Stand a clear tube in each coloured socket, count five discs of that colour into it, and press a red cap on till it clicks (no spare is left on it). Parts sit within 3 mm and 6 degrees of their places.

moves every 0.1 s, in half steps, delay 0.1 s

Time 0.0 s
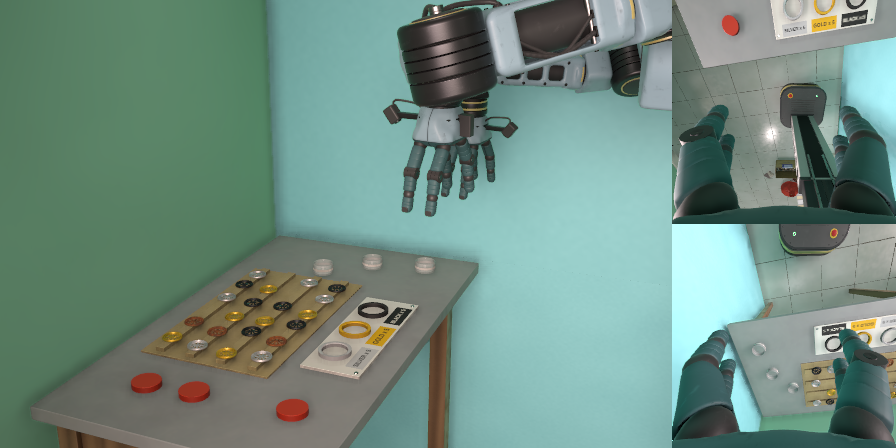C519 R562622649500600500447500415112t519434631i519566631m481566631r481434631e639568653 L537598555500600500554500584112t519566631i519434631m481434631r481566631e530537479

R502498499 L502498499
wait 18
B503502502
B511508506
B522515512
L492504496 B533523517
B540528522
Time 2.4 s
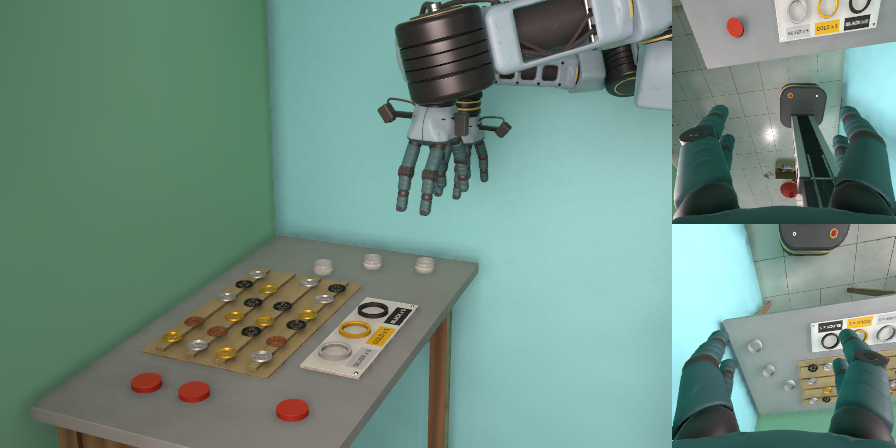C519 R556621647499600500448499415112t519434631i519566631m481566631r481434631e631568653 L533597553499600500552501585112t519566631i519434631m481434631r481566631e526537477

B545532525
B547533526
B546533525
B542530523
B536526519
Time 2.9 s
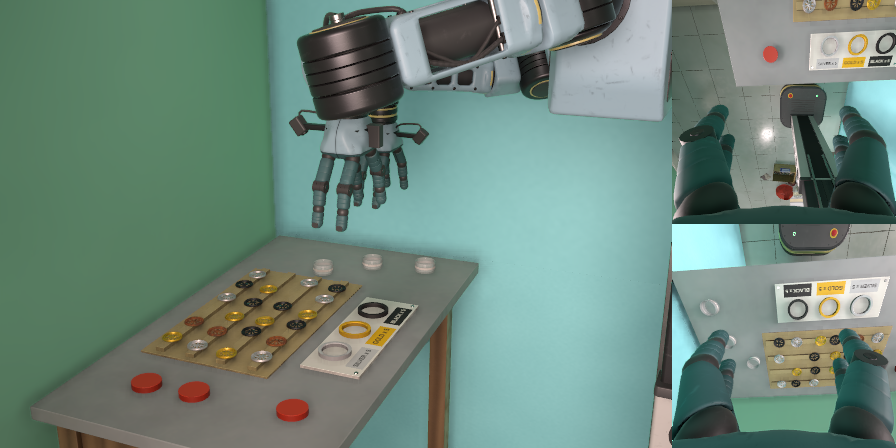C519 R512622635501600500457500410112t519434631i519566631m481566631r481434631e585568649 L498598539500600500543500590112t519566631i519434631m481434631r481566631e500537461

B527519515
B517512510
R510498503
hold
hold
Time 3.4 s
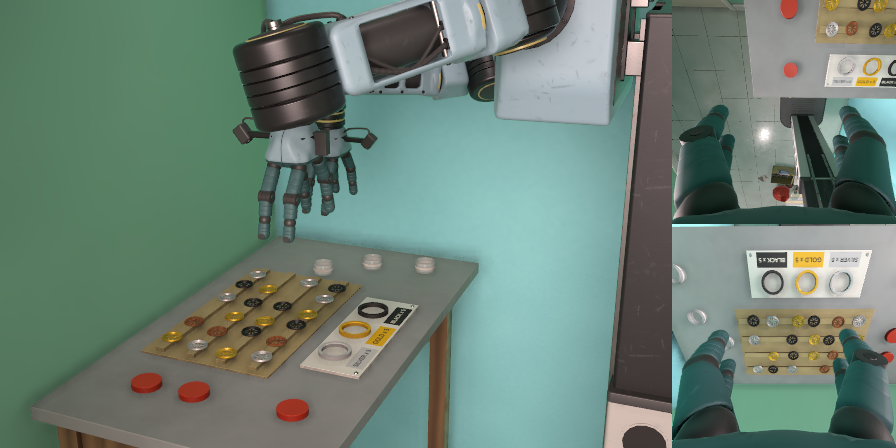C519 R496622629501600500461500408112t519434631i519566631m481566631r481434631e572568647 L486599532501600500540500592112t519566631i519434631m481434631r481566631e492537456

hold
hold
hold
hold
hold
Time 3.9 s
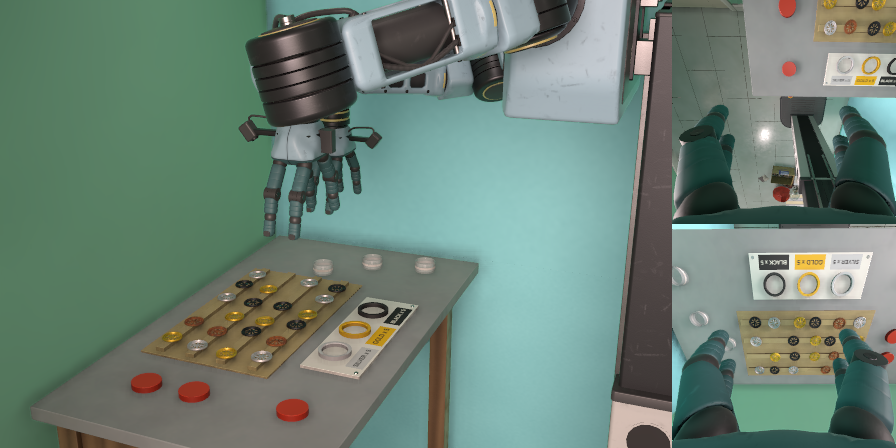C519 R497622630500600500460500408112t519434631i519566631m481566631r481434631e572568646 L487598533500600500540500592112t519566631i519434631m481434631r481566631e492537457

hold
hold
hold
hold
hold
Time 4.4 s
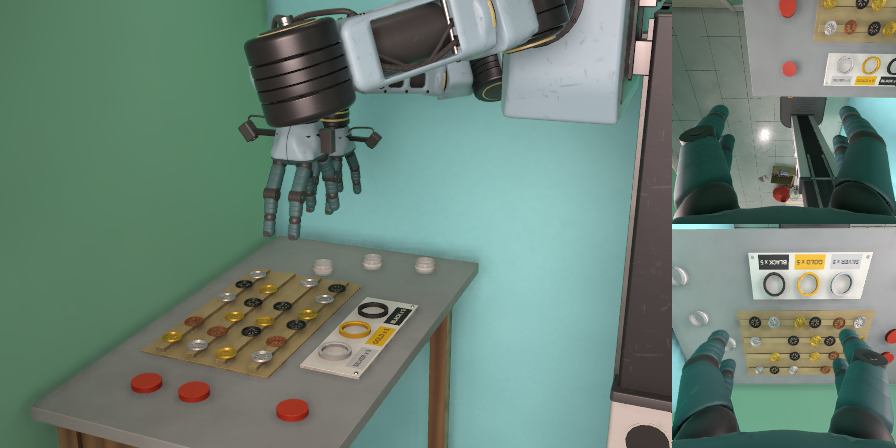C519 R497622630500600500460500408112t519434631i519566631m481566631r481434631e572568646 L487598533500600500540500592112t519566631i519434631m481434631r481566631e492537457

R502502499 L502502499
R504510499e497512499 L504510499e499512503
R504524501e497526499 L504524499e499526503
R504540501e497542499 L504540499e499542503
R502552499e497550499 L502552499e499552503
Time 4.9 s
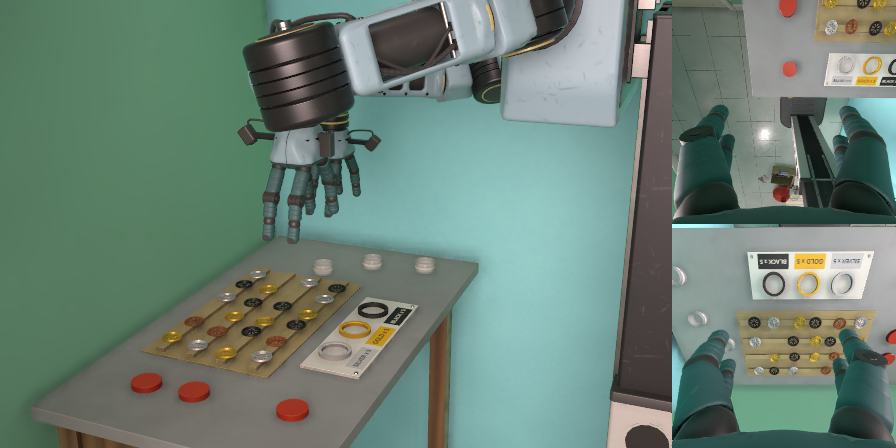C519 R497624630500600500460500408112t519434631i519566631m481566631r481434631e572569646 L487600533500600500540500592112t519566631i519434631m481434631r481566631e492538457

R500564500e497556497 L500564500e499558503
R500564500e497556497 L502564499e499560503
R502560499e499556496 L502560499e501558502
R504550499e497552499 L504550499e501554502
R504548499e497552499 L504548501e499552503
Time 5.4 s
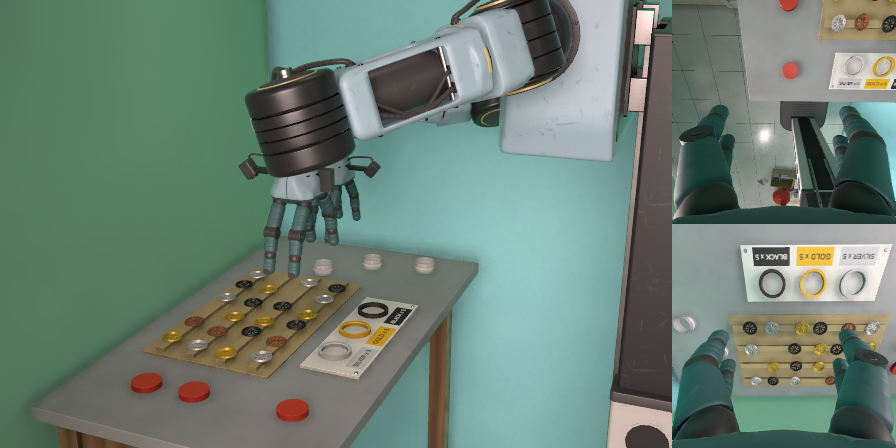C519 R497638630500600500460500408112t519434631i519566631m481566631r481434631e572583646 L487614533500600500540500592112t519566631i519434631m481434631r481566631e492553457

R504550499e497552499 L504550499e499552503
R502552499e497552499 L502552499e499552503
R502552499e497552499 L502552499e499552503
R502550499e497552499 L502550499e499552503
R502550499e497552499 L502550499e499552503
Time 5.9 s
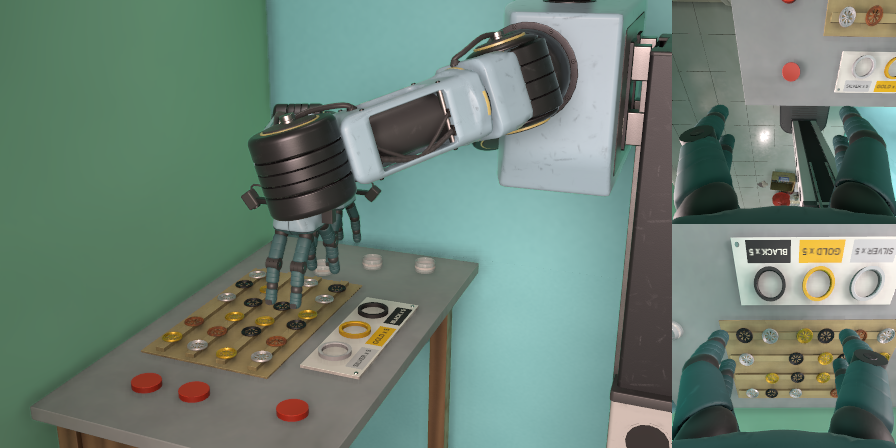C519 R497648630500600500460500408112t519434631i519566631m481566631r481434631e572592646 L487624533500600500540500592112t519566631i519434631m481434631r481566631e492561457

R502550499e497552499 L502550499e499552503
R502550499e497552499 L502550499e499552503
R502550499e497552499 L502550499e499554503
R503548501e498552501 L502548499e499552503
R503540501e497550503 L502540499e498550501
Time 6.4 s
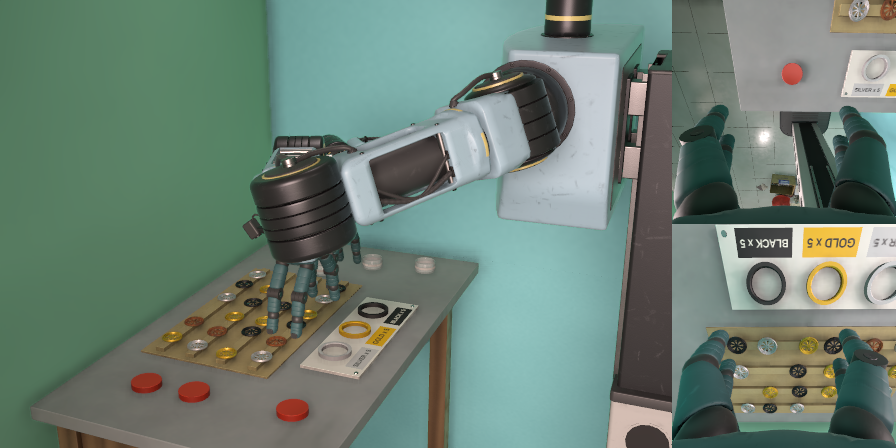C519 R497660630500600500460500408112t519434631i519566631m481566631r481434631e572605646 L487636533500600500540500592112t519566631i519434631m481434631r481566631e492575457

R503528501e497538503 L502528499e498538501
hold
hold
hold
R514500510500482500500t500502500i500498500m500498500r500502500
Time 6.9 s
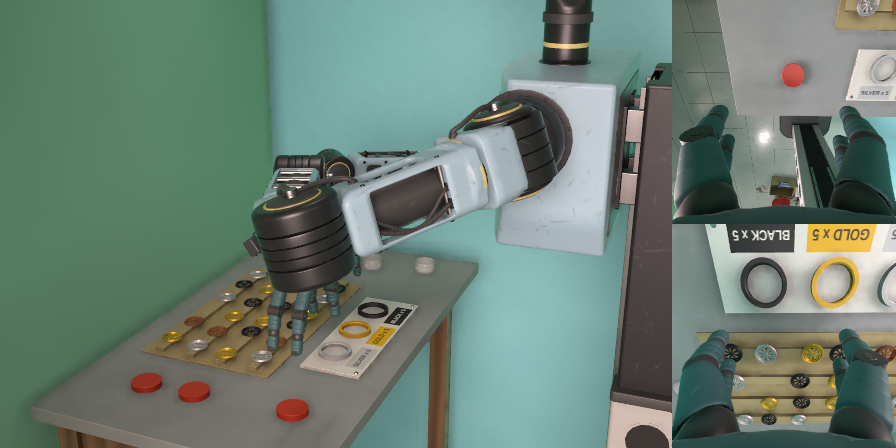C519 R497664630500600500460500408112t519434631i519566631m481566631r481434631e572610647 L487640533500600500540500592112t519566631i519434631m481434631r481566631e492579457

R526500527500464500500t500512500i500488500m500488500r500512500
R544500548500450500500 L503500501
R560500568500446500500t500511500i500489500m500489500r500511500
R575500582500446500500t500511499i500490499m500490499r500510499
R583500592500446500500t500510498i500489499m500489499r500511499
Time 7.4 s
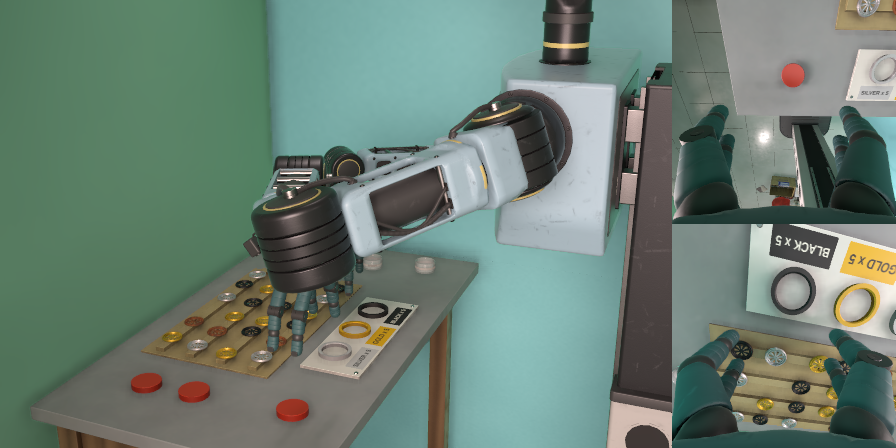C519 R503664637500600500484500401092t519447631i519554632m481554632r481446632e579607652 L487641533500600500540500592112t519566631i519434631m481434631r481566631e492579457

R587498597500446500500t500503500i500495500m500495500r500505500
R588498599500446500500t500514500i500478499m500478499r500522499
R589500598500446500500t500505499i500494500m500494500r500506500
R588498599500446500500t500512497i500485499m500485499r500515499
R588500600502446499500t500495499i500507498m500507498r500493498
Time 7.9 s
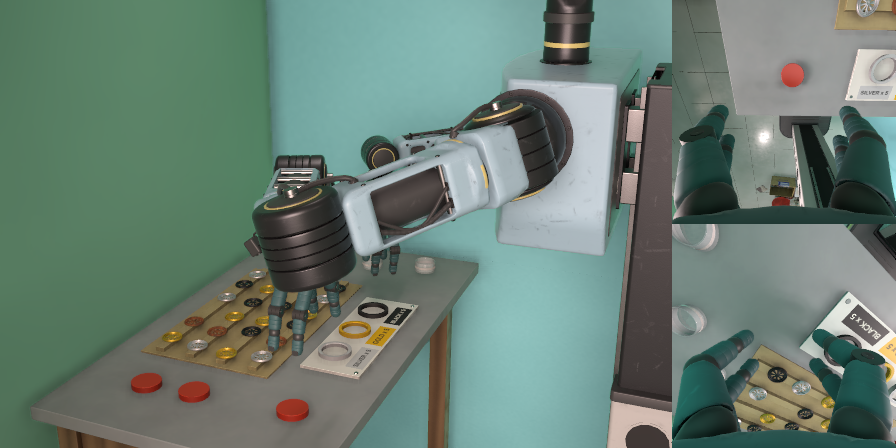C519 R521664657499600500524500403057t519462631i519536631m481536631r481464631e597597661 L487641533500600500540500592112t519566631i519434631m481434631r481566631e492579457

R588502599502446499500
R586508593502446499500
R579514585500448500500t500497500
R565526570500464500500
R548534553r500499500
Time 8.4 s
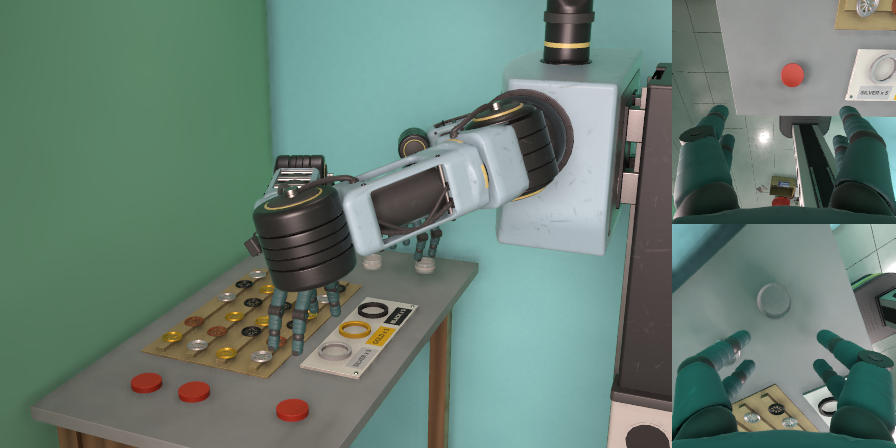C519 R539666678499600500560500420068t519458630i519542629m481542629r481458629e610585665 L487641533500600500540500592112t519566631i519434631m481434631r481566631e492579457

R530536532502494499500 L501500497
R515530514
R505520502
hold
hold
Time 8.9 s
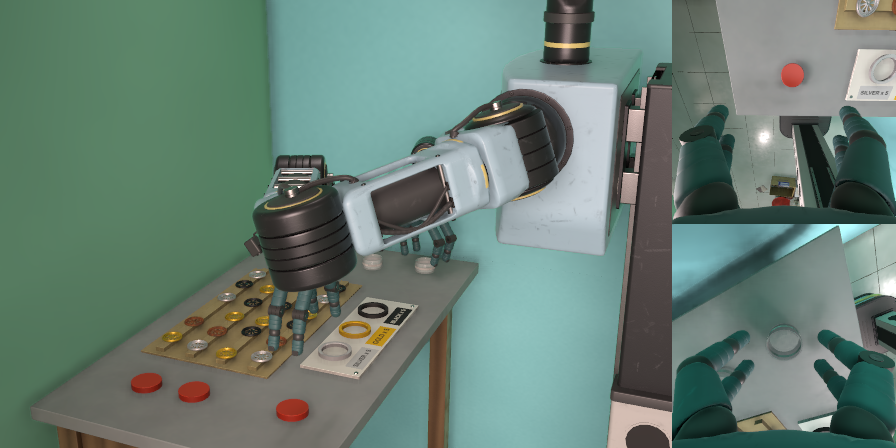C519 R545673685500600500566500425069t519457629i519543629m481543629r481457629e612585664 L487641533500600500540500592112t519566631i519434631m481434631r481566631e492579457

hold
hold
hold
R501498497
R503496497
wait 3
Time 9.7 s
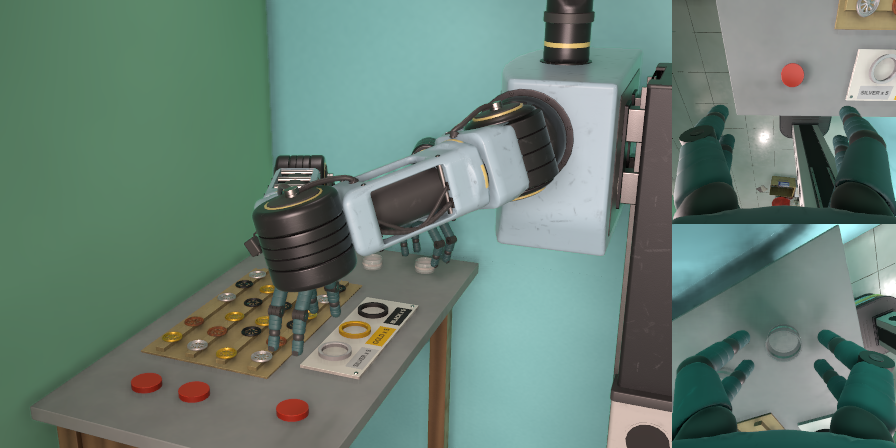C519 R546673685500600500566500425069t519457629i519543629m481543629r481457629e612584664 L487641533500600500540500592112t519566631i519434631m481434631r481566631e492579457

R501534497t500502495i500496493m500496493r500504493
R499564498t500514484i500485483m500485483r500515483
R501562497t500514484r500514484
R501534497t500511487i500489487m500489487r500511487
R501510497t500508492i500492492m500492492r500508492
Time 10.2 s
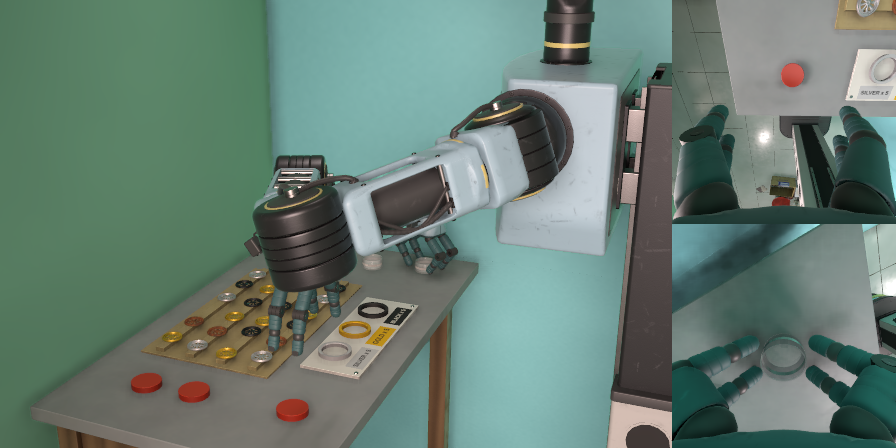C519 R545681685500600500566500425042t519471614i519529615m481529615r481471615e610589663 L487641533500600500540500592112t519566631i519434631m481434631r481566631e492579457

Rt500508496i500492496m500492496r500508496
Rt500510498i500491498m500491498r500509498
Rt500505500i500494499m500494499r500506499
Rt500500499i500498498m500498498r500502498
R502496499t500501498i500496497m500495497r500504497
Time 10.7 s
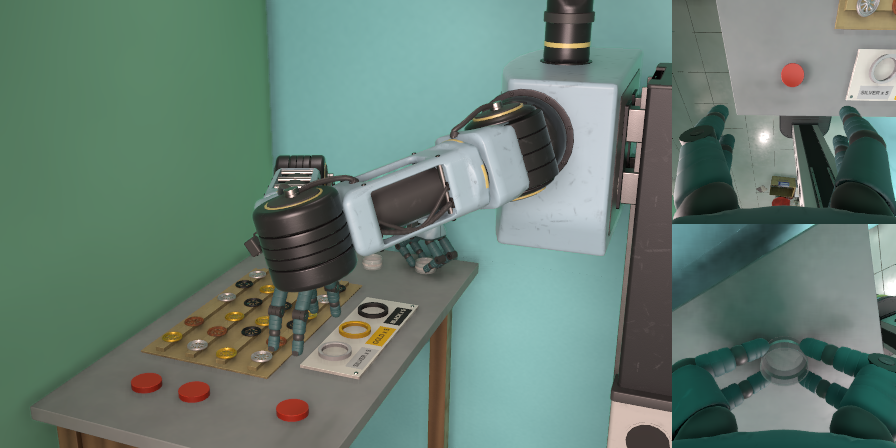C519 R545682685500600500566500425026t519480610i519522610m481522610r481479610e609590663 L487641533500600500540500592112t519566631i519434631m481434631r481566631e492579457

R502482499t500504496i500493495m500493495r500506495
R499466496500498500500t500504497r500506496
R491450480500492500500i500494497m500494497
R479442459500484500500t500503499
R465454430499478498500
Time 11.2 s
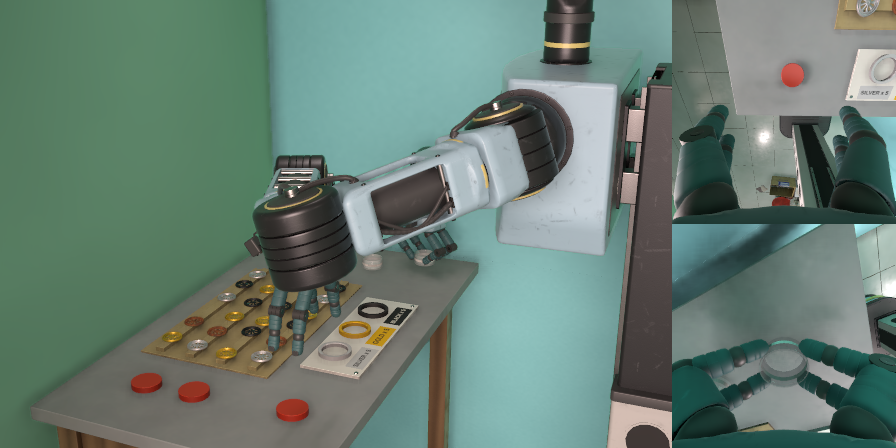C519 R544675682500600500569500428025t519479608i519521609m481521609r481479609e611586664 L487641533500600500540500592112t519566631i519434631m481434631r481566631e492579457

R450470407500476500500
R443488393500476500500
R441494387500476500500
R441498385500476500500
R441498385498474501500
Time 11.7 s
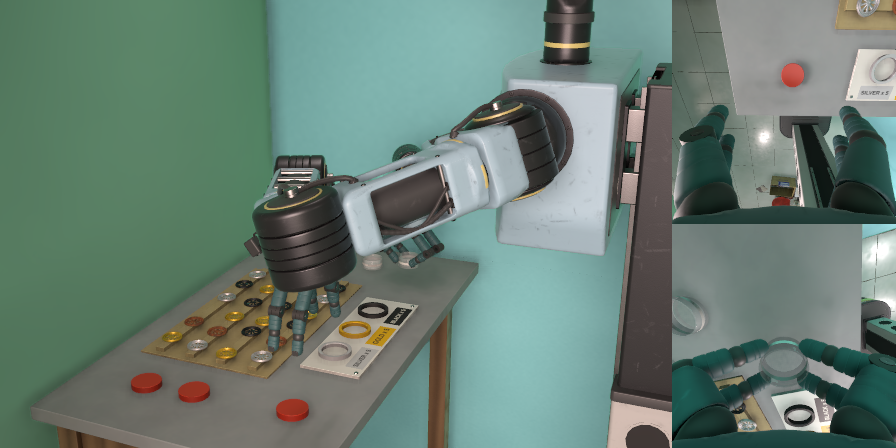C519 R532672661500600501581500441025t519479608i519521609m481521609r481479609e605593663 L487641533500600500540500592112t519566631i519434631m481434631r481566631e492579457

R439498386498474501500
R439498388498476501500
R443504391500476500500
R448508400500478500500
R458518415500484500500
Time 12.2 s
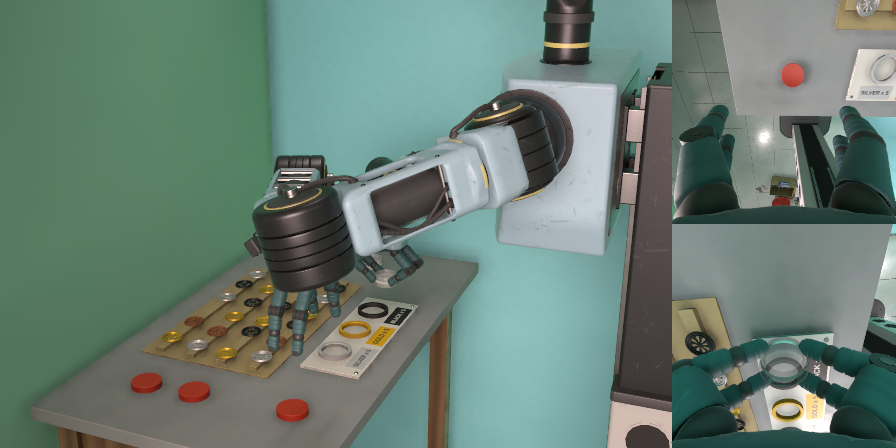C519 R520672638501600500590500457025t519479608i519521609m481521609r481479609e592604657 L487641533500600500540500592112t519566631i519434631m481434631r481566631e492579457

R469524435
R480528460499496503500
R491526480
R499518492
R501508497500500500500
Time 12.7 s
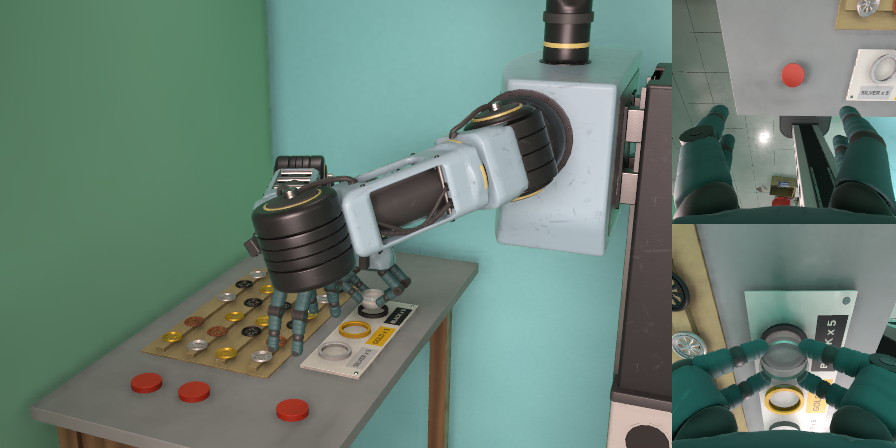C519 R515677629500600500592500460025t519479608i519521609m481521609r481479609e587608653 L487641533500600500540500592112t519566631i519434631m481434631r481566631e492579457

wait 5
R503500501
hold
hold
hold
hold
R504502501
R504512501
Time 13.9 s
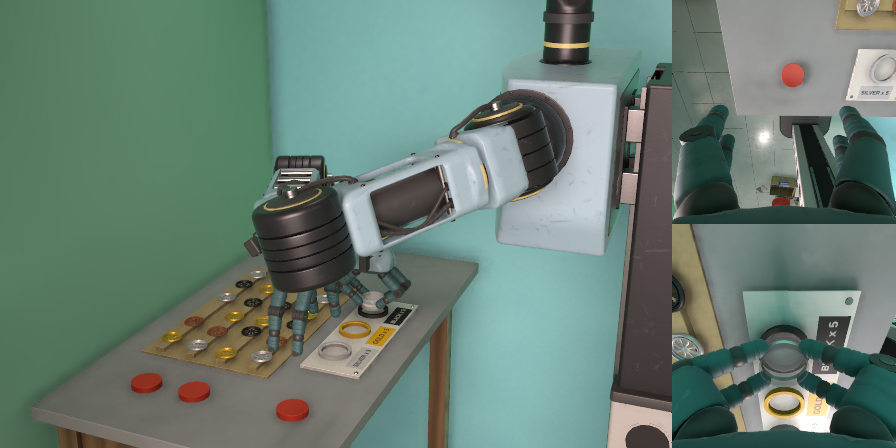C519 R515678629500600500592500460025t519479608i519521609m481521609r481479609e587609653 L487641533500600500540500592112t519566631i519434631m481434631r481566631e492579457

R504520501
R502518499
hold
hold
hold
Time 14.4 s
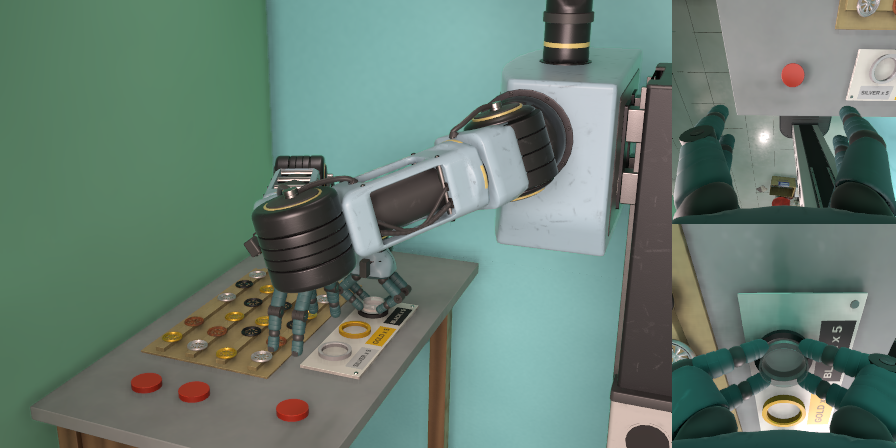C519 R515681629500600500592500460025t519479608i519521609m481521609r481479609e587610652 L487641533500600500540500592112t519566631i519434631m481434631r481566631e492579457

R502502499t500502499i500497499m500497499r500503499
Rt500500499i500501500m500501500r500501500
R502500499t500498500i500502500m500502500r500498500
R502496499t500496501i500504501m500504501r500496501
R502482499t500493505i500507504m500507504r500492504
R502464499501502502500t500480517i500524520m500524520r500476520
R501442510501508502500t500484519i500517519m500516519r500483519
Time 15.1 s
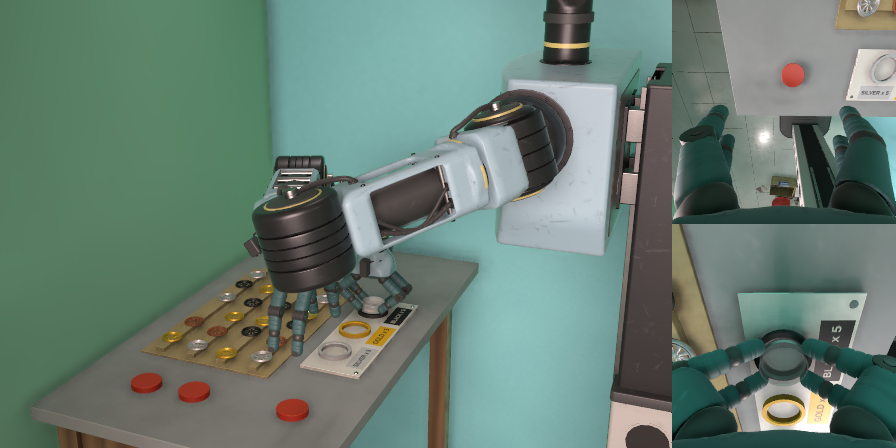C519 R515679629500600500592500460038t519473612i519526612m481527612r481473612e587609653 L487641533500600500540500592112t519566631i519434631m481434631r481566631e492579457

R502432525500516500500t500491512i500510512m500509512r500490512
R504444560500522500500t500496505i500504505m500504505r500496505
R505466594499524498500i500502502m500502502
R505486617500524500500m500502501r500499501
R504494626500524500500
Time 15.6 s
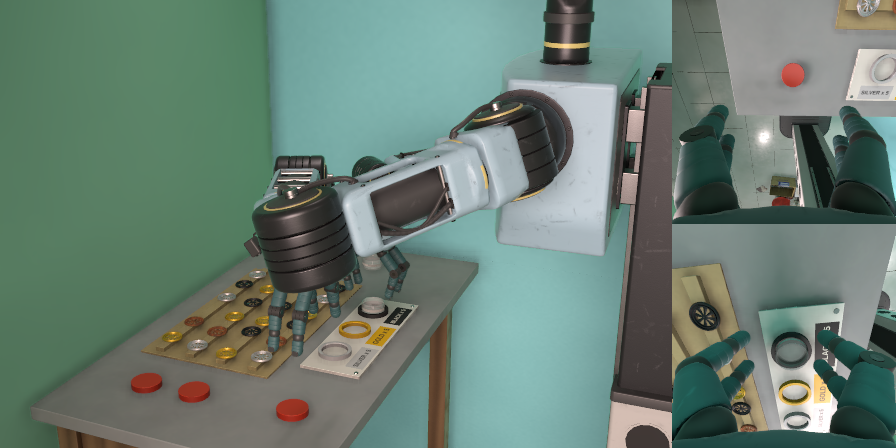C519 R516669638500600500587500450069t519457629i519543629m481542629r481457629e589604657 L487641533500600500540500592112t519566631i519434631m481434631r481566631e492579457

R505498628500524500500
R505498628502526499500
R506498627502526499500
R506498625503524501500
R506500621503524501500
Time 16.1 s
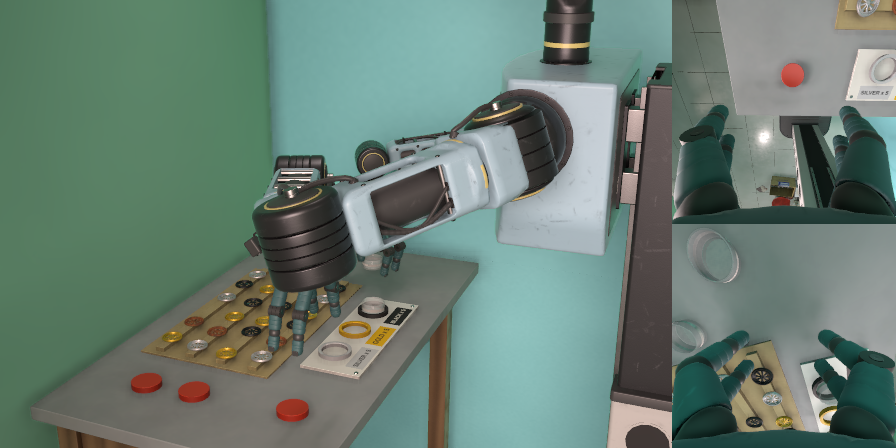C519 R516669668500600499575499434071t519457629i519543629m481543629r481457629e591599660 L487641533500600500540500592112t519566631i519434631m481434631r481566631e492579457

R506502613503522501500
R506508595502516499500
R503514575
R502520548
R502522525
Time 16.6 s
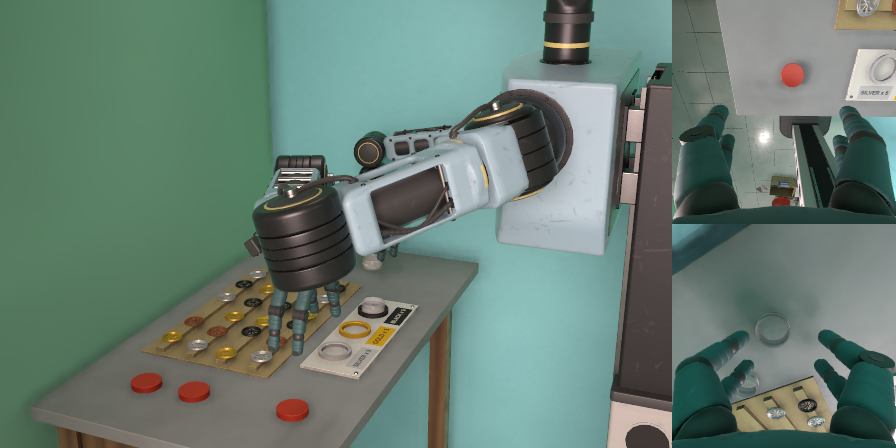C519 R517670689500600499566499425071t519457629i519543629m481543629r481457629e585599659 L487641533500600500540500592112t519566631i519434631m481434631r481566631e492579457

R501514510503500501500
hold
R501502497
hold
hold
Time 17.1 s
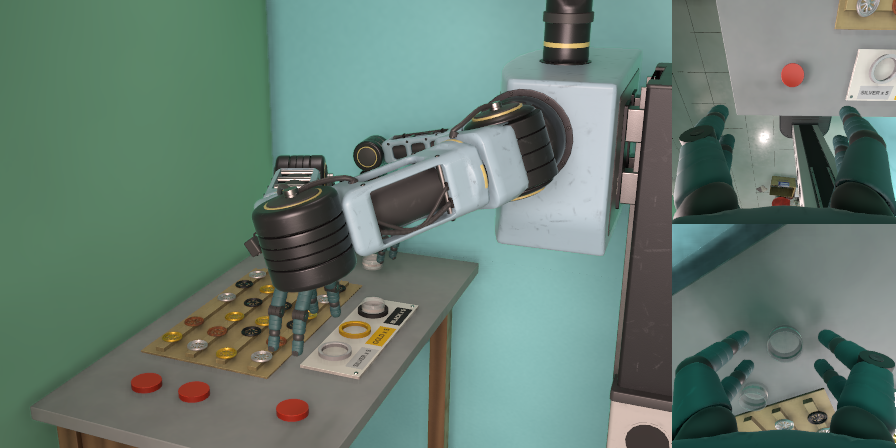C519 R517673691500600500566500425071t519457629i519543629m481543629r481457629e584599659 L487641533500600500540500592112t519566631i519434631m481434631r481566631e492579457

R501498497
hold
hold
R501496497
hold
hold
R501498497
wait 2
R501534497t500509491i500486484m500486484r500514484
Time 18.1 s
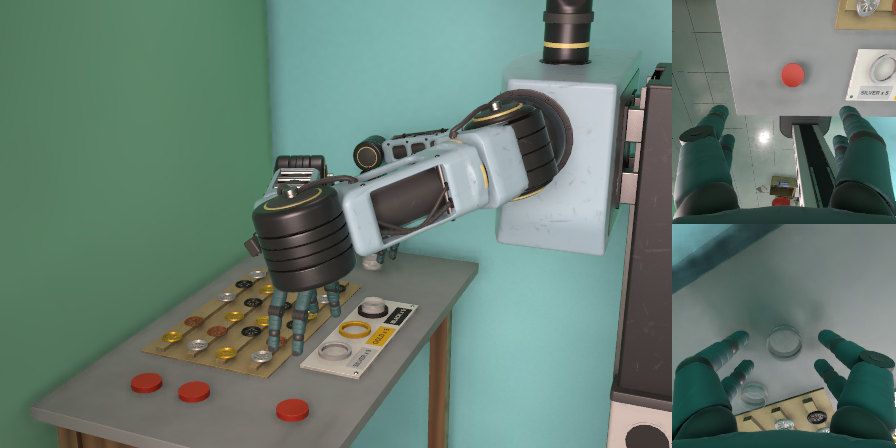C519 R517673691500600500566500425071t519457629i519543629m481543629r481457629e584599659 L487641533500600500540500592112t519566631i519434631m481434631r481566631e492579457

R501564497t500515483i500485483m500485483r500515483
R503562497t500513485i500488485m500488485r500512485
Rt500508489i500493490m500493490r500507490
Rt500508494i500492494m500492494r500508494
Rt500508497i500492497m500492497r500508497
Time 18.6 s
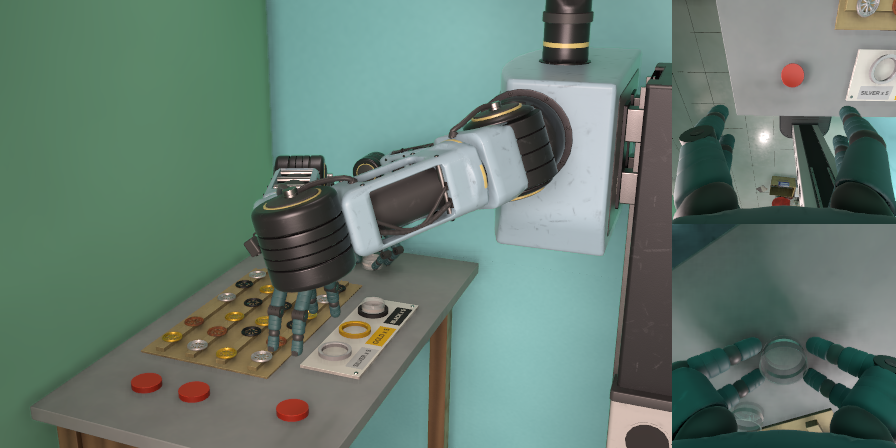C519 R517682691500600500566500425037t519473611i519527611m481526611r481474611e581602656 L487641533500600500540500592112t519566631i519434631m481434631r481566631e492579457

Rt500510499i500490499m500491499r500510499
Rt500501499i500497499m500499499r500503499
Rt500501498i500497497m500497497r500502497
R499496498t500503497i500495496m500494496r500505496
R499480498t500504497i500494496m500493496r500506496
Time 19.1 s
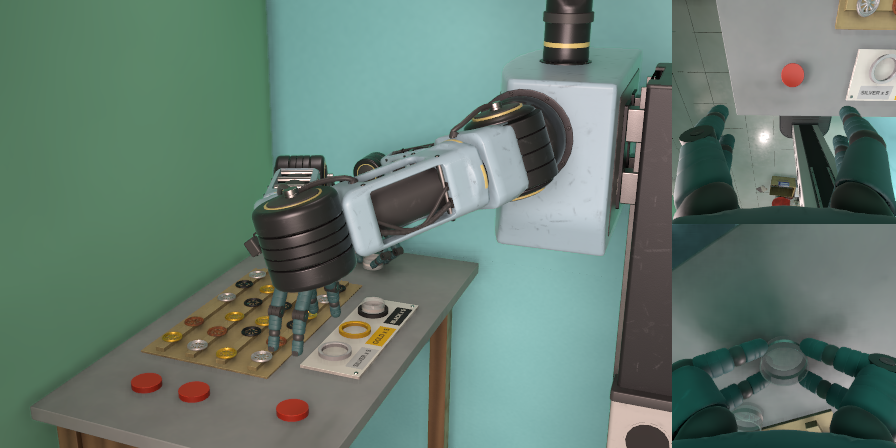C519 R517682691500600500566500425026t519479609i519521609m481521609r481479609e581602656 L487641533500600500540500592112t519566631i519434631m481434631r481566631e492579457

R500462494
R499446473500494500500
R495444443500486500500t500503499
R491456408500482500500
R488474381500480500500
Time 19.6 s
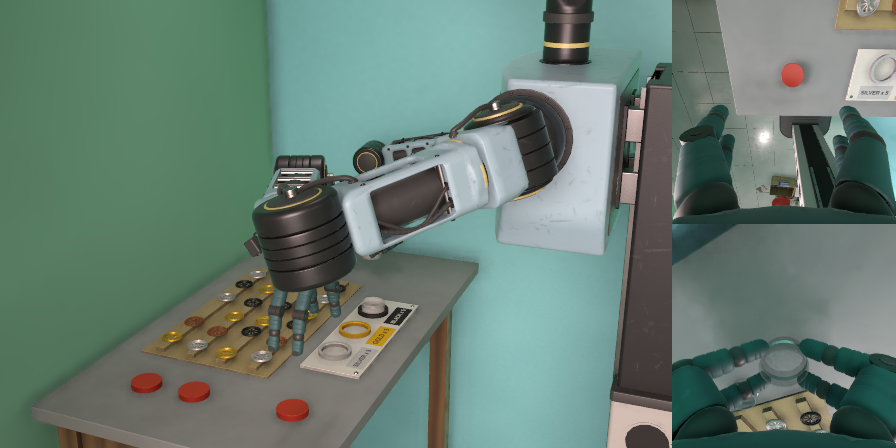C519 R516673686500600501570501428025t519479608i519521609m481521609r481479609e585600658 L487641533500600500540500592112t519566631i519434631m481434631r481566631e492579457

R485488366499478498500
R483496360497478499500e497512492
R484500357497478499500
R484500357498480501500
R484500357498480501500
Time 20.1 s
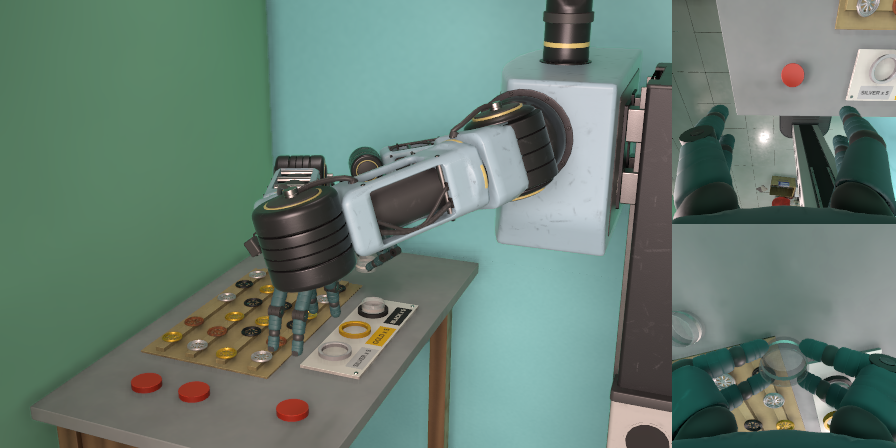C519 R512671655500600501581501441025t519479609i519521609m481521609r481479609e588603657 L487641533500600500540500592112t519566631i519434631m481434631r481566631e492579457

R483500360498478501500
R483500360497478499500
R483498362497478499500
R485500366498480501500
R485506374500480500500
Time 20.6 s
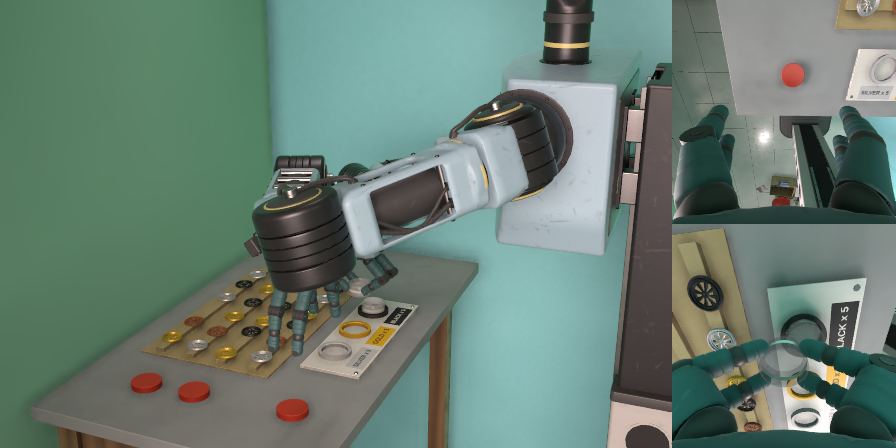C519 R508672625500600500589500454025t519479609i519521609m481521609r481479609e580609651 L487641533500600500540500592112t519566631i519434631m481434631r481566631e492579457

R489516391500486500500
R491524414
R496528446
R498528471
R500520489
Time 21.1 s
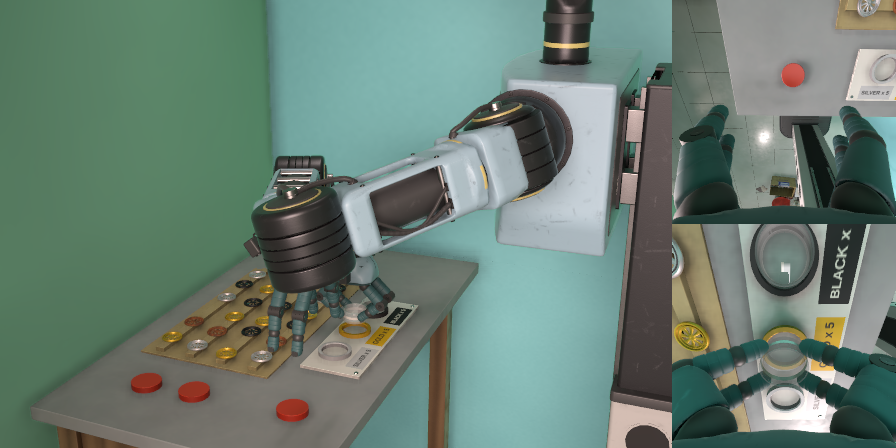C519 R506676608500600501592500460025t519479609i519521609m481521609r481479609e574614643 L487641533500600500540500592112t519566631i519434631m481434631r481566631e492579457

hold
hold
R503500501
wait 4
R503500501
hold
R503500501
hold
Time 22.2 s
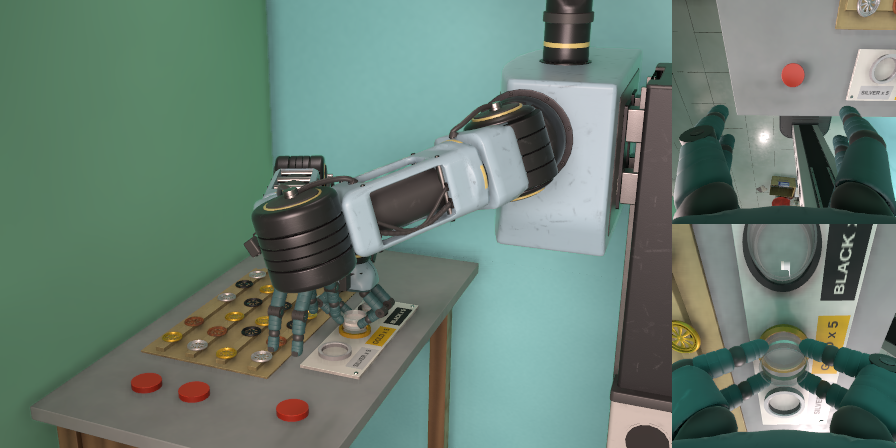C519 R506678608500600500592500460025t519479609i519521609m481521609r481479609e574614643 L487641533500600500540500592112t519566631i519434631m481434631r481566631e492579457

hold
R503500501
R503502501
R503512501
R503520501
R502518499
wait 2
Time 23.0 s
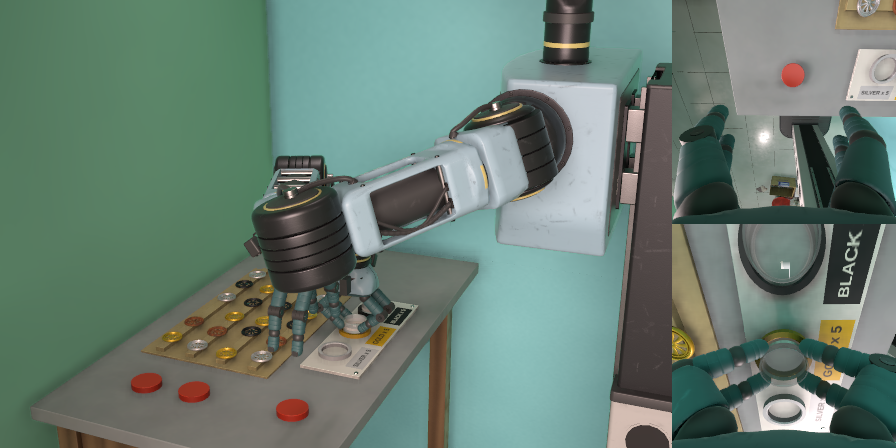C519 R506681608500600500592500460025t519479609i519521609m481521609r481479609e574615643 L487641533500600500540500592112t519566631i519434631m481434631r481566631e492579457

hold
R503502501t500502499i500497499m500497499r500503499
Rt500500501i500500501m500500501r500501500
R503500501t500498500i500502500m500502500r500498500
R503496501t500496500i500504500m500504500r500496500
R503484501t500493504i500507504m500507504r500493504
R501466502t500492505i500508505m500508505r500492505
R503444509t500496503i500505503m500505503r500495503
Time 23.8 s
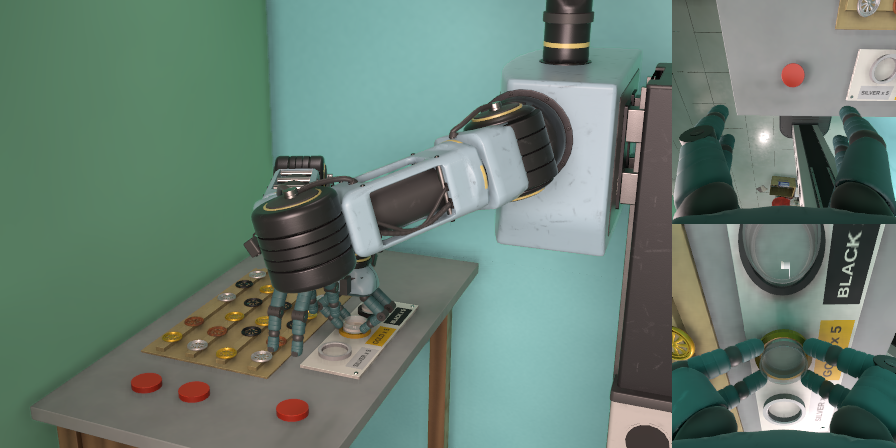C519 R506678609500600500592500460039t519472612i519527612m481527612r481473612e574614643 L487641533500600500540500592112t519566631i519434631m481434631r481566631e492579457

R505428521i500502501m500502501r500498501
R511420543
R514420565
R516428577
R517436579
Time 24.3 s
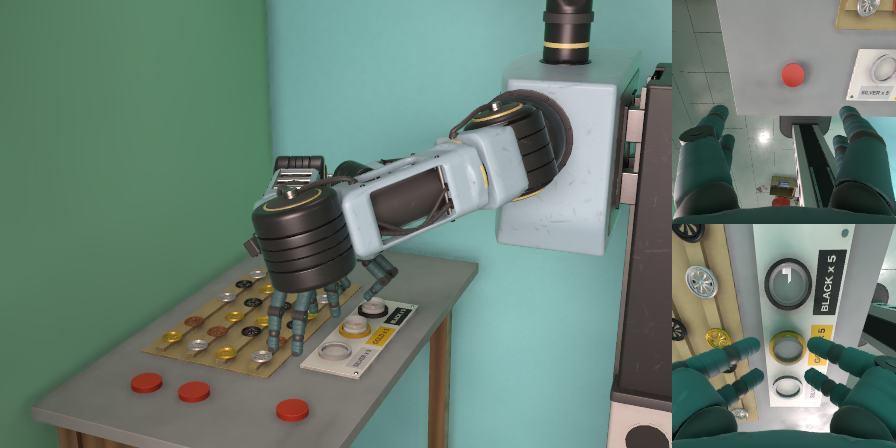C519 R508664616500600500592501460042t519471613i519529613m481529613r481471613e576610649 L487641533500600500540500592112t519566631i519434631m481434631r481566631e492579457

R516448569
R514460559
R511472543
R507480532
hold
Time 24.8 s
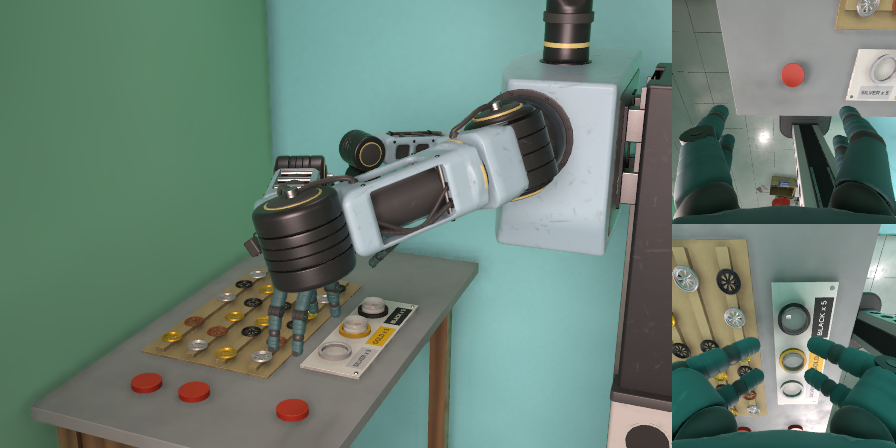C519 R510655630500600500592500460042t519471613i519529613m481529613r481471613e582603656 L487641533500600500540500592112t519566631i519434631m481434631r481566631e492579457

R503494508
hold
hold
hold
B502500499
B509500494
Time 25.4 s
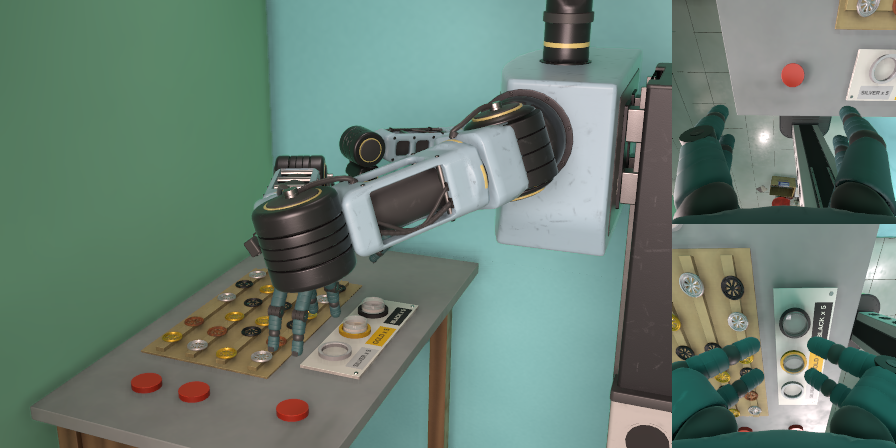C519 R510654631500600500592500460042t519471613i519529613m481529613r481471613e582602657 L487641533500600500540500592112t519566631i519434631m481434631r481566631e492579457

B519501488
B529501482
B537501477
B544501472
B549501469
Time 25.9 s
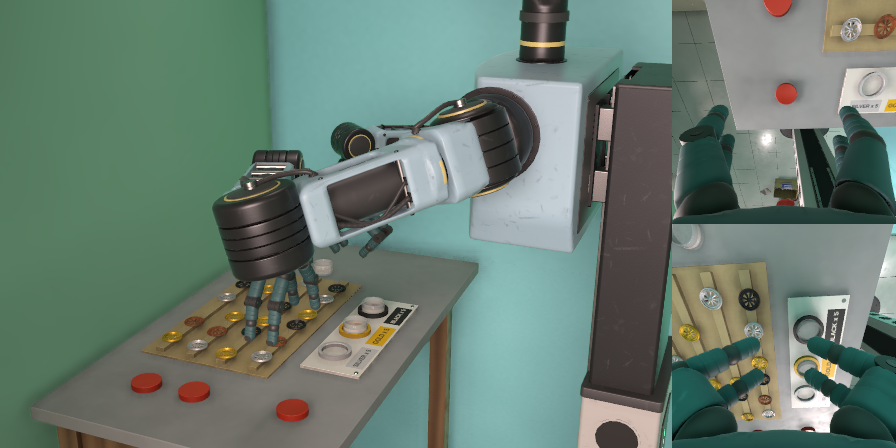C519 R503654641500600500589500454042t519471613i519529613m481529613r481471613e576602663 L474641544500600500545500589112t519566631i519434631m481434631r481566631e471579471

B552500467
B553500466
B552501467
B550501468
B546500471
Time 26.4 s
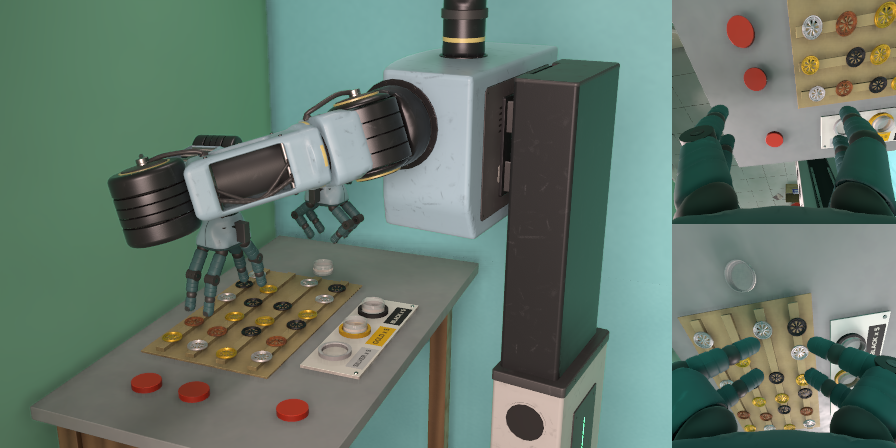C519 R491654663500600500583500444042t519471613i519529613m481529613r481471613e566602676 L450641571500600500556500583112t519566631i519434631m481434631r481566631e438579498

B540500474
B533501479
B524501485
B514501491
hold
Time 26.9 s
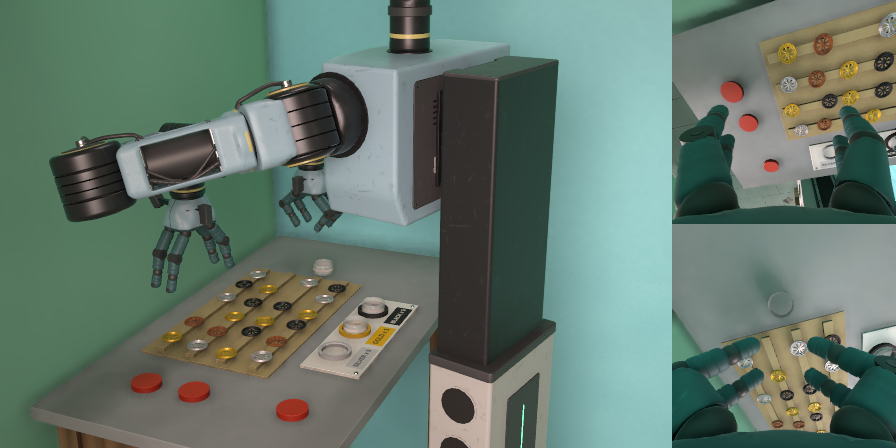C519 R485654677500600500578500437042t519471613i519529613m481529613r481471613e562602683 L437641589500600500562500578112t519566631i519434631m481434631r481566631e422579513

hold
hold
hold
hold
hold
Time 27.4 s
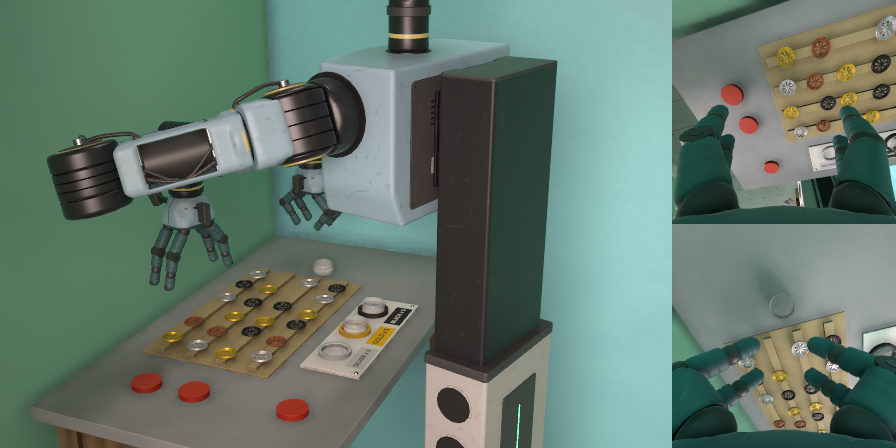C519 R485654678500600500578500437042t519471613i519529613m481529613r481471613e561602683 L436641589500600500563500578112t519566631i519434631m481434631r481566631e421579515

hold
hold
R508512506500498500500t500497502i500504503m500504503r500496503
R514528516500494500500t500488513i500511515m500511515r500489515
R522550526500492500500t500489515
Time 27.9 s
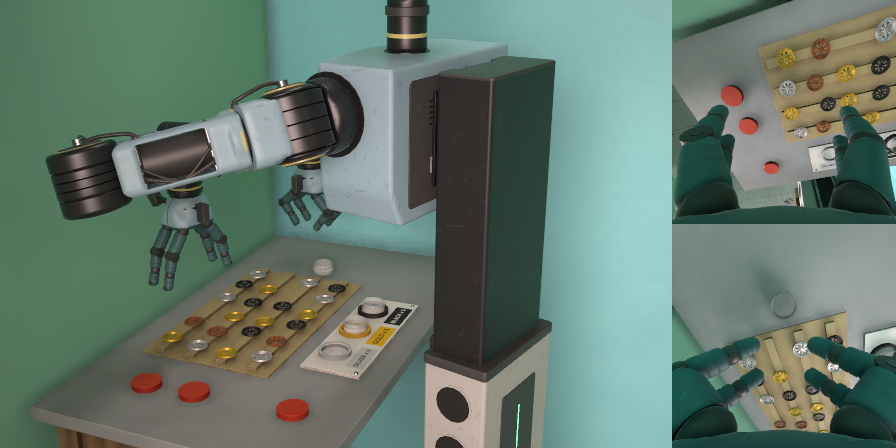C519 R485654678500600500578500437043t519470614i519530614m481529613r481471613e561602683 L436641589500600500563500578112t519566631i519434631m481434631r481566631e421579515

R527566529501492502500i500508511m500508511r500492511
R526572525501492502500t500496505i500505505m500506505r500494505
R521568518501492502500
R512554511500492500500i500502501m500502501r500498501
R506540504500492500500
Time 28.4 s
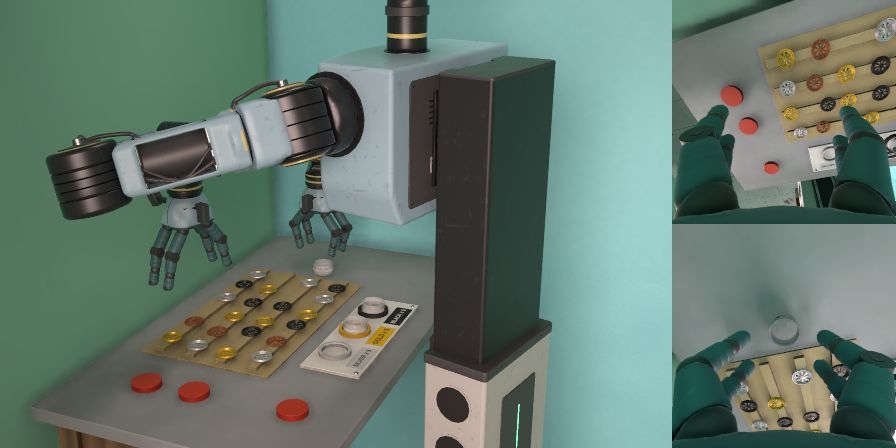C519 R489667684500600500581500442069t519457629i519542629m481543629r481457629e566603682 L436641589500600500563500578112t519566631i519434631m481434631r481566631e421579515

R503522501
hold
hold
hold
R501534497t500503495i500496493m500495493r500505493 L501502504500486500500t500494500i500506500m500506500r500494500
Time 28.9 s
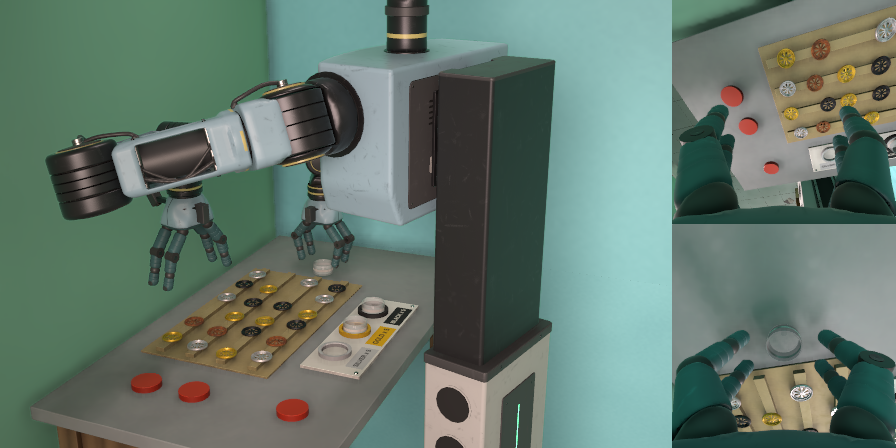C519 R490673684500600500583500445070t519457629i519543629m481543629r481457629e566604682 L436641589500600500563500578112t519566631i519434631m481434631r481566631e421579515

R499564498t500514484i500485483m500485483r500515483 L501504510500472500500t500488500i500512500m500512500r500488500
R501562497t500514484m500486484r500514484 L504508518500462500500t500488500i500512500m500512500r500488500
Rt500511487i500489487m500489487r500511487 L505510526501460502500t500489500i500511500m500511500r500489500
R502510499t500508492i500492492m500492492r500508492 L507512532501460502500t500489500i500511500m500511500r500489500
Rt500508496i500492496m500492496r500508496 L507514538501460502500t500489494i500511496m500511496r500489496
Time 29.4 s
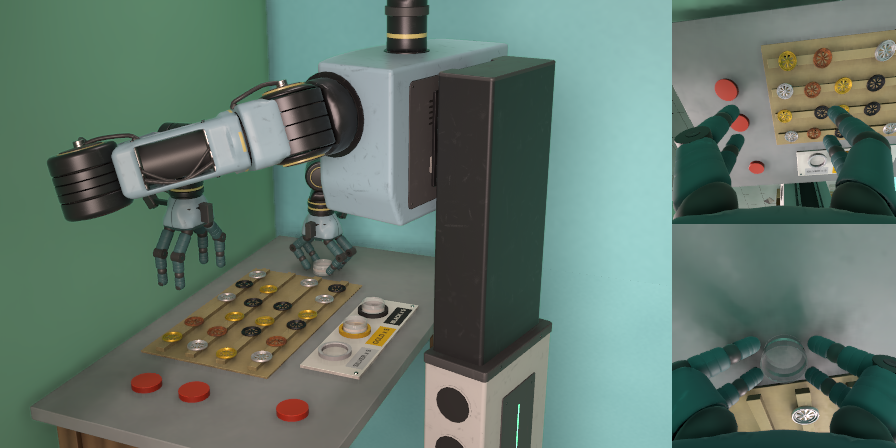C519 R490682684500600500583500445040t519472613i519528613m481528613r481472613e564607680 L436642592500600500547500588090t519552631i519447631m481447631r481553631e420581518

Rt500510498i500491498m500491498r500510498 L508516542500460500500t500489488i500511491m500511491r500489491
Rt500505500m500494499r500506499 L506518549500458500500t500484482i500515484m500515484r500485484
Rt500500499i500498499m500498499r500501499 L508522552500458500500t500486486i500515484m500515484r500485484
R501496497t500501498i500496497m500496497r500503497 L509524556502458499500t500491490i500512487m500512487r500488487
R501484497t500504496i500494495m500493495r500506495 L509524556503460501500t500497496i500505494m500505494r500495494
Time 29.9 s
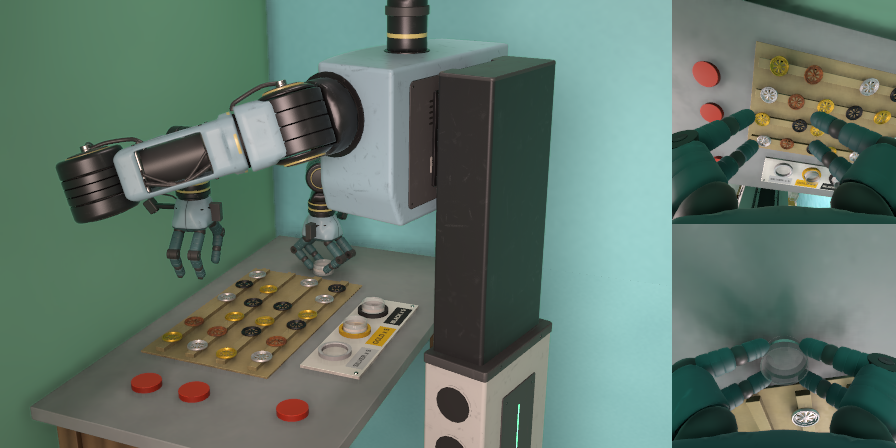C519 R490682684500600500583500445026t519479610i519521610m481522610r481479610e564607680 L438646603500600499515501599043t519528613i519469616m481469616r481531616e420586530

R501466496t500504497i500494496r500506496 L507524557503460501500t500499499i500503497m500503497r500497497
R503450478500498500500t500504498m500494497 L507526557501460502500t500499499i500502499m500502499r500498499
R506444456500496500500t500503499r500505498 L509528556500460500500t500496498i500505498m500505498r500495498
R506454421500494500500 L509528556501460502500t500499499i500501499m500501499r500499499
R508472396500494500500 L508528554503458501500t500501500
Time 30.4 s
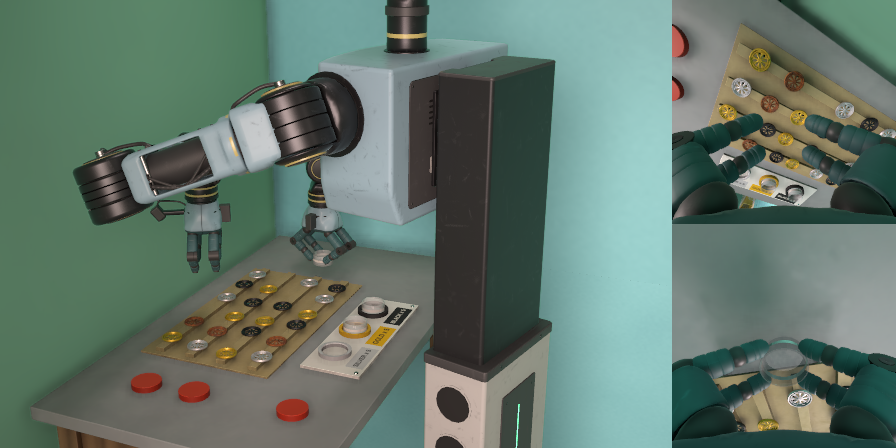C519 R490674680499600500584501446025t519480608i519520609m481521609r481479609e566605681 L439652616500600499485501599033t519524609i519475611m481475611r481525611e422591543

R509488376500492500500 L508528554503458501500t500502501
R510496371 L508530552503458501500
R511498369499492498500 L506532553501460502500
R509498370497494499500 L506532553500460500500
R509498370497492499500 L508534552502460499500
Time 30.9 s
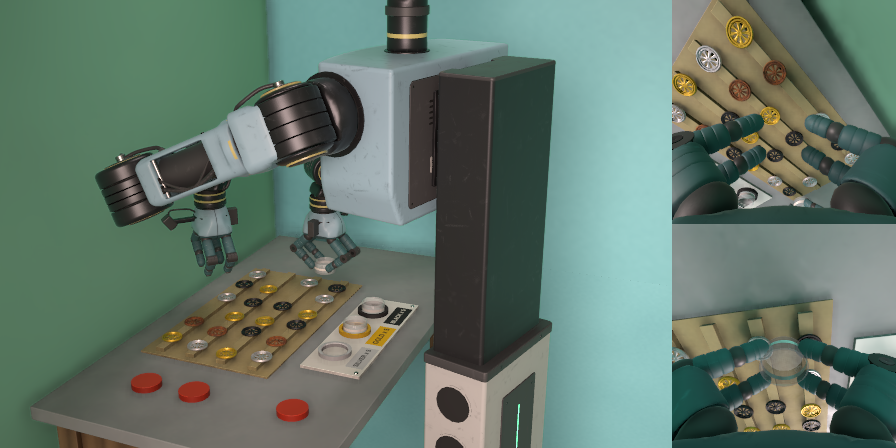C519 R492671654500600501587501450025t519480608i519520609m481521609r481479609e564611677 L441659628500600499456501590035t519526610i519474611m481474611r481526611e427595555

R509500370 L507536550503458501500
R509500370500494500500 L508538546503458501500
R511500369500494500500 L507538544501460502500
R511498369500492500500 L505538539501460502500
R511498369498492501500 L506538534503460501500
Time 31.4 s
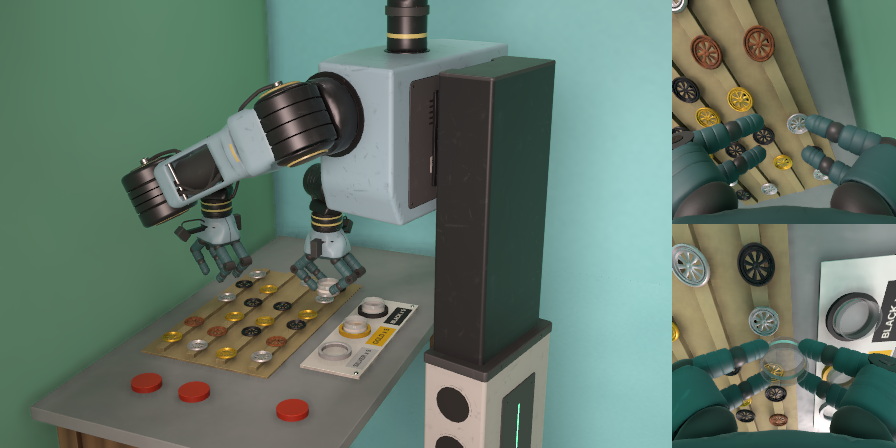C519 R494671629500600501589500454025t519480608i519520609m481521609r481479609e558618670 L442666637500600499433501574035t519526610i519474611m481474611r481526611e433598563

R509498370498494501500 L503536527503458501500
R510500371498494501500e457540426 L503534520503458501500
R509502376500494500500 L503532514501458502500
R508508385500494500500 L503530509500462500500
R507516406 L502524506500474500500
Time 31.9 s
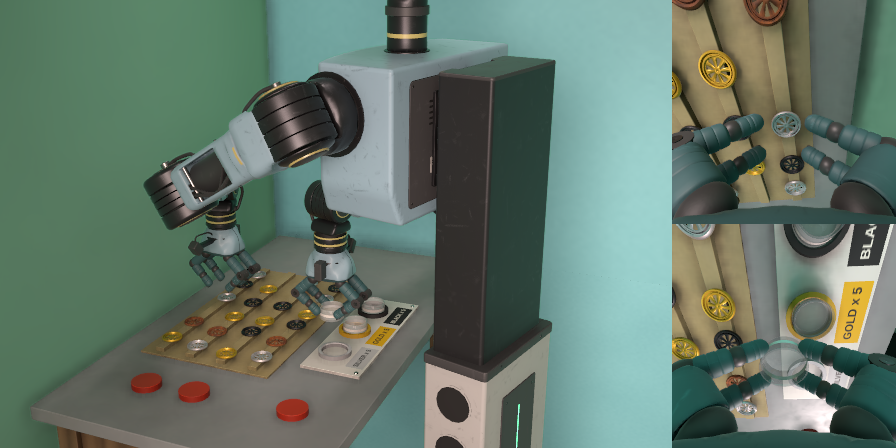C519 R496672602500600500591500458025t519480608i519520609m481521609r481479609e549627656 L442674644500600499414500550035t519526610i519474611m481474611r481526611e440601569

R506526428 L503520503
R506528456498498501500 L503516501
R504526475 L502510499
R503518490 L502506499
L502502499501500502500
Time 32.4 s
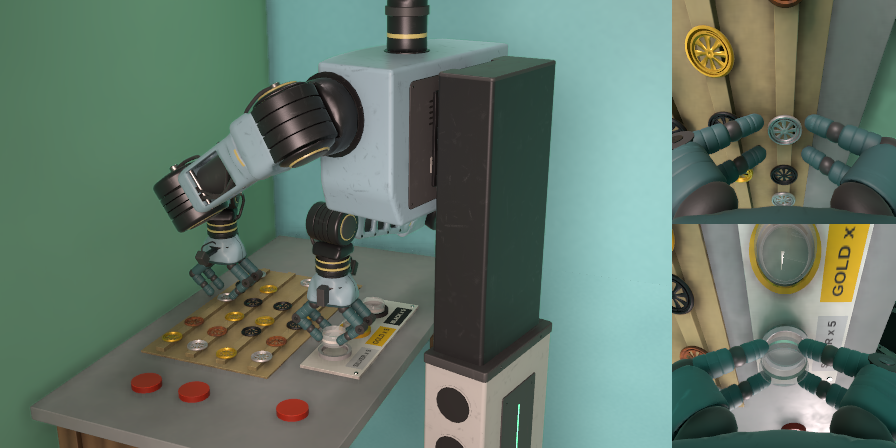C519 R497676588500600500592500460025t519480608i519520609m481521609r481479609e544630646 L442679644500600499408501540035t519526610i519474611m481474611r481526611e442603571

hold
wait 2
L499498498
hold
L501496497
L501496497
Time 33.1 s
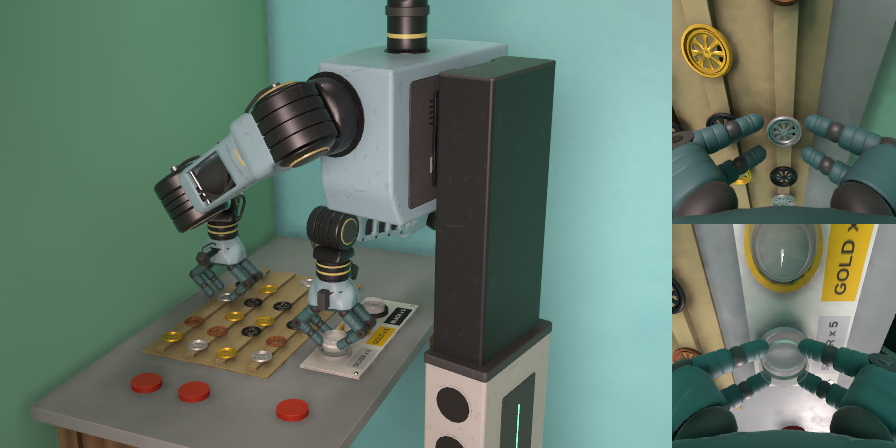C519 R497678587500600500592500460025t519480608i519520609m481521609r481479609e545630646 L442679645500600499408500540035t519526610i519474611m481474611r481526611e442603571

hold
hold
hold
R500502500
R501512502
R503520501
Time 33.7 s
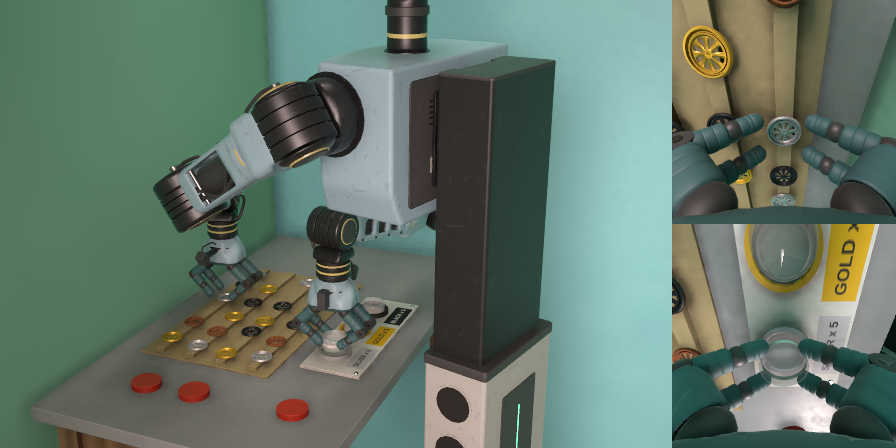C519 R497678588500600500592500460025t519480608i519520609m481521609r481479609e545630646 L442679644500600499408500540035t519526610i519474611m481474611r481526611e442603571

R502518499
hold
hold
R500504500
hold
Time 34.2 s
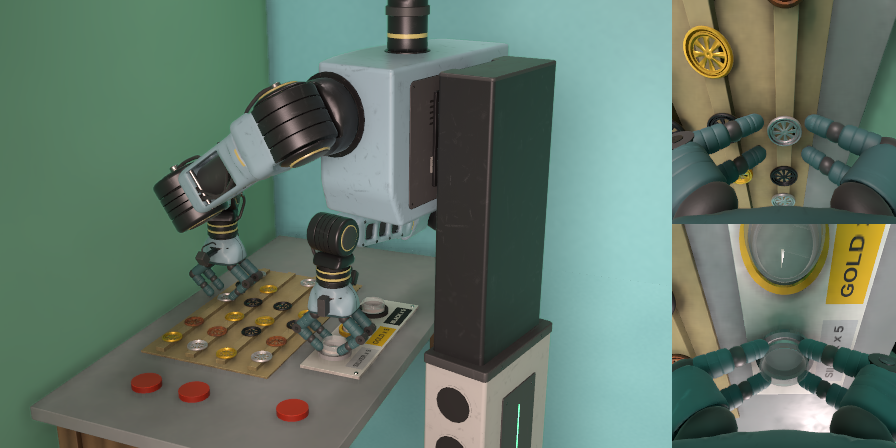C519 R497681588500600500592500460025t519480608i519520609m481521609r481480609e545630646 L442679644500600499408500540035t519526610i519474611m481474611r481526611e442603571

R502500499
Rt500502499i500498499m500497498r500503498 L501506497t500489499i500510499m500510499r500490499
R502502499t500500499i500501500m500501500r500501500 L499518498
R502500499t500498500i500502500m500502500r500498500 L500520500t500489499i500509499m500509499r500491499
R502498499t500496500i500503500m500504500r500496500 Li500506499m500506499r500494499
R502488499t500493504i500507504m500507504r500492504 L502502499t500498500m500501499
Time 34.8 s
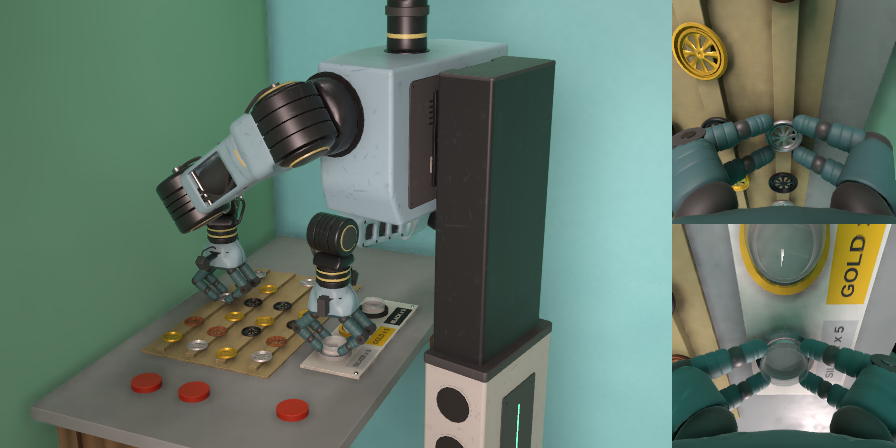C519 R497681588500600500592500460028t519478608i519522609m481523609r481478609e545630647 L442681645500600499408500540014t519514609i519484610m481483610r481516610e443603572

R502472499t500492506i500508505m500508505r500492505 L501498497t500500499i500502498m500503498r500498498
R500460513t500495504i500505504m500504504r500495504 L501498497t500499498i500503497m500505497r500496497
R501456538t500499501i500502501m500501501r500498501 L502496499
R502464571 L502492499t500498499
R502480601e537476568 L502488499i500502499m500503499r500498499
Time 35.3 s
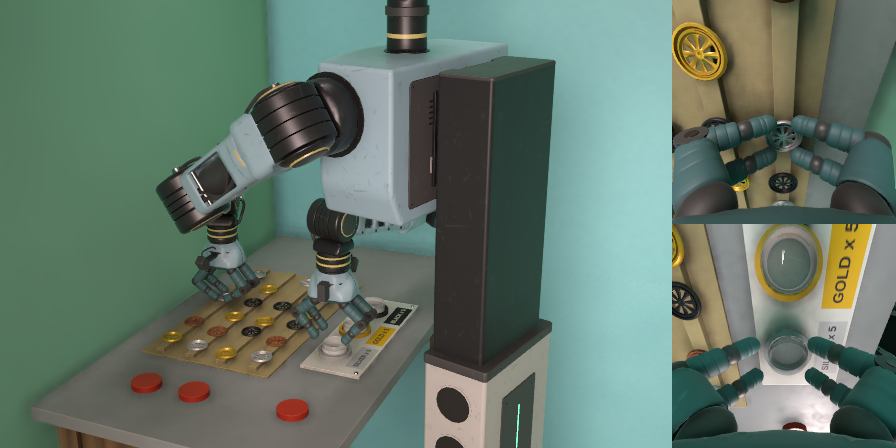C519 R497674591499600500592500460042t519471613i519529613m481529613r481471613e545629649 L442681644500600499408500540012t519514608i519486608m481485608r481514608e443604572

R502492620e547470575 L503482497
R502498626 L508472493
R503498628 L520466478
R503498628 L539466459
R503500628 L558474437r500497498
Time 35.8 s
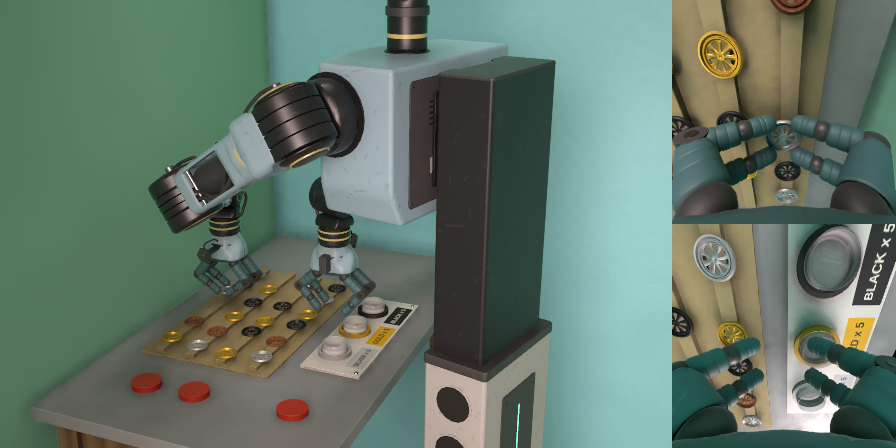C519 R497673617500600499592500460041t519471613i519529613m481529613r481471613e555623664 L444676643499600500408500540012t519514608i519486608m481485609r481515609e441603569

R502498626 L574484421m500504498
R503500624 L585492409499500498500i500503498r500496498
R501504618 L588498406
R501512606 L590500405
R503520586 L590500405
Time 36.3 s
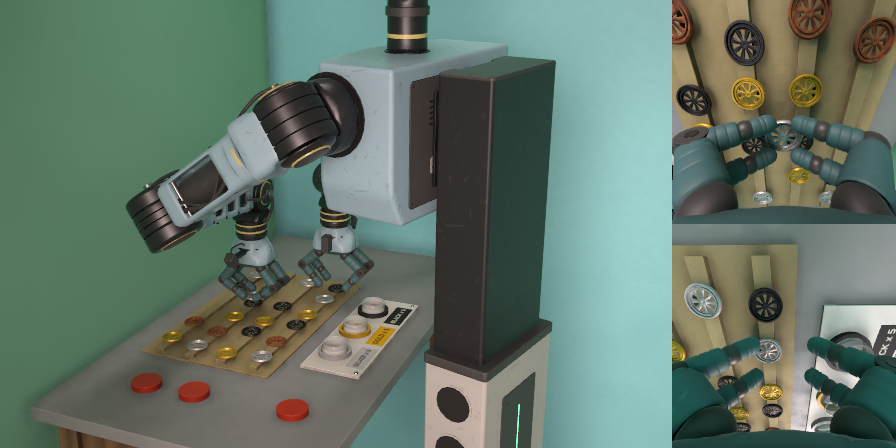C519 R497673646500600499592500460041t519471613i519529613m481529613r481471613e567610677 L462673624499600501408499540012t519514608i519486608m481485609r481514609e434607554

R502524561 L590500405
R501526534 L590500405
R501522515 L591502404
L591502404
L588500407e510518469
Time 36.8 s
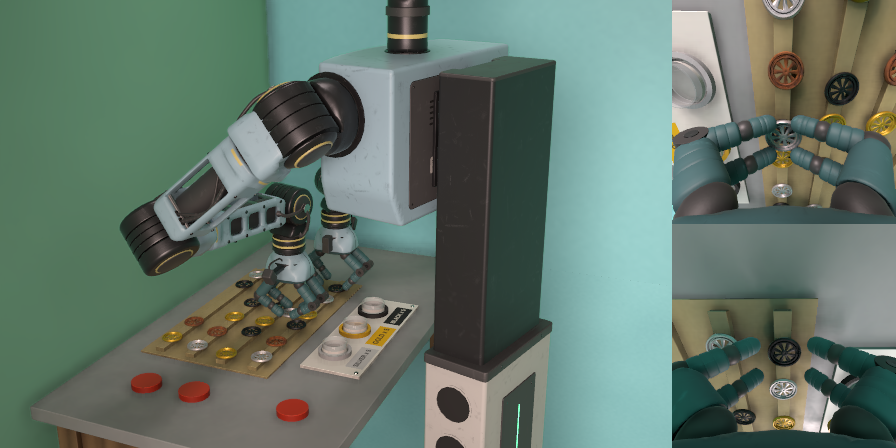C519 R497678654500600499592500460041t519471613i519529613m481529613r481471613e569608679 L479673606499600500408499540012t519514608i519486608m481485609r481514609e434610545

R501500497 L584500413
L573502424
L560506436i500503499m500503498r500497498
L545512452i500502499
L527518469r500498499
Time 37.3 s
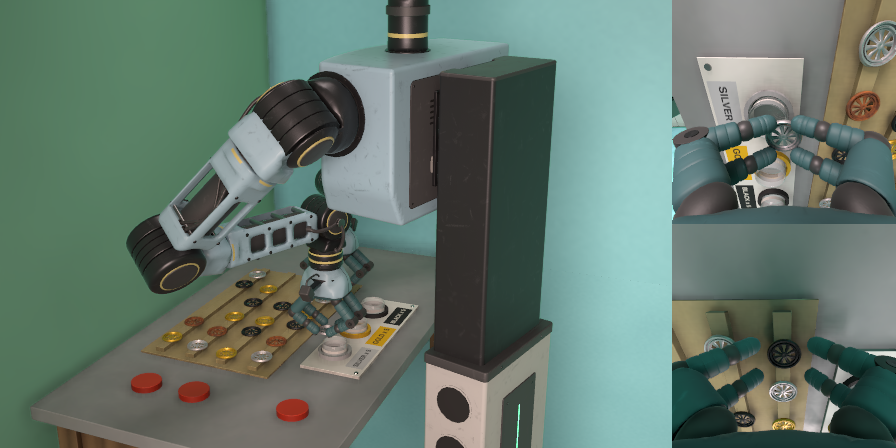C519 R498678654500600500592500460041t519471613i519529613m481529613r481471613e569608678 L495674589500600500408500540012t519514608i519486608m481485609r481514609e438615539

L514518485
hold
L503504497
hold
hold
hold
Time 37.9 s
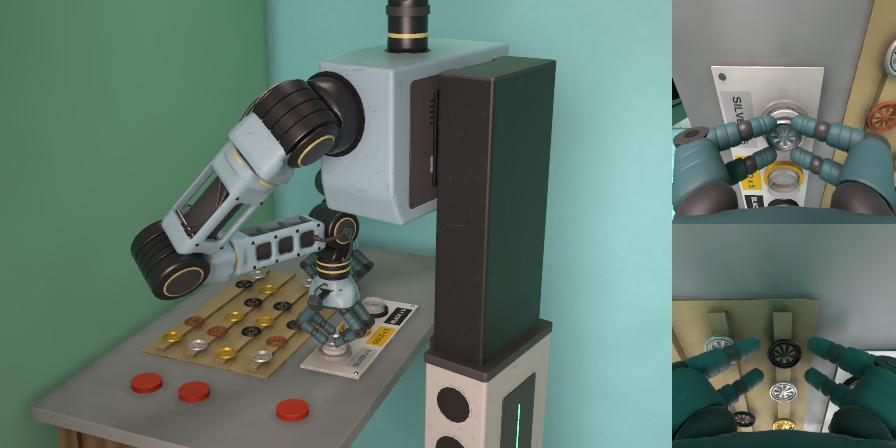C519 R497679654500600500592500460041t519471613i519529613m481529613r481471613e569608678 L497677587500600500408500540012t519514608i519486608m481485609r481514609e439617538

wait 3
R499500498 L502500499
hold
hold
R501498497
hold
R501498497 L499500498
Rt500503497i500497497m500497497r500503497 Lm500503499
R501502497t500509496i500491496m500491496r500509496 Lt500502501i500499500m500499500r500501500
R501506497t500509497i500491497m500491497r500509497 L501496497t500508501i500493501m500493501r500507501
R501510497t500509498i500491498m500491498r500509498 L502490499t500512502i500489502m500489502r500511502
R501510497i500492499m500491499r500509499 L498484501m500490501r500510501
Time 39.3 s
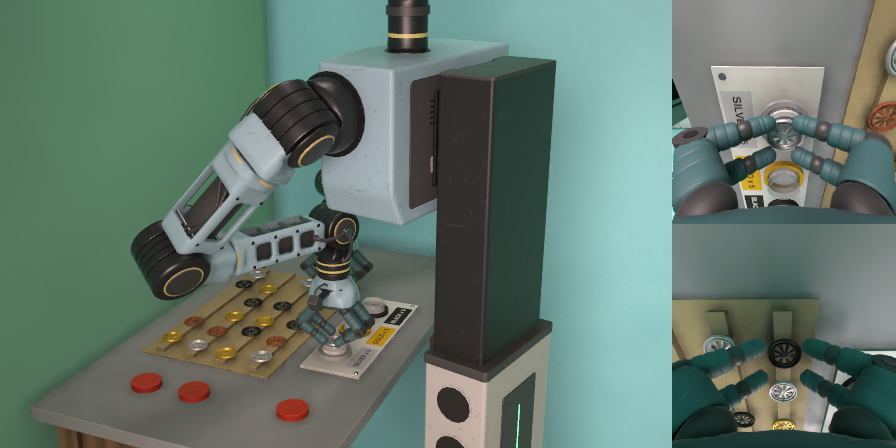C519 R497679654500600500592500460027t519479609i519522610m481522610r481478610e568608678 L497677587500600500408500540016t519516609i519484609m481484609r481516609e439617538

R501512497t500505500m500494500r500506500 L490482508i500494501
R501514497t500505500i500495500m500495500r500505500 L478484516i500497500
Rt500503500i500498500m500498500r500502500 L467488526m500499500
R501504497t500501499i500497498m500497498r500503498 L459494535
R501500497t500502498i500495497m500494497r500505497 L453498542
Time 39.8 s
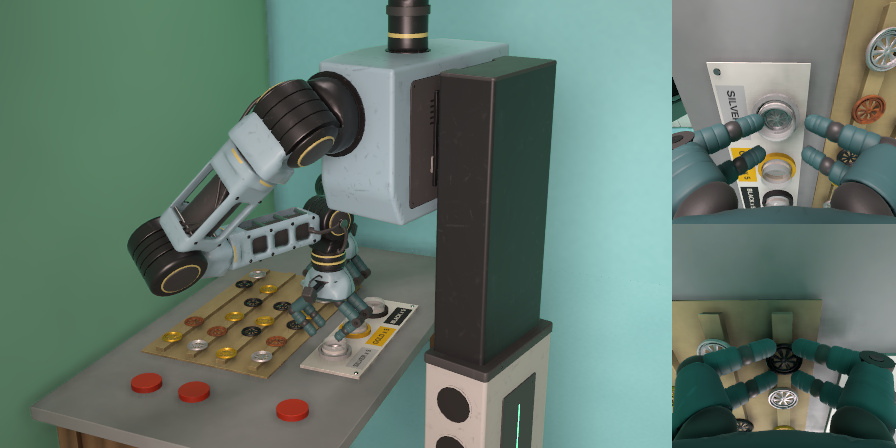C519 R497681654499600500592500460013t519486609i519515609m481514609r481486609e568609678 L494674590500600500408500540035t519526610i519475610m481474610r481526610e438615539

L446500546
R501498497 L443498550
R501496497 L441498548
R502492499 L441498548
R501486497 L443500548
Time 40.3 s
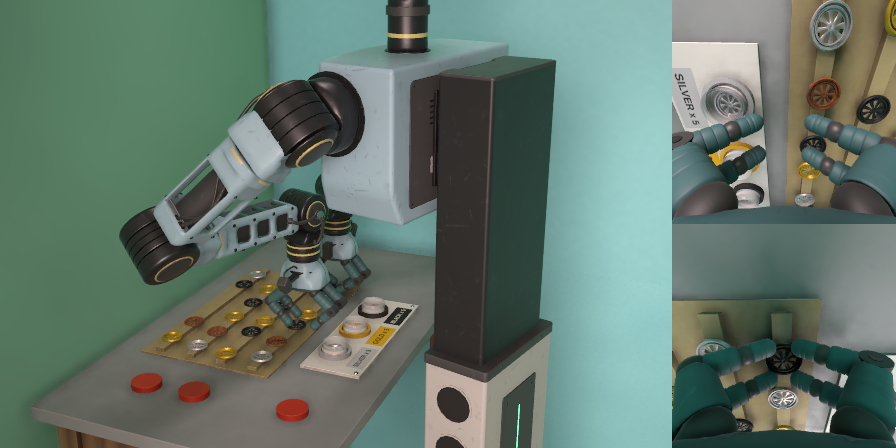C519 R497681654500600500592500460012t519486609i519514609m481514609r481486609e568609678 L483673600500600499408500540035t519526610i519474610m481474610r481526610e435612541

R504474492 L445500549
R511466483 L446502546e490482520
R530464458 L449504543
R550470432 L454508537
R564480410 L462512530
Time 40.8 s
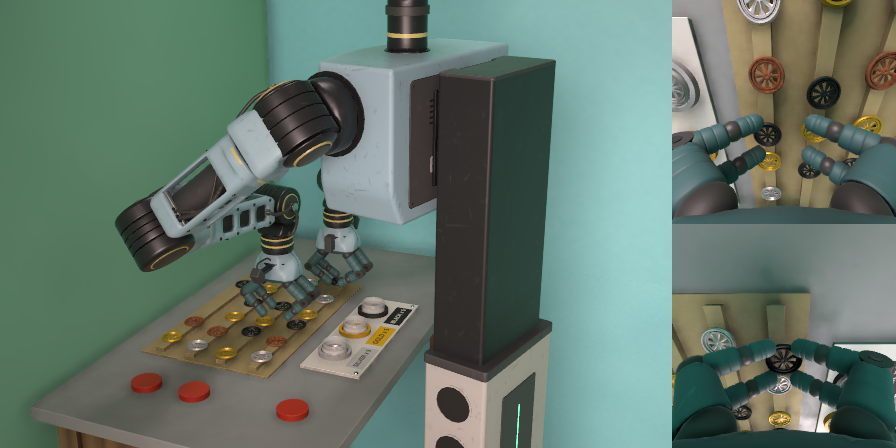C519 R500675650499600500592501460012t519486609i519514609m481514609r481486609e571607678 L470674611500600499408501540035t519526610i519474610m481474610r481526610e433608546

R569490401 L471514525
R563500408 L479518518
R553508422499500498500 L485520512
R536514447 L493518505
R523518469 L498514501
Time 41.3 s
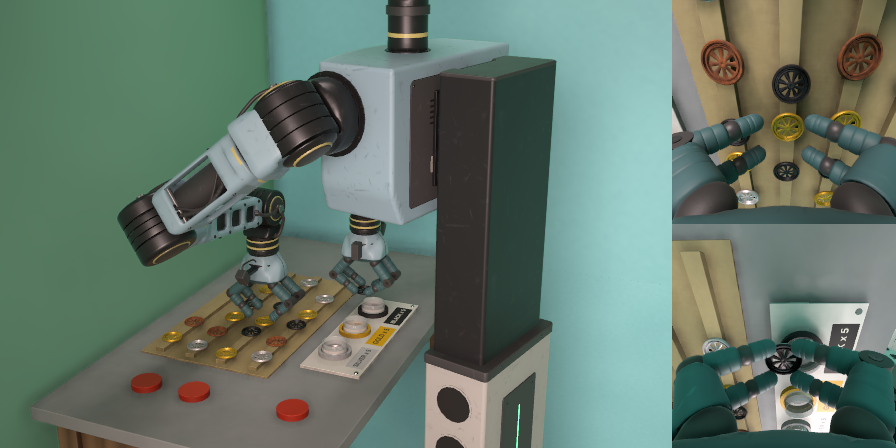C519 R512674633499600500592501460012t519486609i519514609m481514609r481486609e575610675 L464677616500600499408500540035t519526610i519474610m481474610r481526610e433608548

R512514485 L499508498
R504508494
hold
hold
hold
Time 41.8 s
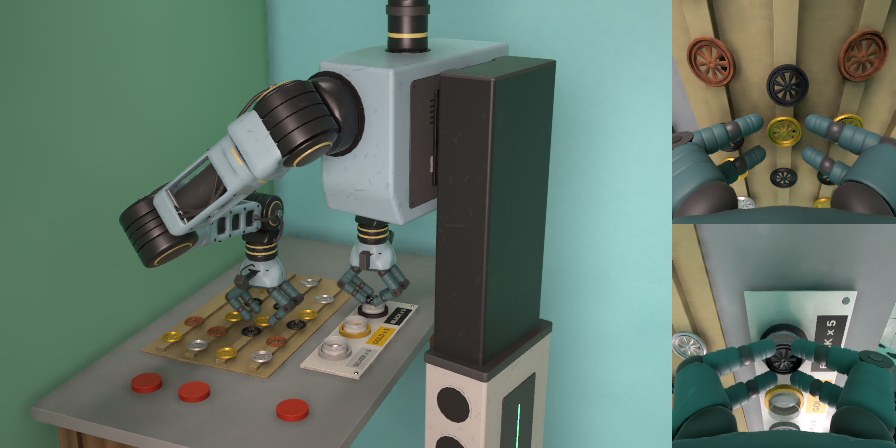C519 R515677629500600500592500460012t519486609i519514609m481514609r481486609e576611674 L464679616500600500408500540035t519526610i519474610m481474610r481526610e434608548

Rt500501499i500497498m500497497r500504497 L502510499t500490499i500511499m500511499r500489499
R499496498t500496500i500503500m500503499r500498499 L502520499
R500488500t500491502i500510502m500510501r500491501 Lt500490499i500510499m500510499r500490499
R498482501t500489502i500512502m500512502r500489502 L499506498t500494499i500506499m500506499r500494499
R491482510r500491501 Lt500499499i500501499m500501499r500499499
R479484520e492500503 L501498497t500499498i500503498m500503498r500497498
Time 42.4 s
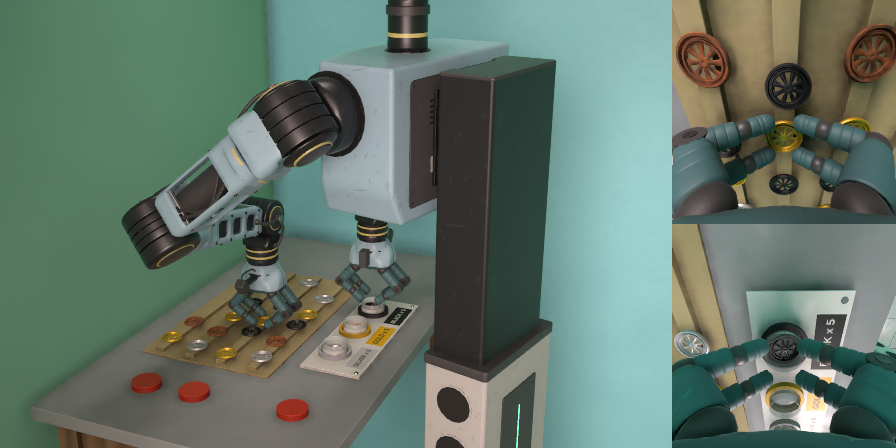C519 R515675629500600500592500460027t519478610i519521610m481521610r481479610e576611674 L464681616500600500408500540014t519515610i519485609m481484610r481516609e434609548

R468490530i500502500m500502500 L501498497t500498498i500504497m500504497r500496497
R461494539r500499500 L501494497
R455496546 L499492498r500497498
R448498552 L501488497t500498499m500504498r500497498
R445498553 L506478498
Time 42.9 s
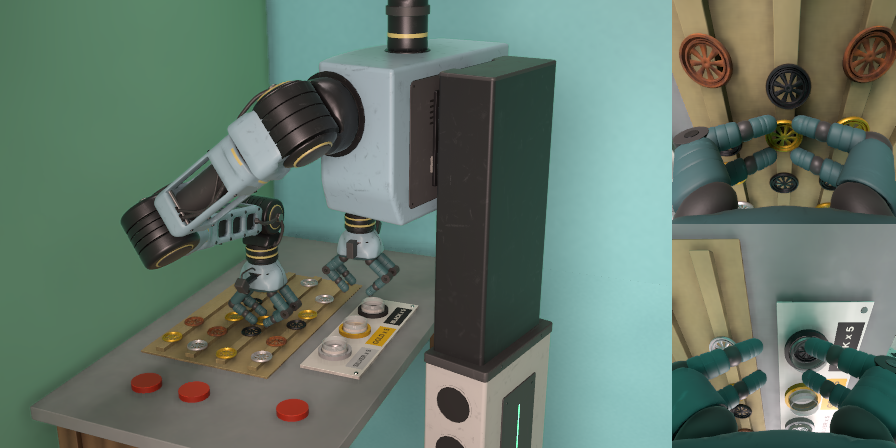C519 R508673636500600500592500460036t519474610i519526610m481526611r481474610e573610676 L464681616500600500408500540012t519514608i519486608m481485608r481514608e434609548

R445500555 L513468495
R445498555 L535466492
R445498553 L561470487
R445498553 L590478483
R448502552 L607488479
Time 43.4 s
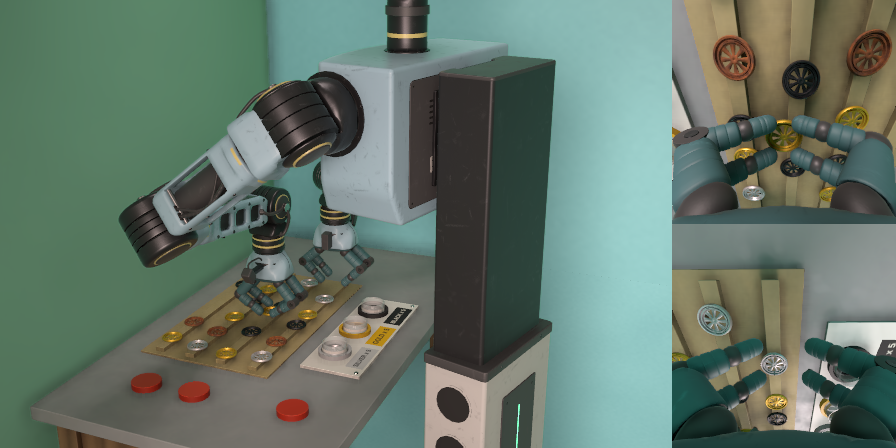C519 R496673648500600500592499460036t519474610i519526610m481526611r481474610e566610677 L469675615500600500408500540012t519514608i519486608m481486608r481514608e434608548

R453504548 L615494477
R458506542 L617498476
R462510537 L612498475
R468516530 L602500477
R478520521 L587504482
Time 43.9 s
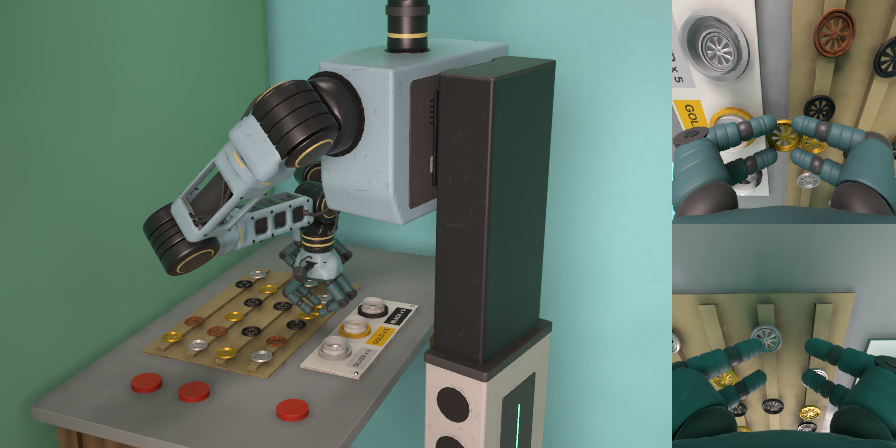C519 R486675658500600499592499460036t519474610i519526610m481526611r481474610e559610678 L492674611500600500408500540012t519514608i519486608m481486608r481514608e442614554

R486520514 L569510484
R494518506 L545514490
R498514501 L523516494
R499508498 L509512497
L503508497
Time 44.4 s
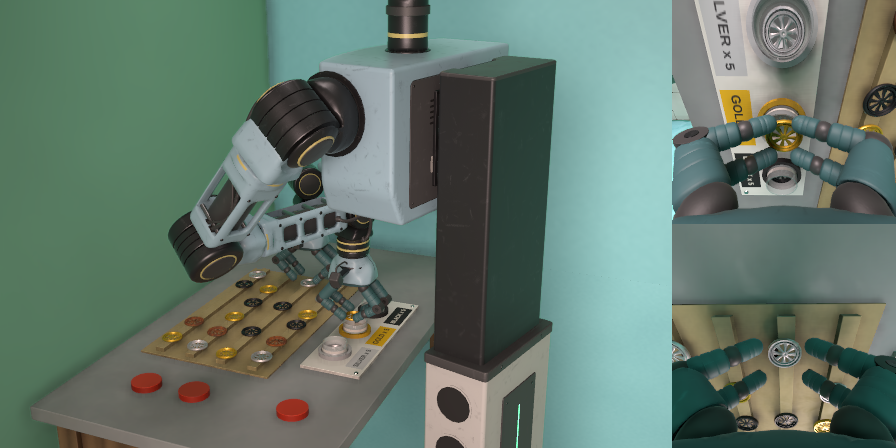C519 R483679662500600500592500460036t519474610i519526610m481526611r481474610e557611677 L506676609500600500408500540012t519514608i519486608m481486608r481514608e449619558

hold
hold
hold
R501510497t500505499i500495499m500496499r500505499 L499498498m500503499
R502518499t500511499i500489499m500490499r500511499 L499494498t500501500i500499500m500499500r500501500
R501516497m500490499 L499488496t500507501i500493501m500493501r500507501
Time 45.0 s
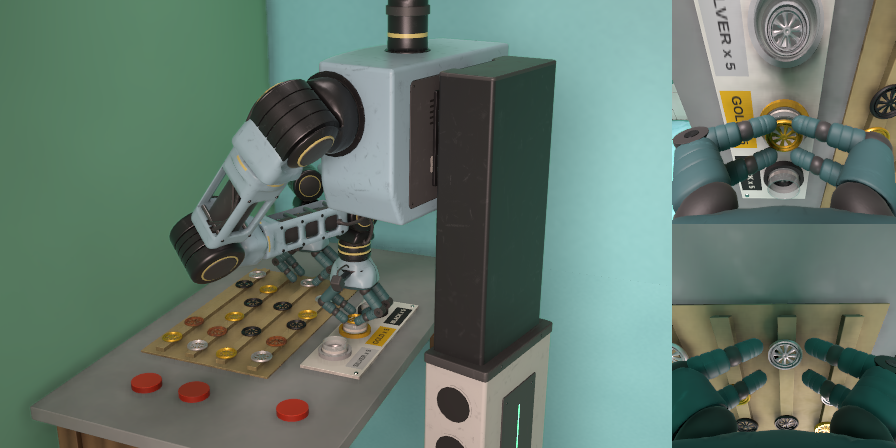C519 R483680662500600500592500460031t519477610i519524610m481524610r481477610e556611677 L506677608500600500408500540012t519514608i519486608m481486608r481514608e449619558

R501506497i500494499m500491499r500506499 L496482495t500511502i500489502m500489502r500511502
R501498497t500506499i500494499m500494499r500505499 L487482492t500510502i500490502m500490502r500510502
Rt500501499i500498499m500499499r500501499 L474484486
R500496500t500502498i500496497m500497497r500504497 L457490481
R499494498 L445494475
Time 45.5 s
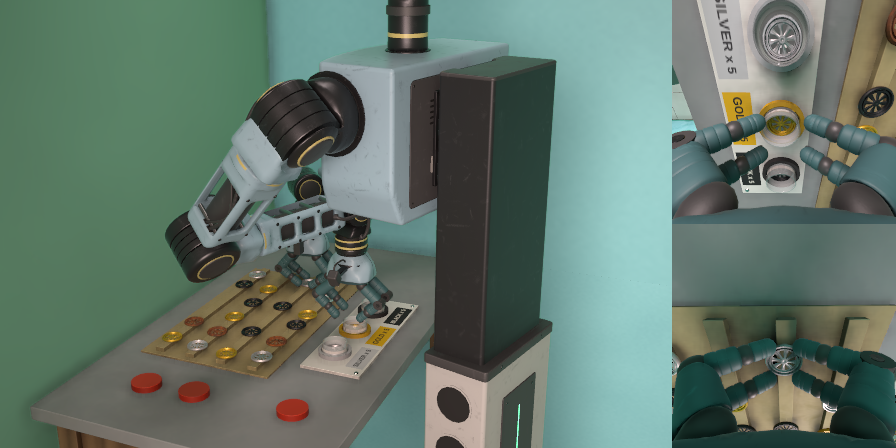C519 R483681662500600500592500460014t519485609i519515609m481516610r481485609e556611676 L503674607500600500408500540035t519526610i519475610m481475610r481525610e446617555

R499490498t500503498i500496498m500496497r500504498 L435498472
R501486496t500502499m500497499 L431498467e450474450
R503476490i500497499r500503499 L429500466e452470447
R505466479i500497498 L427500466
R511464452t500502499 L425500467
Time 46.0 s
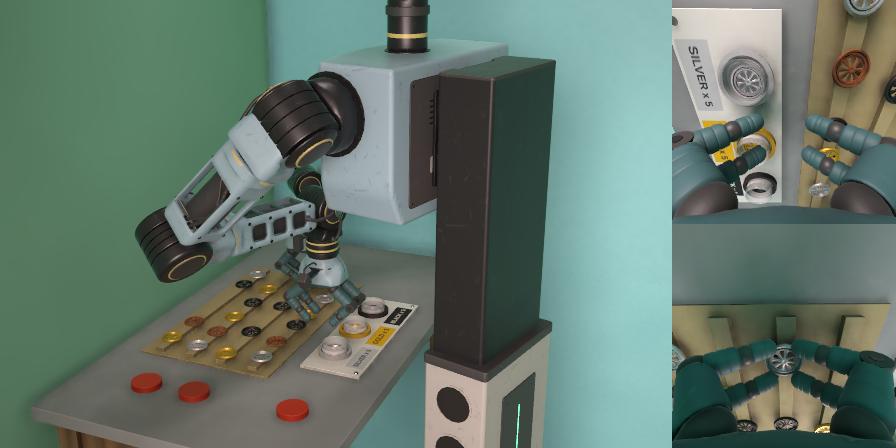C519 R483678661500600500592500460012t519486608i519514608m481515608r481486608e557610677 L489673601500600500408500540036t519526610i519474610m481474610r481526610e436612544

R515470421 L425500467
R520480393 L425500467
R522490376 L427500466
R525496366 L427500466
R527498365 L427498466
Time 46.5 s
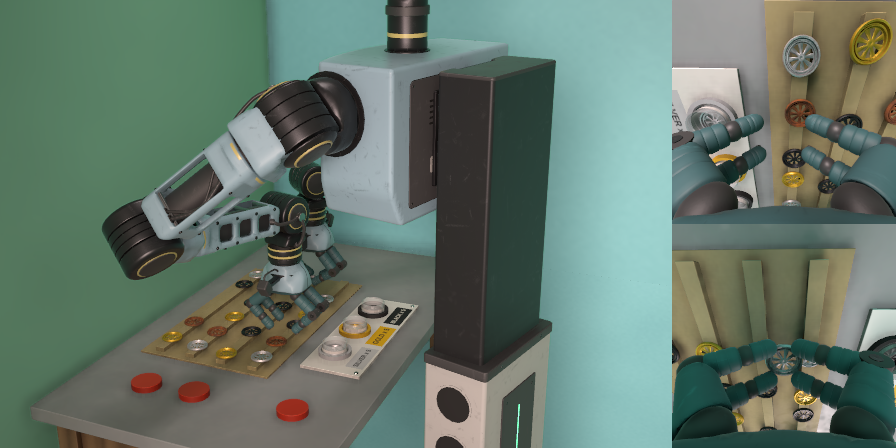C519 R486674642500600500592500460012t519486608i519514608m481515609r481486608e555615673 L473673594500600500408500540036t519526610i519474610m481474610r481526610e429605531

R527498365 L427500466
R527500365e473546442 L429502468
R527500365 L434504470
R527500365 L440506474
R526498370 L450512477
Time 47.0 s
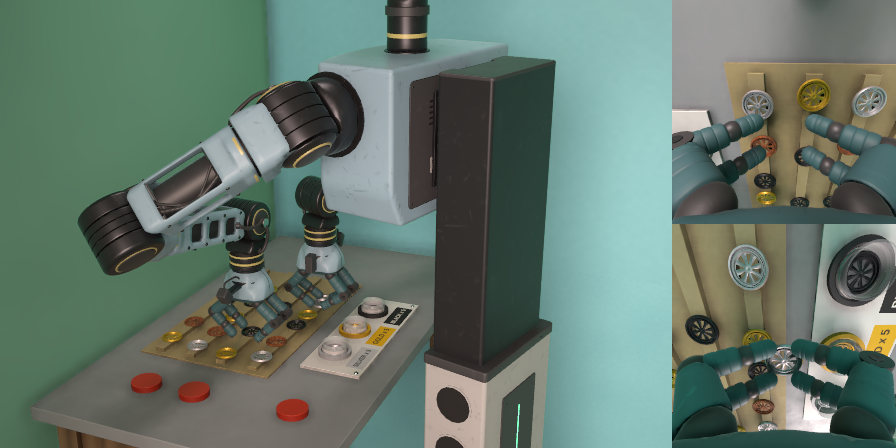C519 R491674616500600500592500460012t519486608i519514608m481515609r481486609e551622664 L459674588500600500408500540036t519526610i519474610m481474610r481526610e427600522

R525498379 L458516483
R520502395 L470520487
R519508415 L480520492
R512514443 L492518494
R508518468 L497514499
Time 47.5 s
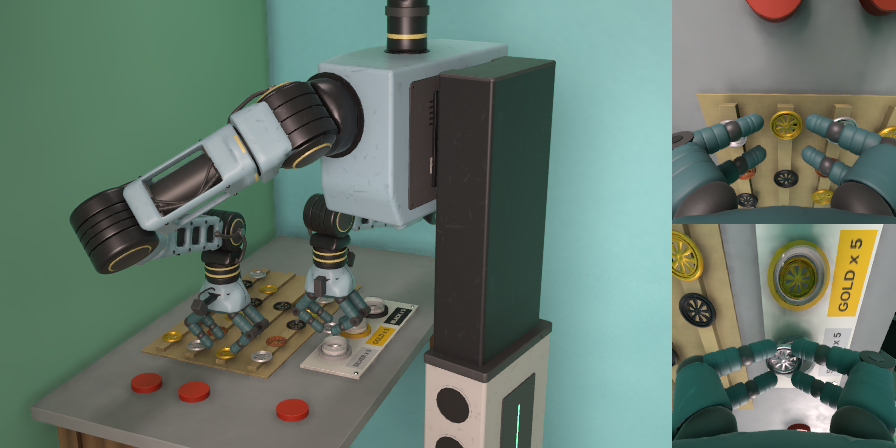C519 R496674590500600501592500460012t519486608i519514608m481515609r481486609e544629648 L450678584500600500408500540036t519526610i519474610m481474610r481526610e427598516

R506514487 L502508499
hold
hold
R502500499
hold
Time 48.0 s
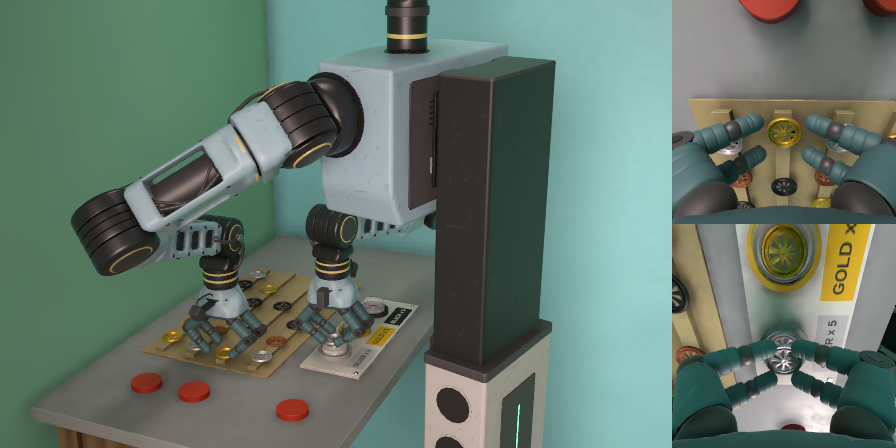C519 R497677587500600500592500460012t519486608i519514608m481515609r481486609e544629647 L450679584500600500408500540036t519526610i519474610m481474610r481526610e427598516

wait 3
R503500501 L503498501
hold
hold
R503498501t500501500i500498499r500502499 L503510501t500490499i500510499m500510499r500490499
R501494502t500496501i500504501m500503500r500497500 L504520501
R496486508t500490502i500510502m500509501r500491501 Lt500492499i500510499m500510499r500490499
R488478519t500488502i500512502m500511502r500489502 L503506501t500494499i500506499m500506499
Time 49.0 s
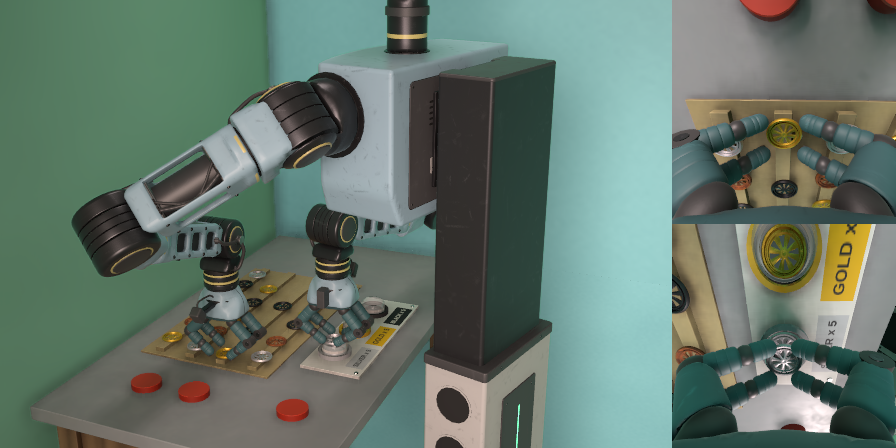C519 R497676588500600500592500460015t519484609i519516609m481516609r481484609e544629647 L450681584500600500408500540020t519518610i519482610m481482610r481518610e427599517

R468480543t500492501 L503498501502500499500t500498499m500501499r500499499
R447486567 Li500502498m500502498r500498498
R431494588i500502500e485478537 L503496501t500499498i500503497m500504497r500496497
R423498601r500499500e484476538 L502494499t500499499i500502498m500503498r500497498
R418498605 L502490499t500498499m500503499
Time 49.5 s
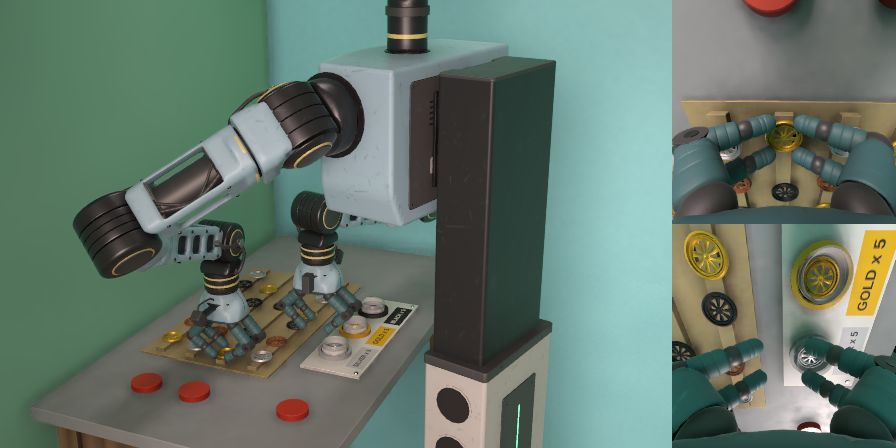C519 R489673597500600500592500460036t519474610i519526610m481525610r481475611e541627652 L450681585500600500408500540014t519515609i519486608m481485609r481515608e427599517

R417498608 L502488499
R417498608 L508476504e493490505
R417498608 L517468507i500502499r500497499e493490509
R418500603 L545464518
R424504597 L571470528
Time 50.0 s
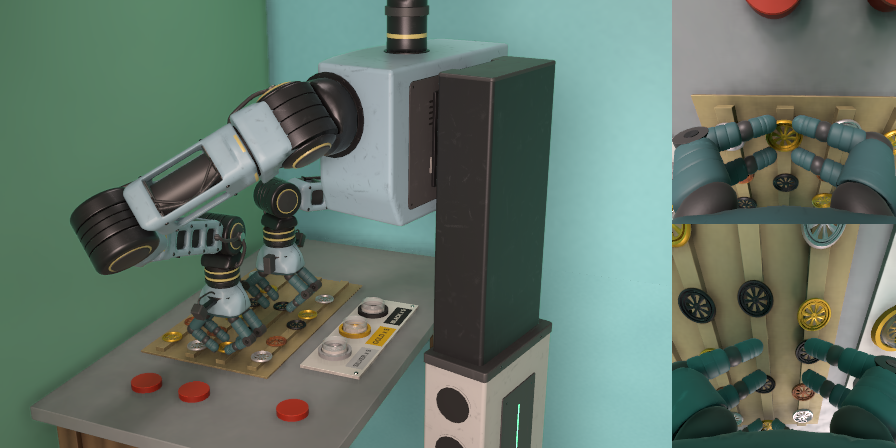C519 R470673620501600500592499460036t519474610i519526610m481526610r481474611e536621659 L451678585500600501408500540013t519515608i519486608m481485609r481515608e426597517

R436514582 L599480540
R451522566 L614490547
R468528543 L622494551
R485526522 L624498550
R496520508 L624498550e546550600
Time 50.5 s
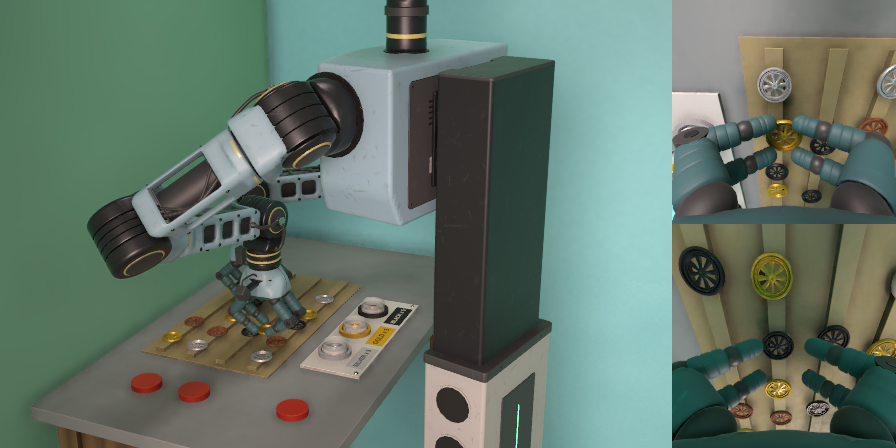C519 R457677637501600499592499460036t519474610i519526610m481526610r481474611e529616661 L470674593500600500408500540013t519515608i519486608m481485609r481515609e429605530

L624498550e554544600
L619498549
L611500546
L596504538t500498499i500503499m500503498r500497498
L578508530m500504498r500496498
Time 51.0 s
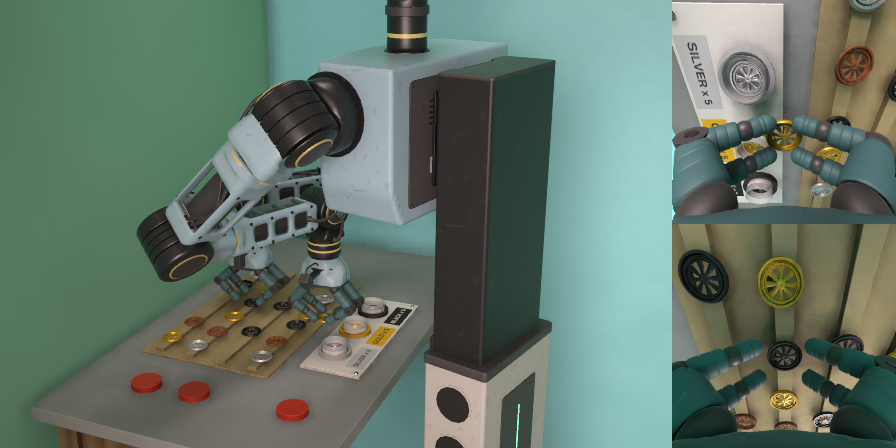C519 R456679638500600500592500460036t519474610i519526610m481526610r481474611e529616661 L495674604500600500408500540013t519515608i519486608m481485609r481515609e441615551

L552512520i500503498
L529516511
L512514504r500497498
Li500502499m500503499r500498499
hold
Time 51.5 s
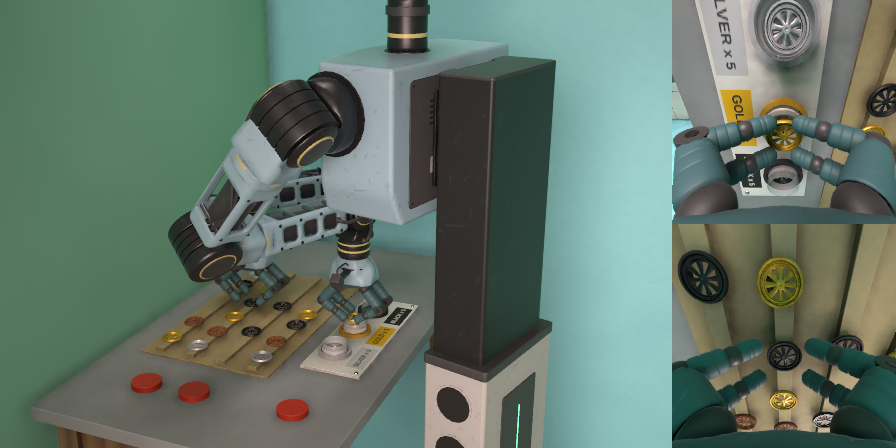C519 R456679638500600500592500460036t519474610i519526610m481526610r481474611e529616661 L506676609500600500408500540012t519514608i519486608m481486609r481515609e449618558

L501500497
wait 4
R499498498 L499500498
L499500496
hold
hold
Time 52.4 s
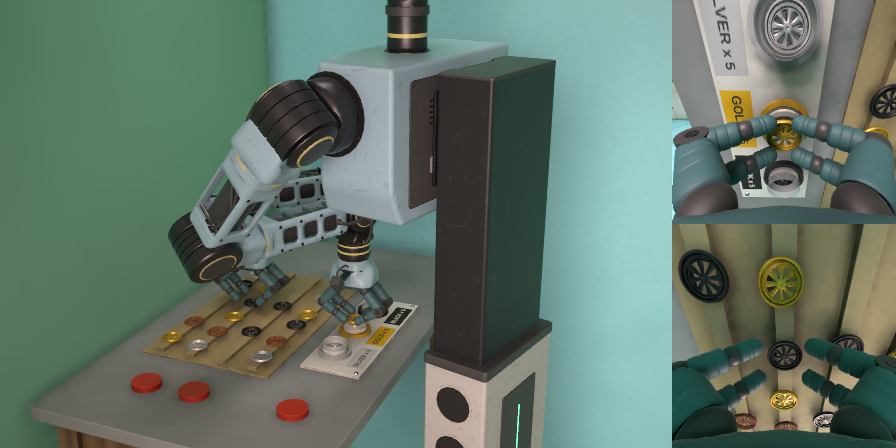C519 R456679638500600500592500460036t519474610i519526610m481526610r481474611e529616660 L506677608500600500408500540012t519514608i519486608m481486609r481515609e449618558

hold
R501510497t500505499i500495499m500496499r500504499 L502498499t500499500
R503520497t500511499i500489499m500490499r500510499 L500494500t500502500i500499500m500499499r500501499
Rr500510499 L493484498t500507502i500493502m500493501r500507501
R502506499i500494499m500492499r500509499 L481478494t500511502i500489502m500489501r500510501
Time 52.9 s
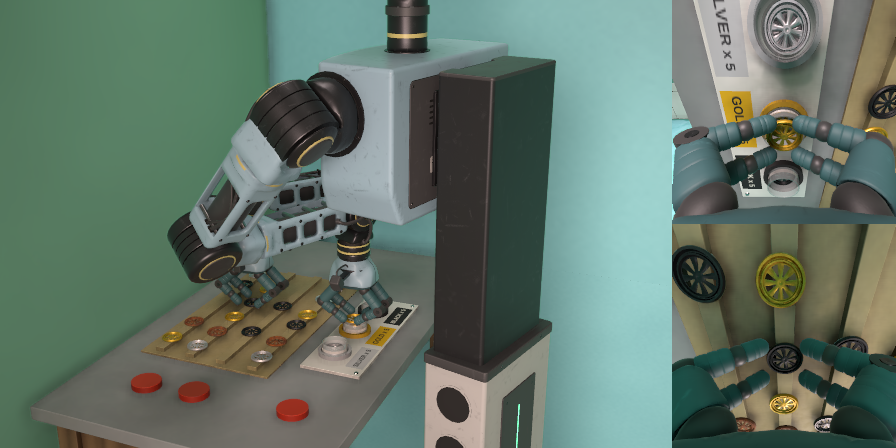C519 R456681638500600500592500460022t519482610i519520610m481520610r481480610e529616660 L506676608500600500408500540014t519516608i519485609m481485609r481515609e449618558

R499498498t500505500i500495500m500494500 L453480487i500490501r500510501
R499496498t500501499i500498499m500498499r500502499 L423486480m500494501r500506501
R499494498t500502498i500496497m500496497r500504497 L398494476i500497500
R499494498m500496496 L382498472
R502490499t500503499i500495498m500495497r500505497 L375500470m500499500
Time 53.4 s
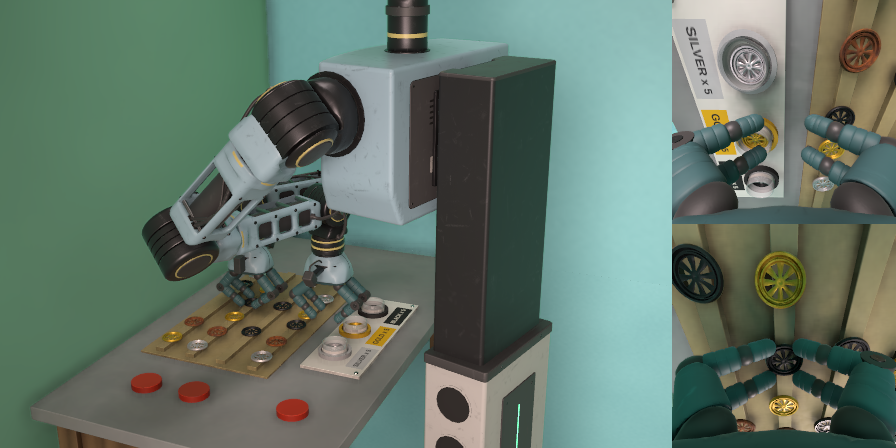C519 R456681638500600500592500460013t519486608i519515608m481515609r481485609e529616660 L489673605501600501408500540035t519526610i519475610m481475610r481526610e438613548

R504486499 L372498469
R508476499t500502499 L373498470
R518468498i500498499m500498499r500503499 L373500470
R544466493 L373500470
R574470489 L375500470
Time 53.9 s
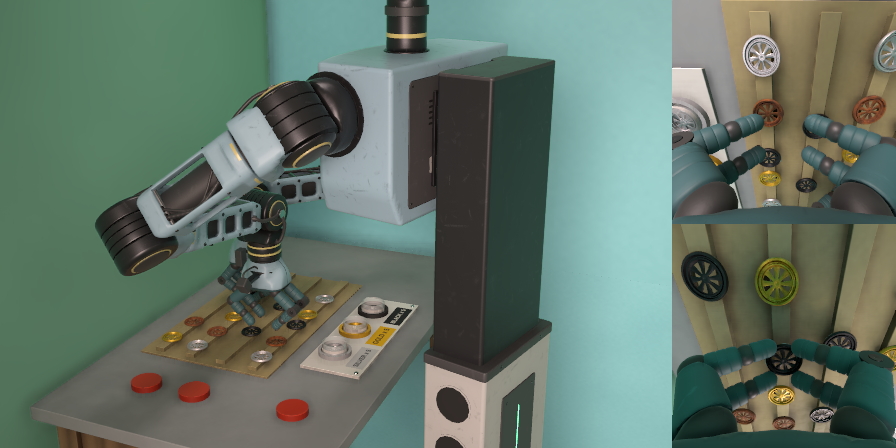C519 R457677638500600500592500460012t519486609i519514609m481515609r481485609e530616661 L464673599501600501408501540035t519526610i519475610m481474610r481526610e429605534

R603480485i500497498m500497498r500503498 L380502472
R621490483t500502499i500496498m500496498 L389506473
R629496482t500503499r500504498e602510526 L405514478e489472470
R633500481 L426522482
R633500481 L454526489
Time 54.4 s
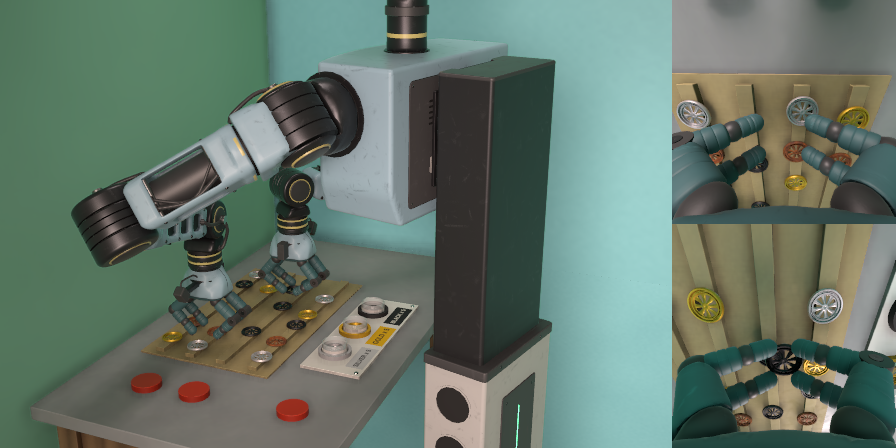C519 R482673634499600500592501460012t519487609i519514609m481515609r481486609e551618669 L439676593501600500408501540035t519526610i519475610m481474610r481526610e425597521

R631500480 L476526493
R627500481
R619502482 L500508500
R603506485 L502502499
R583510488
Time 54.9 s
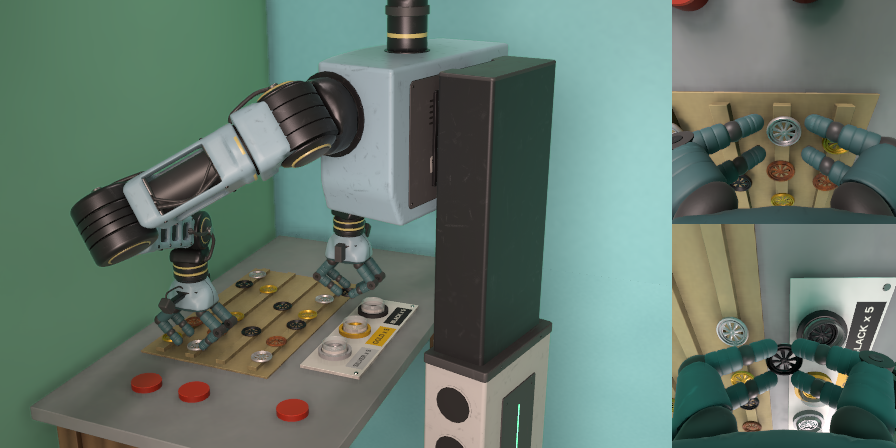C519 R506673631499600500592501460012t519487609i519514609m481515609r481486609e568615672 L436679592501600500408500540035t519526610i519475610m481474610r481526610e425597521

R556516491
R532518493t500502499i500497498m500497498r500503498
R515514495
R506508498
hold
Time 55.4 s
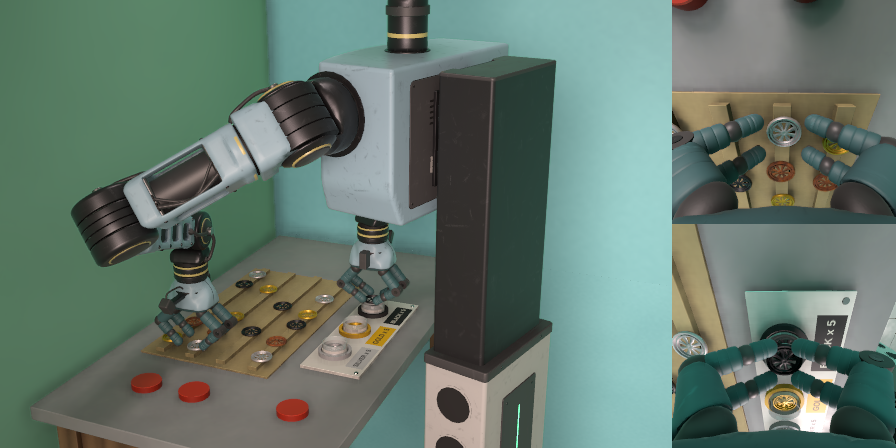C519 R515677629500600500592500460012t519487609i519514609m481515609r481486609e577612673 L436679592500600500408500540035t519526610i519475610m481474610r481526610e425597521

hold
hold
R502498499 L502510499t500496499i500505499m500504499r500496499
R502494499t500498499i500500499m500500499r500499499 L502518499t500490499i500511499m500511499r500490499
R500488500t500492501i500507501m500507501r500493501 L502516499t500490499r500490499
R497484499t500488501i500511501m500511501r500489501 L502506499i500506499m500509499r500491499
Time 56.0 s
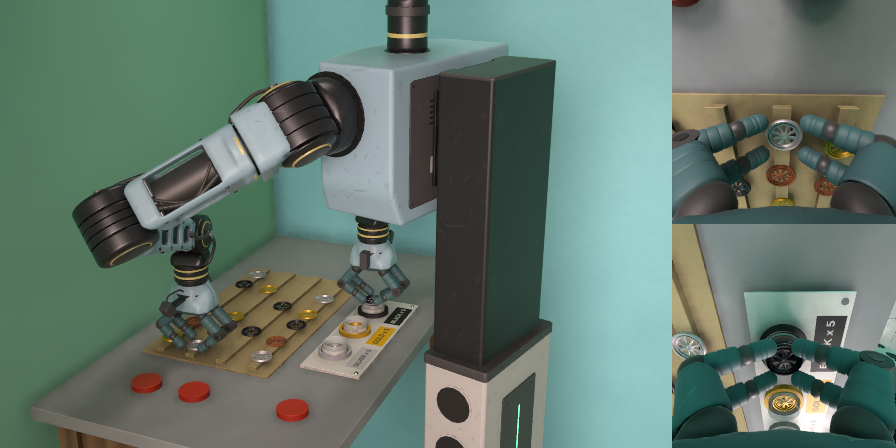C519 R515676629500600500592500460016t519484609i519516609m481516609r481484609e577611673 L436681592500600500408500540019t519517610i519483609m481482610r481518610e426598522

R487482500r500490502 L502498499t500498498i500503498m500503498r500497498
R473484501m500506501 Lt500498498i500503497m500503497r500497497
R456488503 L502496499t500499499i500503498r500498498
R446494504 L500494500t500498499i500503499m500503498r500497499
R436496505 L500490500m500502500
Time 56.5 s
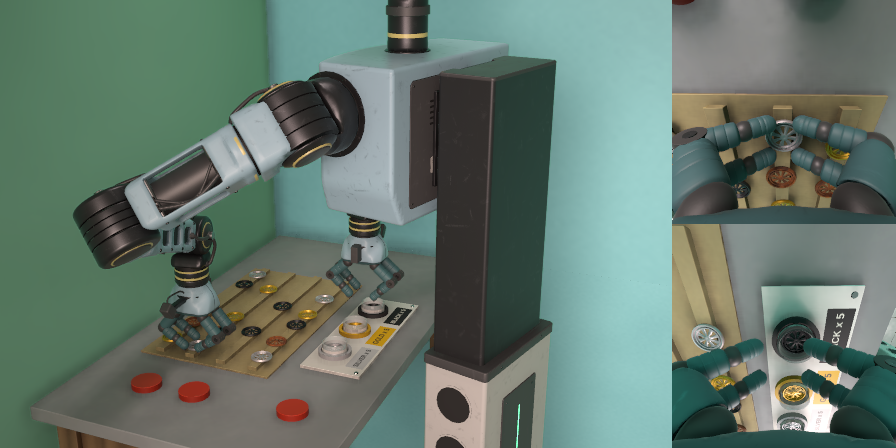C519 R509673630500600500592500460035t519474610i519525610m481525610r481474611e571613673 L436681592500600500408500540013t519515608i519486608m481485608r481515608e426598522

R430498506 L502486499
R425498505 L508476497
R424498506 L518468498
R424498506 L547466494i500503499
R424498506 L576470494
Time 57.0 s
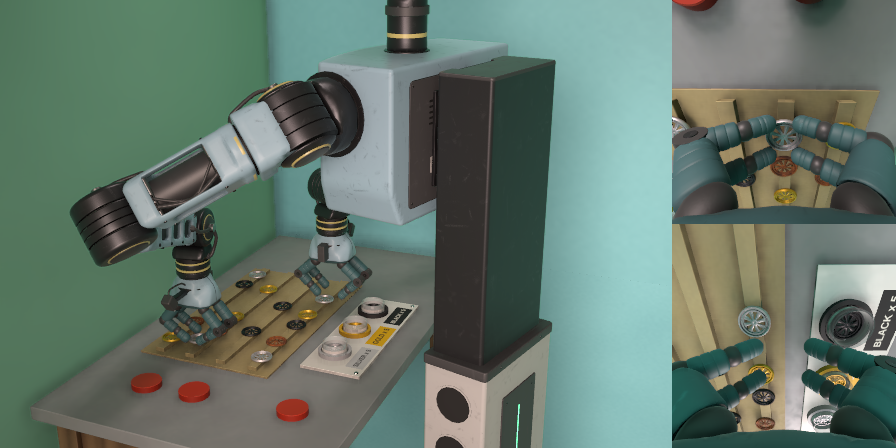C519 R494673631501600500592499460035t519474610i519525610m481526610r481474611e561617671 L437677592500600501408500540013t519515608i519485608m481485609r481515609e425597521

R425500505 L605480491m500503498
R430502506 L622490491
R436504504 L632496490r500497498
R441508506 L634498489e518540538
R451512505 L634498489e522544545
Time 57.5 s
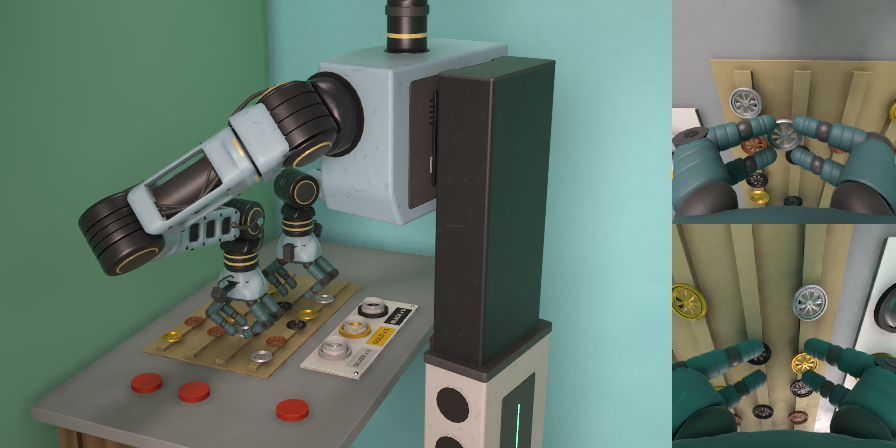C519 R479674632501600500592499460035t519474610i519525610m481526610r481474611e548618668 L460674590500600500408500540013t519515608i519486608m481485609r481515608e427601523

R459516504 L631498488e528546550
R471518502 L628500489
R481520500 L621500489
R491516499 L605504491500500500500
R498514501 L584506492
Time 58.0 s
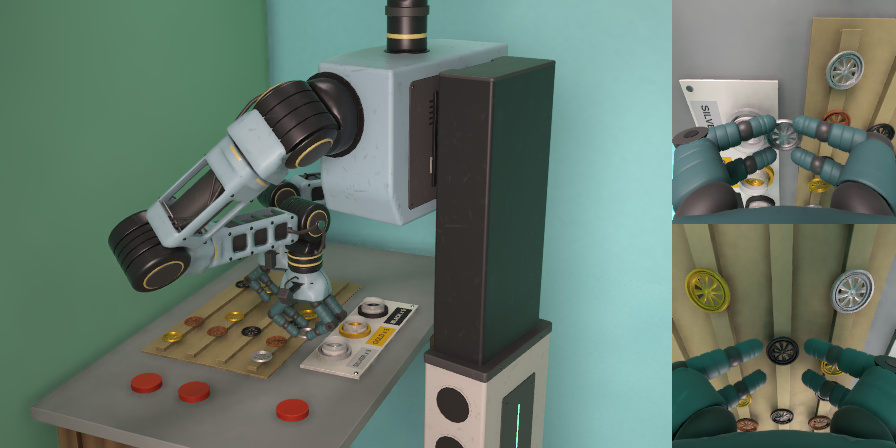C519 R471678633500600500592500460035t519474610i519525610m481526610r481474611e541619665 L487674588500600500408500540013t519515608i519486608m481485609r481515608e433611533

L556514495
L533518497
L514514497
L506508498
hold
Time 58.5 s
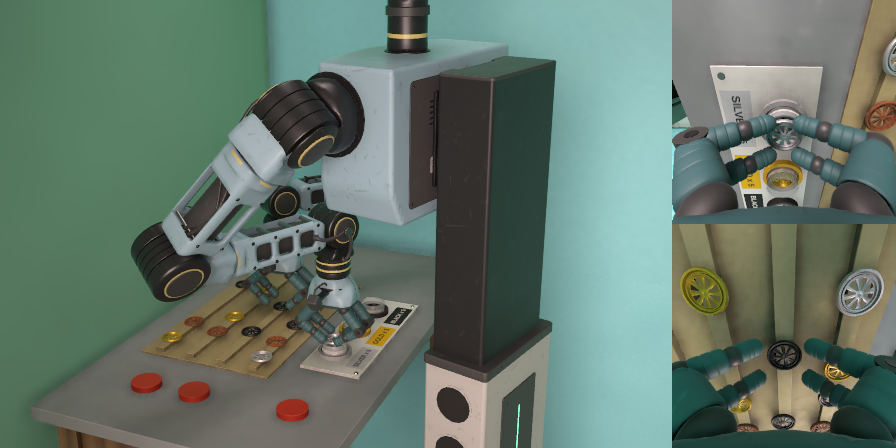C519 R471679633500600500592500460035t519474610i519525610m481526610r481474611e541619664 L497677588500600500408500540013t519515608i519486608m481485609r481515608e439617538

hold
hold
R501510497t500505499i500495499m500496498r500504498 L502498499t500499500m500502499r500498499
R501520497t500511499i500489499m500490498r500510498 L502494499i500501500m500501500r500499500
Rt500511499i500489499m500490499r500510499 L500490500t500501500i500499500m500499500r500501500
R502506499t500504500i500496500m500496500r500505500 L497484499t500504500i500496500m500496500r500503500
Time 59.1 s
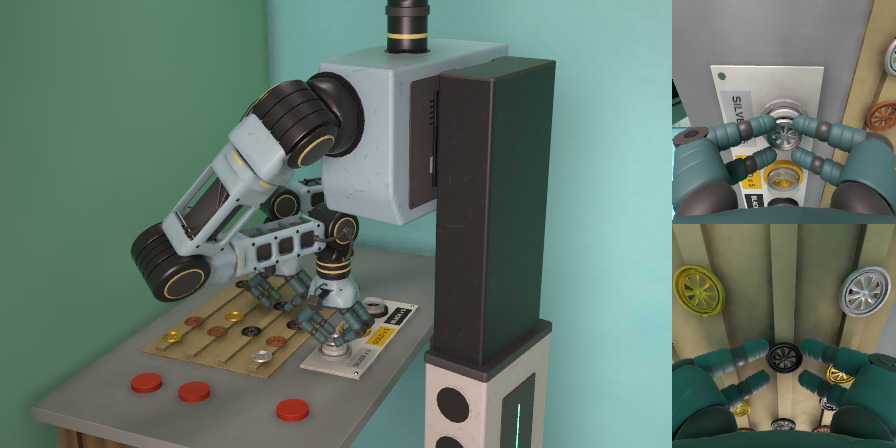C519 R471681633500600500592500460017t519484609i519517609m481518609r481481609e541619664 L497676588500600500408500540014t519515608i519485609m481485609r481515609e439617538

R502498499t500502499i500496498m500496498r500504498 L490482497t500506500i500494500m500494500r500506500
R502496499r500503498 L479484495t500509501i500490501m500490501r500510501
R502496499t500502499 L465490491t500507502
R500494500r500502499 L456494488i500494501m500495501r500505501
R500492500i500499500m500499500 L445496488t500502501
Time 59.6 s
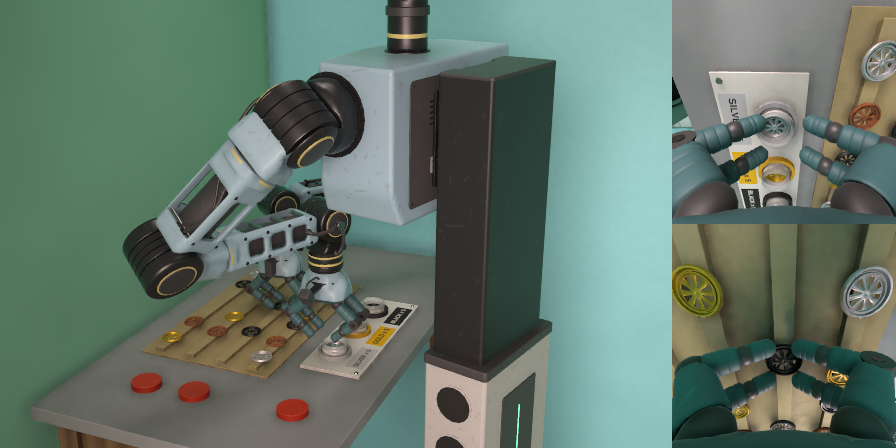C519 R471681633500600500592500460013t519485608i519514608m481515608r481485608e541619664 L493673587500600500408500540032t519525610i519476609m481476610r481524609e437615536

R502486499m500498500 L438498486r500501501
R508478497 L433500485
R516468497i500498499 L433500485
R539466495e529500511 L436502486
R566470494m500498499 L440504487
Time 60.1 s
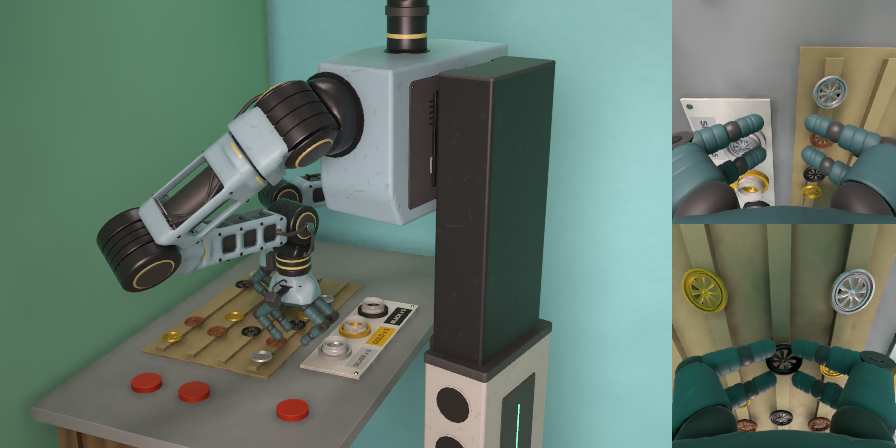C519 R473676633500600500592500460013t519485608i519514608m481515608r481485608e543619666 L478673584500600500408500540035t519526610i519474610m481475610r481526610e431607525

R593480493r500502499 L445506488
R611488491i500497498m500497498 L451510488
R621494489t500502499r500503499 L461512491
R623498489 L468516492
R619500488 L477518495
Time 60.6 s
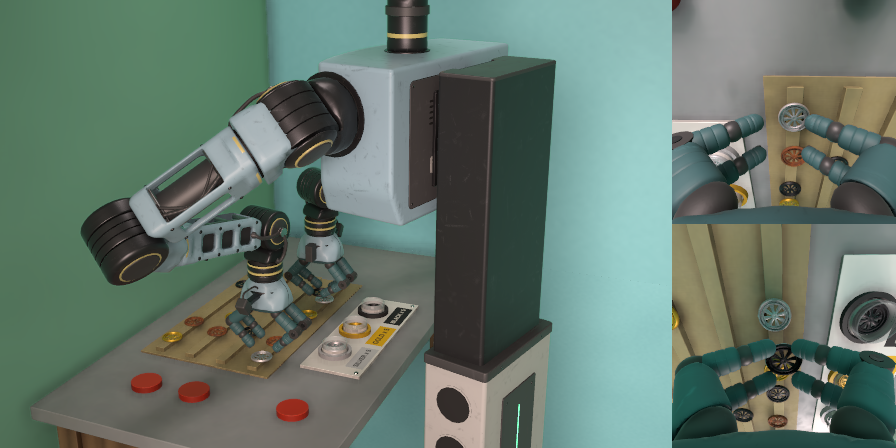C519 R493673631499600500592501460013t519485608i519514608m481515608r481485608e557618670 L468675581500600500408500540035t519526610i519474610m481475610r481526610e429602519

R609502489 L486520496
R592506491 L493516498
R576510492 L499512498
R549516495
R528518496t500501500i500498499m500498499r500502499 L501504497
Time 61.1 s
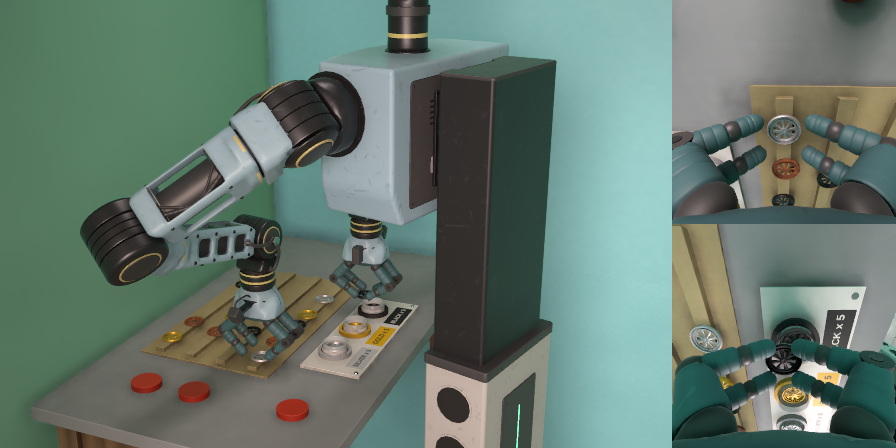C519 R514675630500600500592500460013t519485608i519514608m481515608r481485608e576612674 L465679581500600500408500540035t519526610i519474610m481475610r481526610e429602517

R512514498
hold
R502502499t500501499
hold
hold
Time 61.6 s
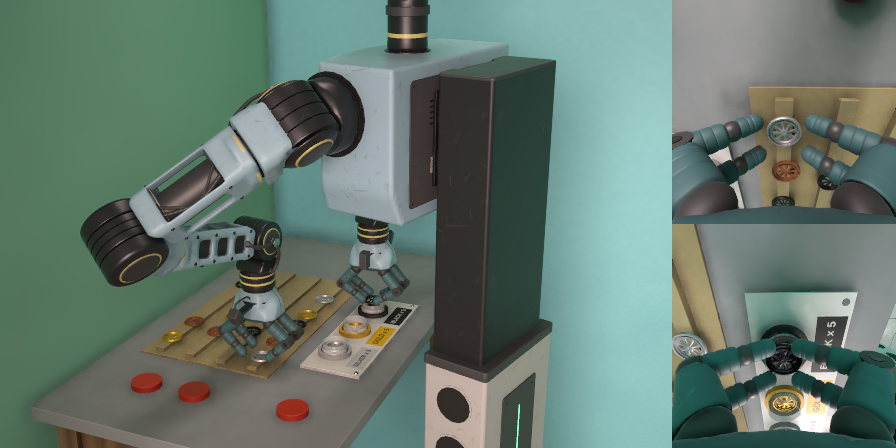C519 R515677629500600500592500460013t519485609i519514608m481515608r481485609e577611674 L465679581500600500408500540035t519526610i519474610m481475610r481526610e429602517

Ri500499500m500499500r500501500 L502510499t500490499i500511499m500511499r500490499
R500496500t500500501i500500501m500500499r500500501 L502518499
R500488500t500498500i500502500m500502500r500498500 L502516499t500489499i500512499m500512499r500490499
R498482501t500495500i500505500m500505500r500495500 L500506500i500505499m500505499r500494499
R487480505t500490501i500510501m500510502r500490501 Lt500499500i500502500m500501500r500499500e496496506
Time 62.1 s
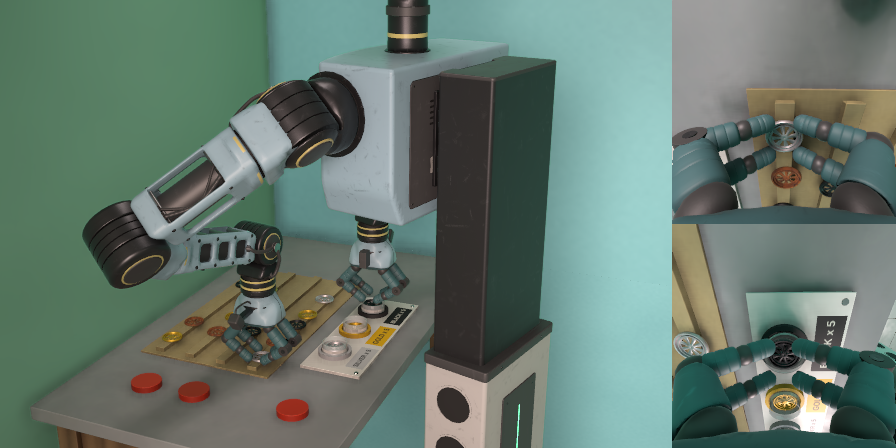C519 R515676629500600500592500460015t519484609i519515609m481516608r481484609e577611674 L465681581500600500408500540013t519515609i519485609m481485609r481516610e430603518

R472484512t500491501i500510501 L502498499t500499498i500502498m500502498r500498498
R458490519t500494501i500507501 L502496499t500498498i500503498m500504497r500496497
R447494525m500503501 L502494499
R440498529 L500492500i500503498m500504498r500496498
R435500531 L502488499
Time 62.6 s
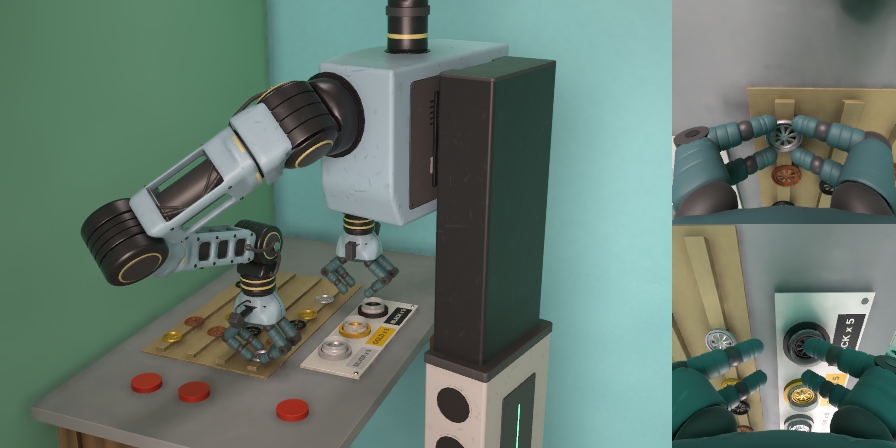C519 R507673633500600500592500460035t519474610i519525610m481525610r481475610e572612674 L465681581500600500408500540012t519514609i519486608m481486608r481515608e429602518

R437504531 L506478500
R442506527 L513470502
R450512522 L536466506
R460516518 L561470510
R471520514 L588478516
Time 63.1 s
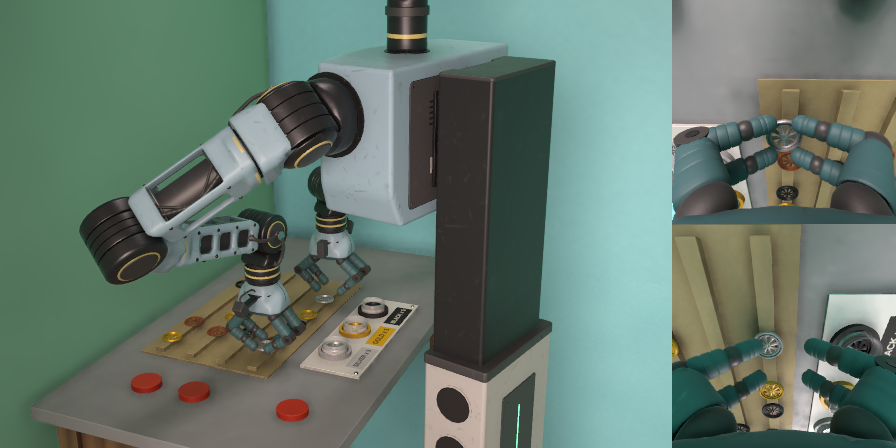C519 R494675639501600500592499460035t519474610i519526610m481526610r481475610e562614674 L470675582500600501408500540012t519514609i519486608m481486608r481514609e429603520

R482520509 L605488520
R491518505 L607496522
R496514501 L600500520e538548572
R500508500 L586504514
L570508512
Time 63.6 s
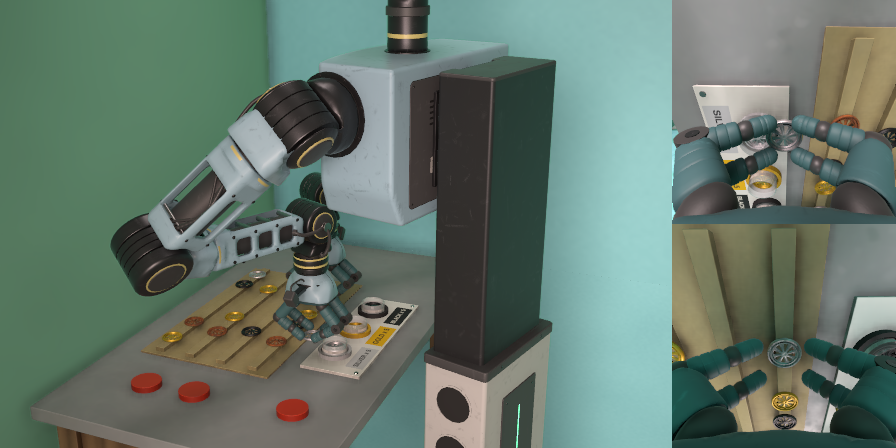C519 R491679641500600500592500460035t519474610i519526610m481526610r481475610e560615673 L491674586499600500408499540012t519514609i519486608m481486608r481514609e436614534

L545514508
L525516504
L509512501
L504506499
hold
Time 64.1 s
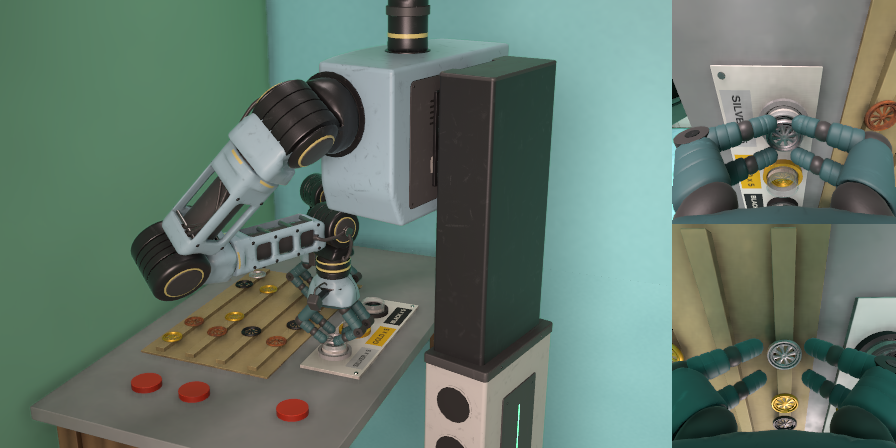C519 R491679641500600500592500460035t519474610i519526610m481526610r481475610e560615673 L497676588500600500408500540012t519514609i519486608m481486608r481514609e439617538

hold
hold
R502510499t500511499i500489499m500490499r500511499 Lt500499499i500502499m500502499r500498499
R502520499 L499496498t500504500i500497500m500497500r500503500
Rt500511499i500488499m500490499r500512499 L496486499t500510502i500490502m500490502r500509502
R501506497i500495500r500505500 L488478502t500511502i500488502m500488502r500511502
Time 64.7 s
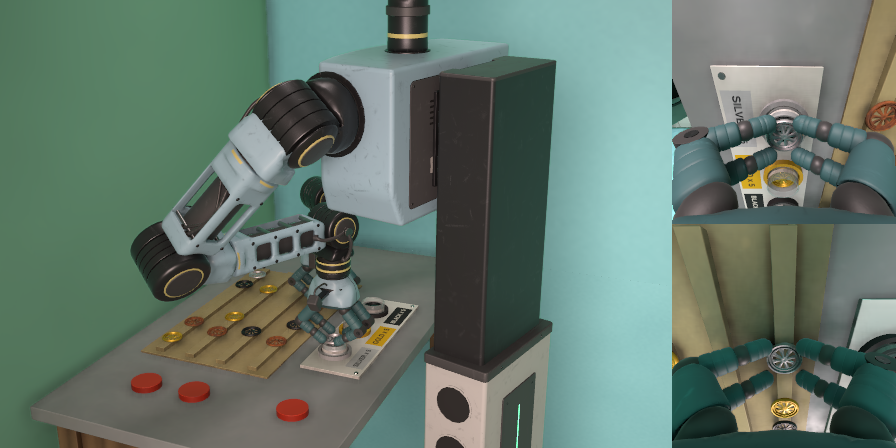C519 R491681641500600500592500460017t519484609i519517609m481518610r481483609e560615673 L497676588500600500408500540016t519516609i519485608m481485608r481516609e439617538

Rt500500499i500500499m500499500r500501500 L468480505
R501498497t500501499i500498498m500497498r500502498 L444488509
R501498497t500502498i500496497m500496497r500504497 L420494513
R501494497t500502499i500497499r500503498e502504495 L404496517
R500492500 L396498517
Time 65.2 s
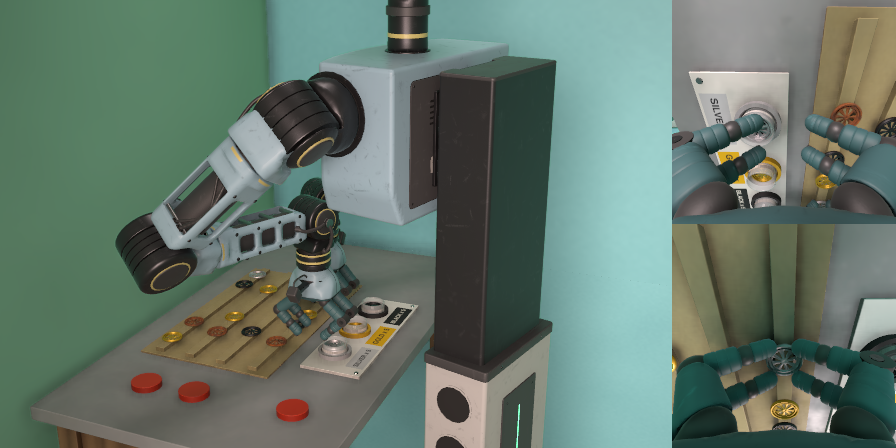C519 R491681641500600500592500460012t519486608i519514608m481515609r481486609e560616673 L487673590500600500408500540036t519526610i519474610m481474610r481526610e435613535

R501486497 L394500518
R501476491 L392500519
R503466480 L390498519
R506464449 L391498517
R509470418 L391498517
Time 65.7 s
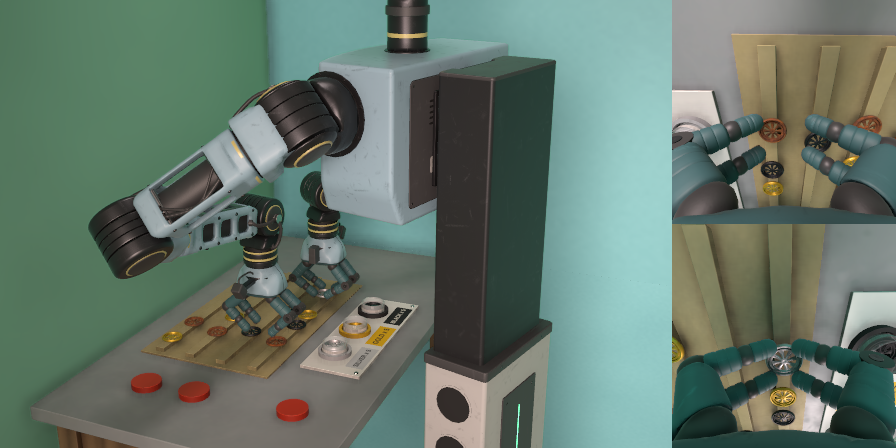C519 R492676638500600500592500460012t519486609i519514609m481515609r481486609e560616672 L461673594500600500408500540036t519526610i519474610m481474610r481526610e428603527

R513480387i500497498 L392500519
R514490372 L392498519
R514496364r500503498 L394498518
R516498363t500502499 L396500517e487478507
R515498368 L404504517
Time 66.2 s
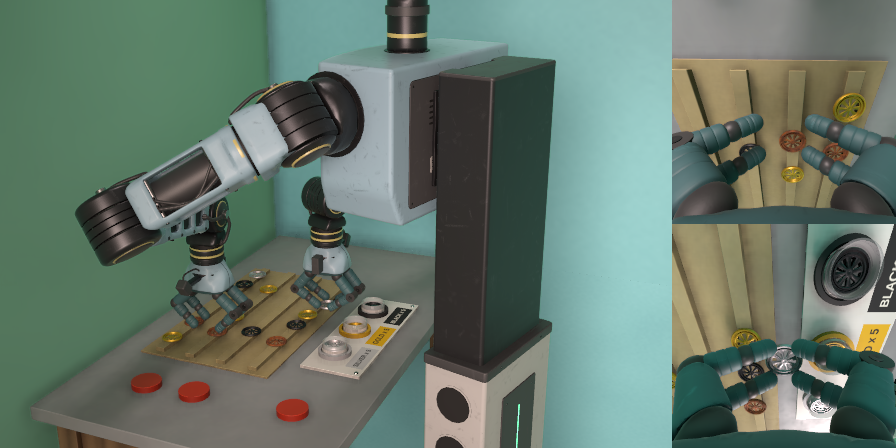C519 R494674615500600500592500460012t519486609i519514609m481515609r481486609e554622664 L440673598501600500408500540036t519526610i519474610m481474610r481526610e426598525

R517500373 L414510515
R514504389 L434518512
R512508409m500496498r500504498 L452524508
R509514440 L472524506
R507518466i500496498 L486520503
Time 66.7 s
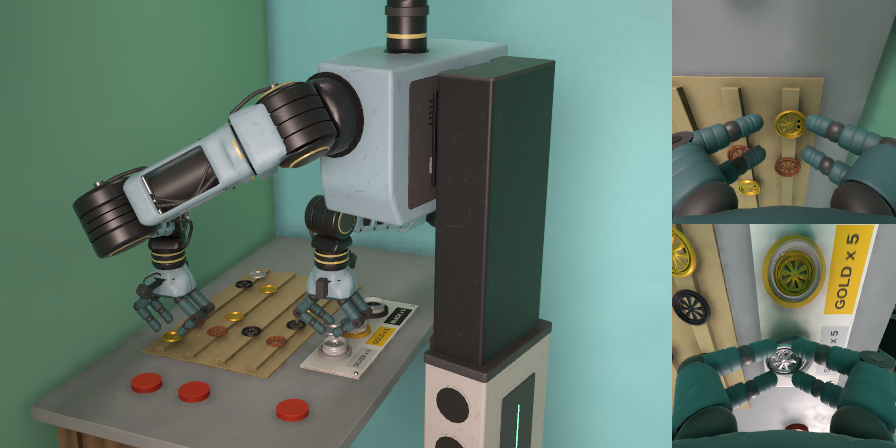C519 R496675591500600501592500460012t519486608i519514609m481515609r481486608e546629649 L424677601501600500408500540036t519526610i519474610m481474610r481526610e424597528

R505514485 L496512501
L500506500
hold
hold
hold
hold
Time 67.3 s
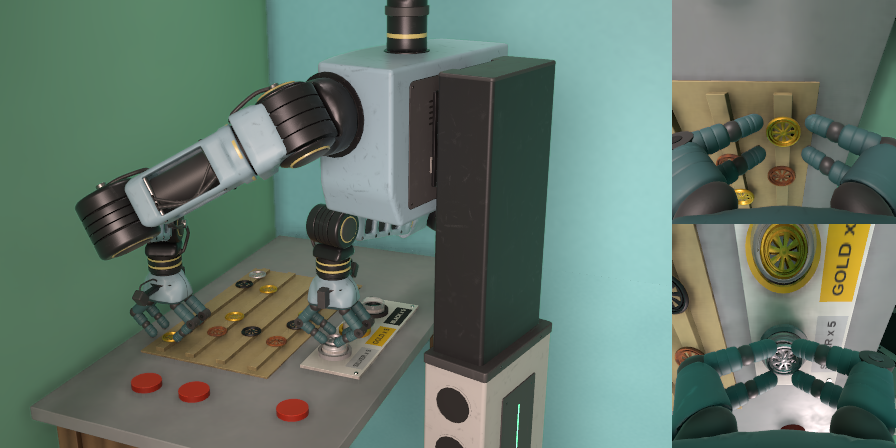C519 R497677588500600500592500460012t519486608i519514609m481515609r481486608e545630646 L423679601500600500408500540036t519526610i519474610m481474610r481526610e425598529

hold
L504498501
R501500502
hold
L503498501
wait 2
R504498499t500501500i500498499m500497498r500502499 L502510499t500490499i500511499m500511499r500490499
R503494501t500496500i500503500m500503499r500497500 L502518499
R498484507t500490502i500509502m500509501r500491502 L504516499t500491499i500510499m500510499
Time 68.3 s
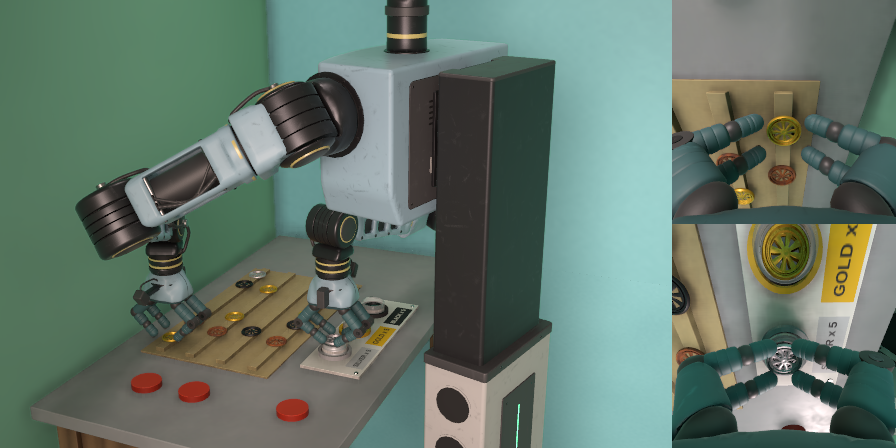C519 R497677588500600500592500460012t519486609i519514609m481515609r481486608e545630646 L423679601500600500408500540032t519524610i519476610m481476610r481524610e425598529

R488476521t500488502i500512502m500511502r500489502 Lt500494499i500506499m500506499r500494499
R474480545i500509501e497492520 L503498501i500505500m500501500
R457488570t500496500 Lt500499498i500502498m500502498r500497498
R442494595 L503496501t500498498i500503497m500504497r500496497
R432496607 L503494501i500503497m500505497r500496497
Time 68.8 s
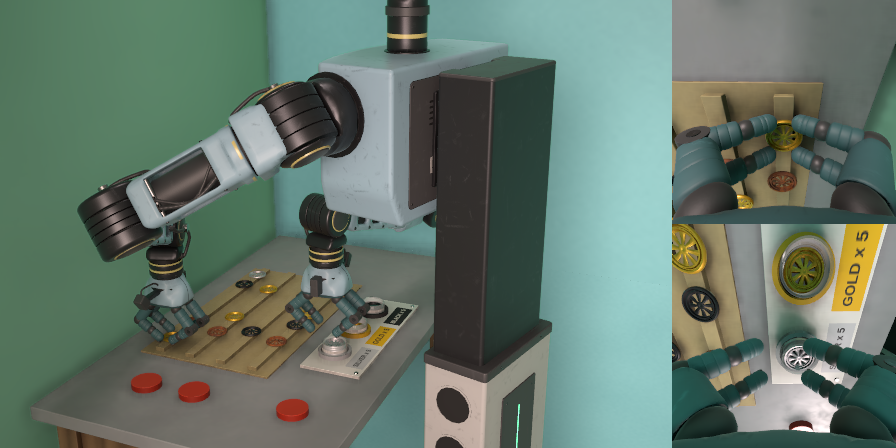C519 R491673596500600500592500460035t519474610i519526610m481526611r481475610e544628651 L423681601500600500408500540012t519514609i519486609m481485609r481515609e425599530

R430498614 L502492499i500502499m500504499r500497499
R428498614 L504486499
R428498614 L508476499
R428498614 L520466502
R428498614e475472526 L546464503
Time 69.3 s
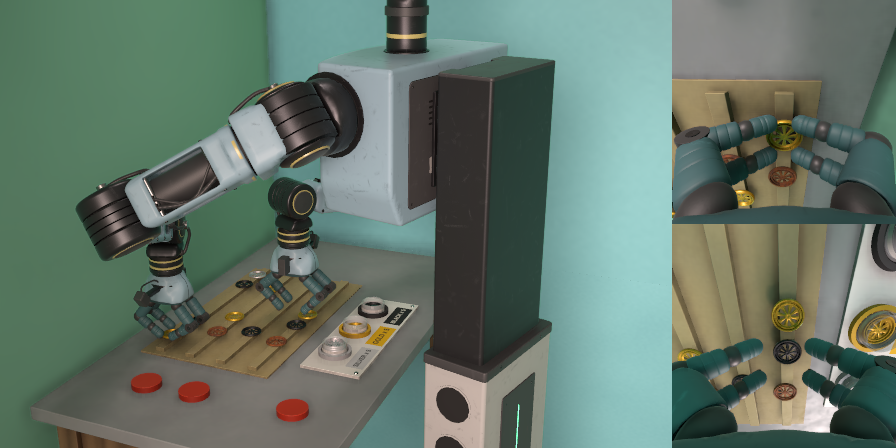C519 R477673618501600500592499460036t519474610i519526610m481526611r481474610e541622660 L423679601500600500408500540012t519514608i519486608m481486609r481515609e425598529

R428498614 L577468507
R430498614 L605480510
R430498614 L622490510t500498499i500503498m500504497
R431502611 L631496511r500496497
R435506604 L633498511t500497499i500504498
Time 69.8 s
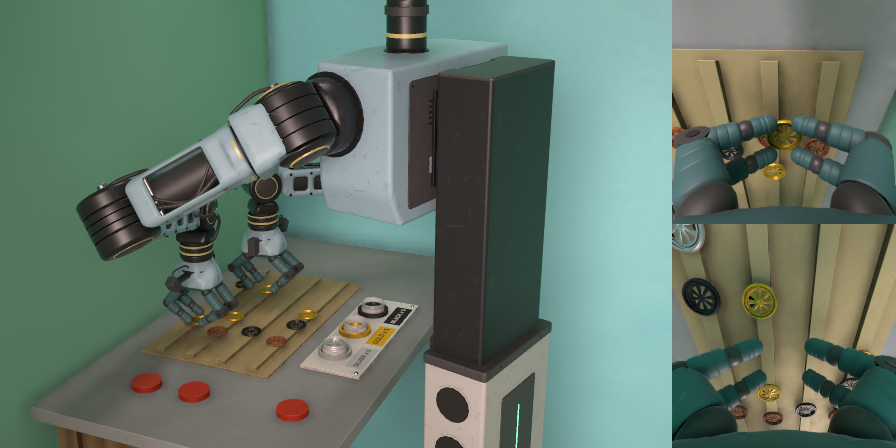C519 R461673642501600499592499460036t519474610i519526610m481526611r481474610e535616665 L439674603499600501408499540012t519514608i519486609m481486609r481515609e425599530

R444514588 L633498511t500498499i500502499m500503498r500497498
R456522568 L633500511499500498500e526534555
R473526543 L633498511e529534560
R488526521 L633500511
R498518507 L633498511
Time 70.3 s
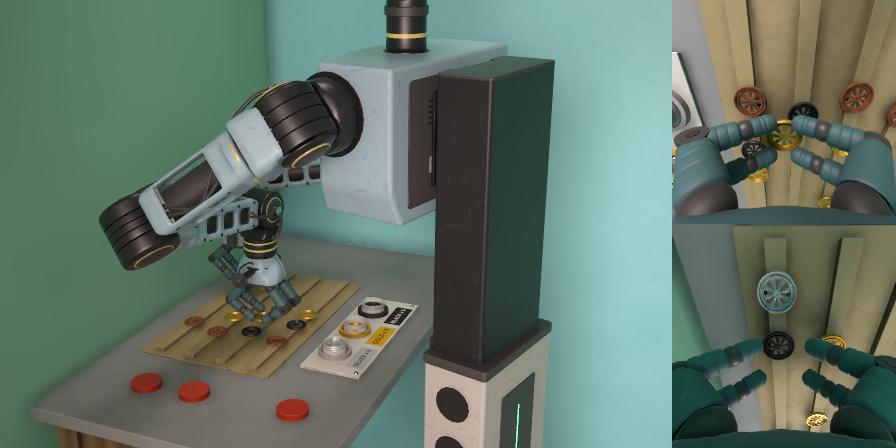C519 R449677661501600499592499460036t519474610i519526610m481526611r481474610e525611664 L470673605500600500408500540012t519514609i519486609m481486609r481515609e432608542

L633498511
R502504499 L628500508
L618500509
L602504507
L583506507
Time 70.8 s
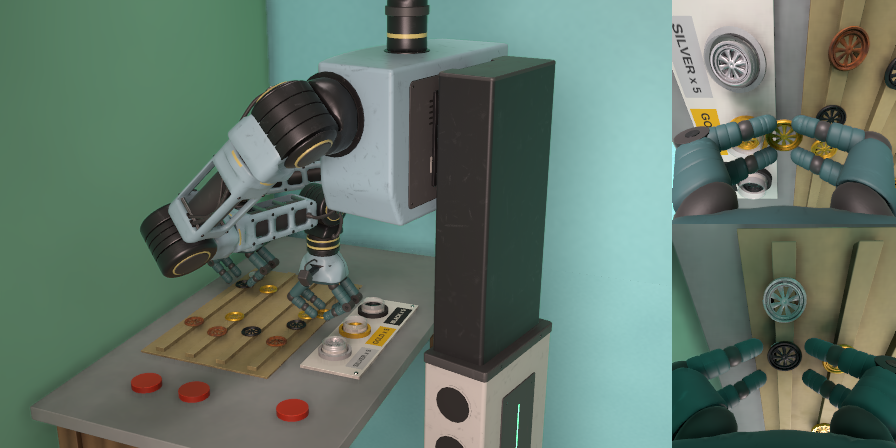C519 R449679661500600500592500460036t519474610i519526610m481526611r481474610e525611664 L495674607500600500408500540012t519514609i519486609m481486609r481515609e441615553

R501498497 L556514504
L532518501
hold
L504508499500500500500
L501502497
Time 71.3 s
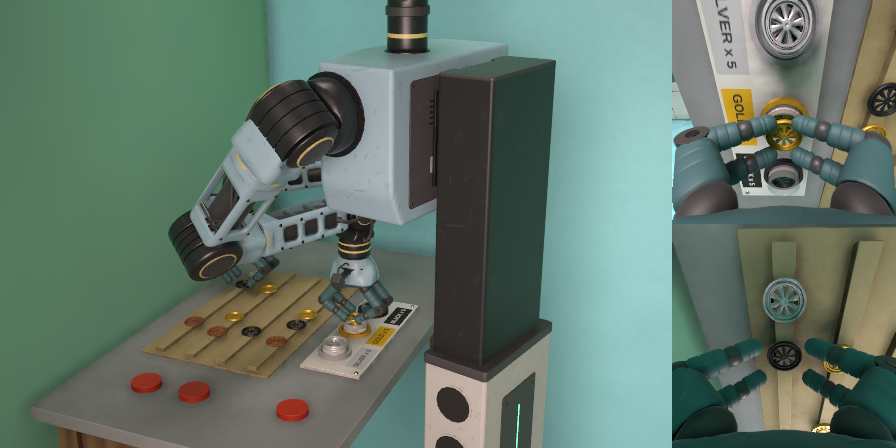C519 R449679661500600500592500460036t519474610i519526610m481526611r481474610e525611664 L506676609500600500408500540012t519514609i519486609m481486609r481515609e449618559

hold
hold
hold
hold
R501498496 L499500498
hold
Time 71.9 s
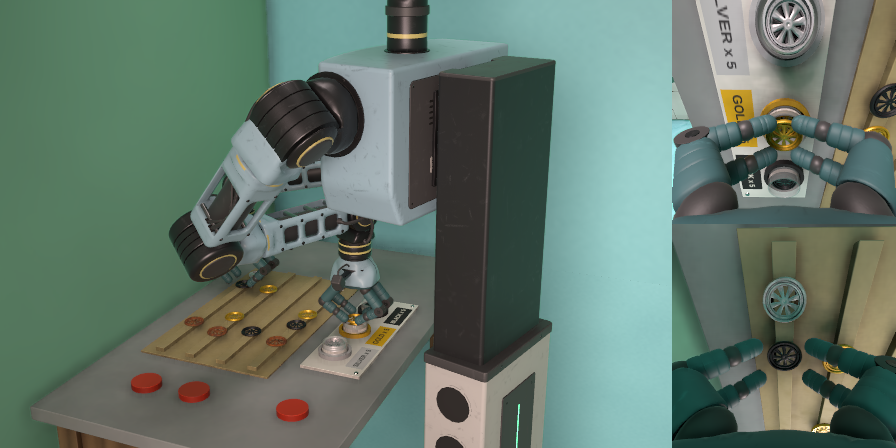C519 R449679661500600500592500460036t519474610i519526610m481526611r481474610e525611664 L506677608500600500408500540012t519514609i519486609m481486609r481515609e449618559

hold
hold
hold
R502510499t500511499i500489499m500490499r500510499 L501498497t500499500i500502499m500502499r500498499
R502520499 L501494497t500504501i500496500m500496500r500504500
Rt500509499i500490499r500510499 L499488498t500510501i500490501m500490501r500509501
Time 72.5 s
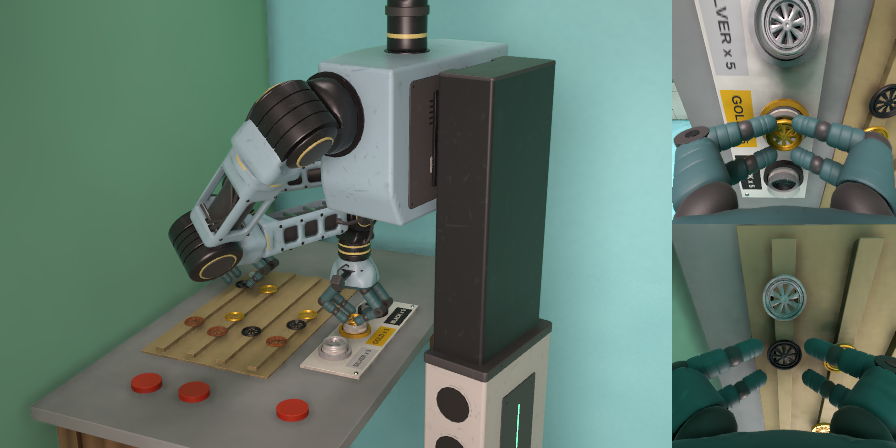C519 R449679661500600500592500460031t519476610i519524610m481524611r481476610e525611663 L506677608500600500408500540012t519514609i519486609m481486609r481515609e449618558

R502506499t500506499i500494499m500494498r500506499 L495482498t500511501i500489501m500489501r500511501
R502498499t500501499i500499499m500498498r500501499 L484482497r500508501
R502496499t500501499i500498498m500496498r500502498 L470486498
Rt500502498i500496497m500496497r500504497 L454490497
R499494498 L441494495
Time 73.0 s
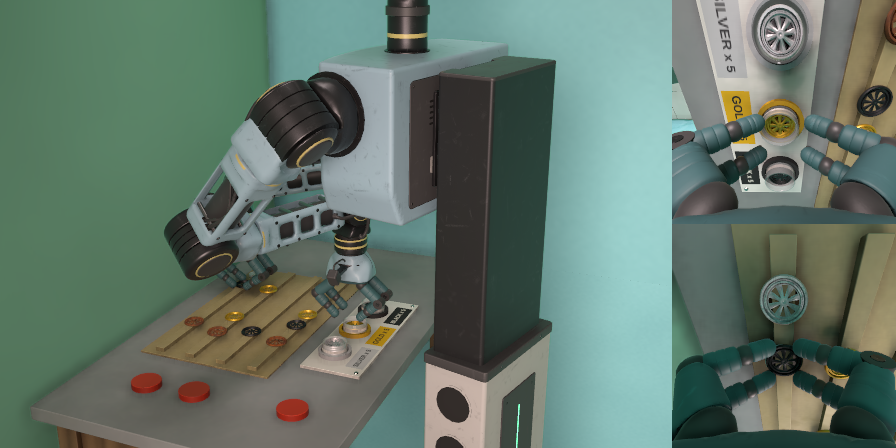C519 R449681661500600500592500460014t519485609i519515609m481516609r481484609e525611663 L504674608500600500408500540034t519526610i519475610m481475610r481525610e447617558

R499490498m500496498r500504498 L432496494
R501486497 L424500495
R509476495 L420500494
R518466491t500502499 L420500494
R543464478 L420498494
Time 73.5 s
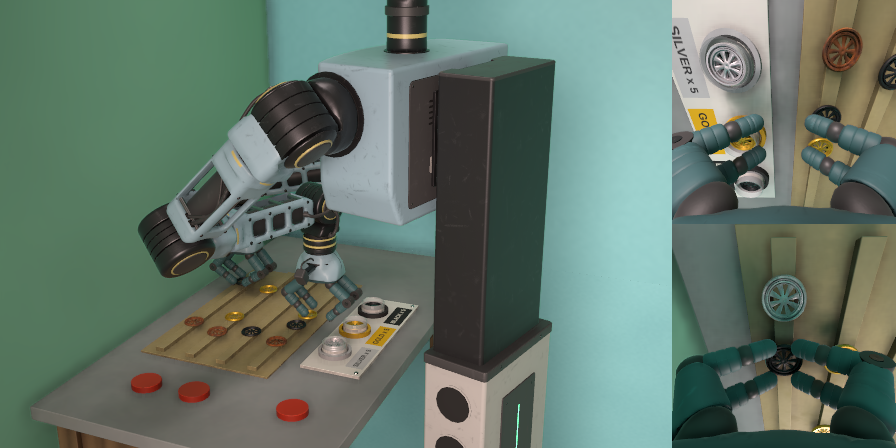C519 R449679661500600500592500460012t519486608i519514608m481515608r481486608e525611664 L489673607500600500408500540035t519526610i519475610m481474610r481526610e439613550

R571468467 L421498494
R596480454 L421500494
R612490446 L424502495
R620496443 L428504495
R623500440 L435508495
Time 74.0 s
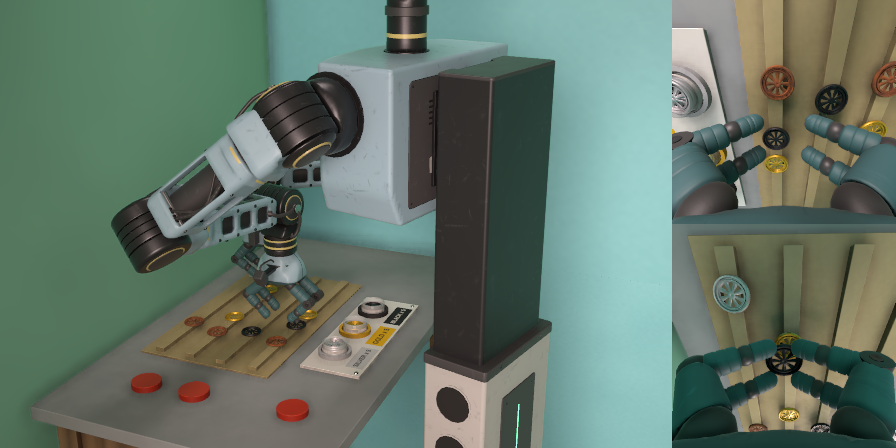C519 R466673653499600501592501460012t519486608i519514608m481514608r481486608e544615670 L470673606500600500408500540035t519526610i519475610m481474610r481526610e431607541

R623500440 L444512496
R623500440 L454516497
R623500440e592502502 L467518497
R623502440 L478520497
R617502442 L489518498
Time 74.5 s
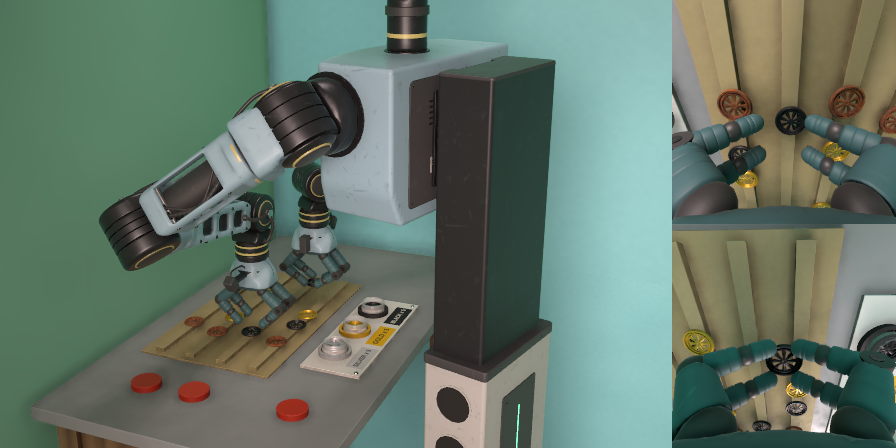C519 R489673642499600501592501460012t519486608i519514608m481514608r481486608e560616672 L460676606500600500408500540035t519526610i519475610m481474610r481526610e429605538

R610502446 L495516498
R596504454
R578508462
R552514473
R530518483
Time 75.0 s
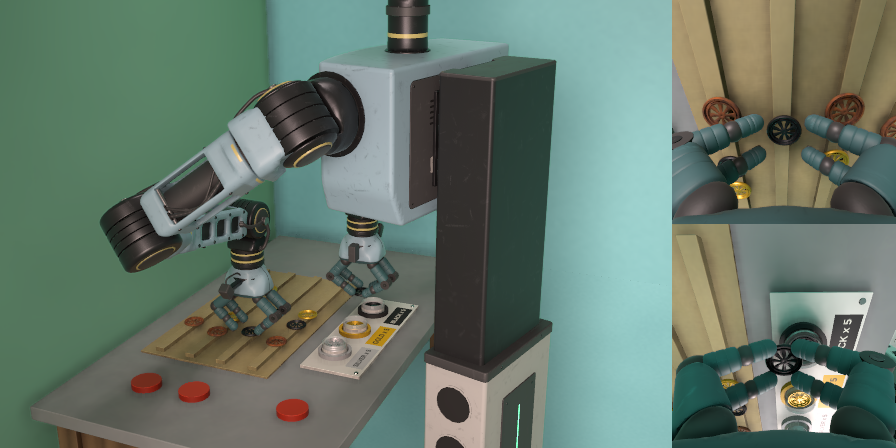C519 R513674631499600500592501460012t519486608i519514608m481514608r481486608e577613672 L459679606500600500408500540035t519526610i519475610m481474610r481526610e430606537

R514514493
hold
hold
R501500497
hold
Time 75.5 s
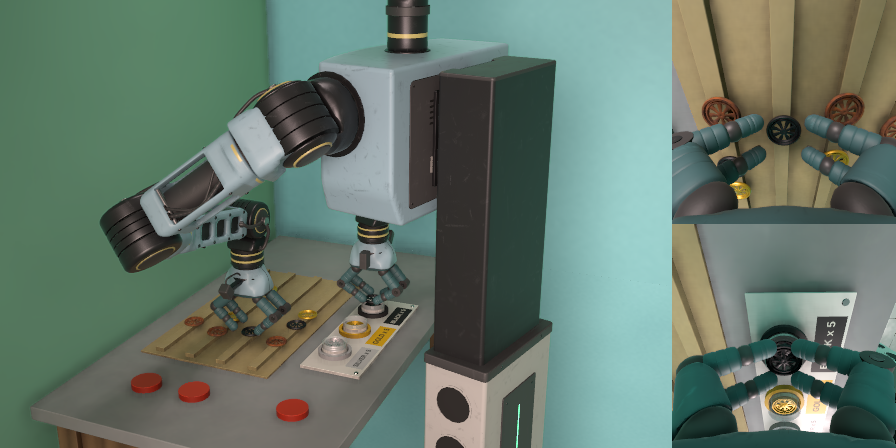C519 R515677629500600500592500460012t519486608i519514608m481514608r481486608e578613672 L458679606500600500408500540035t519526610i519475610m481474610r481526610e430606537

hold
Rt500501500i500498499m500498499r500502499 L501512497t500489499i500511499m500511499r500489499
R500496500t500496501i500503501m500504501r500497501 L501520497
R492486503t500490502i500509502m500509502r500491502 Lt500489499i500512499m500511499r500489499
R482476509t500489502i500511502m500511502r500489502 L502506499t500498499i500503499m500503499r500497499
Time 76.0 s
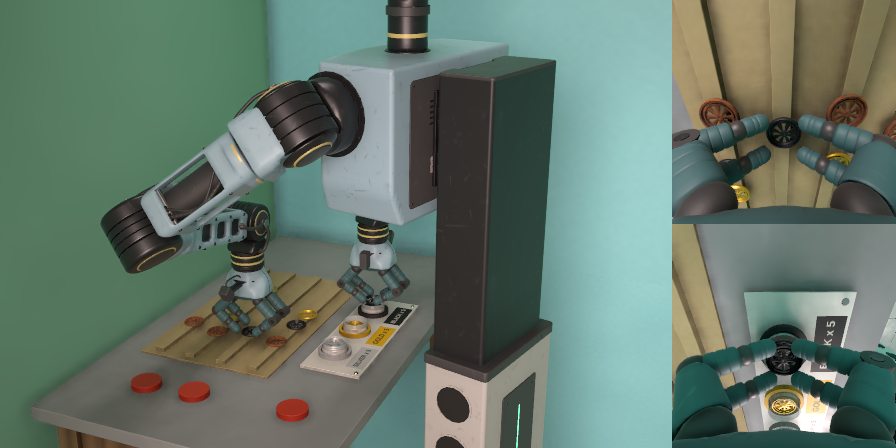C519 R515676629500600500592500460015t519484609i519515609m481516609r481484609e578613672 L458681606500600500408500540017t519516609i519483609m481483609r481517609e430607538

R457478517t500492501r500491501 L502500499t500498498i500503497m500504497r500496497
R432486530 L502498499t500497498i500504497m500505497r500495497
R409494543 Lt500497499i500503498m500504498r500496498
R395496550 L499494498t500498500i500502499m500503499r500497499
R389498552i500501500 L499490498
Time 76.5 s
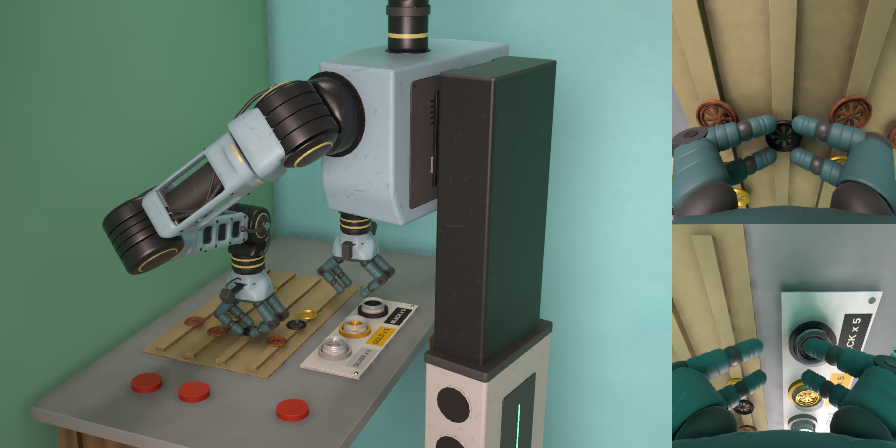C519 R505673634500600500592500460035t519474610i519525610m481525610r481474610e571614673 L459681606500600500408500540013t519514608i519486608m481485608r481514608e430607538

R384498551 L501486497
R384498551 L507476502e493490505
R387498552 L517468505e494490513
R393502550 L544466516e502498529
R400506546 L571470528
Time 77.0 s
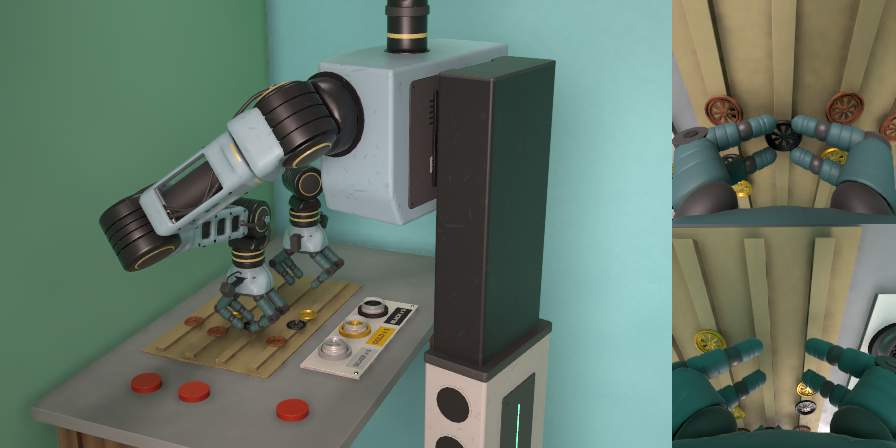C519 R480673645501600500592499460036t519474610i519526610m481526610r481474610e552616672 L459678606500600500408500540013t519514609i519485608m481485609r481514609e429605538

R416514538 L598480538
R437522531 L613488545
R462528520 L623496548
R481526511 L624498550
R495518504 L625498549
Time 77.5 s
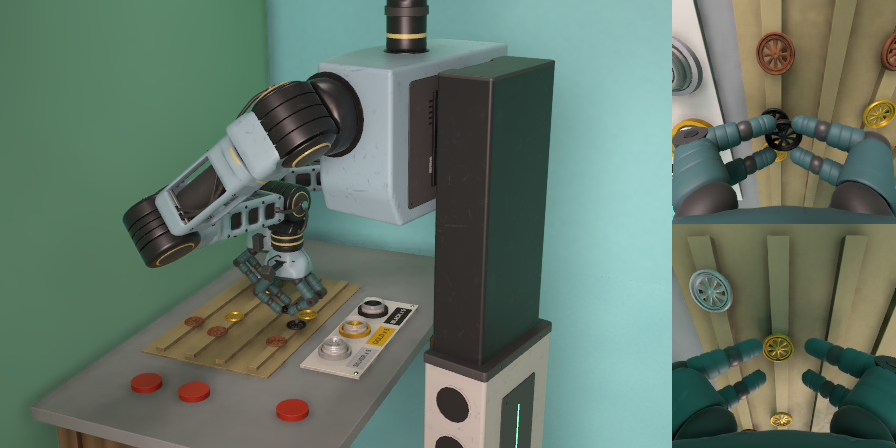C519 R463677653501600499592499460036t519474610i519526610m481526610r481474610e538615668 L479674614500600499408500540013t519514609i519485608m481485609r481514609e436610552

R500508500 L623498548i500503499
L618498546t500498499m500504498r500497498
L610498542i500504498r500496498
L595502536
L578506530
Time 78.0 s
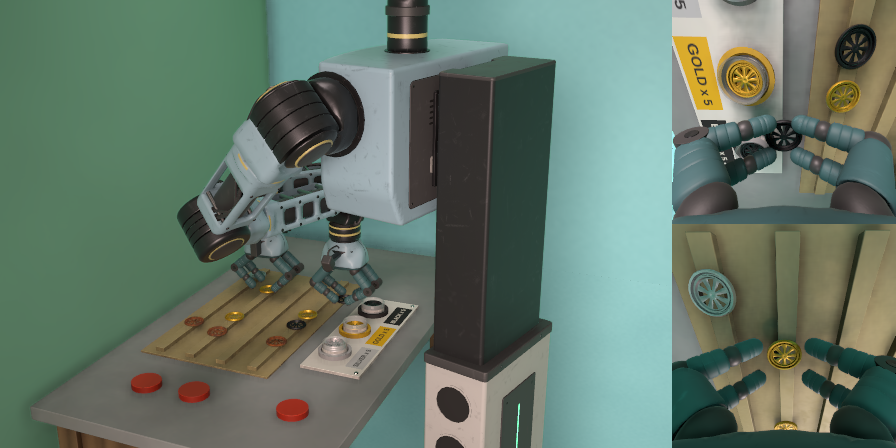C519 R462679654500600500592500460036t519474610i519526610m481526610r481474610e537615668 L504674625500600499408500540012t519514609i519486609m481485609r481514609e453614569

L553514517m500505498
L529518509
L511514502i500503498m500504498r500497498
Li500502499
hold
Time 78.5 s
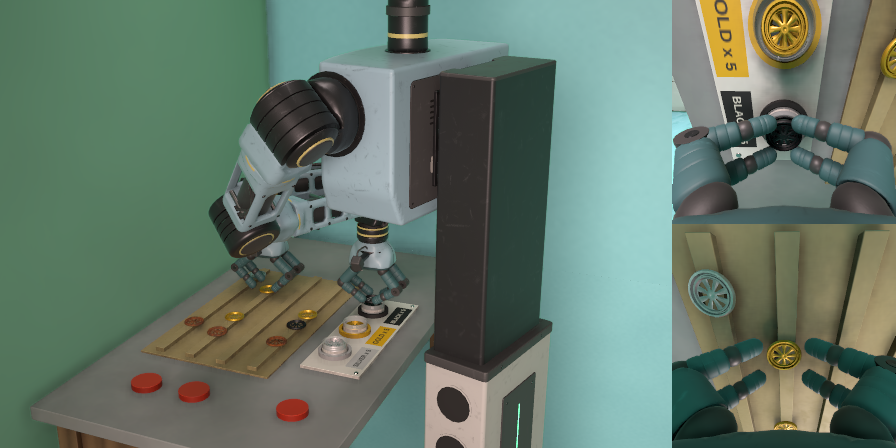C519 R462679654500600500592500460036t519474610i519526610m481526610r481474610e537615668 L515676629500600499408500540012t519514609i519486609m481485609r481514609e462615575

hold
R501510497t500505499i500495499m500496499r500505499 L499498498m500503499
R501520497t500511499i500489499m500490499r500511499 L499494498t500503501i500498501m500499501r500502501
Rm500490499 L496482495t500511505i500490505m500490505r500510505
R499506498t500504499i500496499m500495499r500504499 L492470488t500516506i500484506m500484506r500516506
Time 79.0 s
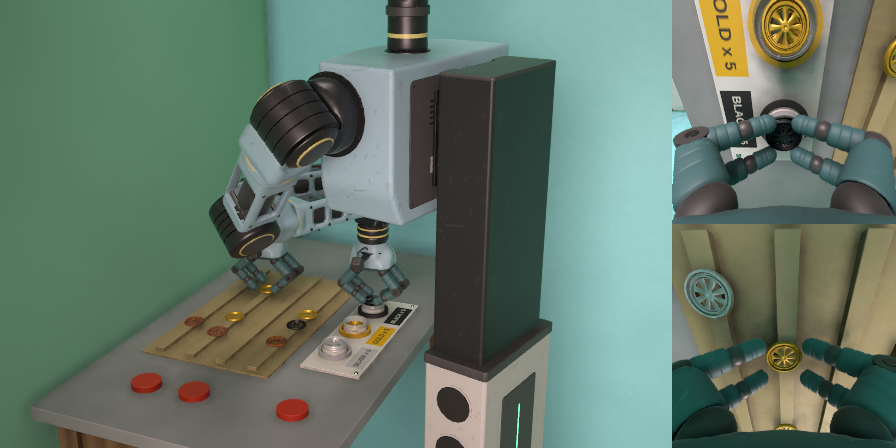C519 R463681654500600500592500460022t519481610i519520610m481520610r481480610e537615667 L515676629500600500408500540015t519516609i519485609m481485610r481515609e462615575

Rt500502498i500497498m500496498r500504498 L469472466t500514505i500485505m500485505r500515505
R499496498t500502498i500496497m500496497r500504497 L447480445
R499494498t500503499 L425492425
R499492498m500497498 L412496412
R501490497 L407500405
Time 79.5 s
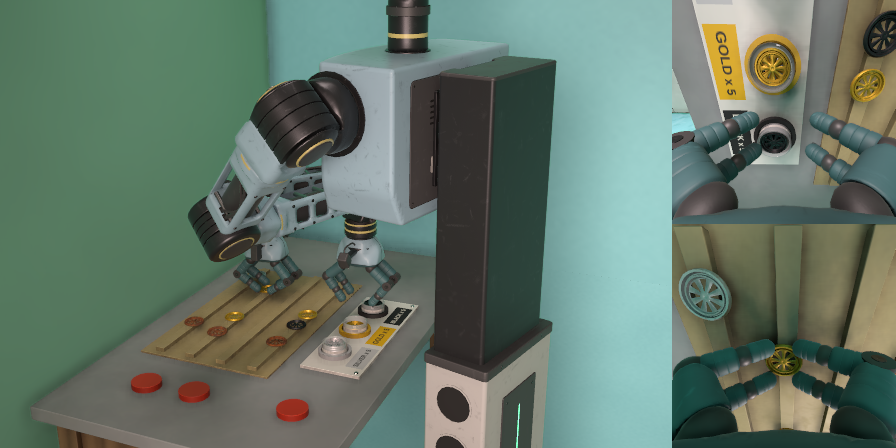C519 R462681654500600500592500460014t519485608i519515607m481515608r481485608e537615667 L507672622500600500408500540046t519532616i519469615m481469615r481531615e453615568

R503486497t500502499i500498500m500498500r500503499 L407500403
R506476494m500497500 L405500404
R514468485t500502499i500498500 L405500404
R534464465 L406500406
R556470442 L407500403
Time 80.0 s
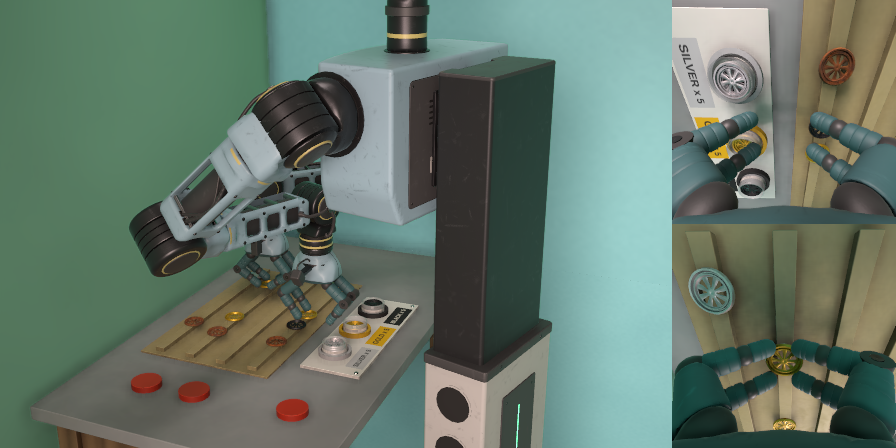C519 R463677653500600500592500460013t519485608i519514608m481515608r481485608e538615668 L487672602500600501408500540047t519532616i519468615m481468615r481531615e436611546

R576480420e550520497 L407500403e457442377
R587490410e554526490 L407500405e468434378
R593496404 L407500405
R595498403 L406500406
R596500400 L406500406
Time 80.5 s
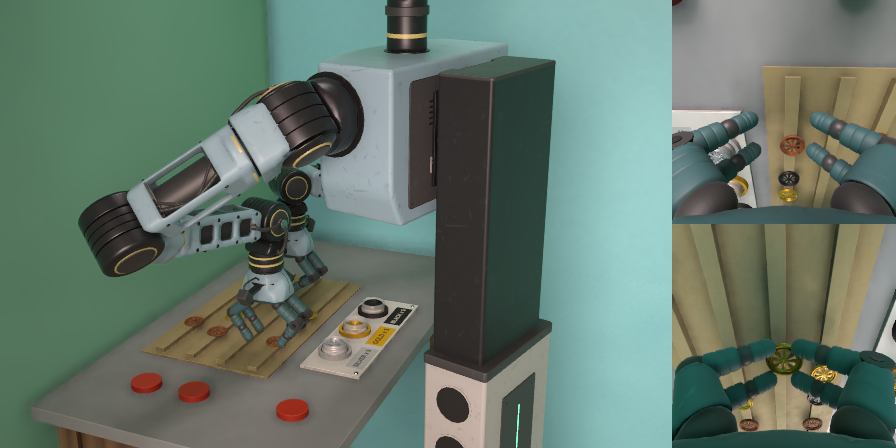C519 R478673638499600500592501460013t519485608i519514608m481514608r481485608e548619668 L467672582500600500408500540047t519532616i519468615m481468615r481531615e427599519

R596500400 L406500408
R593502404 L411504410
R587502410 L418510418
R577504422 L433520430
R563508438 L447528446
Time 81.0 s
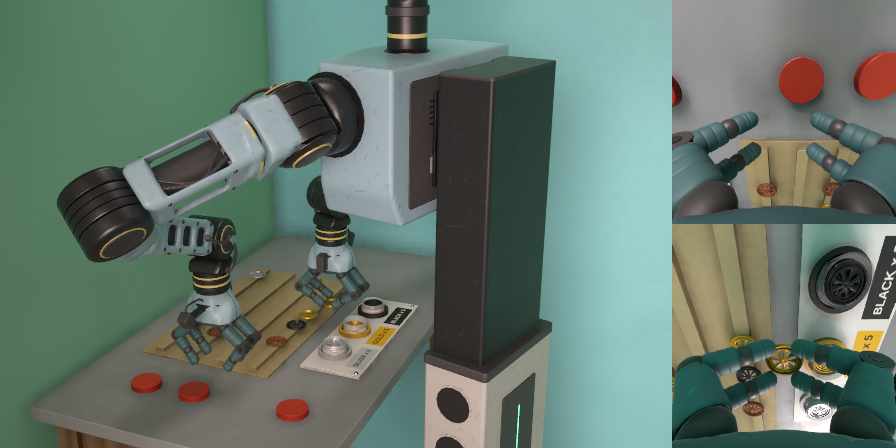C519 R499674615499600500592501460013t519485608i519514608m481514608r481485608e559623663 L446673561500600500408500540047t519532616i519468615m481468615r481531615e431583494

R543514459m500498499 L467532467
R526518476i500499500r500502499 L483530483
R513516489
L502508499
hold
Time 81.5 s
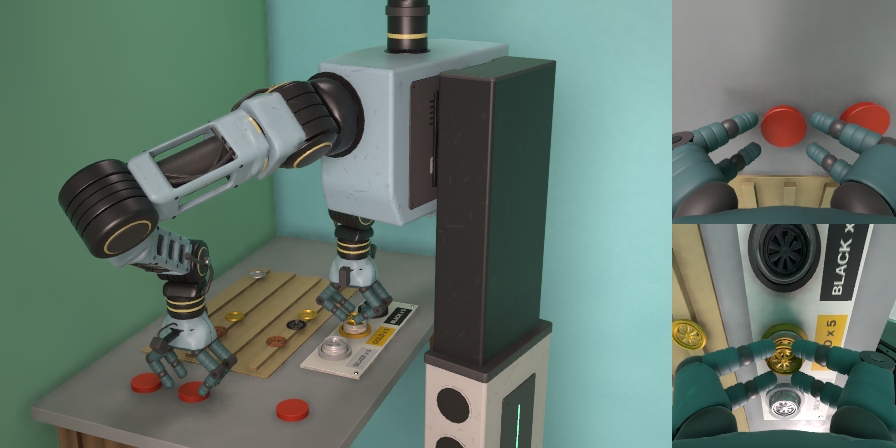C519 R506677608500600500592500460013t519485608i519514608m481515608r481485608e561625661 L440679555500600500408500540047t519532616i519468615m481468615r481531615e433582492

hold
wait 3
R501500504 L503498501
hold
hold
hold
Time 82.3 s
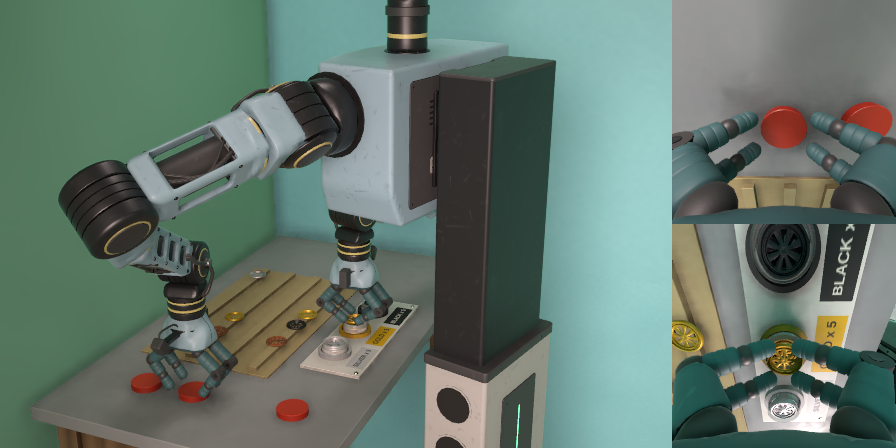C519 R506677608500600500592500460013t519486608i519514608m481515608r481485608e561625661 L440679555500600500408500540047t519532616i519468615m481468615r481531615e432582492

hold
R502498499t500501500m500499500r500501500
R501494502t500500501i500499500m500500501r500500501
R495486504t500498500i500502500m500502500r500498500
R485478512t500495500i500505500m500505500r500495500
R461478527t500490500i500511500m500511500r500490500e477498502
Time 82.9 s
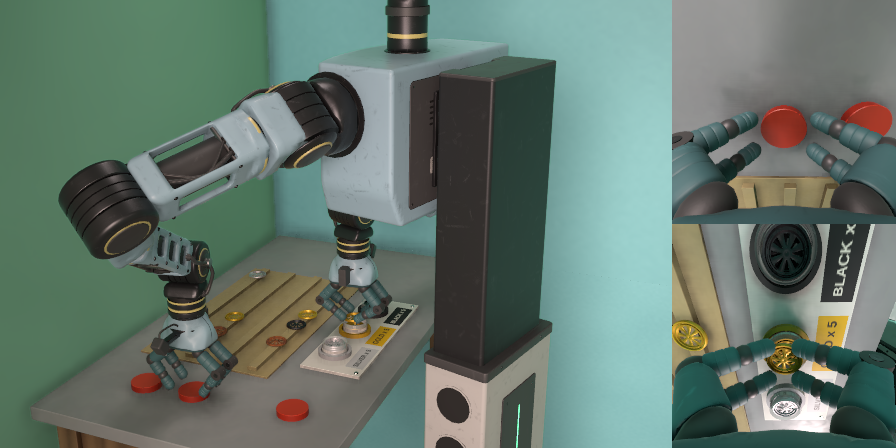C519 R505675609500600500592500460017t519483609i519516609m481516609r481483609e561624661 L440679555500600500408500540047t519532616i519468615m481468615r481531615e432582492

R436486542t500491501i500511501m500511501r500491501
R417496554i500507501m500507501 L503500501
R412506558i500503501r500497501
R423514552i500501501m500501501
R439522543
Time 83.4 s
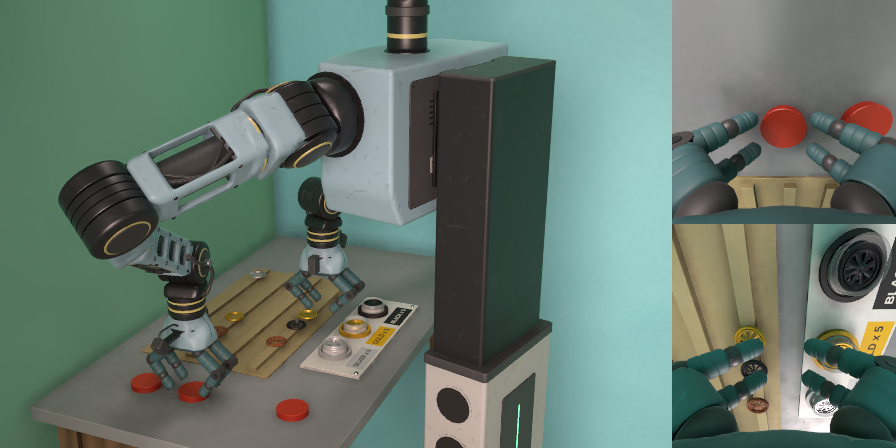C519 R490674618501600500592499460035t519475610i519525610m481526610r481475610e554623662 L440679556500600500408500540047t519532616i519468615m481468615r481531615e432582492

R461526527
R481526513
R495518504
R501508502
hold
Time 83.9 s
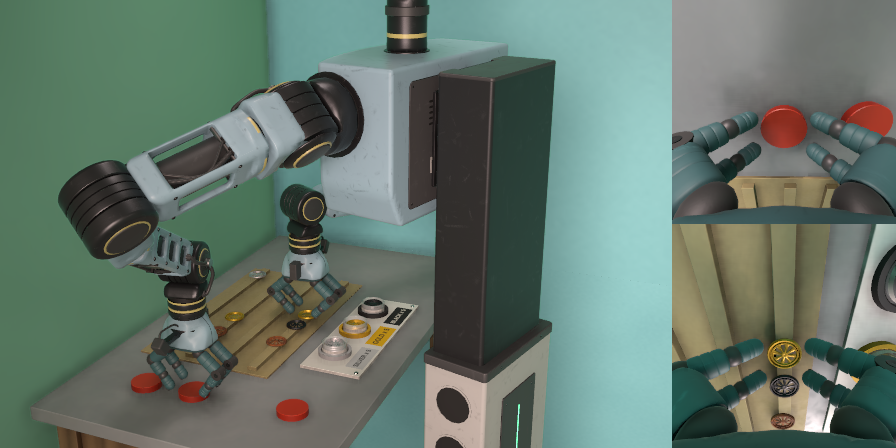C519 R483679623500600500592500460035t519474610i519526610m481526610r481475610e549623662 L440679556500600500408500540047t519532616i519468615m481468615r481531615e432582492

hold
hold
R502510499t500511499i500489499m500489499r500510499
R504520499
Rt500511499i500490499r500511499
Ri500494499m500494499r500506499
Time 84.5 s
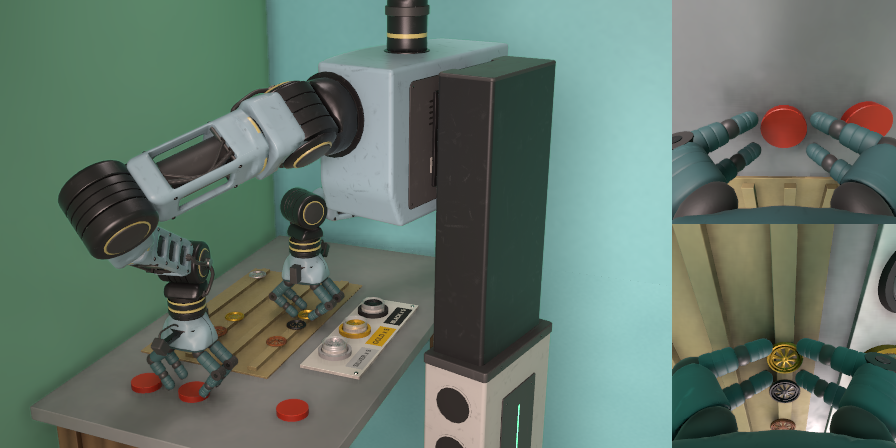C519 R484681623500600500592500460017t519484609i519517610m481518610r481482609e549623662 L440679556500600500408500540047t519532616i519468615m481468615r481531615e432582492

R502498499t500501500i500499500m500499500
Rt500501499i500497498m500497498r500502498
R502496499t500502498i500496497m500496497r500503497
R503494501
R503492501t500501499i500498499m500498499r500501499
R503488501i500497499m500497499r500502500
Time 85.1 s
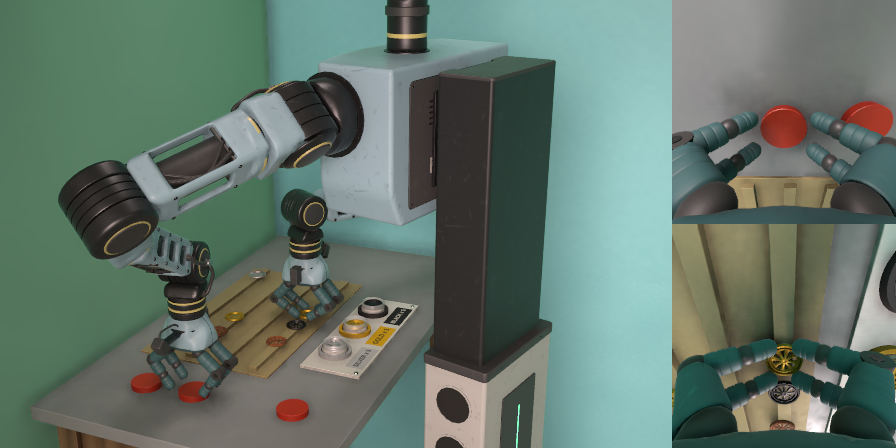C519 R484681623500600500592500460012t519486608i519515609m481515609r481486608e549623662 L440679556500600500408500540047t519532616i519468615m481468615r481531615e432582492

R508478497
R516468490t500502499r500502499
R540464475
R565470460e535508496
R584480449i500497498m500497498r500503498
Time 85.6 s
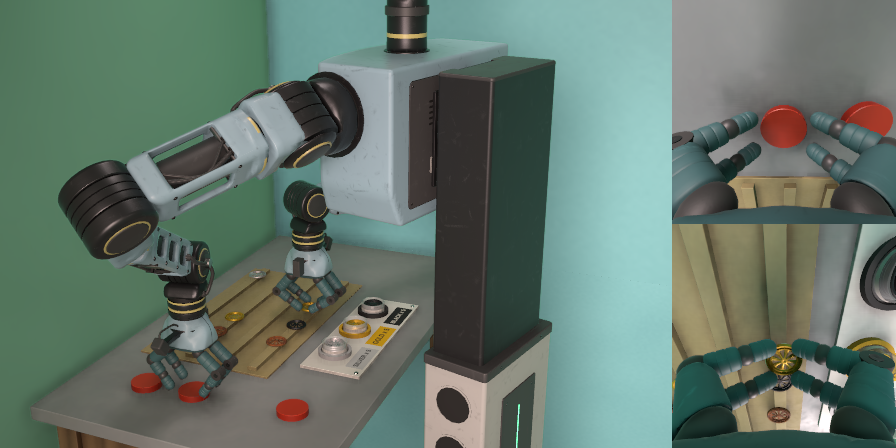C519 R486676621500600500592500460012t519486609i519514609m481515609r481486609e550623663 L440679556500600500408500540047t519532616i519468615m481468615r481531615e432582492

R590490443
R583500447t500503499i500496498m500496498r500504498
R571508456
R547514471t500502499i500497498m500497498r500503498
R528518484r500502499
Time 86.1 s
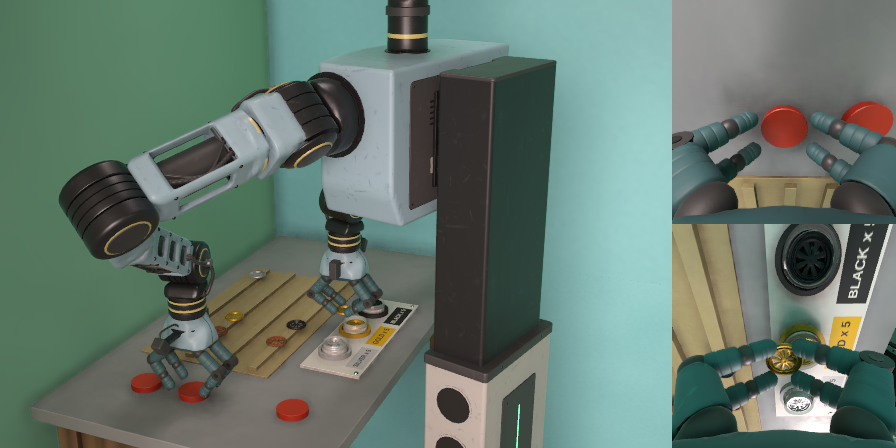C519 R503674611500600500592501460012t519486609i519515609m481515609r481486609e560624661 L440679556500600500408500540047t519532616i519468615m481468615r481531615e432582492

R513516493
hold
hold
hold
hold
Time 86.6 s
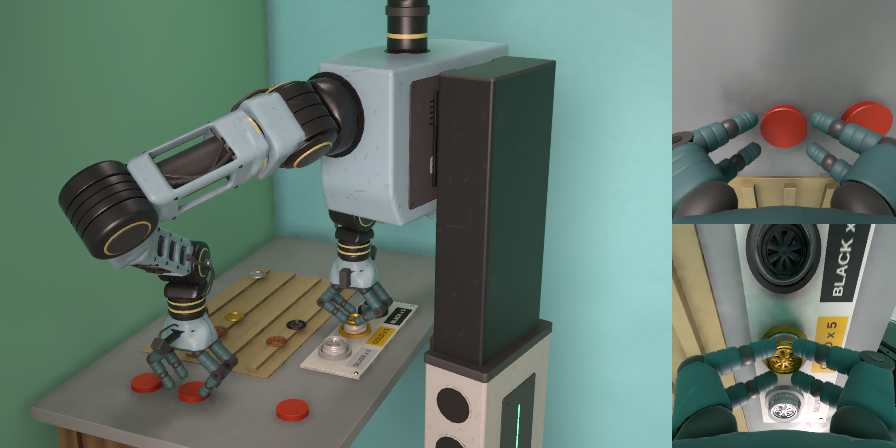C519 R506677608500600500592500460012t519486609i519515609m481515609r481486609e562625661 L440679556500600500408500540047t519532616i519468615m481468615r481531615e432582492

L502514499
L502528499
L503528501
hold
hold
hold
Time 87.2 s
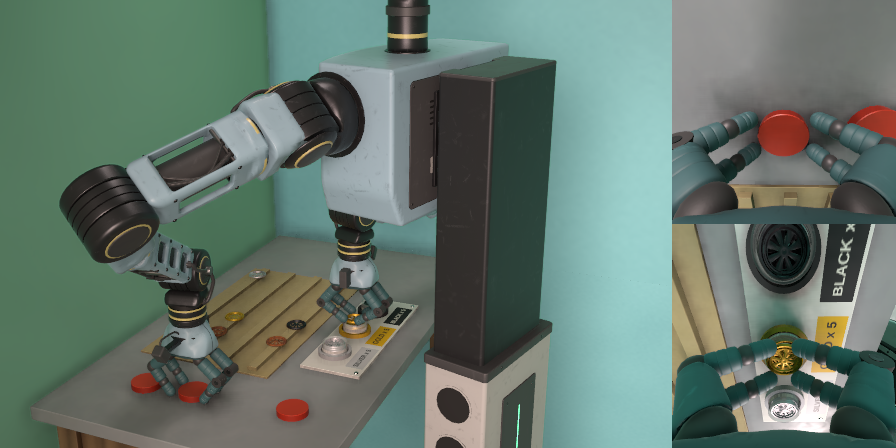C519 R506677608500600500592500460012t519486609i519515609m481515609r481486609e562625661 L440682556500600500408500540047t519532615i519469615m481469615r481531615e432584493

hold
R502498499t500501499i500498499m500499499r500501499 L502508499t500490494i500510494m500510494r500490494
R503494501t500495500i500504500m500504500r500496500
R501480504t500490501i500509501m500509501r500490501 Lt500492495i500509495m500509495r500491495
R499464509t500489502i500511502m500511502r500489502 L502498499t500502501i500499501m500499501r500501501
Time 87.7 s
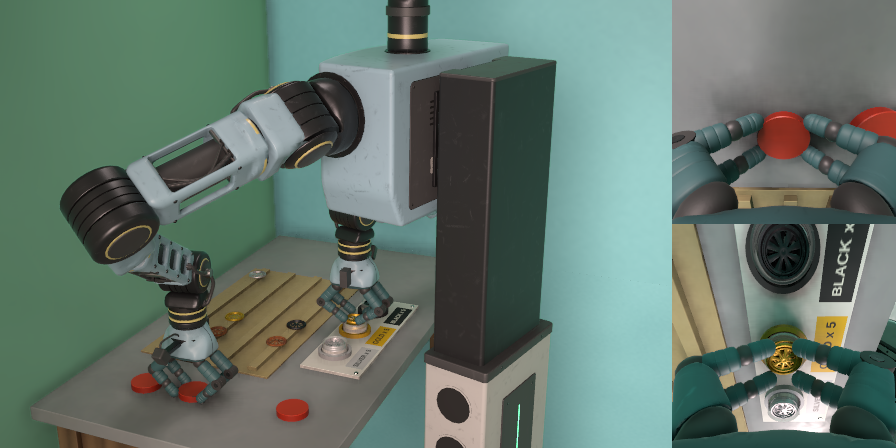C519 R506676609500600500592500460016t519484609i519516609m481516609r481484609e562625661 L440683556500600500408500540033t519524611i519475611m481475611r481525611e432584494

R490452533i500508501m500508501 L504484499t500501500i500502500m500502500r500499500
R481450562 L506466500t500498500i500505499m500505499r500495499
R471460593 L520448510t500496499i500506498m500506498r500494498
R463472613e512462547 L540438522500500500500
R460486622 L569448539e486506520
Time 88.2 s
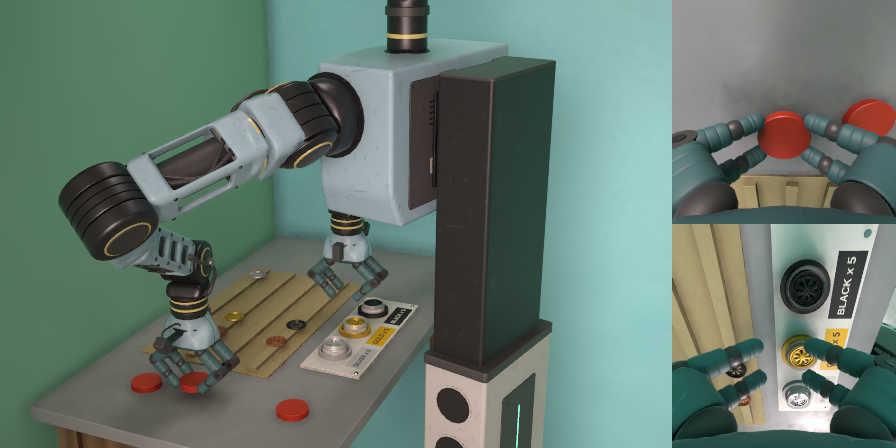C519 R501667622500600500592500460035t519474611i519526610m481526610r481474610e562619668 L443676557500600500408500540033t519525611i519476612m481475612r481525612e432582492

R460494627 L593464552
R458498627 L608482560
R458498627 L613492562
R458498627 L614498564
R458498627 L616498563
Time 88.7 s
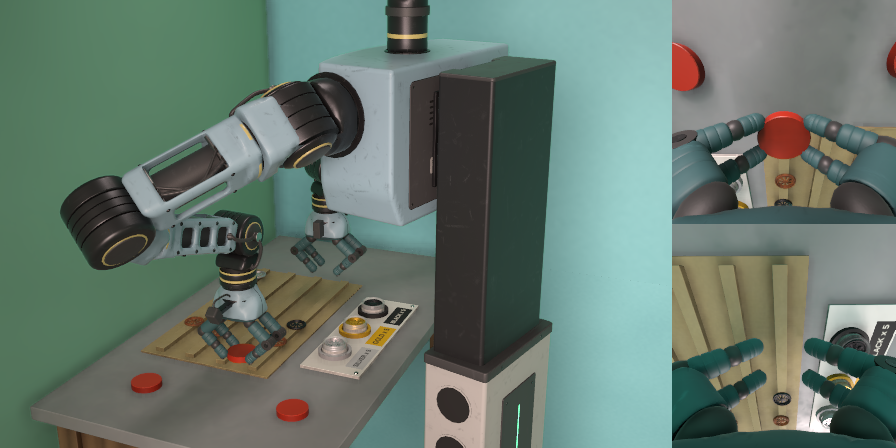C519 R492666649501600500592499460035t519474611i519526610m481526610r481474610e563611676 L464672569500600500408500540033t519525611i519476612m481475612r481525612e428593506

R460498622 L616500563e507580612
R464498614 L615500561e520578616
R467498600 L610500561e531572612
R473498581 L602502555e540566602
R481498560 L589506547e542554585
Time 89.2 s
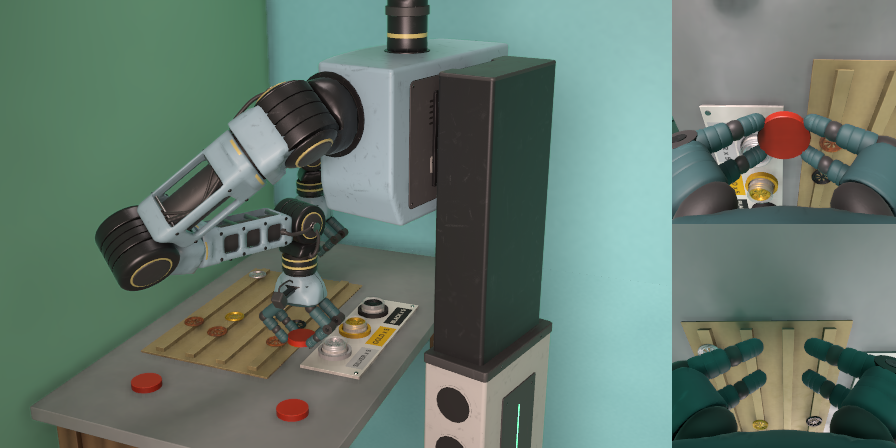C519 R484666671500600499592499460035t519474611i519526610m481526610r481474610e561607680 L485672581500600500408500540033t519525611i519476612m481475612r481525612e431607526

R488498538 L572512536e540542565
R493498522 L546518522e528526539
L525522510
hold
L502508499
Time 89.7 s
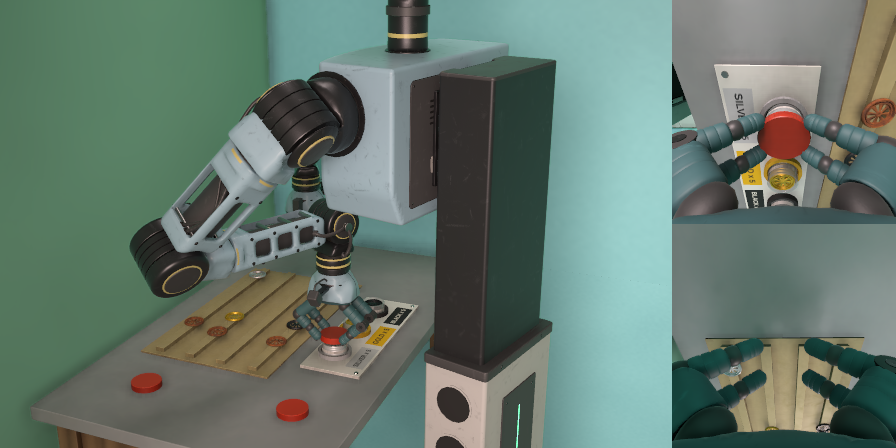C519 R482666679500600500592500460035t519474611i519526610m481526610r481474610e558606681 L497675588500600500408500540033t519525611i519476612m481475612r481525612e439616539

hold
hold
L501500497
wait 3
R501500496 L501500496
hold
hold
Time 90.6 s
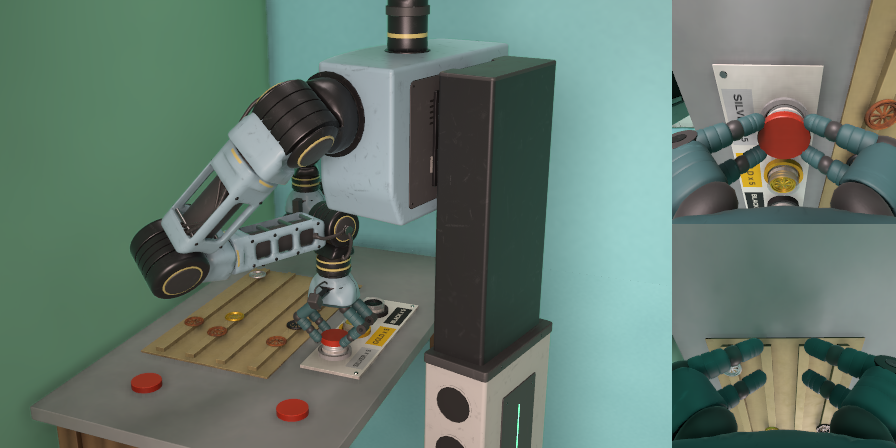C519 R482666678500600500592500460035t519474611i519526610m481526610r481474610e558606681 L497676588500600500408500540033t519525611i519476612m481475612r481525612e439616538

hold
R501498497
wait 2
L499502498
L499504498
L499510498
L499516498
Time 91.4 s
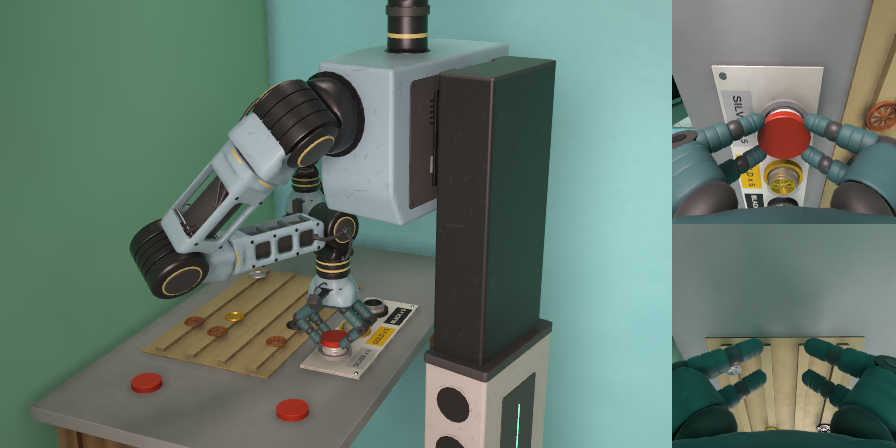C519 R482666678500600500592500460035t519474611i519526610m481526610r481474610e558606680 L497677587500600500408500540033t519525611i519476612m481475612r481525612e439616538

L499514498
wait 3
Lt500499499i500502499m500503499r500498499
L501500497t500499500i500500501m500500501r500500501
L501498497t500501501i500499501m500499501r500501501
L501494497t500503503i500497503m500497503r500503503
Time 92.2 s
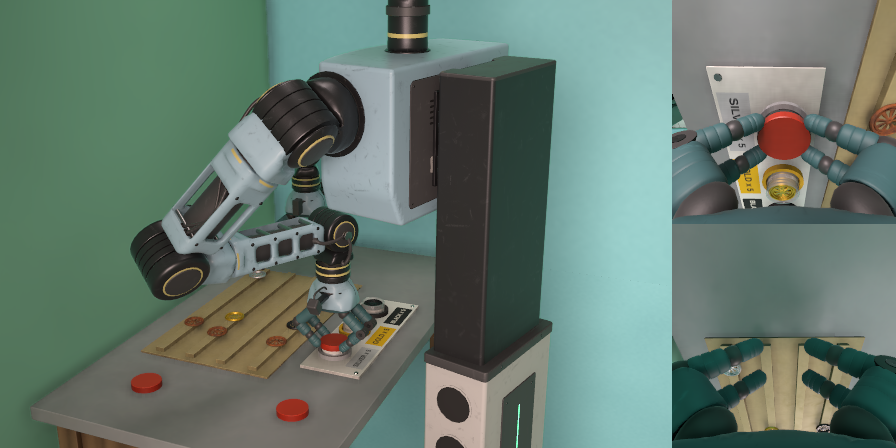C519 R482666678500600500592500460035t519474611i519526610m481526610r481474610e558606680 L497678587500600500408500540034t519525611i519475612m481475612r481526612e439616538

L501484497
L500474500
L500476500t500501501m500499501
Lt500502500i500498500m500498500r500501500
Lt500502500r500502500
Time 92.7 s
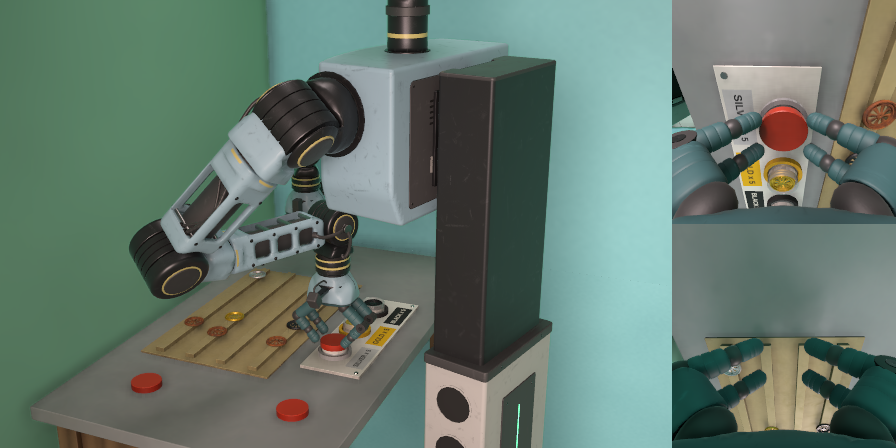C519 R482666678500600500592500460035t519474611i519526610m481526610r481474610e558606680 L497674588500600500408500540040t519528614i519472615m481472615r481528614e439616538

L501498497i500498500
Lm500499500
Li500499500
Lt500491495i500508495m500508495r500491495
Lm500509495
Lt500492496i500508495
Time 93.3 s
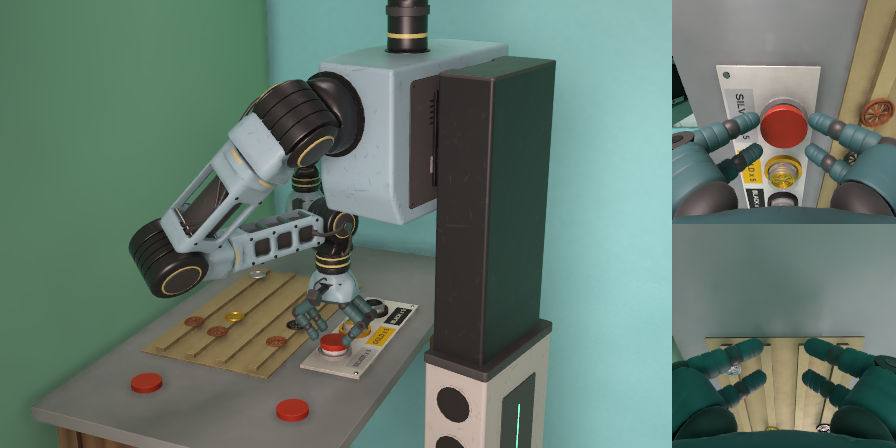C519 R482666678500600500592500460035t519474611i519526610m481526610r481474610e558606680 L497674587500600500408500540040t519528613i519472614m481472614r481528614e439616538

Lt500500498i500501497m500501497r500499497
Lt500496498i500506497m500505497r500495497
Lt500499500i500502500m500502500r500498500
hold
L501504497m500500501
L501506497
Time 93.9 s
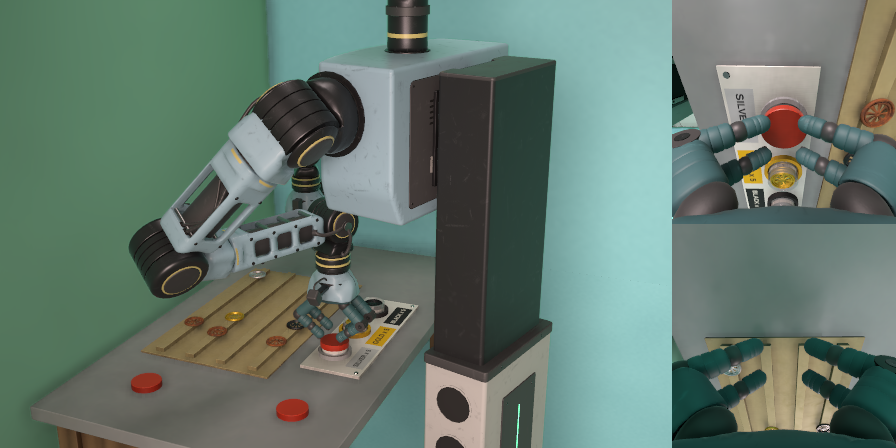C519 R482666678500600500592500460035t519474611i519526610m481526610r481474610e558606680 L497674587500600500408500540023t519520609i519480609m481480609r481520609e439616538

L499508498
L499510498
L499514498
L502518499
L501522497
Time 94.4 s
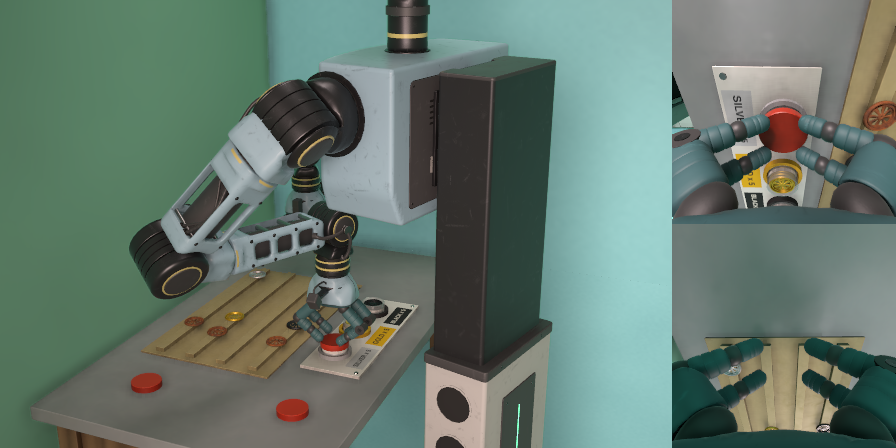C519 R482666678500600500592500460035t519474611i519526610m481526610r481474610e558606680 L497676587500600500408500540024t519520609i519480609m481480609r481520609e439616538

L501526497
L501530497
L501530497r500500501
Lt500500501i500501501m500501501r500499501
Lt500498501i500503500m500504500r500496500
Lt500496499i500506498m500506498r500494498
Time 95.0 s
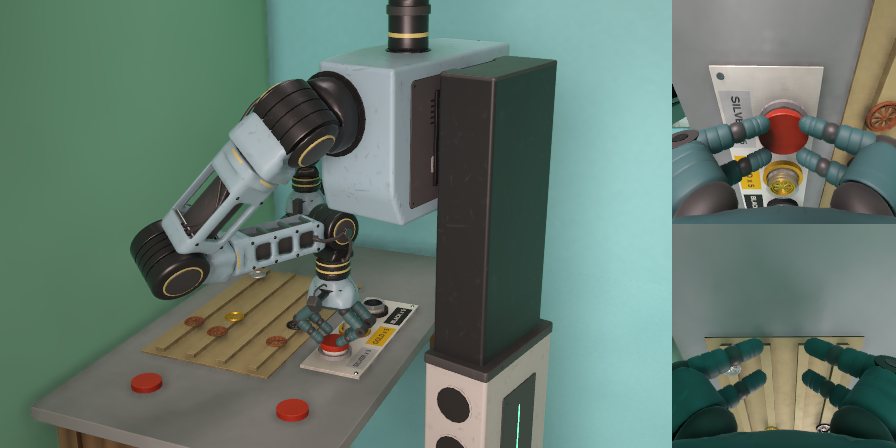C519 R482666678500600500592500460035t519474611i519526610m481526610r481474610e558606680 L497677588500600501408500540023t519520607i519481607m481481607r481520607e439616538

Li500505499
Lm500503500
Lt500499501i500500501m500500502r500500501
L507512495t500502502i500497503m500496503r500503503
L504494494t500508506i500490507m500489507r500510507
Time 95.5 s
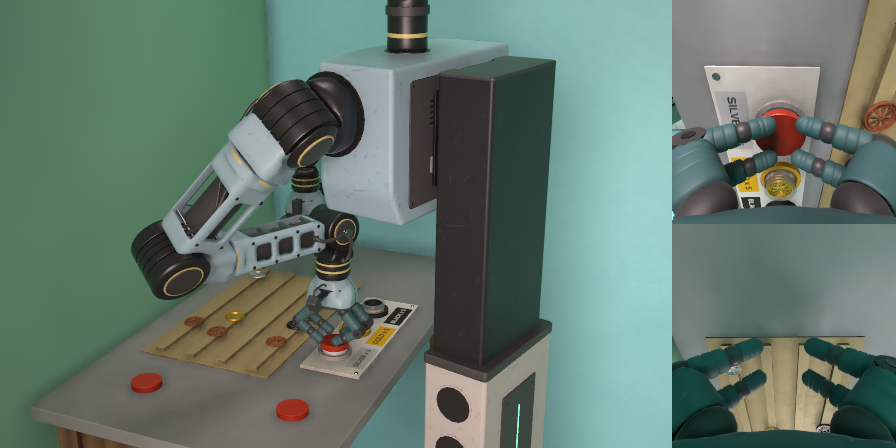C519 R482666678500600500592500460035t519474611i519526610m481526610r481474610e558606680 L496677588498600500408498540016t519517607i519486606m481486605r481515606e439617539

L485478488t500511507i500484509m500484510r500515509
L455466482t500512506i500484508m500484508r500516508
L420470473t500509504i500486505m500486505r500513505
L394480465t500504502i500494502m500494502r500506502
L380494460i500498500m500498500r500502500e450422407
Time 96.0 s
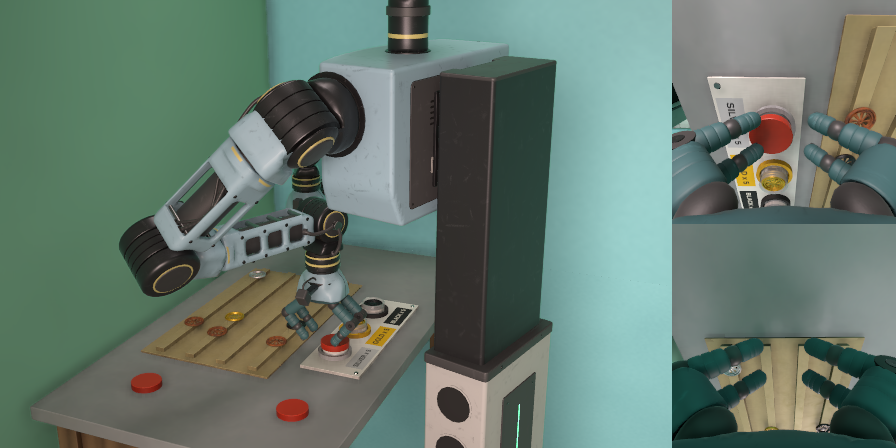C519 R482666678500600500592500460035t519474611i519526610m481526610r481474610e559606681 L488672585500600500408500540046t519531615i519468615m481468615r481532615e433610529

L373498458
L371500458m500501500
L371498458m500499500
L371498458m500499500
L371500458m500499500
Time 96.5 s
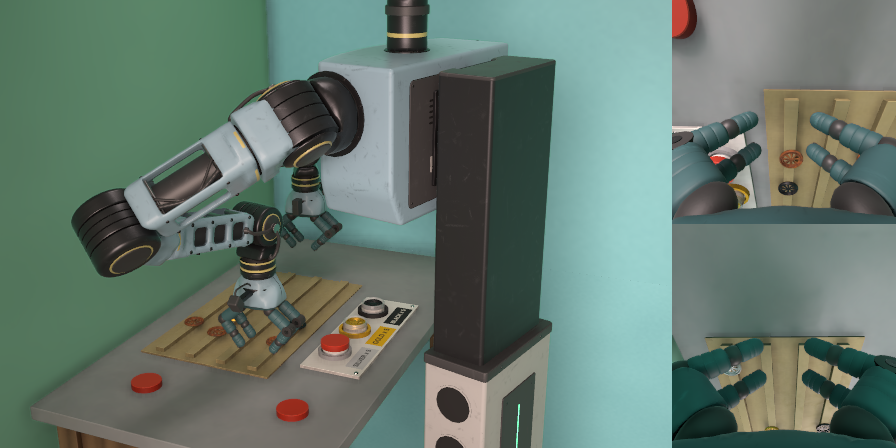C519 R482666678500600500592500460035t519474611i519526610m481526610r481474610e559606680 L463672577501600500408501540047t518532615i519468615m481468615r481531615e427596513

L370500457m500499500
L372500456m500499500
L375504459m500499500
L382508461m500499500
L400518467m500499500
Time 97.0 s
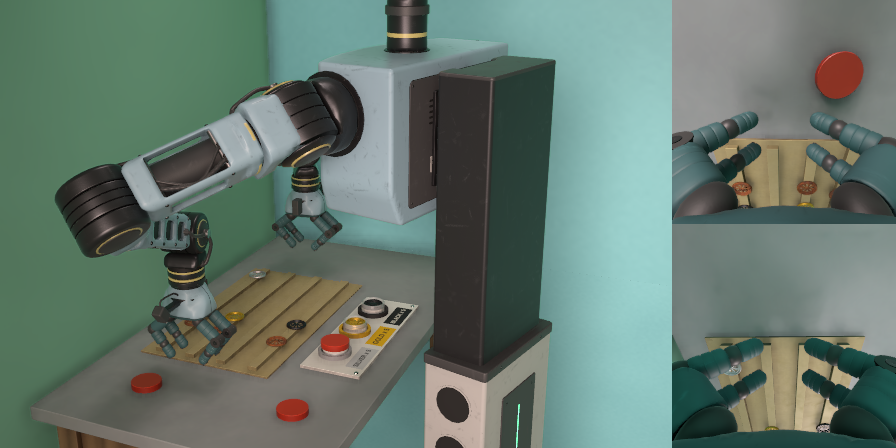C519 R482666678500600500592500460035t519474611i519526610m481526610r481474610e559606680 L436672568501600500408501540047t518532615i519469615m481468615r481531615e429585499

L420526473m500499500
L449532482m500499500
L473532490m500499500
L490522497m500499500
Lm500499500
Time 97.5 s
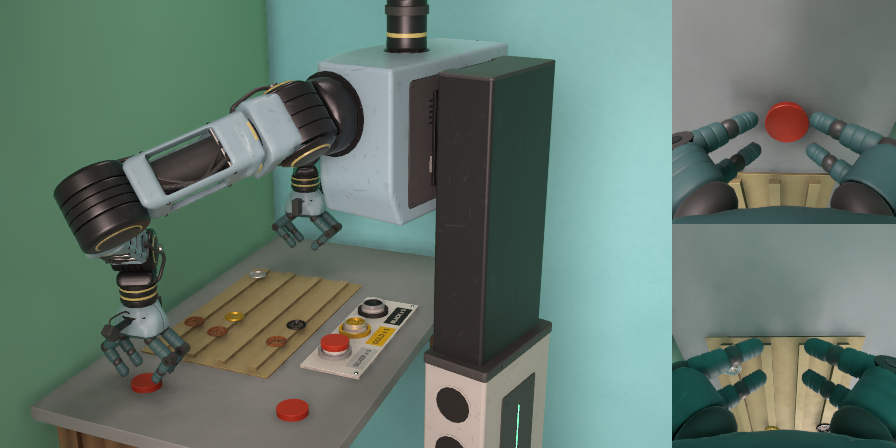C519 R482666678500600500592500460035t519474611i519526610m481526610r481474610e558606680 L420678563501600500408501540047t518532615i519469615m481468615r481531615e429584498

Lm500499500
Lm500499500
Lm500499500
Lm500499500
Lm500499500
Lm500499500
Lm500499500
Lm500499500
Lm500499500
Lm500499500
Lm500499500
Lm500499500
Lm500499500
L503506501m500499500
L503520501m500499500
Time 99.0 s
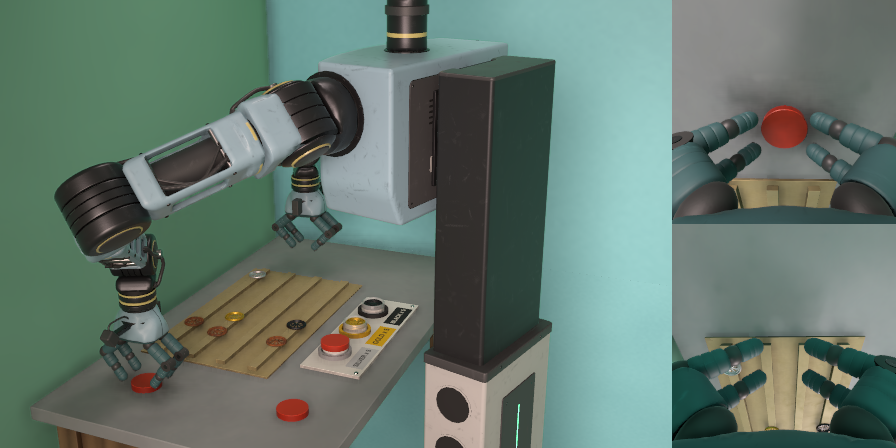C519 R482666678500600500592500460035t519474611i519526610m481526610r481474610e558606680 L419679563500600500408500540047t518532615i519469615m481468615r481531615e429584498

L502530499m500499500
L502522499m500499500
L502510499m500499500
Lm500499500
Lr500501501
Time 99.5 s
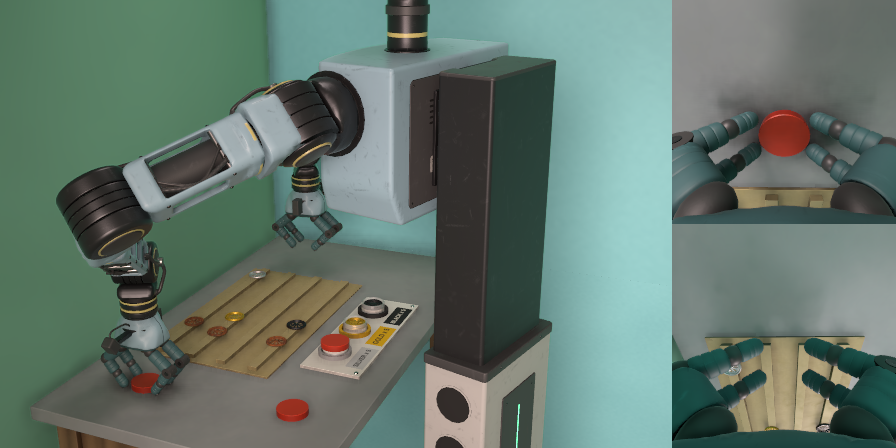C519 R482666678500600500592500460035t519474611i519526610m481526610r481474610e558606680 L419682563500600500408500540046t518531615i519469615m481469615r481531615e429586500

Lt500501501i500499501m500499501
Lt500497497i500503497m500504497r500497497
L502508499t500490494i500510494m500510494r500490494
hold
Lt500499500i500501500m500500499r500499500
Lt500501501i500501501m500501501r500499501
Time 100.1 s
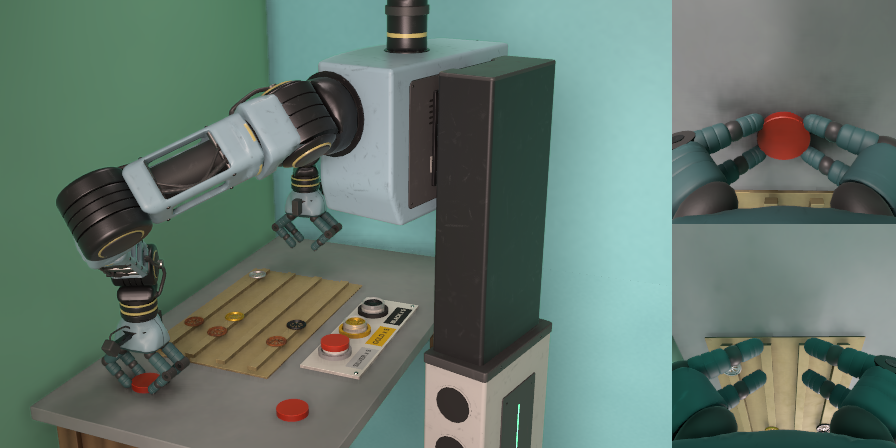C519 R482666678500600500592500460035t519474611i519526610m481526610r481474610e558606680 L419683563500600500408500540033t519524610i519475611m481474611r481525611e429586500

L502486499t500499499i500504499m500505499r500496499
L502470499t500497499i500506498m500508498r500494498
L517450511m500506498
L538438525t500497499e495482498
L568444544e489494517
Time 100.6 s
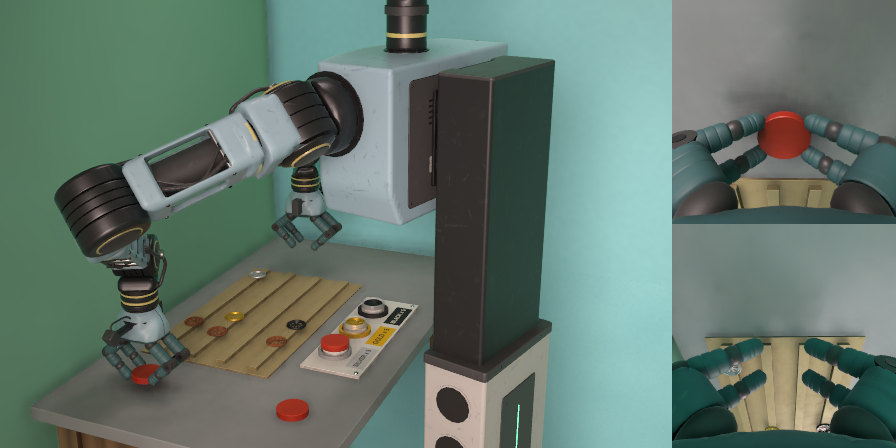C519 R482666678500600500592500460035t519474611i519526610m481526610r481474610e558606680 L421678564500600500408500540033t519525611i519476611m481475612r481525611e429585499

L591462559
L606480571
L611492575
L614498577
L614498577
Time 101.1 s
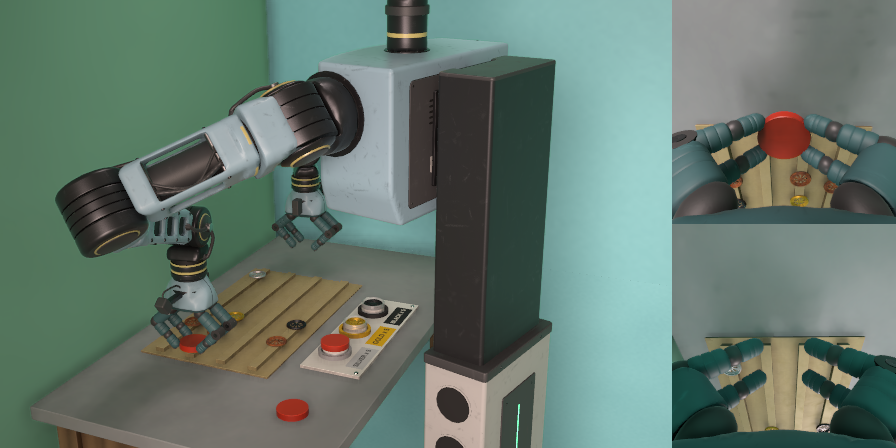C519 R482666678500600500592500460035t519474611i519526610m481526610r481474610e558606680 L440672578500600500408500540033t519525611i519476611m481475612r481525611e426588506

L614500577e497554601
L614498577e504552607
L614498577e514552612
L614498577e525552612
L615500574e535550613
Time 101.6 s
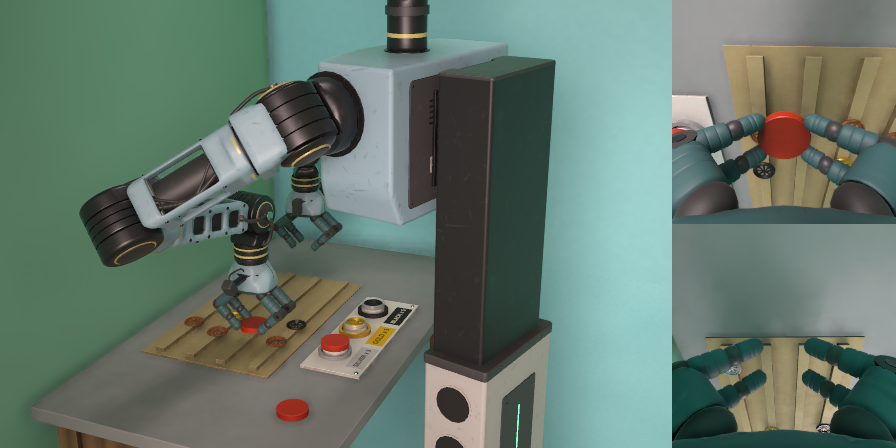C519 R482666678500600500592500460035t519474611i519526610m481526610r481474610e558606680 L464672594500600499408500540033t519525611i519476611m481475612r481525611e426600528

L615500574
L613498575
L613498575
L613498575
L613498575
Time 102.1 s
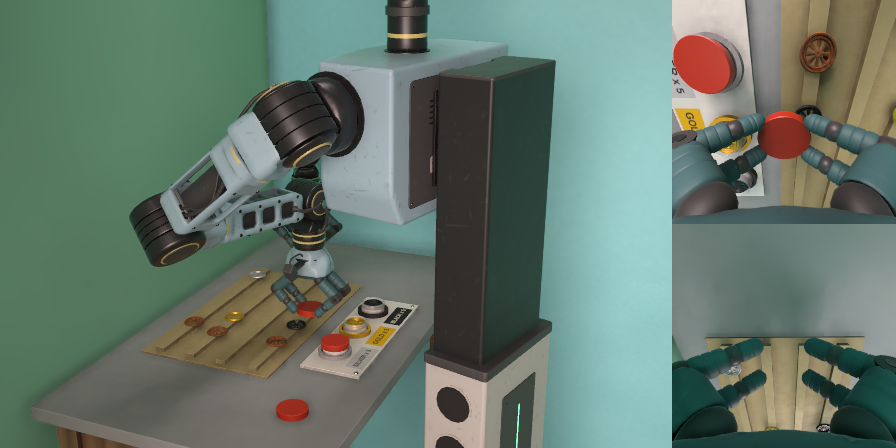C519 R482666678500600500592500460035t519474611i519526610m481526610r481474610e558606681 L491672612500600499408500540033t519525611i519476611m481475612r481525611e440611557

L608498572
L605500569
L591506559
L577512549
L551518531
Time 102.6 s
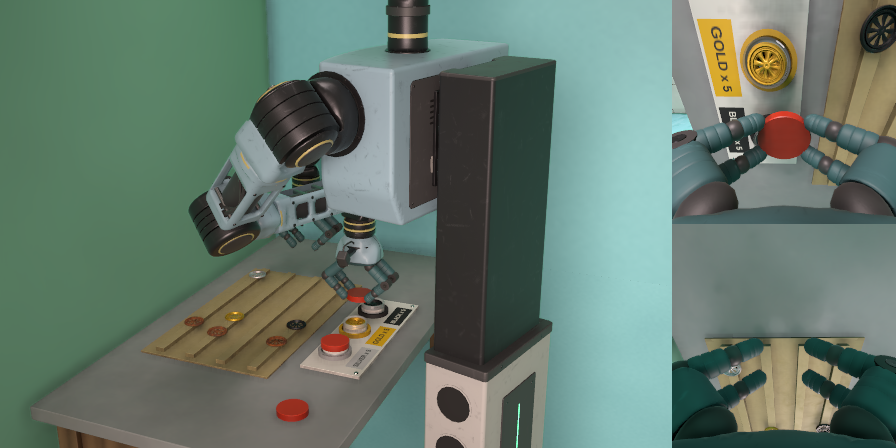C519 R482666678500600500592500460035t519474611i519526610m481526610r481474610e558606680 L510672626500600499408500540033t519525611i519476611m481475612r481525611e455613572

L527522518
L510518505
hold
hold
hold
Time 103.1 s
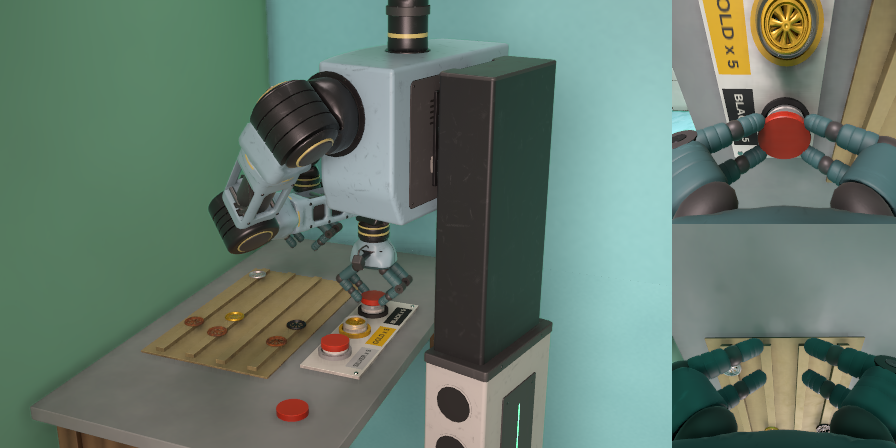C519 R482666678500600500592500460035t519474611i519526610m481526610r481474610e558606680 L516676629500600500408500540033t519525611i519476611m481475612r481525611e462614576

hold
hold
hold
L499500496
hold
L499500496
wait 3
L499502498
L499510498
L499516496
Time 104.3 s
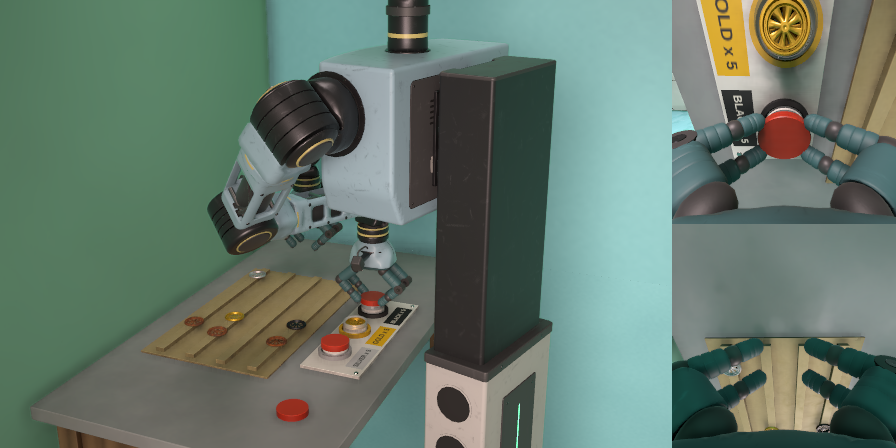C519 R482666678500600500592500460035t519474611i519526610m481526610r481474610e558606680 L515676629500600500408500540033t519525611i519476611m481475612r481525611e461614575

L499514496
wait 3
Lt500499500i500502500m500503499r500497499
L501500497t500500501i500500501m500500501r500500501
L501498497t500501501i500499501m500499501r500501501
L501494497t500503502i500497503m500496503r500504503
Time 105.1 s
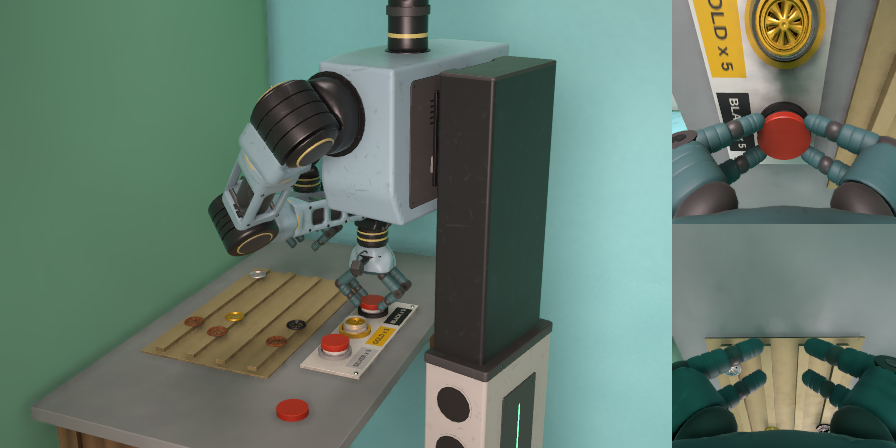C519 R482666678500600500592500460035t519474611i519526610m481526610r481474610e558606680 L515678629500600500408500540034t519525611i519475612m481475612r481525612e462615575

L501484497t500502502m500497503r500503503
L499472498m500497503
L499474498t500502502i500499501m500499501r500501501
Lt500502501i500498500m500499500r500501500
Li500498500
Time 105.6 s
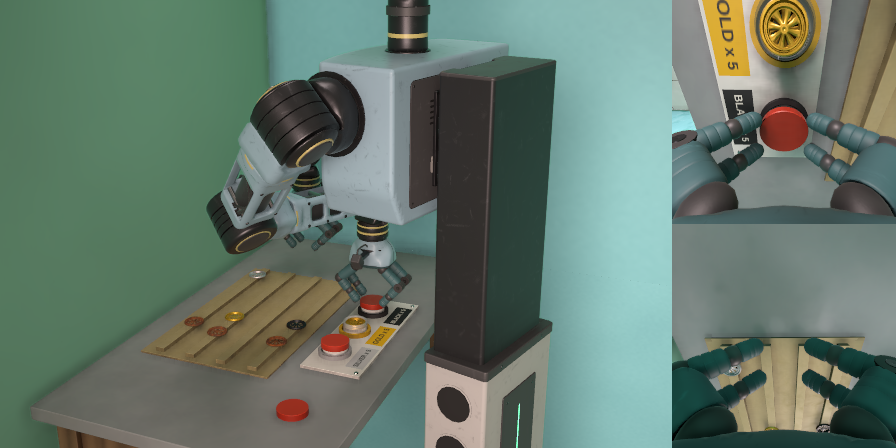C519 R482666678500600500592500460035t519474611i519526610m481526610r481474610e558606680 L515674629500600500408500540041t519529614i519472615m481471615r481529615e461614575

Lt500501500i500498500r500501500
Lt500501500m500499500r500501500
Li500499500
Lt500491494i500508494m500508494r500492494
hold
Lt500492496i500508495m500507495r500492495
Lt500500499i500501498m500501498r500499498
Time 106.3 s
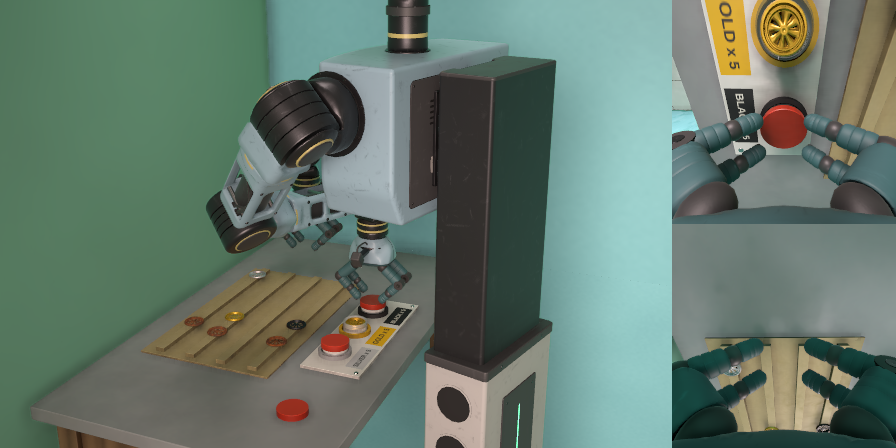C519 R482666678500600500592500460035t519474611i519526610m481526610r481474610e558606680 L515674629500600500408500540032t519523610i519475611m481476611r481525611e461614576

Lt500497498i500505497m500504497r500495497
Lt500499499i500502499m500502499r500498499
L501500497t500497498i500504498m500505498r500496498
L501502497t500496499i500505498m500506498r500495498
L501506497r500495498
L499508498t500502502i500498502m500498502r500502502
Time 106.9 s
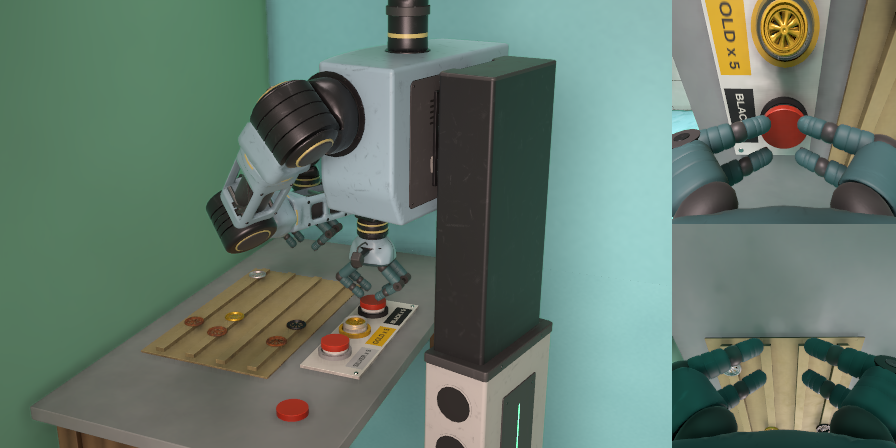C519 R482666678500600500592500460035t519474611i519526610m481526610r481474610e558606680 L515674629500600500408500540020t519518607i519482607m481482607r481518607e461614576

L499510498
L499514498
L501518497
L501520496
L501524496i500499501m500498501
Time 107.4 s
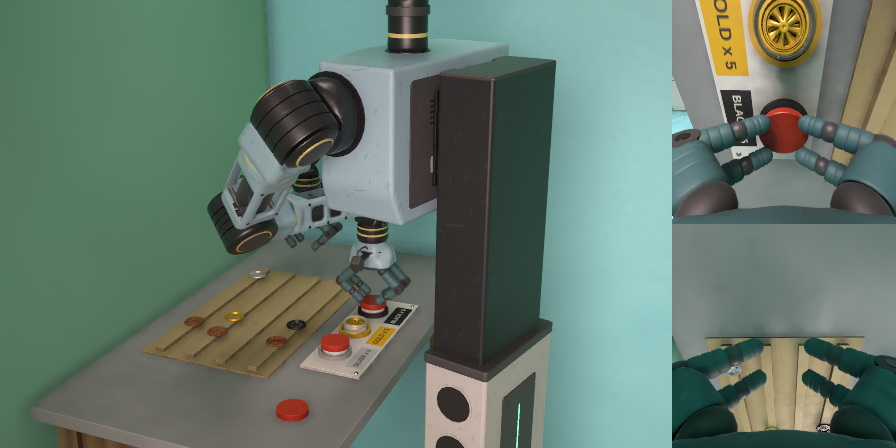C519 R482666678500600500592500460035t519474611i519526610m481526610r481474610e558606680 L515676629500600500408500540023t519520608i519481608m481481608r481519608e461614575

L499528496
L499528496r500501502
Lt500501502r500501502
Lt500500501i500502501m500502501r500498501
Lt500498500i500504499m500504499r500496499
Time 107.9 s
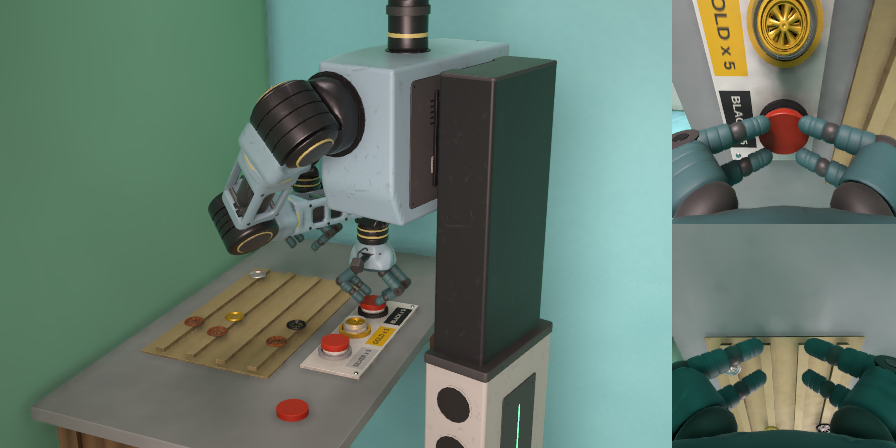C519 R482666678500600500592500460035t519474611i519526610m481526610r481474610e558606680 L515677629500600500408500540023t519520607i519481607m481481607r481519607e462614575

Lt500497499i500505498m500505498r500495498
L501528496i500504499m500504499r500496499
Lt500498500i500502500m500501500r500498500
L502520495i500500501m500499501r500500501
L502506495t500502502i500496503m500495503r500504503
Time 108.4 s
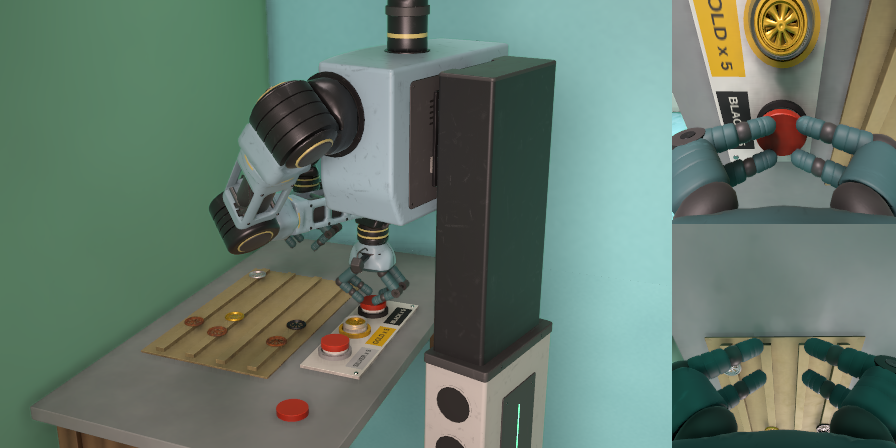C519 R482666678500600500592500460035t519474611i519526610m481526610r481474610e558606680 L515677629498600500408499540016t519518607i519485606m481486605r481515606e462614576

L500486494t500506503i500491504m500491504r500509504
L493460492t500508503i500489504m500489504r500511504
L478434485t500508503i500490503m500490503r500510503
L455418474t500504501i500495501m500495502r500505501
L435420466
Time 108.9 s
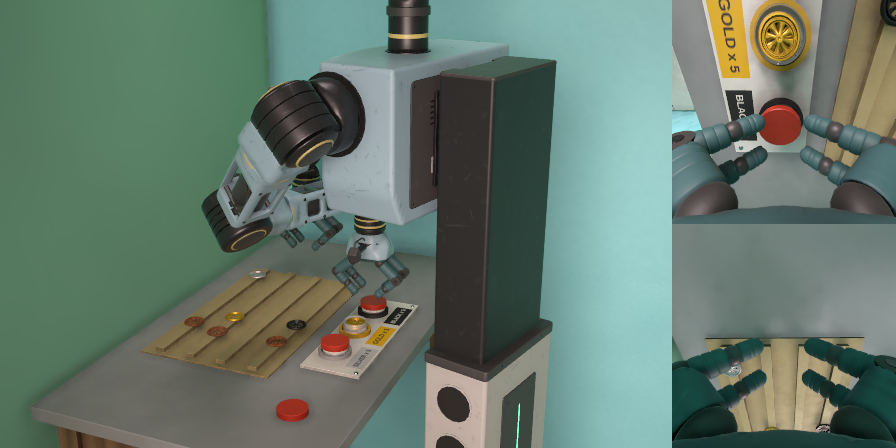C519 R482666679500600500592500460035t519474611i519526610m481526610r481474610e559606681 L513670628500600500408500540035t519526610i519475610m481475610r481525610e459613575

L425428463
L428440464
L437452467
L450464471
L463474479
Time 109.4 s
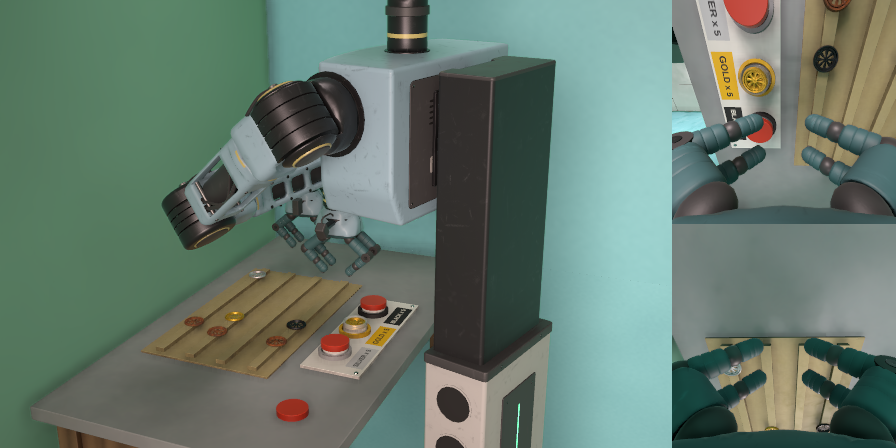C519 R482666678500600500592500460035t519474611i519526610m481526610r481474610e559606681 L498656621500600501408500540036t519526610i519474610m481474610r481526610e444608567

L476482485
L487490492
hold
hold
hold
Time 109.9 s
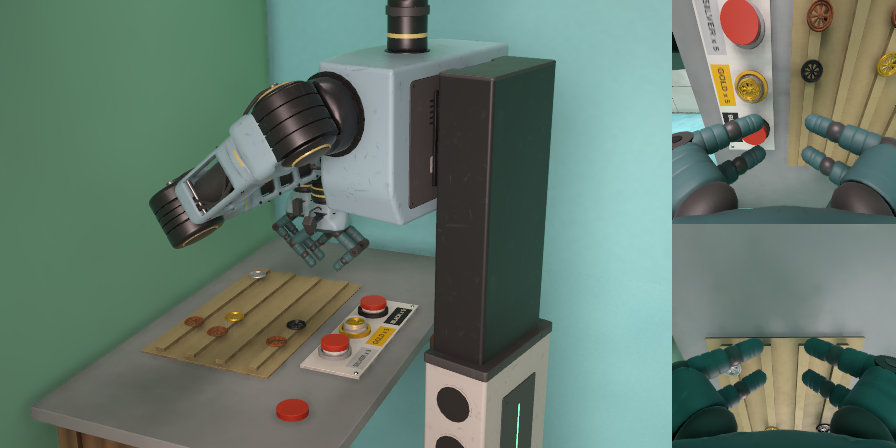C519 R482666678500600500592500460035t519474611i519526610m481526610r481474610e559606681 L494653619500600500408500540036t519526610i519474610m481474610r481526610e441607565

B498500503
B488499515
L501500496 B475496532
B462494549
B454492559
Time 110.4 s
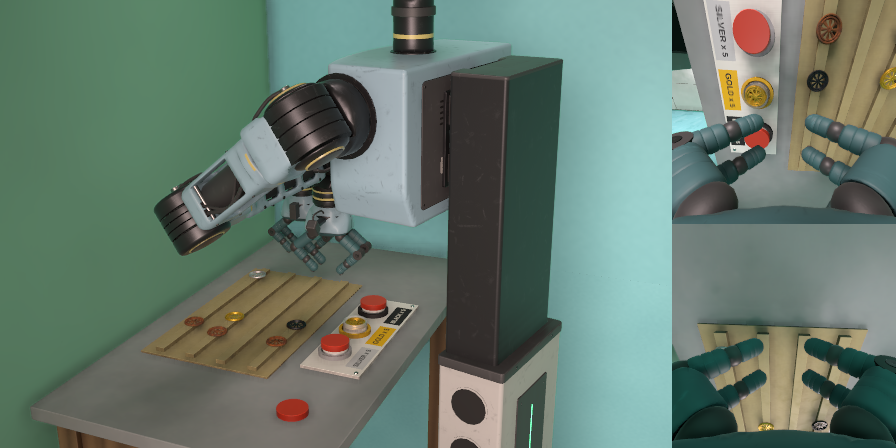C519 R480667669500600500595500468035t519474611i519526610m481526610r481474610e557606677 L498654611500600500405501532036t519526610i519474610m481474610r481526610e450607552

B452492561
B457493555
B467495544
B480497527
hold
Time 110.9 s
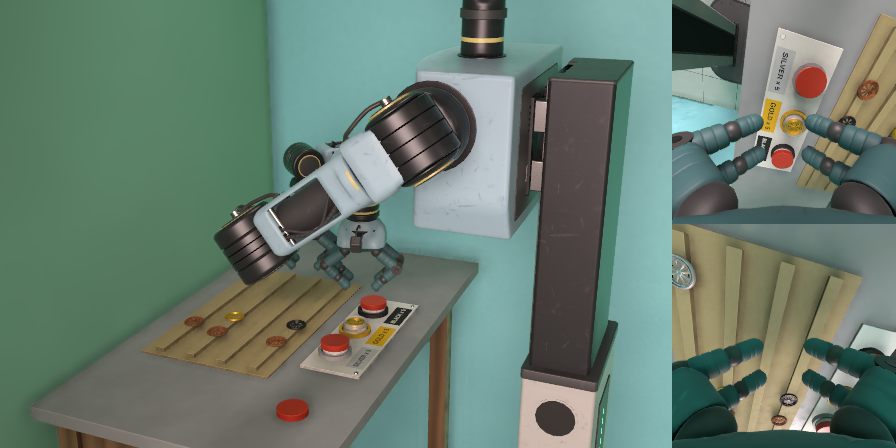C519 R483666648500600500599500485035t519474611i519526610m481526610r481474610e555606670 L510653593500600500401500515036t519526610i519474610m481474610r481526610e470607529

hold
hold
hold
hold
hold
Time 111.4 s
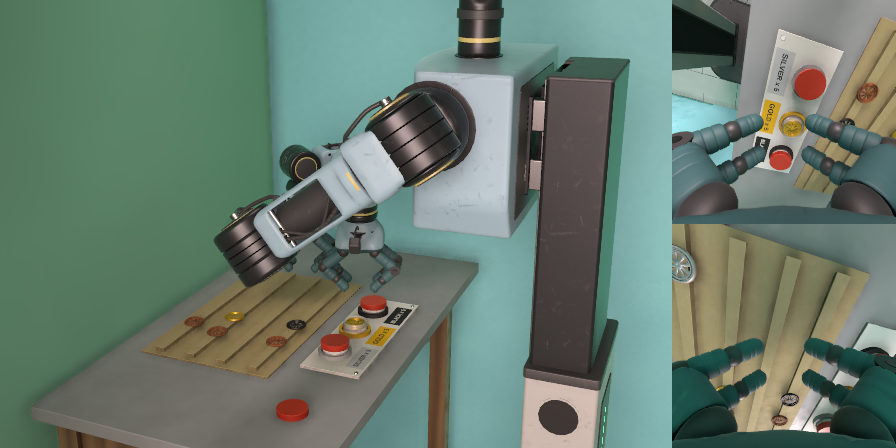C519 R481666648500600500599500486035t519474611i519526610m481526610r481474610e555606670 L509654594500600500401500514036t519526610i519474610m481474610r481526610e472607527

hold
hold
R514500493500506500500t500497502i500502502m500502502r500498502
R536498487500510500500t500494505i500506505m500506505r500494505
R564498477500514500500
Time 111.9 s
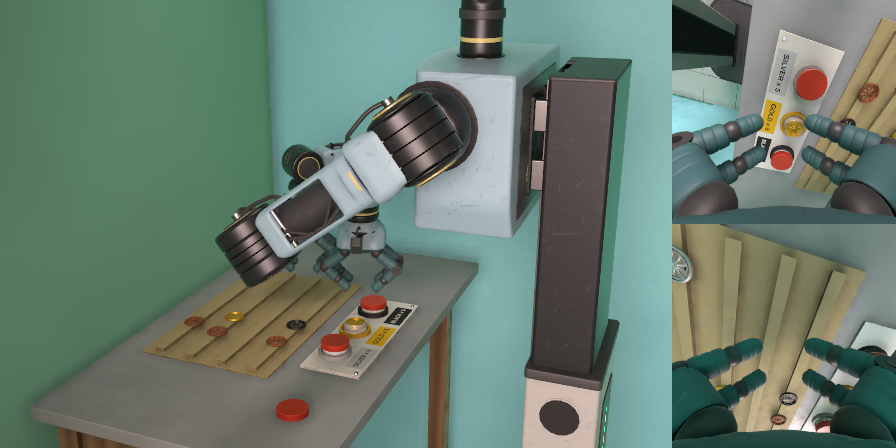C519 R484666647500600500599500483040t519471613i519528612m481528612r481472612e557606670 L509654594500600500401500514036t519526610i519474610m481474610r481526610e473607527

R586500472500514500500
R604506465500516500500
R614514462499516498500
R614524462499516498500
R606534463499514498500
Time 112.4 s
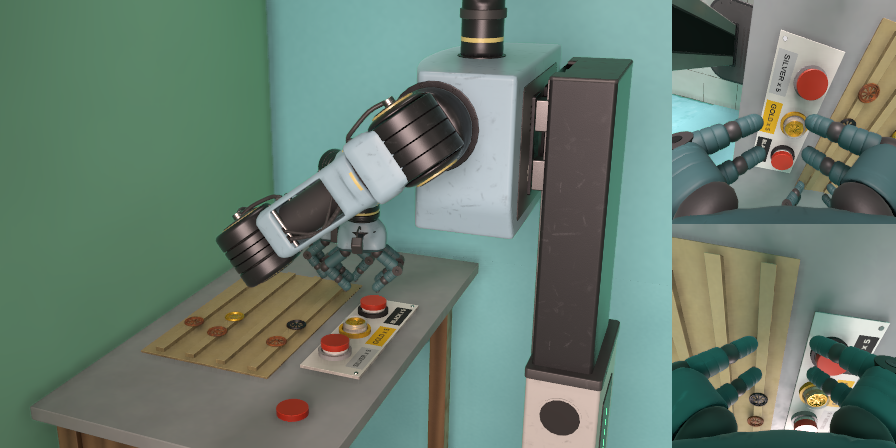C519 R505668640499600500596501472047t519468615i519531615m481532615r481469615e573603674 L509654593500600500401500514036t519526610i519474610m481474610r481526610e473607527

R583544471
R560550479
R534546488499502498500
R516536492
R506528498
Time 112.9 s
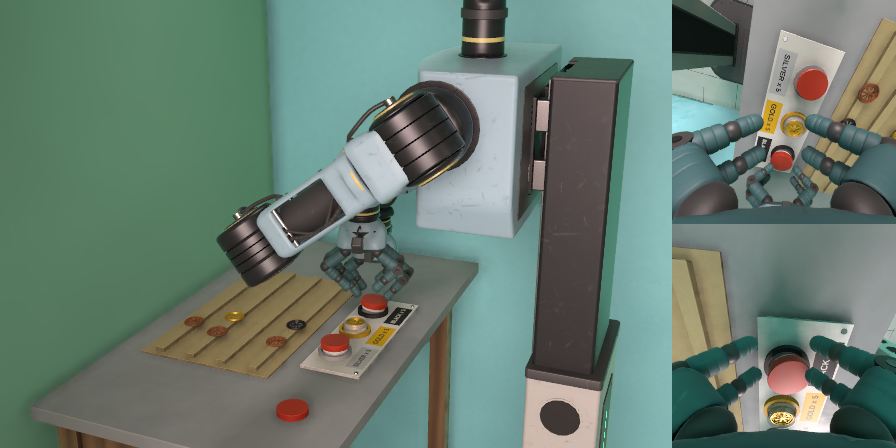C519 R518676636501600499595499468047t519468615i519531615m481527612r481469615e580601674 L510653593500600500401500514036t519526610i519474610m481474610r481526610e473607527

Rm500505504
Rm500508507
Rm500510508
Rm500511509
Rm500512509
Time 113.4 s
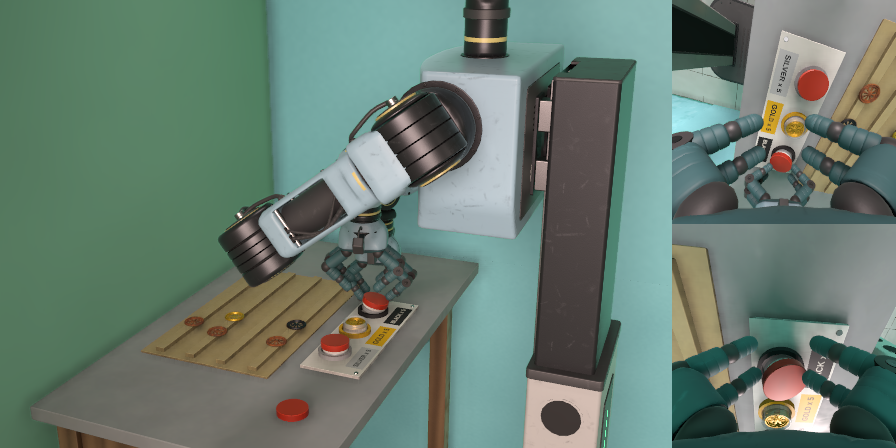C519 R518677636501600497595498469047t519468615i519531615m481526610r481469615e580601675 L510654593500600500401500514036t519526610i519474610m481474610r481526610e473607527

Rm500513509
Rm500507504
Rm500504503
Rm500497498
Rm500494496
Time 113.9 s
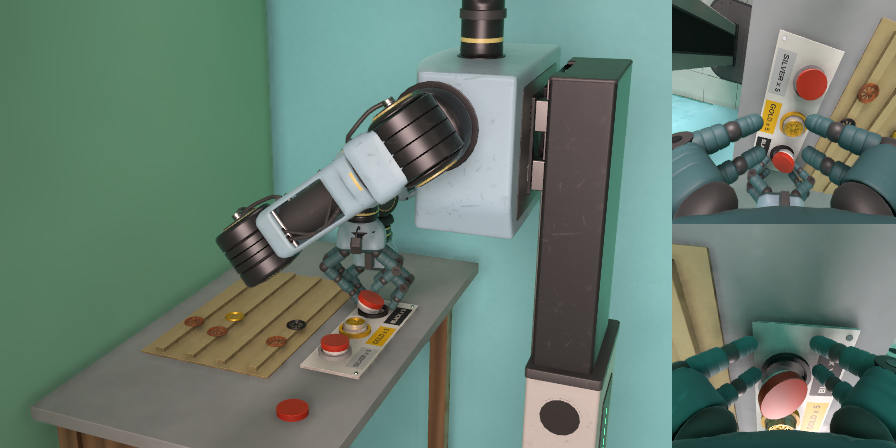C519 R517679636501600499595499468047t519468615i519531615m481538619r481468615e580603674 L509654594500600500401500514036t519526610i519474610m481474610r481526610e472607527

hold
hold
hold
R500498500501500502500
R499498503
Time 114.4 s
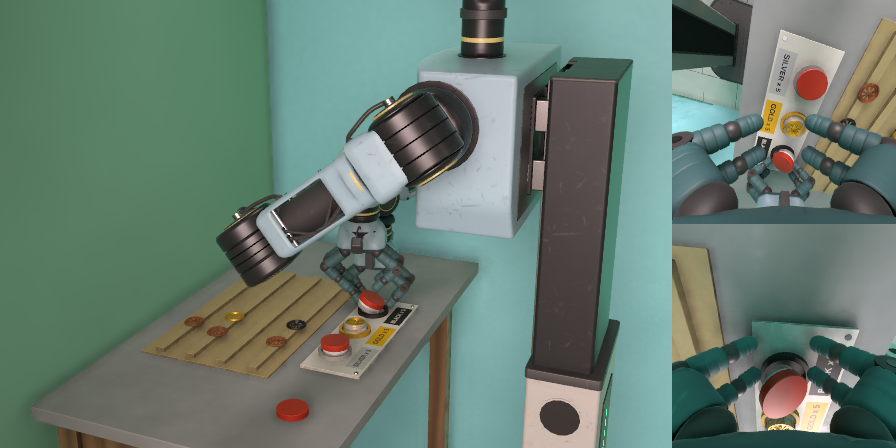C519 R517679636500600500595500468047t519468615i519531615m481532615r481468615e580602674 L509654594500600500401500514036t519526610i519474610m481474610r481526610e473607527

R500496506
R501496510503500501500
R503492509
R503488509
R502478506500500500500
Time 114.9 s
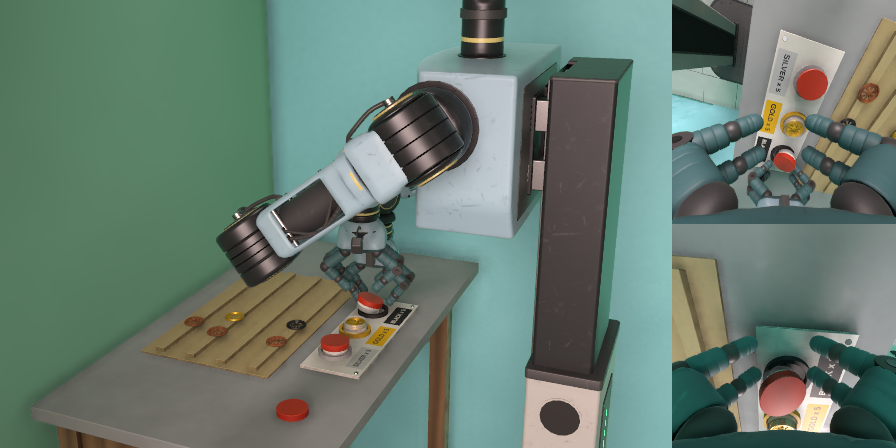C519 R517678638499600501595501468047t519468615i519531615m481532615r481468615e581601674 L509654594500600500401500514036t519526610i519474610m481474610r481526610e473607527

R501468502
R500458494
R497454486
R495458480
R495468479
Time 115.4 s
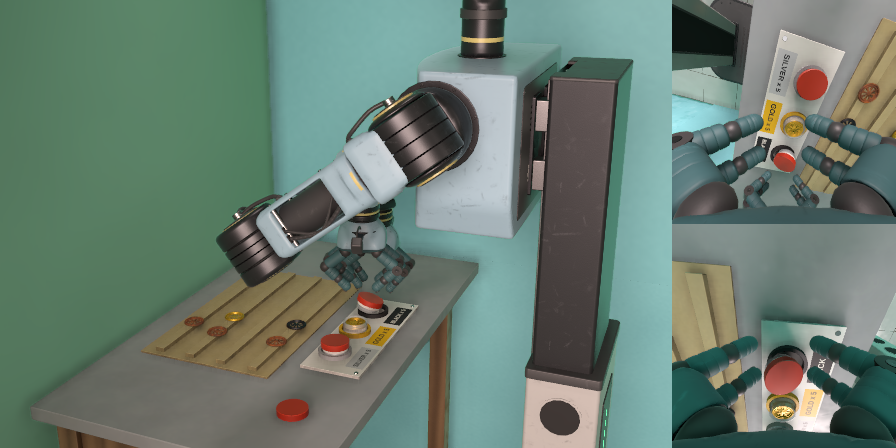C519 R517671638499600500595501468047t519468615i519531615m481532615r481468615e581598676 L509654594500600500401500514036t519526610i519474610m481474610r481526610e473607527

R495480485
hold
hold
hold
R500500494t500499500r500499500
R501500491500502500500
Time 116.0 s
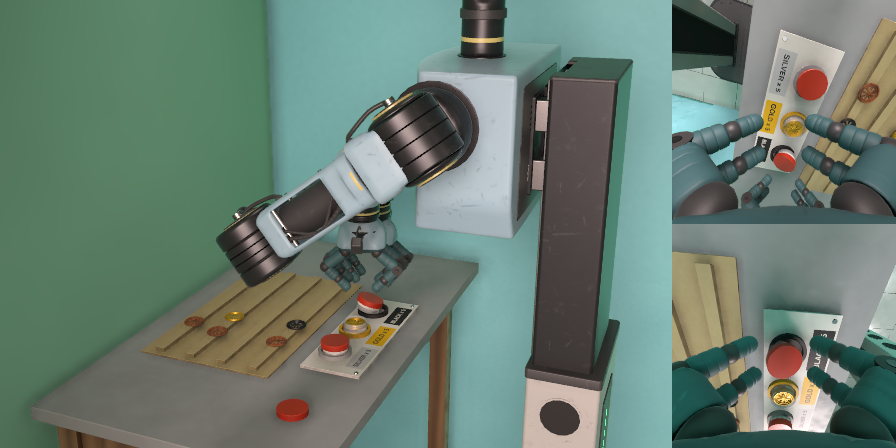C519 R516668636499600500595501468047t519468615i519531615m481532615r481468615e580599676 L509654594500600500401500514036t519526610i519474610m481474610r481526610e473607527

R500500487499514504500
R500500487499526509500
R499500485498536513500
R498500484496540514500
R498500482496540514500
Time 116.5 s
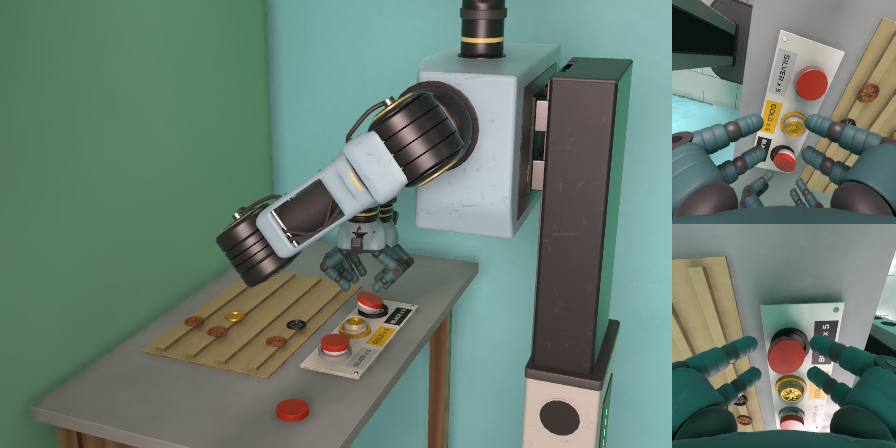C519 R516668634494600500589505454047t519468615i519531615m481532615r481468615e581599676 L509654593500600500401500514036t519526610i519474610m481474610r481526610e473607527

R498502482496540514500
R498504482494540513500
R498508482494540513500
R499510485492540513500
R500510487492540513500
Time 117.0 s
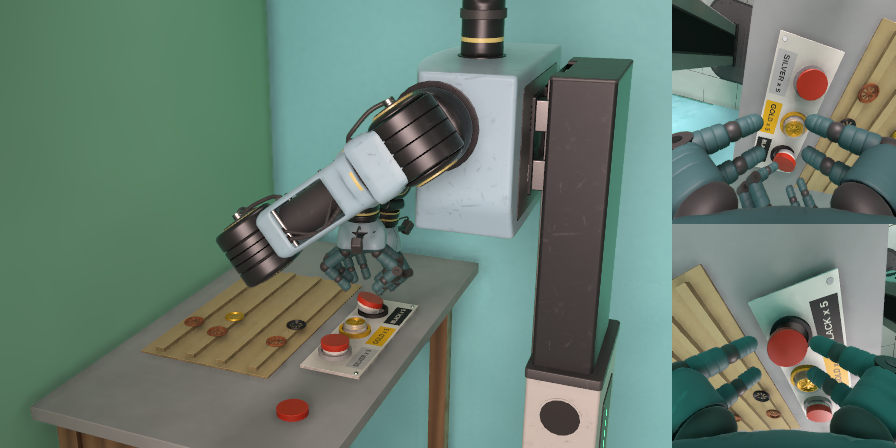C519 R515669630485599499570511430047t519468615i519531615m481532615r481468615e584600675 L509654593500600500401500514036t519526610i519474610m481474610r481526610e473607527

R501510491492540513500
R500510494492540513500
R501510496490540514500
R501510497490540514500
R503508497488538513500
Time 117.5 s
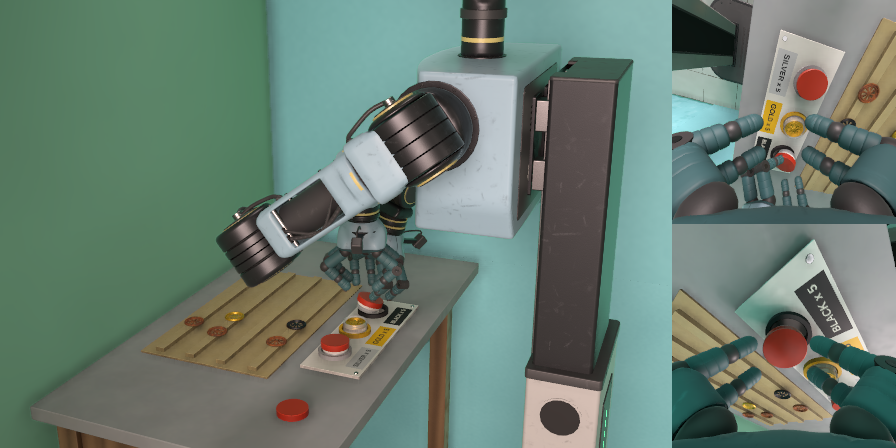C519 R514671629475597499545511411047t519468615i519531615m481532615r481468615e588600673 L509654593500600500401500514036t519526610i519474610m481474610r481526610e473607527

R503506497488536513500
R501504497491526510500
R501504497
hold
hold
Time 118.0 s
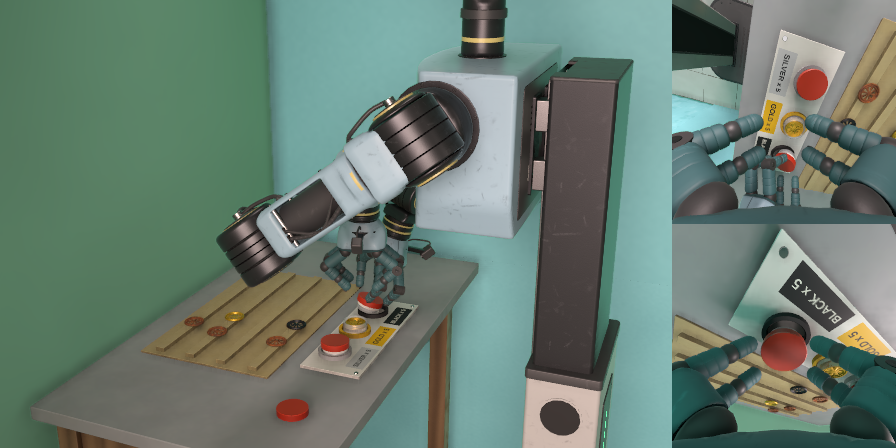C519 R514673629468595498526507404047t519468615i519531615m481532615r481468615e591599673 L509654593500600500401500514036t519526610i519474610m481474610r481526610e473607527

hold
R497510499
R493520498
R493524498
R495518498
R497510497
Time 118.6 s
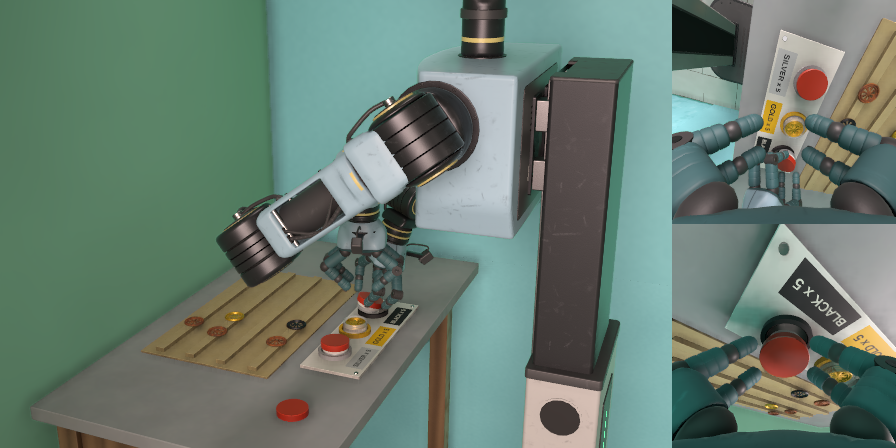C519 R513676629468595498526507404047t519468615i519531615m481532615r481468615e591602672 L509654593500600500401500514036t519526610i519474610m481474610r481526610e473607527

R499504498
hold
hold
Rt500506495i500495495m500495495r500505495
Rt500510494i500490494m500490494r500510494
Rt500509495m500491495r500509495
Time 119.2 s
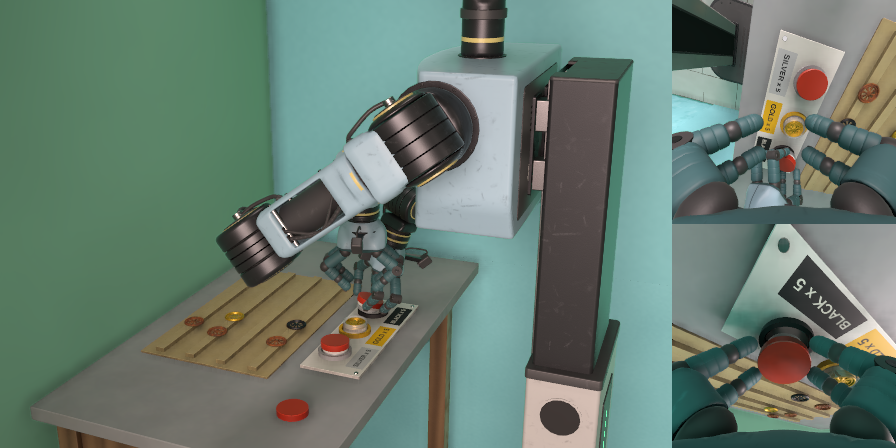C519 R513677629468595498526507404045t519470614i519530614m481531614r481469615e591602672 L509654593500600500401500514036t519526610i519474610m481474610r481526610e473607527

Rt500499500i500499500m500499500r500501500
Rt500500501i500498500m500498500r500502500
Rt500502499i500495498m500495498r500505498
Rt500504498i500494497m500493497r500507497
hold
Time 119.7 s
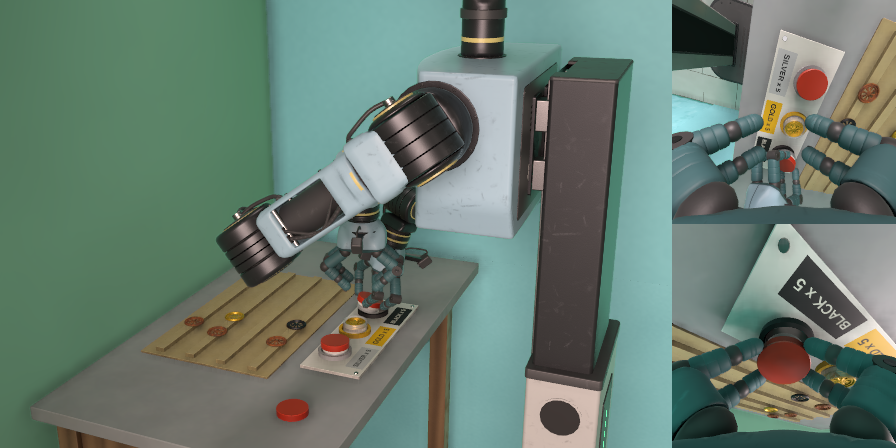C519 R513677629468595498526507404034t519475611i519525611m481526612r481474612e591602672 L509654593500600500401500514036t519526610i519474610m481474610r481526610e473607527

Ri500495498
hold
R501496497501500497500
R502492499502500487500
R504490499501500474500
R506492498503500465500
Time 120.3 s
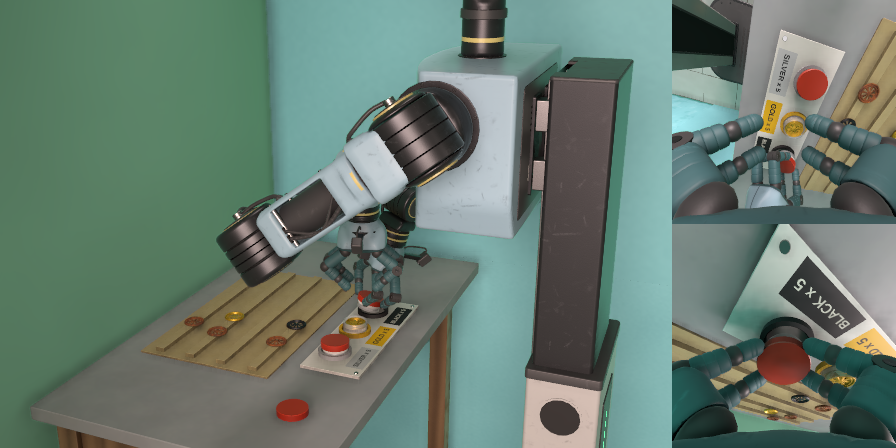C519 R513676629472596499526507404033t519475610i519524611m481525611r481475611e590602671 L509654593500600500401500514036t519526610i519474610m481474610r481526610e473607527

R505494496503500461500
R507496495503500461500
R507498495501500468500
R505498496501500478500
R503500497
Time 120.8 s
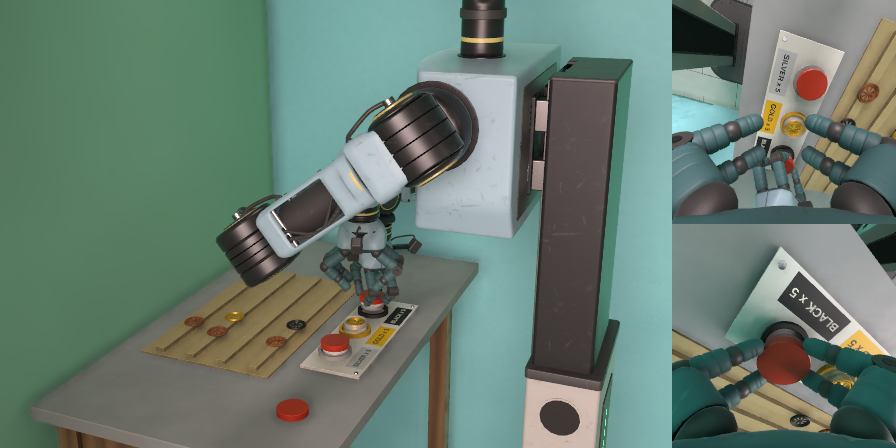C519 R515676629498600500527501404033t519475610i519524611m481525611r481475611e580610669 L509654593500600500401500514036t519526610i519474610m481474610r481526610e473607527

hold
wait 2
R499500498
R499504498
R500508500
R502512499
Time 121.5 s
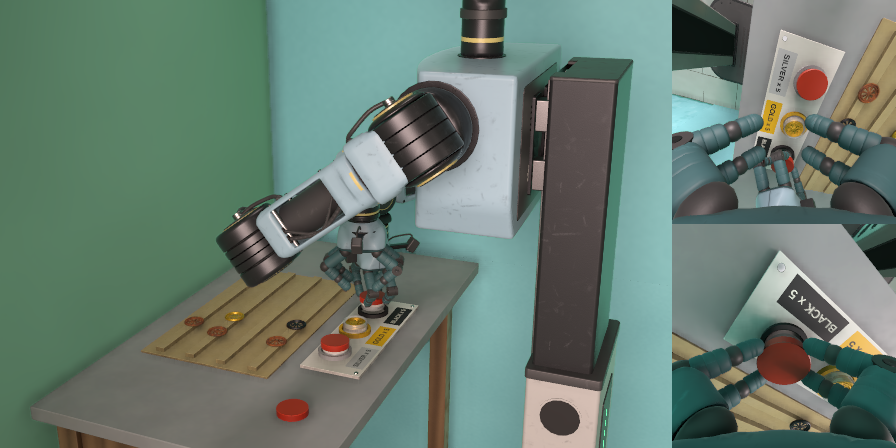C519 R515676629500600500527500404033t519475610i519524611m481525611r481475611e579610668 L509654593500600500401500514036t519526610i519474610m481474610r481526610e473607527

R502514499
R501514497
hold
hold
hold
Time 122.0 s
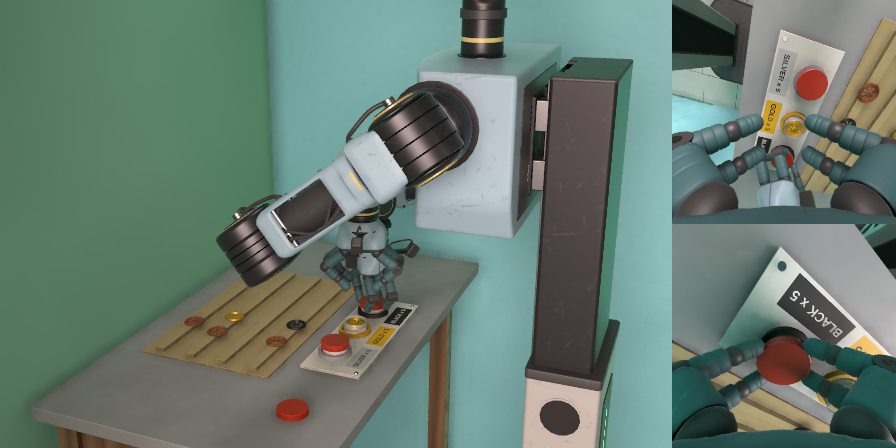C519 R515679629500600500527500404033t519475610i519524611m481525611r481475611e579611668 L509654593500600500401500514036t519526610i519474610m481474610r481526610e473607527

Rt500502499i500497499m500496498r500504498 L494502483500506500500t500504504i500495504m500496504r500505504
R501498497t500501500i500499500m500499500r500501500 L484508465500510500500t500506505i500494505m500494505r500506505
R501496497t500499501i500501501m500501501r500499501 L468514439500514500500
R501494497t500498502i500502502m500502502r500498502 L457520420500514500500
R501492497t500496504i500504504m500505505r500495505 L448524402500514500500
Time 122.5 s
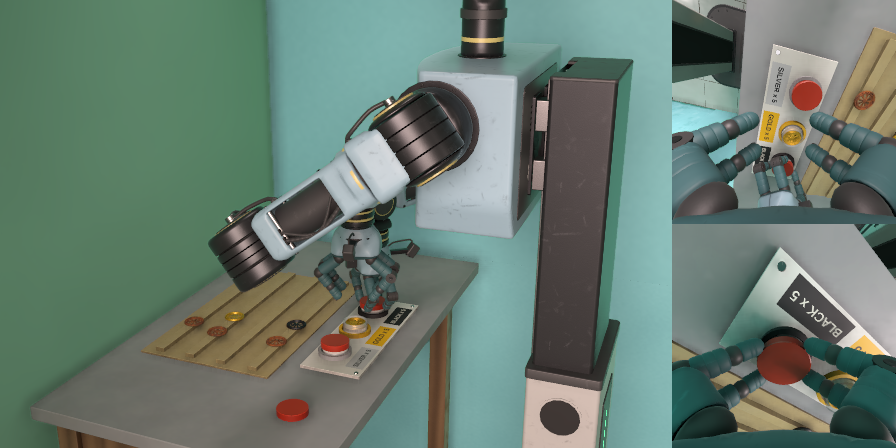C519 R515679629500600500527500404035t519475611i519526612m481526612r481474612e580611668 L506655587500600500402500520046t519531615i519469615m481469615r481531615e471607522

R501490497t500492506i500508506m500508506r500492506 L444530390500514500500
R501478497i500506504m500506503 L441534385500516500500
R498464501t500496502m500503501r500497501 L441536385498516501500
R492446513t500499500 L441540385498516501500
R483434529e495482515 L441544387498514501500
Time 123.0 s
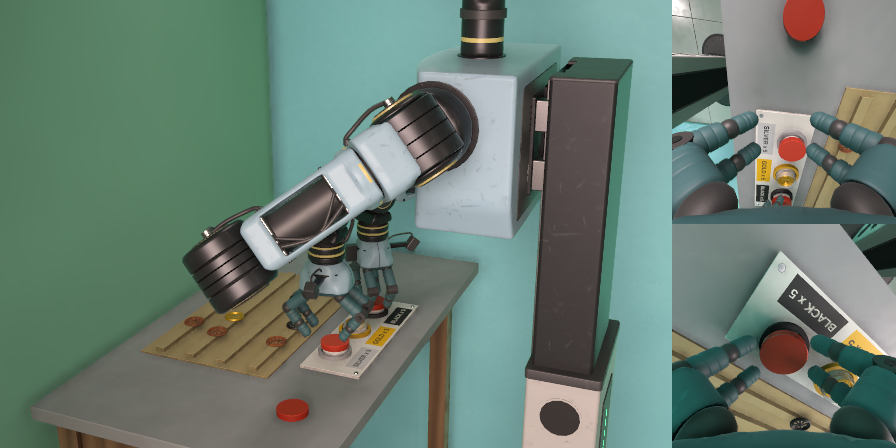C519 R515674629500600500527500404050t519467617i519533617m481533617r481467617e580610669 L493662564500600500405500531047t519532615i519469615m481468615r481531615e467602495

R469434556 L444548395498514501500
R458440578 L449552403500514500500
R448448594 L460554421
R444452600 L469554441
R445458598 L483546464
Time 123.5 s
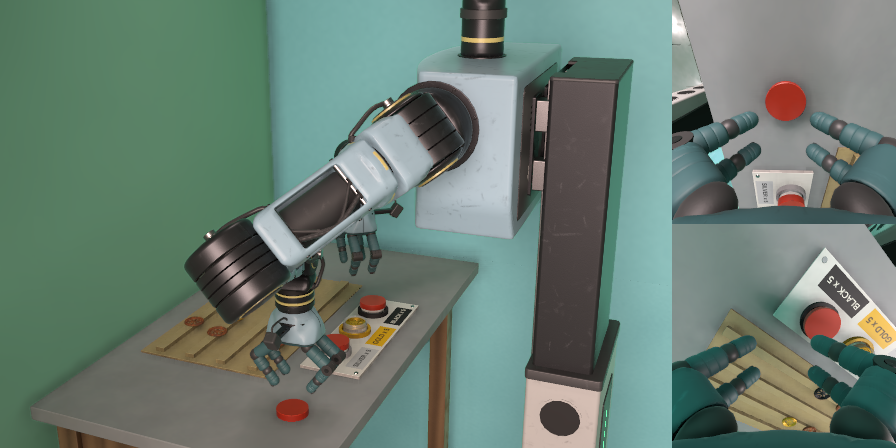C519 R507662643500600500527500404050t519467617i519533617m481533617r481467617e577605673 L482673544501600500408500540047t519532615i519469615m481468615r481531615e472595473

R450464592 L493536481
R458470578
R466476565 L501508497
R474482547
R483486531
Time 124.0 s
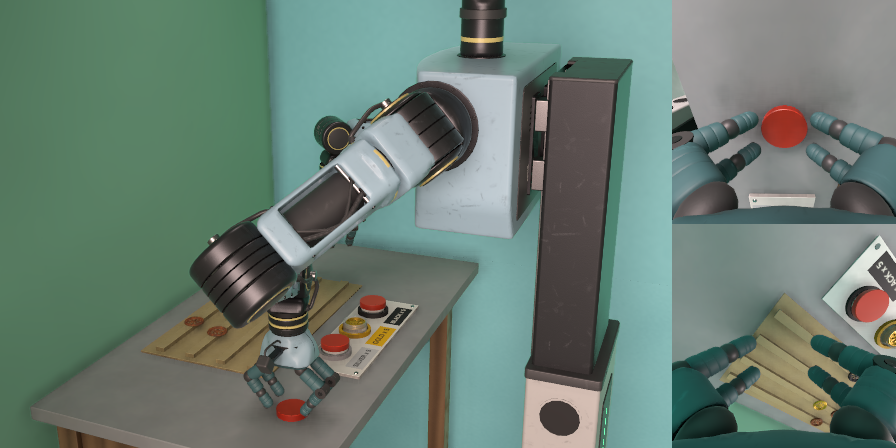C519 R496655662500600500527500404050t519467617i519533617m481533617r481467617e571601676 L481679541500600500408500540047t519532615i519469615m481468615r481531615e474595470

R491492518
L502500499
hold
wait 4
L501500502
hold
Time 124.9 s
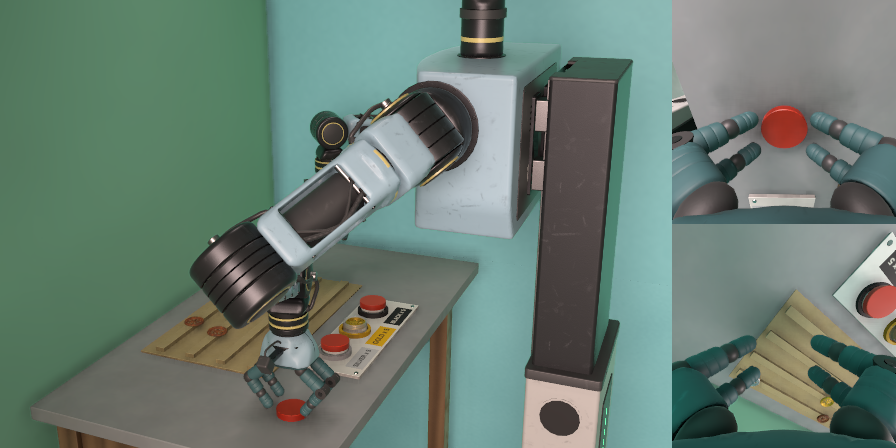C519 R495654664500600500527500404050t519467617i519533617m481533617r481467617e571600676 L481679541500600500408500540047t519532615i519469615m481468615r481531615e474595470

hold
hold
L502514499
L501528497
L501528497
hold
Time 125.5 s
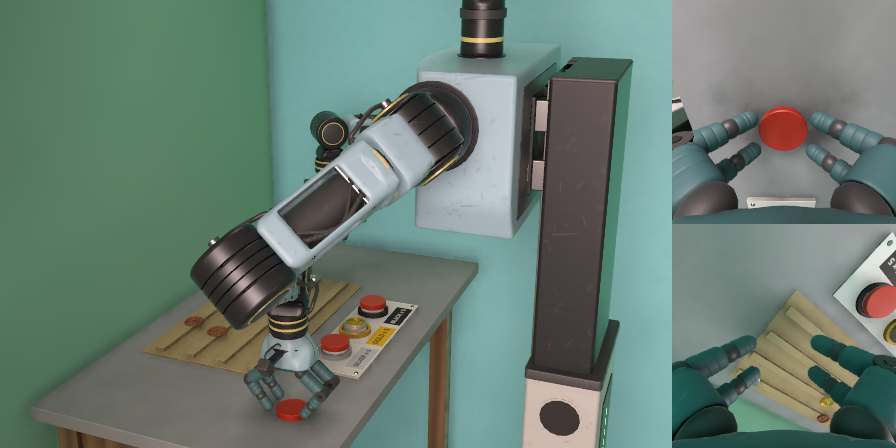C519 R495654664500600500527500404050t519467617i519533617m481533617r481467617e571600676 L481682541500600500408500540047t519532615i519469615m481468615r481531615e474596471

hold
hold
hold
Lt500491494i500509494m500510494r500490494
L503508497t500490494i500510494
Lm500509495
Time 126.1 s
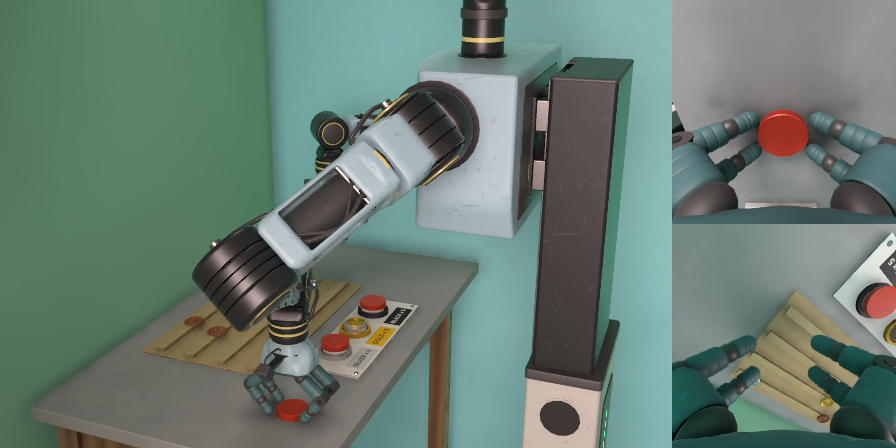C519 R495654664500600500527500404050t519467617i519533617m481533617r481467617e571601676 L480683541500600500408500540038t519526612i519473612m481473613r481527612e474597471

L502498499t500501500i500499500m500500501r500501500
L502482499t500500501i500502500m500503500r500498500
L503464503t500498500i500505499m500506499r500495499
L511446524t500496498i500506498m500507497r500494498e485488512
L520438550e475498536
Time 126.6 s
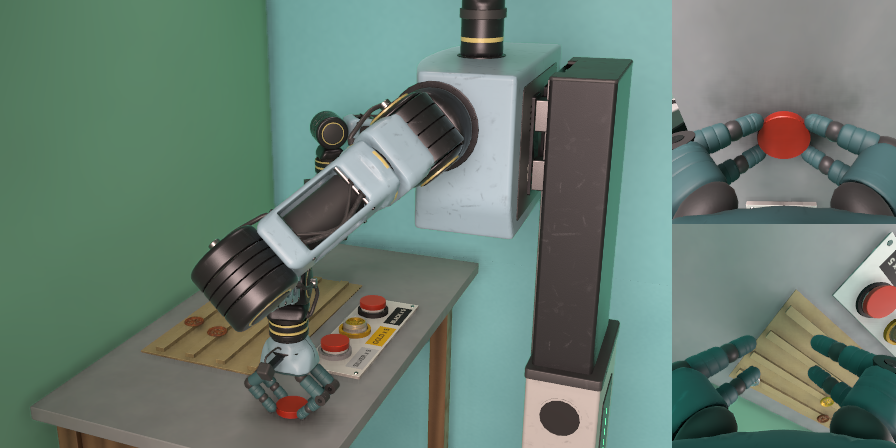C519 R495654664500600500527500404050t519467617i519533617m481533617r481467617e571600676 L481681541500600500408500540035t519525611i519475611m481474612r481525611e474596471

L532448584
L542468608t500497499
L549484623
L551494628
L551496628
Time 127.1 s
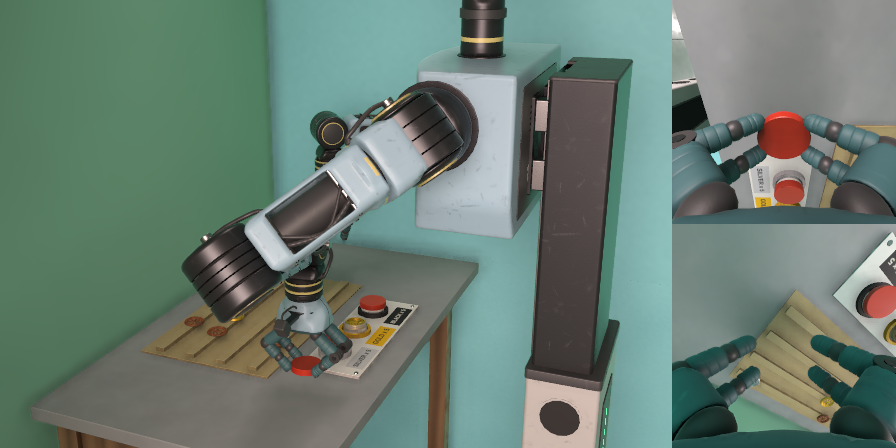C519 R495654664500600500527500404050t519467617i519533617m481533617r481467617e571600676 L487672558500600500408500540033t519525611i519475611m481475612r481525611e469601486

L551498628
L553498628
L551498626
L550500624
L547502617
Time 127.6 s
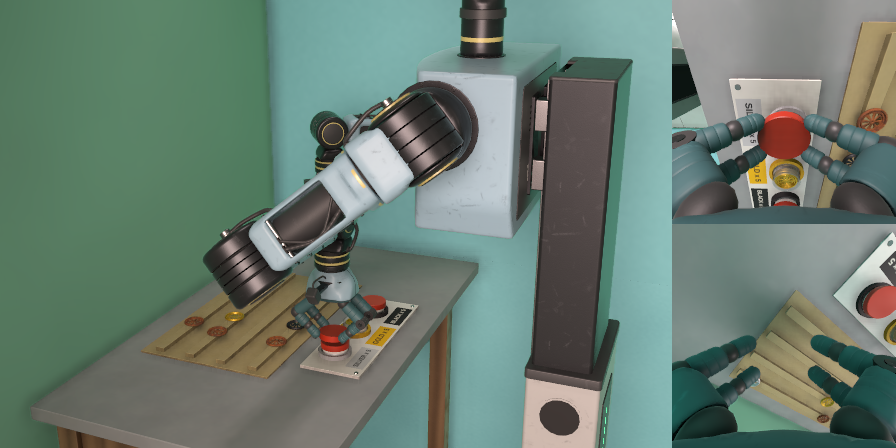C519 R495654665500600500527500404050t519467617i519533617m481533617r481467617e571600676 L498672586500600499408501540033t519525611i519475611m481475612r481525611e471609515

L542506602
L533512582
L520520552503502501500
L511524526
L503518508
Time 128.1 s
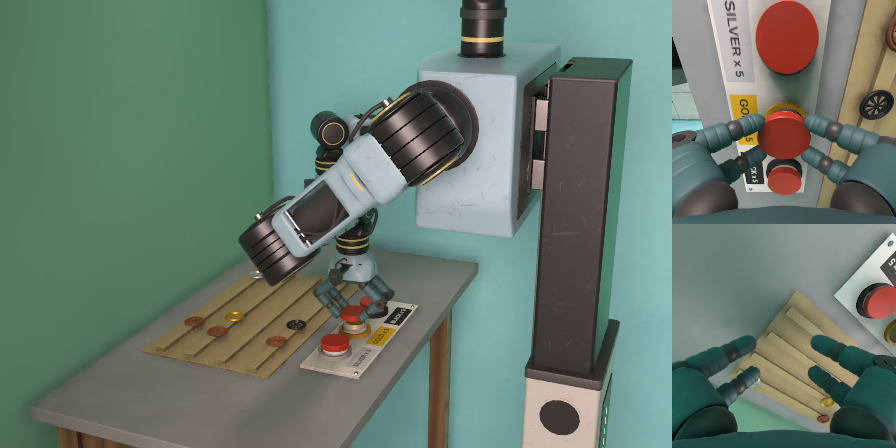C519 R495654665500600500527500404050t519467617i519533617m481533617r481467617e571600676 L506673607500600499408501540033t519525611i519475611m481475612r481525611e480611536

hold
hold
hold
L501500497
hold
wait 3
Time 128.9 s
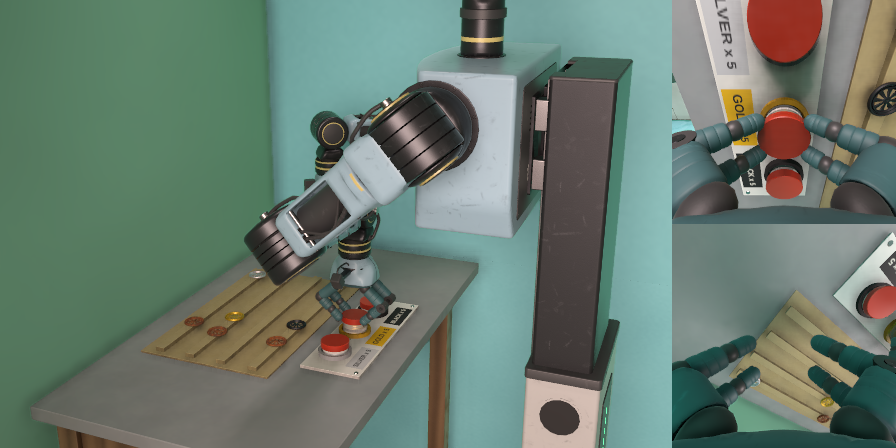C519 R495654665500600500527500404050t519467617i519533617m481533617r481467617e571600676 L506676608500600500409500540033t519525611i519475611m481475612r481525611e481611537

L501500496
hold
hold
L501498497
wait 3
L502502499
L502510499
L501516497
L501514497
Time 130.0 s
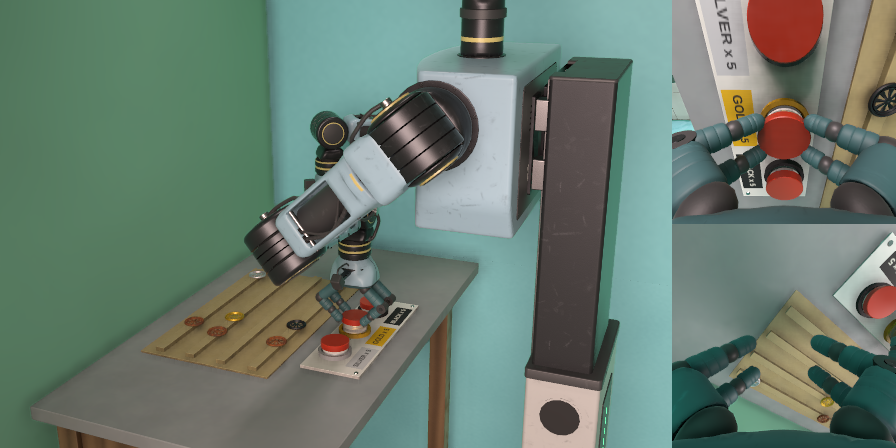C519 R495654665500600500527500404050t519467617i519533617m481533617r481467617e571600676 L506676609500600500409500540033t519525611i519475611m481475612r481525611e481611537

L501508497
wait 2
Lt500498499i500503499m500504498r500496498
L501500497t500499500i500501500m500501500r500499500
L501498497t500501501i500499501m500499501r500501501
L501494497t500502502i500498502m500498503r500502503
L501482497t500503503i500497503m500496504r500504504
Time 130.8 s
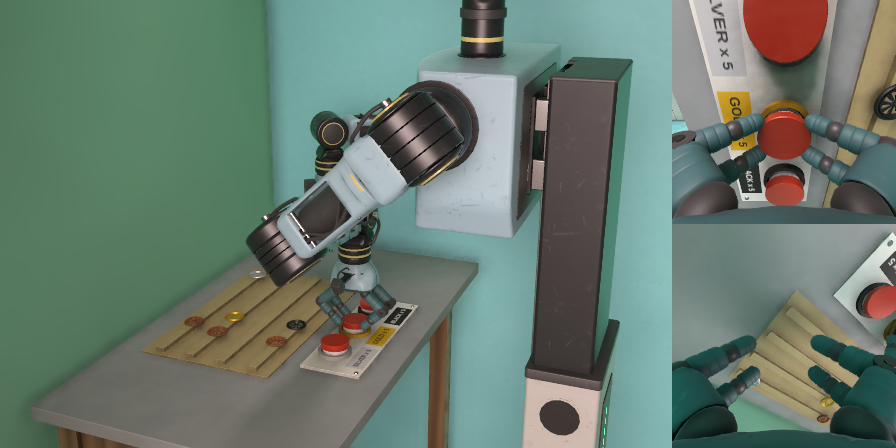C519 R495654665500600500527500404050t519467617i519533617m481533617r481467617e571600676 L506678608500600500409500540035t519526611i519475611m481474612r481526612e482612537

L501472497t500502502r500503503
L501474497m500499501
Lt500501501i500498501m500500499r500501500
Lt500502501m500499499
Li500498500
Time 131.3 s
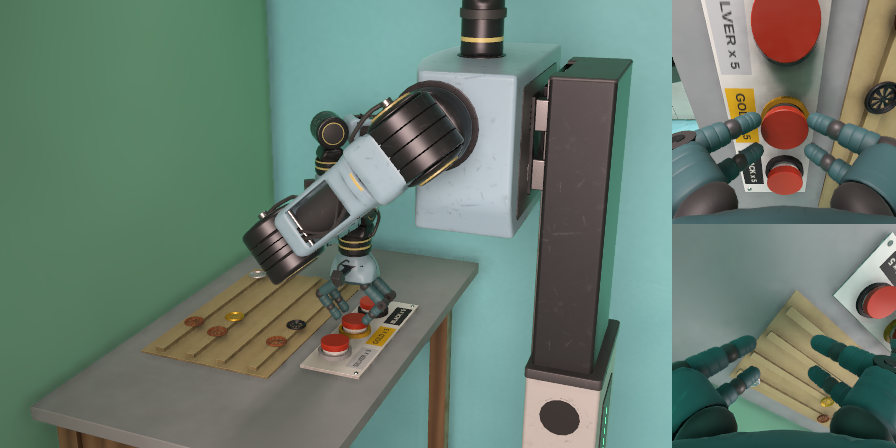C519 R495654665500600500527500404050t519467617i519533617m481533617r481467617e571600676 L506674608500600500409500540042t519529614i519471615m481471615r481529615e480611537

Lr500501499
Lm500499500
Lt500491494i500509494m500509494r500492494
Lm500509495r500491495
Lt500492496i500508496m500508496r500492496
Lt500500499i500502498m500502498r500498498
Lt500496498i500506497m500506497r500494497
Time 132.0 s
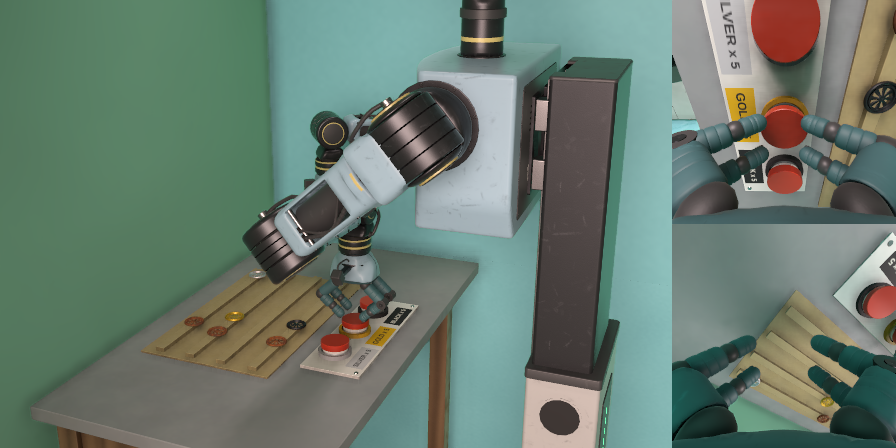C519 R495654665500600500527500404050t519467617i519533617m481533617r481467617e571600676 L506674608500600500409500540027t519521609i519478609m481478610r481522610e480611537

Lt500499500i500502500m500501500r500498500
hold
L501502497i500499501m500499501r500501501
L501506497
L501508497
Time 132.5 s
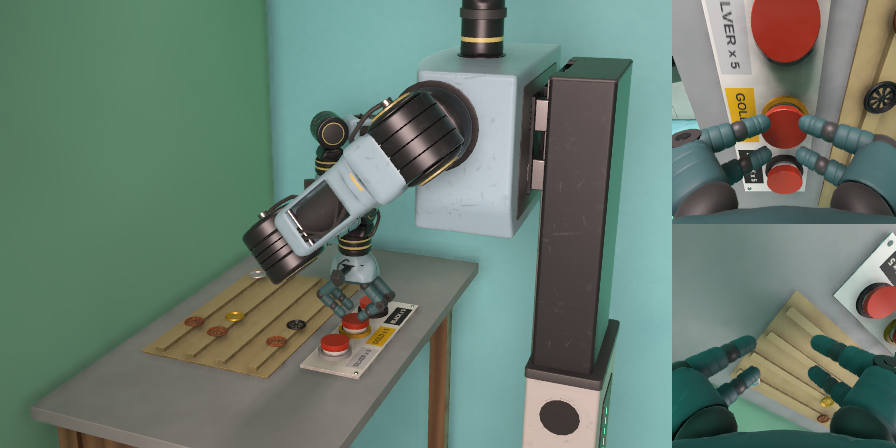C519 R495654665500600500527500404050t519467617i519533617m481533617r481467617e571600676 L506675608500600500409500540024t519520609i519480609m481480609r481520609e481611537

L499510498
L499514498
L501518497
L501520497
L501526496
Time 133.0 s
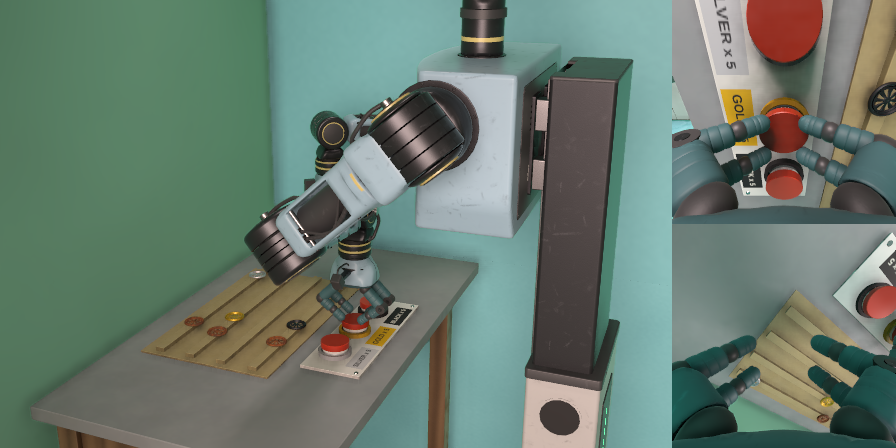C519 R495654664500600500527500404050t519467617i519533617m481533617r481467617e571600676 L506676609500600500409500540024t519520609i519480608m481480609r481520609e481611537

L501530496
L501530496
Lt500499501i500501501m500501501r500499501
Lt500498500i500503500m500503500r500496499
Lt500496499i500506498m500506498r500494498
Li500505499
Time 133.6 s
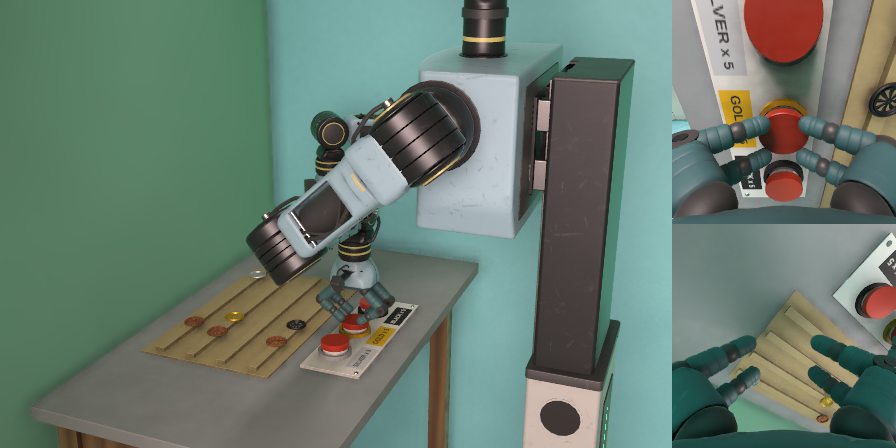C519 R495654664500600500527500404050t519467617i519533617m481533617r481467617e570601676 L506677609499600501409499541023t519520607i519481607m481481607r481519607e481611537

Lm500503500
L506524494t500498500r500499500
L506510494t500501501i500497502m500497502r500502502
L506494494t500505503i500492504m500492504r500508504
L502468489t500508503i500489504m500489504r500511504
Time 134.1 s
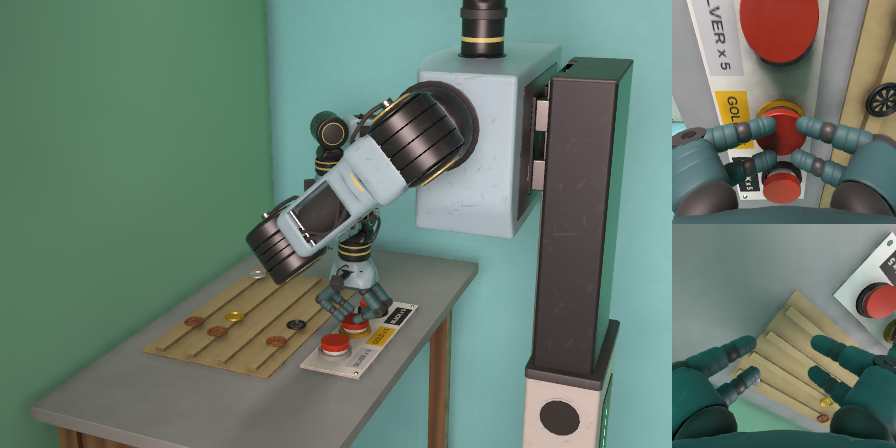C519 R495654664500600500527500404050t519467617i519533617m481533617r481467617e571601676 L506677609498600500409498541016t519518607i519485606m481485606r481515606e481611538

L493440479t500508503i500490504m500489504r500511504
L475420460m500494502
L461418444t500501501i500497501r500503501
L453426432i500499500
L453436432
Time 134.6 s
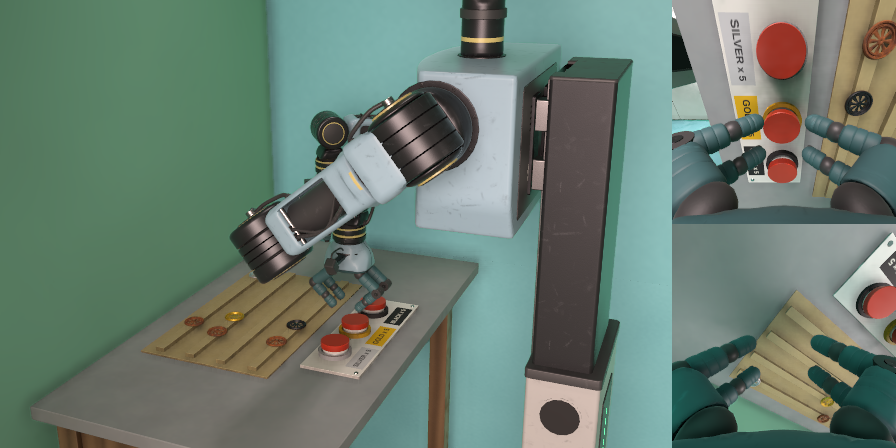C519 R495654665500600500527500404050t519467617i519533617m481533617r481467617e571600676 L502664602500600501409499540036t519526610i519474611m481474610r481526611e473607529

L457448439
L464460447
L473470461
L482480472
L490488484
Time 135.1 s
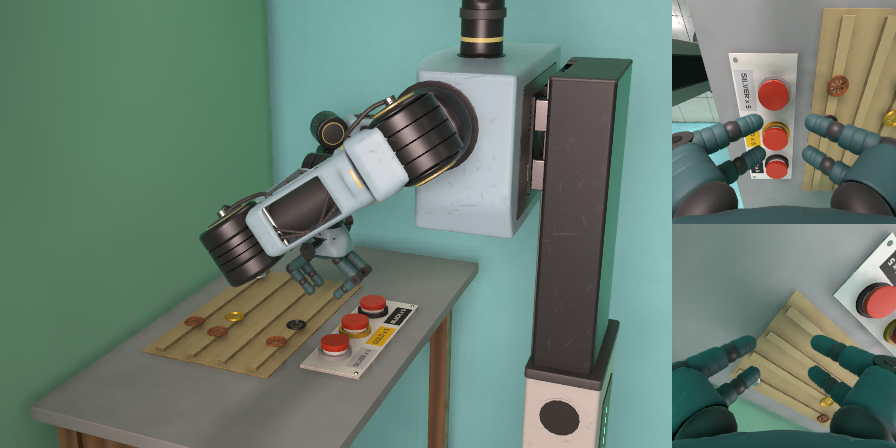C519 R495654665500600500527500404050t519467617i519533617m481533617r481467617e571600676 L494655592500600501409500540036t519526611i519474610m481474610r481526611e468604520

hold
hold
L501500496
hold
hold
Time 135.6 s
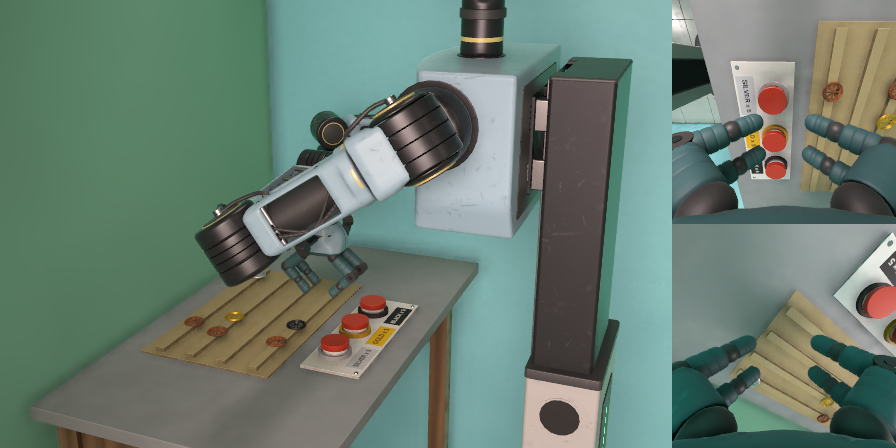C519 R495654665500600500527500404050t519467617i519533617m481533617r481467617e571600676 L493653590500600500409500540036t519526611i519474610m481474610r481526611e467603518

hold
hold
hold
hold
hold
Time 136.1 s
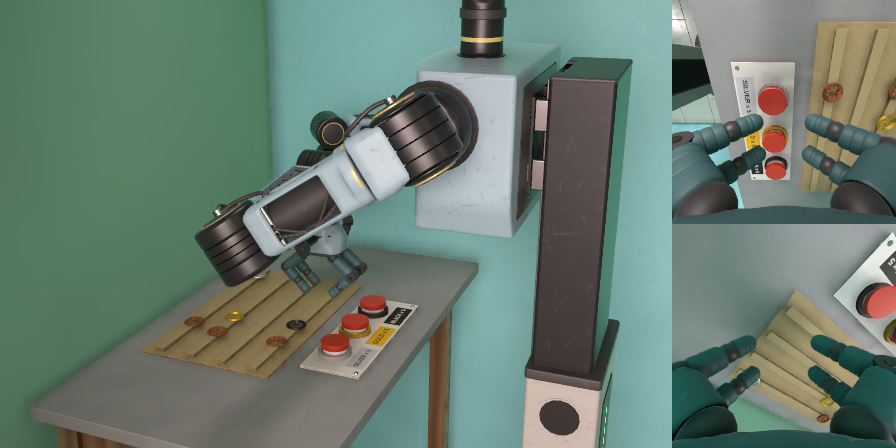C519 R495654665500600500527500404050t519467617i519533617m481533617r481467617e571600676 L493654590500600500409500540036t519526611i519474610m481474610r481526611e467603518

done
